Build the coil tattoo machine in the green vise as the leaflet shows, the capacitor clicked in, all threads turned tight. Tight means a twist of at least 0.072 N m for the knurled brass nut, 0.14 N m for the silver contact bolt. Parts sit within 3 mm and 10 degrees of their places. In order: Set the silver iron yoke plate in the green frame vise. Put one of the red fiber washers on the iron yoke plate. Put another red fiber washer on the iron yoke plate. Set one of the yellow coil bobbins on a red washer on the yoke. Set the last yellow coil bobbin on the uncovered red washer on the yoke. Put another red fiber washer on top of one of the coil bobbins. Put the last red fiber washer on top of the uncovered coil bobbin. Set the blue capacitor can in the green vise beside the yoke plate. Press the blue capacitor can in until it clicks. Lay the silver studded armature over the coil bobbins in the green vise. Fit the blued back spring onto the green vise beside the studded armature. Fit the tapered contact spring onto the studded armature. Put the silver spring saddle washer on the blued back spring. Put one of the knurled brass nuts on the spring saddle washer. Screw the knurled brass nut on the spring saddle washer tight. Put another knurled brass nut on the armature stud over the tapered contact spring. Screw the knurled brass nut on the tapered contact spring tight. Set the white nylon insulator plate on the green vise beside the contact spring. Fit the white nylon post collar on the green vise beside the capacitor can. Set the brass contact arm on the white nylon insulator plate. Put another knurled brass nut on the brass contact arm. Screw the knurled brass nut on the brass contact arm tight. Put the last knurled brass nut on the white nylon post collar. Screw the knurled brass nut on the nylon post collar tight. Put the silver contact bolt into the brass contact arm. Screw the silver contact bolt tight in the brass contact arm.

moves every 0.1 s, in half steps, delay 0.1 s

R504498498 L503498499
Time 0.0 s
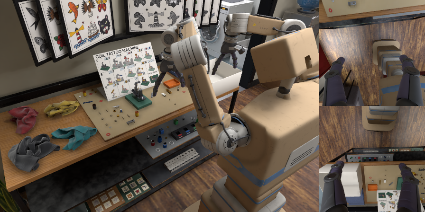C536 R586631507500600500414500449126t500426646i500574647e635571476 L513631460500600500586500551126t500575646i500426647e524565404

R504494498 L504494498
R504486498e497490501 L504484498e502488504
R504474498e499476502 L504472498e502476504
R504460498e497464501 L504460498e502462504
R504450498e494460494 L503450499e507456504
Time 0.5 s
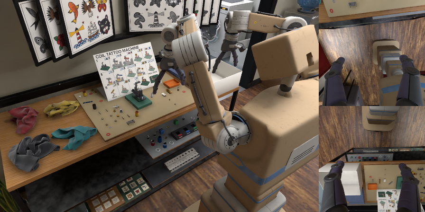C536 R586626507500600500414500449126t500426646i500574647e635567476 L514627460500600500586500551126t500575646i500426647e525561403

R503440499e493456489 L503438499e515450506
R503442499e493458489 L503440499e516452507
R504446500e494458494 L503446499e510454506
R504452498e496460500 L503452499e504456505
R503456499e496460502 L503454499e502458504
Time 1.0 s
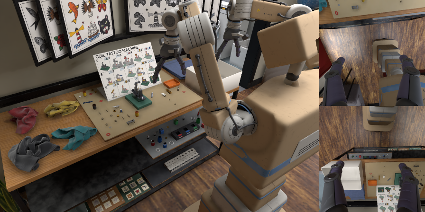C536 R586612507500600500414500449126t500426646i500574647e634555473 L513613460500600500586500551126t500575646i500426647e528548404

R503454499e497458501 L504452498e502456504
R504452500e498458499 L504452498e504456505
R504452498e497458498 L503452499e506456506
R504454498e497460501 L503454499e504458505
R504456498e498460503 L503456499e502458504
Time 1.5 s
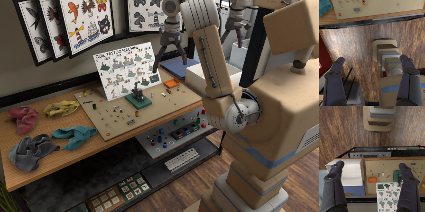C536 R586600507500600500414500449126t500426646i500574647e634543472 L513601460500600500586500551126t500575646i500426647e529536404

R503456499e498460503 L503456499e502458504
R503456499e496460502 L504454498e502458504
R504454500e497460501 L504452498e502456504
R504456498e498460503 L504456498e501458503
R504464498e499460509 L503464499e496460502
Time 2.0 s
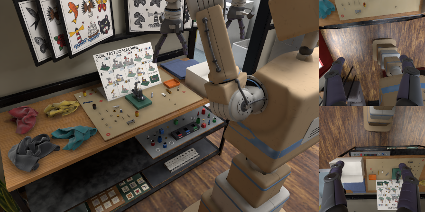C536 R586589507500600500414500449126t500426646i500574647e635532472 L514590460500600500586500551126t500575646i500426647e530525403

R504476498e500470512 L503474499e493470503
Le496486502
hold
hold
hold
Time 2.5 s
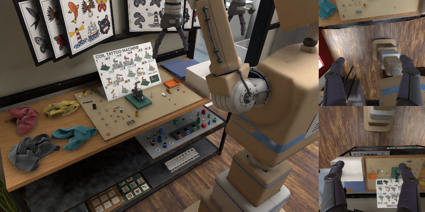C536 R586587507500600500414500449126t500426646i500574647e635528474 L513587460500600500586500551126t500575646i500426647e529520403

hold
hold
B500499503
B501497509
B502494517
R504498500 B502492524
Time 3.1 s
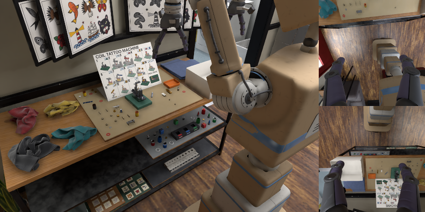C536 R584586507500600500415500447126t500426646i500574647e634528475 L513587458500600500585500553126t500575646i500426647e530520401

B503490530
B504488536
B505486543
B505484550
B506482556
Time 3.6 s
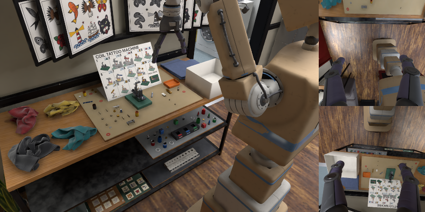C536 R575586507500600500424500435126t500426646i500574647e629528482 L512587449500600500576500564126t500575646i500426647e536520395

B507480561
B508478566
B508477571
B509476575
B509474580
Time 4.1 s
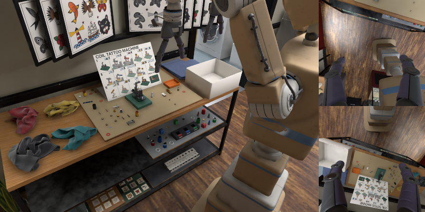C536 R561586504500600500441500419126t500426646i500574647e619528492 L513587432500600500559500581126t500575646i500426647e549520385

B510473583
B510473584
B510472587
B510471588
B511470590
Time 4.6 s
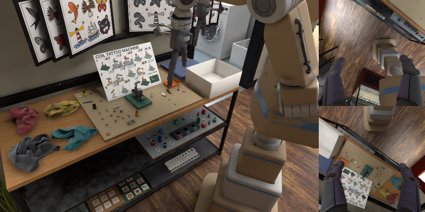C536 R544586495500600500468500405126t500426646i500574647e603528501 L519587412500600500532500595126t500575646i500426647e568520378

B511470592
B511470592
B511471591
B511471589
B511472587
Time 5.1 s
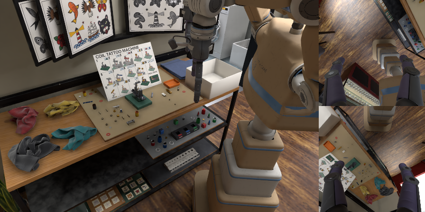C536 R529586481500600500499500400126t500426646i500574647e584528505 L533587394500600500501500600126t500575646i500426647e589520378

B510472585
B510473583
B509475579
B509476576
B508477570
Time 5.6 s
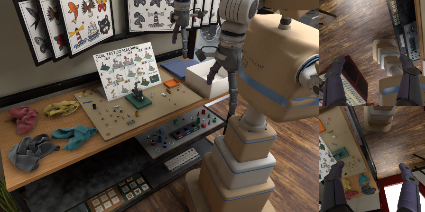C536 R521586465500600500528500404126t500426646i500574647e566528503 L549587382500600500472500596126t500575646i500426647e608520383

B508478565
B507480559
B506483554
B505484550
B504486542
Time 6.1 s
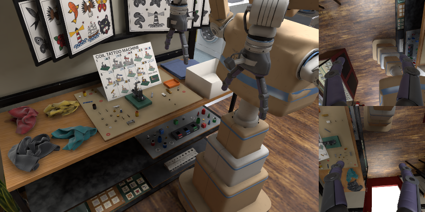C536 R518586452500600500547500412126t500426646i500574647e554528499 L562587377500600500453500588126t500575646i500426647e620520390

B504488536
B503490530
B503492524
B502495516
B501497509
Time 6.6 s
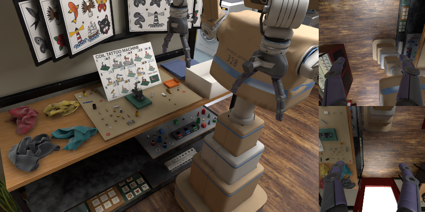C536 R517586445500600500556500417126t500426646i500574647e549528496 L569587376500600500444500583126t500575646i500426647e625520394

hold
hold
hold
hold
hold
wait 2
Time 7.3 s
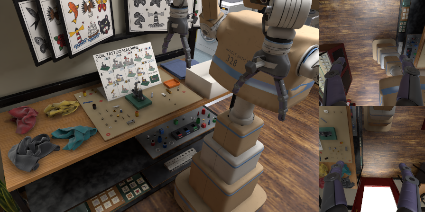C536 R517586445500600500556500417126t500426646i500574647e548528496 L569587375500600500444500583126t500575646i500426647e625520394

hold
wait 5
R493514512t500505500i500494500
R483536520t500512500i500488500e457500526
R469566533e428506543
R457588542t500510499i500490499e409518551
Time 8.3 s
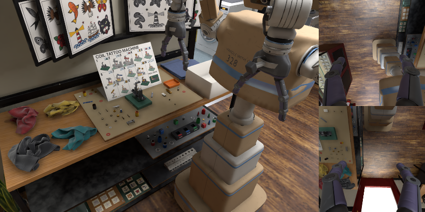C536 R514594448500600501556500417111t500436646i500563647e540528501 L569587375500600500444500583126t500575646i500426647e625520394

R448604548t500507500i500489500e399536549
R446612552t500506500i500489500
R444616555t500505500i500488500
R444616555t500506500i500489498
R445614553t500507500i500488494
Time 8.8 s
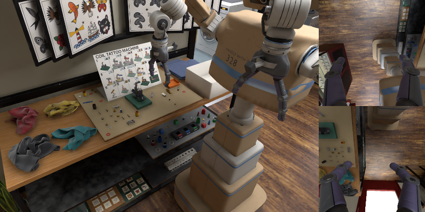C536 R500623460500600500556500417085t500446646i500547646e517539513 L569587376500600500444500583126t500575646i500426647e626520394

R443618552t500508500i500488488e430582531
R444616551t500508499i500487486e436590529
R443618552t500508496i500489489e444594527
R443616552499500502500t500508493i500489495e454594526
R444614551t500508490i500490498e463594522
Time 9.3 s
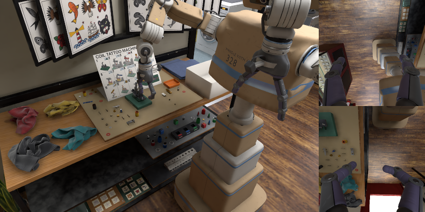C536 R485654473501600500556500417054t500458643i500529631e502561520 L569587376500600500444500583126t500575646i500426647e626520394

R443616552t500512488i500495500e471598522
R444614551t500510491i500495500e480594514
R443616552t500508495i500497500e489596507
R443616550t500506498e496596495
R448610544t500505499e505594487
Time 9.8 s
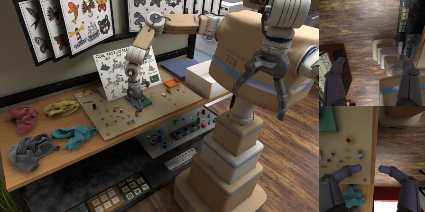C536 R470684486501600500556499417032t500472631i500521631e497585524 L569587376500600500444500583126t500575646i500426647e626520394

R457600537t500505500e513588478
R474576524t500505499i500497499
R488550509t500509497i500489495
R497524501t500501499i500496498
Rt500506497i500490495
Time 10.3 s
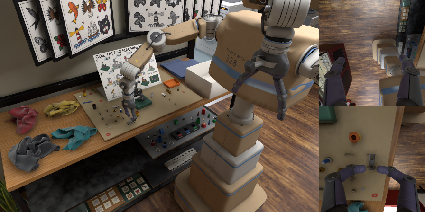C536 R463703492501600500556500417016t500482628i500514628e500600519 L569587376500600500444500583126t500575646i500426647e626520394

R503496499t500498502i500506503
hold
hold
hold
R504494500
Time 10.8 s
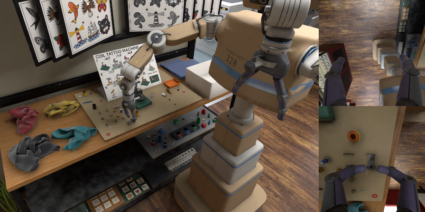C536 R463703491500600500556500417023t500480630i500519631e500600519 L569587376500600500444500583126t500575646i500426647e626520394

R506492501
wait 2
R504496500
hold
R504502500
R502518501500498500500
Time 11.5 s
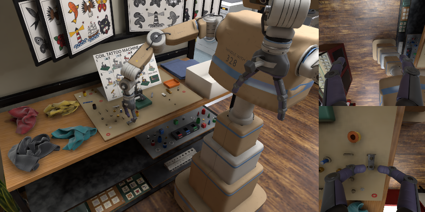C536 R463702491500600500556500417023t500479630i500520631e500600520 L569587376500600500444500583126t500575646i500426647e626520394

R501532503
R502534504
R503526502
hold
hold
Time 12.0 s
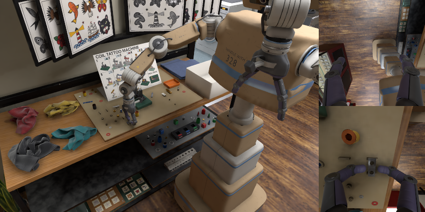C536 R463710491500600500557500418023t500479630i500520631e503607515 L569587376500600500444500583126t500575646i500426647e626520394

hold
Rt500507500i500495500
hold
Ri500495500
Rt500503500i500495500
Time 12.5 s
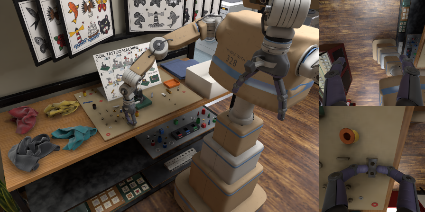C536 R463710491500600500557500418014t500485630i500516631e503607515 L569587376500600500444500583126t500575646i500426647e626520394

Rt500499499i500498499
Rt500500498i500495497
Rt500502497i500494496
Ri500495497
Rt500504498i500495498
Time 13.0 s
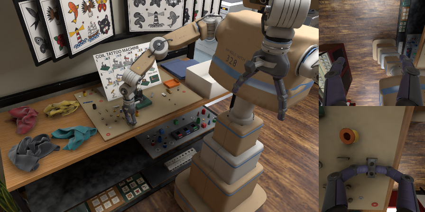C536 R463710491500600500557500418012t500485629i500514630e503607515 L569587376500600500444500583126t500575646i500426647e626520394

Rt500504499
hold
Rt500503499
hold
R505496503
hold
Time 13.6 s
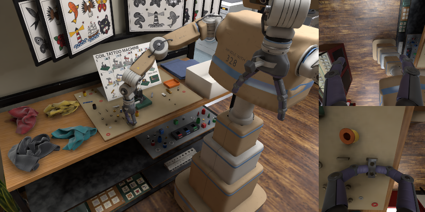C536 R463710491500600500557500418012t500485629i500514630e503607516 L569587376500600500444500583126t500575646i500426647e626520394

R505496503
hold
hold
R503478502
R504458505500498500500
R505440519500486500500
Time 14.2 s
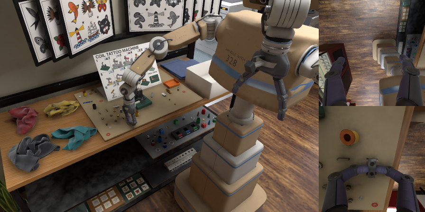C536 R463708492500600500557500418012t500485629i500514630e501604518 L569587376500600500444500583126t500575646i500426647e626520394

R508434537500472500500
R510438562500454500500
R511448579501440498500e488458583
R510454585501434498500e495468583
R508454584501432498500e502466578
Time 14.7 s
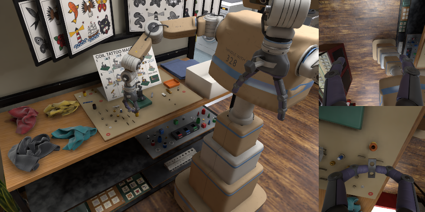C536 R464694505499600500582500443012t500485629i500514630e496590539 L569587376500600500444500583126t500575646i500426647e626520394

R510454585501430498500e508472580
R511454583501432498500
R511454583500430500500
R510456581500430500500e522480569
R508456580501430498500e521490566
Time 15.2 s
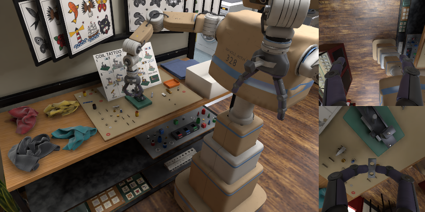C536 R466683526499600499600501500012t500485629i500514630e500583561 L569587376500600500444500583126t500575646i500426647e626520394

R509456582501430498500e527488560
R509460575501436498500e525490552
R509464566500442500500e525490540
R506480548502456501500
R506494529502474501500
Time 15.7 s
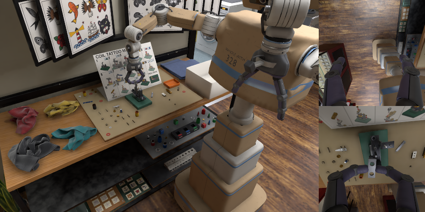C536 R467674545500600499584501554012t500485629i500514630e507580575 L569587376500600500444500583126t500575646i500426647e625521394

R504500512503488499500
hold
hold
hold
hold
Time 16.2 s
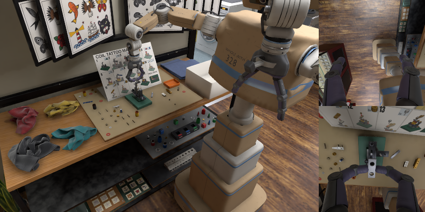C536 R467674548500600500580500561012t500485629i500514630e507580575 L569587376500600500444500583126t500575646i500426647e625521394

hold
R501496498
hold
R502496497
hold
hold
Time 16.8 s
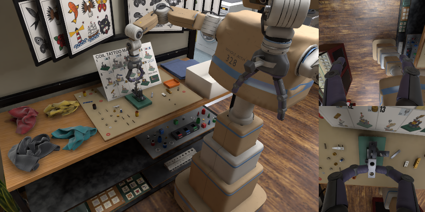C536 R467674548500600500580500561012t500485629i500514630e507580575 L569587376500600500444500583126t500575646i500426647e625521394

hold
R501514498
R502532497
R502542497499500502500e493526489
R503542499
R503532502
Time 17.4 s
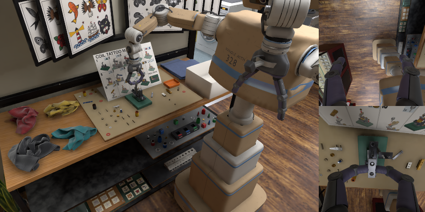C536 R467681547500600500580500560012t500485629i500514630e506584573 L569587376500600500444500583126t500575646i500426647e625521394

R503522499
R503512499
R503506499
R503502499
hold
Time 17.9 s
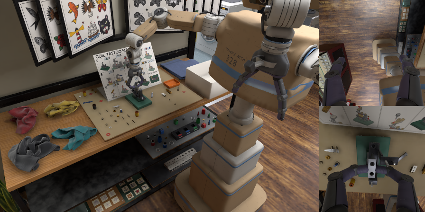C536 R467686547500600500580500561012t500485629i500514630e505586572 L569587376500600500444500583126t500575646i500426647e625521394

hold
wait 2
R503498502
R501498505
R503500507
R502502504500498500500
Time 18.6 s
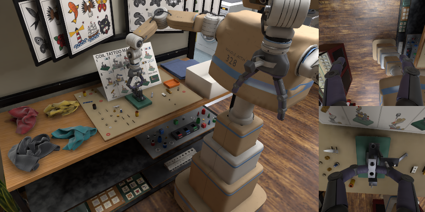C536 R467687548500600500580500560012t500485629i500514630e505586572 L569587376500600500444500583126t500575646i500426647e625521394

R502502501
R503502499
R503504499
R503506499
R503508499
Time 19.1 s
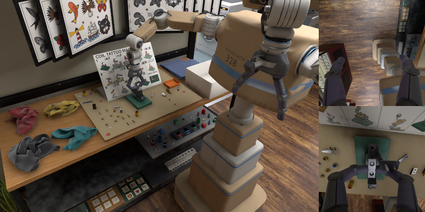C536 R467689548500600500579500561012t500485629i500514630e505587572 L569587376500600500444500583126t500575646i500426647e625521394

R503508499
R503508499
R503508499
R504508500
R503508499
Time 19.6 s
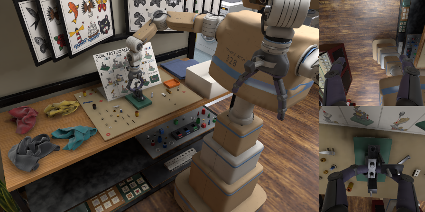C536 R467692548500600500579500561012t500485629i500514630e504589571 L569587376500600500444500583126t500575646i500426647e625521394

R503508499
R503508499
R503506499
hold
hold
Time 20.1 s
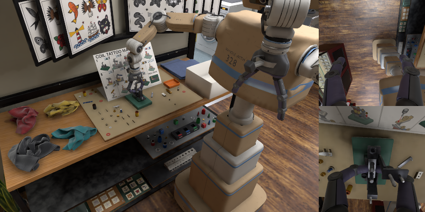C536 R467695548500600500579500561012t500485629i500514630e504590570 L569587376500600500444500583126t500575646i500426647e625521394

Rt500502499i500496498
Rt500501500i500498500
Rt500499500i500501500
Rt500497500i500503500
Rt500495500i500505500
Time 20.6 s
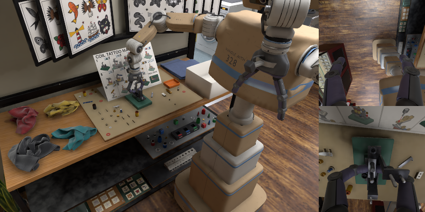C536 R466695548500600500579500561014t500484630i500515630e504590570 L569587376500600500444500583126t500575646i500426647e625521394

Rt500494500i500506500
Rt500496500i500507501
Ri500506501
hold
Ri500503501
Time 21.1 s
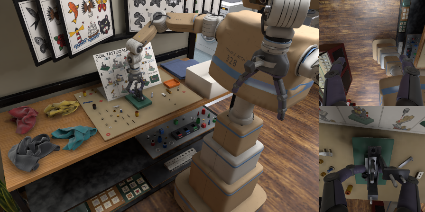C536 R466695548500600500579500561027t500478630i500522630e504590570 L569587376500600500444500583126t500575646i500426647e625521394

R504494500
R504480500
R503462499i500500501
R504446498i500498500
R506440494i500498500
R516456496501502498500
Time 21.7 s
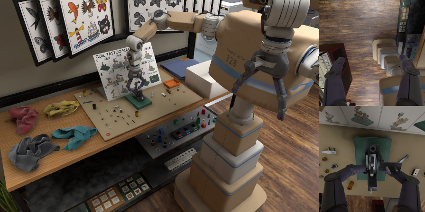C536 R467687548499600500579501561027t500478630i500522631e506586573 L569587376500600500444500583126t500575646i500426647e625521394

R525480496499504497500
R522494499
hold
hold
hold
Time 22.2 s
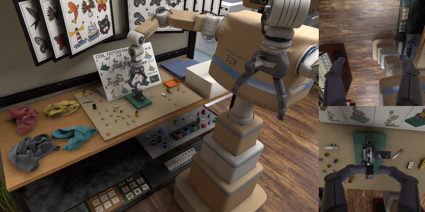C536 R470683547500600499580500560027t500478630i500522631e507585576 L569587376500600500444500583126t500575646i500426647e625521394

B496500500
B485499501
B470498501
B456498501
B446497500
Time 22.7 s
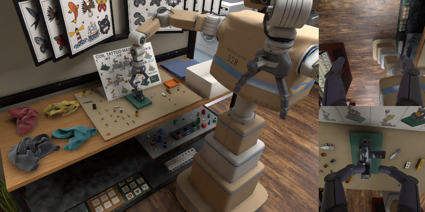C536 R476683552501600500580499560027t500478630i500522631e516585583 L575587380501600500444500583126t500575646i500426647e635520401

R504496500 B440497501
B440497501
B446497501
B455498500
B471499500
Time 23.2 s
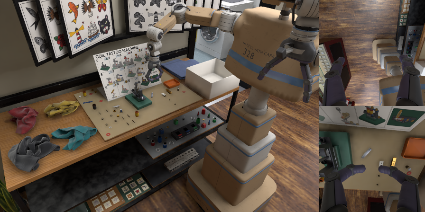C536 R499683569500600499580500560027t500478630i500522631e537585598 L599587398500600500443500582126t500575646i500426647e656521417

B485499500
hold
hold
hold
hold
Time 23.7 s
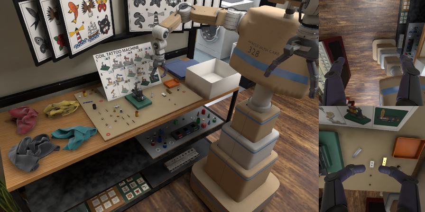C536 R503684572501600500580500560027t500478630i500522631e540585600 L602587401500600500443500582126t500575646i500426647e659521420

hold
hold
hold
hold
hold
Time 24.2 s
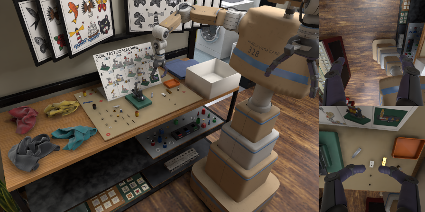C536 R503683572501600499580500560027t500478630i500522631e540585600 L603587401500600500443500582126t500575646i500426647e659521420

hold
R523502500500504500500
R546512502500510500500
R578526502500518500500
R603536503500522500500
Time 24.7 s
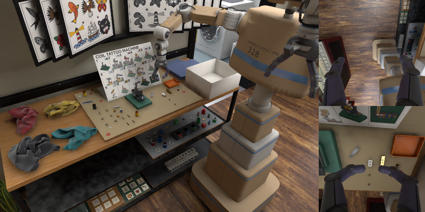C536 R509685573501600500583500556027t500478630i500522631e543587605 L603587401500600500443500582126t500575646i500426647e659521420

R625544502500528500500
R629544502500528500500
R626546503500528500500
R608546502500524500500
R576546501500518500500
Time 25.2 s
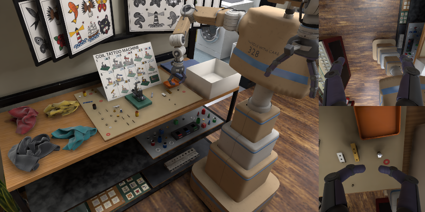C536 R539697574500600501593500536027t500478630i500522631e549591612 L603587401500600500443500582126t500575646i500426647e659521420

R539540500
R513524501
R504508500
hold
hold
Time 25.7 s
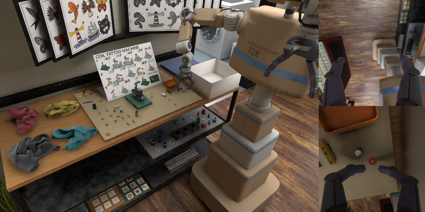C536 R546705574500600501595500530026t500478630i500522631e548594611 L603587401500600500443500582126t500575646i500426647e659521420

R502510501499502502500
R502524504e499516495
R504528505
R503520502
R502510501
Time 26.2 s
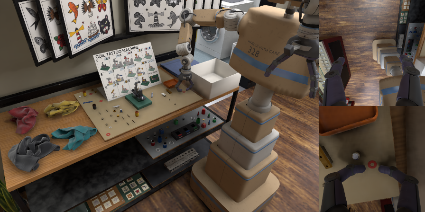C536 R546710575500600500596500530026t500478630i500522631e548596609 L603587401500600500443500582126t500575646i500426647e659521420

hold
hold
hold
Rt500504500i500495500
R503498499
hold
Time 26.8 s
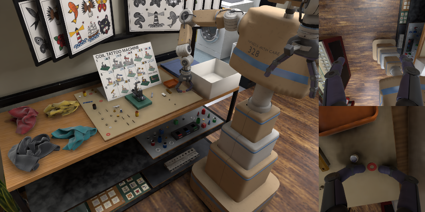C536 R546710575500600500596500530023t500480630i500520630e548597609 L603587401500600500443500582126t500575646i500426647e659521420

Rt500503500i500495500
Ri500496500
Rt500503500i500496500
R503500499t500503500i500496500
Rt500500499i500498499
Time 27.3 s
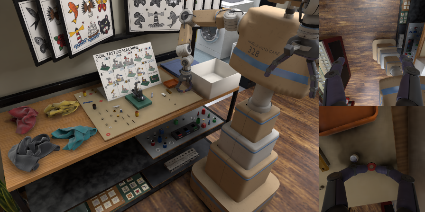C536 R546710575499600500596501530014t500484630i500515631e548597609 L603587401500600500443500582126t500575646i500426647e659521420

R503498499t500502498i500495497
hold
Rt500503499i500495498
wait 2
R501476498
R500452504
R492426525500510500500
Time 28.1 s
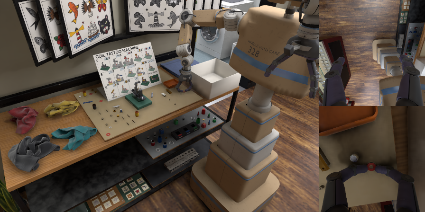C536 R546708574499600500596501530014t500483630i500514630e549595612 L603587401500600500443500582126t500575646i500426647e659521420

R481408547500518500500
R474404564501526498500
R472412567501528498500
R475432557501524498500
R485454537501516498500
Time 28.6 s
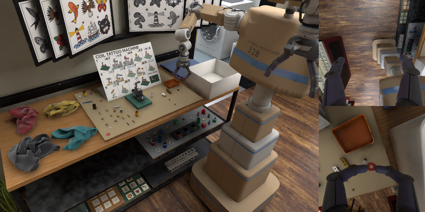C536 R540687587499600499599501512014t500483630i500514630e566586625 L603587401500600500443500582126t500575646i500426647e659521420

R493474519
hold
hold
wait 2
R502498501
hold
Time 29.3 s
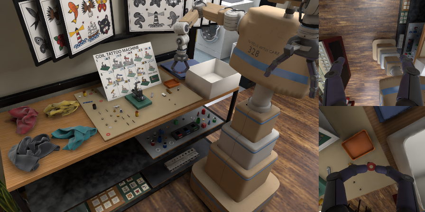C536 R538683591500600500600500507014t500483630i500514630e567586626 L603587401500600500443500582126t500575646i500426647e659521419

hold
hold
B501500500
B505500500
B512500500
B518500500
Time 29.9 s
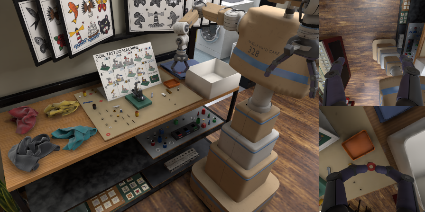C536 R538683591500600500600500507014t500483630i500514630e565586625 L602587401500600500443500582126t500575646i500426647e657521418

B525500500
B530500500
B536500500
B540500500
B543501500
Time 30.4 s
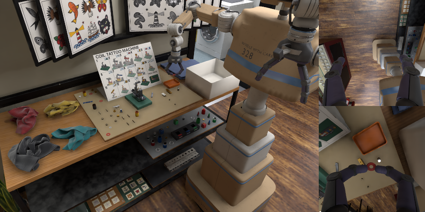C536 R525683582500600500600500507014t500483630i500514630e552586616 L590587392500600500443500582126t500575646i500426647e644521409

B547501500
B550500500
B553500501
R500498500 B552500501
B552500500
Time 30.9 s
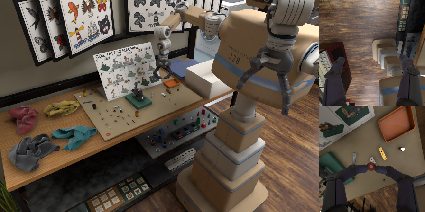C536 R504683568500600500600500508014t500483630i500514630e531586601 L569587378500600500443500582126t500575646i500426647e623521395

B552500500
B551501500
B548500500
B544500500
B541500500
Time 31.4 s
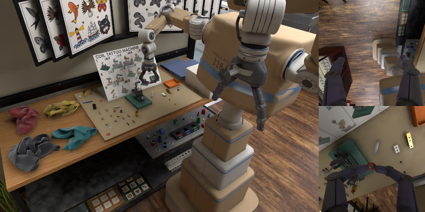C536 R484683553500600500600500507014t500483630i500514630e511585587 L549587363500600500443500582126t500575646i500426647e603521381

B536500500
B531500500
B525500500
B519500500
B512500500
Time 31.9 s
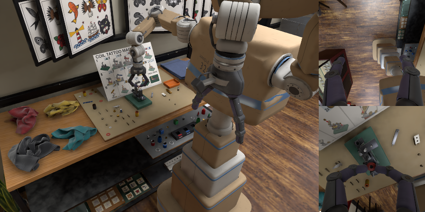C536 R470683544500600500600500507014t500483630i500514630e499585579 L535587354500600500443500582126t500575646i500426647e591520372

B506500500
hold
hold
hold
hold
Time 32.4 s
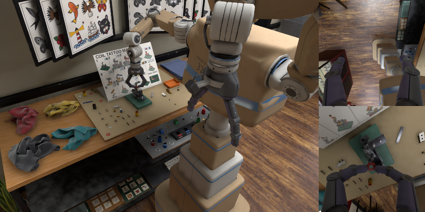C536 R469683543500600500600500507014t500483630i500514630e498585578 L534587353500600500443500582126t500575646i500426647e589520371

R499488506500504500500
R497476517500508500500
R493462528500512500500
R489458533500514500500
R492470530502514501500
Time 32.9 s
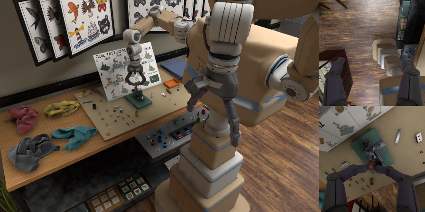C536 R467678547500600500600500501014t500483630i500514630e502584580 L533587353500600500443500582126t500575646i500426647e589521371

R495488520502510501500e504490500
R497496510
hold
hold
hold
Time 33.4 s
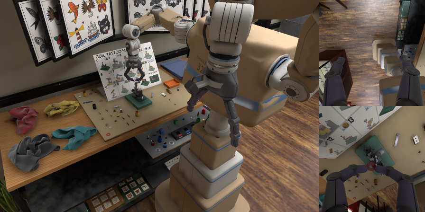C536 R465676551500600500600500495014t500483630i500514630e503583581 L533587353500600500443500582126t500575646i500426647e589521371

R503512495
R501526491
R500532493
R501530498
R503524499
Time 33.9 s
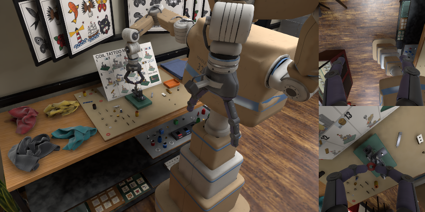C536 R465682550500600500600500496014t500483630i500514630e499584579 L533587353500600500443500582126t500575646i500426647e589521371

R503516499
R503508499
R503504499
hold
R503500499
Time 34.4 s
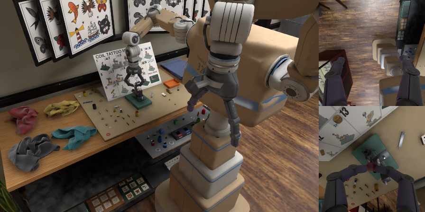C536 R465685550500600500600500496014t500483630i500514630e498584579 L533587353500600500443500582126t500575646i500426647e589521371

hold
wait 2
R503496502
R502498504
R502500504
R503502502
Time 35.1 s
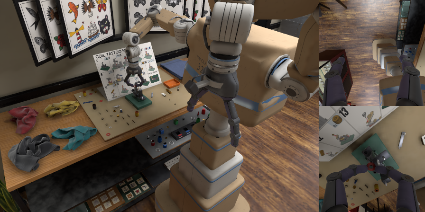C536 R465686550500600500600500495014t500483630i500514630e498584579 L533587353500600500443500582126t500575646i500426647e589521371

R502504501
R502506501
R503506499
R503506499
R503508499
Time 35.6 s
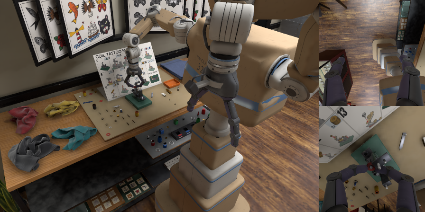C536 R465688550500600500600500496014t500483630i500514630e498585578 L533587353500600500443500582126t500575646i500426647e589521371

R503510499
R503508499
R503508499t500504498i500496499
R503508499
R503508499
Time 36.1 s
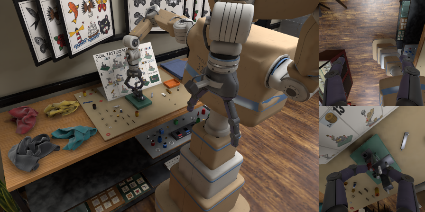C536 R465691550500600500600500496014t500483630i500514631e496585577 L533587353500600500443500582126t500575646i500426647e589521371

R503508499
R503508499
R503508499
R503508499
R503506499i500494497
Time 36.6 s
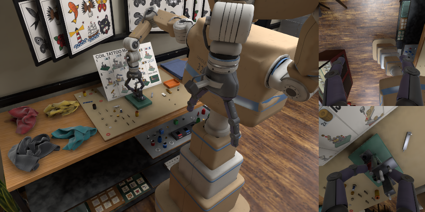C536 R465694550500600500600500496014t500484630i500515631e494586576 L533587353500600500443500582126t500575646i500426647e589521371

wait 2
Rt500503498i500496498
Rt500501499i500499499
Rt500499500i500501500
Rt500497500i500503500
Rt500494500i500506500
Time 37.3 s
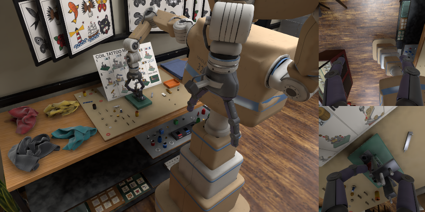C536 R465694550500600500600500496015t500483630i500515631e494586576 L533587353500600500443500582126t500575646i500426647e589521371

Rt500494500i500509500
Ri500509500
Ri500508500
hold
hold
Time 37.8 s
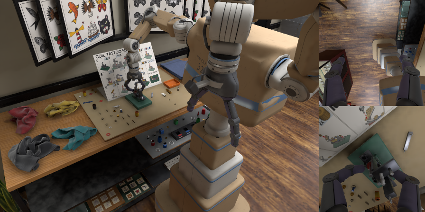C536 R465694550500600500600500496031t500477630i500524630e494586576 L533587353500600500443500582126t500575646i500426647e589521371

R503494499
R503476499i500500501
R503454499i500498500
R504434498i500496500
R499430486t500501500i500496500
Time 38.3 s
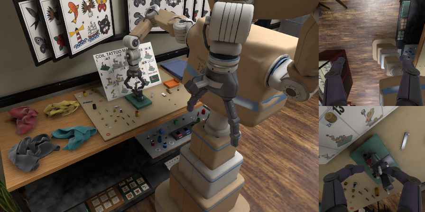C536 R465687550500600500600500495032t500477630i500525631e498584578 L533587353500600500443500582126t500575646i500426647e589521371

R482454448500504500500t500502500i500498499
R467492403498506499500t500499500i500499500
R453518372498508499500t500501500i500497499
R453528365500508500500t500499500i500500501
R454530363502508501500t500502499i500497499e397530395
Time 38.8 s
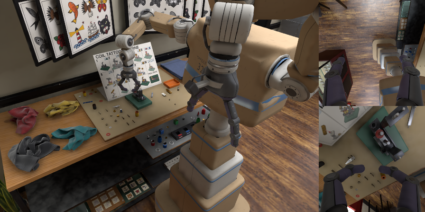C536 R456685526500600500600500490027t500477630i500521630e481589566 L533587353500600500443500582126t500575646i500426647e589521371

R455530364500508500500t500501500i500500501e409528383
R453528365499508502500
R455530364500508500500t500500501
R453530360499510502500
R454530366499510502500
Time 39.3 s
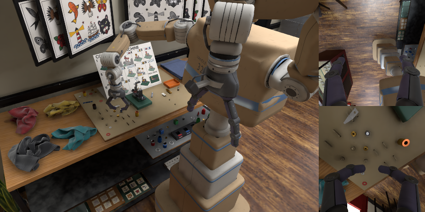C536 R444694491501600500598499483027t500478630i500521631e463597534 L533587353500600500443500582126t500575646i500426647e590520371

R457530372501510503500
R463530387501508503500
R474534422
R489536461
R497524489
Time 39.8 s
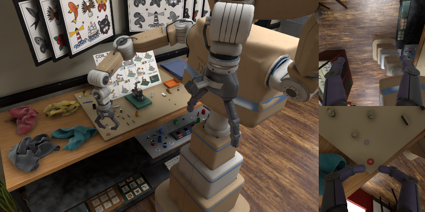C536 R436703467501600500597499477027t500478630i500521631e463605505 L533587353500600500443500582126t500575646i500426647e590520371

hold
hold
hold
R499512502
R498526503
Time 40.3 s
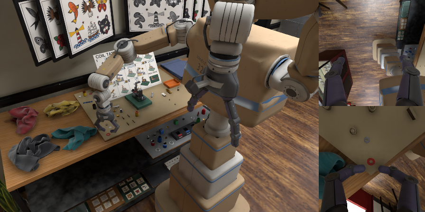C536 R435705467500600500597500477027t500478630i500521631e463606503 L533587353500600500443500582126t500575646i500426647e590520371

R501528503500502500500
R501520503
R502510501499500502500
hold
hold
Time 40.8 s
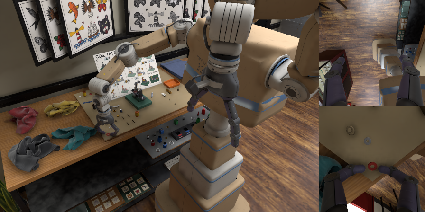C536 R435710467500600500597500477026t500478630i500521631e465609501 L533587353500600500443500582126t500575646i500426647e590520371

R503498502
hold
Rt500505500i500495500
hold
hold
Rt500503500i500495500
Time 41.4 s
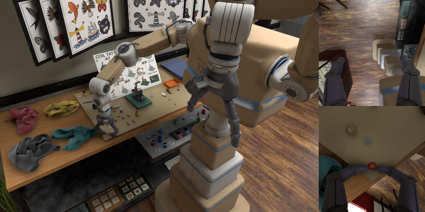C536 R435710467500600499597500477018t500482630i500517630e465609501 L533587353500600500443500582126t500575646i500426647e590520371

Ri500495500
Rt500503500i500495500
Rt500501500i500498500
Rt500500499i500497498
Rt500502498i500495497
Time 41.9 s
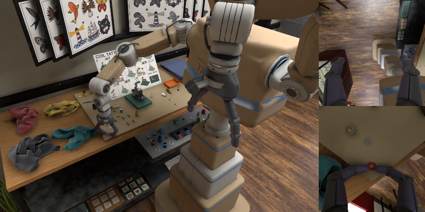C536 R435710467500600500597500477014t500483630i500514631e465609502 L533587353500600500443500582126t500575646i500426647e590520371

hold
Rt500504499i500494498
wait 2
R503476502
R507454509500498500500
R517440538500490500500
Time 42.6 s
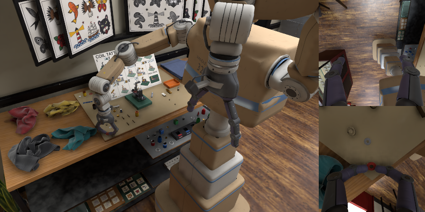C536 R435706468500600500597500477014t500483631i500514631e463607504 L533587353500600500443500582126t500575646i500426647e590520371

R532438575500480500500
R542440604500472500500
R548442619501466498500
R549446620501464498500
R553450622501462498500
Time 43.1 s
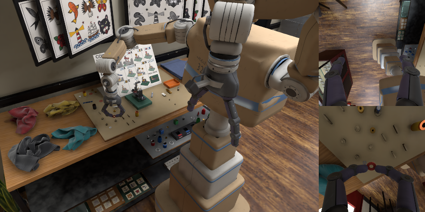C536 R444692492499600500600501501014t500483631i500514631e464597536 L533587353500600500443500582126t500575646i500426647e590520371

R556454624501462498500
R557462623502462497500
R559468624502458497500
R558476621499458497500
R559482616501458498500
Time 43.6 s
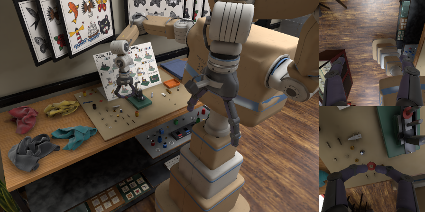C536 R458684524499600500593501536014t500483631i500514631e481589566 L533587353500600500443500582126t500575646i500426647e590520371

R557486608501460498500
R549490590501466498500
R536496565500474500500e559490538
R522504541500484500500e534498520
R513512524501492498500e513502510
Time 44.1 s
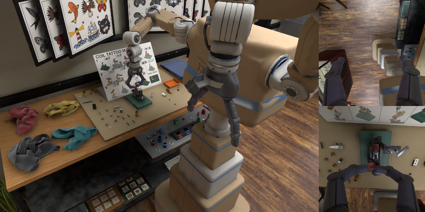C536 R468683545500600500581500559014t500483631i500514631e499585579 L534587353500600500443500582126t500575646i500426647e589521372

R507512509
R503510502
R503504499
R503500499
R503498499499500502500
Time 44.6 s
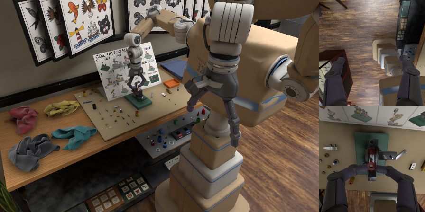C536 R469685546501600500580499560014t500483631i500514631e498585579 L533587353500600500443500582126t500575646i500426647e589521371

R503498499
hold
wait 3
R501496498
hold
hold
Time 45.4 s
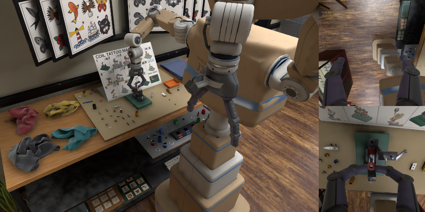C536 R469685546500600500580500560014t500483631i500514631e499585579 L533587353500600500443500582126t500575646i500426647e589521371

hold
R503498499
R505500499
R505500499
R504502498
R503504499
R502506501
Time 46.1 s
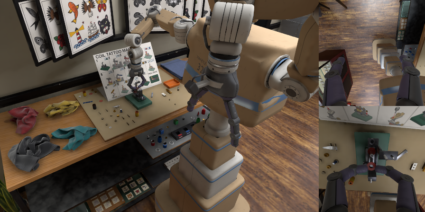C536 R469686545500600500580500560014t500483631i500514631e498585578 L533587353500600500443500582126t500575646i500426647e589521371

R503506499
R503508499
R503508499
R503508499
R503508499
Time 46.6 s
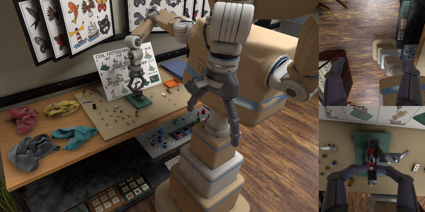C536 R469689546500600500580500560014t500483631i500514631e497585578 L533587353500600500443500582126t500575646i500426647e589521371

R503508499
R503508499
R503508499
R503510499
R503510499
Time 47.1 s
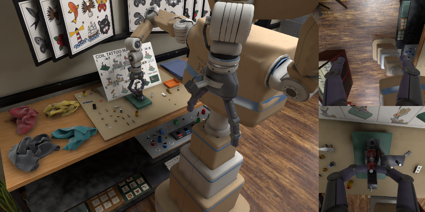C536 R469692546500600500580500560014t500483631i500514631e495586577 L533587353500600500443500582126t500575646i500426647e589521371

R503508499
R503508499
R503506499
hold
R501496498
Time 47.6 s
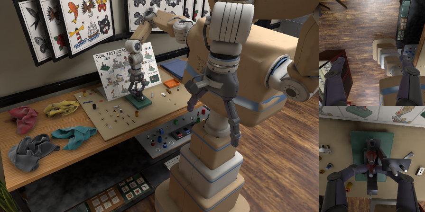C536 R469694546500600500580500560014t500483631i500514630e494586576 L533587353500600500443500582126t500575646i500426647e589521371

hold
hold
hold
hold
hold
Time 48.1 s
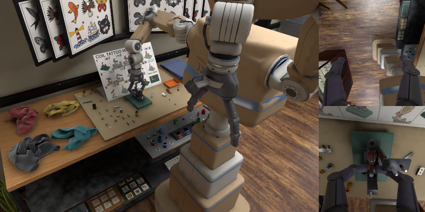C536 R469694546500600500580500560014t500483631i500514631e494586576 L533587353500600500443500582126t500575646i500426647e589521371

Rt500502498i500497499
Rt500501500i500499500
Rt500498500i500502500
Rt500496500i500504500
Rt500492500i500509500
Ri500509500
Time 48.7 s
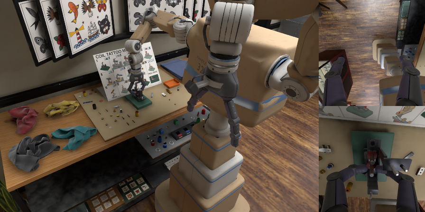C536 R469694545500600500580500560019t500481631i500516631e494586576 L533587353500600500443500582126t500575646i500426647e589521371

Ri500509500
Rt500499499i500504499
Ri500501500
Ri500499500
R503490499
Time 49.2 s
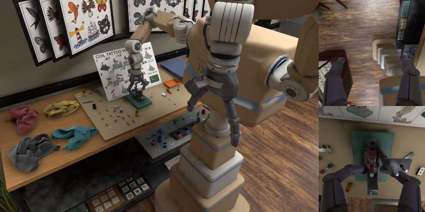C536 R469694546500600500580500560032t500476630i500524631e494586576 L533587353500600500443500582126t500575646i500426647e589521371

R503472499i500499500
R503452495
R505436487500502500500
R514442464502508501500
R524468424503518499500
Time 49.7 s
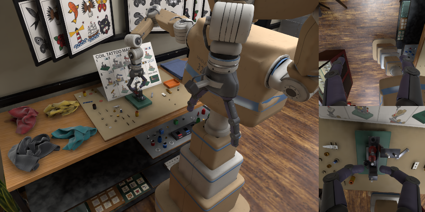C536 R470683542499600500581501558031t500476630i500524631e498584578 L533587353500600500443500582126t500575646i500426647e589521371

R526500390501528498500
R512532379501530498500
R498552382500530500500
R490562392500528500500
R489560417499524502500
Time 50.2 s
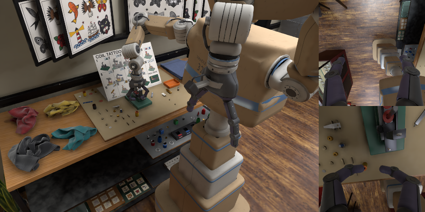C536 R472692514500600501593499536031t500476630i500524631e475594559 L533587353500600500443500582126t500575646i500426647e589521371

R495550453499514502500e466528445
R501538479
R500518496
hold
hold
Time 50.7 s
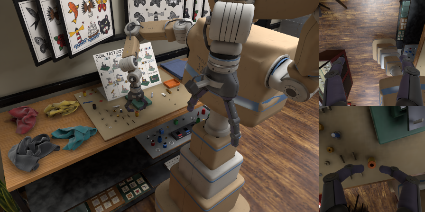C536 R471701508500600501595500531031t500476630i500524631e471599551 L533587353500600500443500582126t500575646i500426647e590520371

hold
R501508498
R501518498
R503524499
R503520499
R504512500
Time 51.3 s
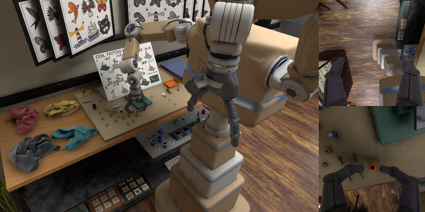C536 R470705508500600501595500531031t500476630i500524631e471601549 L533587353500600500443500582126t500575646i500426647e589521371

hold
hold
Rt500505500i500495500
hold
Ri500495500
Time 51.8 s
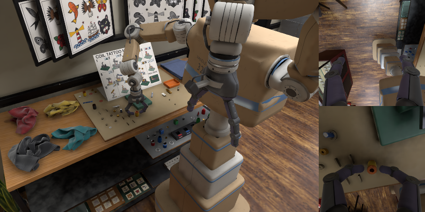C536 R471706508500600500595500531027t500478630i500522631e471601549 L533587353500600500443500582126t500575646i500426647e590520371

Rt500503500i500495500
Ri500495500
Rt500502500i500495500
Rt500503500i500495500
Rt500499500i500499500
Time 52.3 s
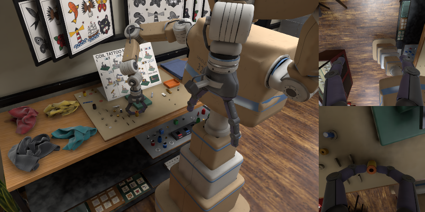C536 R471706508500600500595500531017t500482630i500515631e471601549 L533587353500600500443500582126t500575646i500426647e589520371

Rt500501499i500497498
Rt500502498i500495497
hold
Rt500504499i500495498
hold
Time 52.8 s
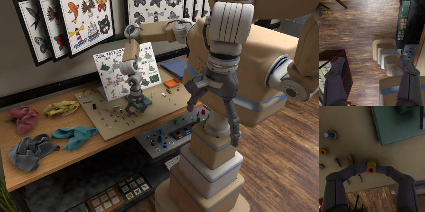C536 R470706508500600500595500531015t500482629i500514630e471601549 L533587353500600500443500582126t500575646i500426647e589521371

Ri500495498
hold
R503492499
R503474499
R501452505498502499500
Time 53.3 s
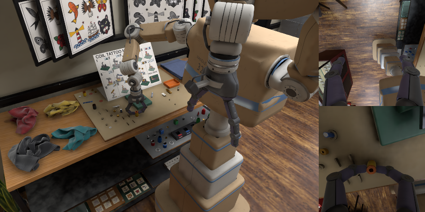C536 R471706508500600500595500531015t500483630i500514630e471601550 L533587353500600500443500582126t500575646i500426647e590521371

R498430531498510499500
R494418564500516500500
R492416595500522500500
R491424613501526498500
R489440619501530498500
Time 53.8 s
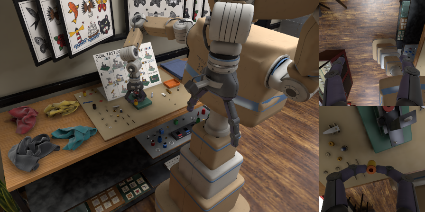C536 R469688522500600499598501519015t500483630i500514630e484589569 L533587353500600500443500582126t500575646i500426647e590520371

R489456617501530498500
R489470601500526500500
R491482574502518501500e543494526
R495492548502512501500
R499498530
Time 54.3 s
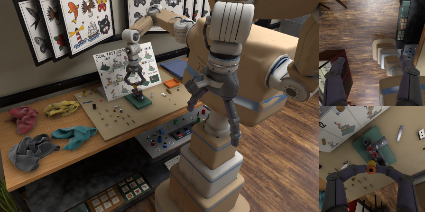C536 R465680547500600499600500497015t500483630i500514630e500584579 L533587353500600500443500582126t500575646i500426647e589521371

R500502516502504501500
R501504505
R502504501
R503502499
R503498499500500500500
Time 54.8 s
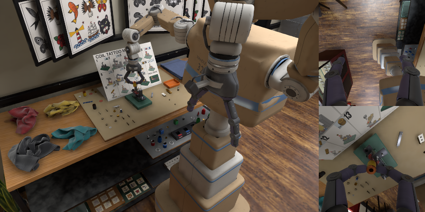C536 R465681550500600500600500495015t500483630i500514630e500584580 L533587353500600500443500582126t500575646i500426647e589521371

hold
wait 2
R502498501
R502498504
R501500505
R502502504
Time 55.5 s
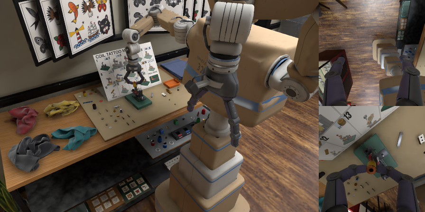C536 R465681550500600500600500495015t500483630i500514630e500584580 L533587353500600500443500582126t500575646i500426647e589521371

R502504501
R503504499
R503506499
R503506499
R503508499
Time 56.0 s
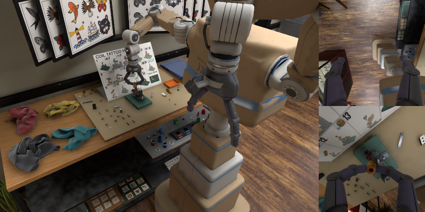C536 R465683551500600500600500495015t500483630i500514630e500584579 L533587353500600500443500582126t500575646i500426647e589521371

R503508499
R503508499
R503508499
R503508499
R503508499
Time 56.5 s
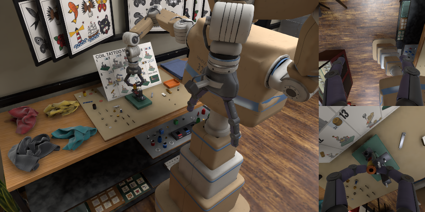C536 R465686551500600500600500495015t500483630i500514630e498585579 L533587353500600500443500582126t500575646i500426647e589521371

R503508499
R503508499
R503508499
R502508501
R502506501
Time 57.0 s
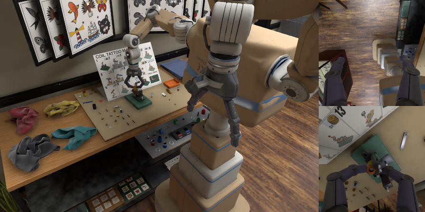C536 R465689551500600500600500495015t500483630i500514630e497585578 L533587353500600500443500582126t500575646i500426647e589521371

R503506499
R503506499
hold
hold
R503496499
hold
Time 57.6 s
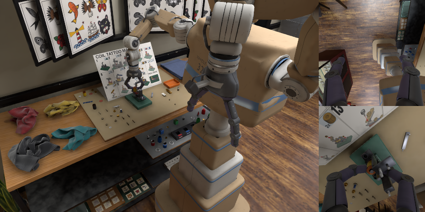C536 R465691551500600500600500495014t500483630i500514630e496585577 L533587353500600500443500582126t500575646i500426647e589521371

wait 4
Rt500501499i500497499
Rt500500499i500499500
Rt500498500i500502500
Rt500496500i500504500
Rt500492502i500510500
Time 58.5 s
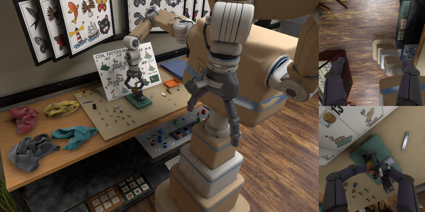C536 R465691551500600500600500495017t500482630i500516631e496585577 L533587353500600500443500582126t500575646i500426647e589521371

Rt500493501
Rt500497500i500506500
hold
hold
hold
R502488501
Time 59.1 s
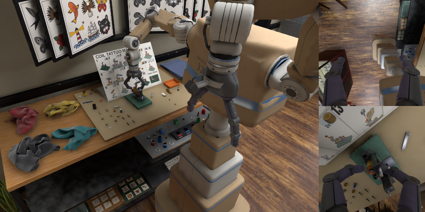C536 R465691551500600500600500495032t500476630i500524631e496585577 L533587353500600500443500582126t500575646i500426647e589521371

R502470501
R499450497t500501500i500499500
R494436494504498500500
R480448495514492499500
R454478498527482498500
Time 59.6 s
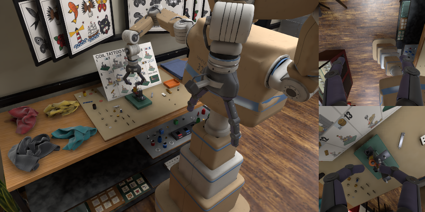C536 R463680550499600504600501497030t500477630i500524631e498584578 L534587353500600500443500582126t500575646i500426647e589521371

R437506500538476499500
R430516500543474502500
R431516498544474505500
R433516500543474507500
R437516500540474507500e432526415
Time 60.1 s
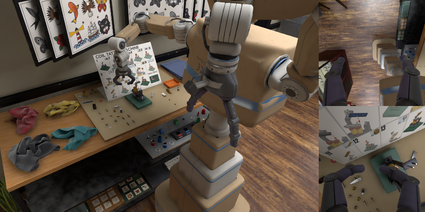C536 R445684551494593536598500518030t500477630i500523631e477591561 L533587353500600500443500582126t500575646i500426647e589521371

R443516501536476510500e446518423
R451510501531480511500e458516433
R465506500523486509500e471514448
R481502500513490505500e483508466
R493498500
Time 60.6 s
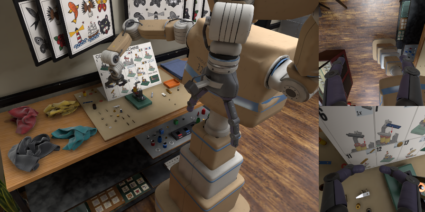C536 R434687552482582554595500533030t500477630i500523631e468595547 L533587353500600500443500582126t500575646i500426647e590521372

R500496500503498502500
hold
hold
hold
hold
hold
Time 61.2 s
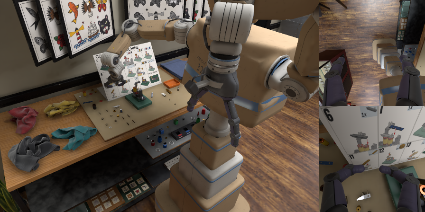C536 R433687552481581555594500533030t500477630i500523631e468595547 L533587353500600500443500582126t500575646i500426647e590521372

R505498503
hold
hold
hold
B502500500
B508500500
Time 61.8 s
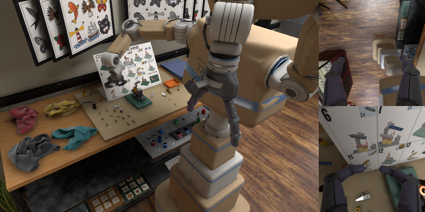C536 R434687552481581555594500533030t500477630i500523631e468595547 L533587353500600500443500582126t500575646i500426647e589521371

B518500500
B527500500
B534500500
B539500501
B543500501
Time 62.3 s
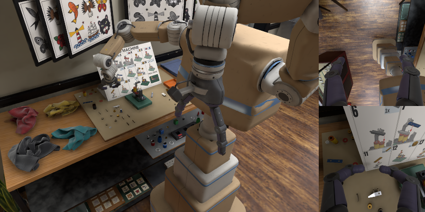C536 R422687544481581555594500533030t500477630i500523631e456595538 L522587345500600500443500582126t500575646i500426647e577521364

B543500500
B541500500
B536500500
B529500501
B520500500
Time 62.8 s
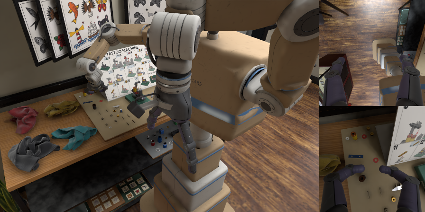C536 R406687533481581555594500534030t500477630i500523631e441595528 L506587334500600500443500582126t500575646i500426647e563521353

B511500500
hold
hold
hold
hold
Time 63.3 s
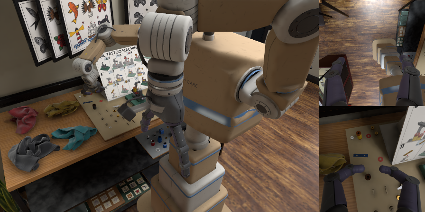C536 R404687532480581555594500534030t500477630i500523631e438595527 L504587333500600500443500582126t500575646i500426647e560521351

R489500510500492500500
R479506527500482500500
R463514550500470500500
R447518566500460500500
R434522579499452502500
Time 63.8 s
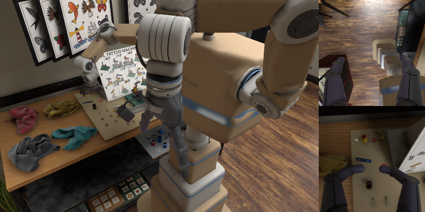C536 R396690540472581551586499550030t500477630i500523631e442594533 L504587333500600500443500582126t500575646i500426647e560521351

R430524586499446502500
R431524585498446503500
R439524571498452503500
R461526546498466503500
R481528521499482502500
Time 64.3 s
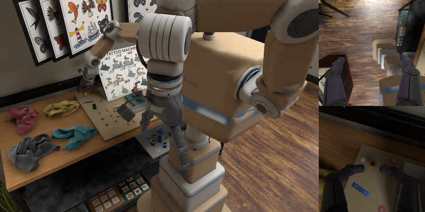C536 R380698559455582536560499580030t500477630i500523631e447597540 L504587333500600500443500582126t500575646i500426647e560521351

R494520506499492502500
hold
hold
hold
L504498500
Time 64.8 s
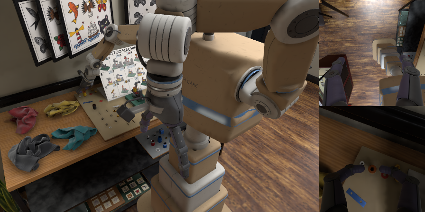C536 R378701560453581534558500582030t500477630i500523631e447599538 L504587333500600500443500582126t500575646i500426647e560521351

hold
R501496498
hold
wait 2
R503506499
R503516499
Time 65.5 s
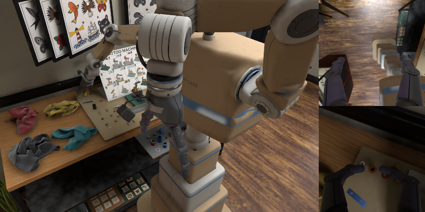C536 R378701559453581534558500582030t500477630i500523631e446599538 L504587333500600500443500582126t500575646i500426647e560521351

R503522499
R503518499
R504508500
hold
R503496499
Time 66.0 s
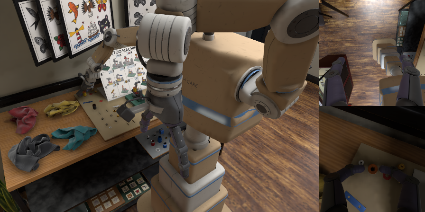C536 R378706559453582534558500582030t500477630i500523631e445603535 L504587333500600500443500582126t500575646i500426647e560521351

Rt500504500i500495500
hold
Rt500504500i500495500
Rt500503500i500495500
Ri500495500
Rt500503500i500495500
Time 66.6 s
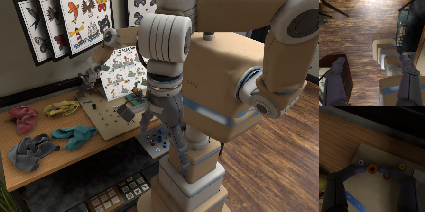C536 R378706559453581534558500582019t500481630i500517631e445603535 L504587333500600500443500582126t500575646i500426647e560521351

Rt500499500i500499500
Rt500500499i500497498
Rt500502498i500495497
hold
Rt500504499i500495498
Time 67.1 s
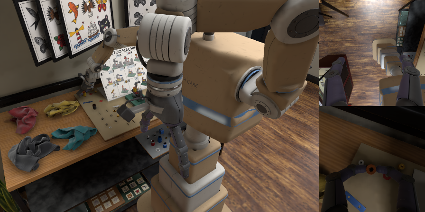C536 R378706559453582534558500582017t500482630i500515630e445603535 L504587333500600500443500582126t500575646i500426647e560521351

hold
hold
Ri500495498
R503492499
R503478499
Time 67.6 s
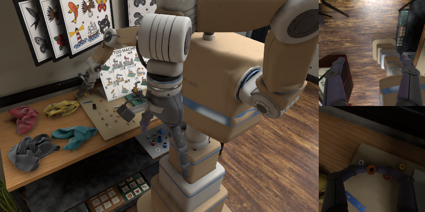C536 R378706559453582534558500582016t500482630i500515630e445603535 L504587333500600500443500582126t500575646i500426647e560521351

R507460497
R525446478499504502500
R547442453500510500500
R567448431500514500500
R579456414500516500500
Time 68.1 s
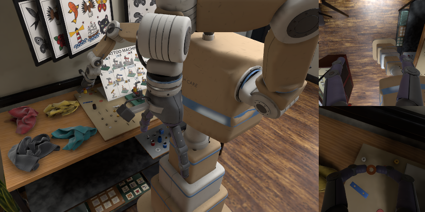C536 R384695553454581535561500579015t500482630i500515630e450593544 L504587333500600500443500582126t500575646i500426647e560521351

R585460409500516500500
R588460403501518498500
R588460408501518498500
R584462410501518498500e445506437
R570468425501516498500e440498420
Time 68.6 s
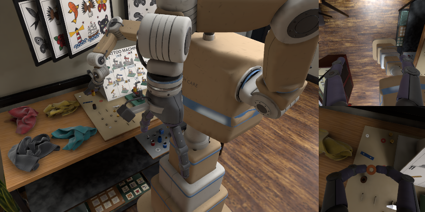C536 R406686530459582541571501570015t500482630i500515630e446593539 L504587333500600500443500582126t500575646i500426647e560521351

R552476445503512499500e437474411
R542478457503510499500e444460406
R538478464503510499500e452458409
R535480469503510499500e465470418
R524486479e479484446
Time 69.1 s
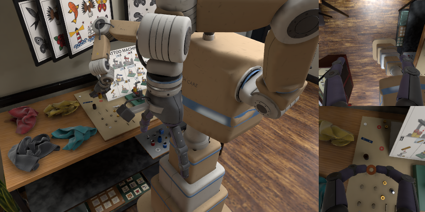C536 R418680518463582544577501564015t500482630i500515630e434585519 L504587332500600500443500582126t500575646i500426647e560521351

R512492491e491490469
R505496499e494496490
hold
hold
B497500500
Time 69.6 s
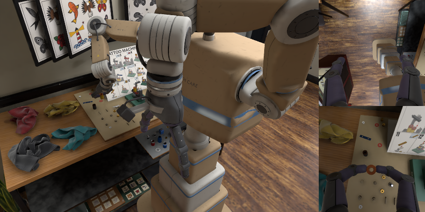C536 R420679516464581545578500562015t500482630i500515630e433584516 L504587333500600500443500582126t500575646i500426647e560521351

B487500500
B472500500
B459500500
B448499501
B440499501
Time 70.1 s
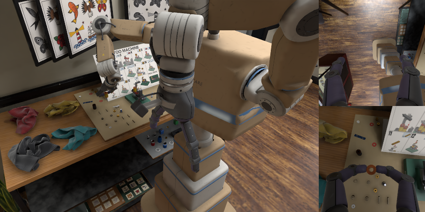C536 R430679523464581545578500562015t500482630i500515630e446584525 L514587340500600500443500582126t500575646i500426647e574520360

B435499500
B435499500
B435499501
Rt500504498i500496499 B443500501
B453500500
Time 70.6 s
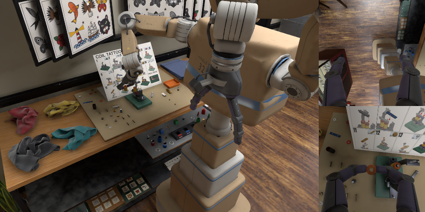C536 R457679541464581545578500562015t500482630i500515630e471584542 L541587359500600500443500582126t500575646i500426647e599521378

B464500500
B480500500
hold
hold
hold
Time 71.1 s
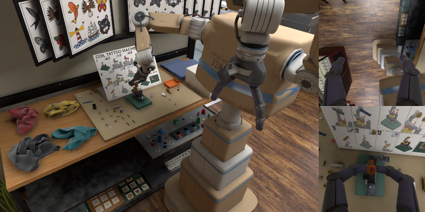C536 R467679548464581545578500562015t500483630i500515631e479584548 L551587365500600500443500582126t500575646i500426647e606521384

hold
hold
hold
hold
hold
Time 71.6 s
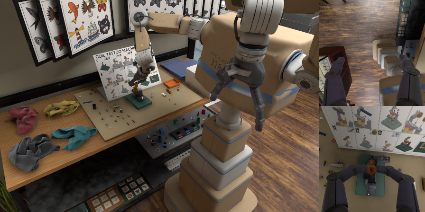C536 R467679548464581545578500562015t500483630i500515631e479584548 L551587365500600500443500582126t500575646i500426647e607521384

R505500496500502500500
R508502495
R505502496500502500500
R503502499
R503502499
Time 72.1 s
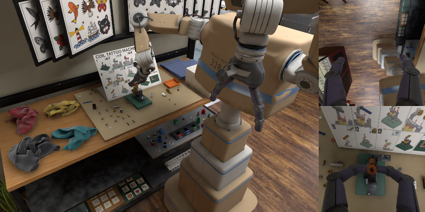C536 R467680547464581546579500561015t500483630i500515631e479585546 L551587365500600500443500582126t500575646i500426647e607521384

hold
R503498499
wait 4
R504496500
hold
R504496500
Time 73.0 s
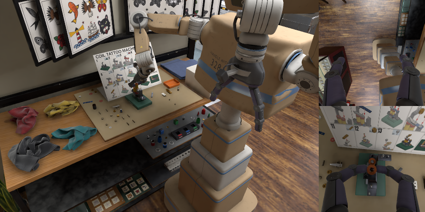C536 R467681548464581546579500561015t500483630i500515631e479585547 L551587365500600500443500582126t500575646i500426647e607521384

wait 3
R505498499t500502498i500494497
R507500497
R504502498
R503504499
R503504499
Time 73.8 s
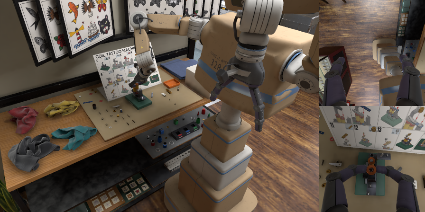C536 R468682547464581546579500561015t500482629i500514631e479586546 L551587365500600500443500582126t500575646i500426647e607521384

R503504499
R503506499
R503508499
R503508499
R503508499
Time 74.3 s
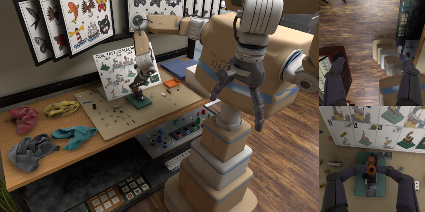C536 R468685547464581546579500561015t500482629i500514631e478588545 L551587365500600500443500582126t500575646i500426647e607521384

R503508499
R503506499
R503506499
R503508499
R503508499
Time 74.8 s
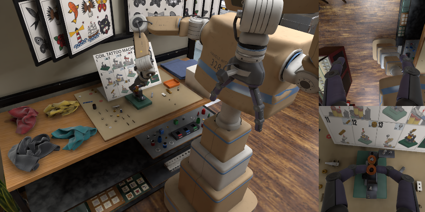C536 R468687547464581546579500561015t500482629i500514631e478589544 L551587365500600500443500582126t500575646i500426647e607521384

R503508499
R503506499
R503506499
R503508499
R504506498
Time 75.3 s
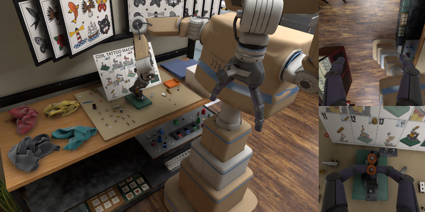C536 R467690547464581546579500561015t500482629i500514631e478591543 L551587365500600500443500582126t500575646i500426647e607521384

hold
R503496499
hold
hold
hold
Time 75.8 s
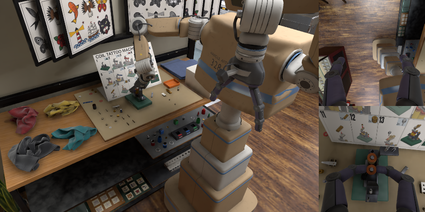C536 R468691547464582546579500561017t500482629i500515631e478592543 L551587365500600500443500582126t500575646i500426647e607521384

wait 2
Rt500502500i500496498
Rt500501500i500498499
Rt500499500i500501500
Rt500497500i500503500
R504498500t500495500i500505500
Rt500493500i500509500
Rt500497500i500507500
Ri500504500
hold
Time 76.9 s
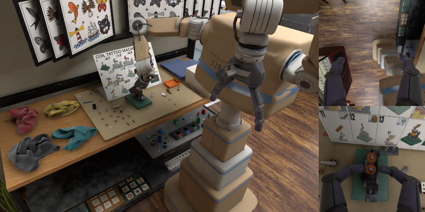C536 R468691547464581546579500561031t500476629i500523631e478592543 L551587365500600500443500582126t500575646i500426647e607521384

hold
R503494499t500500501
R503478499
R502462501t500501500
R501456503492502493500t500504499i500496499
R500462504481504484500t500502500i500498500
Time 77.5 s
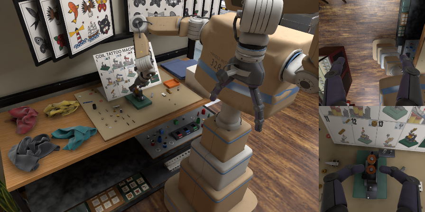C536 R468685548466583544579500561029t500477630i500523631e479587548 L551587365500600500443500582126t500575646i500426647e607521384

R500476504469506477500t500501500i500497499
R500488504461506472500i500500501e576500634
R499494506459504471500e581516611
R498494508462504475500i500501500
R498494503472504481500
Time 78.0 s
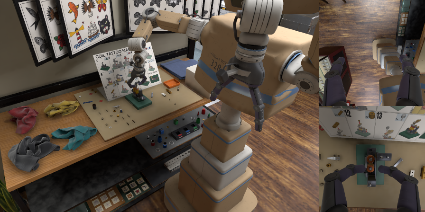C536 R467683548488598517582500557026t500478630i500521631e496586576 L551587365500600500443500582126t500575646i500426647e607521385

R499496502481502489500
R500496500490500494500
hold
hold
R503498499
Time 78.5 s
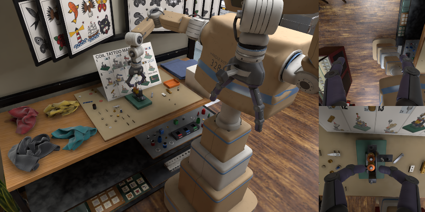C536 R467683548494599508582500557027t500478630i500522630e499587579 L551587365500600500443500582126t500575646i500426647e607521385

B504500500
B511500500
B519500500
B526500500
B533500500
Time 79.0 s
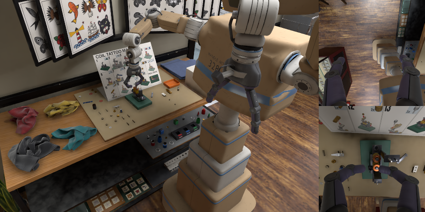C536 R462683544494599509582500557027t500478630i500522630e493587575 L545587361500600500443500582126t500575646i500426647e600522381

B540500499
B544500499
B547499500
B548499500
B546500499
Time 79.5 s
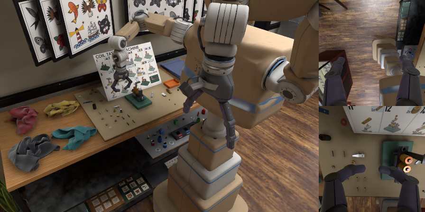C536 R443683532494599509582500557027t500478630i500522630e475587563 L526587349500600500443500582126t500575646i500426647e582521368

B543500499
B540500500
B535500500
B527500500
B520500500
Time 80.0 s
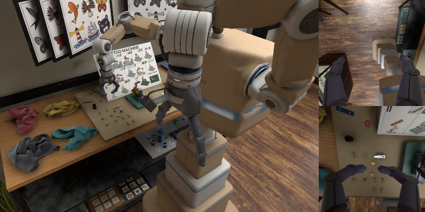C536 R427683521495599509583500556027t500478630i500522630e460587553 L511587338500600500443500582126t500575646i500426647e567521357

B511500500
hold
hold
hold
hold
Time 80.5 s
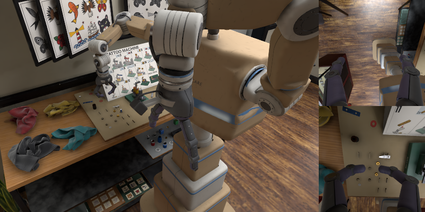C536 R426683520494599508583500556027t500478630i500522630e458587551 L509587337500600500443500582126t500575646i500426647e565521356

hold
hold
hold
hold
R500500504500512500500
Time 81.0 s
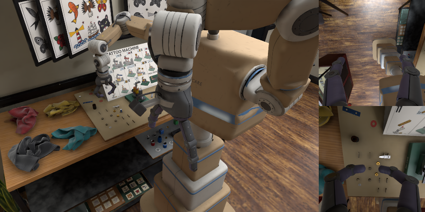C536 R425683520494599509583500556027t500478630i500522630e457587551 L509587337500600500443500582126t500575646i500426647e564521356

R496504511500526500500
R488512521500546500500
R484516527500562500500
R481520535500576500500
R479522539499584502500
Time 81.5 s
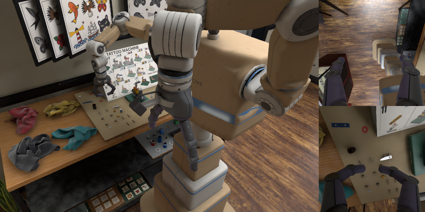C536 R422687526499600510599499516027t500478630i500522630e455587549 L509587337500600500443500582126t500575646i500426647e564521356

R479522539501584503500
R477522538502584501500
R477524538500586500500
R477524538500586500500
R478522541502586501500
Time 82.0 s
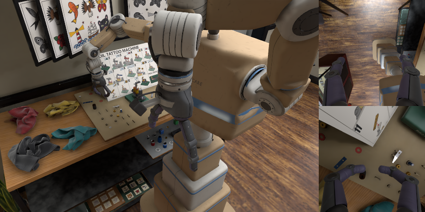C536 R416694536507599508582499443027t500478630i500522630e451590544 L509587337500600500443500582126t500575646i500426647e564521356

R479522539501582503500
R480524537501578503500
R483528532501568503500
R490530517502542501500
R498532508500520500500
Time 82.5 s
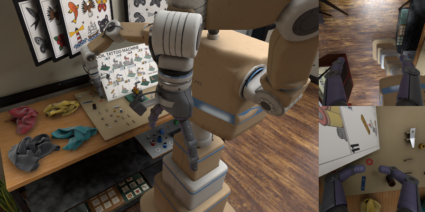C536 R410702544510599503535500406027t500478630i500522630e447596538 L509587337500600500443500582126t500575646i500426647e565521356

R501520503
R503504502501502503500
hold
hold
hold
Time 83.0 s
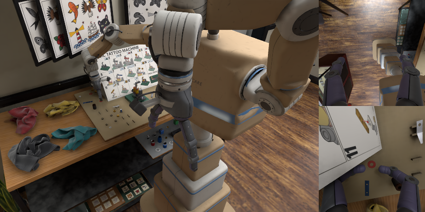C536 R410705544509600503532500405027t500478630i500522630e447598537 L509587337500600500443500582126t500575646i500426647e565521356

hold
R501496498
hold
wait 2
R503510499
R501524498
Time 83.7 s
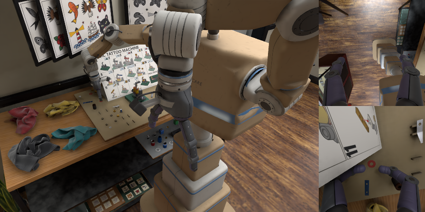C536 R410705544509600503532500405027t500478630i500522630e446599536 L509587337500600500443500582126t500575646i500426647e564521356

R501528498
R501520498500500500500
R503508499
hold
Ri500500501
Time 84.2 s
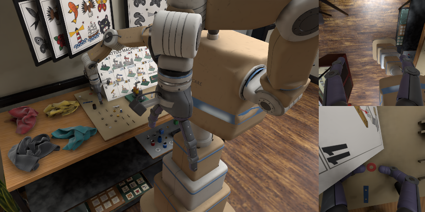C536 R410710544510599503532500405027t500478630i500522630e446603533 L509587337500600500443500582126t500575646i500426647e565521356

hold
Rt500505501i500496501
hold
Rt500504500i500495500
Rt500503500i500495500
Ri500495500
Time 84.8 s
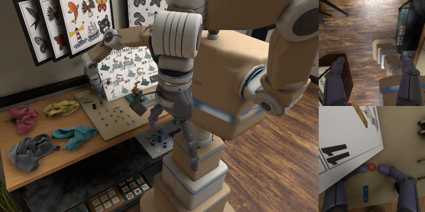C536 R410710544509600503532500405019t500483630i500518630e446603533 L509587337500600500443500582126t500575646i500426647e564521356

Rt500502500i500495500
Rt500503500i500495500
Rt500499499i500498499
Rt500501498i500496497
Rt500502498i500495497
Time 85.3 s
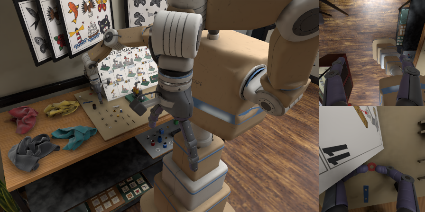C536 R410710544509600503532500405015t500483630i500515630e446603533 L509587337500600500443500582126t500575646i500426647e564521356

Rt500503499i500495498
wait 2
R503476499
R507454497500496500500
R519434483500480500500
R536426470500462500500
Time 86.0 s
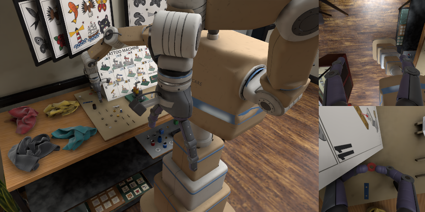C536 R410705544509600503534500406014t500483630i500514630e447597538 L508587337500600500443500582126t500575646i500426647e564521356

R557426467500448500500
R575430475501440498500
R591442496499440497500
R600448515499440497500
R610452526499442497500
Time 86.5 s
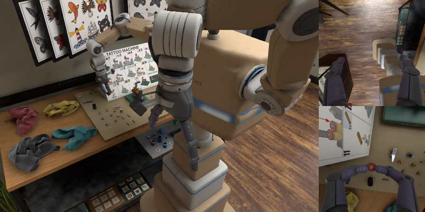C536 R427689539506600507573501432014t500483630i500514630e465589557 L509587337500600500443500582126t500575646i500426647e564521356

R609456528499444497500e599490557
R611456529499444497500e599472545 Le497500498
R608454530501444498500e598448535
R602456528501448498500e589432523
R591462524499454497500e583438512
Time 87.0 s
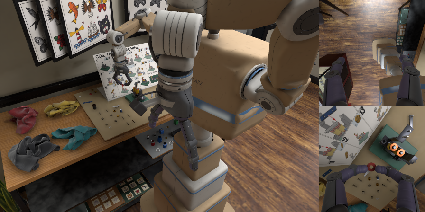C536 R453678547501599510597501475014t500483630i500514630e491580568 L509587337500600500443500582126t500575646i500426647e564521355

R564482517499468497500e561462506
R541500510498480499500
R519504504500490500500
R509502501
hold
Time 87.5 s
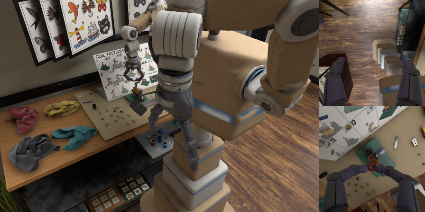C536 R465675550500599510600500497014t500483630i500514630e500575569 L509587337500600500443500582126t500575646i500426647e564522356

hold
R501512498
R498526499
R500534500
R503530499
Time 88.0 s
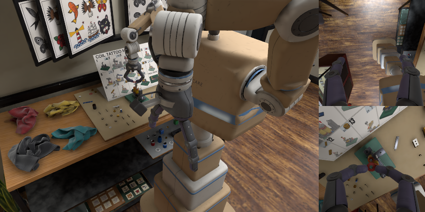C536 R465679550500599510600500496014t500483630i500514630e497577569 L509587337500600500443500582126t500575646i500426647e564522356

R503522499500502500500
R503516499
R503508499
R503504499
R503502499
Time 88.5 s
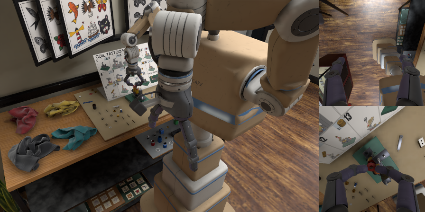C536 R465684550501599510600500496014t500483630i500514630e495579569 L509587337500600500443500582126t500575646i500426647e564522356

hold
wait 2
R503498499
R503498502
R504500505
R504502505
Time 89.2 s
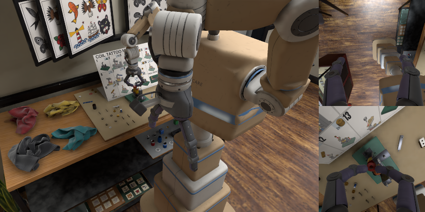C536 R465685550501599510600500496014t500483630i500514630e495579569 L509587337500600500443500582126t500575646i500426647e564522356

R503504502
R503504499
R501504498
R501504498
R503504499
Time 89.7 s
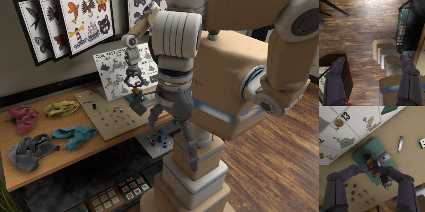C536 R465687551501599510600500496014t500483630i500514630e494580569 L509587337500600500443500582126t500575646i500426647e564522356

hold
hold
R503498499
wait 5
Rt500502499i500497499
Rt500501500i500499500
Rt500498500i500502500
Rt500496500i500504500
Rt500492501i500508500
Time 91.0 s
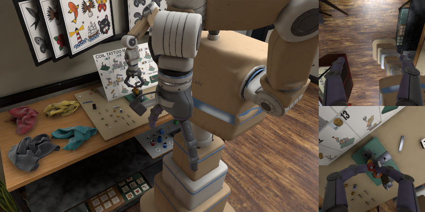C536 R465687551501599510600500496016t500483630i500515630e494580569 L509587337500600500443500582126t500575646i500426647e564522356

Rt500495500
hold
R503496499
hold
hold
R503488499
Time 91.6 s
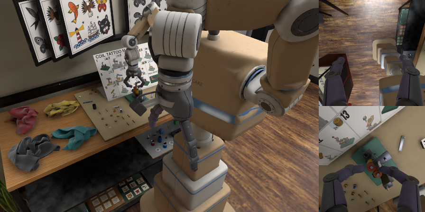C536 R465687551501599510600500496029t500477630i500522630e494580569 L509587337500600500443500582126t500575646i500426647e564522356

R502468497
R488460493504498500500t500502500i500499500
R456476492516498500500t500504499i500495498
R423500489529496499500t500501500i500499500
R399516486536496498500t500502499i500496499
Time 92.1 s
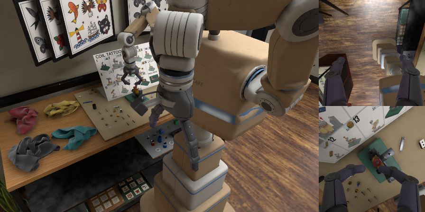C536 R457683549501598520600500497024t500479629i500520630e484580566 L509587337500600500443500582126t500575646i500426647e564522356

R391524484539496500500t500499500i500500501
R395526484541496501500t500500501i500501501
R398526483539494500500e373562392
R403522484539494500500e389544382
R411514489536496503500e411532384
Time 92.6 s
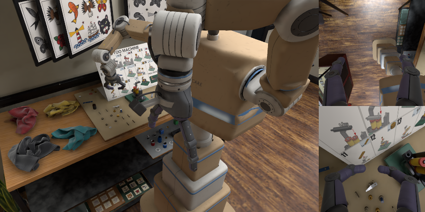C536 R430690546501587550600499501025t500479630i500520631e451594543 L509587337500600500443500582126t500575646i500426647e564522356

R435510492526496504500e438518405
R461506495517498503500
R482500499508498502500
hold
hold
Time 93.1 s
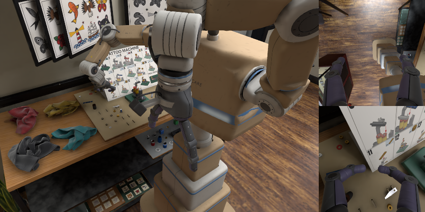C536 R420691545499579561600500502025t500479630i500521631e443597530 L509587337500600500443500582126t500575646i500426647e564522356

hold
hold
hold
B505500500
B514501500
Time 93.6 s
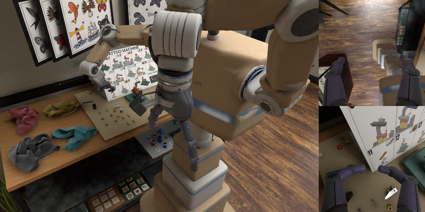C536 R420691545498579561600500502025t500479630i500521631e442597530 L509587337500600500443500582126t500575646i500426647e564522356

B524501500
B532502501
B536502501
R501496498 B535502501
B531502501
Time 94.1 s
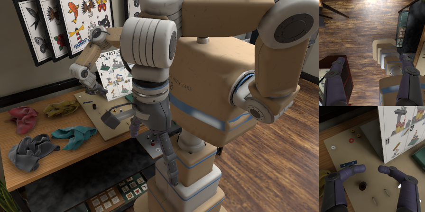C536 R407691535499579561600500503025t500479630i500521631e430597520 L496587326500600500443500582126t500575646i500426647e551522346

B522501501
hold
hold
hold
hold
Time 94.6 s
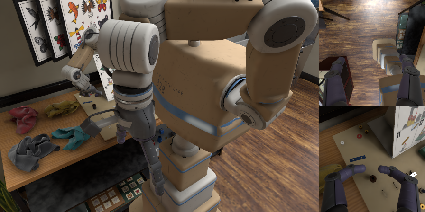C536 R403691532498579561600500503025t500479630i500521631e425597517 L493586324500600500443500582126t500575646i500426647e548522343

hold
hold
hold
hold
R496502514
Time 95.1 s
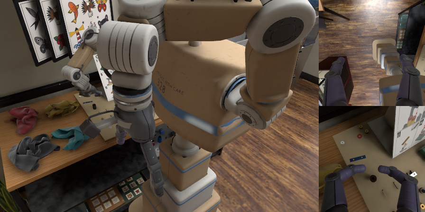C536 R402691532498579561600500503025t500479630i500521631e425597516 L492587323500600500443500582126t500575646i500426647e548522343

R489510531500498500500
R477520554500496500500
R470528573500494500500
R462534591499494502500
R458538598501492503500
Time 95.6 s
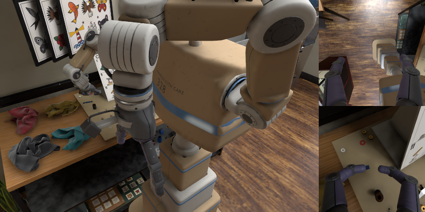C536 R396698546497579561600499505025t500479630i500521631e427600519 L492587323500600500443500582126t500575646i500426647e548522343

R460536595501492503500
R469534584
R481524563499496502500
R491516543499496502500
R498506520
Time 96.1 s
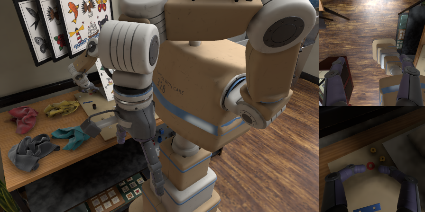C536 R388706565495579561600499509025t500479630i500521631e428610516 L492587323500600500443500582126t500575646i500426647e548522343

hold
hold
hold
R502506497
R503514495502500501500
R505514496
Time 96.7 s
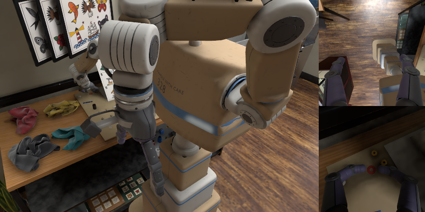C536 R388708566494579561600500510025t500479630i500521631e429612514 L492587323500600500443500582126t500575646i500426647e548522343

R504510498
R503504499499500502500
R504500498
hold
Ri500499500
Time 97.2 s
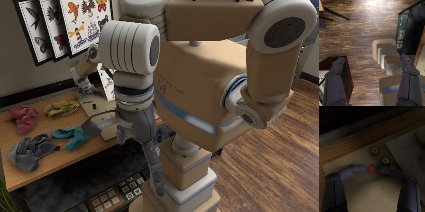C536 R388710566493579561599501510025t500479630i500521630e429614513 L492587323500600500443500582126t500575646i500426647e547522343

Rt500504500i500495500
hold
R504498498t500504500
Rt500503500i500495500
Rt500503500
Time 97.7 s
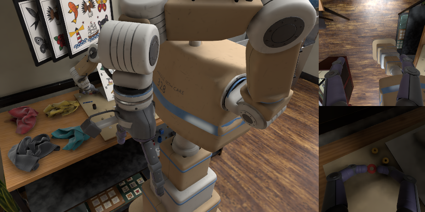C536 R388710566493579561599500510018t500483630i500517630e429614513 L492587323500600500443500582126t500575646i500426647e547522343

R504496498i500496500
Rt500500501i500498500
Rt500500499i500497498
Rt500501498i500495497
hold
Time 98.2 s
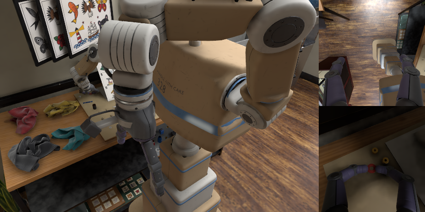C536 R388710566493579561599500510015t500483630i500515630e429614513 L492587323500600500443500582126t500575646i500426647e547522343

Rt500502499i500497499
Rt500502500
hold
R504494498
R504484489
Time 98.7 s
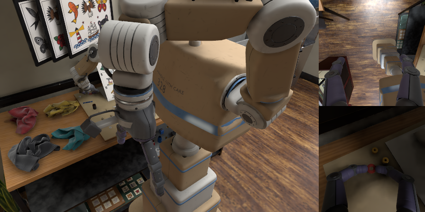C536 R388710566494579561599500510014t500483630i500514630e429613514 L492587323500600500443500582126t500575646i500426647e548522343

R507470476
R515460448500492500500
R524456421501484498500
R532454400501476498500
R537452392500472500500t500503499i500496499
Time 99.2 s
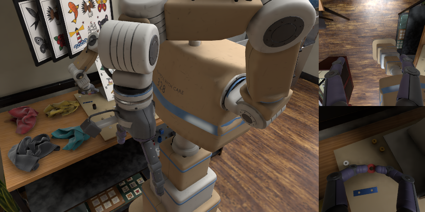C536 R392701550488579560598500520014t500483630i500514630e429601521 L492587323500600500443500582126t500575646i500426647e548522343

R540452386500468500500
R539454388501468498500t500503498i500495498
R539454388501468498500t500504498i500494497
R539454388501470498500e467486446
R536458393501472498500e454470417
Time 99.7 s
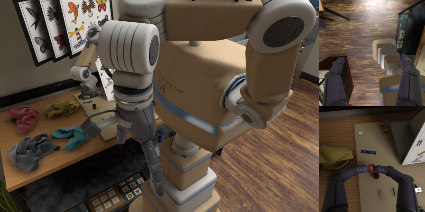C536 R401690522471579553588501547014t500484630i500514631e426596519 L492587323500600500443500582126t500575646i500426647e547522343

R532462407503474499500e451460399
R527468432503480499500e464462409
R517478459503488499500e478474436
R510486480
R506494494t500503499i500496498
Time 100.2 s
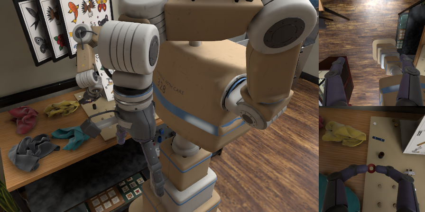C536 R406683506463579549580500560014t500484630i500514631e419588502 L492587323500600500443500582126t500575646i500426647e547522343

hold
hold
hold
B494500500
B484500500
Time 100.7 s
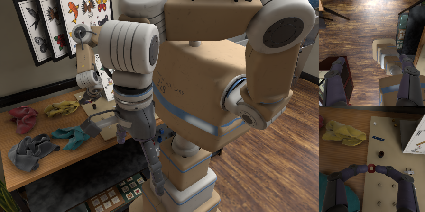C536 R406684506464579549580500559014t500484631i500514631e419588502 L492587323500600500443500582126t500575646i500426647e548522344

B471500500
L511496504 B460500500
B450500499
B441500499
B434499499
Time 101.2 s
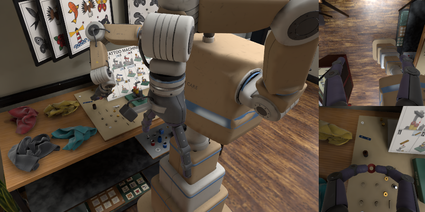C536 R424683519464579549581500559014t500484631i500514631e437588514 L510587336500600500443500582126t500575646i500426647e566522356

B430499500
B430499500
B431500500
B436500499
B441500499
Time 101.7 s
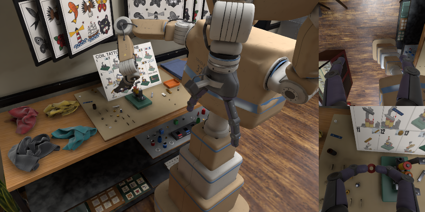C536 R453683539464579549581500559014t500484631i500514631e466588534 L538587356500600500443500582126t500575646i500426647e593522376

B451500499
B459500500
B471500500
B484500500
hold
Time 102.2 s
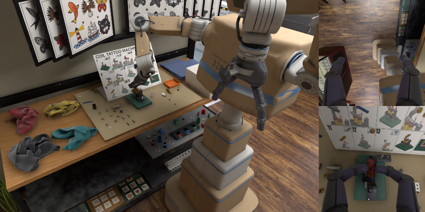C536 R468683550464579549581500559014t500484631i500514631e481588545 L554587367500600500443500582126t500575646i500426647e608522386

hold
hold
hold
hold
hold
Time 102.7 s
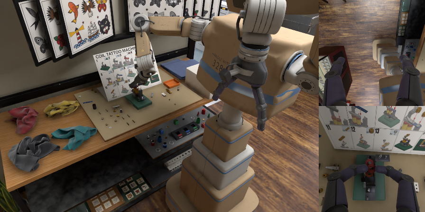C536 R468683550464579550581500559014t500484631i500514631e481588545 L553587367500600500443500582126t500575646i500426647e609522386

hold
hold
R501496491500498500500
R499494483500496500500
R499498483500496500500
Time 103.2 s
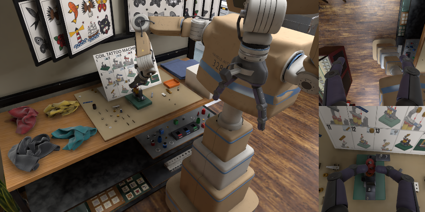C536 R467683548463579549580500560014t500484631i500514631e480588544 L553587366500600500443500582126t500575646i500426647e609522386

R500502488
R501504494500498500500 L504498500
R502502497
R503500499
R503500499
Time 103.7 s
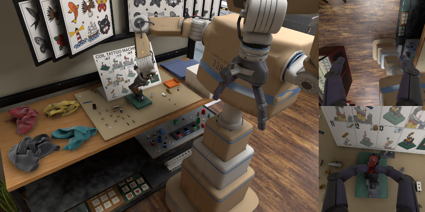C536 R467685546463579549579500561014t500484631i500514631e480589542 L553587367500600500443500582126t500575646i500426647e609522386

hold
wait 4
R503496502
hold
hold
hold
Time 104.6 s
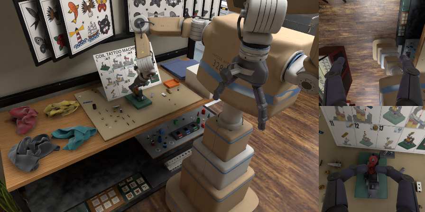C536 R467685547463579549579500561014t500484631i500514631e480589542 L553587367500600500443500582126t500575646i500426647e609522386

R505498499
R509498501
R511500502
R508500502
R504502500
R503502499
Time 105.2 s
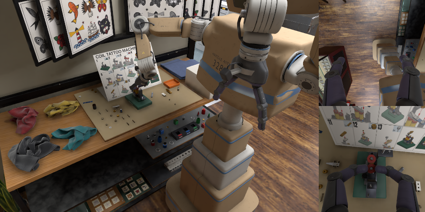C536 R468686547463579549579500561014t500484631i500514631e480590542 L553587367500600500443500582126t500575646i500426647e609522386

R501502498
R503504499
R503504499
hold
R503496499
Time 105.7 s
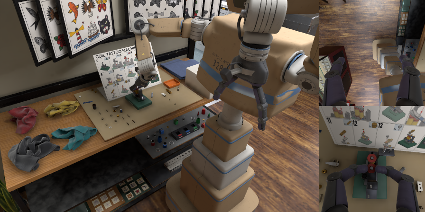C536 R468687547462579549579500561014t500484630i500515631e480591541 L553587366500600500443500582126t500575646i500426647e609522386

hold
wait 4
R504496500t500502499i500498499
Rt500501500i500499500
Rt500498500i500502500
Rt500496500i500504500
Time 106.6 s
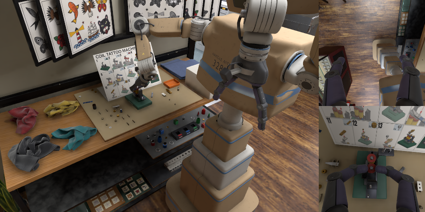C536 R468687547463579548579500561014t500484631i500515631e480591541 L553587367500600500443500582126t500575646i500426647e609522386

Rt500493500i500507500
Rt500495500
hold
hold
hold
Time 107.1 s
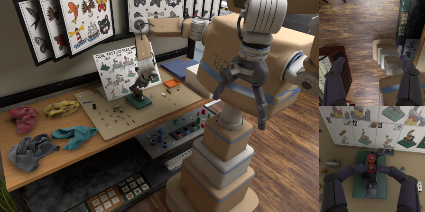C536 R468687547463579549579500561028t500477631i500522631e480591541 L553587366500600500443500582126t500575646i500426647e609522386

Rt500501500
R503488499
R501470498e499478506
R498460496493496496500t500501499i500498499e506458529 Le495502501
R493472489481488484500t500503498i500495498e522456576
R487496483470480473500t500500499i500499499e542474618
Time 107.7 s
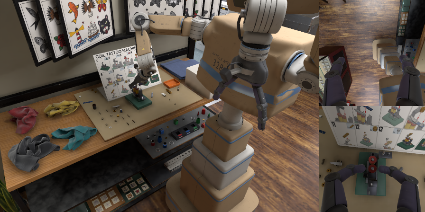C536 R467682546465583543577499564025t500479630i500520630e482584549 L553587366500600500443500582126t500575646i500426647e609522387

R479506476464476467500t500502499i500497499e557502627
R475510471463472464500t500499501i500500501e558522607
R474510470464470462500t500501500i500497499e539524563 Le493502503
R468514464469462463500t500501501i500499501
R461522451476452467500t500501500i500498500
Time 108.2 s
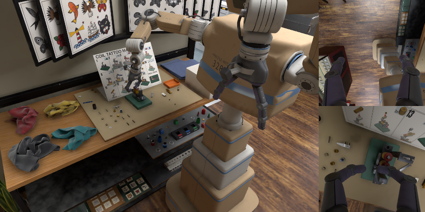C536 R461685537488599510558499582021t500480630i500517630e492587569 L553587367500600500443500582126t500575646i500426647e609522387

R456530441484440476500t500502501i500500501e464516439
R452536432490432485500t500501499i500498499e456524418
R453542430495430492500t500502500i500500501
R456544434498432499500
R465540446499444502500i500501501
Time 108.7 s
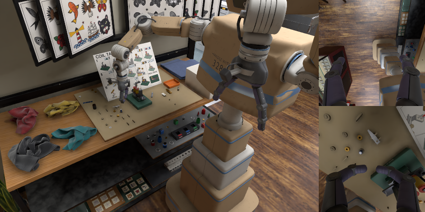C536 R449696521501600500505500600018t500482630i500517631e482592549 L553587366500600500443500582126t500575646i500426647e609522387

R480542467501464503500
R492534486501484503500
R501520498
R503504499
hold
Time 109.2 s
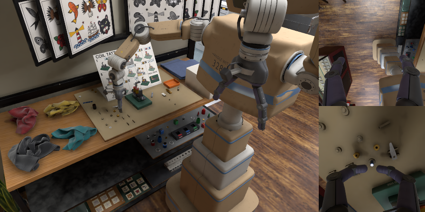C536 R446703516500600500488500599018t500483630i500517631e481597541 L553587367500600500443500582126t500575646i500426647e609522387

hold
hold
R503506499
R503518499
R504522500
R504518500
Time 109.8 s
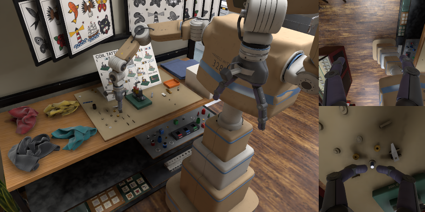C536 R446707516500600500488500599018t500483630i500517631e481599539 L553587366500600500443500582126t500575646i500426647e609522387

R503510499
hold
hold
Rt500505500i500494499
hold
Ri500495500
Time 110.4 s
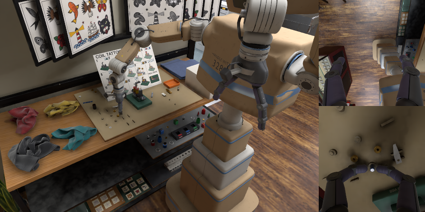C536 R446708516500600500488500599013t500485630i500515631e481600538 L553587366500600500443500582126t500575646i500426647e609522387

Rt500503500i500495500
Rt500503500i500495500
Rt500503500i500499500
Rt500500499i500498498
Rt500500498i500496497
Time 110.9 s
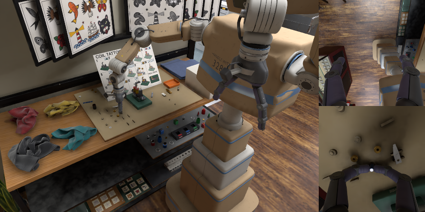C536 R446708516500600500488500599006t500489631i500511631e481600539 L553587366500600500443500582126t500575646i500426647e609522387

hold
Rt500502499i500495498
Rt500503499i500496499
hold
hold
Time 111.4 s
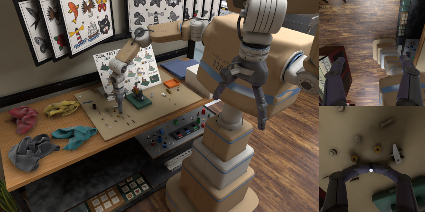C536 R446708516500600500488500599005t500488629i500510630e481600539 L553587367500600500443500582126t500575646i500426647e609522387

R503478499
R505458503500498500500
R518442517500488500500
R535442535500476500500
R556448554500460500500
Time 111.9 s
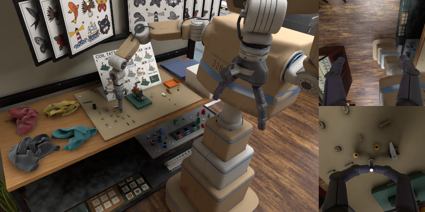C536 R448700518500600500483500598005t500488629i500510631e482593547 L553587366500600500443500582126t500575646i500426647e609522387

R568460569501448498500e535476593
R570468574501444498500
R562472567501446498500
R549478550499456497500
R535484535499468497500
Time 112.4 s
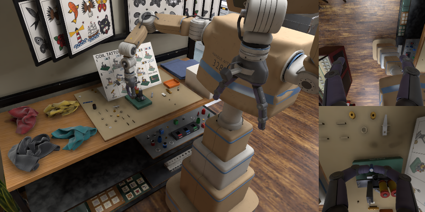C536 R463692535499600500443500582005t500488629i500510631e492588569 L553587367500600500443500582126t500575646i500426647e609522386

R523492523501480498500
R515498514500488500500
R509502508
R505504503
R503502499501500498500
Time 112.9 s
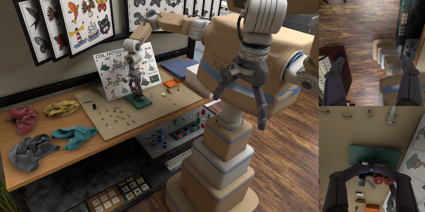C536 R467691539500600499432500573005t500488629i500510631e495589573 L553587367500600500443500582126t500575646i500426647e609522386

R503500499
hold
hold
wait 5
R501498498
hold
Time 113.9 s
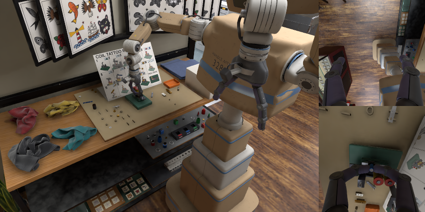C536 R467692539501600500432501573005t500488629i500510631e494589572 L553587367500600500443500582126t500575646i500426647e609522386

hold
hold
R504496500501500503500
R507496500t500502500i500495497
R509500501
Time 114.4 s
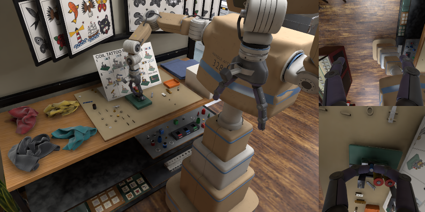C536 R467692539500600500432500573005t500488630i500510631e494589573 L553587367500600500443500582126t500575646i500426647e609522386

R506502501
R504504500
R501504498
R501504498
hold
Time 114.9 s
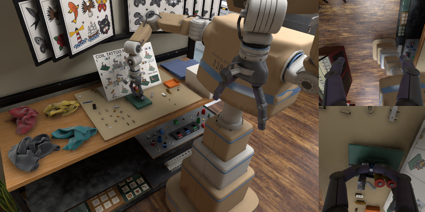C536 R467694539500600500432500573005t500488630i500509630e494589572 L553587366500600500443500582126t500575646i500426647e609522386

hold
hold
Rt500501499i500498499
Rt500501500i500499500
Rt500498500i500502500
Rt500496500i500504500
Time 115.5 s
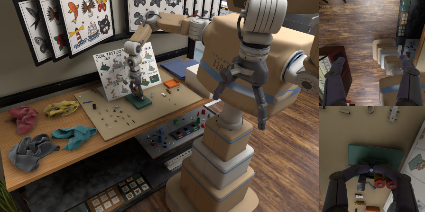C536 R467694539500600500432500573006t500488630i500510631e494589572 L553587367500600500443500582126t500575646i500426647e609522386

hold
Ri500503500
Ri500502500
hold
R504492500i500501500
R504484500t500501500
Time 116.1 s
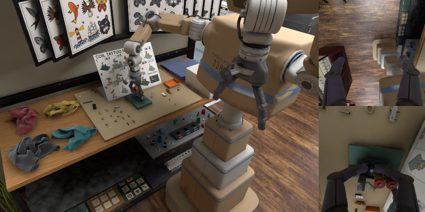C536 R467694539500600500432500573014t500484630i500514631e494589572 L553587367500600500443500582126t500575646i500426647e609522386

R503478499
R504476498
R505482499
hold
hold
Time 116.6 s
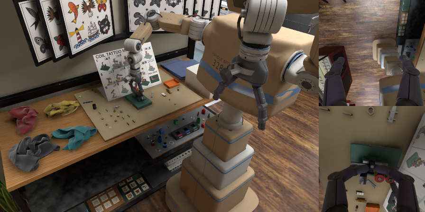C536 R468690539500600500432500573013t500485630i500515631e495589574 L553587367500600500443500582126t500575646i500426647e609522386

hold
Rt500505500i500495500
hold
Ri500495500
Rt500504500i500495500
Ri500495500
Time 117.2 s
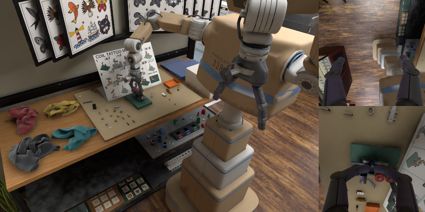C536 R468690539500600500432500573004t500490630i500510631e495589574 L553587367500600500443500582126t500575646i500426647e609522386

Rt500504500i500495500
R503498499t500504500i500496500
R503504499t500502499i500496498
R503508499t500503497i500494496
R502508501t500502498i500495497
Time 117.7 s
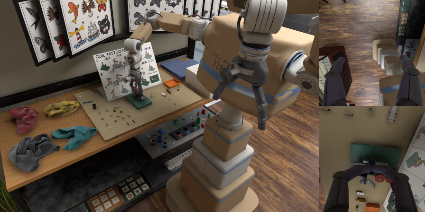C536 R468691539500600500432500573000t500493630i500506631e495589573 L553587367500600500443500582126t500575646i500426647e609522386

R502510501t500507495i500488493
R503510499t500512492i500481487
R504512500t500515490i500477484
Rt500514491i500478485
Ri500478486
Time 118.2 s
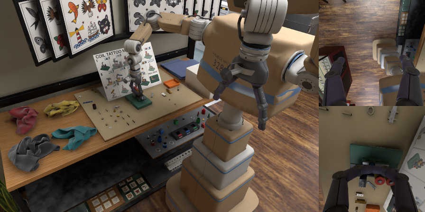C536 R468692539499600500432499573000t500494627i500505628e494589573 L553587366500600500443500582126t500575646i500426647e609522386

Rt500513492
hold
R504500500t500511494i500481489
R504490500t500509496i500484492
R504484500t500507496i500486493
Rt500501499i500496497
Rt500493500i500506500
Rt500491501i500510501
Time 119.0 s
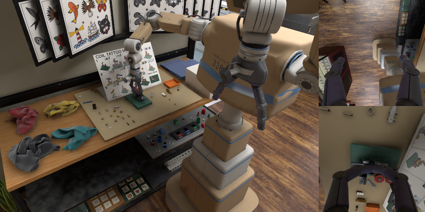C536 R468690539500600500432500573000t500493629i500505630e495589574 L553587367500600500443500582126t500575646i500426647e609522386

hold
hold
hold
hold
R503500499i500501500
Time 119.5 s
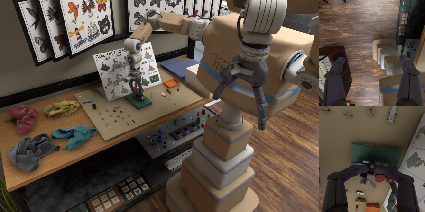C536 R468690539500600500432500573013t500484630i500514631e495589574 L553587367500600500443500582126t500575646i500426647e609522386

R503508499
R502516501
R502518501
R503512499
hold
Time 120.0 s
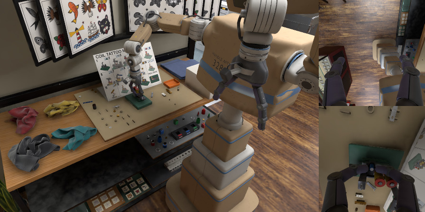C536 R468694539500600500432500573014t500484630i500515631e494590572 L553587367500600500443500582126t500575646i500426647e609522386

R503498499
hold
Rt500505500i500495500
hold
Rt500505500i500495500
Rt500504500i500499500
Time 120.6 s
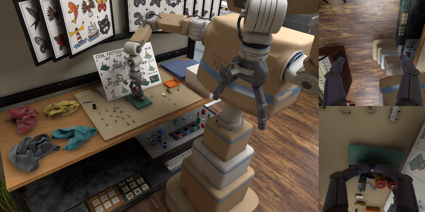C536 R468694539500600500432500573006t500489630i500512631e494590572 L553587367500600500443500582126t500575646i500426647e609522386

Rt500500499i500497498
Rt500501497i500494496
Rt500503496i500490494
Rt500504497i500491495
Rt500505498
Ri500492496
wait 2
R503494499
R503492499
hold
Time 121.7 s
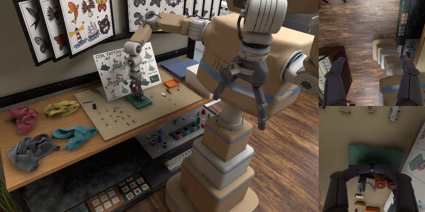C536 R468694539500600500432500573004t500489630i500510630e494590572 L553587367500600500443500582126t500575646i500426647e609522386

hold
Rt500505497i500490495
hold
Rt500504497i500493496
Rt500501499i500498498
Rt500499500i500501500
Rt500497500i500503500
R503494499t500496500i500504500
Ri500503499
hold
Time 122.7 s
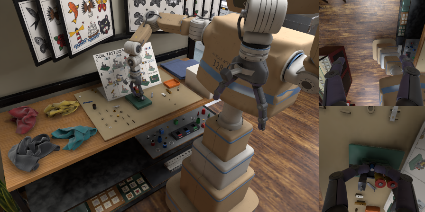C536 R468694539500600500432500573011t500486630i500514631e494590572 L553587366500600500443500582126t500575646i500426647e609522386

hold
R503494499
R501476498
R501454498500502500500t500497500i500503500
R510434499500514500500
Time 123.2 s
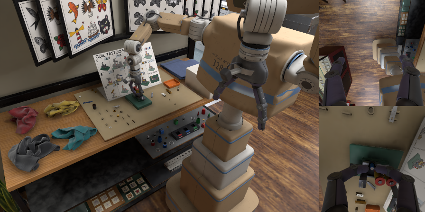C536 R467690539500600500432500574014t500484630i500515630e495589574 L553587367500600500443500582126t500575646i500426647e609522386

R522428502500530500500i500502500
R540458507500554500500
R555496509501576498500
R561518511501588498500
R564520510501592498500
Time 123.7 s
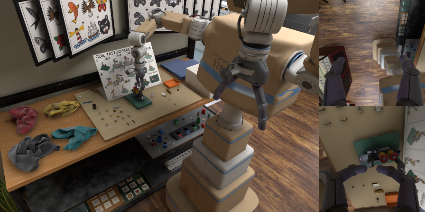C536 R477683541499600500477500597019t500482630i500517630e502589581 L553587367500600500443500582126t500575646i500426647e609522386

R560520513498592499500
R557520518498592499500
R547522526500594500500
R540524531500594500500
R529526538500594500500
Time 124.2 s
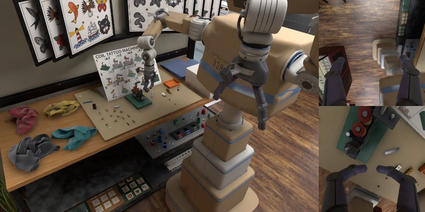C536 R490689546500600500555500584019t500482630i500517630e509590587 L553587367500600500443500582126t500575646i500426647e609522386

R517526545500594500500
R509528552500594500500
R504528556500592500500
R502528552500582500500
R501530549500576500500
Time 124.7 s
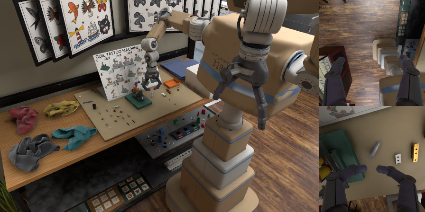C536 R492697559501600500598499518019t500482630i500517630e515590591 L553587367500600500443500582126t500575646i500426647e609522386

R500532531499550502500
R501534517501526503500
R502522504502508501500
hold
hold
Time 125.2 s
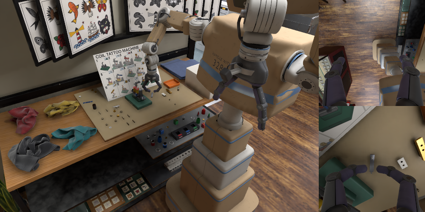C536 R491704563500600500600500494019t500482630i500517630e513590589 L553587366500600500443500582126t500575646i500426647e609522386

hold
R502512501
R502526501499500502500
R502530501
R504522500
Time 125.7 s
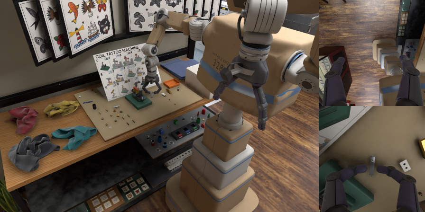C536 R491709564500600500600500494019t500482630i500517630e510592587 L553587367500600500443500582126t500575646i500426647e609522386

hold
R503500499
hold
hold
Rt500506500i500495500
hold
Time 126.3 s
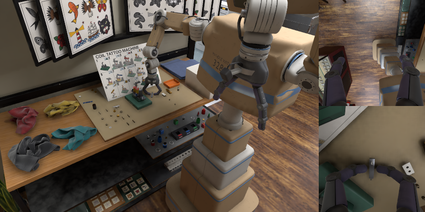C536 R491710564500600500600500494018t500482630i500517630e509592586 L553587367500600500443500582126t500575646i500426647e609522386

R503498499
Rt500503500i500495500
Rt500502500i500496500
Rt500498500i500495500
Rt500500499i500498499
Rt500502498i500496497
Ri500497498
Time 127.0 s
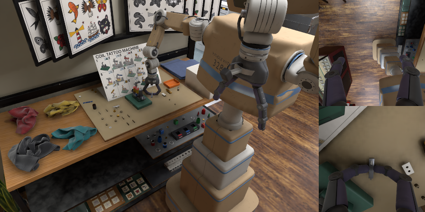C536 R492710564500600500600500494007t500487629i500511630e509592586 L553587367500600500443500582126t500575646i500426647e609522386

Rt500504499i500496498
Rt500503499
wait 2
R503478499500502500500
R501456498500508500500
R493444489500532500500
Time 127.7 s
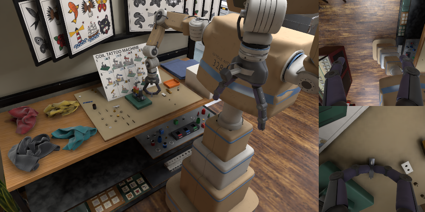C536 R491707563500600500600500491006t500488629i500510630e512591589 L553587367500600500443500582126t500575646i500426647e609522386

R483446478500558500500
R475448471501578498500
R474450470501586498500
R473448467500590500500
R475448469500590500500
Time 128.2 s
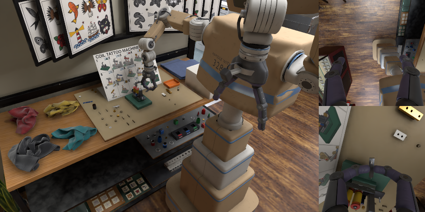C536 R485694557500600500574500433006t500488629i500510630e513590589 L553587366500600500443500582126t500575646i500426647e609522386

R473448467500592500500
R473450467501590498500
R472456469501590498500
R470462475500592500500
R467468481500596500500
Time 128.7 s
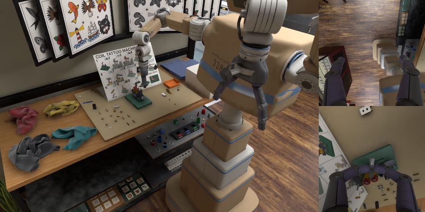C536 R478683549500600500503500400006t500488629i500510630e508589586 L553587366500600500443500582126t500575646i500426647e609522386

R465476488500598500500
R465488493500594500500
R464496497500590500500
R472502500500572500500
R480506502500552500500
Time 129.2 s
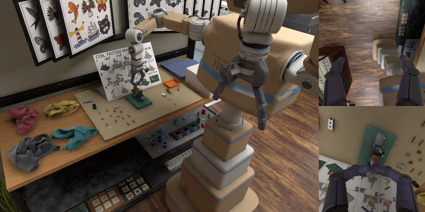C536 R468680548500600500432500427006t500488629i500510630e503589581 L553587367500600500443500582126t500575646i500426647e609522386

R490512501499530502500
R497516501501516503500
R501514498
R503508499
R503504499500500500500
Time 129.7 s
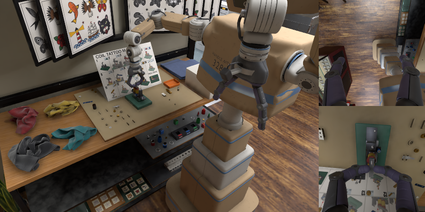C536 R467684548500600500422500438006t500488629i500510630e501590580 L553587367500600500443500582126t500575646i500426647e609522386

R503502499
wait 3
R502496501
R502496501502500501500
R502496501503500502500
R502498501504500505500
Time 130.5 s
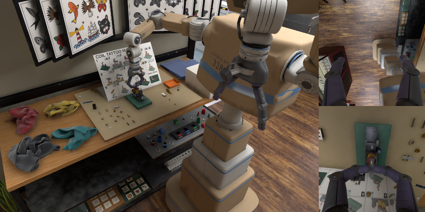C536 R466685548500600501421500438006t500488629i500510630e501590580 L553587367500600500443500582126t500575646i500426647e609522386

R502498501504500505500
R503498502505502503500
R503498502505500503500
R502498501505500503500
R502498501
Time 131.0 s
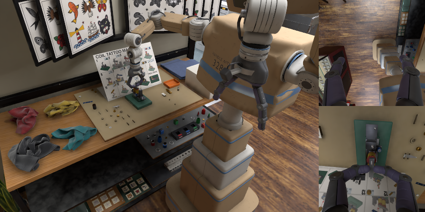C536 R466685548496600505421500438006t500488629i500510630e500590579 L553587367500600500443500582126t500575646i500426647e609522386

R503500499
R503500499
R503500499
R503500499
R503496499
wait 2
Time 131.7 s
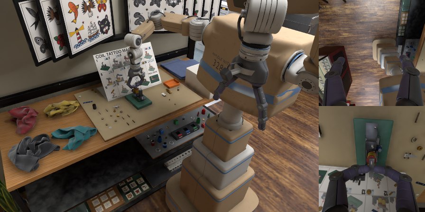C536 R466686549496600506421500438006t500488629i500510630e500590579 L553587367500600500443500582126t500575646i500426647e609522386

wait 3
Rt500502499
Rt500501500i500498500
Rt500499500i500501500
Rt500497500i500503500
Rt500495500i500505500
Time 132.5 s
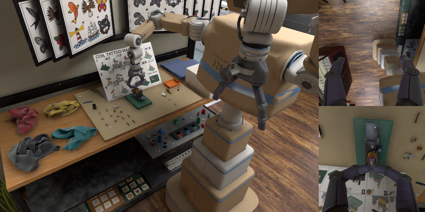C536 R466686548496600506421500438007t500487629i500511630e500590579 L553587367500600500443500582126t500575646i500426647e609522386

Rt500495500i500507500
Rt500496500
hold
Ri500502501
hold
hold
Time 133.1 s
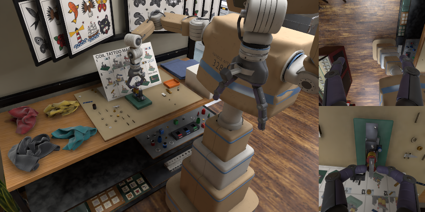C536 R466686548496600506421500438020t500481629i500518631e500590579 L553587367500600500443500582126t500575646i500426647e609522386

R503492499
R503486499
hold
R503492499
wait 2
R503482499
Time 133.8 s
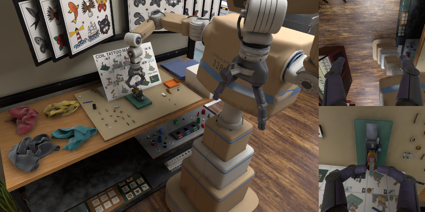C536 R466684548496600506421500438020t500481629i500518631e501590579 L553587367500600500443500582126t500575646i500426647e609522386

R504468498501500503500t500501501i500499500
R505470496508500507500
R505482496516498512500
R502490497518498513500
R503496499513500510500
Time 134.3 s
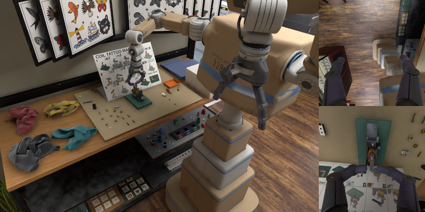C536 R466680548490599512422500438018t500482630i500517631e500589579 L553587367500600500443500582126t500575646i500426647e609522386

hold
hold
hold
hold
hold
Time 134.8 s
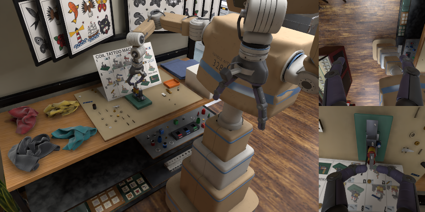C536 R466680548487598516421500438018t500482630i500517631e499589578 L553587367500600500443500582126t500575646i500426647e609522386

B504500500
R503496499 B511500500
B520500500
B527500501
R499498497502500501500 B533501501
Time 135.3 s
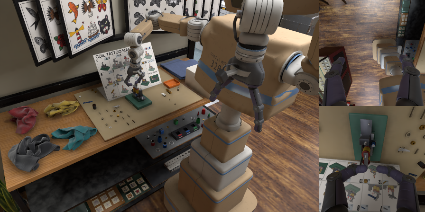C536 R460680544487598516422500438018t500482630i500517631e493589574 L548587363500600500443500582126t500575646i500426647e602522382

B539501501
B544501501
B547500501
B547500501
B547501501
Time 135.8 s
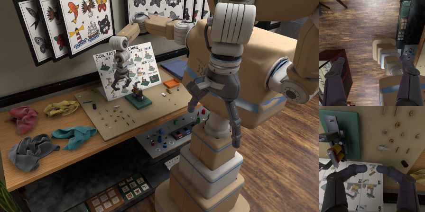C536 R442680531487598517422500438018t500482630i500517631e475589560 L530587349500600500443500582126t500575646i500426647e585522370

B544501501
B541501501
B536500501
B530500501
B521500501
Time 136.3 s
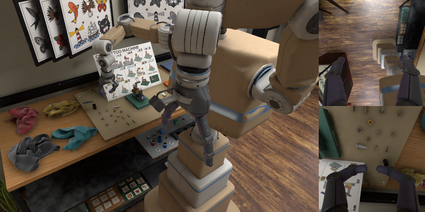C536 R426680519487598517422500437018t500482630i500517631e459589549 L514587338500600500443500582126t500575646i500426647e570522358

B514501500
hold
hold
hold
hold
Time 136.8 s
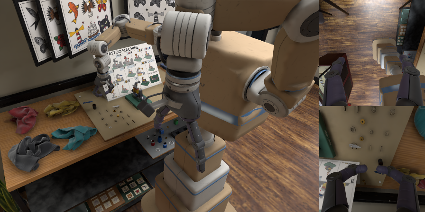C536 R423679517486598516422500437018t500482630i500517631e456589547 L512587336500600500442500582126t500575646i500426647e567522356

hold
hold
hold
hold
hold
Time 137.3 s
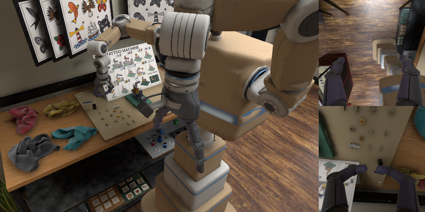C536 R423680517487598516422500437018t500482630i500517631e456589547 L512587336500600500442500582126t500575646i500426647e567522356

R503496499
hold
R496500502500494500500
R489508507500484500500
R478520517500470500500
R464530525500454500500
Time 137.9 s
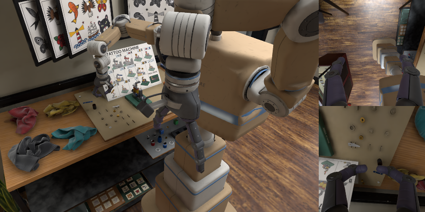C536 R421681518486598515427500432018t500482630i500517631e456590547 L512587336500600500443500582126t500575646i500426647e567522356

R453536532500442500500
R445542537499434502500
R442544538499430502500
R440546539499428502500
R441544537499430502500
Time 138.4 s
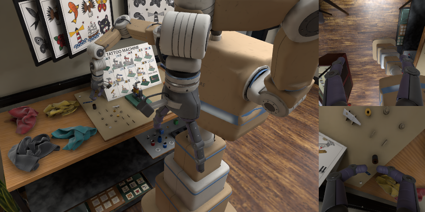C536 R408692526481598506472501404018t500482630i500517631e457592547 L512587336500600500442500582126t500575646i500426647e567522356

R440546539499428502500
R441544540499432502500
R443542541499440502500
R454530538500458504500
R468522534501478503500
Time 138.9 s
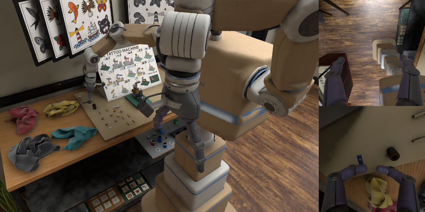C536 R392704536481598494528499404018t500482630i500517631e450601537 L512587336500600500443500582126t500575646i500426647e567522356

R484510523
R495502509
hold
hold
R503498499
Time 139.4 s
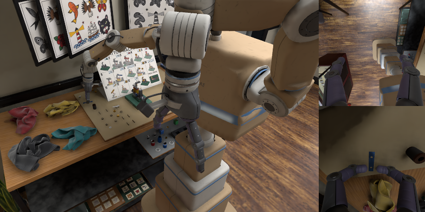C536 R389707540481598493533500406018t500482630i500517631e448605533 L512587336500600500443500582126t500575646i500426647e567522356

R502506501
R502514501
R503514499499500502500
R503508499
R504502498
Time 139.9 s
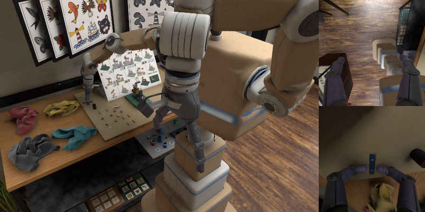C536 R388710540480598493533500406018t500483630i500517631e448608531 L512587336500600500443500582126t500575646i500426647e567522356

Rt500499500
hold
Ri500501500
Rt500504500i500496500
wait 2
Rt500503501i500496501
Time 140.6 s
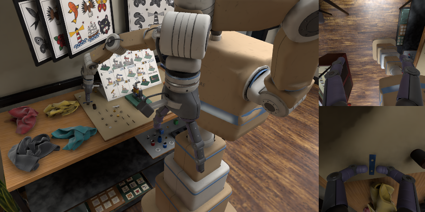C536 R388710540480598493533500406013t500485629i500514630e448609531 L512587336500600500443500582126t500575646i500426647e567522356

Rt500503501i500496501
Ri500496501
R504496498t500503500i500495500
Rt500499500i500499500
Rt500502498i500496497
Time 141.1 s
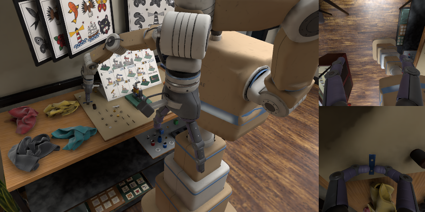C536 R388710540480598493533500406007t500487630i500511631e448608531 L512587336500600500443500582126t500575646i500426647e567522356

Ri500495497
Rt500503498
Rt500503499
hold
Rt500502499i500496498
Ri500497499
R505494499
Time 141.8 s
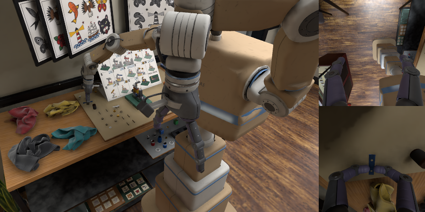C536 R388710540480598493533500406007t500487630i500511630e448608531 L512587336500600500443500582126t500575646i500426647e567522356

R511482490
R521468477500504500500
R547458465500520500500
R570452458500536500500
R586446458500552500500
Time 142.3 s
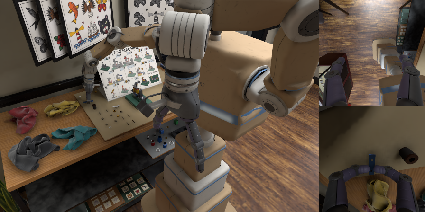C536 R394705535479598495524500403007t500487630i500511631e453598543 L512587336500600500443500582126t500575646i500426647e567522356

R590446463500562500500
R592448466500568500500i500496498
R589450467498568499500t500503499i500495497
R592450466499570497500
R594450467499570497500i500494497
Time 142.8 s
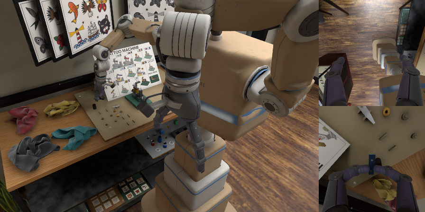C536 R416692526479597507470500405007t500487630i500511631e463590553 L512587336500600500442500582126t500575646i500426647e567522356

R587452471499566497500
R578456474499560497500
R558468481499546497500
R540478487501532498500
R523488493501516498500
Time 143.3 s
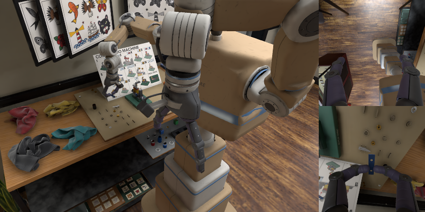C536 R435682520484598515428499430007t500487630i500511630e463589553 L512587336500600500443500582126t500575646i500426647e567522356

R511494497i500496498
Ri500497499
hold
Rt500502498
hold
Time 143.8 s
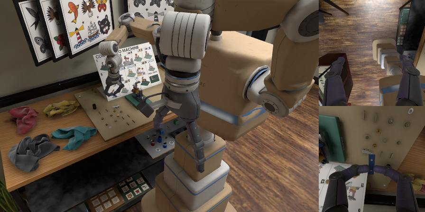C536 R437681520486598516425500433007t500487630i500511631e462589553 L512587336500600500443500582126t500575646i500426647e567522356

B496500500
B485500500
B470500499
B456499498
B445499498
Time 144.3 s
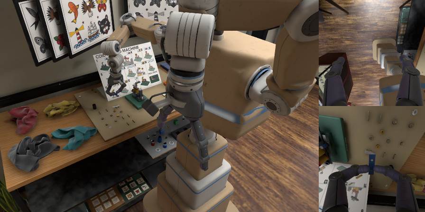C536 R443681524486598516425500433007t500487630i500511631e472589560 L517587340500600500443500582126t500575646i500426647e577521362

B441499498
B442499498
B449499498
B460500499
B475500499
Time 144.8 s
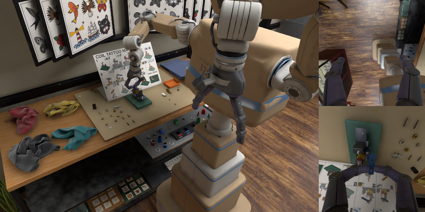C536 R467681542486598516425500434007t500487630i500511631e493589575 L540587357500600500443500582126t500575646i500426647e596522378

hold
hold
hold
hold
hold
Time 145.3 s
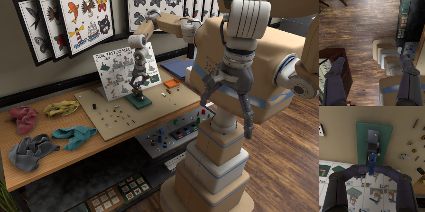C536 R469681544486598516425500434007t500487630i500511631e496589577 L542587359500600500443500582126t500575646i500426647e598522379

hold
hold
hold
R503492495500504500500
R505488491500508500500
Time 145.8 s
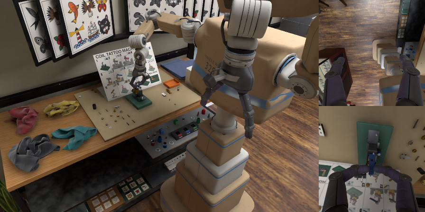C536 R470681544486598516425500434007t500487630i500511631e495589577 L543587359500600500443500582126t500575646i500426647e598522379

R505492491500510500500t500502500i500496497
R504498493
R505500496500504500500
R504502498
hold
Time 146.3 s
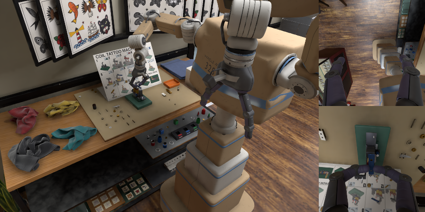C536 R470680543487598517421500439007t500487631i500510630e494590575 L543587359500600500443500582126t500575646i500426647e599522379

R503500499
hold
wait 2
R503498499500502500500
R503498499500506500500t500503498i500498499
R504500498500506500500
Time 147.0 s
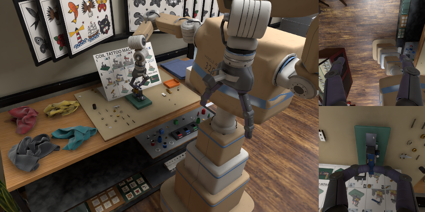C536 R470681543488598517420500440007t500487631i500510630e494590575 L543587359500600500443500582126t500575646i500426647e599522379

R501502498
R503506499
R503508499
R503508499
R503508499
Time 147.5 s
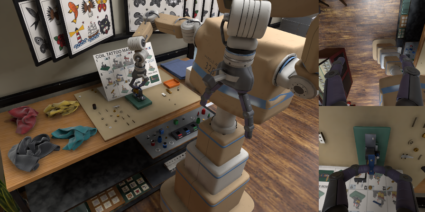C536 R470683542488598517419500441007t500487630i500511630e493591574 L543587359500600500443500582126t500575646i500426647e599522379

R503506499
hold
hold
hold
Rt500501499i500498499
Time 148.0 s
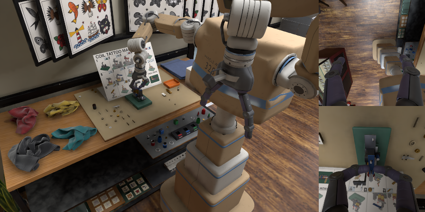C536 R470684542488598517419500441007t500487630i500511630e493591574 L543587359500600500443500582126t500575646i500426647e599522379

Rt500500499i500499500
Rt500498500i500502500
Rt500495500i500505500
Rt500494500i500507500
hold
Rt500498500
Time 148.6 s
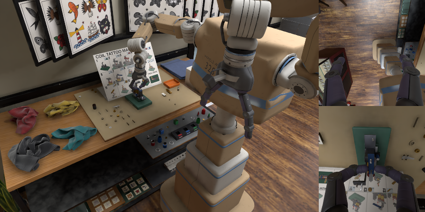C536 R470684542488598517419500441017t500482630i500516630e493591574 L543587359500600500443500582126t500575646i500426647e599522379

hold
Ri500501500
hold
R503494499
R503488499
R503486499
hold
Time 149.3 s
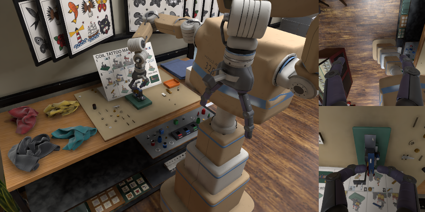C536 R470683542488598517419500441021t500481630i500518630e493590574 L543587359500600500443500582126t500575646i500426647e599522379

hold
hold
R503478499
R498464499498494499500t500504500i500496500
R482476491493474496500t500503499i500497499
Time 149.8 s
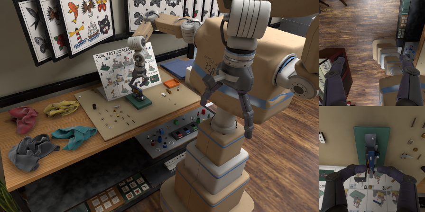C536 R470680542488598516420500440020t500481630i500518630e494589575 L543587359500600500443500582126t500575646i500426647e599522379

R468500483490452489500t500504500i500497500
R452516479489438487500t500501499i500498499
R447520475489430487500t500501500i500499500
R445524474490424485500t500500499i500498499
R445526474494422487500t500499501i500501501
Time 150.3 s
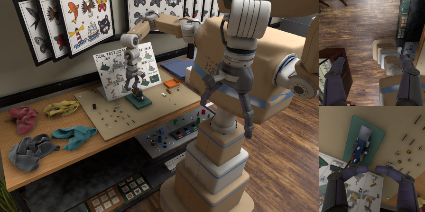C536 R459684537495600503461501408013t500485629i500514630e491591573 L543587359500600500443500582126t500575646i500426647e598522379

R445530474496422491500t500501499i500498499
R446532477499422495500t500500501i500501501
R448536478499420497500i500500501e458522442
R450538479500422500500e462518442
R453538481501426503500
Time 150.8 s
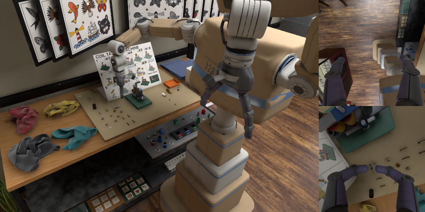C536 R444693531501600499529499404013t500485630i500515631e481596559 L543587359500600500443500582126t500575646i500426647e599522379

R461538484501438503500
R476538490501460503500
R490534494501482503500
R501520498501494503500
hold
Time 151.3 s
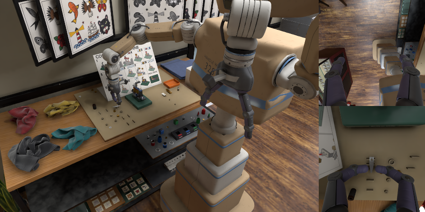C536 R438703528500600500557500418013t500485630i500515631e477601551 L543587359500600500443500582126t500575646i500426647e599522379

hold
R503496499500500500500
hold
hold
R502512501
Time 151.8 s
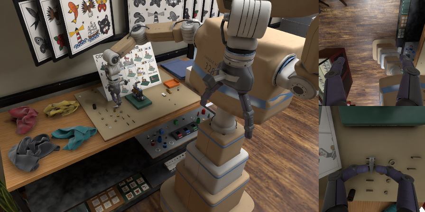C536 R438703528500600500557500418013t500485630i500515631e477601551 L543587359500600500443500582126t500575646i500426647e599522379

R502526501500502500500
R504528500
R503518499
R503508499
hold
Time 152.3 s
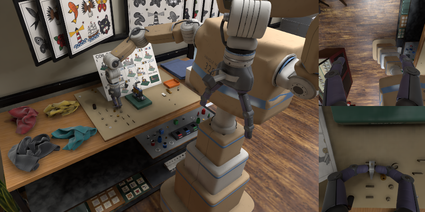C536 R438709528500600500556500417013t500485630i500515631e477605548 L543587359500600500443500582126t500575646i500426647e599522379

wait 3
Rt500501500
R506496501
hold
hold
Rt500501499
hold
R505498503
hold
R506500501t500505500i500495500
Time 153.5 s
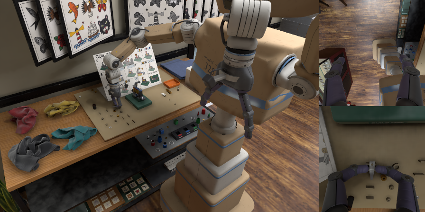C536 R438709528500600499556500417013t500485630i500515631e477605548 L543587359500600500443500582126t500575646i500426647e599522379

hold
Ri500495500 L504498500
Rt500504500i500494500
Rt500501498i500497498
Rt500503497i500495496
R506500501
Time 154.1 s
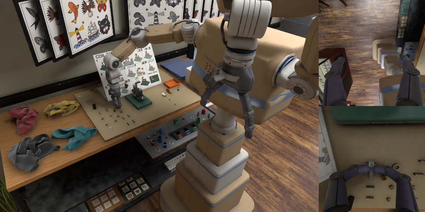C536 R438709528500600500556500417006t500487630i500510630e477605548 L543587359500600500443500582126t500575646i500426647e599522379

Rt500504498i500495498
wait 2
R506478501
R508458502502504501500
R516438507502520501500
R529434515500538500500
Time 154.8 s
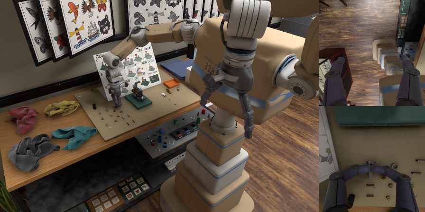C536 R439704529499600500554500416004t500488630i500509630e478601553 L543587359500600500443500582126t500575646i500426647e599522379

R542442523498560499500
R553452529500576500500
R559456533501584498500
R561456534499584497500
R559458533498582499500
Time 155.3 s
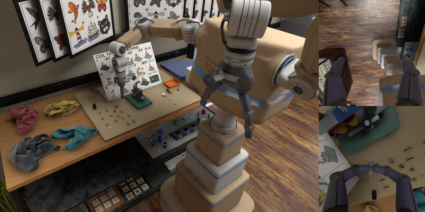C536 R450691536499600501498501400004t500488630i500509630e487594568 L543587359500600500443500582126t500575646i500426647e599522379

R558458532500582500500
R558460532501580498500
R556462531498576499500
R546468525498562499500
R533478519498546499500
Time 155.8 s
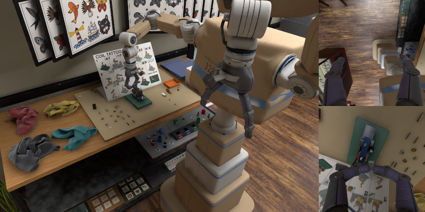C536 R464681544499600500435500424004t500488630i500509630e498587579 L543587359500600500443500582126t500575646i500426647e598522379

R519490511501530498500
R513502505501518498500i500497499
R509506501t500502499i500498499
R506506501
R504504500
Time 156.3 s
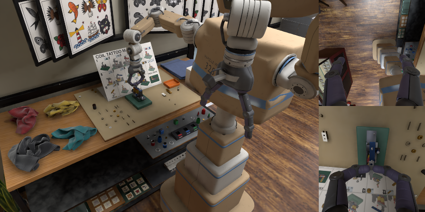C536 R468681546500600501421501439004t500488630i500509631e500586580 L543587359500600500443500582126t500575646i500426647e598522379

R503502499
hold
hold
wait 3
R500498500
R499498502499500502500
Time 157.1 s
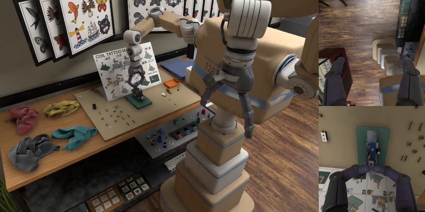C536 R468682546500600501421501438004t500488630i500509631e500587580 L543587359500600500443500582126t500575646i500426647e598522379

R500500500
R502502501
R503504499
R503504499
R503506499
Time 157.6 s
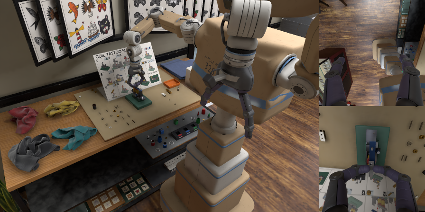C536 R467683547500600500421500438004t500488630i500509631e500587580 L543587359500600500443500582126t500575646i500426647e598522379

R503506499
R503508499
R503506499
hold
R503496499
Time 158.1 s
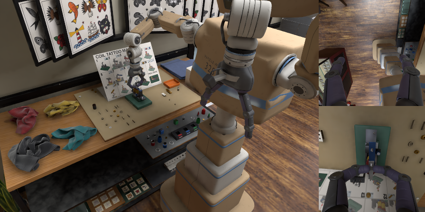C536 R467685547500600500421500438005t500488630i500509630e499587580 L543587359500600500443500582126t500575646i500426647e598522379

hold
hold
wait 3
R505498503i500498499
Rt500501500i500499500
R508496502t500498500i500502500
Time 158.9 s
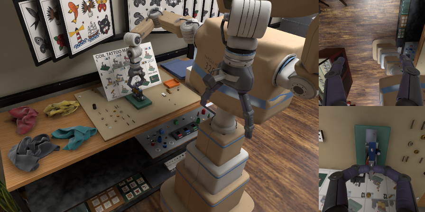C536 R467685547500600500421500438005t500488630i500510631e500587580 L543587359500600500443500582126t500575646i500426647e598522379

R506496501t500497500i500503500
hold
R503498499
Rt500501500i500502500
Rt500501500i500501500
hold
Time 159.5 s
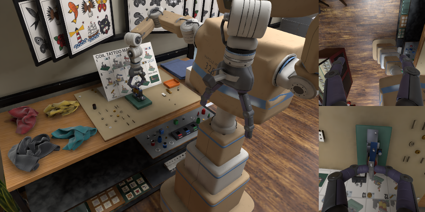C536 R468685547500600500421500438010t500486630i500513631e500587580 L543587359500600500443500582126t500575646i500426647e598522379

hold
hold
hold
hold
R501496498
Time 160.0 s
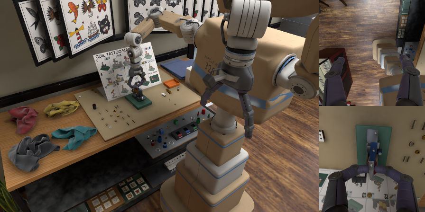C536 R468685547500600500421500438010t500486630i500513631e500587580 L543587359500600500443500582126t500575646i500426647e598522379

hold
hold
hold
Rt500498500i500502500
Rt500496500i500504500
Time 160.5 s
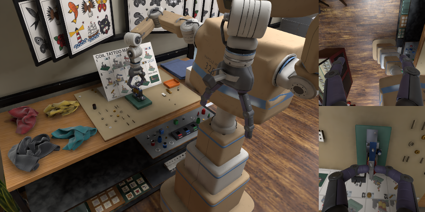C536 R468685547500600500421500438010t500486630i500513631e500587580 L543587359500600500443500582126t500575646i500426647e598522379

Rt500496500
hold
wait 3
R503494499
R503488499
R503486499
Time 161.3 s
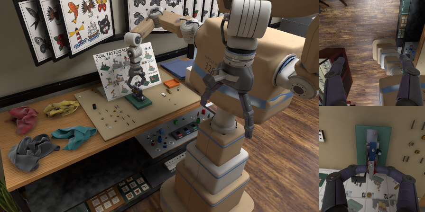C536 R468684547500600500421500438018t500482630i500517631e500587580 L543587359500600500443500582126t500575646i500426647e598522379

hold
hold
hold
Rt500497500i500503500
hold
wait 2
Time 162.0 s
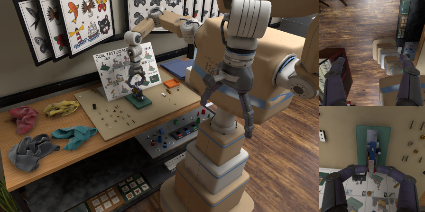C536 R468683547500600500421500438023t500480630i500519631e500587580 L543587359500600500443500582126t500575646i500426647e598522379

R502498501
R497502505500502500500
R495508509500504500500
R497514505
R499514502
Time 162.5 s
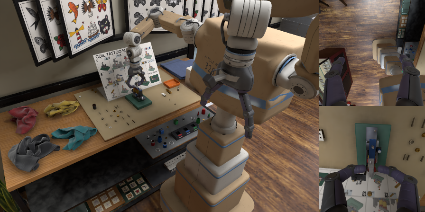C536 R467686548500600500420500440024t500480630i500520631e499587580 L543587359500600500443500582126t500575646i500426647e598522379

hold
hold
Rt500504500i500497500
Rt500506500i500495500
Rt500506500i500495500
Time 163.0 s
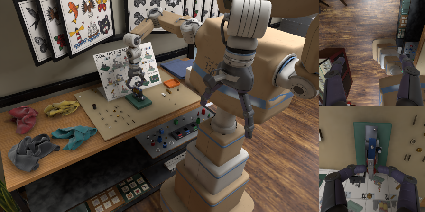C536 R466687548500600500420500440019t500483630i500518631e499588579 L543587359500600500443500582126t500575646i500426647e598522379

R503498499i500495500
Rt500502500i500495500
Rt500502500i500495500
Rt500503500i500495500
Rt500500499i500498498
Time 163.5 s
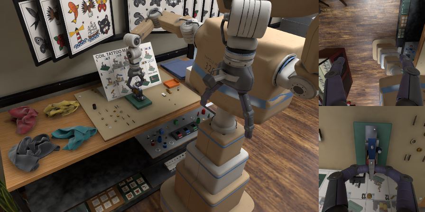C536 R466687548500600500420500440009t500486630i500512631e499588579 L543587359500600500443500582126t500575646i500426647e598522379

Ri500498498
hold
Rt500503499i500496499
hold
hold
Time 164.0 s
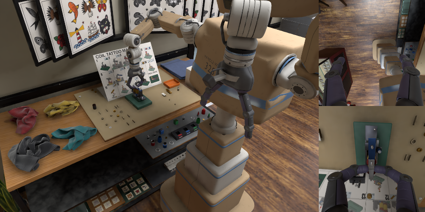C536 R466687548500600500420500440009t500486630i500512631e499588579 L543587359500600500443500582126t500575646i500426647e598522379

hold
Rt500502499
Rt500501499i500498499
Rt500499500i500501500
Rt500497500i500503500
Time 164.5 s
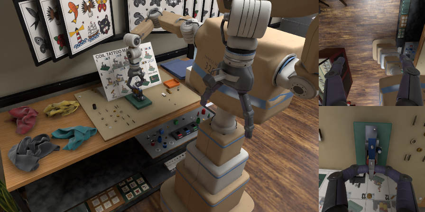C536 R466687548500600500420500440009t500486630i500512631e499588579 L543587359500600500443500582126t500575646i500426647e598522379

Rt500495500i500505500
hold
Rt500498500i500504500
hold
hold
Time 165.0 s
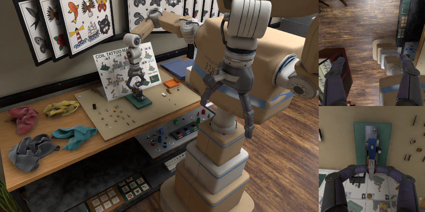C536 R466687548500600500420500440020t500481630i500518631e499588579 L543587359500600500443500582126t500575646i500426647e598522379

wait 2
R503490499
R503480499
R502472501
R503472502
R503478499
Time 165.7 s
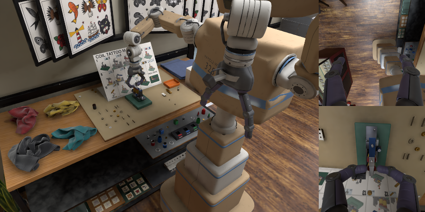C536 R466683548500600500420500440020t500481630i500518631e500586580 L543587359500600500443500582126t500575646i500426647e598522379

hold
hold
hold
R497490486
R487486467
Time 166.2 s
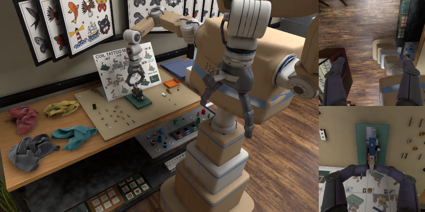C536 R466681547500600500420500440020t500481630i500518631e500586580 L543587359500600500443500582126t500575646i500426647e598522379

R471500431
R458518403
R448528380
R445532374500500500500
R445534369
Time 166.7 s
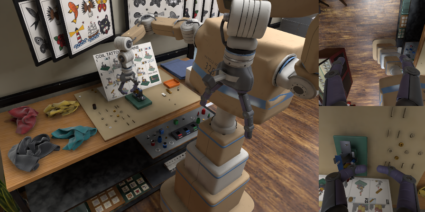C536 R455686523501600500420500440020t500481630i500518631e483596563 L543587359500600500443500582126t500575646i500426647e598522379

R445536369e435538371
R444536371
R441538372
R447540382499502502500
R454540393
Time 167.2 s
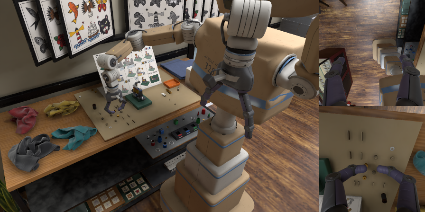C536 R440697490502600500420501440020t500481630i500518631e471605527 L543587359500600500443500582126t500575646i500426647e599522379

R471540431
R485538466
R495526492
hold
R501498503501500503500
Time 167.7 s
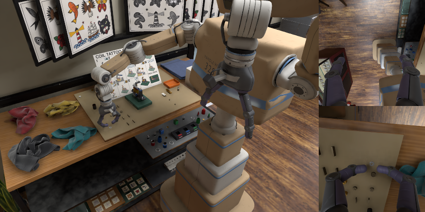C536 R436705481501600500420501441020t500481630i500518631e473610510 L543587359500600500443500582126t500575646i500426647e599522379

R503496502
hold
hold
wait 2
R505496503
hold
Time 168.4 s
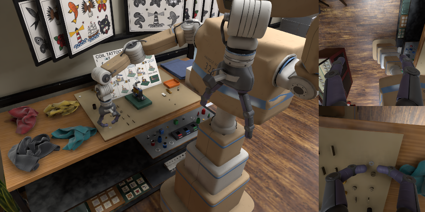C536 R436705481500600500420500441020t500481630i500518631e473610510 L543587359500600500443500582126t500575646i500426647e599522379

hold
hold
R505512503
R503524502
R503526502
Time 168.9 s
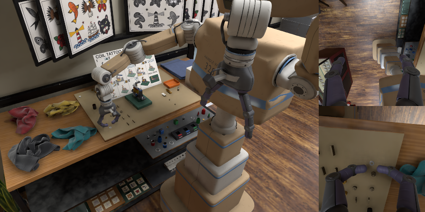C536 R436707481501600500419500441020t500481630i500518631e474611509 L543587359500600500443500582126t500575646i500426647e599522379

R503518499
R503510502
hold
hold
Rt500501500
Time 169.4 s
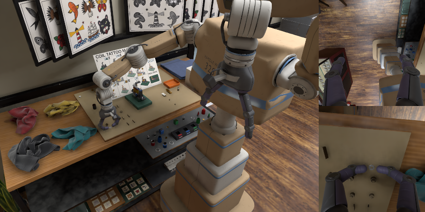C536 R436710481500600500420500441019t500481630i500517630e475613506 L543587359500600500443500582126t500575646i500426647e599522379

Rt500506500i500495500
hold
hold
Rt500503500i500495500
Ri500496501
Rt500503501i500496501
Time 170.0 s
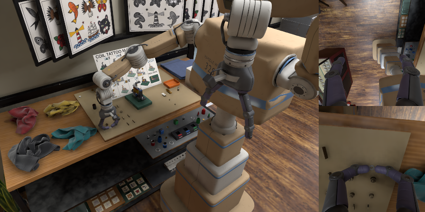C536 R435710481500600500420500441008t500488630i500512630e475613506 L543587359500600500443500582126t500575646i500426647e599522379

Rt500499500i500499500
R507496504t500501499i500497498
Rt500502498i500495497
Rt500503498i500495497
Ri500495498
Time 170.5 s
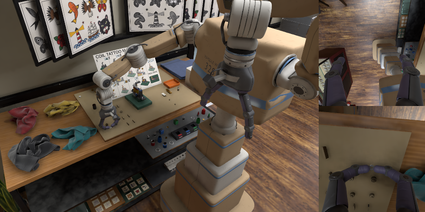C536 R436710481500600500420500441007t500487630i500511630e475613506 L543587359500600500443500582126t500575646i500426647e599522379

hold
hold
R504476500
R509458505
R525442529
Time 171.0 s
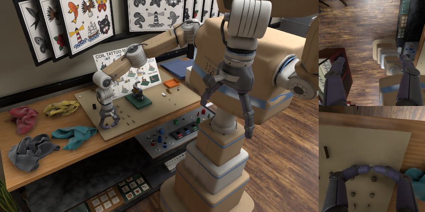C536 R436708481500600500420500441007t500487630i500511631e474611510 L543587359500600500443500582126t500575646i500426647e599522379

R544438559
R559440589500498500500
R571448603e514462636
R578452612e526456632
R581454611e541458627
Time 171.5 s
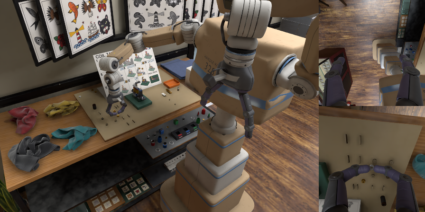C536 R448694500499600500420499440007t500487630i500511631e475602545 L543587360500600500443500582126t500575646i500426647e599522380

R579456610e551460614
R577456609
R574456607
R565462594
R553470576
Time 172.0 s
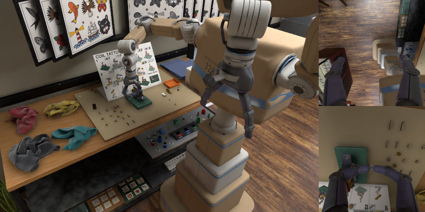C536 R466683527499600500420499440007t500487630i500511631e491591572 L543587359500600500443500582126t500575646i500426647e599522379

R540476554
R524486533
R515494521
R509502512
R506504506
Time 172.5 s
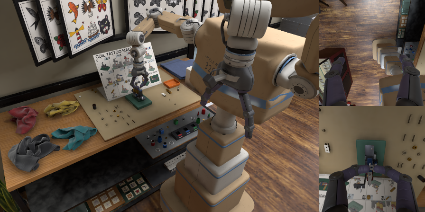C536 R474680539500600500420500440007t500487630i500511631e499587579 L543587359500600500443500582126t500575646i500426647e598522379

R503504502500498500500
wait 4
R503498499
hold
hold
R503498499
R503500499
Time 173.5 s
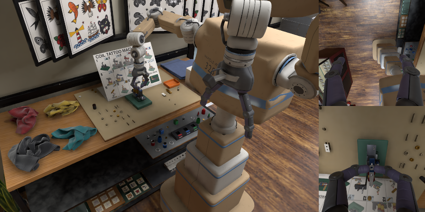C536 R474681539500600500421500439007t500487630i500511631e499587579 L543587359500600500443500582126t500575646i500426647e598522379

R503504499
R501504498
R501504498
R503506499
R504508500
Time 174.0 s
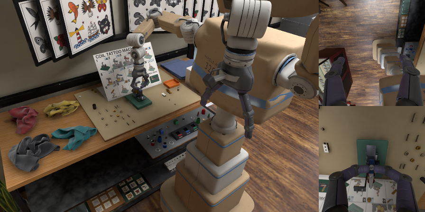C536 R474683539500600500421500439007t500487630i500511631e498588579 L543587359500600500443500582126t500575646i500426647e598522379

R503510499
R503508499
R503504499t500503499i500494497
R503496499
hold
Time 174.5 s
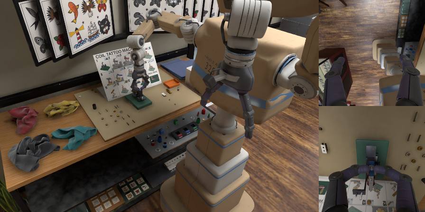C536 R474685539500600500421500439007t500487630i500511631e497588578 L543587359500600500443500582126t500575646i500426647e598522379

hold
hold
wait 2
Rt500502499i500496498
Rt500501500i500499500
Rt500499500i500501500
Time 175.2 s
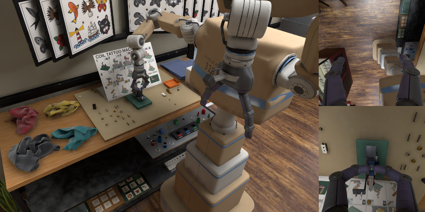C536 R474685539500600500421500439007t500487630i500511631e497588578 L543587359500600500443500582126t500575646i500426647e598522379

Rt500496500i500504500
Rt500494500i500507500
Rt500494500
Rt500497500i500504500
hold
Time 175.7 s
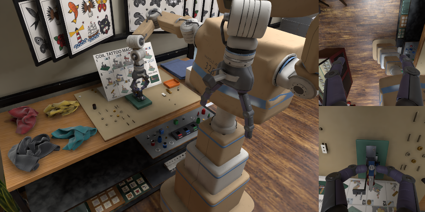C536 R474685539500600500421500439020t500481630i500518631e497588578 L543587359500600500443500582126t500575646i500426647e598522379

R504494500
R504482500
R502466501
R501446498
R503436499
R503442499
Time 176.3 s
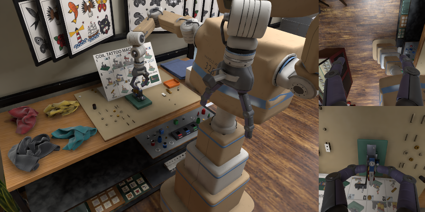C536 R474677539500600500421500439020t500481630i500518631e500586580 L543587359500600500443500582126t500575646i500426647e598522379

R503460499
R503478499
hold
hold
hold
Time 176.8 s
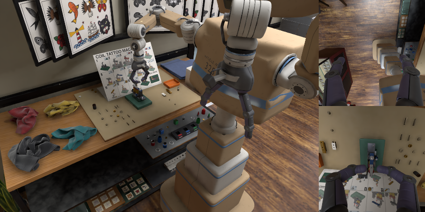C536 R474671539500600500421500439020t500481630i500518631e501585581 L543587359500600500443500582126t500575646i500426647e598522379

hold
R503498499
R501498498
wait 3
Rt500498503i500503503
Rt500486512i500515512
Rt500467517i500536517
Rt500453513i500547513
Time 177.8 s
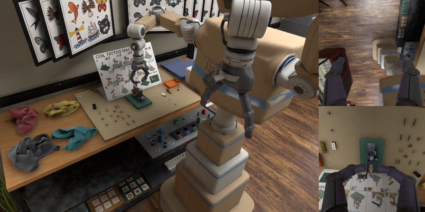C536 R474671539500600500421500439036t500473638i500526638e500585580 L543587359500600500443500582126t500575646i500426647e598522379

Rt500463505i500541504
Rt500475499i500525499
Rt500489498i500511498
hold
Rt500500499i500499500
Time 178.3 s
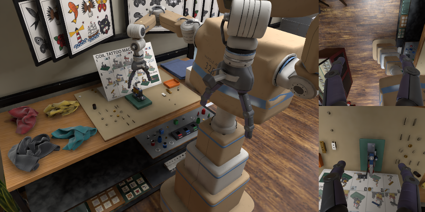C536 R474671539500600500421500439126t500426646i500574647e500585580 L543587359500600500443500582126t500575646i500426647e598522379

R496496495t500513500i500488500
R486494489
R462506477t500512500i500489500
R439524466t500507499i500490499
R419544456500502500500t500505500i500489500
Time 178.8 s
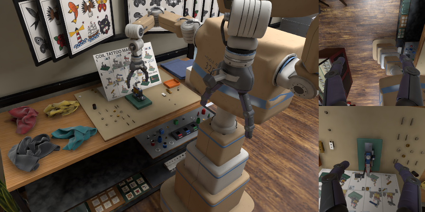C536 R468672536500600500421500439104t500440646i500561647e494588576 L543587359500600500443500582126t500575646i500426647e598522379

R407556449t500504500i500489500
R406562446t500505500i500488500
R411566447t500507500i500489500
R419568449t500508500i500489500
R429566455501502505500t500508500i500488500e459536408
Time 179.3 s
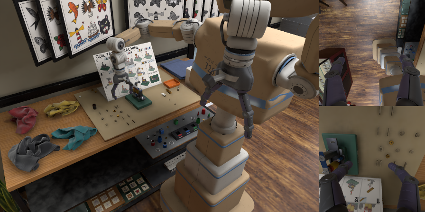C536 R445688523502600499420501440079t500448646i500544647e479600554 L543587359500600500443500582126t500575646i500426647e599522379

R448558469t500508500i500488500
R473546484t500508500i500488500
R493528496501500503500t500508500i500488500
R500510500t500511500i500487500
Rt500512500i500494500
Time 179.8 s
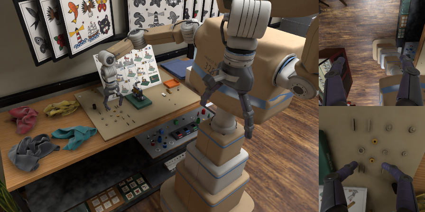C536 R436700517501600500419500441050t500461646i500527647e475606543 L543587359500600500443500582126t500575646i500426647e599522379

Rt500512500i500494500
Rt500512500
Rt500502499i500495499
Rt500503500i500498500
Rt500503499i500496499
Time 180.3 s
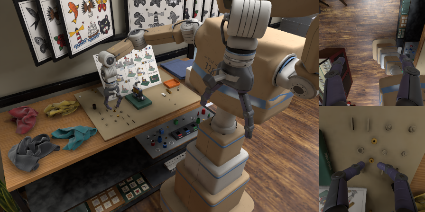C536 R435700517500600500419500441027t500475646i500519647e475605544 L543587359500600500443500582126t500575646i500426647e599522379

Rt500507499i500493498
Rt500502500i500501500
Rt500502500i500497499
Ri500504501
R503498499
R505510499
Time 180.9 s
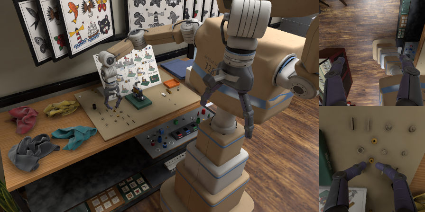C536 R435700517500600500419500441019t500480646i500516646e475606543 L543587359500600500443500582126t500575646i500426647e599522379

R505524499
R504528500
R503522499
R504512500
hold
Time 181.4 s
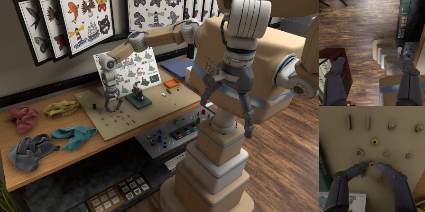C536 R436706517500600500419500441021t500480645i500518646e475609541 L543587359500600500443500582126t500575646i500426647e599522379

R504500500t500500501
Ri500501501
hold
Ri500501501
R503500499t500503500i500497500
Rt500505500i500496500
Ri500495500
Rt500506500i500495500
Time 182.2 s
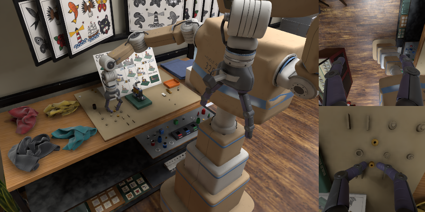C536 R436706517500600500419500441018t500482646i500517647e475609541 L543587359500600500443500582126t500575646i500426647e599522379

Rt500506500i500495500
Rt500506499i500495500
Rt500507499i500495500
Rt500508499i500499500
Rt500505498i500497498
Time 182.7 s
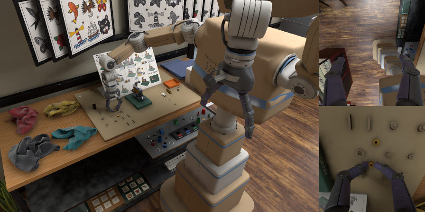C536 R436706518501600501419501441011t500484647i500512647e475609541 L543587359500600500443500582126t500575646i500426647e598522379

hold
hold
Ri500498499
hold
hold
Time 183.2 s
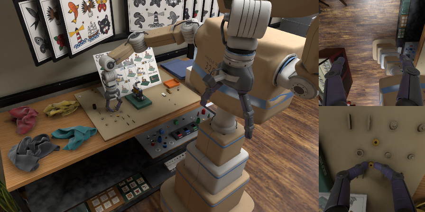C536 R436706518501600501419501441011t500484647i500511646e475609541 L543587359500600500443500582126t500575646i500426647e598522379

R501484498
R504462498
R530440513
R560426531
R591420550500498500500
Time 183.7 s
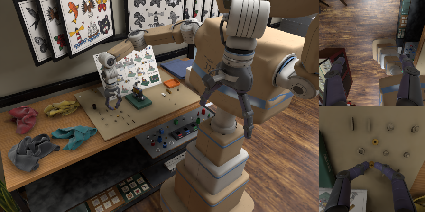C536 R439698519500600500419500441010t500486646i500513647e478603551 L543587359500600500443500582126t500575646i500426647e599522379

R609422560
R612428562
R608432557
R592444548
R570458535
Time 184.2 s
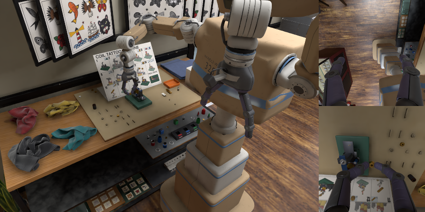C536 R464680533498600500420499440010t500486646i500513647e493590575 L543587359500600500443500582126t500575646i500426647e599522379

R548472524499498497500
R532484517
R520494510
R511500504
R506502501
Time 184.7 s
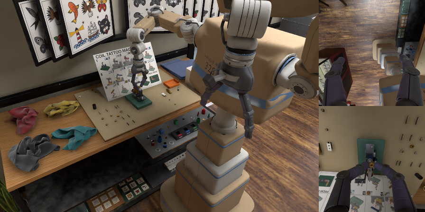C536 R473676538499600500421499439010t500486646i500513647e499585580 L543587359500600500443500582126t500575646i500426647e598522379

R504502500
R503500499
hold
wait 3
R503498499
R504502500
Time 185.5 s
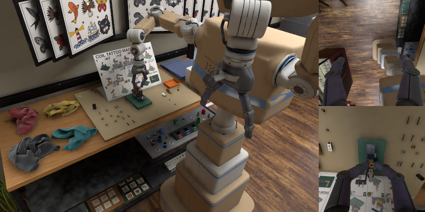C536 R474677538500600500421500439010t500486646i500513647e499586579 L543587359500600500443500582126t500575646i500426647e598522379

R503506502
R502506501
R503504499
R503506499
R503506499
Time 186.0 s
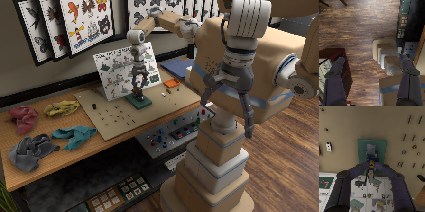C536 R474679539500600500421500439010t500486646i500513647e499586579 L543587359500600500443500582126t500575646i500426647e598522379

hold
hold
R503496499
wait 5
Rt500501500i500498500
Rt500501500i500499500
Rt500498500i500502500
hold
hold
hold
R511498497i500501500
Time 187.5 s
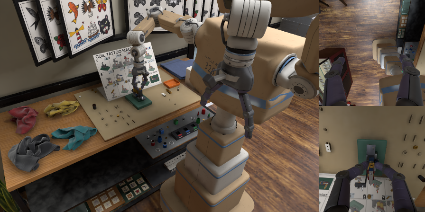C536 R474680539500600500421500439014t500484646i500514647e499586579 L543587359500600500443500582126t500575646i500426647e598522379

R527500493
R529500499
R506498513
R490496524
R492496530
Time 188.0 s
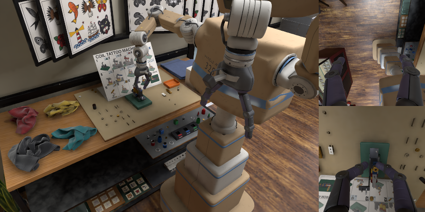C536 R476680539500600500421500439018t500484646i500519648e500585580 L543587359500600500443500582126t500575646i500426647e599522379

R490498520i500494498
R472498497i500491498
R468498476i500490497
R491496469i500496499
R511496469i500500499
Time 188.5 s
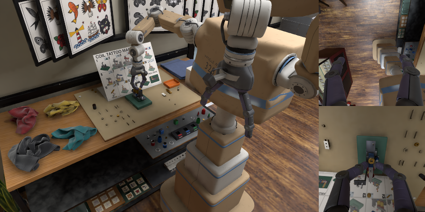C536 R471680540500600500420500439015t500483647i500514646e497587578 L543587360500600500443500582126t500575646i500426647e598522379

R511496469t500503499i500502501
R514496480t500506498
R532496501t500508498
R536498522t500507498
R515498530t500502499
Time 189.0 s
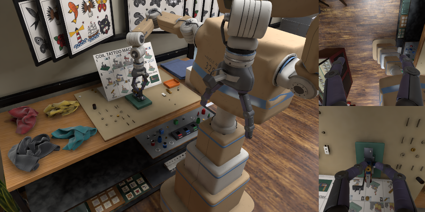C536 R476680536500600500421500439014t500485646i500516647e499586579 L543587359500600500443500582126t500575646i500426647e598522379

R494496529t500499500
R493496528
R490498520t500498501i500494498
R472498500i500492497
R468498479i500491497
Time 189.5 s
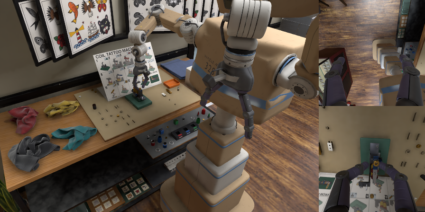C536 R474680542500600500421500439019t500484646i500520648e500585580 L543587359500600500443500582126t500575646i500426647e598522379

R489496468i500496499
R511496469i500500501
R512496468t500503499
R515496479t500506498
R533496499t500508498i500501500
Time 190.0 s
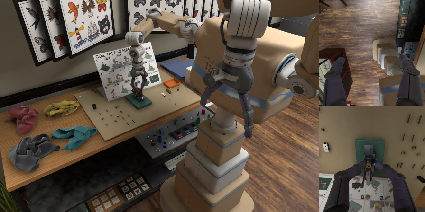C536 R473680536500600500421500439020t500478648i500515647e496588577 L543587360500600500443500582126t500575646i500426647e598522379

R536498522t500508498
R515498530t500502499
R494496529t500499500
R494496529
R490498520i500495499
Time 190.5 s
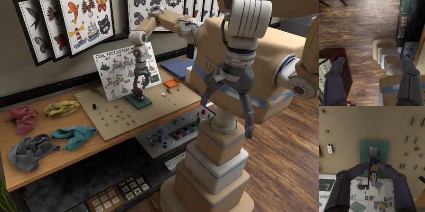C536 R475680540500600500421499439019t500485646i500521648e501584581 L543587359500600500443500582126t500575646i500426647e598522379

R472498500t500499500i500492498
R468498479i500491497
R491496469i500496499
R511496469i500499500
R512496468i500502501
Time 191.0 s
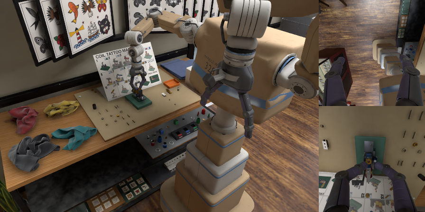C536 R471680539500600500420500439017t500480647i500514646e497587578 L543587360500600500443500582126t500575646i500426647e598522379

R515496479t500505499
R533498499t500507498
R536498522t500507498
R515498530t500503500
R494496529t500500501
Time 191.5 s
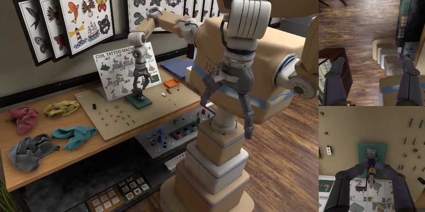C536 R477680538500600500421500439014t500485645i500516647e499585580 L543587359500600500443500582126t500575646i500426647e598522379

R493496528t500498500
R490498520t500498500i500494498
R472498500i500492498
R468498479i500491497
R489496468i500496499
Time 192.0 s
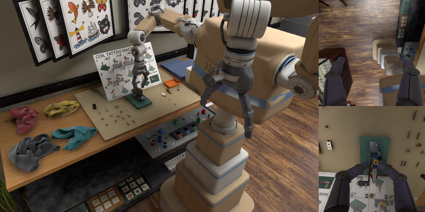C536 R472680541500600500421500439016t500484646i500516647e498586579 L543587360500600500443500582126t500575646i500426647e598522379

R511496469i500499500
R512496468i500501501
R515496479t500506499
R532496501t500508498i500501500
R536498522500502500500t500508498
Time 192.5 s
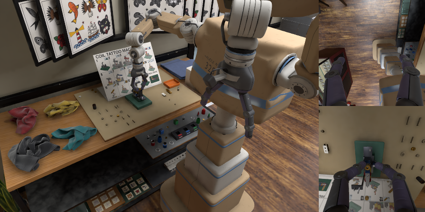C536 R474680535500600500421500439017t500481647i500515647e497587578 L543587359500600500443500582126t500575646i500426647e598522379

R515498530t500502499
R494496529t500499500
R494496529
R501498526
Rt500499500i500492498
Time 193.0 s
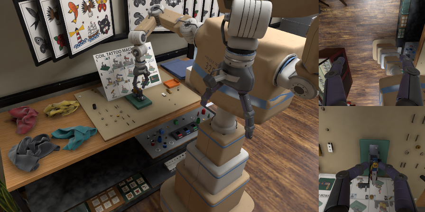C536 R475680541500600500420500440021t500485646i500522648e501583581 L543587359500600500443500582126t500575646i500426647e598522379

Ri500490497
Ri500489497
Ri500487496
Ri500486496
R491496492i500486496
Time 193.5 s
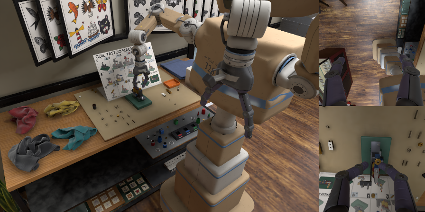C536 R475680543500600500420500440020t500484646i500521648e501583581 L543587359500600500443500582126t500575646i500426647e599522379

R468496479i500485495
R474498470
R500498469i500498499
R513496470i500506502
R510496468i500508503
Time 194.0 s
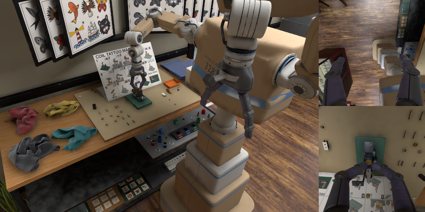C536 R472680538501600500420501440011t500480647i500508644e497587578 L543587360500600500443500582126t500575646i500426647e598522379

R518496485t500506499
R538498506t500508498
R533498527t500507499
R506496529t500501500
R493496528t500499500
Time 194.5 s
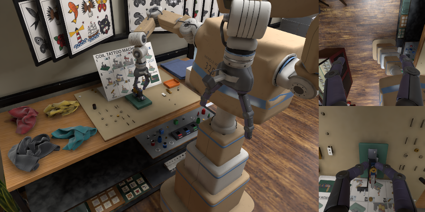C536 R477680538500600500420500440013t500486646i500516647e499585580 L543587359500600500443500582126t500575646i500426647e598522379

R494498529t500498500
R485498514
R467498492t500499500i500491498
R473496475i500492498
R501496468i500498499
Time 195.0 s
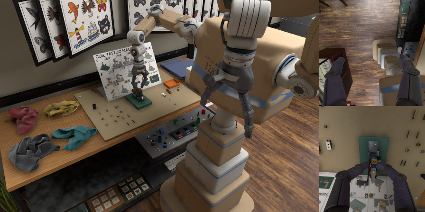C536 R471680541500600500420500440015t500484646i500516647e498586579 L543587360500600500443500582126t500575646i500426647e598522379

R514496469i500501500
R510496468
R518498485t500506499
R538498506t500508498
R531498526t500507498
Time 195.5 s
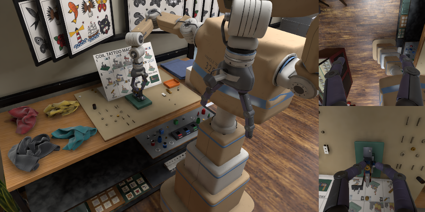C536 R474680536500600500420500440016t500483647i500515646e497587578 L543587359500600500443500582126t500575646i500426647e598522379

R507496532t500501499
R492496530t500498500
R494498529e513496510
R486498512i500493499
R467498489i500491498
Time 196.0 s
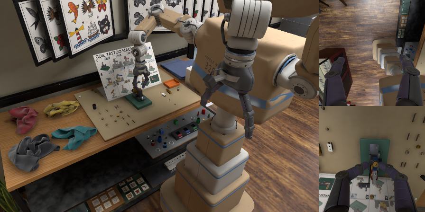C536 R475680542500600500420500440021t500484646i500522648e501584581 L543587359500600500443500582126t500575646i500426647e598522380

R472496472i500491498
R501496468i500498499
R516496470i500501500
R511496469
R518496485t500506499
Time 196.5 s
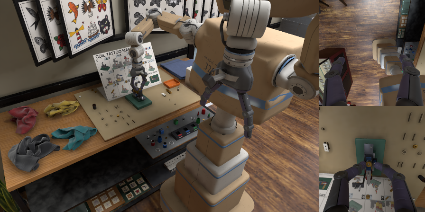C536 R473680537500600500420501440019t500479647i500514646e496588577 L543587360500600500443500582126t500575646i500426647e598522380

R537498508t500508498
R533498527
R505496531t500501500
R490496529t500498500
R494498529t500498501
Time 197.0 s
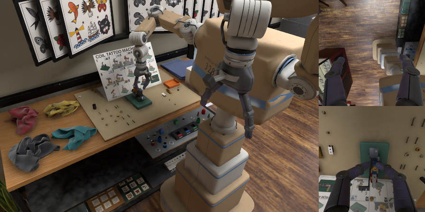C536 R476680539500600500420500440017t500486646i500520648e500585580 L543587359500600500443500582126t500575646i500426647e598522380

R487498513i500494498
R468498490i500492498
R472496472i500492498
R500496469i500498500
R513496470
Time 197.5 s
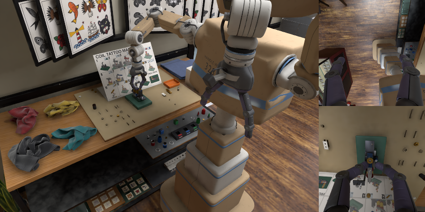C536 R471680539500600500420501440015t500482647i500514646e497587578 L543587360500600500443500582126t500575646i500426647e598522380

R510496468i500502501
R519496483t500506498
R538498506t500508497i500501500
R533498527
R507496532t500501500
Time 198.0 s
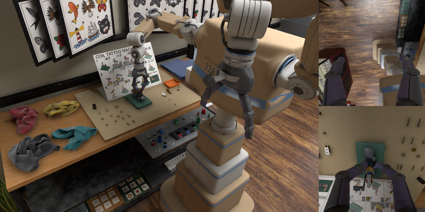C536 R477680537500600500420500440014t500485646i500515647e499586579 L543587359500600500443500582126t500575646i500426647e598522380

R490496529t500498501
R494498529
R503498523i500493498
Ri500491498
Ri500489497
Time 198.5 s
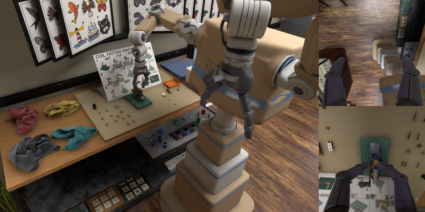C536 R475680543500600500420500440022t500484646i500523648e501583581 L543587359500600500443500582126t500575646i500426647e598522380

Ri500488497
Ri500486496
R505496499i500485496
R499494486i500484495
R496492472500492500500i500484495
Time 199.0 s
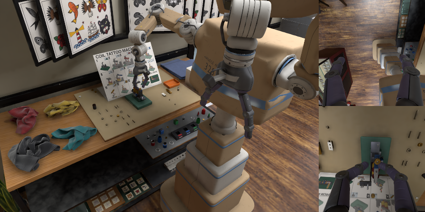C536 R475680542500600500420500440020t500484646i500521648e501584581 L543587359500600500443500582126t500575646i500426647e598522380

R496494475500458500500i500485495
R503496488500422500500
R505496496501400498500
R504496500501396498500i500494497
R503498502500396500500i500497498
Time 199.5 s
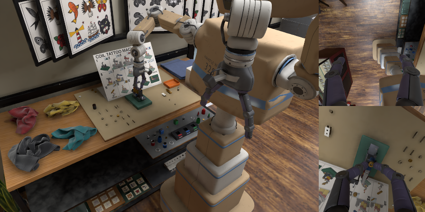C536 R474679538500600500463500407009t500484646i500509645e498586579 L543587359500600500443500582126t500575646i500426647e598522380

R503500502500404500500t500505500i500500501
R503498502502438501500i500504502
R504498500502474501500t500501499i500504502
Rt500505497i500495498
Rt500505498i500492498
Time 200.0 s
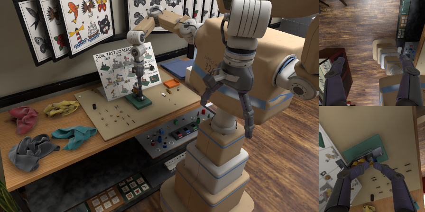C536 R474679539500600500517500401009t500486646i500511645e499586579 L543587359500600500443500582126t500575646i500426647e598522380

hold
hold
R502502501
Rt500505498
hold
R502504501500506500500
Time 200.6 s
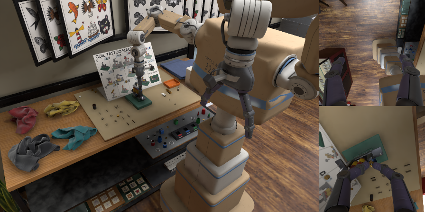C536 R474679539500600500517500401006t500487646i500509645e499586579 L543587359500600500443500582126t500575646i500426647e598522380

R503504499500526500500
R504504500500548500500
R502504501500560500500
R502504501500564500500
R503504502500566500500
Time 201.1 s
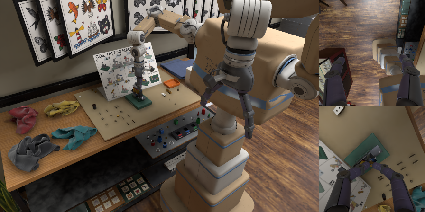C536 R474679539500600500479500402005t500487646i500509645e498586579 L543587359500600500443500582126t500575646i500426647e598522380

R504504500500566500500
R504504500500564500500
R504504500500564500500
R503504502500564500500
R504504500500564500500
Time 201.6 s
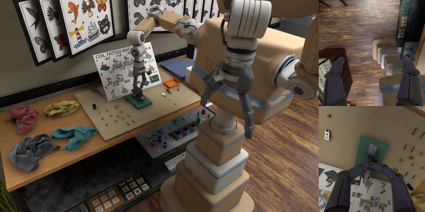C536 R474679539499600500431499428005t500487646i500509645e499585579 L543587359500600500443500582126t500575646i500426647e598522380

R504504500500564500500
R504504500501566498500
R504504500501566498500
R504504500500564500500
R504504500500564500500
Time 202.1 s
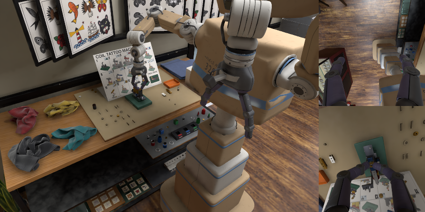C536 R473679539500600500403500475005t500487646i500509645e498586579 L543587359500600500443500582126t500575646i500426647e598522380

R504504500500566500500t500503499i500493497
R504504500500566500500
R506504501500560500500
R506504501500540500500t500505498i500496499
hold
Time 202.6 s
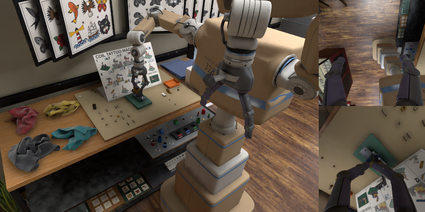C536 R473679539499600500403499524005t500487646i500509644e498585579 L543587359500600500443500582126t500575646i500426647e598522380

hold
hold
R503498499500500500500
hold
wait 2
R503496499500500500500
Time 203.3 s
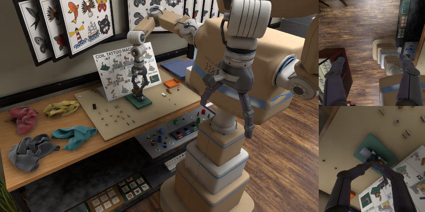C536 R474679539499600500403499525004t500488645i500509644e499585579 L543587359500600500443500582126t500575646i500426647e598522380

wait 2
Rt500503499
Ri500495498
Rt500501500i500498500
Rt500496501i500504501
Rt500493502i500507502
Ri500508502
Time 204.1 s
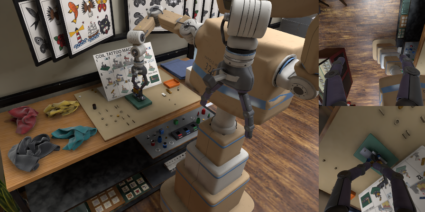C536 R474679539499600500403499525007t500487645i500511645e499585579 L543587359500600500443500582126t500575646i500426647e598522380

Rt500495501i500507502
R503498499t500499500i500502500
R504498500500502500500
R504498500500492500500i500499500
R504498500500452500500
R503498499500410500500
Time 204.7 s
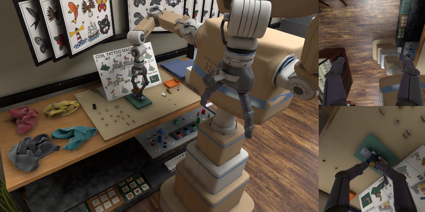C536 R474679539500600500402500520016t500484646i500516647e499585579 L543587359500600500443500582126t500575646i500426647e598522380

R503496499500386500500
R501496498500382500500
R503496499500384500500
R503498499500394500500t500505500i500494500
R503498499500432500500
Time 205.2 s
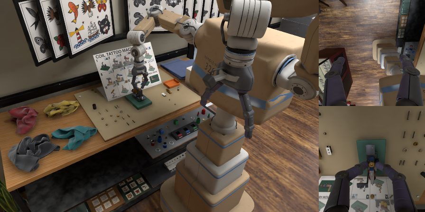C536 R474679539500600500429500430015t500484646i500516647e499585579 L543587359500600500443500582126t500575646i500426647e598522380

Rt500505500i500494500
Rt500508497i500488495
Rt500521488i500468481
Rt500533478i500454464
Rt500528482i500460470
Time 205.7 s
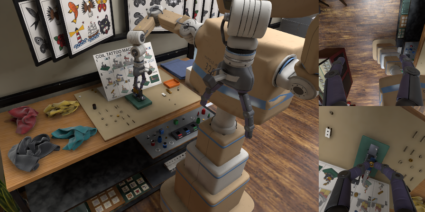C536 R474679538500600499444499417000t500492643i500507645e498585579 L543587359500600500443500582126t500575646i500426647e598522380

Rt500524484
Rt500525484i500462471
R503502502t500526483i500461470
Rt500526482i500461468
R503504502
R503506502502506501500t500528481i500459466
R503506502503530499500
R503506502501554498500t500529480i500458464
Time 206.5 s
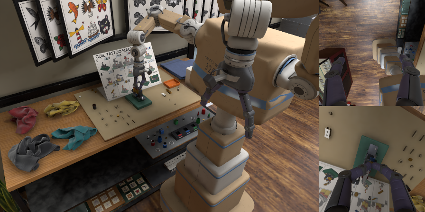C536 R474679538499600500438500422000t500492643i500507645e498585579 L543587359500600500443500582126t500575646i500426647e598522380

R503506502500568500500
R505506503500572500500
R505506503500574500500
R506506501500572500500
R506506501500572500500
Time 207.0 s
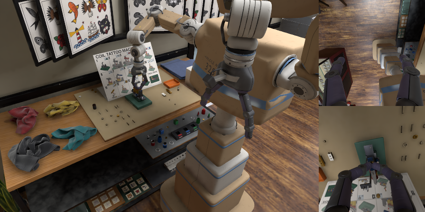C536 R473679539499600500404499471000t500492643i500507645e498585579 L543587359500600500443500582126t500575646i500426647e598522380

R506506501501572498500
R506506501501572498500
R507506500500568500500
R507506500500544500500
hold
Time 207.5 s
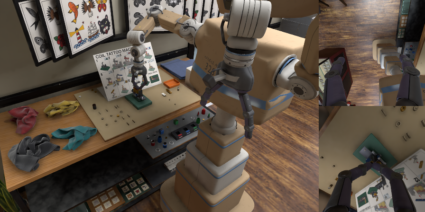C536 R473679539499600500403499524000t500492643i500507645e498585579 L543587359500600500443500582126t500575646i500426647e598522380

hold
R507504500
R507496500t500525483i500461470
R505486499499500497500t500511494i500479488
R497482489498484499500t500494501i500504500
R486480477500464500500t500488502i500512501
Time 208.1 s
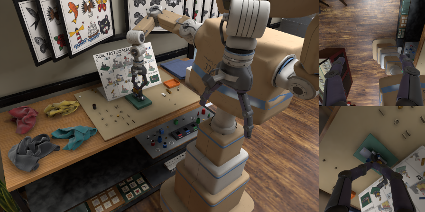C536 R473678538500600500402500521000t500492643i500506644e498585579 L543587360500600500443500582126t500575646i500426647e598522380

R474494461500440500500t500486503i500515502
R462518454500424500500t500492502i500511502
R455530450500414500500i500504501
R455530450502412501500e453548446
R458528449502410501500e454530445
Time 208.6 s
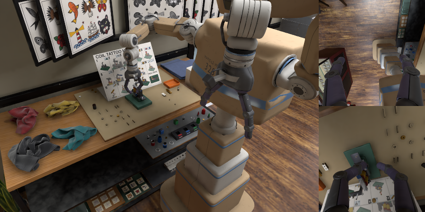C536 R463682527501600500409501458022t500480646i500519646e489597569 L543587359500600500443500582126t500575646i500426647e598522380

R456526448501410503500e457518444
R455526450499410502500e457510439
R454526452499410502500e459512436
R454526452501412503500e465514437
R456528453501412503500
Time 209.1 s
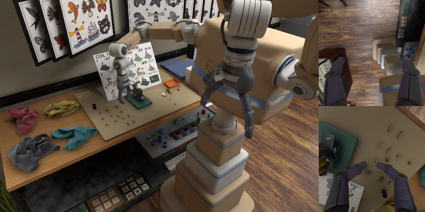C536 R451690514501600500466500406022t500480646i500519647e479600554 L543587359500600500443500582126t500575646i500426647e598522380

R458528454499416502500
R464530460499426502500
R476534474501450503500
R489536487501474503500
R500524496
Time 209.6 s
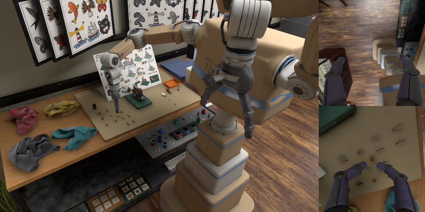C536 R443699506500600500519500402022t500480646i500519647e474605542 L543587359500600500443500582126t500575646i500426647e599522380

R503506499500498500500
hold
hold
R503512499
R502528501499500502500
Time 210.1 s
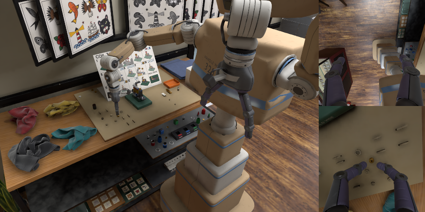C536 R443701506500600500520500402022t500480646i500519647e474606541 L543587359500600500443500582126t500575646i500426647e599522380

R504530500
R503522499
hold
hold
hold
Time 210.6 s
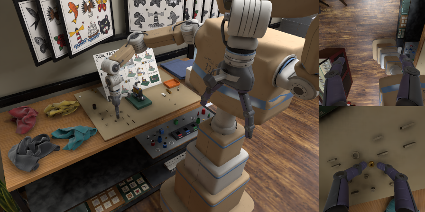C536 R443706506500600500521500402022t500480646i500519646e475609539 L543587359500600500443500582126t500575646i500426647e598522380

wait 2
Rt500505500i500496500
hold
Ri500495500
Rt500506500i500495500
Ri500495500
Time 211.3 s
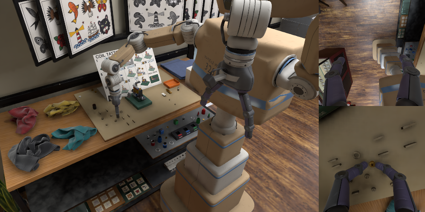C536 R442706506500600500520500402015t500483646i500515647e475609539 L543587359500600500443500582126t500575646i500426647e598522380

Rt500506500i500495500
Rt500507499i500495500
Rt500503499i500499500
Rt500504498i500498499
hold
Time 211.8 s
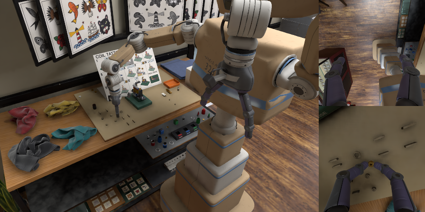C536 R442706506500600501520501402012t500483647i500512647e475609539 L543587359500600500443500582126t500575646i500426647e598522380

Rt500506499i500497499
Rt500506499
hold
R505498496
R505482496
R504464500500496500500i500496499
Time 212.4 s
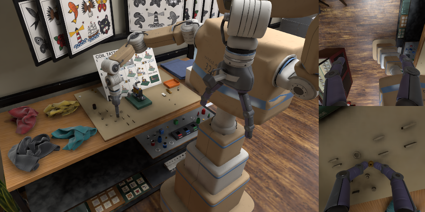C536 R443706506500600500520500402011t500485647i500512647e475608540 L543587359500600500443500582126t500575646i500426647e598522380

R512448514500478500500
R524444530500456500500
R533452546500438500500
R538460550500428500500
R540464554501422498500
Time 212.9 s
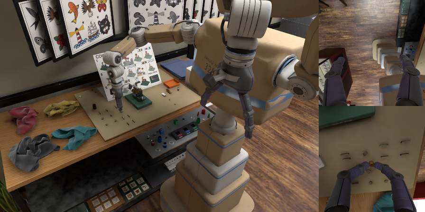C536 R447694513499600500552501414010t500486647i500513648e478601552 L543587359500600500443500582126t500575646i500426647e599522380

R540464554501420498500
R540464554501420498500
R541464552500420500500
R541466552500420500500
R542464555501418498500
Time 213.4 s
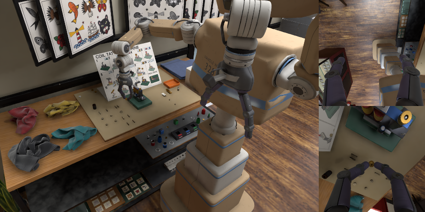C536 R457686526499600500595501469010t500486647i500513648e486594567 L543587359500600500443500582126t500575646i500426647e598522380

R538464553501420498500
R537466552501422498500
R537468548500426500500
R536470545500432500500
R528476535501446498500
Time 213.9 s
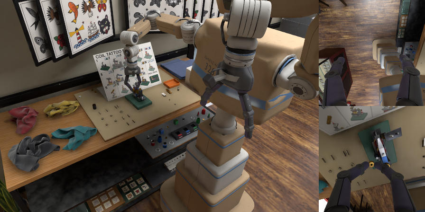C536 R466678540499600500593501536010t500486647i500513648e498588579 L543587359500600500443500582126t500575646i500426647e598522380

R520482526501462498500
R512490514500476500500
R508498510500486500500
R507502504
R503504502500498500500
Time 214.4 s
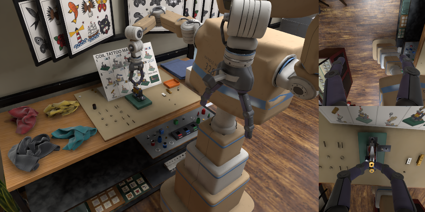C536 R469676545500600500580500560010t500486647i500513648e502586582 L543587359500600500443500582126t500575646i500426647e598522380

R504502500500498500500
R503502499
hold
R503498499
hold
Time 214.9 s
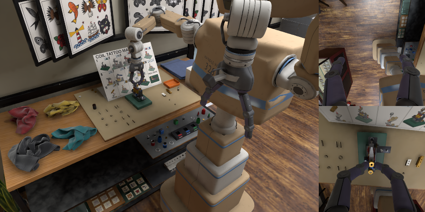C536 R470677545500600500580500561010t500486647i500513648e502586581 L543587359500600500443500582126t500575646i500426647e598522380

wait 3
R500498500
R500500500
R501502498
R503504499
R503504499
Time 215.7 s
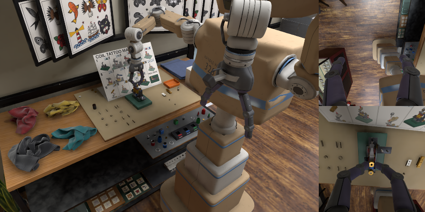C536 R469678545500600500580500561010t500486647i500513648e502586581 L543587359500600500443500582126t500575646i500426647e598522380

R503504499
R503506499
R503506499
hold
R503496499
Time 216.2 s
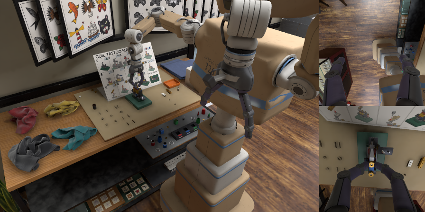C536 R469680545500600500580500561010t500486647i500512647e501587581 L543587359500600500443500582126t500575646i500426647e598522380

hold
hold
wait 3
Rt500502499i500496498
Rt500501500i500499500
Rt500499500i500501500
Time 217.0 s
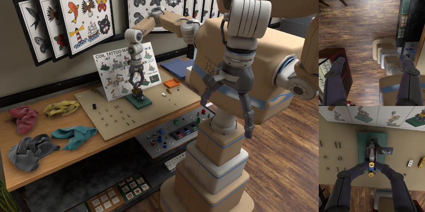C536 R469679545500600500580500561011t500485647i500512647e501587581 L543587359500600500443500582126t500575646i500426647e598522380

Rt500497500i500503500
Rt500495500i500505500
hold
Rt500499500i500503500
Rt500502499i500501499
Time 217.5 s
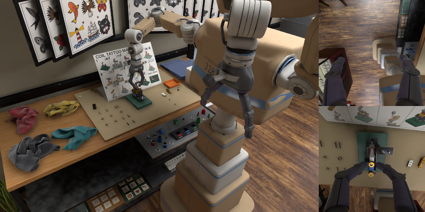C536 R469679545500600500580500561020t500481647i500517647e501587581 L543587359500600500443500582126t500575646i500426647e598522380

Ri500500499
R502494501i500499499
R501492498t500506500i500495500
hold
Rt500505500i500495500
Rt500501500i500495500
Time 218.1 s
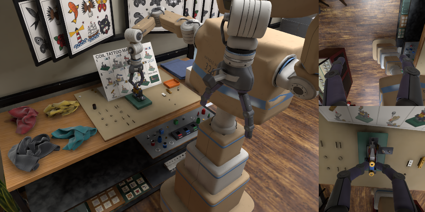C536 R469679545500600500580500560010t500487647i500514647e501587581 L543587359500600500443500582126t500575646i500426647e598522380

Rt500508496i500489495
Rt500516492i500478489
R502498501500508500500t500522488i500470482
R502498501500546500500t500517492i500477488
R501500498500588500500
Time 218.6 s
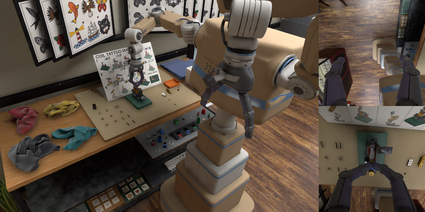C536 R469679545500600500586500551000t500493644i500508644e501586581 L543587359500600500443500582126t500575646i500426647e598522380

R501500498500614500500i500478488
R502500501500618500500t500514493
R502500501500620500500i500476486
R502500501500620500500t500515492i500475486
R503500499500620500500
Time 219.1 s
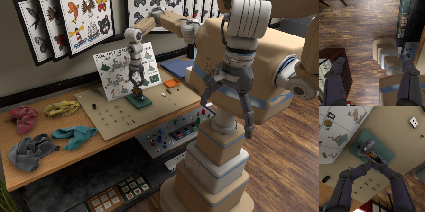C536 R469679545500600500589500455000t500493644i500508645e501586581 L543587359500600500443500582126t500575646i500426647e598522380

R503500499500622500500
R503500499500620500500
R503500499500620500500
R503500499500620500500
R504500500500618500500
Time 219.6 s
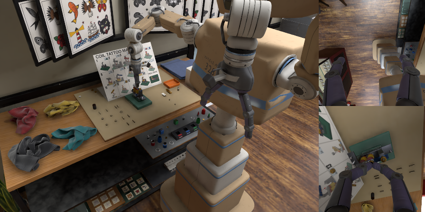C536 R469679545500600500506500400000t500493644i500508645e501586581 L543587359500600500443500582126t500575646i500426647e598522380

R504500500500620500500
R504500500500620500500
R504500500498618499500e500508500
R504500500498620499500 Le497502501
R504500500500622500500
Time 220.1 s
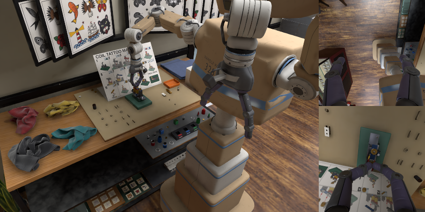C536 R469679545500600500417500445000t500493644i500508645e501586581 L543587359500600500443500582126t500575646i500426647e598523380

R503500499500618500500
R503500499500618500500
R503500499500608500500
R504500498500572500500e500508500 Le496500502
R504500498499532502500
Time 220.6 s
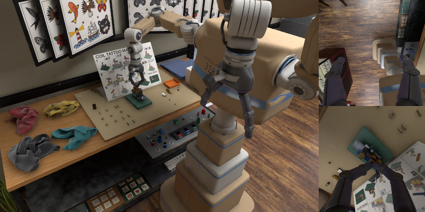C536 R469679545500600500405500533000t500493644i500508645e501586581 L543587359500600500443500582126t500575646i500426647e598522380

hold
hold
R503496499500500500500
hold
hold
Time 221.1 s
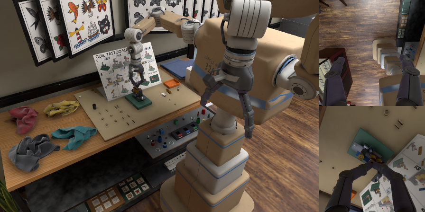C536 R469679545500600500407500536000t500493644i500508645e501587581 L543587359500600500443500582126t500575646i500426647e598522380

hold
Ri500475485
Rt500512494i500480489
Rt500502499i500493497
Rt500493502i500505501
Rt500491502i500508502
Rt500489502i500510502
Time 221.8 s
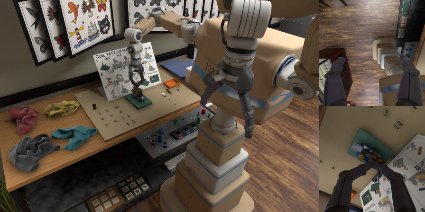C536 R469678545500600500407500536004t500490644i500510645e501587581 L543587359500600500443500582126t500575646i500426647e598522380

Rt500490502i500506501
Rt500497501
R503498499500496500500t500501500
R503498499500460500500i500499500
R503500499500414500500
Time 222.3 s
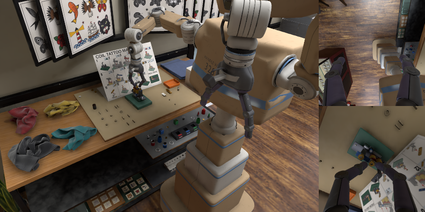C536 R469679545500600500404500526017t500483646i500516646e501587581 L543587359500600500443500582126t500575646i500426647e598522380

R503500499500384500500t500501500
R503498499500374500500
R503496499500374500500
R503496499502374501500
R503496499502376501500
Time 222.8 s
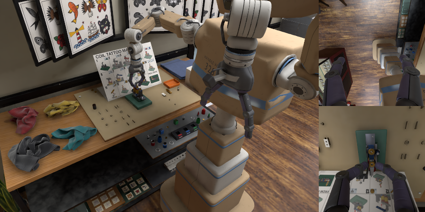C536 R469679545500600500430500428015t500484646i500515646e501586581 L543587359500600500443500582126t500575646i500426647e598522380

R501496498500376500500
R503498499500376500500
R503498499500376500500
R503496499500374500500
R503496499500374500500
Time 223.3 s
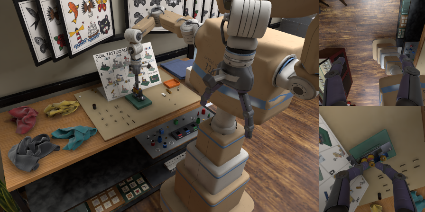C536 R469679545500600500532500405015t500484646i500515646e501586581 L543587359500600500443500582126t500575646i500426647e598522380

R503496499500376500500
R503498499500376500500e497506501
R503496499500378500500
R503496499500376500500
R503496499499374502500
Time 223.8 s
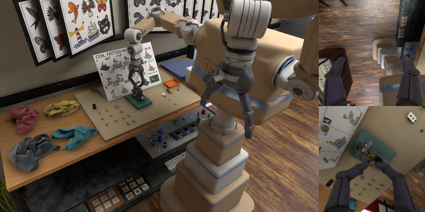C536 R469679545500600500599500485015t500484646i500515646e501586581 L543587359500600500443500582126t500575646i500426647e598523381

R503498499499374502500
R503498499501374503500
R503496499502374501500
R504496500500376500500
R503496499500374500500
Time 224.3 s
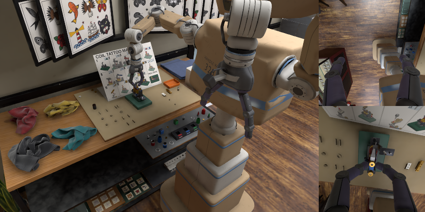C536 R469679545500600500557500582015t500484646i500515646e501586581 L543587359500600500443500582126t500575646i500426647e598523381

R502498501500376500500
R503498499500376500500
R503496499500376500500e500508500 Le495500501
R503496499500378500500t500504500i500497500
R500496500499414502500t500505500i500495500
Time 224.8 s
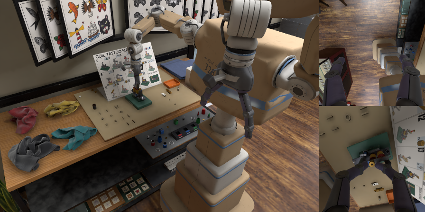C536 R469679545500600500454500589014t500485646i500515646e501586581 L543587359500600500443500582126t500575646i500426647e598523381

R503498502500462500500t500505500
Rt500502499i500498499
Rt500510495i500486493
Rt500517491i500475487
R503498499500502500500t500518491i500474486
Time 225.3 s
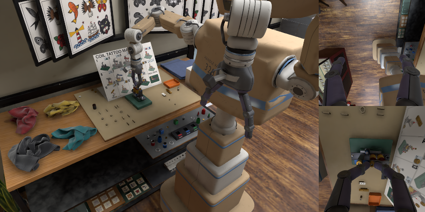C536 R469679545500600500440500580000t500492644i500508644e501586581 L543587359500600500443500582126t500575646i500426647e598523381

R504498498500538500500t500511495i500483492
R504500498500586500500t500510495i500483491
R504500498500616500500t500511495i500482491
R504500498500626500500t500511494i500480490
R502500497500628500500t500512494i500479489
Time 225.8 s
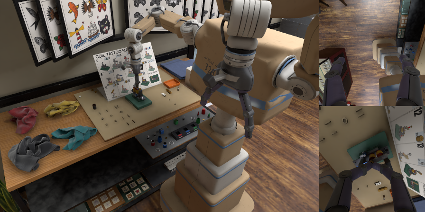C536 R469679545500600500505500600000t500493644i500508644e501586581 L543587359500600500443500582126t500575646i500426647e598523381

R502500497499628502500t500513493i500478488
R502500497499628502500t500514493i500477487
R502500497500628500500t500515492i500476486
R501500498500628500500
R501500498500626500500
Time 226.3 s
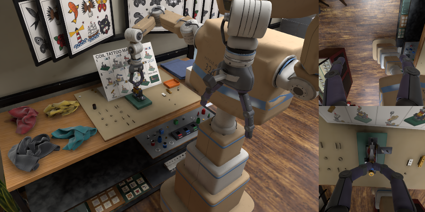C536 R469679545500600500591500540000t500493644i500508644e501586581 L543587359500600500443500582126t500575646i500426647e598523381

R501500498500628500500
R501500498500628500500
R501500498500628500500
R500500500499626502500
R500500500499626502500e497508501
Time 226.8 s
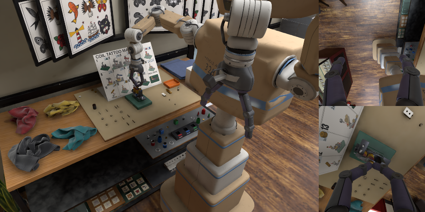C536 R469679545500600500577500437000t500493644i500508644e501586581 L543587359500600500443500582126t500575646i500426647e598523381

R500500500500628500500
R500500500500626500500
R502500501500624500500
R503500499500626500500
R503500499500628500500
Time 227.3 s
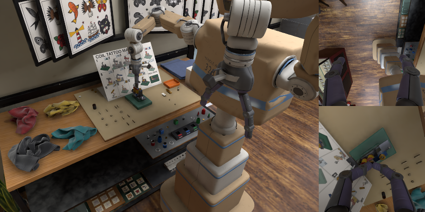C536 R469679545500600500479500402000t500493644i500508644e501586581 L543587359500600500443500582126t500575646i500426647e598523381

R503500499500630500500
R502500501500628500500
R504500500500626500500
R504500500500626500500
R504500500500628500500
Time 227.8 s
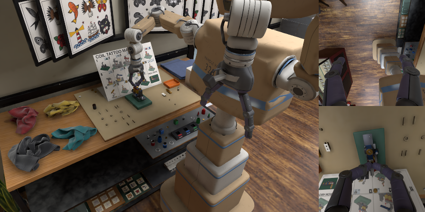C536 R469679545500600500403500475000t500493644i500508644e501586581 L543587359500600500443500582126t500575646i500426647e598523381

R504500500500624500500
R504500500500586500500
R505500499500540500500
hold
hold
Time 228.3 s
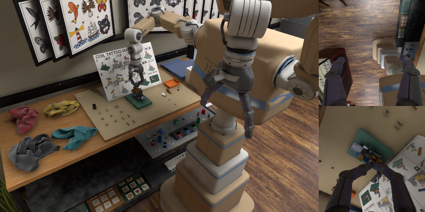C536 R469679545500600500406500535000t500493644i500508644e501586581 L543587359500600500443500582126t500575646i500426647e598523381

R503496499500500500500
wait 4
Rt500512493i500479488
Rt500503498i500491496
Rt500494501i500504501
Rt500491502i500508502
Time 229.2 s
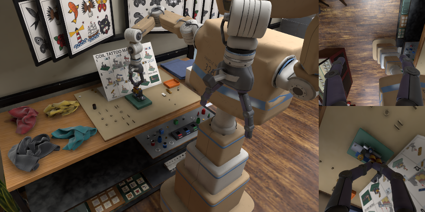C536 R469679545500600500406500535000t500493644i500508644e501586581 L543587359500600500443500582126t500575646i500426647e598523381

Rt500490503i500509503
Rt500491503i500506502
R504500500500470500500t500497501
R504500500500422500500t500501500
R504500500500388500500
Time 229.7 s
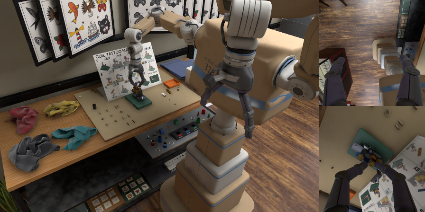C536 R469679545500600500402500522016t500482647i500515647e501586581 L543587359500600500443500582126t500575646i500426647e598523381

R504498500500378500500
R503496499500376500500
R503496499500376500500
R503496499500372500500
R503498499500372500500
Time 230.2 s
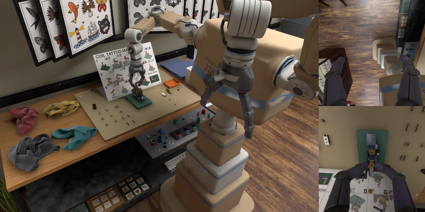C536 R469679545500600500435500424015t500484646i500515647e501585581 L543587359500600500443500582126t500575646i500426647e598523381

R503498499500376500500
R503496499502378501500
R503496499502376501500
R503496499500374500500
R503498499500376500500
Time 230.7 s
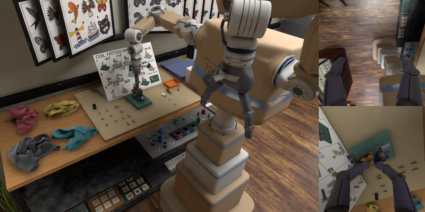C536 R469679545500600500539500408015t500484646i500515647e500585580 L543587359500600500443500582126t500575646i500426647e598523381

R502496501500378500500
R503496499500374500500
R503496499500374500500e497508501
R503498499499376502500
R503498499499374502500
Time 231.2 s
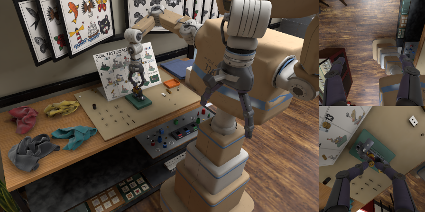C536 R469679545500600500600500492015t500484646i500515647e501585581 L543587359500600500443500582126t500575646i500426647e598523381

R504496500500374500500
R503496499500376500500
R503496499502376501500
R503498499502376501500
R503498499500376500500
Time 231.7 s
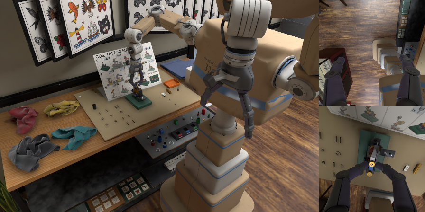C536 R469679545500600500552500586015t500484646i500515647e500585580 L543587359500600500443500582126t500575646i500426647e598523381

R503496499500378500500
R502496501500376500500
R503496499500374500500t500502500i500498500
R503498499500406500500t500506500i500495500
R503496499500452500500
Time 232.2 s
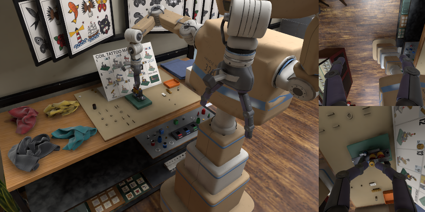C536 R469679545500600500449500586013t500485646i500515647e500585580 L543587359500600500443500582126t500575646i500426647e598523381

R503496499500488500500t500503500i500497500
Rt500508496i500487494
Rt500515492i500476487
Rt500520489i500470482
R503498499500532500500t500514493i500478489
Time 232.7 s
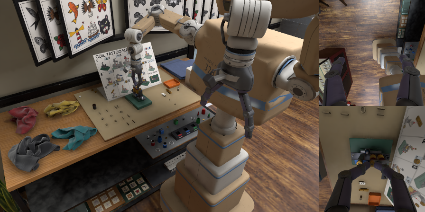C536 R469679545500600500440500580000t500493644i500508644e500584580 L543587359500600500443500582126t500575646i500426647e598523381

R503500499499578502500t500513494i500479489
R503500499499612502500t500513493i500478488
R503500499500626500500t500514492i500477487e500510500 Le496500502
R503500499498626499500t500515492i500476486
R501500498500626500500i500475485
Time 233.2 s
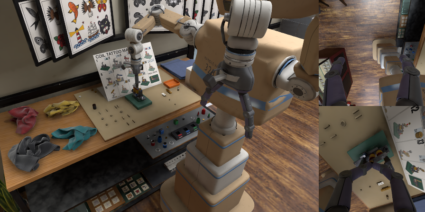C536 R469679545500600500513500599000t500493644i500508645e501585581 L543587359500600500443500582126t500575646i500426647e598523381

R503500499500624500500
R501500498500626500500
R501500498500626500500
R501500498500628500500
R501500498502628501500
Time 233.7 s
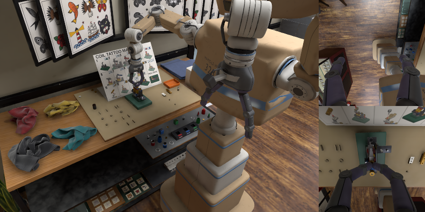C536 R469679545500600500594500534000t500493644i500508645e501585581 L543587359500600500443500582126t500575646i500426647e598523381

R500500500502628501500
R502500501500626500500
R502500501499624502500
R502500501500628500500
R502500501500628500500
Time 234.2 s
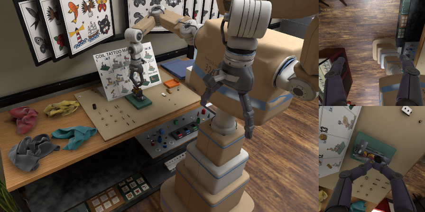C536 R469679545500600500573500432000t500493644i500508645e501585581 L543587359500600500443500582126t500575646i500426647e598523381

R502500501500628500500
R502500501500628500500
R503500499500628500500
R503500499500626500500
R504500500500628500500e497508501
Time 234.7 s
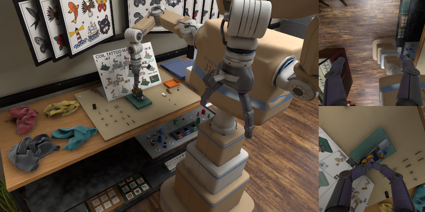C536 R469679545500600500472500404000t500493644i500508645e500585580 L543587359500600500443500582126t500575646i500426647e598523381

R504500500500628500500
R504500500500626500500
R504500500500628500500
R504500500500628500500
R505500499500626500500
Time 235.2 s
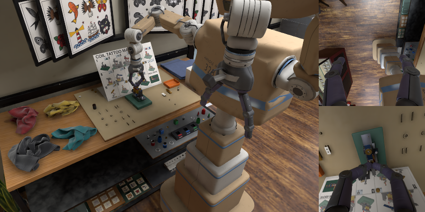C536 R469679545500600500402500481000t500493644i500508645e501585581 L543587359500600500443500582126t500575646i500426647e598523381

R505500499500596500500
R505500499500550500500
hold
hold
R503496499
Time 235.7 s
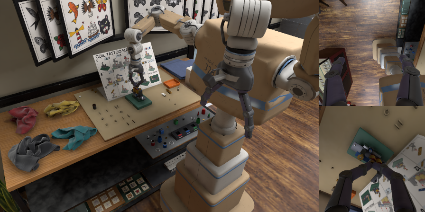C536 R469679545500600500406499535000t500493644i500508645e501585580 L543587359500600500443500582126t500575646i500426647e598523381

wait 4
Rt500514492i500476486
Rt500506497i500487494
Rt500496501i500501500
Rt500491502i500508502
Rt500490502i500509502
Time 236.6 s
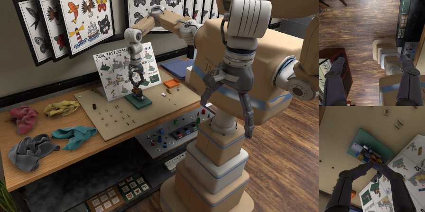C536 R469679545500600500406500535001t500491644i500509645e500585580 L543587359500600500443500582126t500575646i500426647e598523381

Rt500490502
Rt500496501i500503501
Rt500500501
R503498499500478500500t500502500
R504500500500432500500
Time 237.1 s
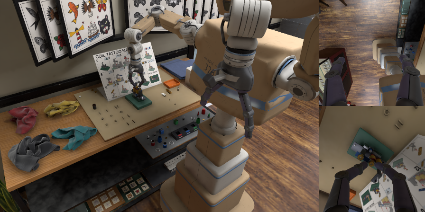C536 R469679545500600500405500531016t500483647i500516647e500585580 L543587359500600500443500582126t500575646i500426647e598523381

R505500499500392500500
R505498499500378500500
R503498499500374500500
R503496499500374500500
R503496499500376500500
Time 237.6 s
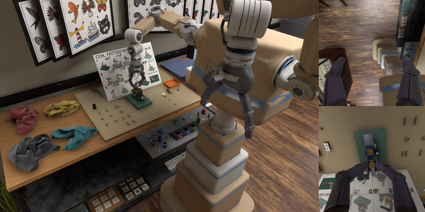C536 R469679545500600500424500435015t500484646i500516647e500585580 L543587359500600500443500582126t500575646i500426647e598523381

R503496499500374500500
R501498498500374500500
R503498499500374500500
R503498499500378500500
R503496499500374500500
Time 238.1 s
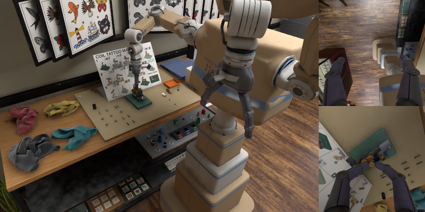C536 R469679545500600500524500403015t500484646i500516647e500584580 L543587359500600500443500582126t500575646i500426647e598523381

R503496499500376500500
R503496499500374500500
R502496501500376500500
R504498500502376501500
R504498500501374503500e501506503
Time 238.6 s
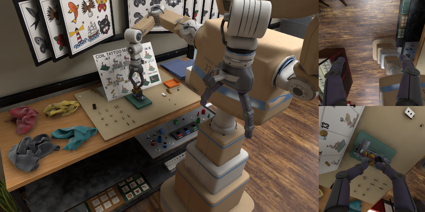C536 R469679545500600500597500477015t500484646i500515647e500584580 L543587359500600500443500582126t500575646i500426647e598523381

R503496499499376502500
R501496498500374500500
R503498499500376500500
R503498499500376500500
R502496501500376500500
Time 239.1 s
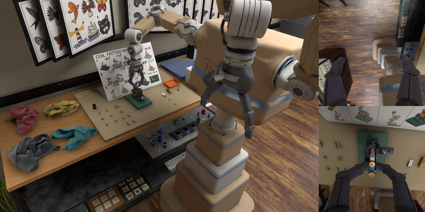C536 R469679545500600500564500577015t500484646i500515647e500585580 L543587359500600500443500582126t500575646i500426647e598523381

R503496499500376500500
R504496500500376500500
R503496499499376502500
R503496499499374502500
R503498499500398500500t500505500i500495500
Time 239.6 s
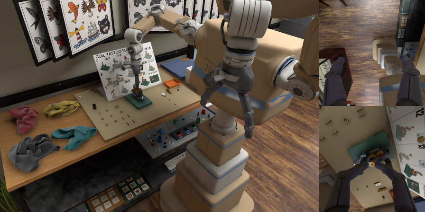C536 R469679545500600500461500592015t500484646i500515647e500584580 L543587359500600500443500582126t500575646i500426647e598523381

R503498499500444500500
Rt500505500i500494500
Rt500504498i500494497
Rt500512494i500482491
Rt500519490i500472484
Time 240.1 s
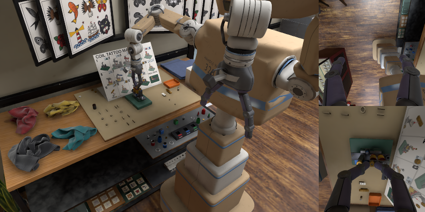C536 R469679545500600500440500580008t500488646i500512647e500584580 L543587359500600500443500582126t500575646i500426647e598523381

R503498499500522500500t500519490i500472484
R503498499500568500500t500511495i500480490
R503500499500606500500t500512494i500479489
R504500498500622500500t500513493i500478488
R504500498500626500500t500514493i500477487
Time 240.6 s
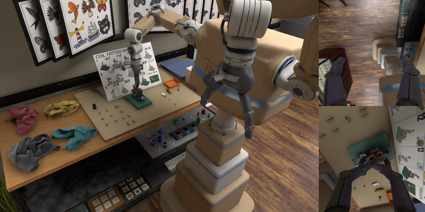C536 R469679545500600500497500600000t500493644i500507645e500584580 L543587359500600500443500582126t500575646i500426647e598523381

R504500498500626500500
R501500498500628500500t500515492i500475486
R501500498500628500500e497512501
R501500498500626500500
R501500498502626501500
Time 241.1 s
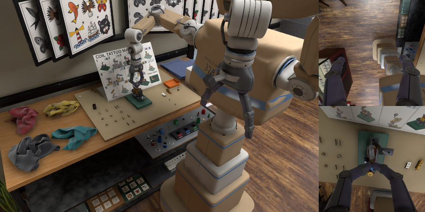C536 R469679545500600500588500548000t500493644i500507645e501585580 L543587359500600500443500582126t500575646i500426647e598523381

R501500498502628501500
R500500500500628500500
R500500500499626502500
R500500500499626502500
R500500500500626500500
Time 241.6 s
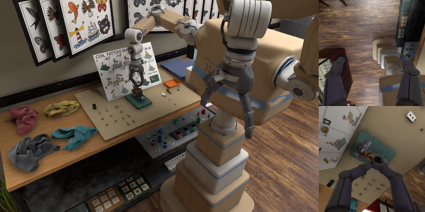C536 R469679545500600500582500443000t500493644i500508645e501584580 L543587359500600500443500582126t500575646i500426647e598523381

R502500501500626500500
R502500501500628500500
R502500501500626500500
R502500501500628500500
R503500499500626500500
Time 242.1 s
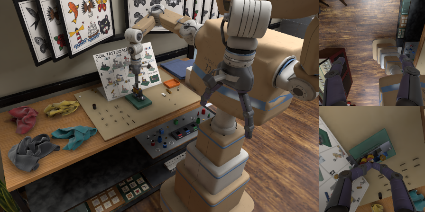C536 R469679545500600500486500401000t500493644i500507645e500584580 L543587359500600500443500582126t500575646i500426647e598523381

R504500500500626500500
R504500500500628500500
R504500500500626500500
R504500500500624500500
R506500501500626500500
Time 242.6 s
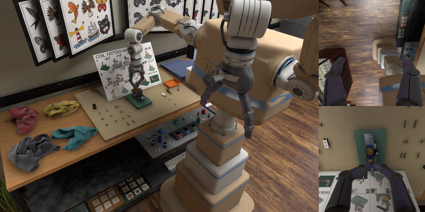C536 R468679545499600500406499466000t500493644i500507645e500584580 L543587359500600500443500582126t500575646i500426647e598523381

R507500500498628499500e499510502
R505500499498604499500
R503500499500558500500
hold
hold
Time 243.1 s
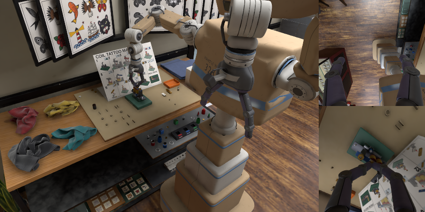C536 R469679545500600500406500535000t500492644i500507645e501585581 L543587359500600500443500582126t500575646i500426647e598523381

hold
R503496499
hold
hold
R503498499
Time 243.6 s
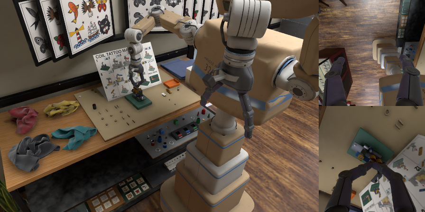C536 R469679545500600500406500535000t500492644i500507645e501585581 L543587359500600500443500582126t500575646i500426647e598523381

hold
Rt500514493i500478487
Rt500505497i500489494
Rt500495501i500503500
Rt500492502i500508502
Rt500491502i500510502
Rt500490503i500508502
Rt500492503i500503501
Rt500498501
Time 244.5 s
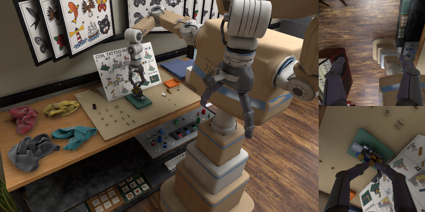C536 R469679545500600500406500535016t500483646i500516647e501585581 L543587359500600500443500582126t500575646i500426647e598523381

R503496499500478500500t500502500
R503498499500436500500t500503499
R503498499500404500500
R503498499500392500500
R503498499500394500500
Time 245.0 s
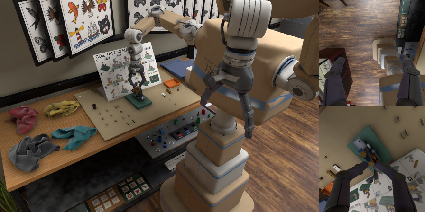C536 R469679545500600500401500488015t500484646i500516647e500585580 L543587359500600500443500582126t500575646i500426647e598523381

R503498499500394500500
R503496499500392500500
R503496499500392500500
R503496499500392500500
R503498499500392500500
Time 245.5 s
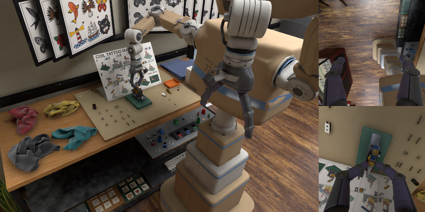C536 R469679545500600500452500412015t500484646i500516647e500585580 L543587359500600500443500582126t500575646i500426647e598523381

R503498499500390500500
R503496499499392502500
R504496500499392502500
R504496500502390501500
R503498499502414501500t500505500i500494500
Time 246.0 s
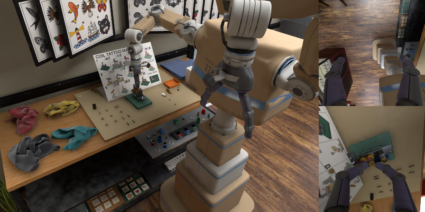C536 R469679545500600499545500411015t500484646i500516647e500584580 L543587359500600500443500582126t500575646i500426647e598523381

R501498498500454500500
Rt500505500i500494500
Rt500504498i500493497
Rt500512494i500481490
Rt500519490i500471483
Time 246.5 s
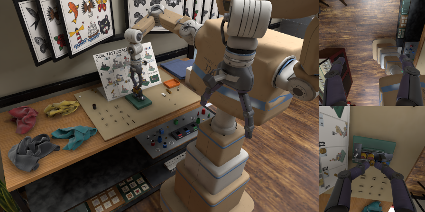C536 R469679545500600500569500428009t500487646i500512647e500584580 L543587359500600500443500582126t500575646i500426647e598523381

R504498500500524500500
R503500502500564500500t500511494i500480489
R503500502500596500500t500512494i500478488
R505500503500608500500t500513493
R506500501501610498500t500514493i500476487
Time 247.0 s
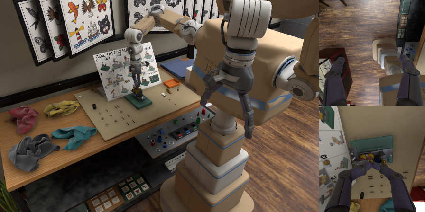C536 R468679545499600500529500404000t500492644i500507645e500584580 L543587359500600500443500582126t500575646i500426647e598523381

R506500501501612498500t500515492i500475486e496512500
R505500499500610500500
R505500499500610500500
R505500499498612499500
R505500499498612499500
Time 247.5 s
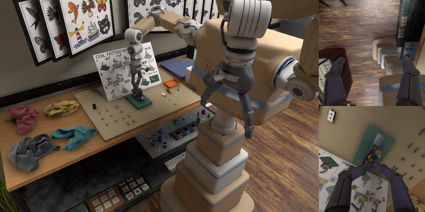C536 R469679545499600500439500421000t500492644i500507645e500585580 L543587359500600500443500582126t500575646i500426647e598523381

R507500497498612499500
R505500496500610500500
R504500493500610500500
R504500493499610502500
R504500493497588501500
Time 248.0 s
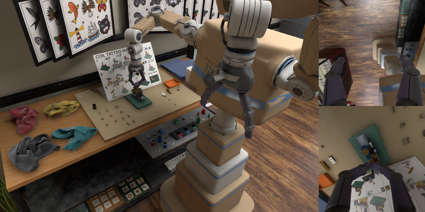C536 R469679546500600501400500505000t500492644i500507645e500585580 L543587359500600500443500582126t500575646i500426647e598523381

R502500492497548501500
hold
hold
hold
R503496499500500500500
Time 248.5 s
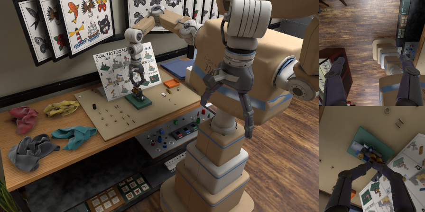C536 R469679546500600501406500535000t500492644i500507645e501585580 L543587359500600500443500582126t500575646i500426647e598524381

hold
hold
hold
Rt500514492i500477486
Rt500507496i500487492
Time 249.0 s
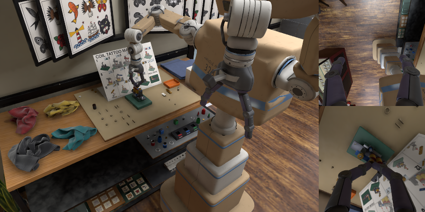C536 R469679546500600501406500535000t500492644i500507645e501585580 L543587359500600500443500582126t500575646i500426647e598523381

Rt500497500i500501499
Rt500491502i500509502
Rt500490502i500511502
Rt500490503
Rt500497501i500504501
hold
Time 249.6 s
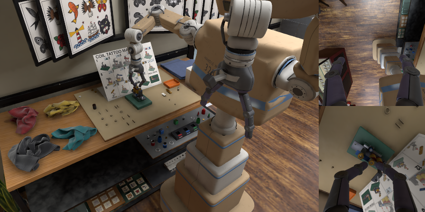C536 R469679546500600501406500535019t500481646i500517646e501585580 L543587359500600500443500582126t500575646i500426647e598523381

R503498499500496500500t500502500
R502500497499482502500
R501500494499464502500
R503498495500442500500
R502496497500426500500
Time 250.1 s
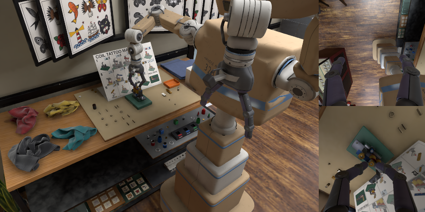C536 R469680545500600500401500513017t500483646i500517647e500585580 L543587359500600500443500582126t500575646i500426647e598523381

R503496499500412500500
R502498501500408500500
R504498500500404500500
R503496499500404500500
R503496499500404500500
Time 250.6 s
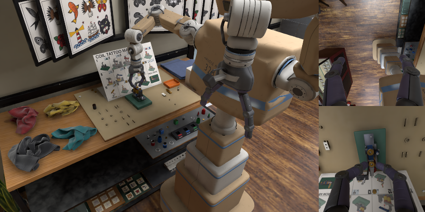C536 R469680545500600500422500437017t500483646i500517647e500584580 L543587359500600500443500582126t500575646i500426647e598523381

R503496499500404500500
R503498499500406500500
R503496499500404500500
R503496499500404500500
R503496499500404500500
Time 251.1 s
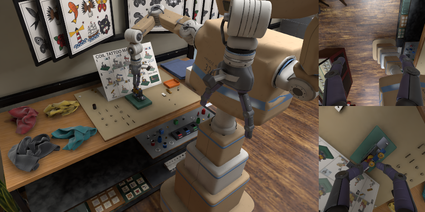C536 R469679545500600500496500400017t500483646i500517647e500584580 L543587359500600500443500582126t500575646i500426647e598523381

R503498499500406500500
R503498499500404500500
R503496499499406502500
R503496499501404503500
R504498500502404501500
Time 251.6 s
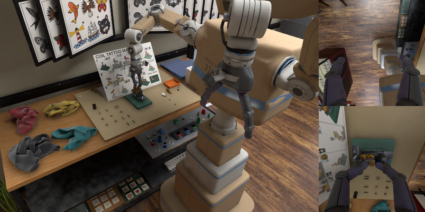C536 R469679545500600500571500430016t500483646i500516647e500584580 L543587359500600500443500582126t500575646i500426647e598523381

R503498499500404500500
R503498499500404500500
R502496501500406500500
R503496499500404500500e499506502
R503496499500408500500
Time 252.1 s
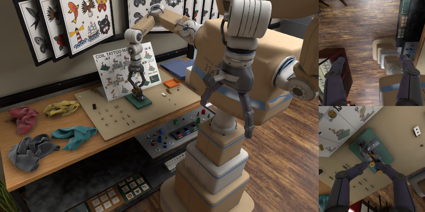C536 R469680545500600500600500507017t500483646i500516647e500584580 L543587359500600500443500582126t500575646i500426647e598523381

R503496499499412502500
R503500499501428503500
R503504499502450501500
R503506499500470500500t500506500i500495500
R502504501500486500500
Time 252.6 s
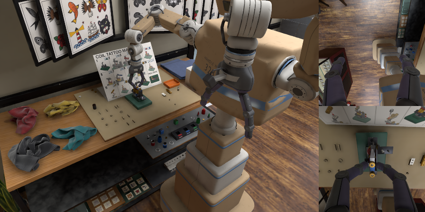C536 R469681545500600500581500559015t500484646i500516647e500584580 L543587359500600500443500582126t500575646i500426647e598523381

Rt500506500i500495500
Rt500502499i500497499
Rt500505498i500492497
Rt500508496i500488494
Ri500488495
Rt500509496i500488495
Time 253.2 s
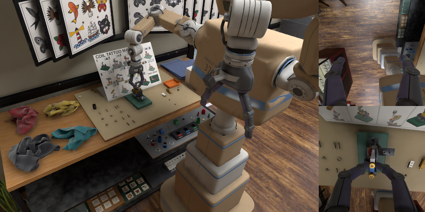C536 R469681545500600500580500560009t500488646i500513646e500584580 L543587359500600500443500582126t500575646i500426647e598523381

hold
hold
hold
hold
hold
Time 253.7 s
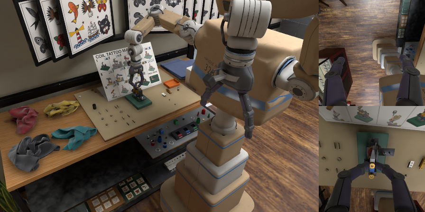C536 R469681545500600500580500560008t500488646i500513646e500584580 L543587359500600500443500582126t500575646i500426647e598523381

hold
hold
R503496499
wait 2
R503496499500492500500
R503496499500484500500
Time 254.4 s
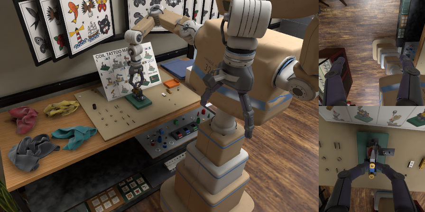C536 R469681545500600500580500561008t500488646i500513646e500584580 L543587359500600500443500582126t500575646i500426647e598523381

R503496499500480500500
R503496499500480500500
R503496499500480500500
R503496499500482500500
hold
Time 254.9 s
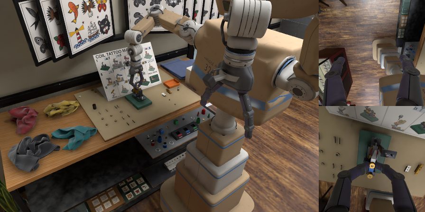C536 R469681545500600500568500573008t500488646i500513646e500584580 L543587359500600500443500582126t500575646i500426647e598523381

hold
hold
Rt500504498i500494498
Rt500501500i500499500
Rt500498500i500502500
Rt500497500i500503500
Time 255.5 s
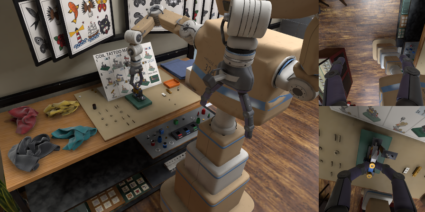C536 R469681545500600500566500575010t500487646i500514647e500584580 L543587359500600500443500582126t500575646i500426647e598523381

hold
hold
R503494499i500499500
R503488499i500499500
R504488498499478502500
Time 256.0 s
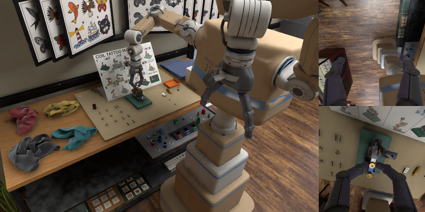C536 R469680545500600500566500575015t500484646i500516647e500584580 L543587359500600500443500582126t500575646i500426647e598523381

R504492498499442502500
R503496499500414500500
R502496501500404500500
R503496499500402500500
R503496499500400500500
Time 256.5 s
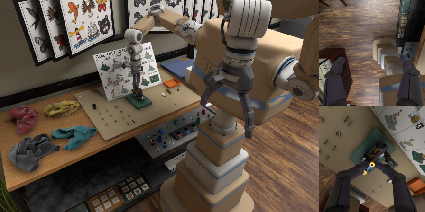C536 R469679545500600500502500600014t500484646i500515647e500583580 L543587359500600500443500582126t500575646i500426647e598523381

R503498499500404500500
R503498499500404500500
R503496499500422500500t500505500i500495500
R504496500500458500500
Rt500505500i500495500
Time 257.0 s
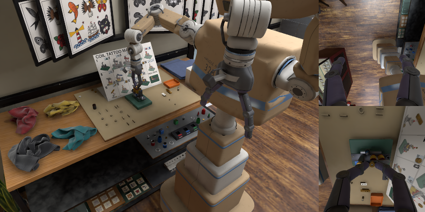C536 R469679545500600500438500579010t500487646i500514647e500583580 L543587359500600500443500582126t500575646i500426647e598523381

Rt500507497i500489495
Rt500521489i500469482
Rt500532479i500455465
Rt500526483i500463474
Ri500464474
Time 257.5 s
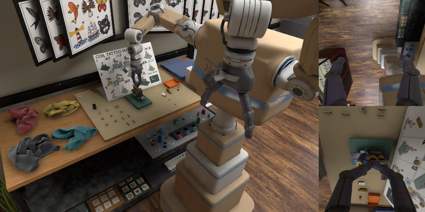C536 R469679545500600500438500579000t500493644i500508645e500583580 L543587359500600500443500582126t500575646i500426647e598523381

Rt500523485i500463473
R504502498t500524484i500462472
Ri500461471
R504504498t500525483i500461470
R504504498500522500500t500526482i500460469
R504504498500562500500i500459468
R504504498500592500500t500527481i500458467e497512501
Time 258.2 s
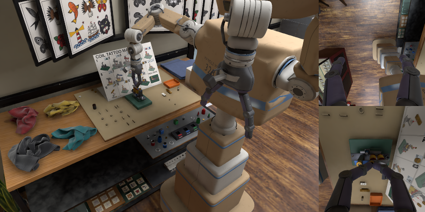C536 R469679545500600500453500588000t500493644i500508645e500583580 L543587359500600500443500582126t500575646i500426647e598523381

R504504498500606500500t500528480i500458465
R504504498499608502500
R504504498499606502500t500528479i500457464
R504504498500608500500
R504504498498606499500
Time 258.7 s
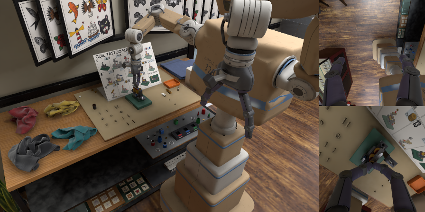C536 R469679545500600500543500590000t500493643i500508645e500584580 L543587359500600500443500582126t500575646i500426647e598523381

R502504497498606499500
R502504497500606500500
R502504497500608500500
R502504497499606502500
R502504497499608502500
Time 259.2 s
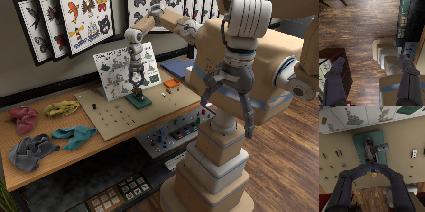C536 R469679545500600500598500520000t500493643i500508645e500584580 L543587359500600500443500582126t500575646i500426647e597523381

R502504497500606500500
R501504498500608500500
R501504498500608500500
R501504498499606502500
R501504498500610500500
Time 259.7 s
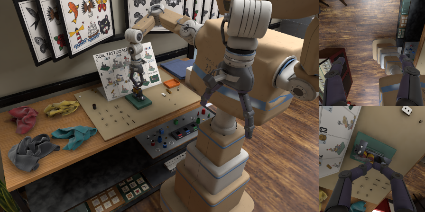C536 R469679545500600500576500435000t500493643i500508645e500584580 L543587359500600500443500582126t500575646i500426647e597523381

R501504498500588500500
R501504498500548500500
hold
hold
hold
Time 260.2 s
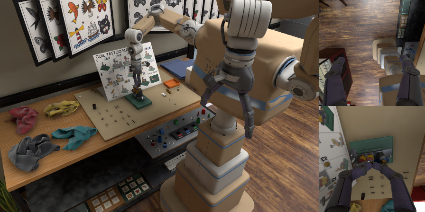C536 R469679545500600500545500411000t500493643i500508645e500584580 L543587359500600500443500582126t500575646i500426647e597523381

R500498500500496500500t500526482i500460469
R500494500500488500500t500512493i500477486
R500492500499472502500t500495501i500500499
R501490498501460503500t500488503i500510502e502504504
R503490499501454503500t500486503i500512502e502506501
R503492499500450500500t500491502
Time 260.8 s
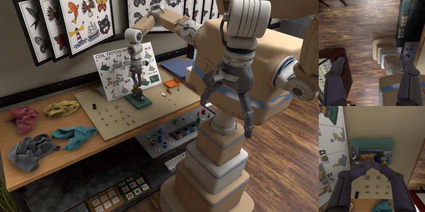C536 R469678545500600500563500422009t500486645i500512645e501584580 L543587359500600500443500582126t500575646i500426647e598524381

R503492499500450500500i500505501
R503492499500450500500t500501500i500501500
R503492499500452500500t500501500i500499500
R503494499500452500500
R503494499500458500500
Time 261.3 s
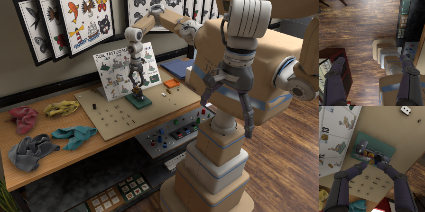C536 R469677545500600500590500456021t500481646i500519647e501584580 L543587359500600500443500582126t500575646i500426647e598524381

R503494499500466500500
R502494501502480501500
hold
R503498499
hold
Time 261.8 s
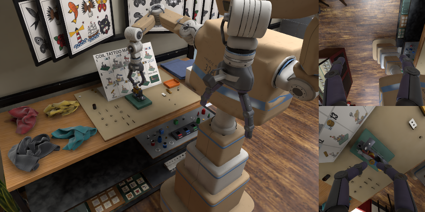C536 R469677545500600500597500475020t500482646i500518647e501584580 L543587359500600500443500582126t500575646i500426647e598524381

R503496499
R503484499
R503470499
R503466499
R504468500
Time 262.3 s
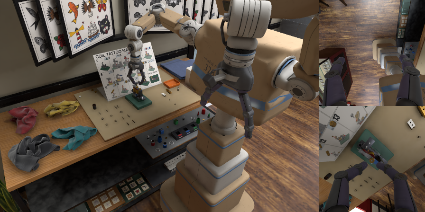C536 R469673545500600500597500475020t500482646i500518647e502582581 L543587359500600500443500582126t500575646i500426647e598524381

R504480500
hold
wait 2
R503496499
Rt500492503i500508503
Rt500474505i500526505
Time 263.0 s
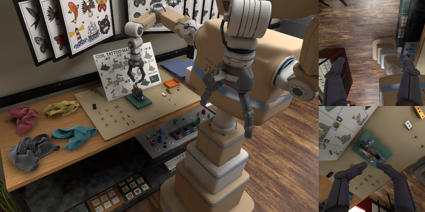C536 R469670545500600500597500475020t500481646i500518647e502582581 L543587359500600500443500582126t500575646i500426647e598524381

Rt500456503i500544503
Rt500457498i500547497
Rt500467495i500534495
hold
hold
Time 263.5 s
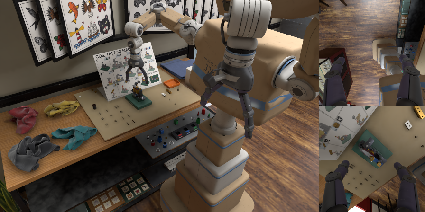C536 R469670545500600500597500475124t500429647i500570648e502582581 L543587359500600500443500582126t500575646i500426647e598524381

Rt500498499
R504496500500498500500t500506500i500495500
R517496503500492500500t500512500i500489500
R535498507499484502500t500512500i500489500
R562512516499470502500t500510499i500490499
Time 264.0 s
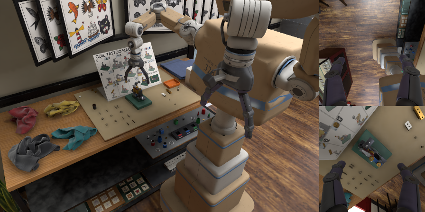C536 R471670545500600500598500478115t500434647i500566647e504580582 L543587359500600500443500582126t500575646i500426647e598524381

R588530524498456499500t500507499i500490499
R602550533498446499500t500505500i500490500e543470514
R600560539498444499500t500505500i500489500e538480514
R597568544500444500500t500506500i500488499e531488514
R592568545499444502500t500508500i500489496
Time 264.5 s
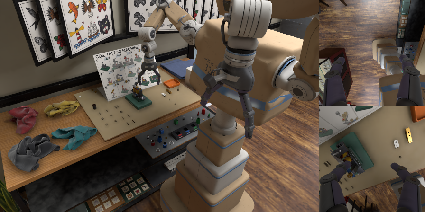C536 R492682553500600500598500520089t500444646i500550647e514573586 L543587359500600500443500582126t500575646i500426647e597523381

R587570545499446502500t500508500i500488490
R578566542500452500500t500508500i500487485
R554558530500466500500t500508497i500489488
R529546515499482502500t500508494i500490493
R511528504t500508490i500490497
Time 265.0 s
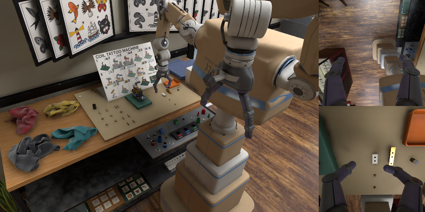C536 R510699563500600500583500555057t500457645i500531632e512578586 L543587359500600500443500582126t500575646i500426647e597523380

Rt500512487i500489499
Rt500510490i500495500
Rt500508494i500495500
Rt500505498
R501498498t500505499
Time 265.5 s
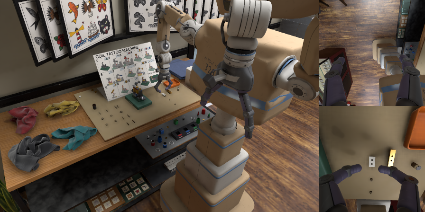C536 R511702563500600499583501556032t500471631i500520631e511579586 L543587359500600500443500582126t500575646i500426647e598523380

Rt500505500
Rt500504499i500499499
Rt500509497i500489495
Rt500504500i500499500
Rt500506497i500490495
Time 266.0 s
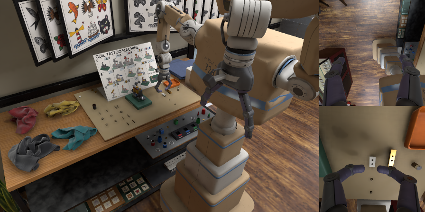C536 R510702563500600499583501556017t500480628i500514628e511579586 L543587359500600500443500582126t500575646i500426647e598523380

Rt500499502i500505503
R503500499i500505502
R503512499t500498502
R503524499501502498500
R503530499
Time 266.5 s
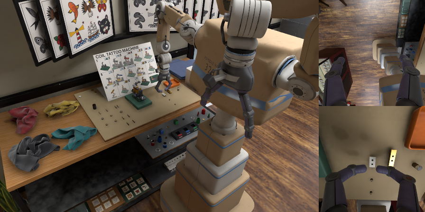C536 R510704563500600499583501556020t500481630i500518630e509582585 L543587359500600500443500582126t500575646i500426647e598523380

R505526499
R503512499
R503502499
hold
Rt500506500i500495500
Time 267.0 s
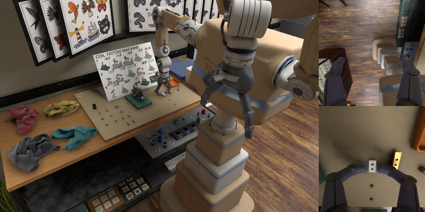C536 R511708563501600500583500556021t500481630i500518630e506585584 L543587359500600500443500582126t500575646i500426647e598523380

hold
hold
Rt500503500i500495500
Rt500502500i500495500
Rt500498500i500499500
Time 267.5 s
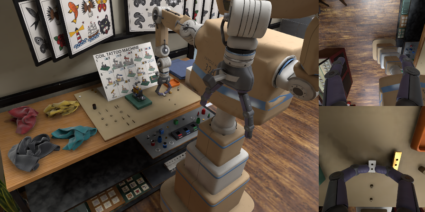C536 R511708563501600500583500556010t500487630i500513631e506585584 L543587359500600500443500582126t500575646i500426647e598523380

Rt500500499i500497498
Rt500502498i500496497
Rt500504498i500494497
hold
hold
R503480499
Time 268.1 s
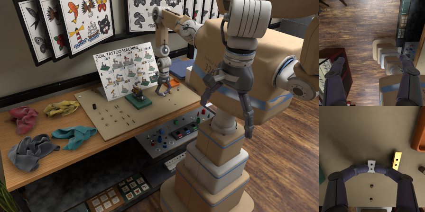C536 R511708563500600500583500556010t500486630i500512630e506585584 L543587359500600500443500582126t500575646i500426647e598523380

R500462500500502500500
R489444498500514500500
R474436496500530500500
R455438494502550501500
R442448491502564501500e519482504
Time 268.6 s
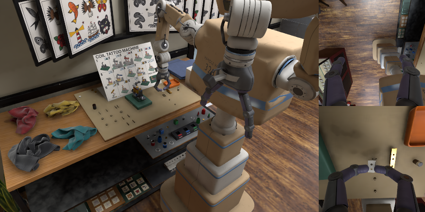C536 R507697562500600500590500543010t500486630i500512630e513575586 L543587359500600500443500582126t500575646i500426647e598523380

R433454491500572500500e509496501
R431456491500574500500
R432454490500574500500
R433454488500574500500
R434454486500574500500
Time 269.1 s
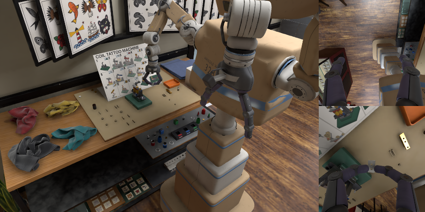C536 R490686560500600500598500482010t500486630i500512630e514574586 L543587359500600500443500582126t500575646i500426647e597524381

R432454485500574500500
R438458486500568500500
R444462488502562501500
R457472491502548501500
R469480493500534500500
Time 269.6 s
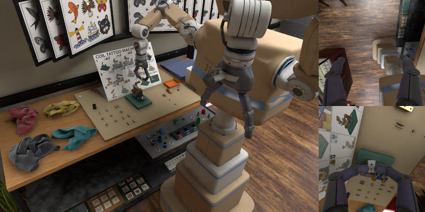C536 R473675557500600500571500430010t500486630i500512630e509577585 L543587359500600500443500582126t500575646i500426647e597524381

R484492495500520500500
R492500498500512500500
R497506498
R500506500
R503504499502500501500
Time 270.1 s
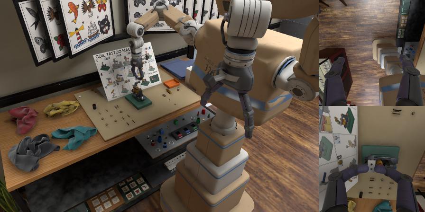C536 R469675556500600500561500420010t500486630i500512630e507579584 L543587359500600500443500582126t500575646i500426647e598524381

hold
hold
hold
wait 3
R502498501
hold
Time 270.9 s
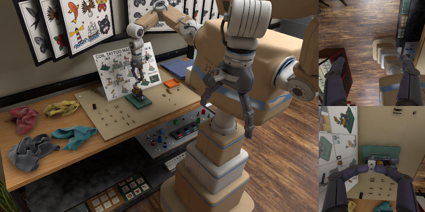C536 R469676556500600500561500420010t500486630i500512630e507579584 L543587359500600500443500582126t500575646i500426647e598524381

R502500501
R502502501
R502504501
R503506499
R503506499
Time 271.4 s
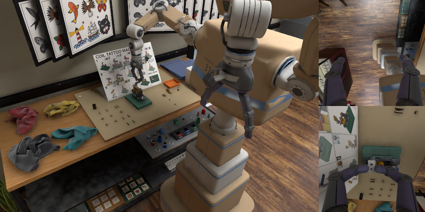C536 R469678556500600500561500420010t500486630i500512630e506580583 L543587359500600500443500582126t500575646i500426647e598524381

R503506499
R503508499
R503510499
R503508499
R503508499
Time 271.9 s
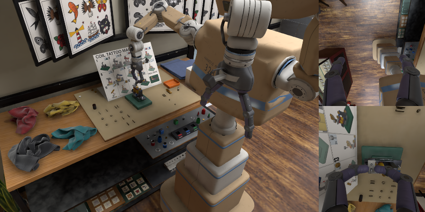C536 R469680556500600500561500420010t500486630i500512630e505581583 L543587359500600500443500582126t500575646i500426647e598524381

R503506499
hold
R503496499
hold
hold
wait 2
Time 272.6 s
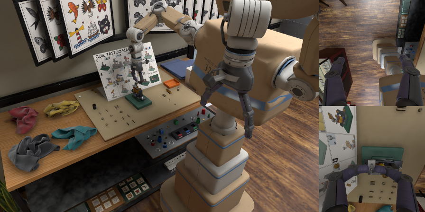C536 R469681556500600500561500420010t500486630i500512631e505581583 L543587359500600500443500582126t500575646i500426647e597524381

hold
Ri500496498
Rt500501499i500498499
Rt500499500i500501500
R503498499498500499500t500497500i500503500
Rt500495500i500505500
Ri500506500
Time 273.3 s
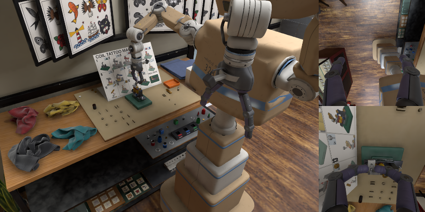C536 R469681556500600500561500420013t500484630i500514631e505581583 L543587359500600500443500582126t500575646i500426647e598524381

hold
hold
hold
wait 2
R504486500
R504472500
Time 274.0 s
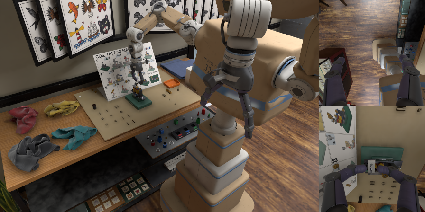C536 R469681556500600500561499420022t500480630i500519631e505581583 L543587359500600500443500582126t500575646i500426647e598524381

R503464499
R502466501
R503476499
hold
hold
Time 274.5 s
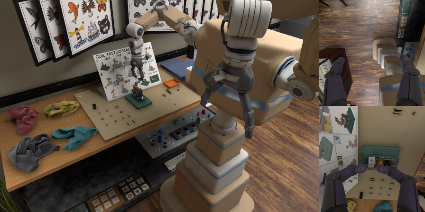C536 R469675556500600500561500421022t500480630i500519631e507578584 L543587359500600500443500582126t500575646i500426647e597524381

hold
B501500500
B507500500
B516500500
B525499500
B532499500
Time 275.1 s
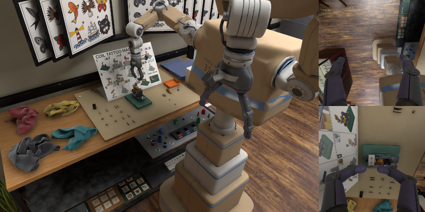C536 R466675554500600499561499420022t500480630i500519631e502579580 L540587357500600500443500582126t500575646i500426647e592524378

B540499500
B545499501
B546499501
B547499500
B546500500
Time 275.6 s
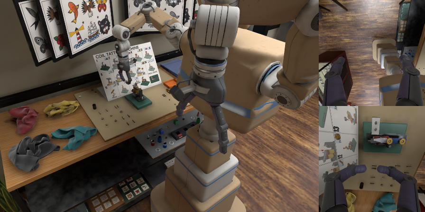C536 R448675542500600500561499421022t500480630i500519631e484579569 L522587345500600500443500582126t500575646i500426647e575524366

B543500501
B536499501
B527499500
B520500500
B510500500
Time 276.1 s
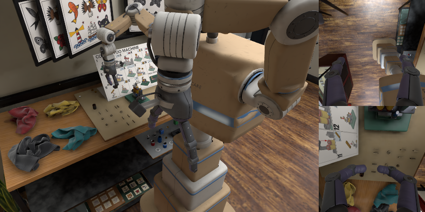C536 R433675532501600500561499421022t500480630i500519631e470578559 L507587335500600500443500582126t500575646i500426647e562523357

hold
hold
hold
hold
R495504497501488498500
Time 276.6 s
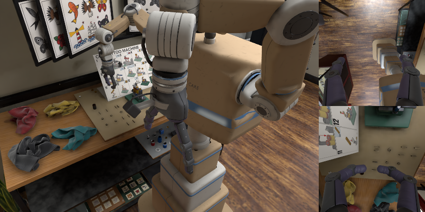C536 R432675531500600500561499421022t500480630i500519631e469578559 L506587335500600500443500582126t500575646i500426647e560524356

R490512497501472498500
R482524494504452498500
R474534494507436497500
R467540492507424497500
R464544490508416498500
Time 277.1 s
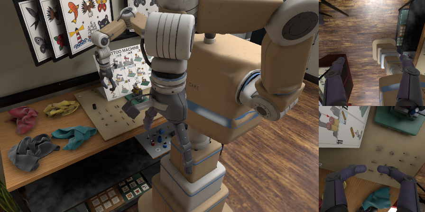C536 R426681530503600503586499449022t500480630i500519631e461586555 L506587335500600500443500582126t500575646i500426647e560524356

R462542494510414499500
R458540496513414501500
R454534503520418502500
R449524507525426505500
R445516514529434510500 L504498500
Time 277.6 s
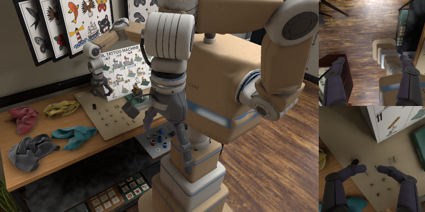C536 R415692530498599515598499519022t500480630i500519631e453598547 L506587334500600500443500582126t500575646i500426647e560524356

R439512520533438515500
R439510524533440519500
R441508525531440523500
R440510527525440524500
R437514535521440524500
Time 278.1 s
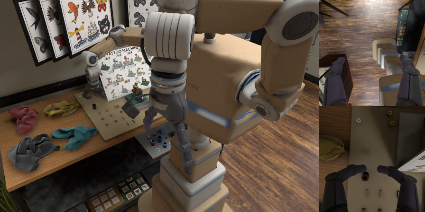C536 R399696535472590532574499567022t500480630i500519631e452602545 L506587335500600500443500582126t500575646i500426647e561524356

R430522551513444522500
R422526568509450517500
R420528576503456511500
R425528572500464507500
R438520554500476504500
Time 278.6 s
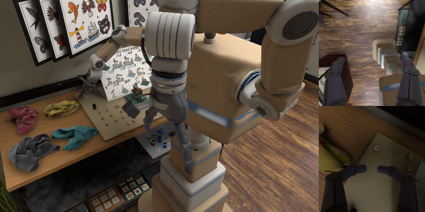C536 R379703550450583522539499592022t500480630i500519631e453606545 L506587335500600500443500582126t500575646i500426647e560524356

R456514532500486504500
R477504512
R493498503
hold
R503496499
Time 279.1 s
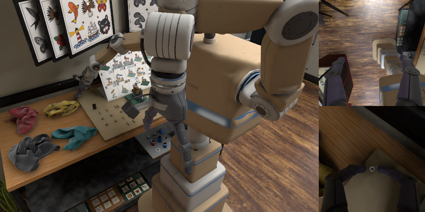C536 R371707556446583518531500595022t500480630i500519631e451612541 L506587334500600500443500582126t500575646i500426647e561524356

R503498499
R504504498
R505512499
R505514499
R504510500
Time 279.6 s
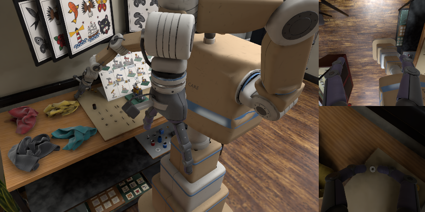C536 R371709555446582517531500595022t500480630i500519631e451614539 L506587335500600500443500582126t500575646i500426647e560524356

R503502499500502500500
hold
Rt500501501i500499501
hold
R504500500t500505501i500495501
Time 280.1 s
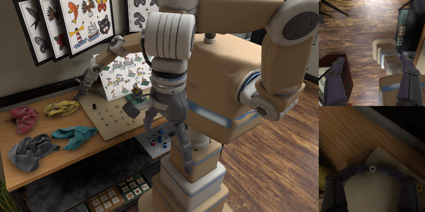C536 R371710555446582518532500595022t500481630i500519630e451614538 L506587335500600500443500582126t500575646i500426647e560524356

R504500500i500495500
R504498500i500495500
Rt500503500i500495500
Ri500495500
Rt500503500i500495500
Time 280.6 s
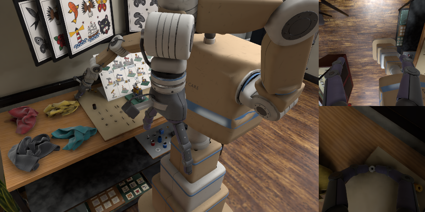C536 R371710555446582518532500595010t500486630i500513631e451614539 L506587335500600500443500582126t500575646i500426647e560524356

Rt500503500i500495500
R504496500t500499500i500499500
Rt500500499i500498498
R503498499
Rt500502499i500497499
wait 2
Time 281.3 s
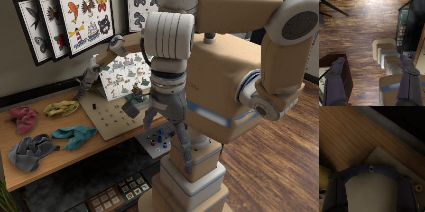C536 R371710556446583518532500595008t500486630i500511631e451614539 L506587335500600500443500582126t500575646i500426647e560524356

hold
R503498499
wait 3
R515484495
R529468487
R550454462500508500500
R567448435500516500500
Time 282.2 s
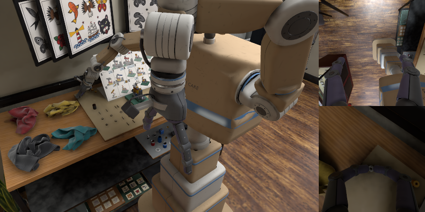C536 R375706554446582518532500595007t500486630i500510631e454607545 L506587335500600500443500582126t500575646i500426647e560524356

R575444410500522500500
R577442399498528499500
R577440394498530499500
R570442402501528498500
R551454426503522499500
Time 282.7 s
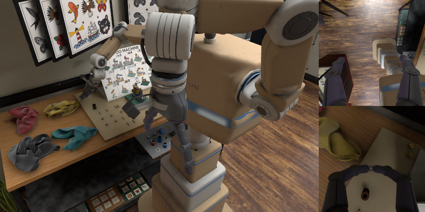C536 R394693531452583528552501586007t500486630i500510631e453601547 L506587334500600500443500582126t500575646i500426647e560524356

R529470455502514501500
R520482470500510500500
R521484473501508498500
R523484469501508498500e472506465
R521482468500508500500e462480454
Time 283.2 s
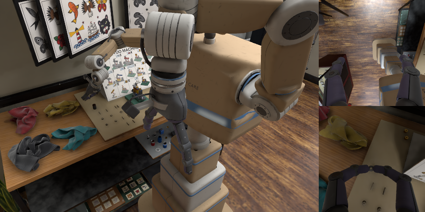C536 R401687520455583533560501580007t500486630i500510631e448604540 L506587335500600500443500582126t500575646i500426647e560524356

R519482467500508500500e455460450
R523482469501510498500e451446438
R529476464501512498500e448436420
R533470459503514499500e448434408
R536466456503516499500e455438399
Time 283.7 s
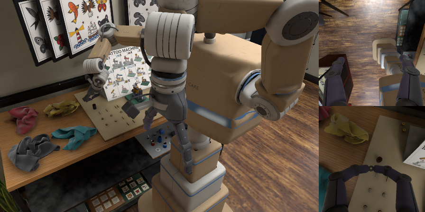C536 R407683511458583536566501575007t500486630i500510631e437591524 L506587335500600500443500582126t500575646i500426647e560524356

R535470458503514499500e470446405
R531476463503512499500e480464420
R523484474501508498500e489478444
hold
hold
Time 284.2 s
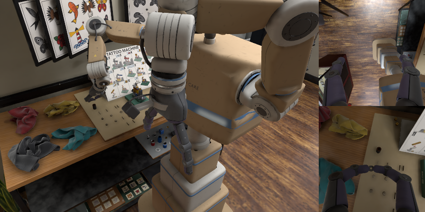C536 R414677503461582541573500568007t500486630i500510631e432582508 L506587334500600500443500582126t500575646i500426647e560524356

hold
hold
Rt500502500i500497498 B496500500
B487500500
B474500500
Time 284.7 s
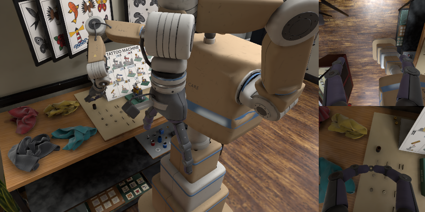C536 R414677503462583541573500568007t500486630i500510631e434582509 L506587335500600500443500582126t500575646i500426647e562523357

B462500501
B450500501
B441500501
B435500501
B433500501
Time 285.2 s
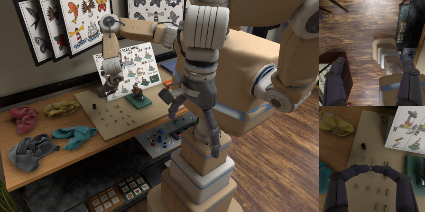C536 R434677516461583541573500568007t500486631i500510630e455582524 L527586349500600500443500582126t500575646i500426647e584523372

B431500500
B433500500
B439500501
B445500501
B456500501
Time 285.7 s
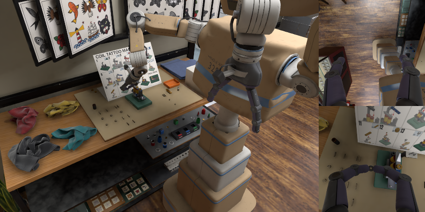C536 R461677535461583541573500568007t500486631i500510630e481582541 L554587367500600500443500582126t500575646i500426647e609524390

B467500500
B480500500
hold
hold
hold
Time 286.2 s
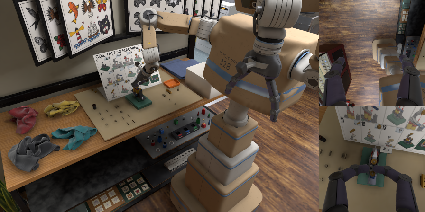C536 R470677541461583541573500569007t500486631i500510630e489582547 L563587374500600500443500582126t500575646i500426647e617524395

hold
hold
hold
hold
hold
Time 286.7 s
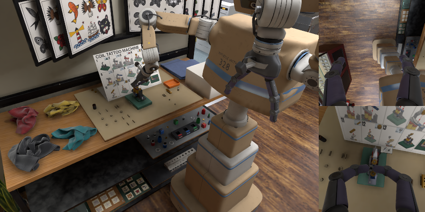C536 R470677541461583541573500569007t500486631i500510630e489582547 L563587374500600500443500582126t500575646i500426647e617524395

R511492490500502500500
R519486479500506500500 L504498500
R529480466500510500500
R533478459502512501500e498470422
R530488465502510501500e499474432
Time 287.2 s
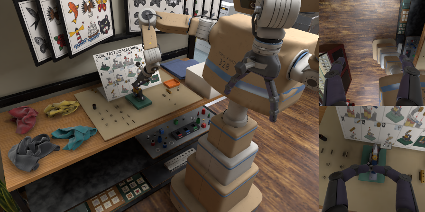C536 R474675536463583543576500565007t500486631i500510630e488579537 L563587374500600500443500582126t500575646i500426647e617523395

R521500477500508500500e501488456
R511504490
Rt500503498i500498499
hold
hold
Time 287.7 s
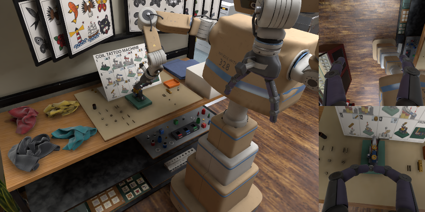C536 R477675532465582544579500562007t500486631i500510631e488577531 L563587374500600500443500582126t500575646i500426647e617523395

hold
hold
hold
R503496502
hold
hold
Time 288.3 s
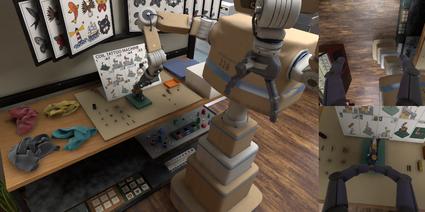C536 R477675532465583544579500562007t500487630i500511631e488577531 L563587374500600500443500582126t500575646i500426647e617523395

hold
R503512502e500506488
R503528502e499518483
R503542502
R504546500
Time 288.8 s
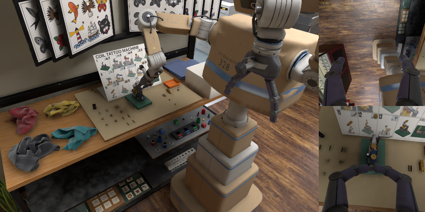C536 R477680533465582545579500561007t500487630i500511631e488581529 L563587373500600500443500582126t500575646i500426647e617524395

R504544500
R503538499
R503528499
R502518501
R503510499
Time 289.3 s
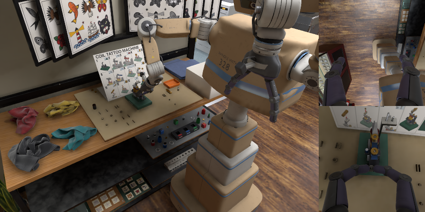C536 R477690533465582545579500562007t500487630i500511631e488588527 L563587374500600500443500582126t500575646i500426647e617524395

R503506499
R503502499
hold
R502498501
hold
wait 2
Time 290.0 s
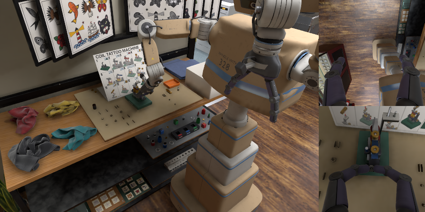C536 R477691533465583544579500562007t500487630i500511631e488589526 L563587374500600500443500582126t500575646i500426647e617524395

R503496499497500498500
R503496499493500496500
R503496499492500493500
R503496499492500493500
R502496501491500495500e499498537
R502496501491500495500e501502540
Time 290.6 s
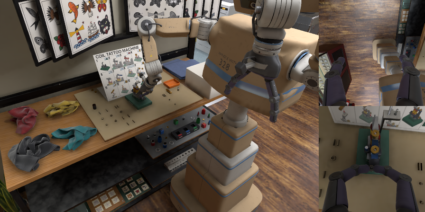C536 R478691533469586540579500562007t500487630i500511631e487587533 L563587374500600500443500582126t500575646i500426647e617524395

R502496501494500494500e499500532
R503496499496500495500
R503496499497500498500
R503496499497500498500
hold
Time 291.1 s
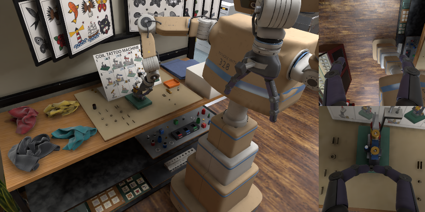C536 R477691532472589536579500562007t500487630i500511631e487587539 L563587374500600500443500582126t500575646i500426647e617523395

Re499506509
hold
hold
hold
hold
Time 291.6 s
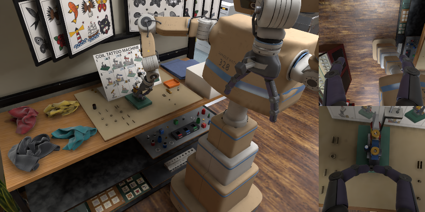C536 R478691533473590535579500562007t500487630i500511631e487588540 L563587374500600500443500582126t500575646i500426647e617524396

R502498501
R501498503
R501500503
R501502503499500502500
R502504501
R503504499
R503504499
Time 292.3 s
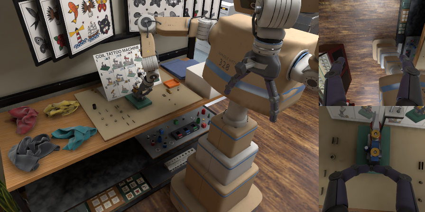C536 R477692533472590535579500562007t500487630i500511631e487589541 L563587374500600500443500582126t500575646i500426647e617524395

R503506499e500514504
R503506499e499516509
R503508502e500516507
R503508499e501516503
R503508499500500500500e499508497
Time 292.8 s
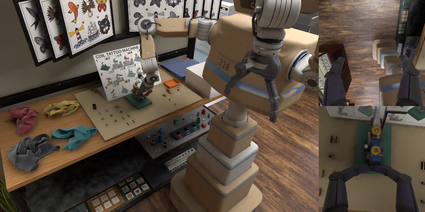C536 R477695533472590535579500562007t500487630i500511631e488592542 L563587374500600500443500582126t500575646i500426647e617523395

R503506499e500508496
Re499502497
R503496499
hold
hold
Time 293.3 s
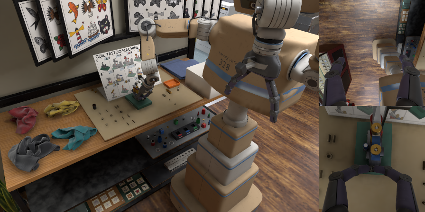C536 R477695533473590535579500562007t500487630i500511631e488593542 L563587374500600500443500582126t500575646i500426647e617524395

hold
hold
hold
R503496502t500501499i500498499
Rt500501500i500499500
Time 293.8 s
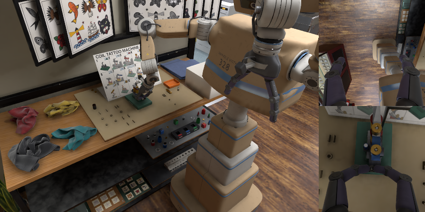C536 R477695533473590535579500562007t500487630i500511631e488593542 L563587374500600500443500582126t500575646i500426647e617524395

Rt500498500i500502500
Rt500495500i500505500
Rt500492500i500509500
Rt500494500
hold
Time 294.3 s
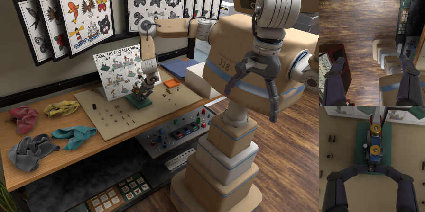C536 R477695533473590535579500562019t500481630i500516631e488593542 L563587374500600500443500582126t500575646i500426647e617524395

hold
hold
hold
R504486498
R504466498
R515460509493500496500t500502500i500497499
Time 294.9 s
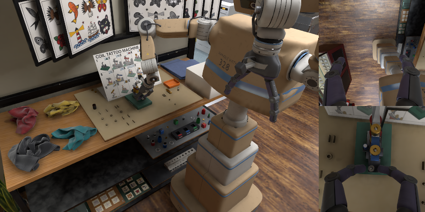C536 R477694533473590535579500562024t500479630i500520631e488591543 L563587374500600500443500582126t500575646i500426647e617524395

R536472529484502488500t500503499
R556492547476502478500t500502500i500498499
R567506556469502474500t500502499i500498499e569518665
R573512562466502475500t500499500i500500501e600532676
R576512571468502476500t500500499i500498500
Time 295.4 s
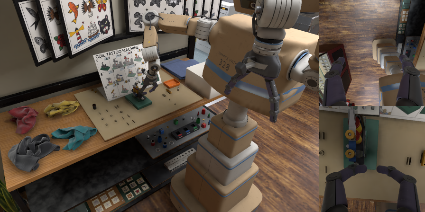C536 R489691542487598517579500561018t500482629i500517630e501591576 L563587374500600500443500582126t500575646i500426647e617523395

R585514581472502481500t500500501i500500501
R594516589480504486500
R599520596490504494500
R595522591495504497500
R577528574498504499500
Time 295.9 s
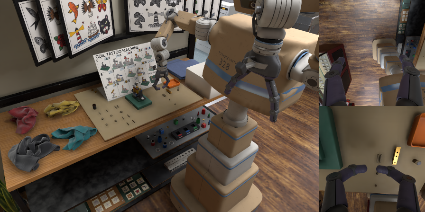C536 R512696564499600500581500559018t500482630i500517631e534591602 L563587374500600500443500582126t500575646i500426647e617524395

R546534544
R519530518e494498499
R506514506
hold
hold
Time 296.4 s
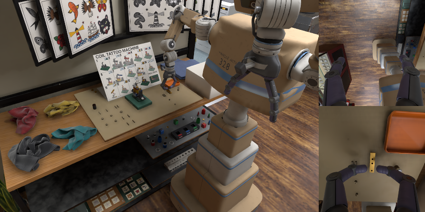C536 R519703572500600500582500558018t500482630i500517631e537590604 L563587374500600500443500582126t500575646i500426647e617524395

hold
R503512499500502500500e476500490
R504528498e460504485
R504532498500502500500e453506481
R503524499
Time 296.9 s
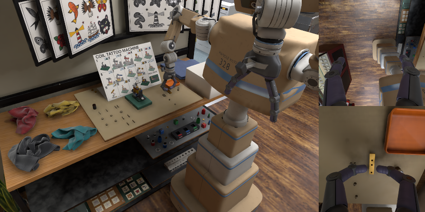C536 R520707572500600500582500557018t500482630i500517631e531591601 L563587374500600500443500582126t500575646i500426647e617524395

R503512499
hold
R503498499
Rt500505500i500495500
hold
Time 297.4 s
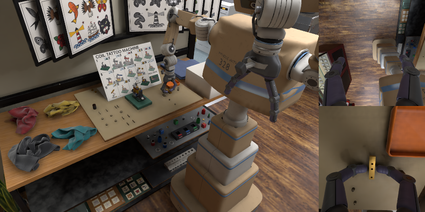C536 R520710572500600500583500556018t500482630i500517631e528591600 L563587374500600500443500582126t500575646i500426647e617524395

Ri500495500
Rt500503500i500495500
Rt500499500i500499499
Rt500500498i500496497
Rt500501498i500495496
Rt500503498i500494497
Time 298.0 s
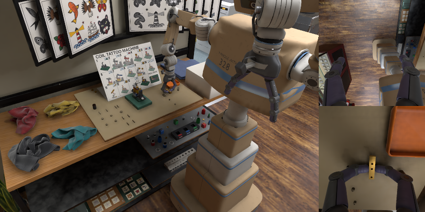C536 R520710572500600500583500556010t500486629i500512631e528591600 L563587374500600500443500582126t500575646i500426647e617524395

hold
hold
R503478499
R499458497500502500500e522480511
R484442493500516500500t500502500
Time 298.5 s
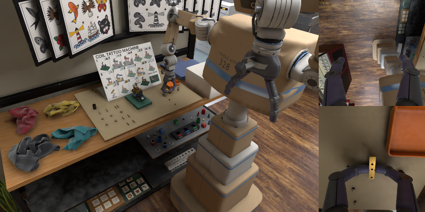C536 R520707572500600500583500556008t500487629i500512630e531589601 L563587374500600500443500582126t500575646i500426647e617524395

R463436487500530500500
R440440480502548501500
R424448476503560499500
R414454472501568498500
R414454472500570500500
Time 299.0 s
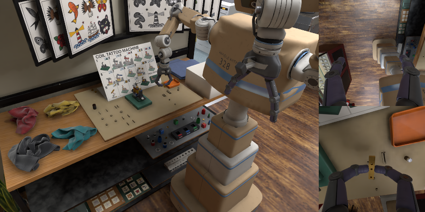C536 R506693567500600500597500523008t500487630i500511630e529588600 L563587374500600500443500582126t500575646i500426647e617523395

R419454472500570500500
R419454472502572501500
R420458473502572501500
R422458475500572500500
R424458476500570500500
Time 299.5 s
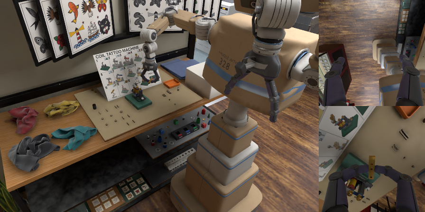C536 R484682560500600500592500461008t500487630i500511630e517589593 L563587374500600500443500582126t500575646i500426647e617523395

R430460477500566500500
R446468482502552501500
R462478486502538501500
R477492491502524501500
R488502497502514501500
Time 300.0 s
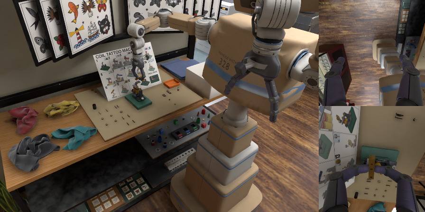C536 R469675556500600500564500423008t500487630i500511630e509590586 L563587374500600500443500582126t500575646i500426647e618523395

R496506500
R500504500
R503502499499500502500
R503502499
hold
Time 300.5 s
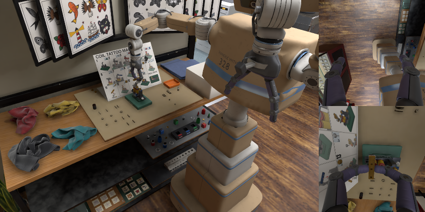C536 R468677555500600500561500421008t500487630i500511630e508590585 L563587374500600500443500582126t500575646i500426647e618523395

hold
hold
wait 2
R503498499
R503500499
R503504499501502498500
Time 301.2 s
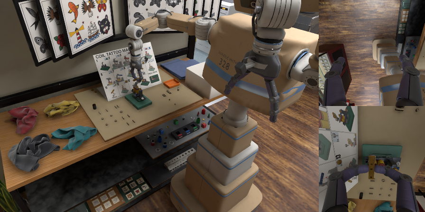C536 R468678555499600500561500421008t500487630i500511630e508590585 L563587374500600500443500582126t500575646i500426647e617523395

R503504499
R503504499500500500500
R503506499
R503506499t500503498i500496499
R503506499
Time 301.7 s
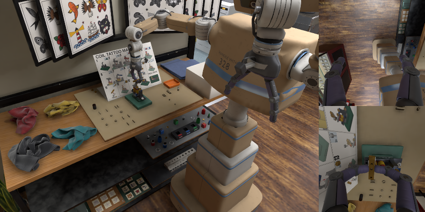C536 R468680555500600500560500420008t500487630i500511630e507591585 L563587374500600500443500582126t500575646i500426647e617523395

R503504499
hold
hold
hold
Rt500501500i500499500
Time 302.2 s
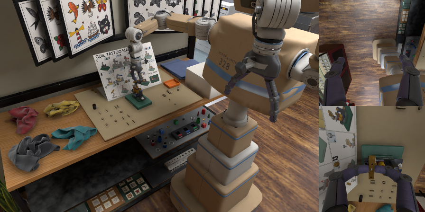C536 R468681555500600500560500420008t500487629i500512631e507591584 L563587374500600500443500582126t500575646i500426647e617523395

Rt500499500i500501500
Rt500497500i500503500
Rt500495500i500505500
hold
Rt500498500i500504500
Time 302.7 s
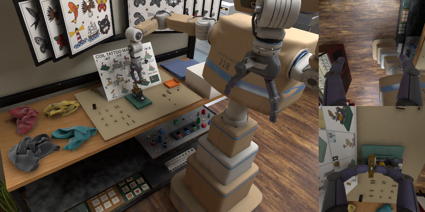C536 R468681555500600500560500420017t500482630i500516631e507591584 L563587374500600500443500582126t500575646i500426647e617523395

hold
R504494500
R504476500
R503456499
R503446499
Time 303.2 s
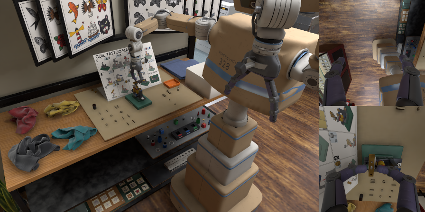C536 R468677555500600500560500420019t500482630i500518631e508590585 L563587374500600500443500582126t500575646i500426647e617523395

R503450499e498484499 Le495504501
R503466499
hold
hold
hold
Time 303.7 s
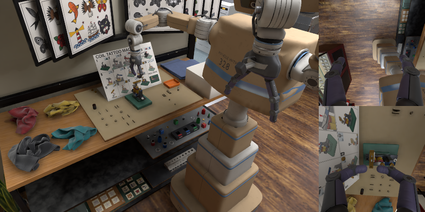C536 R468670555500600500560500420019t500482630i500518631e508588586 L563587374500600500443500582126t500575646i500426647e617523395

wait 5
Rt500498503i500502502
R504496498t500486512i500514511
Rt500466517i500534517
Rt500454514i500544514
Rt500462506i500539506
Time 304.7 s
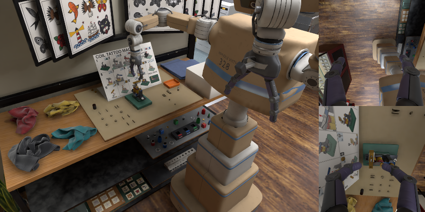C536 R468670555500600500560500420079t500451647i500547648e508588586 L563587374500600500443500582126t500575646i500426647e617523395

Rt500474499i500527499
Ri500514498
hold
hold
R501496494t500512500i500489500
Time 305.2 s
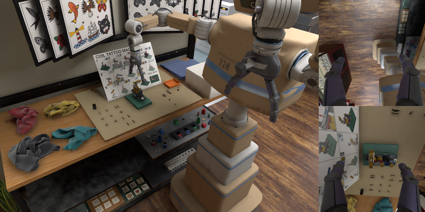C536 R468670555500600500560500420126t500425646i500574647e508588586 L563587374500600500443500582126t500575646i500426647e617523395

R501496491
R501496491t500511499i500489499
Rt500507499i500490499
Rt500506499i500489499
Rt500505500i500488500
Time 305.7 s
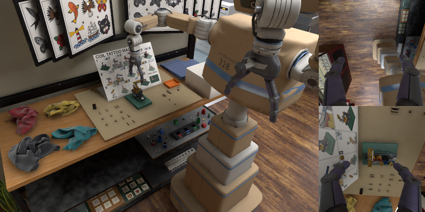C536 R468670554500600500560500420098t500442646i500556646e507588585 L563587374500600500443500582126t500575646i500426647e617523395

Rt500506500i500488500
Rt500507500i500487500
Rt500508500i500488500 B501500500
Rt500508500i500488500 B506500500
Rt500508500i500488500 B512500500
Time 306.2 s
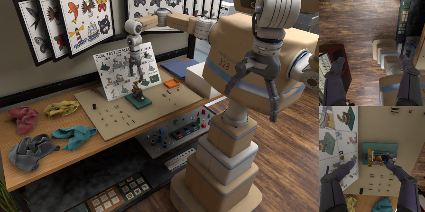C536 R467670554500600500560500420070t500452646i500539646e507588584 L563587373500600500443500582126t500575646i500426647e617523394

Rt500508500i500488500 B519500500
R501498498t500508500i500488500 B526500500
Rt500511500i500488500 B532501499
Rt500512500i500490500 B537501499
Rt500512500i500495500 B542501499
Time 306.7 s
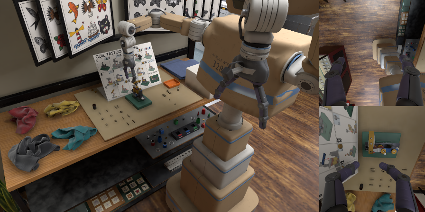C536 R456670546500600500560500420039t500466646i500522647e495588576 L551587365500600500443500582126t500575646i500426647e605524386

Rt500512500i500496500 B544500500
Rt500506500i500499500 B547500500
Rt500503499i500492498 B550501500
Rt500505500i500499500 B549501499
Rt500503499i500497499 B550501499
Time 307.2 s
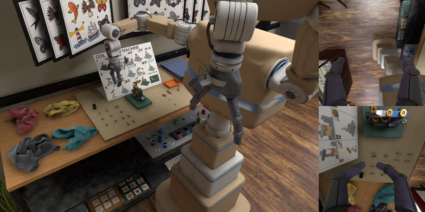C536 R436670532500600500560500420021t500477646i500515646e476588562 L531587351500600500443500582126t500575646i500426647e585524372

Rt500506498i500495498 B548500499
Rt500501500i500500501 B546501500
Rt500503500i500496499 B543501500
Rt500500502i500505502 B539501500
Rt500500501 B534500499
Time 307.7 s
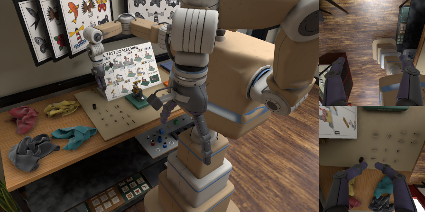C536 R418670519500600500560500420014t500482645i500513645e458588550 L512587338500600500443500582126t500575646i500426647e567523359

B528500499
B522500500
B515500500
B508500500
hold
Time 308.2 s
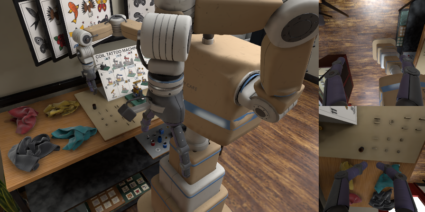C536 R410670513500600500560500420019t500482646i500518647e450588544 L504587332500600500443500582126t500575646i500426647e559523353

hold
hold
hold
hold
hold
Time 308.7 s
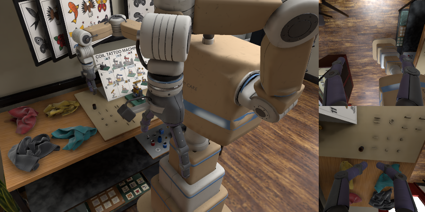C536 R410670513500600500560500420020t500482646i500518647e450588544 L504587332500600500443500582126t500575646i500426647e559523353

hold
hold
R500504504502490497500
R495512509506476494500
R491526515511458490500
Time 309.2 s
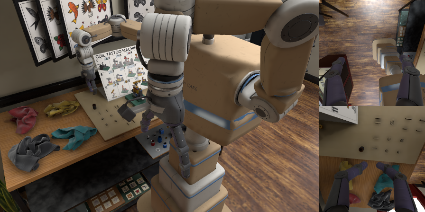C536 R409672514502600502566500425020t500482646i500518647e448588542 L504587332500600500443500582126t500575646i500426647e559523353

R487534522514442488500e463502457
R484542527519434488500e458496449
R481544533522428490500e460500446
R478546541527434490500e465506442
R475546550530442492500e465518442
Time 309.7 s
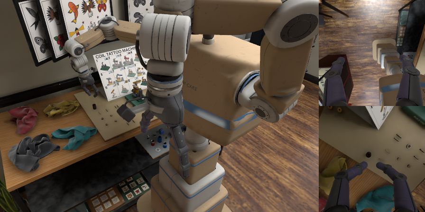C536 R405683522507597522596499471020t500482646i500518647e439589530 L504587332500600500443500582126t500575646i500426647e559523353

R468544558535456495500e470530438
R469544563537466496500
R468546569539472497500
R467544576537474501500e487566443
R474540591528482503500e503570472
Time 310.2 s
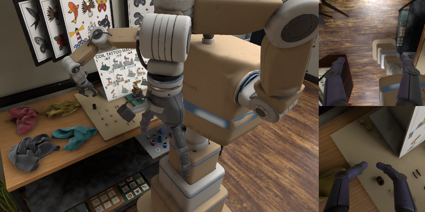C536 R395695540500585552600499502020t500482646i500518647e434600514 L504587332500600500443500582126t500575646i500426647e559523353

R486538610520488502500e515568495
R499530618511494504500
R510520604
R519510577
R521504550
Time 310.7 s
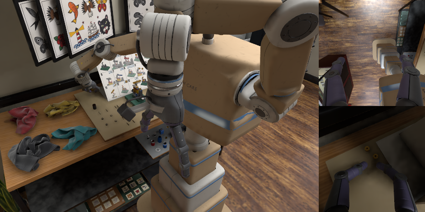C536 R394703566496580560600500507020t500482646i500518647e438611518 L504587332500600500443500582126t500575646i500426647e559523353

R514498523
hold
R504496500500500500500
hold
hold
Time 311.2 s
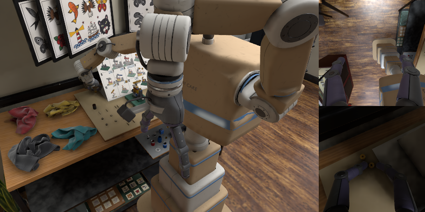C536 R395703569496580560600500507020t500482646i500518647e438610521 L504587332500600500443500582126t500575646i500426647e559523353

R503502502
R503510502
R502514501
R503510499
R503504499
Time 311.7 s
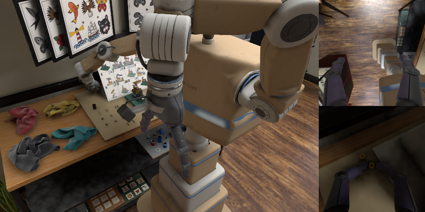C536 R395706569496580560600500507019t500482646i500518647e439615517 L504587332500600500443500582126t500575646i500426647e559523353

hold
hold
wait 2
Rt500505500i500495500
hold
hold
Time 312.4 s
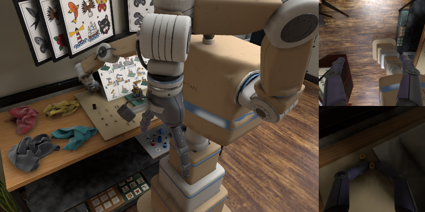C536 R395706569496580560600500507019t500482646i500518647e439615517 L504587332500600500443500582126t500575646i500426647e559523353

R505500499t500506499i500493499
Rt500506499i500493499
hold
Rt500501500i500498499
Ri500496499
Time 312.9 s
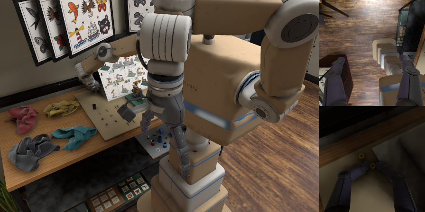C536 R395706569496580560600500507010t500489646i500516647e439615517 L504587332500600500443500582126t500575646i500426647e559523353

hold
Ri500496499
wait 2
R494488490
R490476478
R487470455
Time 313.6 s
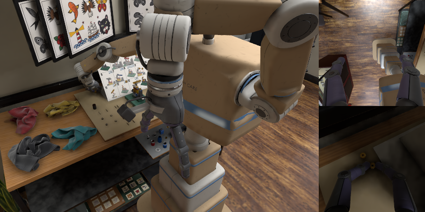C536 R394705567496580560600500507011t500488646i500515647e438613517 L504587332500600500443500582126t500575646i500426647e559524353

R488472435i500498499
R494472413500498500500
R503470404500496500500
R512462405500484500500
R516454407500468500500
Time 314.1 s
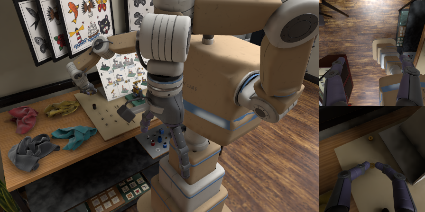C536 R392698546492580559599500512011t500487646i500515647e435604516 L504587332500600500443500582126t500575646i500426647e559523353

R518448415500452500500t500502499
R518444422501442498500
R520442423501434498500
R519442425501432498500
R519442425500434500500
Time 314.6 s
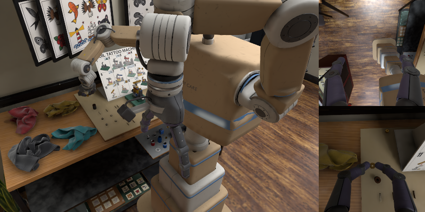C536 R396684525465580548581500559010t500488646i500515647e438593527 L504587332500600500443500582126t500575646i500426647e559523353

R518442427500436500500
R517446433500440500500
R514452441501446498500
R512464456501458498500
R510476468500472500500
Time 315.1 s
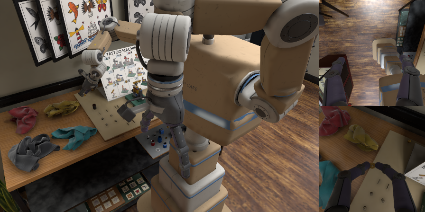C536 R399672509446580526543500590010t500488646i500515647e443589536 L504587332500600500443500582126t500575646i500426647e559523353

R506488485500486500500
hold
R503496499
hold
hold
B494500500
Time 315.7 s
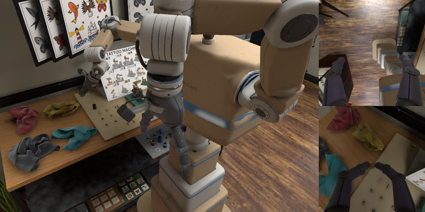C536 R399671507445580522537500593010t500488646i500515647e444589537 L504587332500600500443500582126t500575646i500426647e559523353

B484500500
B473500500
B462500500
B451500501
B443500501
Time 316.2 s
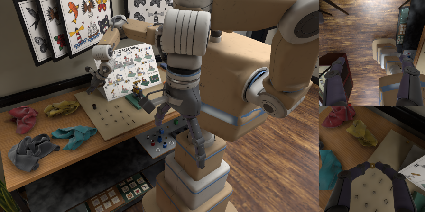C536 R412671516445580522537500593010t500488646i500515647e457589546 L517587341500600500443500582126t500575646i500426647e573523362

B437500500
B433500500
B429500500
B429500501
B431500501
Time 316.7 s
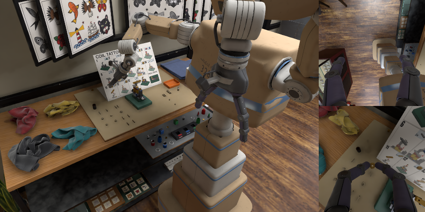C536 R440671535445580522537500593010t500488646i500515647e485589565 L545587361500600500443500582126t500575646i500426647e600523381

B436500500
B441501500
B449501500
B460500500
B470500500
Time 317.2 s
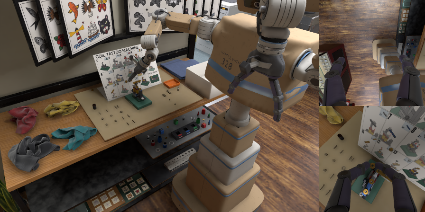C536 R463670550444580522537500593010t500488646i500515647e507589580 L569587376500600500443500582126t500575646i500426647e622524397

B482500500
hold
hold
hold
hold
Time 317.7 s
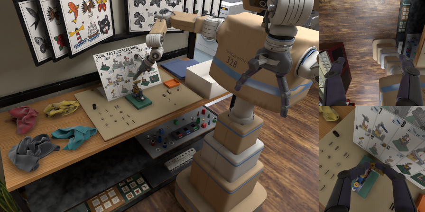C536 R466671553445580522537500593010t500488646i500515647e511589583 L572587378500600500443500582126t500575646i500426647e626524400

hold
hold
hold
hold
hold
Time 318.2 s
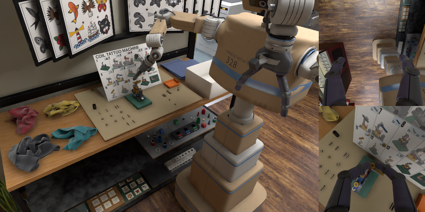C536 R466671553445580522537500593010t500488646i500515647e511589583 L572587379500600500443500582126t500575646i500426647e626523400

hold
R506498501
R510502503
R511502502
R509500501
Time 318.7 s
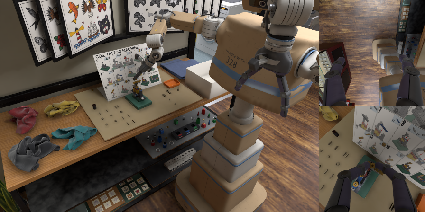C536 R467672553445580522537500593010t500488646i500515647e512589584 L572587379500600500443500582126t500575646i500426647e626523400

R506500501
hold
hold
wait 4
R504496500
R507498504
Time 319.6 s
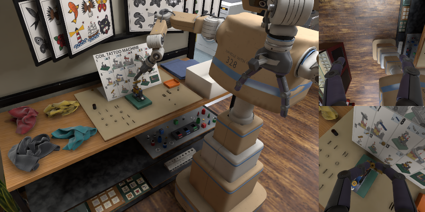C536 R468672554445580522537500593010t500488646i500515647e512590584 L572587379500600500443500582126t500575646i500426647e626523400

R509498508
R509500505
R504502500
R503504499
R503504499
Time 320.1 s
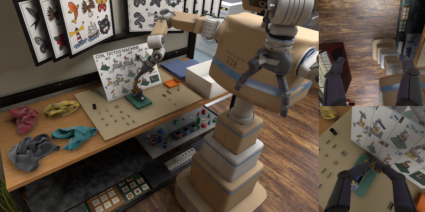C536 R469673555445580522537500593010t500488646i500515647e512590585 L572587379500600500443500582126t500575646i500426647e626523400

R503506499
R503504499
R503502499i500497499
R503498499
hold
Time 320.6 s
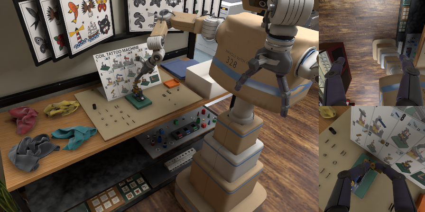C536 R469675555445580522537500593010t500488646i500515647e512591585 L572587379500600500443500582126t500575646i500426647e626523400

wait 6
R504496500t500501500i500498500
R504496500498506499500t500501500i500499500
R503496499493534489500t500498500i500502500
R499494497486564477500t500497500i500503500e453472435
R497492498481582473500e458462430
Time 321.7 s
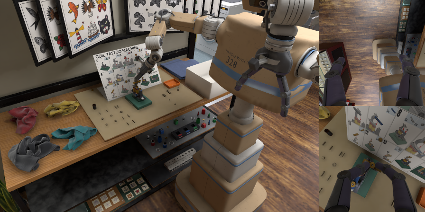C536 R469675555456585528556501583014t500486646i500516647e508589579 L572587379500600500443500582126t500575646i500426647e626524400

R494488499478586475500i500501500e470464445
R496490500473586479500t500498500e485476470
R496490502468586483500
R498492503465586488500
R500496504466584494500i500499500
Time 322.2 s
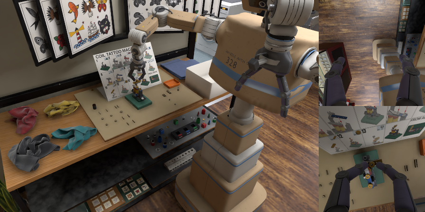C536 R468674555495597523598500521018t500483646i500518647e505584573 L572587379500600500443500582126t500575646i500426647e627524400

R501496503465584500500
R502498504467584504500
R504498505477584507500
R503500502488584504500
R503500499496586502500
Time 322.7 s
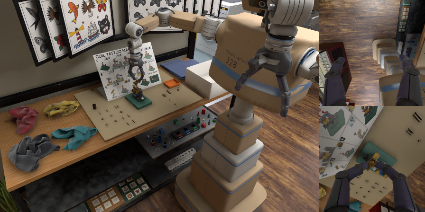C536 R468674555500600501585500448017t500483646i500517647e510587582 L572587379500600500443500582126t500575646i500426647e627524400

R503500499499578502500
R503498499499550502500
hold
R504496500500504500500
hold
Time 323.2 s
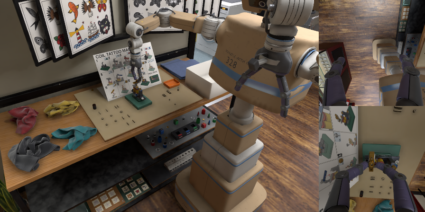C536 R468675555500600500560500420017t500483646i500517647e511587582 L572587379500600500443500582126t500575646i500426647e626524400

R503496499
Rt500501500i500499500
hold
R503496502
R507496516
R509496528
R499496513
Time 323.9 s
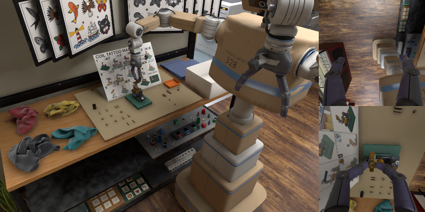C536 R468674557500600500560500420016t500484646i500517647e512588584 L572587379500600500443500582126t500575646i500426647e626524400

R485498491i500498499e484492476
R476498486i500496499
R476496490i500494498
R497496477i500491498
R518496462i500490497
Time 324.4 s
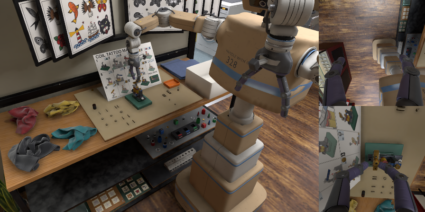C536 R464675556500600500560500420020t500484646i500521648e509587579 L572587378500600500443500582126t500575646i500426647e626524400

R530496476i500495498
R534496502i500501500
R532496512
R532498512
R510496522t500508498
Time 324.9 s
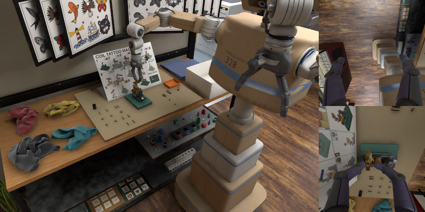C536 R470675554499600500560501420021t500477648i500515646e512587584 L572587379500600500443500582126t500575646i500426647e627523400

R488496535t500509497
R473496521
R473498495t500500499
R473496486t500498501
R477496488t500498501i500495499
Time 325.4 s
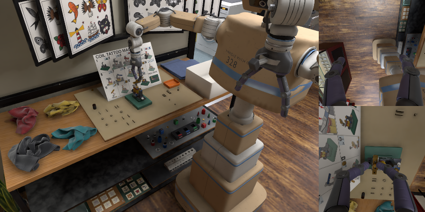C536 R467674557500600500560500420019t500486645i500521648e510587581 L572587379500600500443500582126t500575646i500426647e626524400

R497498477i500492498
R520498463i500491498
R532496477i500495499
R534494502i500499500
R532496512i500502501
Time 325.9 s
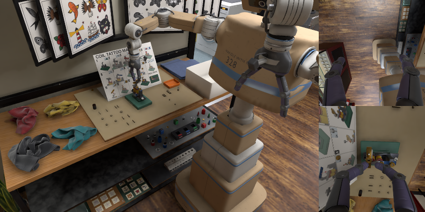C536 R468674552499600500560501420015t500481647i500514646e510587581 L572587379500600500443500582126t500575646i500426647e627523400

R531498511i500502500
R510496522t500508498
R488496535t500509497
R476498521
R473498495t500501500
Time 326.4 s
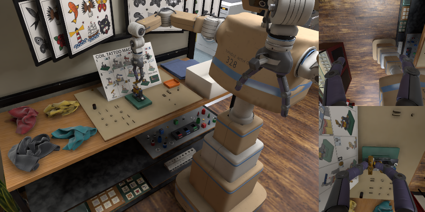C536 R469674559500600500560500420013t500485646i500515646e512588584 L572587379500600500443500582126t500575646i500426647e626524400

R473496486t500498501
R476496490
R497498477i500493498e488492486
R521498461i500492498
R533494476i500495499
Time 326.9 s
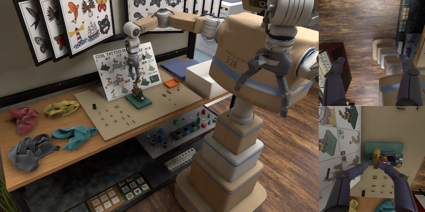C536 R465675554500600500560500420016t500484646i500517647e509586579 L572587379500600500443500582126t500575646i500426647e626523400

R535494504i500499500
R531496514
R532498512t500505498
R510496522t500508498i500501501
R488496535t500509497
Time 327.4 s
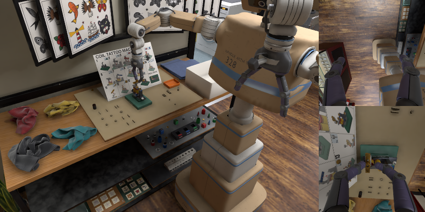C536 R471675555499600500560500420019t500479647i500514646e512587584 L572587379500600500443500582126t500575646i500426647e627523400

R476498521
R472498497t500501500
R473496486t500498501
R476496490i500496498
R499498478i500493498
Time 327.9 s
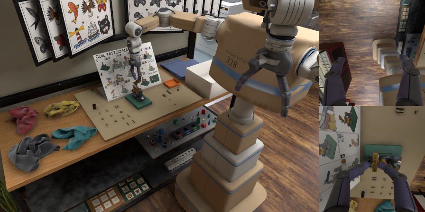C536 R465675557500600500560500420020t500485646i500522649e509587580 L572587379500600500443500582126t500575646i500426647e626524400

R520498463i500492497
R533496476
R534494502i500499500
R532496512
R531498511i500501501
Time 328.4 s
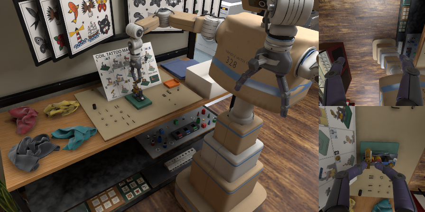C536 R469675553499600500560501420020t500478648i500514646e511587583 L572587379500600500443500582126t500575646i500426647e627523400

R512496523t500508497i500501500
R488496535t500510497
R475498522t500506498
R473498495t500501500
R473496486t500498501
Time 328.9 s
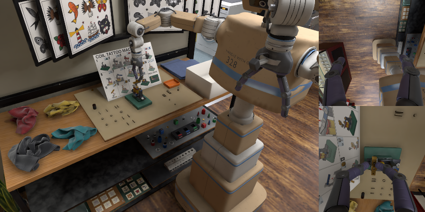C536 R468675559501600500560500420015t500486645i500518647e511588582 L572587379500600500443500582126t500575646i500426647e626524400

R474496494
Ri500493499
R496496502i500491498
Ri500490498
Ri500489497
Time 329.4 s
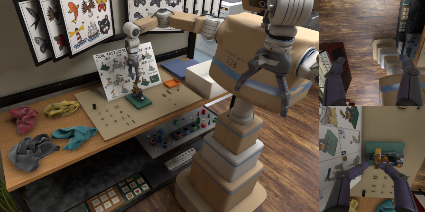C536 R464675557500600500560500420020t500484646i500521648e509587579 L572587379500600500443500582126t500575646i500426647e627523400

Ri500489497
R508498498i500489496
R518498478i500489496
R529496464
R533496480
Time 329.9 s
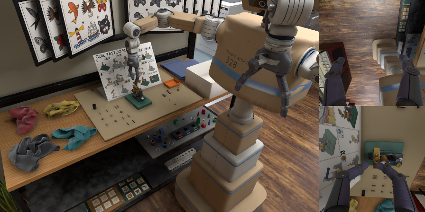C536 R465675554500600500560500420010t500484646i500511645e509587580 L572587379500600500443500582126t500575646i500426647e627523400

R533496503i500503501
R532498512i500506502
R531498511i500507502
R511496525t500508498
R487496537t500509497
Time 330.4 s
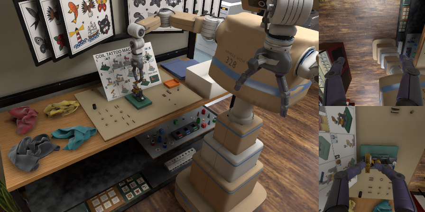C536 R471675555499600500560500420018t500479648i500514646e512588585 L572587379500600500443500582126t500575646i500426647e627523400

R474498520
R472498493t500500499e478490471
R473496486t500498501
R477494488i500495499
R501496475
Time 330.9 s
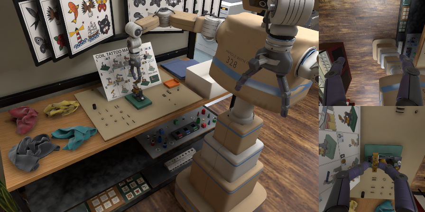C536 R465675557500600500560500420021t500485646i500522648e509587580 L572587379500600500443500582126t500575646i500426647e626524400

R521496461i500491498
R533496480i500496499
R535496504i500499500
R532498512i500501500
R530498513
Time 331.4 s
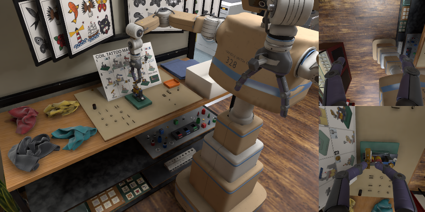C536 R469675553499600500560501420020t500478648i500514646e511587583 L572587379500600500443500582126t500575646i500426647e627523400

R509496524t500508497
R486496536t500509497
R474498520
R474498494t500501500
R473496486t500498501i500499500
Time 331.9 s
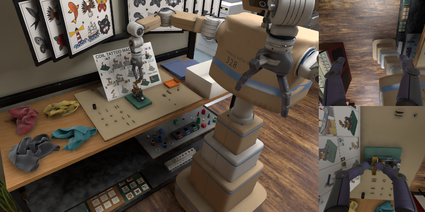C536 R468675558501600500560500420015t500486645i500518647e511587582 L572587379500600500443500582126t500575646i500426647e626524400

R477496488
R499498474i500493499
R523498462i500491498
R533496480i500496499
R534494506i500499500
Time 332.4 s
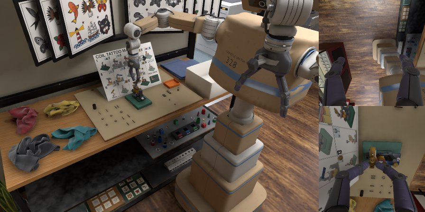C536 R467675552500600500560500420014t500484646i500515647e509587580 L572587379500600500443500582126t500575646i500426647e627524400

R532496512i500501500
R530498513
R509496524t500508498i500501500
R487496534t500509497
R474496520
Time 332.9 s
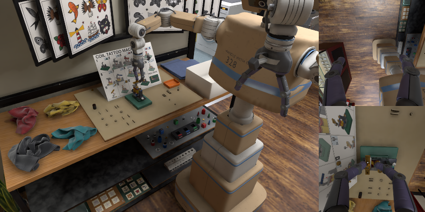C536 R471675557500600500560500420015t500483646i500515646e512588584 L572587379500600500443500582126t500575646i500426647e627524400

R474498494t500501500
R473496486t500498501
R478496489i500495499
R500498477i500493498
R523498462i500492498
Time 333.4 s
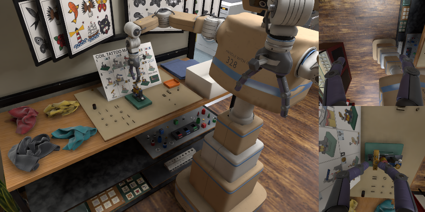C536 R464675556500600500560500420019t500484646i500520648e509588579 L572587379500600500443500582126t500575646i500426647e626524400

R532496477
R533494503i500499500
R532496512i500501500
R531500514t500505499
R510498527t500508498
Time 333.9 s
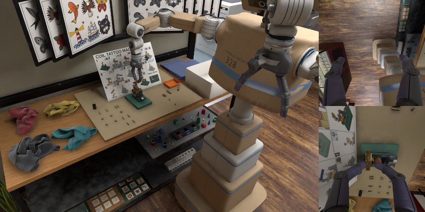C536 R470675554499600500560501420021t500477648i500515646e512588584 L572587379500600500443500582126t500575646i500426647e627523400

R487498537t500509497
R474496520t500506498
R474498494t500501500e480492472
R473496486t500498501i500499500
R477496488
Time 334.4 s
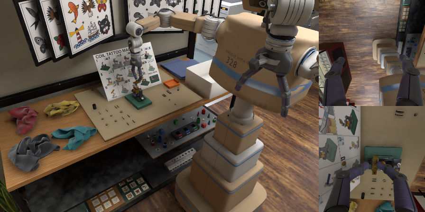C536 R467675557501600500560499420018t500486645i500521648e510587581 L572587379500600500443500582126t500575646i500426647e626524400

R499498474i500492498
R523498462i500492498
R533496480i500496499
R534494506i500499500
R532496512i500501500
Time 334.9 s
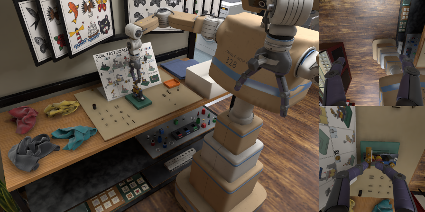C536 R468675552499600500560501420016t500481647i500514646e510587582 L572587379500600500443500582126t500575646i500426647e627523400

R534498509t500505498
Rt500508498
R512498496t500510497
Rt500510497
Rt500511496
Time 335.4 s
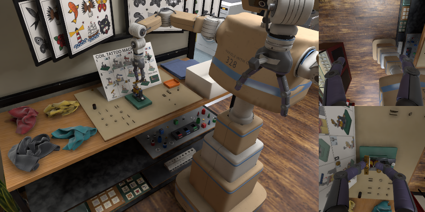C536 R472675554500600500560501420020t500479647i500515646e512588584 L572587379500600500443500582126t500575646i500426647e626524400

R498496496t500511497
R485494502t500511497
R473492507t500509498i500496500
R476494502t500506500
Rt500498501i500496500
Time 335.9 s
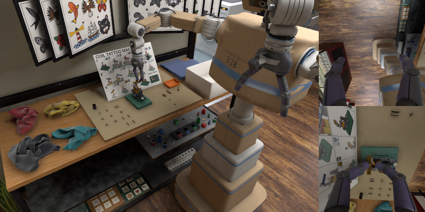C536 R469674556500600500560500420009t500488645i500514646e510587582 L572587379500600500443500582126t500575646i500426647e626524400

Ri500496500
Rt500504499i500492497
Rt500507498i500494497
hold
Ri500495498
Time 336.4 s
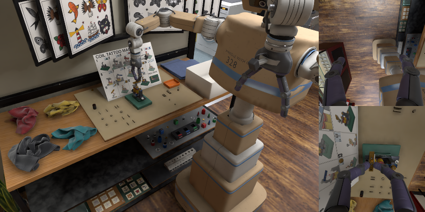C536 R468674555500600500560500420004t500490645i500510645e510587582 L572587379500600500443500582126t500575646i500426647e626524400

Ri500494498
Ri500493498
R503502499t500505498i500492497
Rt500506498i500491497
R503504502500506500500t500505498i500491496
R503506502500528500500t500506498i500490496
R503506502500552500500i500488495
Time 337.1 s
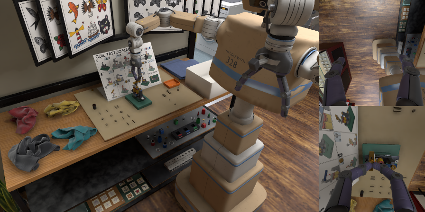C536 R468674555500600500558500418000t500492644i500508645e510587582 L572587379500600500443500582126t500575646i500426647e626524400

R503506502500564500500t500507497i500487494
R503506502501568498500
R505506503501568498500t500509496i500485493
R505506503500570500500
R506506501500568500500t500511495i500483492
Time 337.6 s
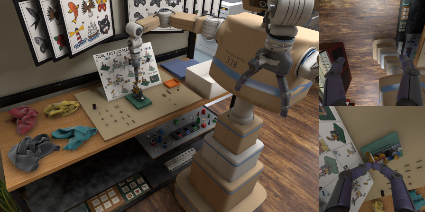C536 R467674555499600500506500400000t500492644i500508645e510588582 L572587379500600500443500582126t500575646i500426647e626524400

R506506501498568499500i500482491
R506506501499568497500t500512494i500481490e494498494
R507506500499568497500
R507506500500566500500t500513494i500479489
R507506500500568500500t500514493i500478488
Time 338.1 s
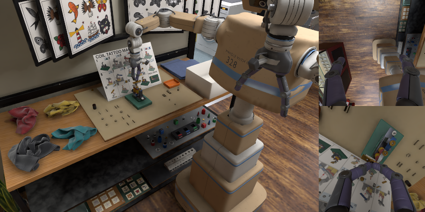C536 R467674555500600500449500414000t500493644i500507644e510588582 L572587379500600500443500582126t500575646i500426647e626524400

R507506500500570500500t500515492i500477487
R507506500498562499500t500516492i500476486
R508506498498540499500t500516491i500475485
Rt500517491i500474484
Rt500518490i500473483
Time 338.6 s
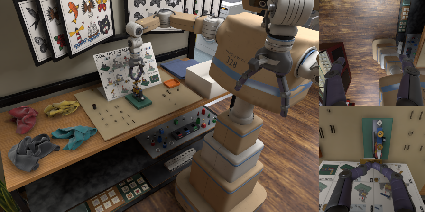C536 R467674556499600500416499445000t500493644i500507644e511589582 L572587379500600500443500582126t500575646i500426647e626524400

Ri500472483
R507504497
R507498497t500511494i500481489
R507492497t500498500i500498499
R507482492t500489502i500510502e495488492 Le496502500
R505474487500502500500t500488502i500512502e492486493
Re495488492
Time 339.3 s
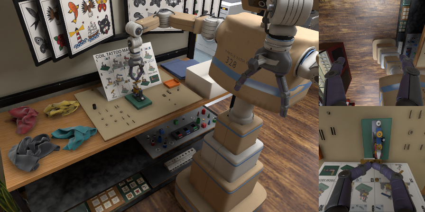C536 R468672555500600500416500446006t500487645i500510645e510587582 L572587379500600500443500582126t500575646i500426647e627523399

Rt500497501i500505501
hold
hold
hold
B503500500
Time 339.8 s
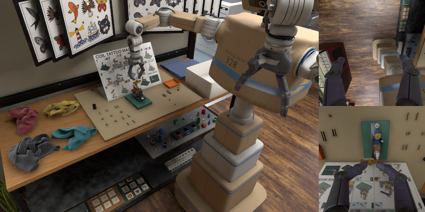C536 R468671554500600500416500446020t500482646i500518647e510586582 L572587379500600500443500582126t500575646i500426647e626524400

B508500500
B515500500
B521500500
B526500500
R503496499 B530499501
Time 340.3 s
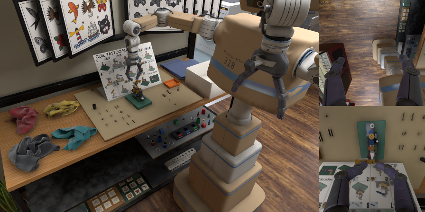C536 R462671550500600500416500446020t500482646i500518647e503586577 L566587375500600500443500582126t500575646i500426647e619524395

B535499501
B540500500
B543500500
B547499501
B548499501
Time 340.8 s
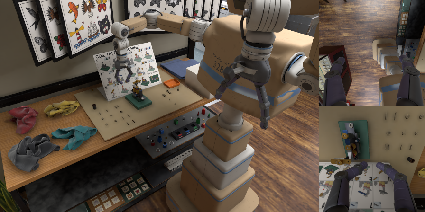C536 R446671539500600500416500446020t500482646i500518647e486586565 L551587364500600500443500582126t500575646i500426647e603524384

B549500500
B550500500
B551499501
B550499501
B547500501
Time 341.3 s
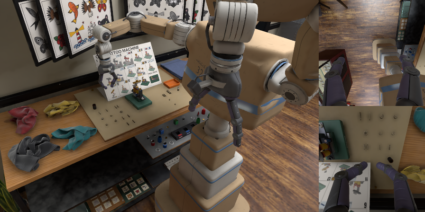C536 R425671525500600500416500446020t500482646i500518647e465586551 L530587350500600500442500582126t500575646i500426647e582524369

B546500500
B543499500
B538499501
B534500501
B529500500
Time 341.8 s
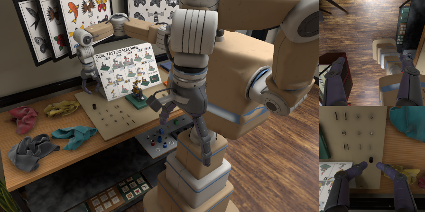C536 R407671512500600500416500446020t500482646i500518647e448586539 L512587337500600500442500582126t500575646i500426647e566523358

B524500500
B519500500
B513500500
B507500500
hold
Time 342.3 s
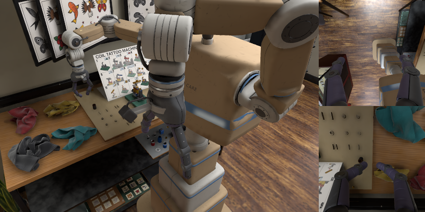C536 R399671506500600500416500446020t500482646i500518647e441586534 L504587331500600500442500582126t500575646i500426647e559523353

hold
hold
hold
hold
hold
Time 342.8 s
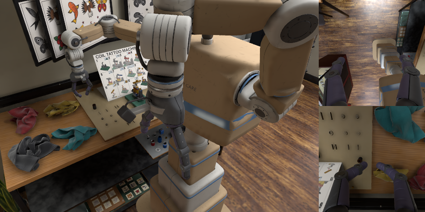C536 R399671506500600500416500446020t500482646i500518647e441586534 L504587331500600500442500582126t500575646i500426647e558524353

hold
R504496500500498500500
R503498502500486500500
R504502505498472499500
R507508511497450498500e501496503
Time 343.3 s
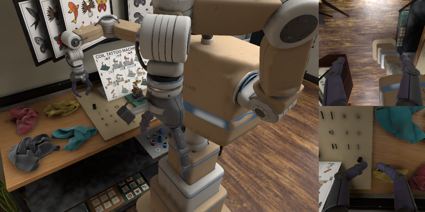C536 R399671506500600500420500440020t500482646i500518647e441587534 L504587331500600500442500582126t500575646i500426647e558524353

R509512517496430495500 Le492502502
R508514518496416495500
R508516521497410493500e493500491
R508514521499408495500
R509514520499406495500
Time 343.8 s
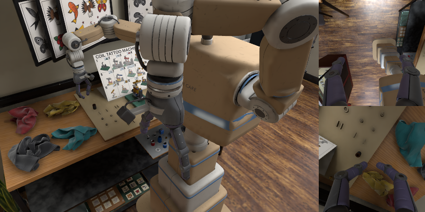C536 R400675511505600498473500404020t500482646i500518647e441586534 L504587331500600500442500582126t500575646i500426647e558524353

R510516518501406494500
R509516520501406494500
R509516520504406493500
R509516520504406493500
R509516520505406496500
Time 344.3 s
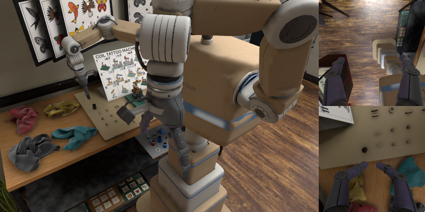C536 R402680516510599506554500416020t500482646i500518647e439587531 L504587331500600500442500582126t500575646i500426647e558524353

R509516520505406496500
R508518526510408494500
R499520532515414495500
R489524542524428495500
R478528552531442495500
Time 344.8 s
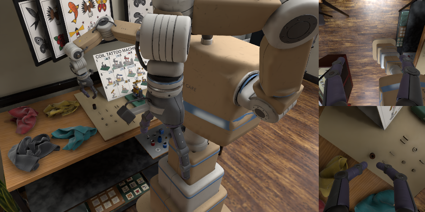C536 R402686524505598521598500479020t500482646i500518647e438589529 L504587331500600500442500582126t500575646i500426647e558524353

R474530559536454498500e478534459
R469532563538460502500e487544467
R469534568539464505500e493550473
R470534573537466508500e496550479
R472534590530472508500e507544497
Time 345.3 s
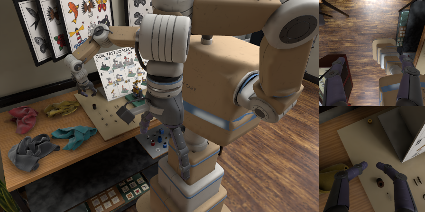C536 R394695540492586550599499517020t500482646i500518647e435599521 L504587331500600500442500582126t500575646i500426647e558524352

R475530608519482507500e514542511
R483524618509492505500
R492520614
R501512589501498503500
R506504560
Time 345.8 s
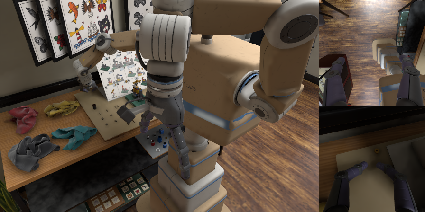C536 R388703567484579559596499528020t500482646i500518647e438607524 L504587332500600500442500582126t500575646i500426647e558523352

R509498528
R506496510
hold
hold
R502502504
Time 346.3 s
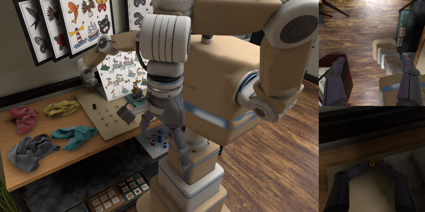C536 R389703573483579559596500529020t500482646i500518647e439608526 L504587331500600500442500582126t500575646i500426647e558524352

R503510511501502503500
R504514509
R503512502
R504506498500500500500
hold
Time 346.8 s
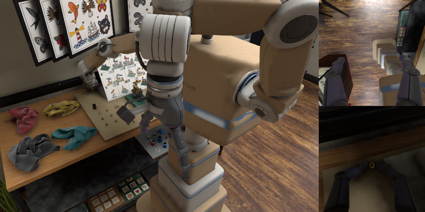C536 R388706574482579559596501528020t500482646i500518647e439612523 L504587331500600500442500582126t500575646i500426647e558523352

hold
hold
Rt500499500
R503498499t500505500i500495500
hold
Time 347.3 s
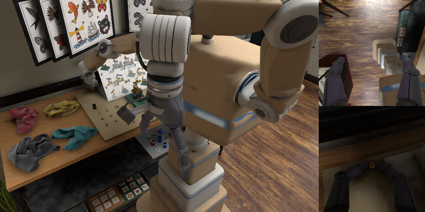C536 R388706574482579559596501528019t500482646i500518647e439612523 L504587331500600500442500582126t500575646i500426647e558524352

hold
Rt500506500i500494500
Ri500494500
R507500500t500506500i500499500
Rt500502498i500497498
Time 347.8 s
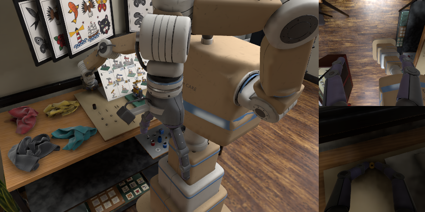C536 R388706574482579559596501528011t500486647i500514648e439612523 L504587331500600500442500582126t500575646i500426647e558524352

hold
Rt500502498
Ri500499500
Ri500499500
hold
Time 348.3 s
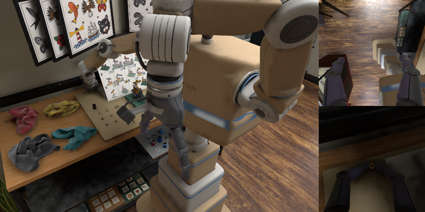C536 R388706574482579559596501528011t500485646i500513646e439612523 L504587331500600500442500582126t500575646i500426647e558523352

R505498499
hold
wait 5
R507496500
hold
hold
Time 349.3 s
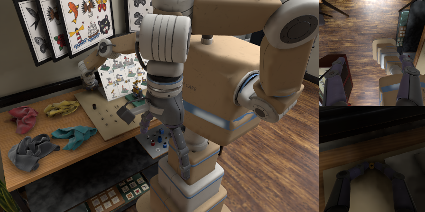C536 R388706574482579559596501528011t500485646i500513647e439612524 L504587331500600500442500582126t500575646i500426647e558524352

R505494499
hold
hold
Ri500498499
hold
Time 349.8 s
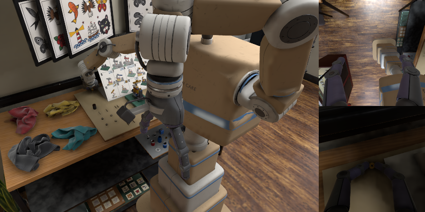C536 R389706574483579559596500528011t500486646i500514647e439611524 L504587331500600500442500582126t500575646i500426647e558524352

hold
hold
R500484488
R498474473
R498470448
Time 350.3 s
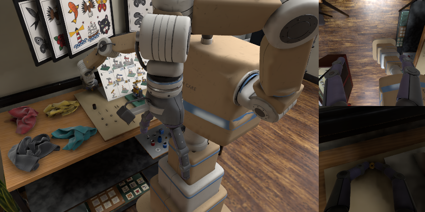C536 R388704572482579559596500528011t500486646i500514647e439609524 L504587331500600500442500582126t500575646i500426647e558524352

R503472425
R510472408
R516472403
R525468396501496498500
R533462389501492498500
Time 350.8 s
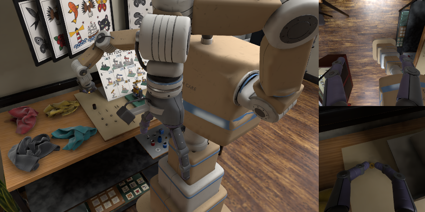C536 R390697549481579559596501529011t500486646i500514647e436602524 L504587331500600500442500582126t500575646i500426647e558524352

R542456387500486500500
R547452386500482500500e486478477
R548452380501480498500e475472452
R547456374501482498500e464460420
R543462374501484498500e462454391
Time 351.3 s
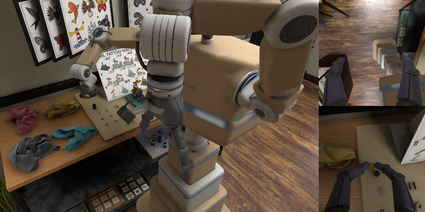C536 R401686519472579554590502544011t500486646i500514647e432594516 L504587331500600500442500582126t500575646i500426647e558524353

R538468374501484498500e468452374
R535474372502484497500e480458358
R532480372502484497500e497462349
R527484376501486498500e508472365
R524486389500486500500e519478379
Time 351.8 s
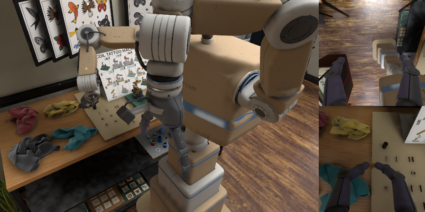C536 R409681487464579550582501557011t500486646i500514647e429584482 L504587331500600500442500582126t500575646i500426647e558523352

R519490418500490500500e518486415 Le494502506
R513492447500494500500
R508496475
hold
hold
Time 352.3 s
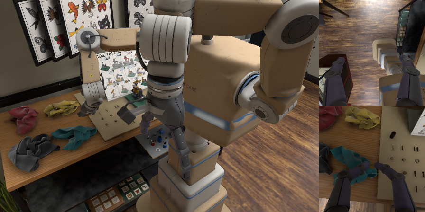C536 R411679474462579548579501561011t500486646i500514647e432582469 L504587331500600500442500582126t500575646i500426647e558523353

hold
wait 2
R501498503
hold
hold
R502498501500498500500
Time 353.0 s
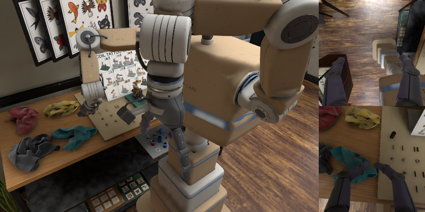C536 R411680474462579548579500561011t500486646i500514647e432582470 L504587331500600500442500582126t500575646i500426647e558523353

hold
hold
B498500500
B491500500
B482500500
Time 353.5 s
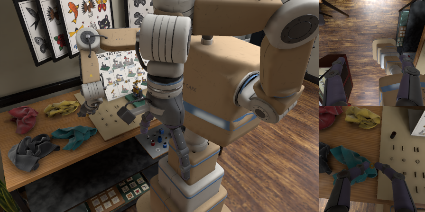C536 R412680474462579548579500562011t500486646i500514647e433582471 L505587332500600500442500582126t500575646i500426647e560523354

B471500500
B461499500
B452499500
B445499501
B439499501
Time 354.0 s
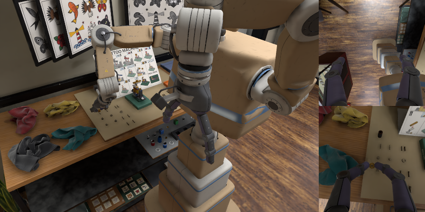C536 R429680487462579548578500562011t500486646i500514647e449582483 L522586344500600500442500582126t500575646i500426647e577523366

B434499500
B429499500
B426499500
B427499500
B426500500
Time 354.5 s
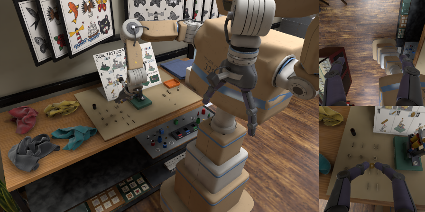C536 R458680508462579548578500562011t500486646i500514647e478582504 L551587365500600500442500582126t500575646i500426647e606523387

B430500501
B434499501
B438499500
B447499500
B455499500
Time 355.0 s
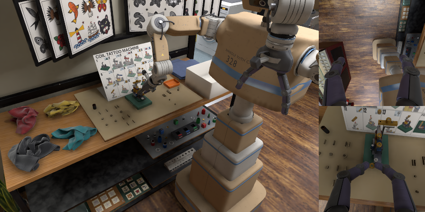C536 R484679527461579548578501562011t500486646i500514647e504582522 L578587385500600500442500582126t500575646i500426647e631524406

B463499500
B472500500
B483500500
hold
hold
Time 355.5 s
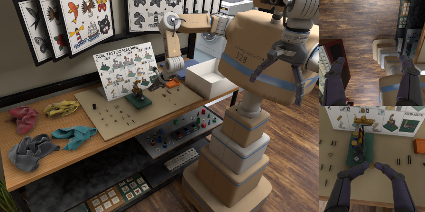C536 R494680534461579548578500562011t500486646i500514647e515582530 L588587392500600500442500582126t500575646i500426647e641524413

hold
hold
hold
hold
hold
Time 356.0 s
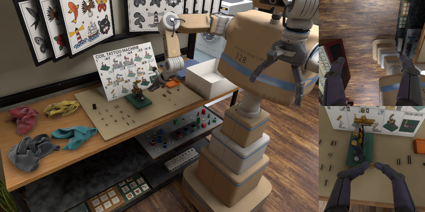C536 R494680534461579548578500562011t500486646i500514647e514582530 L588587392500600500442500582126t500575646i500426647e642523413

hold
R487504495
R471510490
R453518481
R445520479
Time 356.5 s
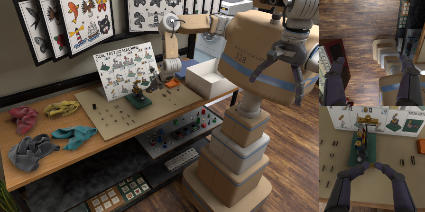C536 R488682532462579548579500562011t500486646i500514647e515584528 L587587391500600500442500582126t500575646i500426647e642523413

R451520480
R463516487
R476512493e502524497
R486508496e500522504
R494504499
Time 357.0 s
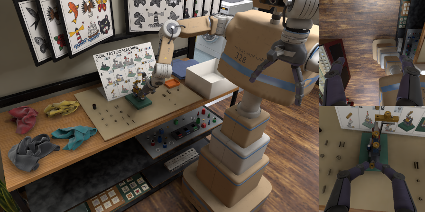C536 R479687528462579548578500562011t500486646i500514647e515590526 L587587391500600500442500582126t500575646i500426647e642523413

R497502501
R497500501
hold
hold
hold
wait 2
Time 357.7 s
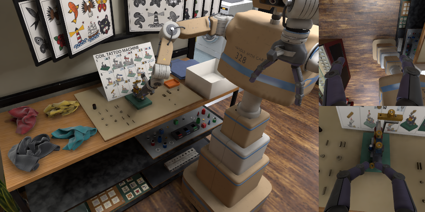C536 R478688528461579548578500562011t500486646i500514647e515591526 L587587391500600500442500582126t500575646i500426647e642524413

hold
R502498504
R502498508
R503498511
R503498514
R503498514
R504500509
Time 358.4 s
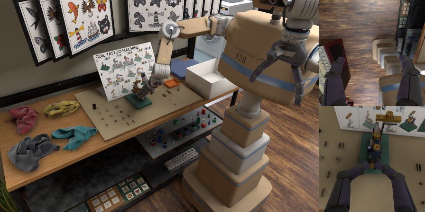C536 R478688531461579548578500562011t500486646i500514647e515591529 L587587392500600500442500582126t500575646i500426647e642524413

R502502504
R502504501
R502504501
R502506501
R503508502
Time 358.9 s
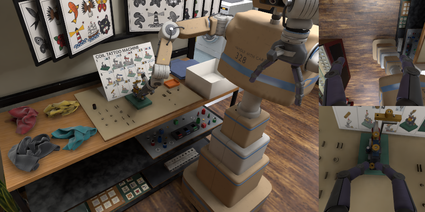C536 R478690531462579548578500562011t500486646i500514647e515593528 L587587391500600500442500582126t500575646i500426647e642524413

hold
R503500499
R502496501
hold
Ri500497499
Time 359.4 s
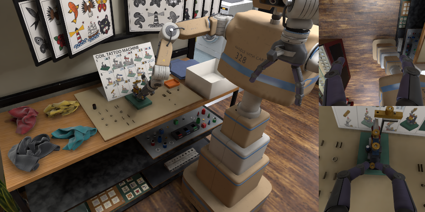C536 R478690531461579548578500562011t500487646i500514647e515593528 L587587391500600500442500582126t500575646i500426647e642524413

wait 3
R503496499t500501500i500498500
R504496500494502494500t500501500i500499500
R500496507463502469500t500498500i500502500
R498498511431502445500t500497500i500503500e469464677
R495496513424502443500e486500683
R493496512438502456500i500501500e503524623
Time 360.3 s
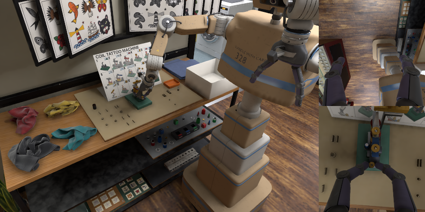C536 R478691532484596522579499561015t500484646i500516647e511589555 L588587391500600500442500582126t500575646i500426647e642524413

R496496507462502475500t500499500e505522561
R498494499485500491500
hold
hold
hold
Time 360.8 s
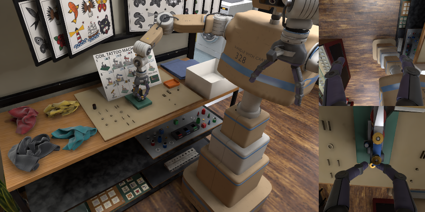C536 R477691532500600500579500561017t500483646i500517647e511591563 L587587391500600500442500582126t500575646i500426647e642524413

hold
hold
R506496501
hold
hold
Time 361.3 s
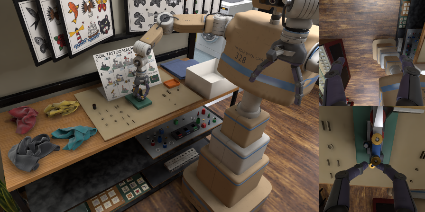C536 R478691532500600500579500561017t500483646i500517647e511591564 L587587392500600500442500582126t500575646i500426647e642524413

hold
Rt500501500i500499500
hold
R495496501
R479496504
R478498501
R500498488
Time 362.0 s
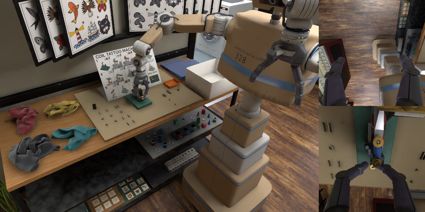C536 R475691533500600500580500561017t500484646i500518647e511592561 L587587392500600500442500582126t500575646i500426647e642524413

R516496477i500497499
R515494471
R515494479i500494498
R535496500i500491498
R539496521i500491497
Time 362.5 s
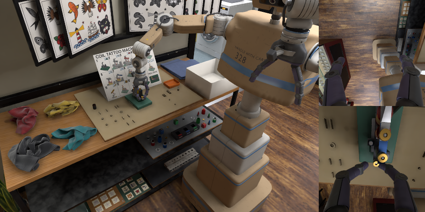C536 R477691529500600501579500561019t500484646i500519647e511591562 L587587392500600500442500582126t500575646i500426647e642524413

R515496530i500496499
R494496529i500501500
R493498531
R491500523t500505498
R473498502t500508498
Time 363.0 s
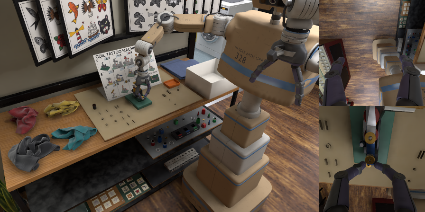C536 R479691535500600500579500561020t500478648i500514646e512591567 L587587391500600500442500581126t500575646i500426647e642524413

R470498480500500500500t500508497
R491496469t500503499
R511496469t500499500
R511494469
R515496479
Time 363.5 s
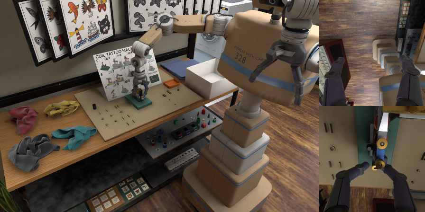C536 R476691531500600500580500561019t500485645i500521648e511592560 L587587392500600500442500582126t500575646i500426647e642524413

R535496500i500492498
R539496521i500491498
R515496530i500497499
R494496529
R493498531t500502500i500501501
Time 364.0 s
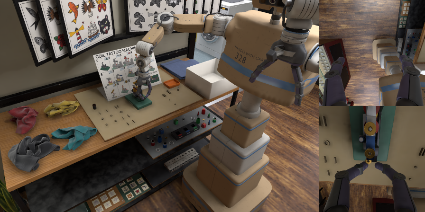C536 R480691532499600499579501561016t500481647i500514646e512591566 L588587392500600500442500581126t500575646i500426647e642524414

R491498523t500505499
R474498501t500508498
R469498482t500508498
R491496469t500503499
R511496469t500499500
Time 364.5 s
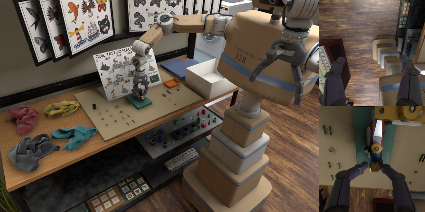C536 R474691533500600500580500561013t500486646i500516647e511592562 L587587392500600500442500582126t500575646i500426647e642524413

R514496469i500499499
R517496480i500495498
R534496502i500492497
R536496522i500492497
R514496532i500497499
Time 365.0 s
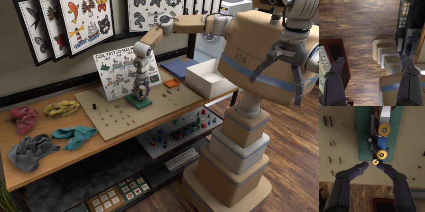C536 R480691530500600500579500561015t500484646i500516646e512592565 L587587391500600500442500582126t500575646i500426647e642524413

R494496529i500500501
R495498532e500492504
R492498521t500505499i500501501e499496495
R472498500t500508498
R468498479t500508498
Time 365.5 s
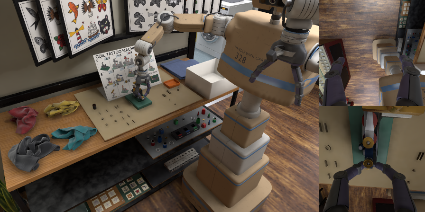C536 R478691535500600500579500561018t500480647i500515647e512591565 L587587392500600500442500581126t500575646i500426647e642523413

R491496469t500503499
R513496470t500499500
R514494469
R515494479i500495498
R535496500i500492497
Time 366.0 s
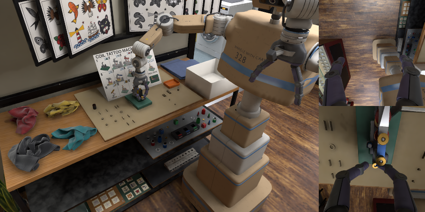C536 R476691529500600500579500561021t500484646i500522649e511592560 L587587392500600500442500582126t500575646i500426647e642523413

R538496523i500492497
R515496530i500497499
R494496529i500500501
R493498531i500501501
R491498523t500505499
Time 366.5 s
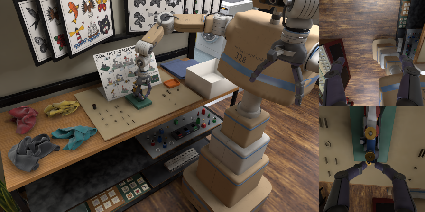C536 R479691533499600499579501561019t500479647i500515646e512591567 L587587391500600500442500581126t500575646i500426647e642523413

R472498500t500508498
R470498480t500508498
R492496470t500503499
R513496470t500499500
R513496470
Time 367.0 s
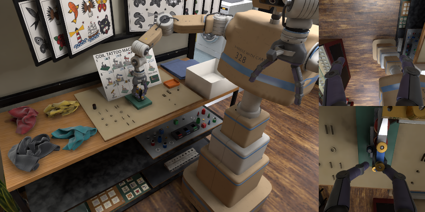C536 R475691532500600500580500561016t500486646i500518647e511592561 L587587392500600500442500582126t500575646i500426647e642523413

R505496473
Ri500493498
Ri500490497
Ri500489496
Ri500488496
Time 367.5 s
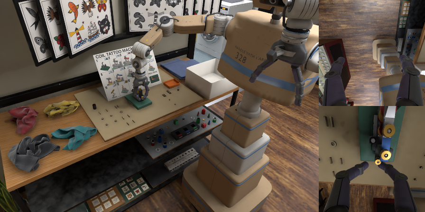C536 R476691528500600500579500561021t500484646i500522648e511592559 L587587391500600500442500582126t500575646i500426647e642524413

Ri500487496
R514496508i500487496
R535496519i500486496
R535496528i500488496
R509496531i500497499
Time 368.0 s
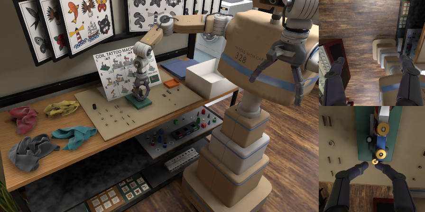C536 R480691530500600500580500561009t500484646i500510645e512592565 L587587391500600500442500582126t500575646i500426647e642523413

R493496528i500505502
R495496532i500508503
R489498519t500506499
R470498496t500508498
R472496476t500508498
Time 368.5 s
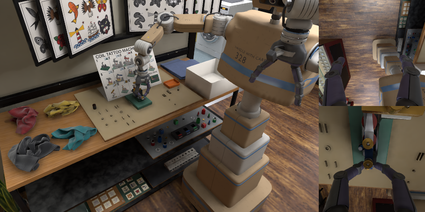C536 R477691535500600500580500561016t500482647i500514646e512592565 L587587392500600500442500582126t500575646i500426647e642523413

R498496468t500502499
R515496471t500499500
R513496470
R519496483i500494498
R539496505i500492498
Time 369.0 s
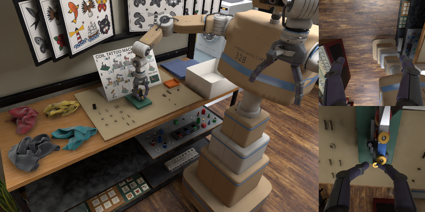C536 R476691529500600500579500561020t500485646i500522648e511593561 L587587392500600500442500582126t500575646i500426647e642523413

R534496525i500492498
R508496533t500499500i500498499
R492496530i500501500
R495498532
R488500516t500506499
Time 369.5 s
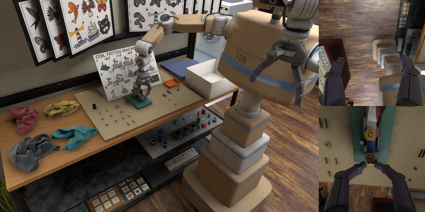C536 R479691534499600499579501561019t500478647i500515646e512592568 L587587391500600500442500581126t500575646i500426647e642523413

R470498496
R472496476t500507498
R498496468t500502499
R515496471t500499500e496496479
R511496469i500498500
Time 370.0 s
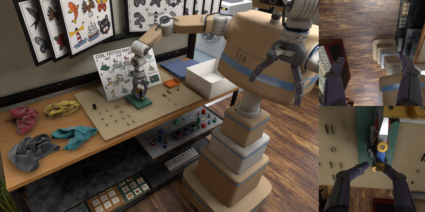C536 R475691532500600500580499561017t500486645i500519647e511593561 L587587392500600500442500582126t500575646i500426647e642524413

R517496482i500494499
R539496505i500492498
R534496525i500492498
R508496533i500498499
R492496530
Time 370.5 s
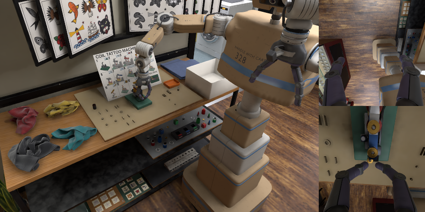C536 R481691531500600500579501561015t500482646i500514646e512591566 L587587392500600500442500582126t500575646i500426647e642524413

R496498530t500503499i500502500
R488498516t500506498
R468498495t500509498
R472496476t500508498
R498496468t500502500
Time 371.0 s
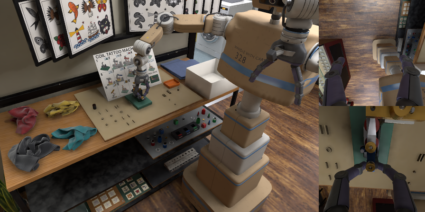C536 R475691534500600500580500561014t500485646i500516646e511592562 L587587392500600500442500582126t500575646i500426647e642524413

R516496470t500499500
R513496470t500498501i500497500
R519496483i500494499
R538496506t500499500i500492498
R534496525i500492498
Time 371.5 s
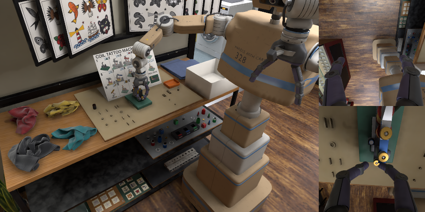C536 R478691529500600500579500561017t500484646i500518647e512592563 L587587392500600500442500582126t500575646i500426647e642524413

R508496533i500498500
R493496528
R496498530i500502500
R488498516t500506498i500501500
R467498497t500508498
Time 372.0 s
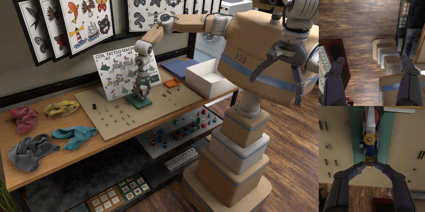C536 R479691535499600499579501561021t500478648i500515646e512592567 L587587391500600500442500581126t500575646i500426647e642524413

R471496478t500508498
R500496469t500502500
R516496470t500499500
R512496468
R504496474i500494498
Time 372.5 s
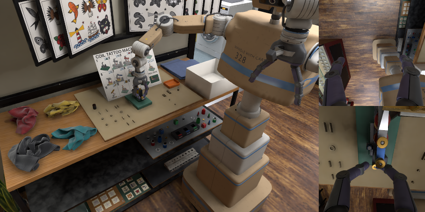C536 R476691531500600500580500561020t500485646i500521648e511593560 L587587392500600500442500582126t500575646i500426647e642524413

Ri500491498
Ri500490497
Ri500489497
Ri500487496
R505492508i500486496
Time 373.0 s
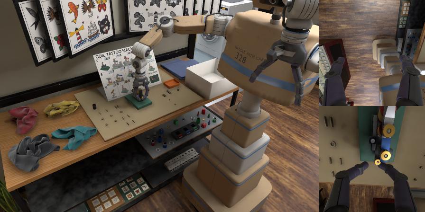C536 R476691528500600500579500561021t500484646i500522648e511593559 L587587392500600500442500582126t500575646i500426647e641524413

R510488522i500485496
R510488527499480502500i500486495
R506490517500450500500
R501494505500430500500
R501496498500420500500i500496499
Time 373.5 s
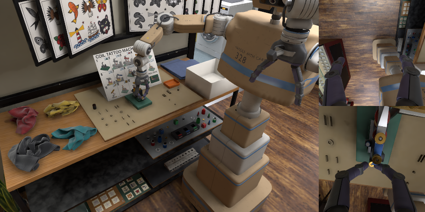C536 R478690532500600500564500577009t500484646i500510644e512591564 L587587392500600500442500582126t500575646i500426647e642524413

R504496498500440500500t500504501i500503502
R503496499499470502500t500504500i500504502
Rt500505500i500504502
R502498501500500500500t500501500i500501501
Rt500505498i500492498
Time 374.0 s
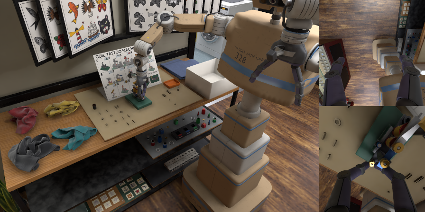C536 R478690532500600500535500594009t500487646i500513646e511590564 L587587392500600500442500582126t500575646i500426647e642524413

Ri500490497
Rt500505498
Rt500505498i500493497
hold
R503500499
R503502499t500505498i500495498
R503504499
R504504500500516500500
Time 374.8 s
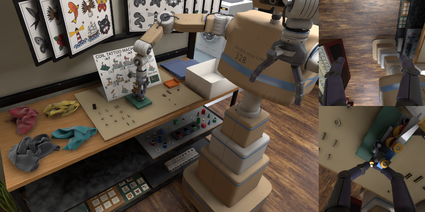C536 R478690532500600500535500594005t500488646i500510645e511590563 L588587392500600500442500582126t500575646i500426647e641524413

R504504500500542500500
R504504500500560500500
R504502500500568500500
R504502500500568500500
R504504500500570500500
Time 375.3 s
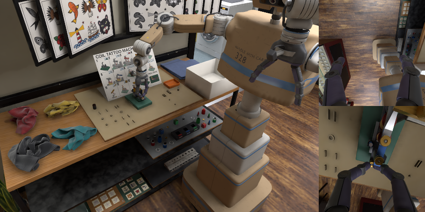C536 R477690532500600500574500567002t500490645i500509644e512592564 L587587392500600500442500582126t500575646i500426647e641524413

R504504500500568500500
R504504498500568500500t500504499i500494499
R504504498500566500500t500505498i500493498
R504504498500568500500t500505498i500492497
R504504498500570500500t500506498i500490497
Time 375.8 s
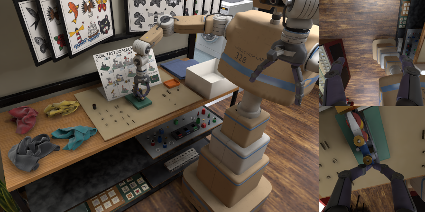C536 R478690532500600500599500514000t500493644i500509644e512595565 L588587392500600500442500582126t500575646i500426647e641524413

R504504498500568500500t500505498i500489496
R503504499500552500500e498504492
Rt500507497i500487494
hold
Rt500508496i500485493
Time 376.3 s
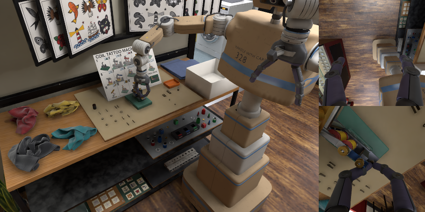C536 R478690532500600500598500480000t500493644i500509644e512595565 L588587392500600500442500582126t500575646i500426647e641523413

Rt500509496i500484493
Rt500507497i500486494
R501500498t500501499i500494498
Rt500493502i500504502
Rt500491502i500507502
R501500498499502502500t500490503i500508503
Rt500490503i500509503
Rt500497501i500509503
Rt500501500i500510503
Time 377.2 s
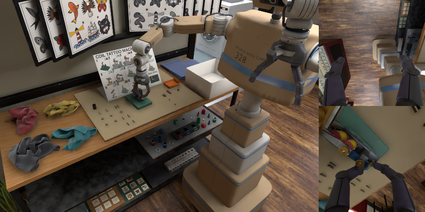C536 R477690532500600500598500479013t500482647i500512645e512595565 L587587392500600500442500582126t500575646i500426647e642523413

R504498500500476500500i500503501
R504496500500438500500i500499500
R504494500500408500500i500497499
R504496498500400500500i500497499
R504496498500400500500
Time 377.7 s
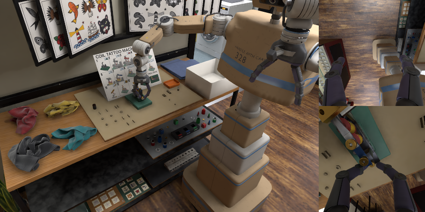C536 R478690532500600500597500525016t500484646i500517647e512593565 L587587392500600500442500582126t500575646i500426647e642523413

R503496499499402502500
R503496499499400502500
R502496501500400500500t500502500i500499500
R503496499500424500500t500506500i500495500
R503496499500462500500
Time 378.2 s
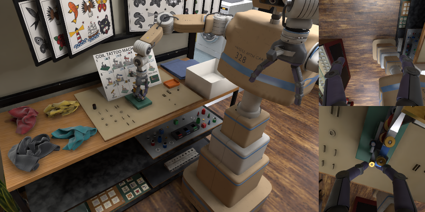C536 R478690532500600500543500590014t500485646i500515647e511591564 L587587392500600500442500582126t500575646i500426647e642523413

Rt500506500i500495500
Rt500509496i500488495
Rt500523487i500468481
Rt500526484i500463476
Rt500519489i500472483
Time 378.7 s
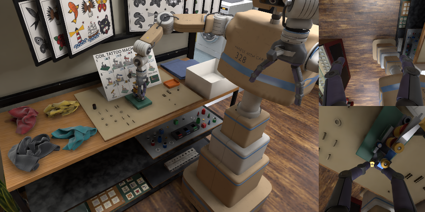C536 R478690532500600500535500594000t500494644i500508645e511590564 L587587392500600500442500582126t500575646i500426647e642523413

Ri500472483
Rt500518489i500471482
R503502499t500519489i500470481
Rt500519488i500469480
R503504499t500520487i500468479
R503504499500516500500t500521487i500467478
R503504499500542500500
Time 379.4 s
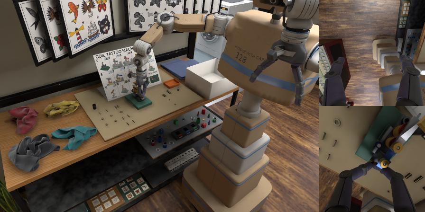C536 R478690532500600500538500592000t500494644i500509645e511591563 L588587392500600500442500582126t500575646i500426647e642523413

R503504499500560500500t500522486i500465476
R503504499500568500500t500523485i500465475
R503504499500570500500t500524484i500464474e500508496
R503504499499570502500i500463473
R503504499500568500500t500525483i500462472
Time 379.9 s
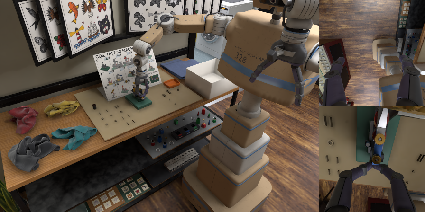C536 R478690532500600500581500558000t500494644i500508645e512592564 L587587392500600500442500582126t500575646i500426647e641524413

R503504499500570500500
R503504499500554500500t500526482i500461470
hold
Rt500527481i500459468
hold
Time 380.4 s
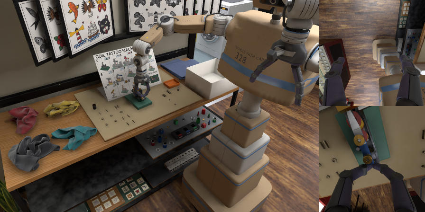C536 R478690532500600500596500527000t500494644i500508645e512594565 L588587392500600500442500582126t500575646i500426647e641524413

Rt500528480i500458466
R503498499t500525484i500462472
R503488499t500512493i500477488
R516474505500506500500t500491501i500504500
R536458510499508502500t500486502i500512502
R572462524500514500500t500485503i500516503
R606490537500520500500t500491502i500511503
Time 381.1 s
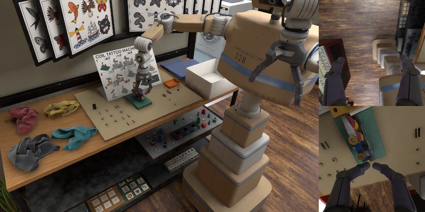C536 R484684534500600500598500522017t500482646i500515646e514591573 L587587392500600500442500582126t500575646i500426647e642524413

R625512556501526498500i500505501
R624520569501528498500i500501500
R616522583501530498500
R605520593499532497500
R600520602499534497500t500501500
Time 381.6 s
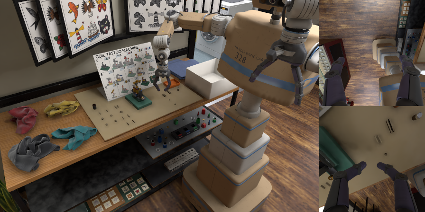C536 R513689553499600500600501498024t500479646i500520647e526593597 L587587392500600500442500582126t500575646i500426647e641524413

R596520604499534497500
R592520599500532500500
R586520593500532500500e596484569
R566522569500524500500e571488545
R542530543498514499500e536496522
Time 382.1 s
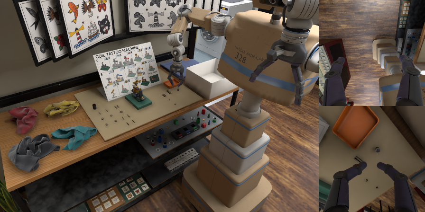C536 R534695577500600500596500470023t500480646i500520647e548590616 L588587392500600500442500582126t500575646i500426647e641524413

R517526519500506500500e505500503
R506512506
hold
hold
hold
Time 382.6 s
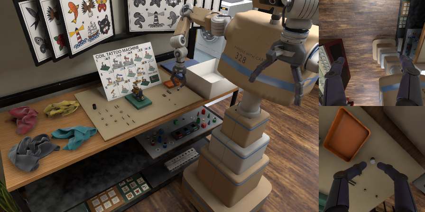C536 R536699579500600500595500468023t500480646i500520647e549590617 L587587392500600500442500582126t500575646i500426647e641524414

hold
hold
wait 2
R505508496
R505520496
R504524498
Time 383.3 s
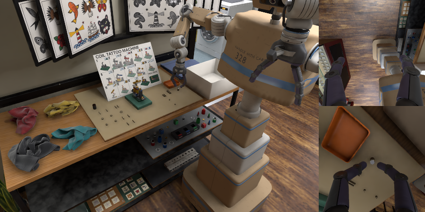C536 R536701579500600500595500468023t500480646i500520647e547591616 L587587392500600500442500582126t500575646i500426647e641524414

R503520499
R503512499500500500500
hold
hold
Rt500505500i500495500
hold
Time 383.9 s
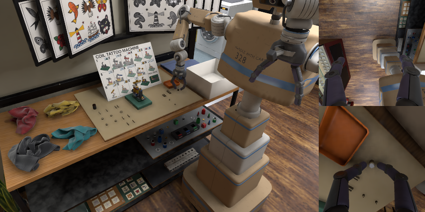C536 R536704579500600500595500468023t500480646i500520647e545592614 L587587392500600500442500582126t500575646i500426647e641524414

Rt500505500i500495500
Rt500505500i500495500
Rt500505500i500495500
Rt500505500i500495500
Rt500502499i500497499
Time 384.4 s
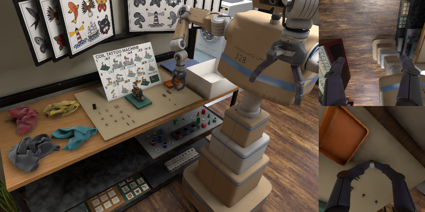C536 R536704579500600500595500468010t500487647i500513647e545592614 L587587392500600500442500582126t500575646i500426647e641524414

Rt500504498i500495497
hold
hold
hold
R503482499
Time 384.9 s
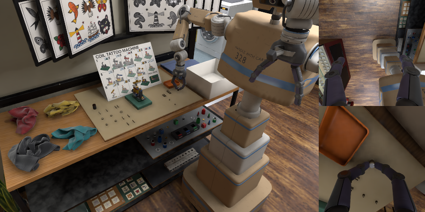C536 R536704579500600500595500468009t500487646i500513646e545592614 L587587392500600500442500582126t500575646i500426647e641524414

R503464499
R503448499
R497442498
R466440487500508500500
R431442475501516498500
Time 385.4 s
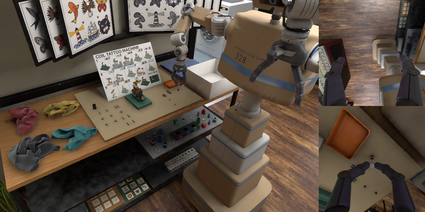C536 R534692578500600500594500467009t500488646i500513646e551589618 L588587392500600500442500582126t500575646i500426647e641524414

R400448464501524498500
R387454458500528500500
R384458456502528501500
R384458456502528501500
R385458455502528501500
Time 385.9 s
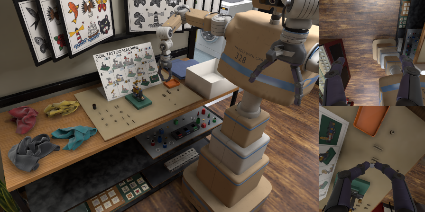C536 R506681568500600500584499446009t500488646i500513646e535591607 L587587392500600500442500582126t500575646i500426647e641524414

R382456455502528501500e425494423
R383458454500528500500e427484412
R384458456502526501500e434474400
R392462459501526503500e440464394 Le495502501
R400464464502524504500e448462392
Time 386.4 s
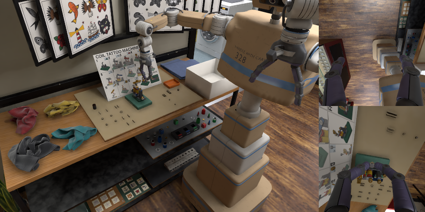C536 R477672556502600499569498427009t500488646i500513646e518586584 L587587392500600500442500581126t500575646i500426647e642524413

R424474476502518504500e463476406
R445488483502512504500
R470504492
R488512497501502503500
R498512499
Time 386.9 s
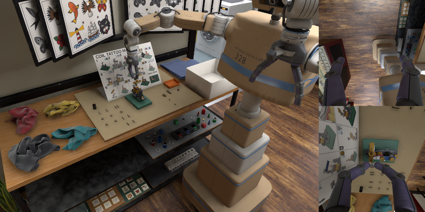C536 R464670552501600500561499421009t500488646i500513646e512584568 L587587392500600500442500582126t500575646i500426647e642524414

R501508498
hold
R504500500
hold
hold
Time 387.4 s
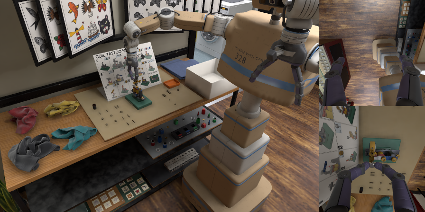C536 R463672552500600500561500421009t500488646i500513646e512585568 L587587392500600500442500582126t500575646i500426647e641524414

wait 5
R507496500
hold
R505496499500502500500t500504498i500496499
R504496500
hold
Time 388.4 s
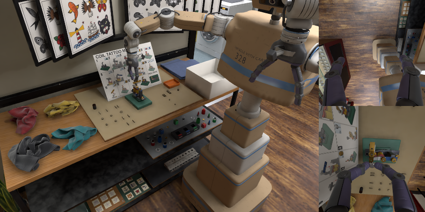C536 R463672552500600500561500421009t500488646i500513646e512585568 L587587392500600500442500582126t500575646i500426647e641524414

hold
R503496502
R501498503
R502502501
R504504500
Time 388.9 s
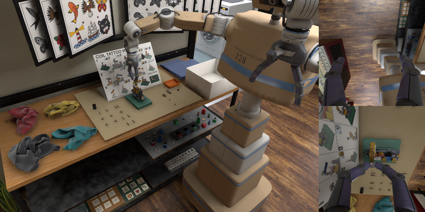C536 R463672552500600500560500420009t500488646i500514647e512586568 L587587392500600500442500582126t500575646i500426647e641524414

R504504500
R504504500
R503506499
R503506499
R505508499
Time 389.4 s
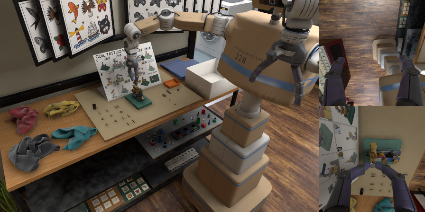C536 R463675552500600500561500420009t500488646i500514647e512587567 L587587392500600500442500582126t500575646i500426647e641524414

R505508499
hold
hold
hold
hold
hold
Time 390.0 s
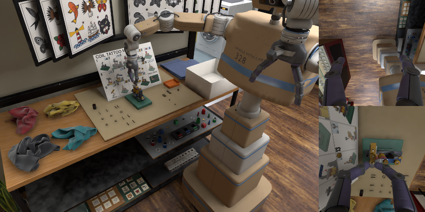C536 R463676552500600500561500420010t500487646i500514647e512588567 L587587392500600500442500582126t500575646i500426647e641524414

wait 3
Rt500502499i500497499
Rt500501500i500499500
Rt500498500i500502500
R504496500t500497500i500504500
hold
Rt500498500i500502500
R505494503t500498500
R508490514
R507486520
R493488512t500499500
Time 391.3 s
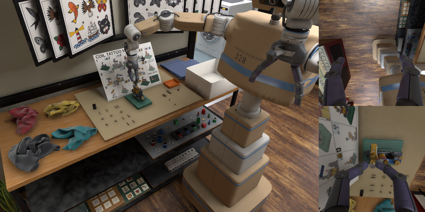C536 R463675554500600500561500420018t500483646i500518647e513587569 L587587392500600500442500582126t500575646i500426647e641524414

R481494500
R479496497i500495498
R489496491i500491498
R513498466i500489497
R533498452502500501500i500489497
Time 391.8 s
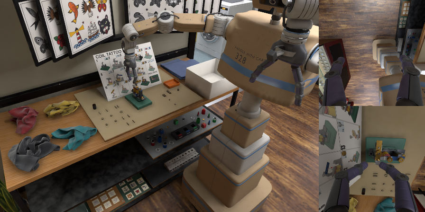C536 R460675553500600500561499420022t500482646i500521648e511588563 L587587391500600500442500582126t500575646i500426647e641524414

R536494475i500496499
R527494505i500501500
R527496514i500503501
R526496515t500506499
R507496527t500509498
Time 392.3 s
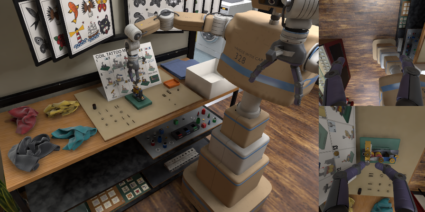C536 R466675550499600500561501421024t500476647i500516646e513587571 L587587392500600500442500582126t500575646i500426647e642524414

R486496536t500510498
R472498520t500505498
R470498503t500499500
R474498496
R490498494i500493499
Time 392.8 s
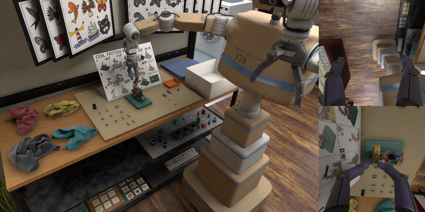C536 R461675554501600500561499421023t500484645i500524648e511589562 L587587391500600500442500582126t500575646i500426647e641524414

R514498469i500490498
R533496452i500490497
R534494474i500496498
R527494505i500501500
R529496515
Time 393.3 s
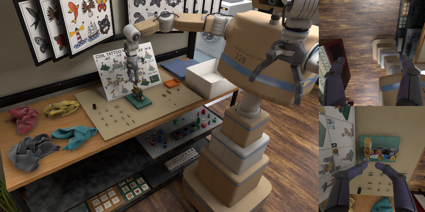C536 R464675548499600500561501421018t500480647i500515646e512587568 L587587392500600500442500582126t500575646i500426647e642524414

R526498518
R509496528t500508498
R486496536t500509497
R472498520t500505499
R470500503t500500501
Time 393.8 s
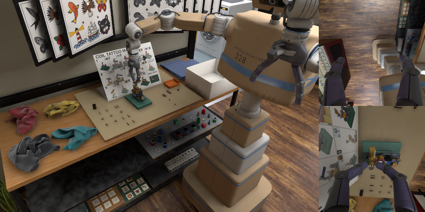C536 R464675555500600500561500421017t500484645i500517647e512588568 L588587392500600500442500582126t500575646i500426647e641524414

R476498497t500498501
R490496494i500493498
R515498467i500490498
R534496451i500490498
R536494475i500495499
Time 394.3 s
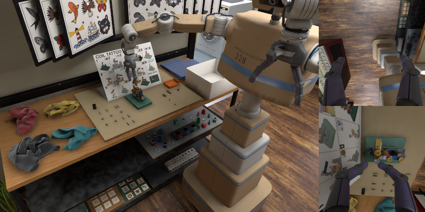C536 R461675550500600500561500421018t500483646i500518647e512589564 L587587392500600500442500582126t500575646i500426647e641524414

R528494507i500499500
R527496516i500502500
R526498518t500505498e502492520
R507496527t500508498e500492500
R487496534t500509497
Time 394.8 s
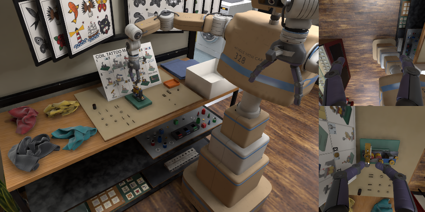C536 R466675552500600500561500421021t500478647i500516646e513587572 L587586392500600500442500582126t500575646i500426647e642524414

R472496520t500504499
R470498503t500499500
R476496497t500498501
R490498494i500493499
R514498469i500490498
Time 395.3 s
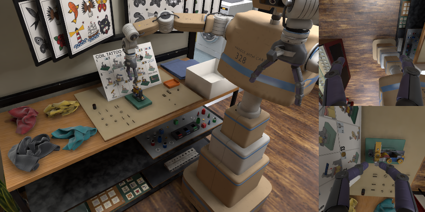C536 R460675554501600500561499421025t500483646i500524648e511589562 L587587391500600500442500582126t500575646i500426647e641524414

R533496452i500490498
R535494472i500495499
R528494503i500501500
R529498515
R526498518t500505498
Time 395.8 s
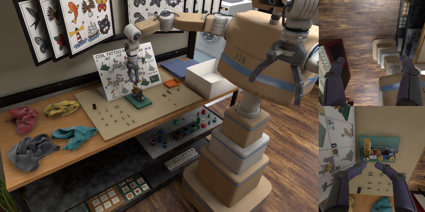C536 R464675549499600500561501421022t500477648i500515646e513587570 L587587392500600500442500582126t500575646i500426647e642524414

R509496531t500508497
R486496536t500510497
R472498520t500505499
R471498501t500500501
R476498497t500498501
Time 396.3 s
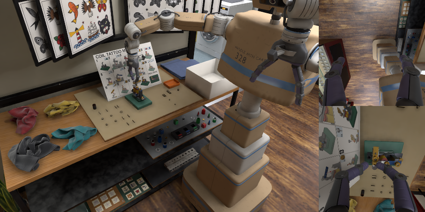C536 R462675555501600500561499421020t500485645i500522648e512589565 L588587392500600500442500582126t500575646i500426647e641524414

R484496504i500493499
Ri500490498
Rt500499500i500489497
Ri500487496
Ri500487496
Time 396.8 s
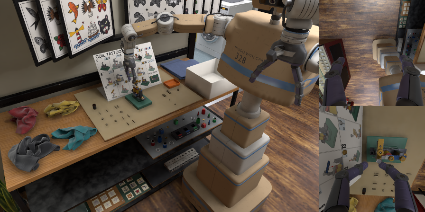C536 R459675554500600500561500421024t500483646i500524648e511590560 L587587392500600500442500582126t500575646i500426647e642524414

Ri500486496
R511498497i500485495
R527498467i500484495
R539496451i500485495
R536494475i500494498
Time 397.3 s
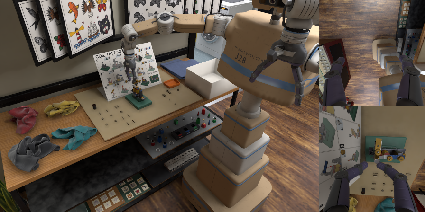C536 R461675550500600500561500420012t500482646i500511644e512589564 L587587392500600500442500582126t500575646i500426647e642524414

R529494506i500505502
R527496516i500508503
R526498518t500505499i500508503
R507496527t500509498
R486496536t500509498
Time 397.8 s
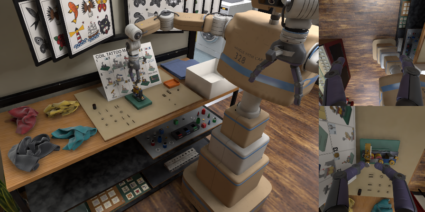C536 R466675551500600500561501421021t500478647i500515646e513588572 L587587392500600500442500582126t500575646i500426647e642524413

R472498520
R471498501t500499500i500501500
R476496497
R489496496i500493498
R514498469i500491498
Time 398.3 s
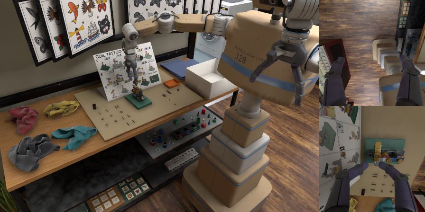C536 R460675554501600500561499421025t500483646i500524648e511590561 L587587391500600500442500582126t500575646i500426647e641524414

R532496449i500489497e503484523
R535494472i500495499e506482534
R529496506i500499500
R527496516i500502501
R527498521
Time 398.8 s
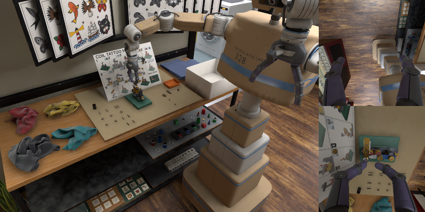C536 R464675549499600500561501421019t500480647i500515646e513587569 L587587391500600500442500582126t500575646i500426647e642524414

R512498535t500505499
R491498539t500509498
R473498521
R469498500t500501500
R474496496t500499500
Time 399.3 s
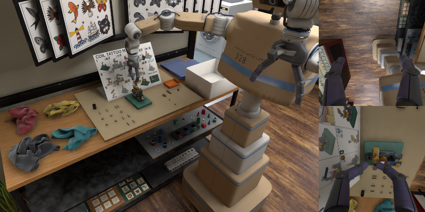C536 R463675555501600500561499421020t500484646i500521648e512588565 L588587392500600500442500582126t500575646i500426647e641524414

R489498496i500493498
R514498469i500491497
R533496452i500490497
R535494472i500495499
R530494504i500500501
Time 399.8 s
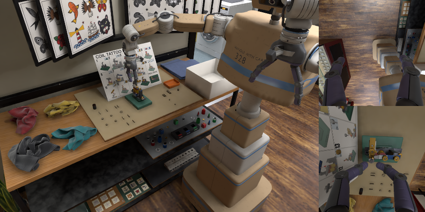C536 R463675548500600500561500421017t500482646i500515646e512588566 L587587392500600500442500582126t500575646i500426647e642524414

R529498515i500502501
R525498520t500505499
R508496530t500508498
R486496536t500510498
R472498520t500505499
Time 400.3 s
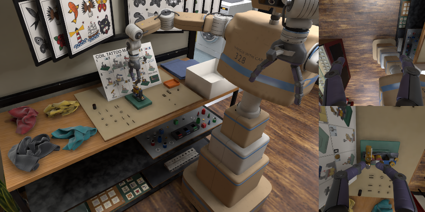C536 R465675554500600500561500421018t500482646i500516647e513588570 L588586392500600500442500582126t500575646i500426647e642524414

R471498501t500499500
R476498497
R490498494i500493498
R516498470i500491497
R536496452i500490497
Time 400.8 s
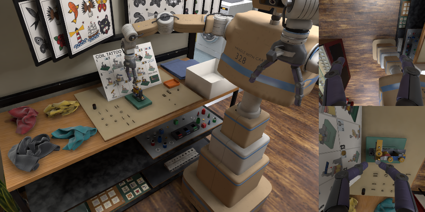C536 R460675553500600500561500421022t500482646i500521648e511589562 L587587391500600500442500582126t500575646i500426647e641524414

R537492473i500496499
R527494505i500500501
R526496515t500504499i500502501
R526498518t500506499e507492520
R509496528t500509498e501490503
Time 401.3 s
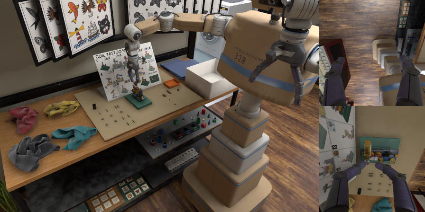C536 R465675550499600501561501421023t500476648i500516647e513588571 L587587392500600500442500582126t500575646i500426647e642524414

R486496536t500510497i500501500
R472496520t500505498
R470498503t500499500
R476498497
R490498494t500497501i500493498
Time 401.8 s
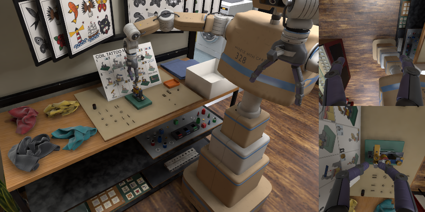C536 R461675554501600500561499421022t500485645i500524648e511589562 L587587391500600500442500582126t500575646i500426647e641524414

R514498469i500491498
R533496452i500490497
R535494472i500496499
R527494505i500500501
R529496515t500503499i500502501
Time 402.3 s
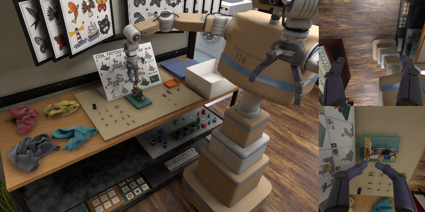C536 R464675548499600500561501421019t500479647i500515646e512587568 L587587392500600500442500582126t500575646i500426647e642524414

R526498518t500505499
R508496530t500509498
R486496536t500510498
R472496520
R471498501t500499500
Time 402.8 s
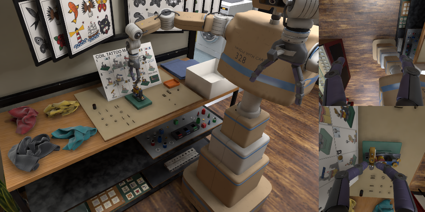C536 R464675555500600500561500421016t500485646i500517647e512588568 L588587392500600500442500582126t500575646i500426647e642524413

R476498497
R484498504i500493498
Ri500491497
R500496507i500489497
Ri500487497
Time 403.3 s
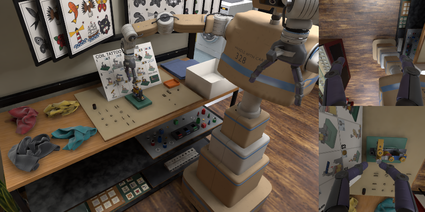C536 R459675554500600500561499421025t500483646i500524648e511590560 L587587391500600500442500582126t500575646i500426647e642524414

R506496506i500486496
Ri500485496
R515498502i500484495
R531496491i500484495
R538494488i500484495
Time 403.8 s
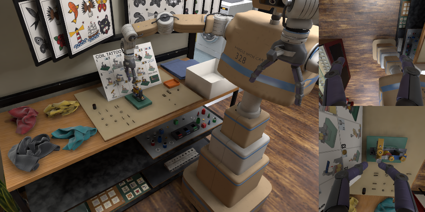C536 R460675554500600500561500421020t500483646i500519647e511589564 L587587391500600500442500582126t500575646i500426647e642524414

hold
R514494499i500492497
Ri500495498
R504498500i500498499
Ri500500499
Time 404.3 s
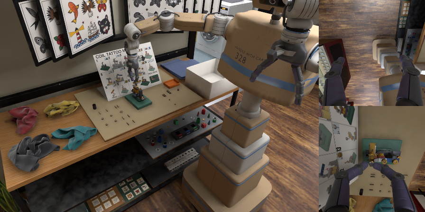C536 R464675552500600500561500420010t500483646i500509644e512588568 L587587392500600500442500582126t500575646i500426647e641524414

Ri500501500
R504496500500486500500i500502501
R504496500500458500500i500503502
R504496500500434500500i500504502
R504498500500424500500i500504502
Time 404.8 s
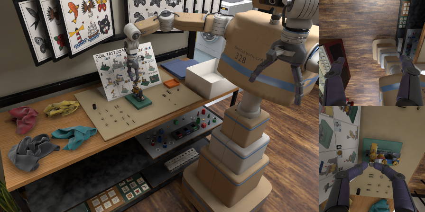C536 R463675552500600500575500433013t500483646i500512645e512587568 L587587392500600500442500582126t500575646i500426647e641524414

R505496499500436500500t500505500
R505496499499466502500
Rt500505500
Rt500502499i500496499
R504496500500500500500t500513494i500479491
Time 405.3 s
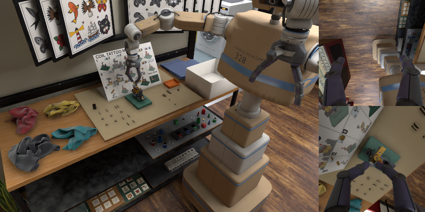C536 R464675552500600500593500464012t500486646i500515647e512586568 L587587392500600500442500582126t500575646i500426647e642524414

Rt500525485i500463477
Rt500535476i500455463
Rt500531480i500461471
R503500499t500526483i500462470
Rt500526482i500461469
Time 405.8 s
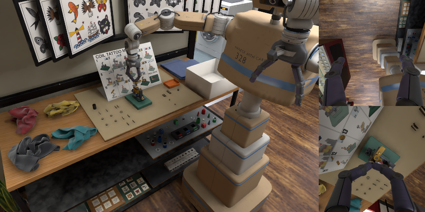C536 R464674552500600500593500464000t500493643i500507644e512586568 L588587392500600500442500582126t500575646i500426647e641524414

Ri500460468
Rt500527481i500460467
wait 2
R503502499500518500500
R503502499500536500500
R503504499500546500500
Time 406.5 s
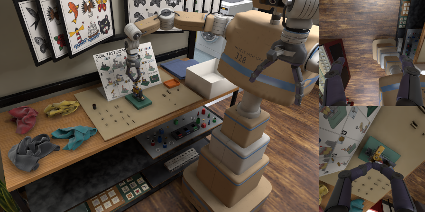C536 R464674552500600500588500453000t500493643i500507644e512587568 L588587392500600500442500582126t500575646i500426647e641524414

R503506499500548500500
R504506500500548500500
R504506500500548500500
R504506500500546500500
R504506500500546500500
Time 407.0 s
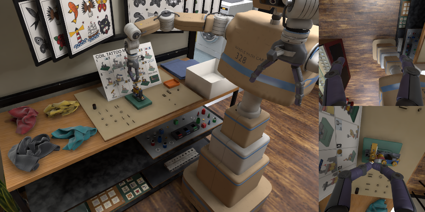C536 R464674552500600500562500422000t500493643i500507644e512588568 L587587392500600500442500582126t500575646i500426647e641524414

R504506500500548500500
R503506502501548498500e498500487
R503506502501548498500 Le496502502
R504506500500546500500
R504506500500548500500
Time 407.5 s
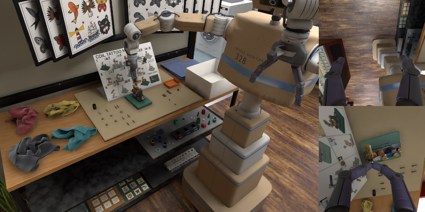C536 R464674552500600500526500404000t500493643i500507644e512588567 L587587391500600500442500582126t500575646i500426647e641524414

R504506500500544500500
R506506501500530500500
hold
hold
hold
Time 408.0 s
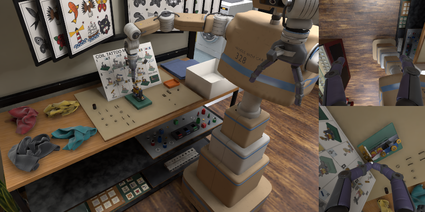C536 R463674552500600500505500400000t500493643i500507644e512589568 L587587392500600500442500582126t500575646i500426647e641524414

R506502501t500525484i500463472
R506500501t500513493i500478487
Rt500497501i500499500
Rt500491503i500508503
Rt500489504i500510504
R505500503500494500500t500488504i500511504
R505500503500458500500t500488505i500505502
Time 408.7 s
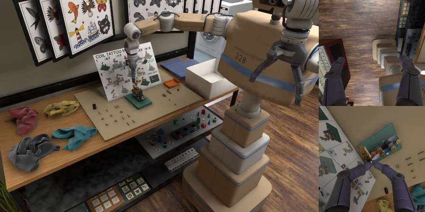C536 R464674552500600500507500400013t500486645i500515647e512588568 L587587392500600500442500582126t500575646i500426647e641524414

R503500502500418500500t500494502i500501500e500488493
R503496499500398500500t500501500i500499499
R504494498500394500500t500504499
R504494498500392500500
R505496499500396500500t500507499i500495500
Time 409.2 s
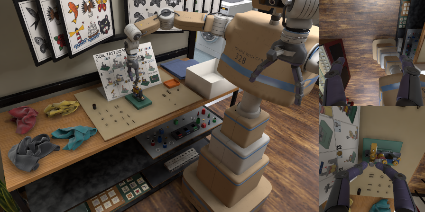C536 R464675552500600500578500438016t500483647i500516647e512585568 L587587392500600500442500582126t500575646i500426647e641524414

R504496500500432500500t500506499
Rt500506500i500495500
Rt500500499i500495500
R505496499499500502500t500508496i500489495
Rt500522488i500469482
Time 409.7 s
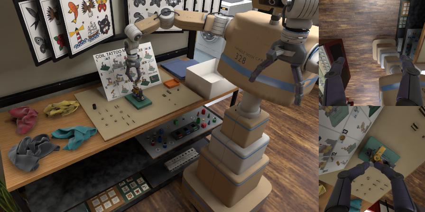C536 R464675552500600500593500464009t500486646i500511647e512584568 L587587392500600500442500582126t500575646i500426647e641524414

Rt500534478i500456465
Rt500535477i500455463
Rt500528481i500460467
Rt500529480i500459466
Ri500458465
Rt500529479
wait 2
R502502501502520501500
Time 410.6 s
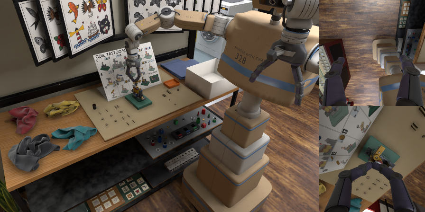C536 R464674552500600500593500464000t500493643i500506644e512584568 L587587392500600500442500582126t500575646i500426647e641524414

R502504501502538501500
R502506501500548500500
R503508502500548500500
R503508502500548500500
R503508502500548500500
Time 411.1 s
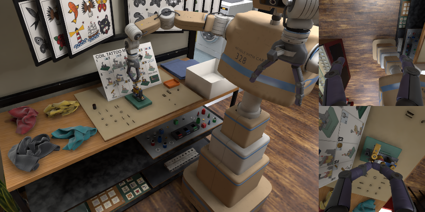C536 R464674552500600500577500436000t500493643i500507644e512586568 L588587392500600500442500582126t500575646i500426647e641524414

R503508502501550498500
R503508502501548498500
R503508502500548500500
R505508503500550500500
R505508503500550500500
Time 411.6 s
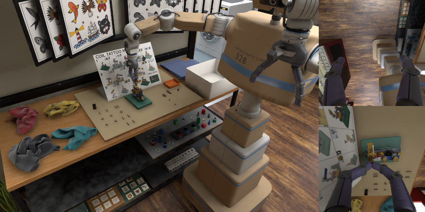C536 R464674552500600500544500410000t500493643i500507644e512587568 L588587391500600500442500582126t500575646i500426647e641524414

R505508503501546498500
R505508503501530498500
hold
hold
R503498502500500500500
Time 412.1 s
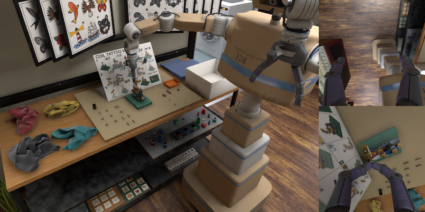C536 R463674552500600500519500402000t500493643i500507644e512588567 L588587391500600500442500582126t500575646i500426647e641524414

hold
hold
hold
R504496500
hold
hold
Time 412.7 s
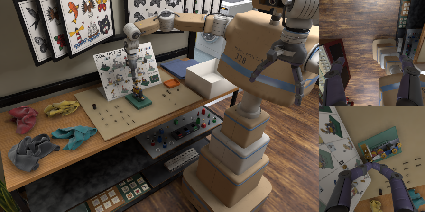C536 R463674552500600500519500402000t500493643i500507644e512588567 L587587392500600500442500582126t500575646i500426647e641524414

hold
R504496500500498500500i500458464
R504502500500494500500t500526483i500462470
R506506501502490501500t500512494i500480488
R505506503502486501500t500495501i500503500
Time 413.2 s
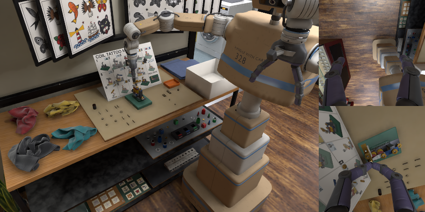C536 R463674552500600500523500403000t500493643i500507644e512588568 L588587392500600500442500582126t500575646i500426647e641524414

R505506503500484500500t500490502i500510502
R505506503500482500500t500488503i500512503
R505504503500482500500t500486504i500513503
R505504503500484500500t500485505i500506501
R504502500500484500500i500501500
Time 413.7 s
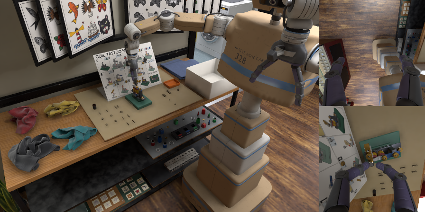C536 R464675553500600500537500407022t500480646i500519647e512588568 L587587392500600500442500582126t500575646i500426647e641524414

R505496499500484500500t500501500i500498500
R505494499500482500500t500505499
R505494499500482500500
R503494499500484500500
R503496499500484500500
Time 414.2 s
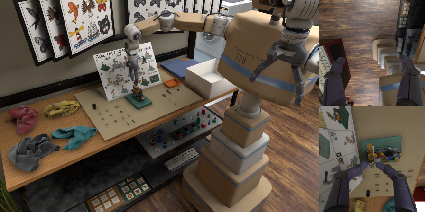C536 R464675552500600500550500413018t500482646i500517647e512588568 L587587392500600500442500582126t500575646i500426647e641524414

R503496499500484500500
R505496499500484500500
R505494499500486500500
R504496500500490500500
hold
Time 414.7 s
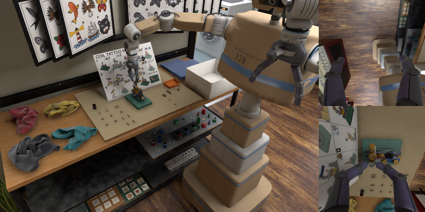C536 R464675552501600500561500420018t500482646i500517647e512587568 L587587392500600500442500582126t500575646i500426647e641524414

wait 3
R504496500
R507494511
R506492522501502503500
R494492515
R479496499
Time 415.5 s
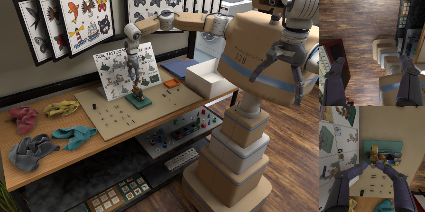C536 R464675555500600500560500420020t500482646i500518647e513587569 L587587392500600500442500582126t500575646i500426647e641524414

R477498496i500497499
R484498495i500493498
R508498475i500491498
R531498451i500490497
R537496466i500495499
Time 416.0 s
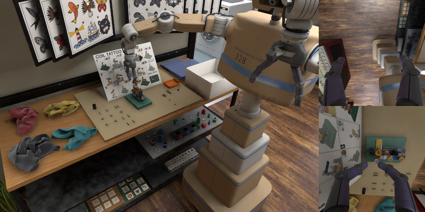C536 R461675551500600500560500420019t500482646i500518647e512588565 L587587392500600500442500582126t500575646i500426647e641524414

R530494501i500500501
R527496514i500502501
R527500516t500503499
R511502528499500497500t500503500
R489504542t500503500
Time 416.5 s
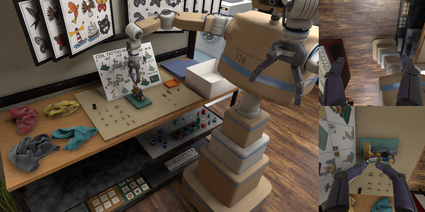C536 R466674550498600500560501420018t500482645i500516647e513587572 L588587392500600500442500582126t500575646i500426647e642524414

R474504529
R470498503t500499500
R475496495
R486496496i500493498
R510498476i500491497
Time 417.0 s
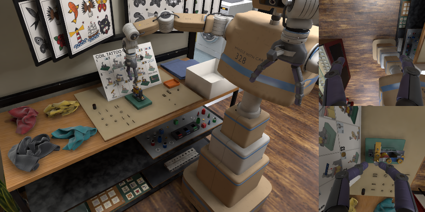C536 R460675554500600500561500420024t500483646i500524648e511589562 L587587391500600500442500582126t500575646i500426647e641524414

R530496450i500490497
R535494465i500494498
R531494500i500500501
R527496516i500502501
R527500516t500502500
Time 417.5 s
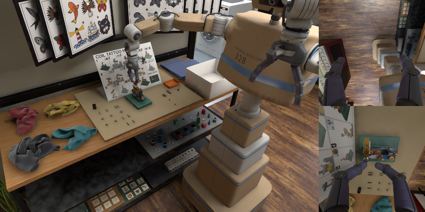C536 R464674549498600500561501421018t500481646i500515646e513587570 L587587391500600500442500582126t500575646i500426647e642524414

R508504514t500502500
R488504516
R486504515t500501501
Rt500497502
R502498501t500498501
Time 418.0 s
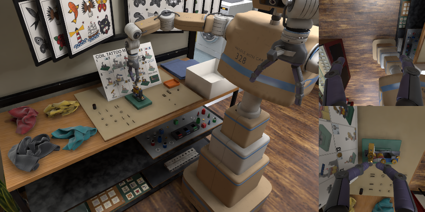C536 R464675552500600500560500420016t500484646i500517647e512588569 L587587392500600500442500582126t500575646i500426647e641524414

hold
hold
R503496499
R501498498500494500500
R503498499500470500500
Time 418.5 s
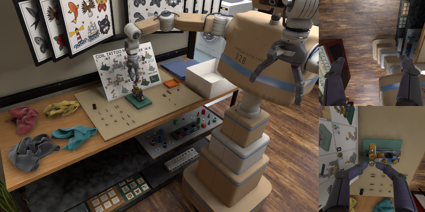C536 R463675552500600500561500421017t500483646i500517647e512588568 L587587392500600500442500582126t500575646i500426647e641524414

R503496499500442500500
R504494500500426500500
R505496499500428500500t500506500i500495500
R505496499500452500500
Rt500506500i500495500
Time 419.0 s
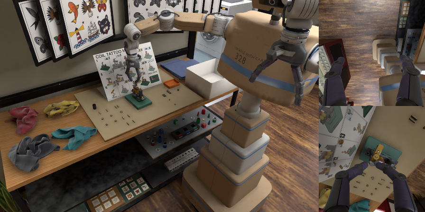C536 R463675552500600500592500460013t500485646i500515647e512587567 L587587392500600500442500582126t500575646i500426647e641524414

Rt500501500i500495500
Rt500508497i500490496
Rt500522488i500470483
Rt500534478i500456466
Rt500534476i500455464
Rt500528481i500460468
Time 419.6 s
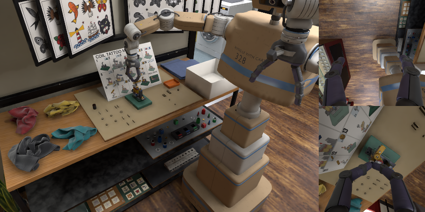C536 R463674552500600500593500464000t500494644i500507644e512586567 L588587392500600500442500582126t500575646i500426647e641524414

Rt500528480i500459467
Rt500529479i500459465
Ri500458465
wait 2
R502502501502518501500
R502504501502536501500
R503504502502546501500e497504493
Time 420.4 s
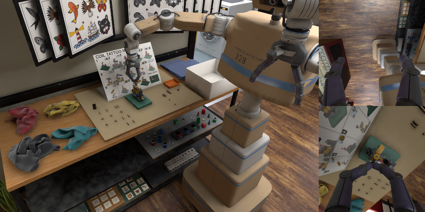C536 R463674552500600500589500454000t500494644i500507644e512587567 L588587392500600500442500582126t500575646i500426647e641524414

R503506502500548500500
R503506502500548500500
R503506502500550500500
R504506500500550500500
R504506500500550500500
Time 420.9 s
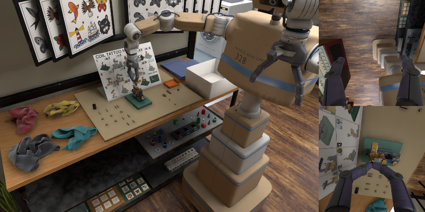C536 R463674552500600500563500422000t500494644i500507644e512588567 L588587392500600500442500582126t500575646i500426647e641524414

R504506500500548500500
R506506501500548500500
R506506501500550500500e498504496
R508508502500550500500
R508508502501548498500
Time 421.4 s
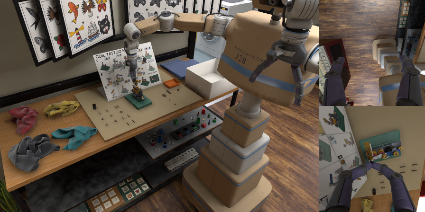C536 R463674552499600500527501404000t500493644i500507644e512588568 L587587392500600500442500582126t500575646i500426647e641524414

R509508501499546497500
R509508501499530497500
hold
hold
R509498501i500458465
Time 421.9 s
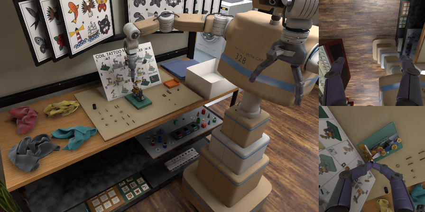C536 R463674552499600500506500400000t500493644i500507644e512589567 L587587392500600500442500582126t500575646i500426647e641524414

R510488494t500522486i500467477e499488497
R514478469t500496498i500497496e498478492 Le493502500
R520470435t500476502i500523502e496474472
R526468390497502501500t500474501i500532504e493474449 Le495496497
R530480371t500479503i500527505e490488427
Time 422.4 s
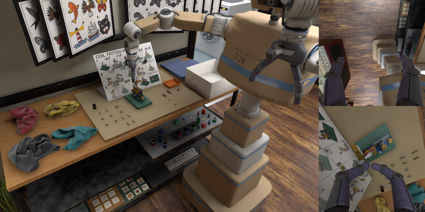C536 R465670541500600500505500400028t500475645i500520645e512584563 L588587392500600500442500581126t500575646i500426647e642525414

R528484368i500513501e493496414
R525492380e497496412
R520498416e500496433
R516504446i500501500e504500451
R510506476
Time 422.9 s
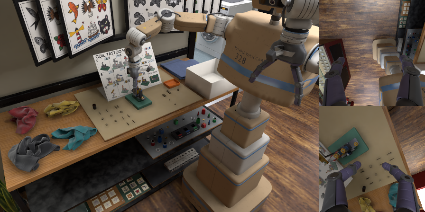C536 R470669515500600500505500400050t500466646i500533647e511582546 L587587392500600500442500582126t500575646i500426647e642524414

hold
hold
R503496502
hold
hold
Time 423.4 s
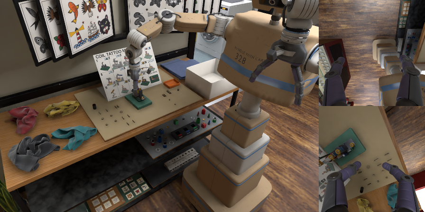C536 R470670513500600500505500400050t500466646i500533647e511582545 L587587392500600500442500582126t500575646i500426647e641524414

hold
hold
hold
hold
hold
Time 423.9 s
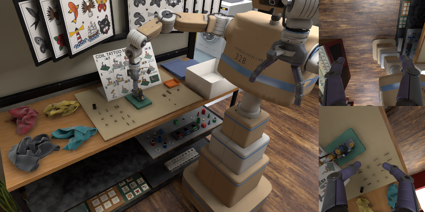C536 R470670514500600500505500400050t500466646i500533647e511582545 L587587392500600500442500582126t500575646i500426647e641524414

hold
hold
hold
hold
hold
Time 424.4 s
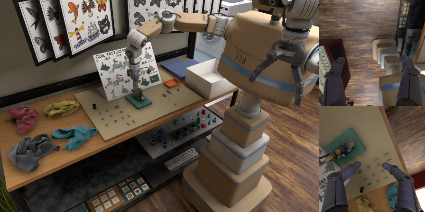C536 R470670514500600500505500400050t500466646i500533647e511582545 L587587392500600500442500582126t500575646i500426647e641524414

done
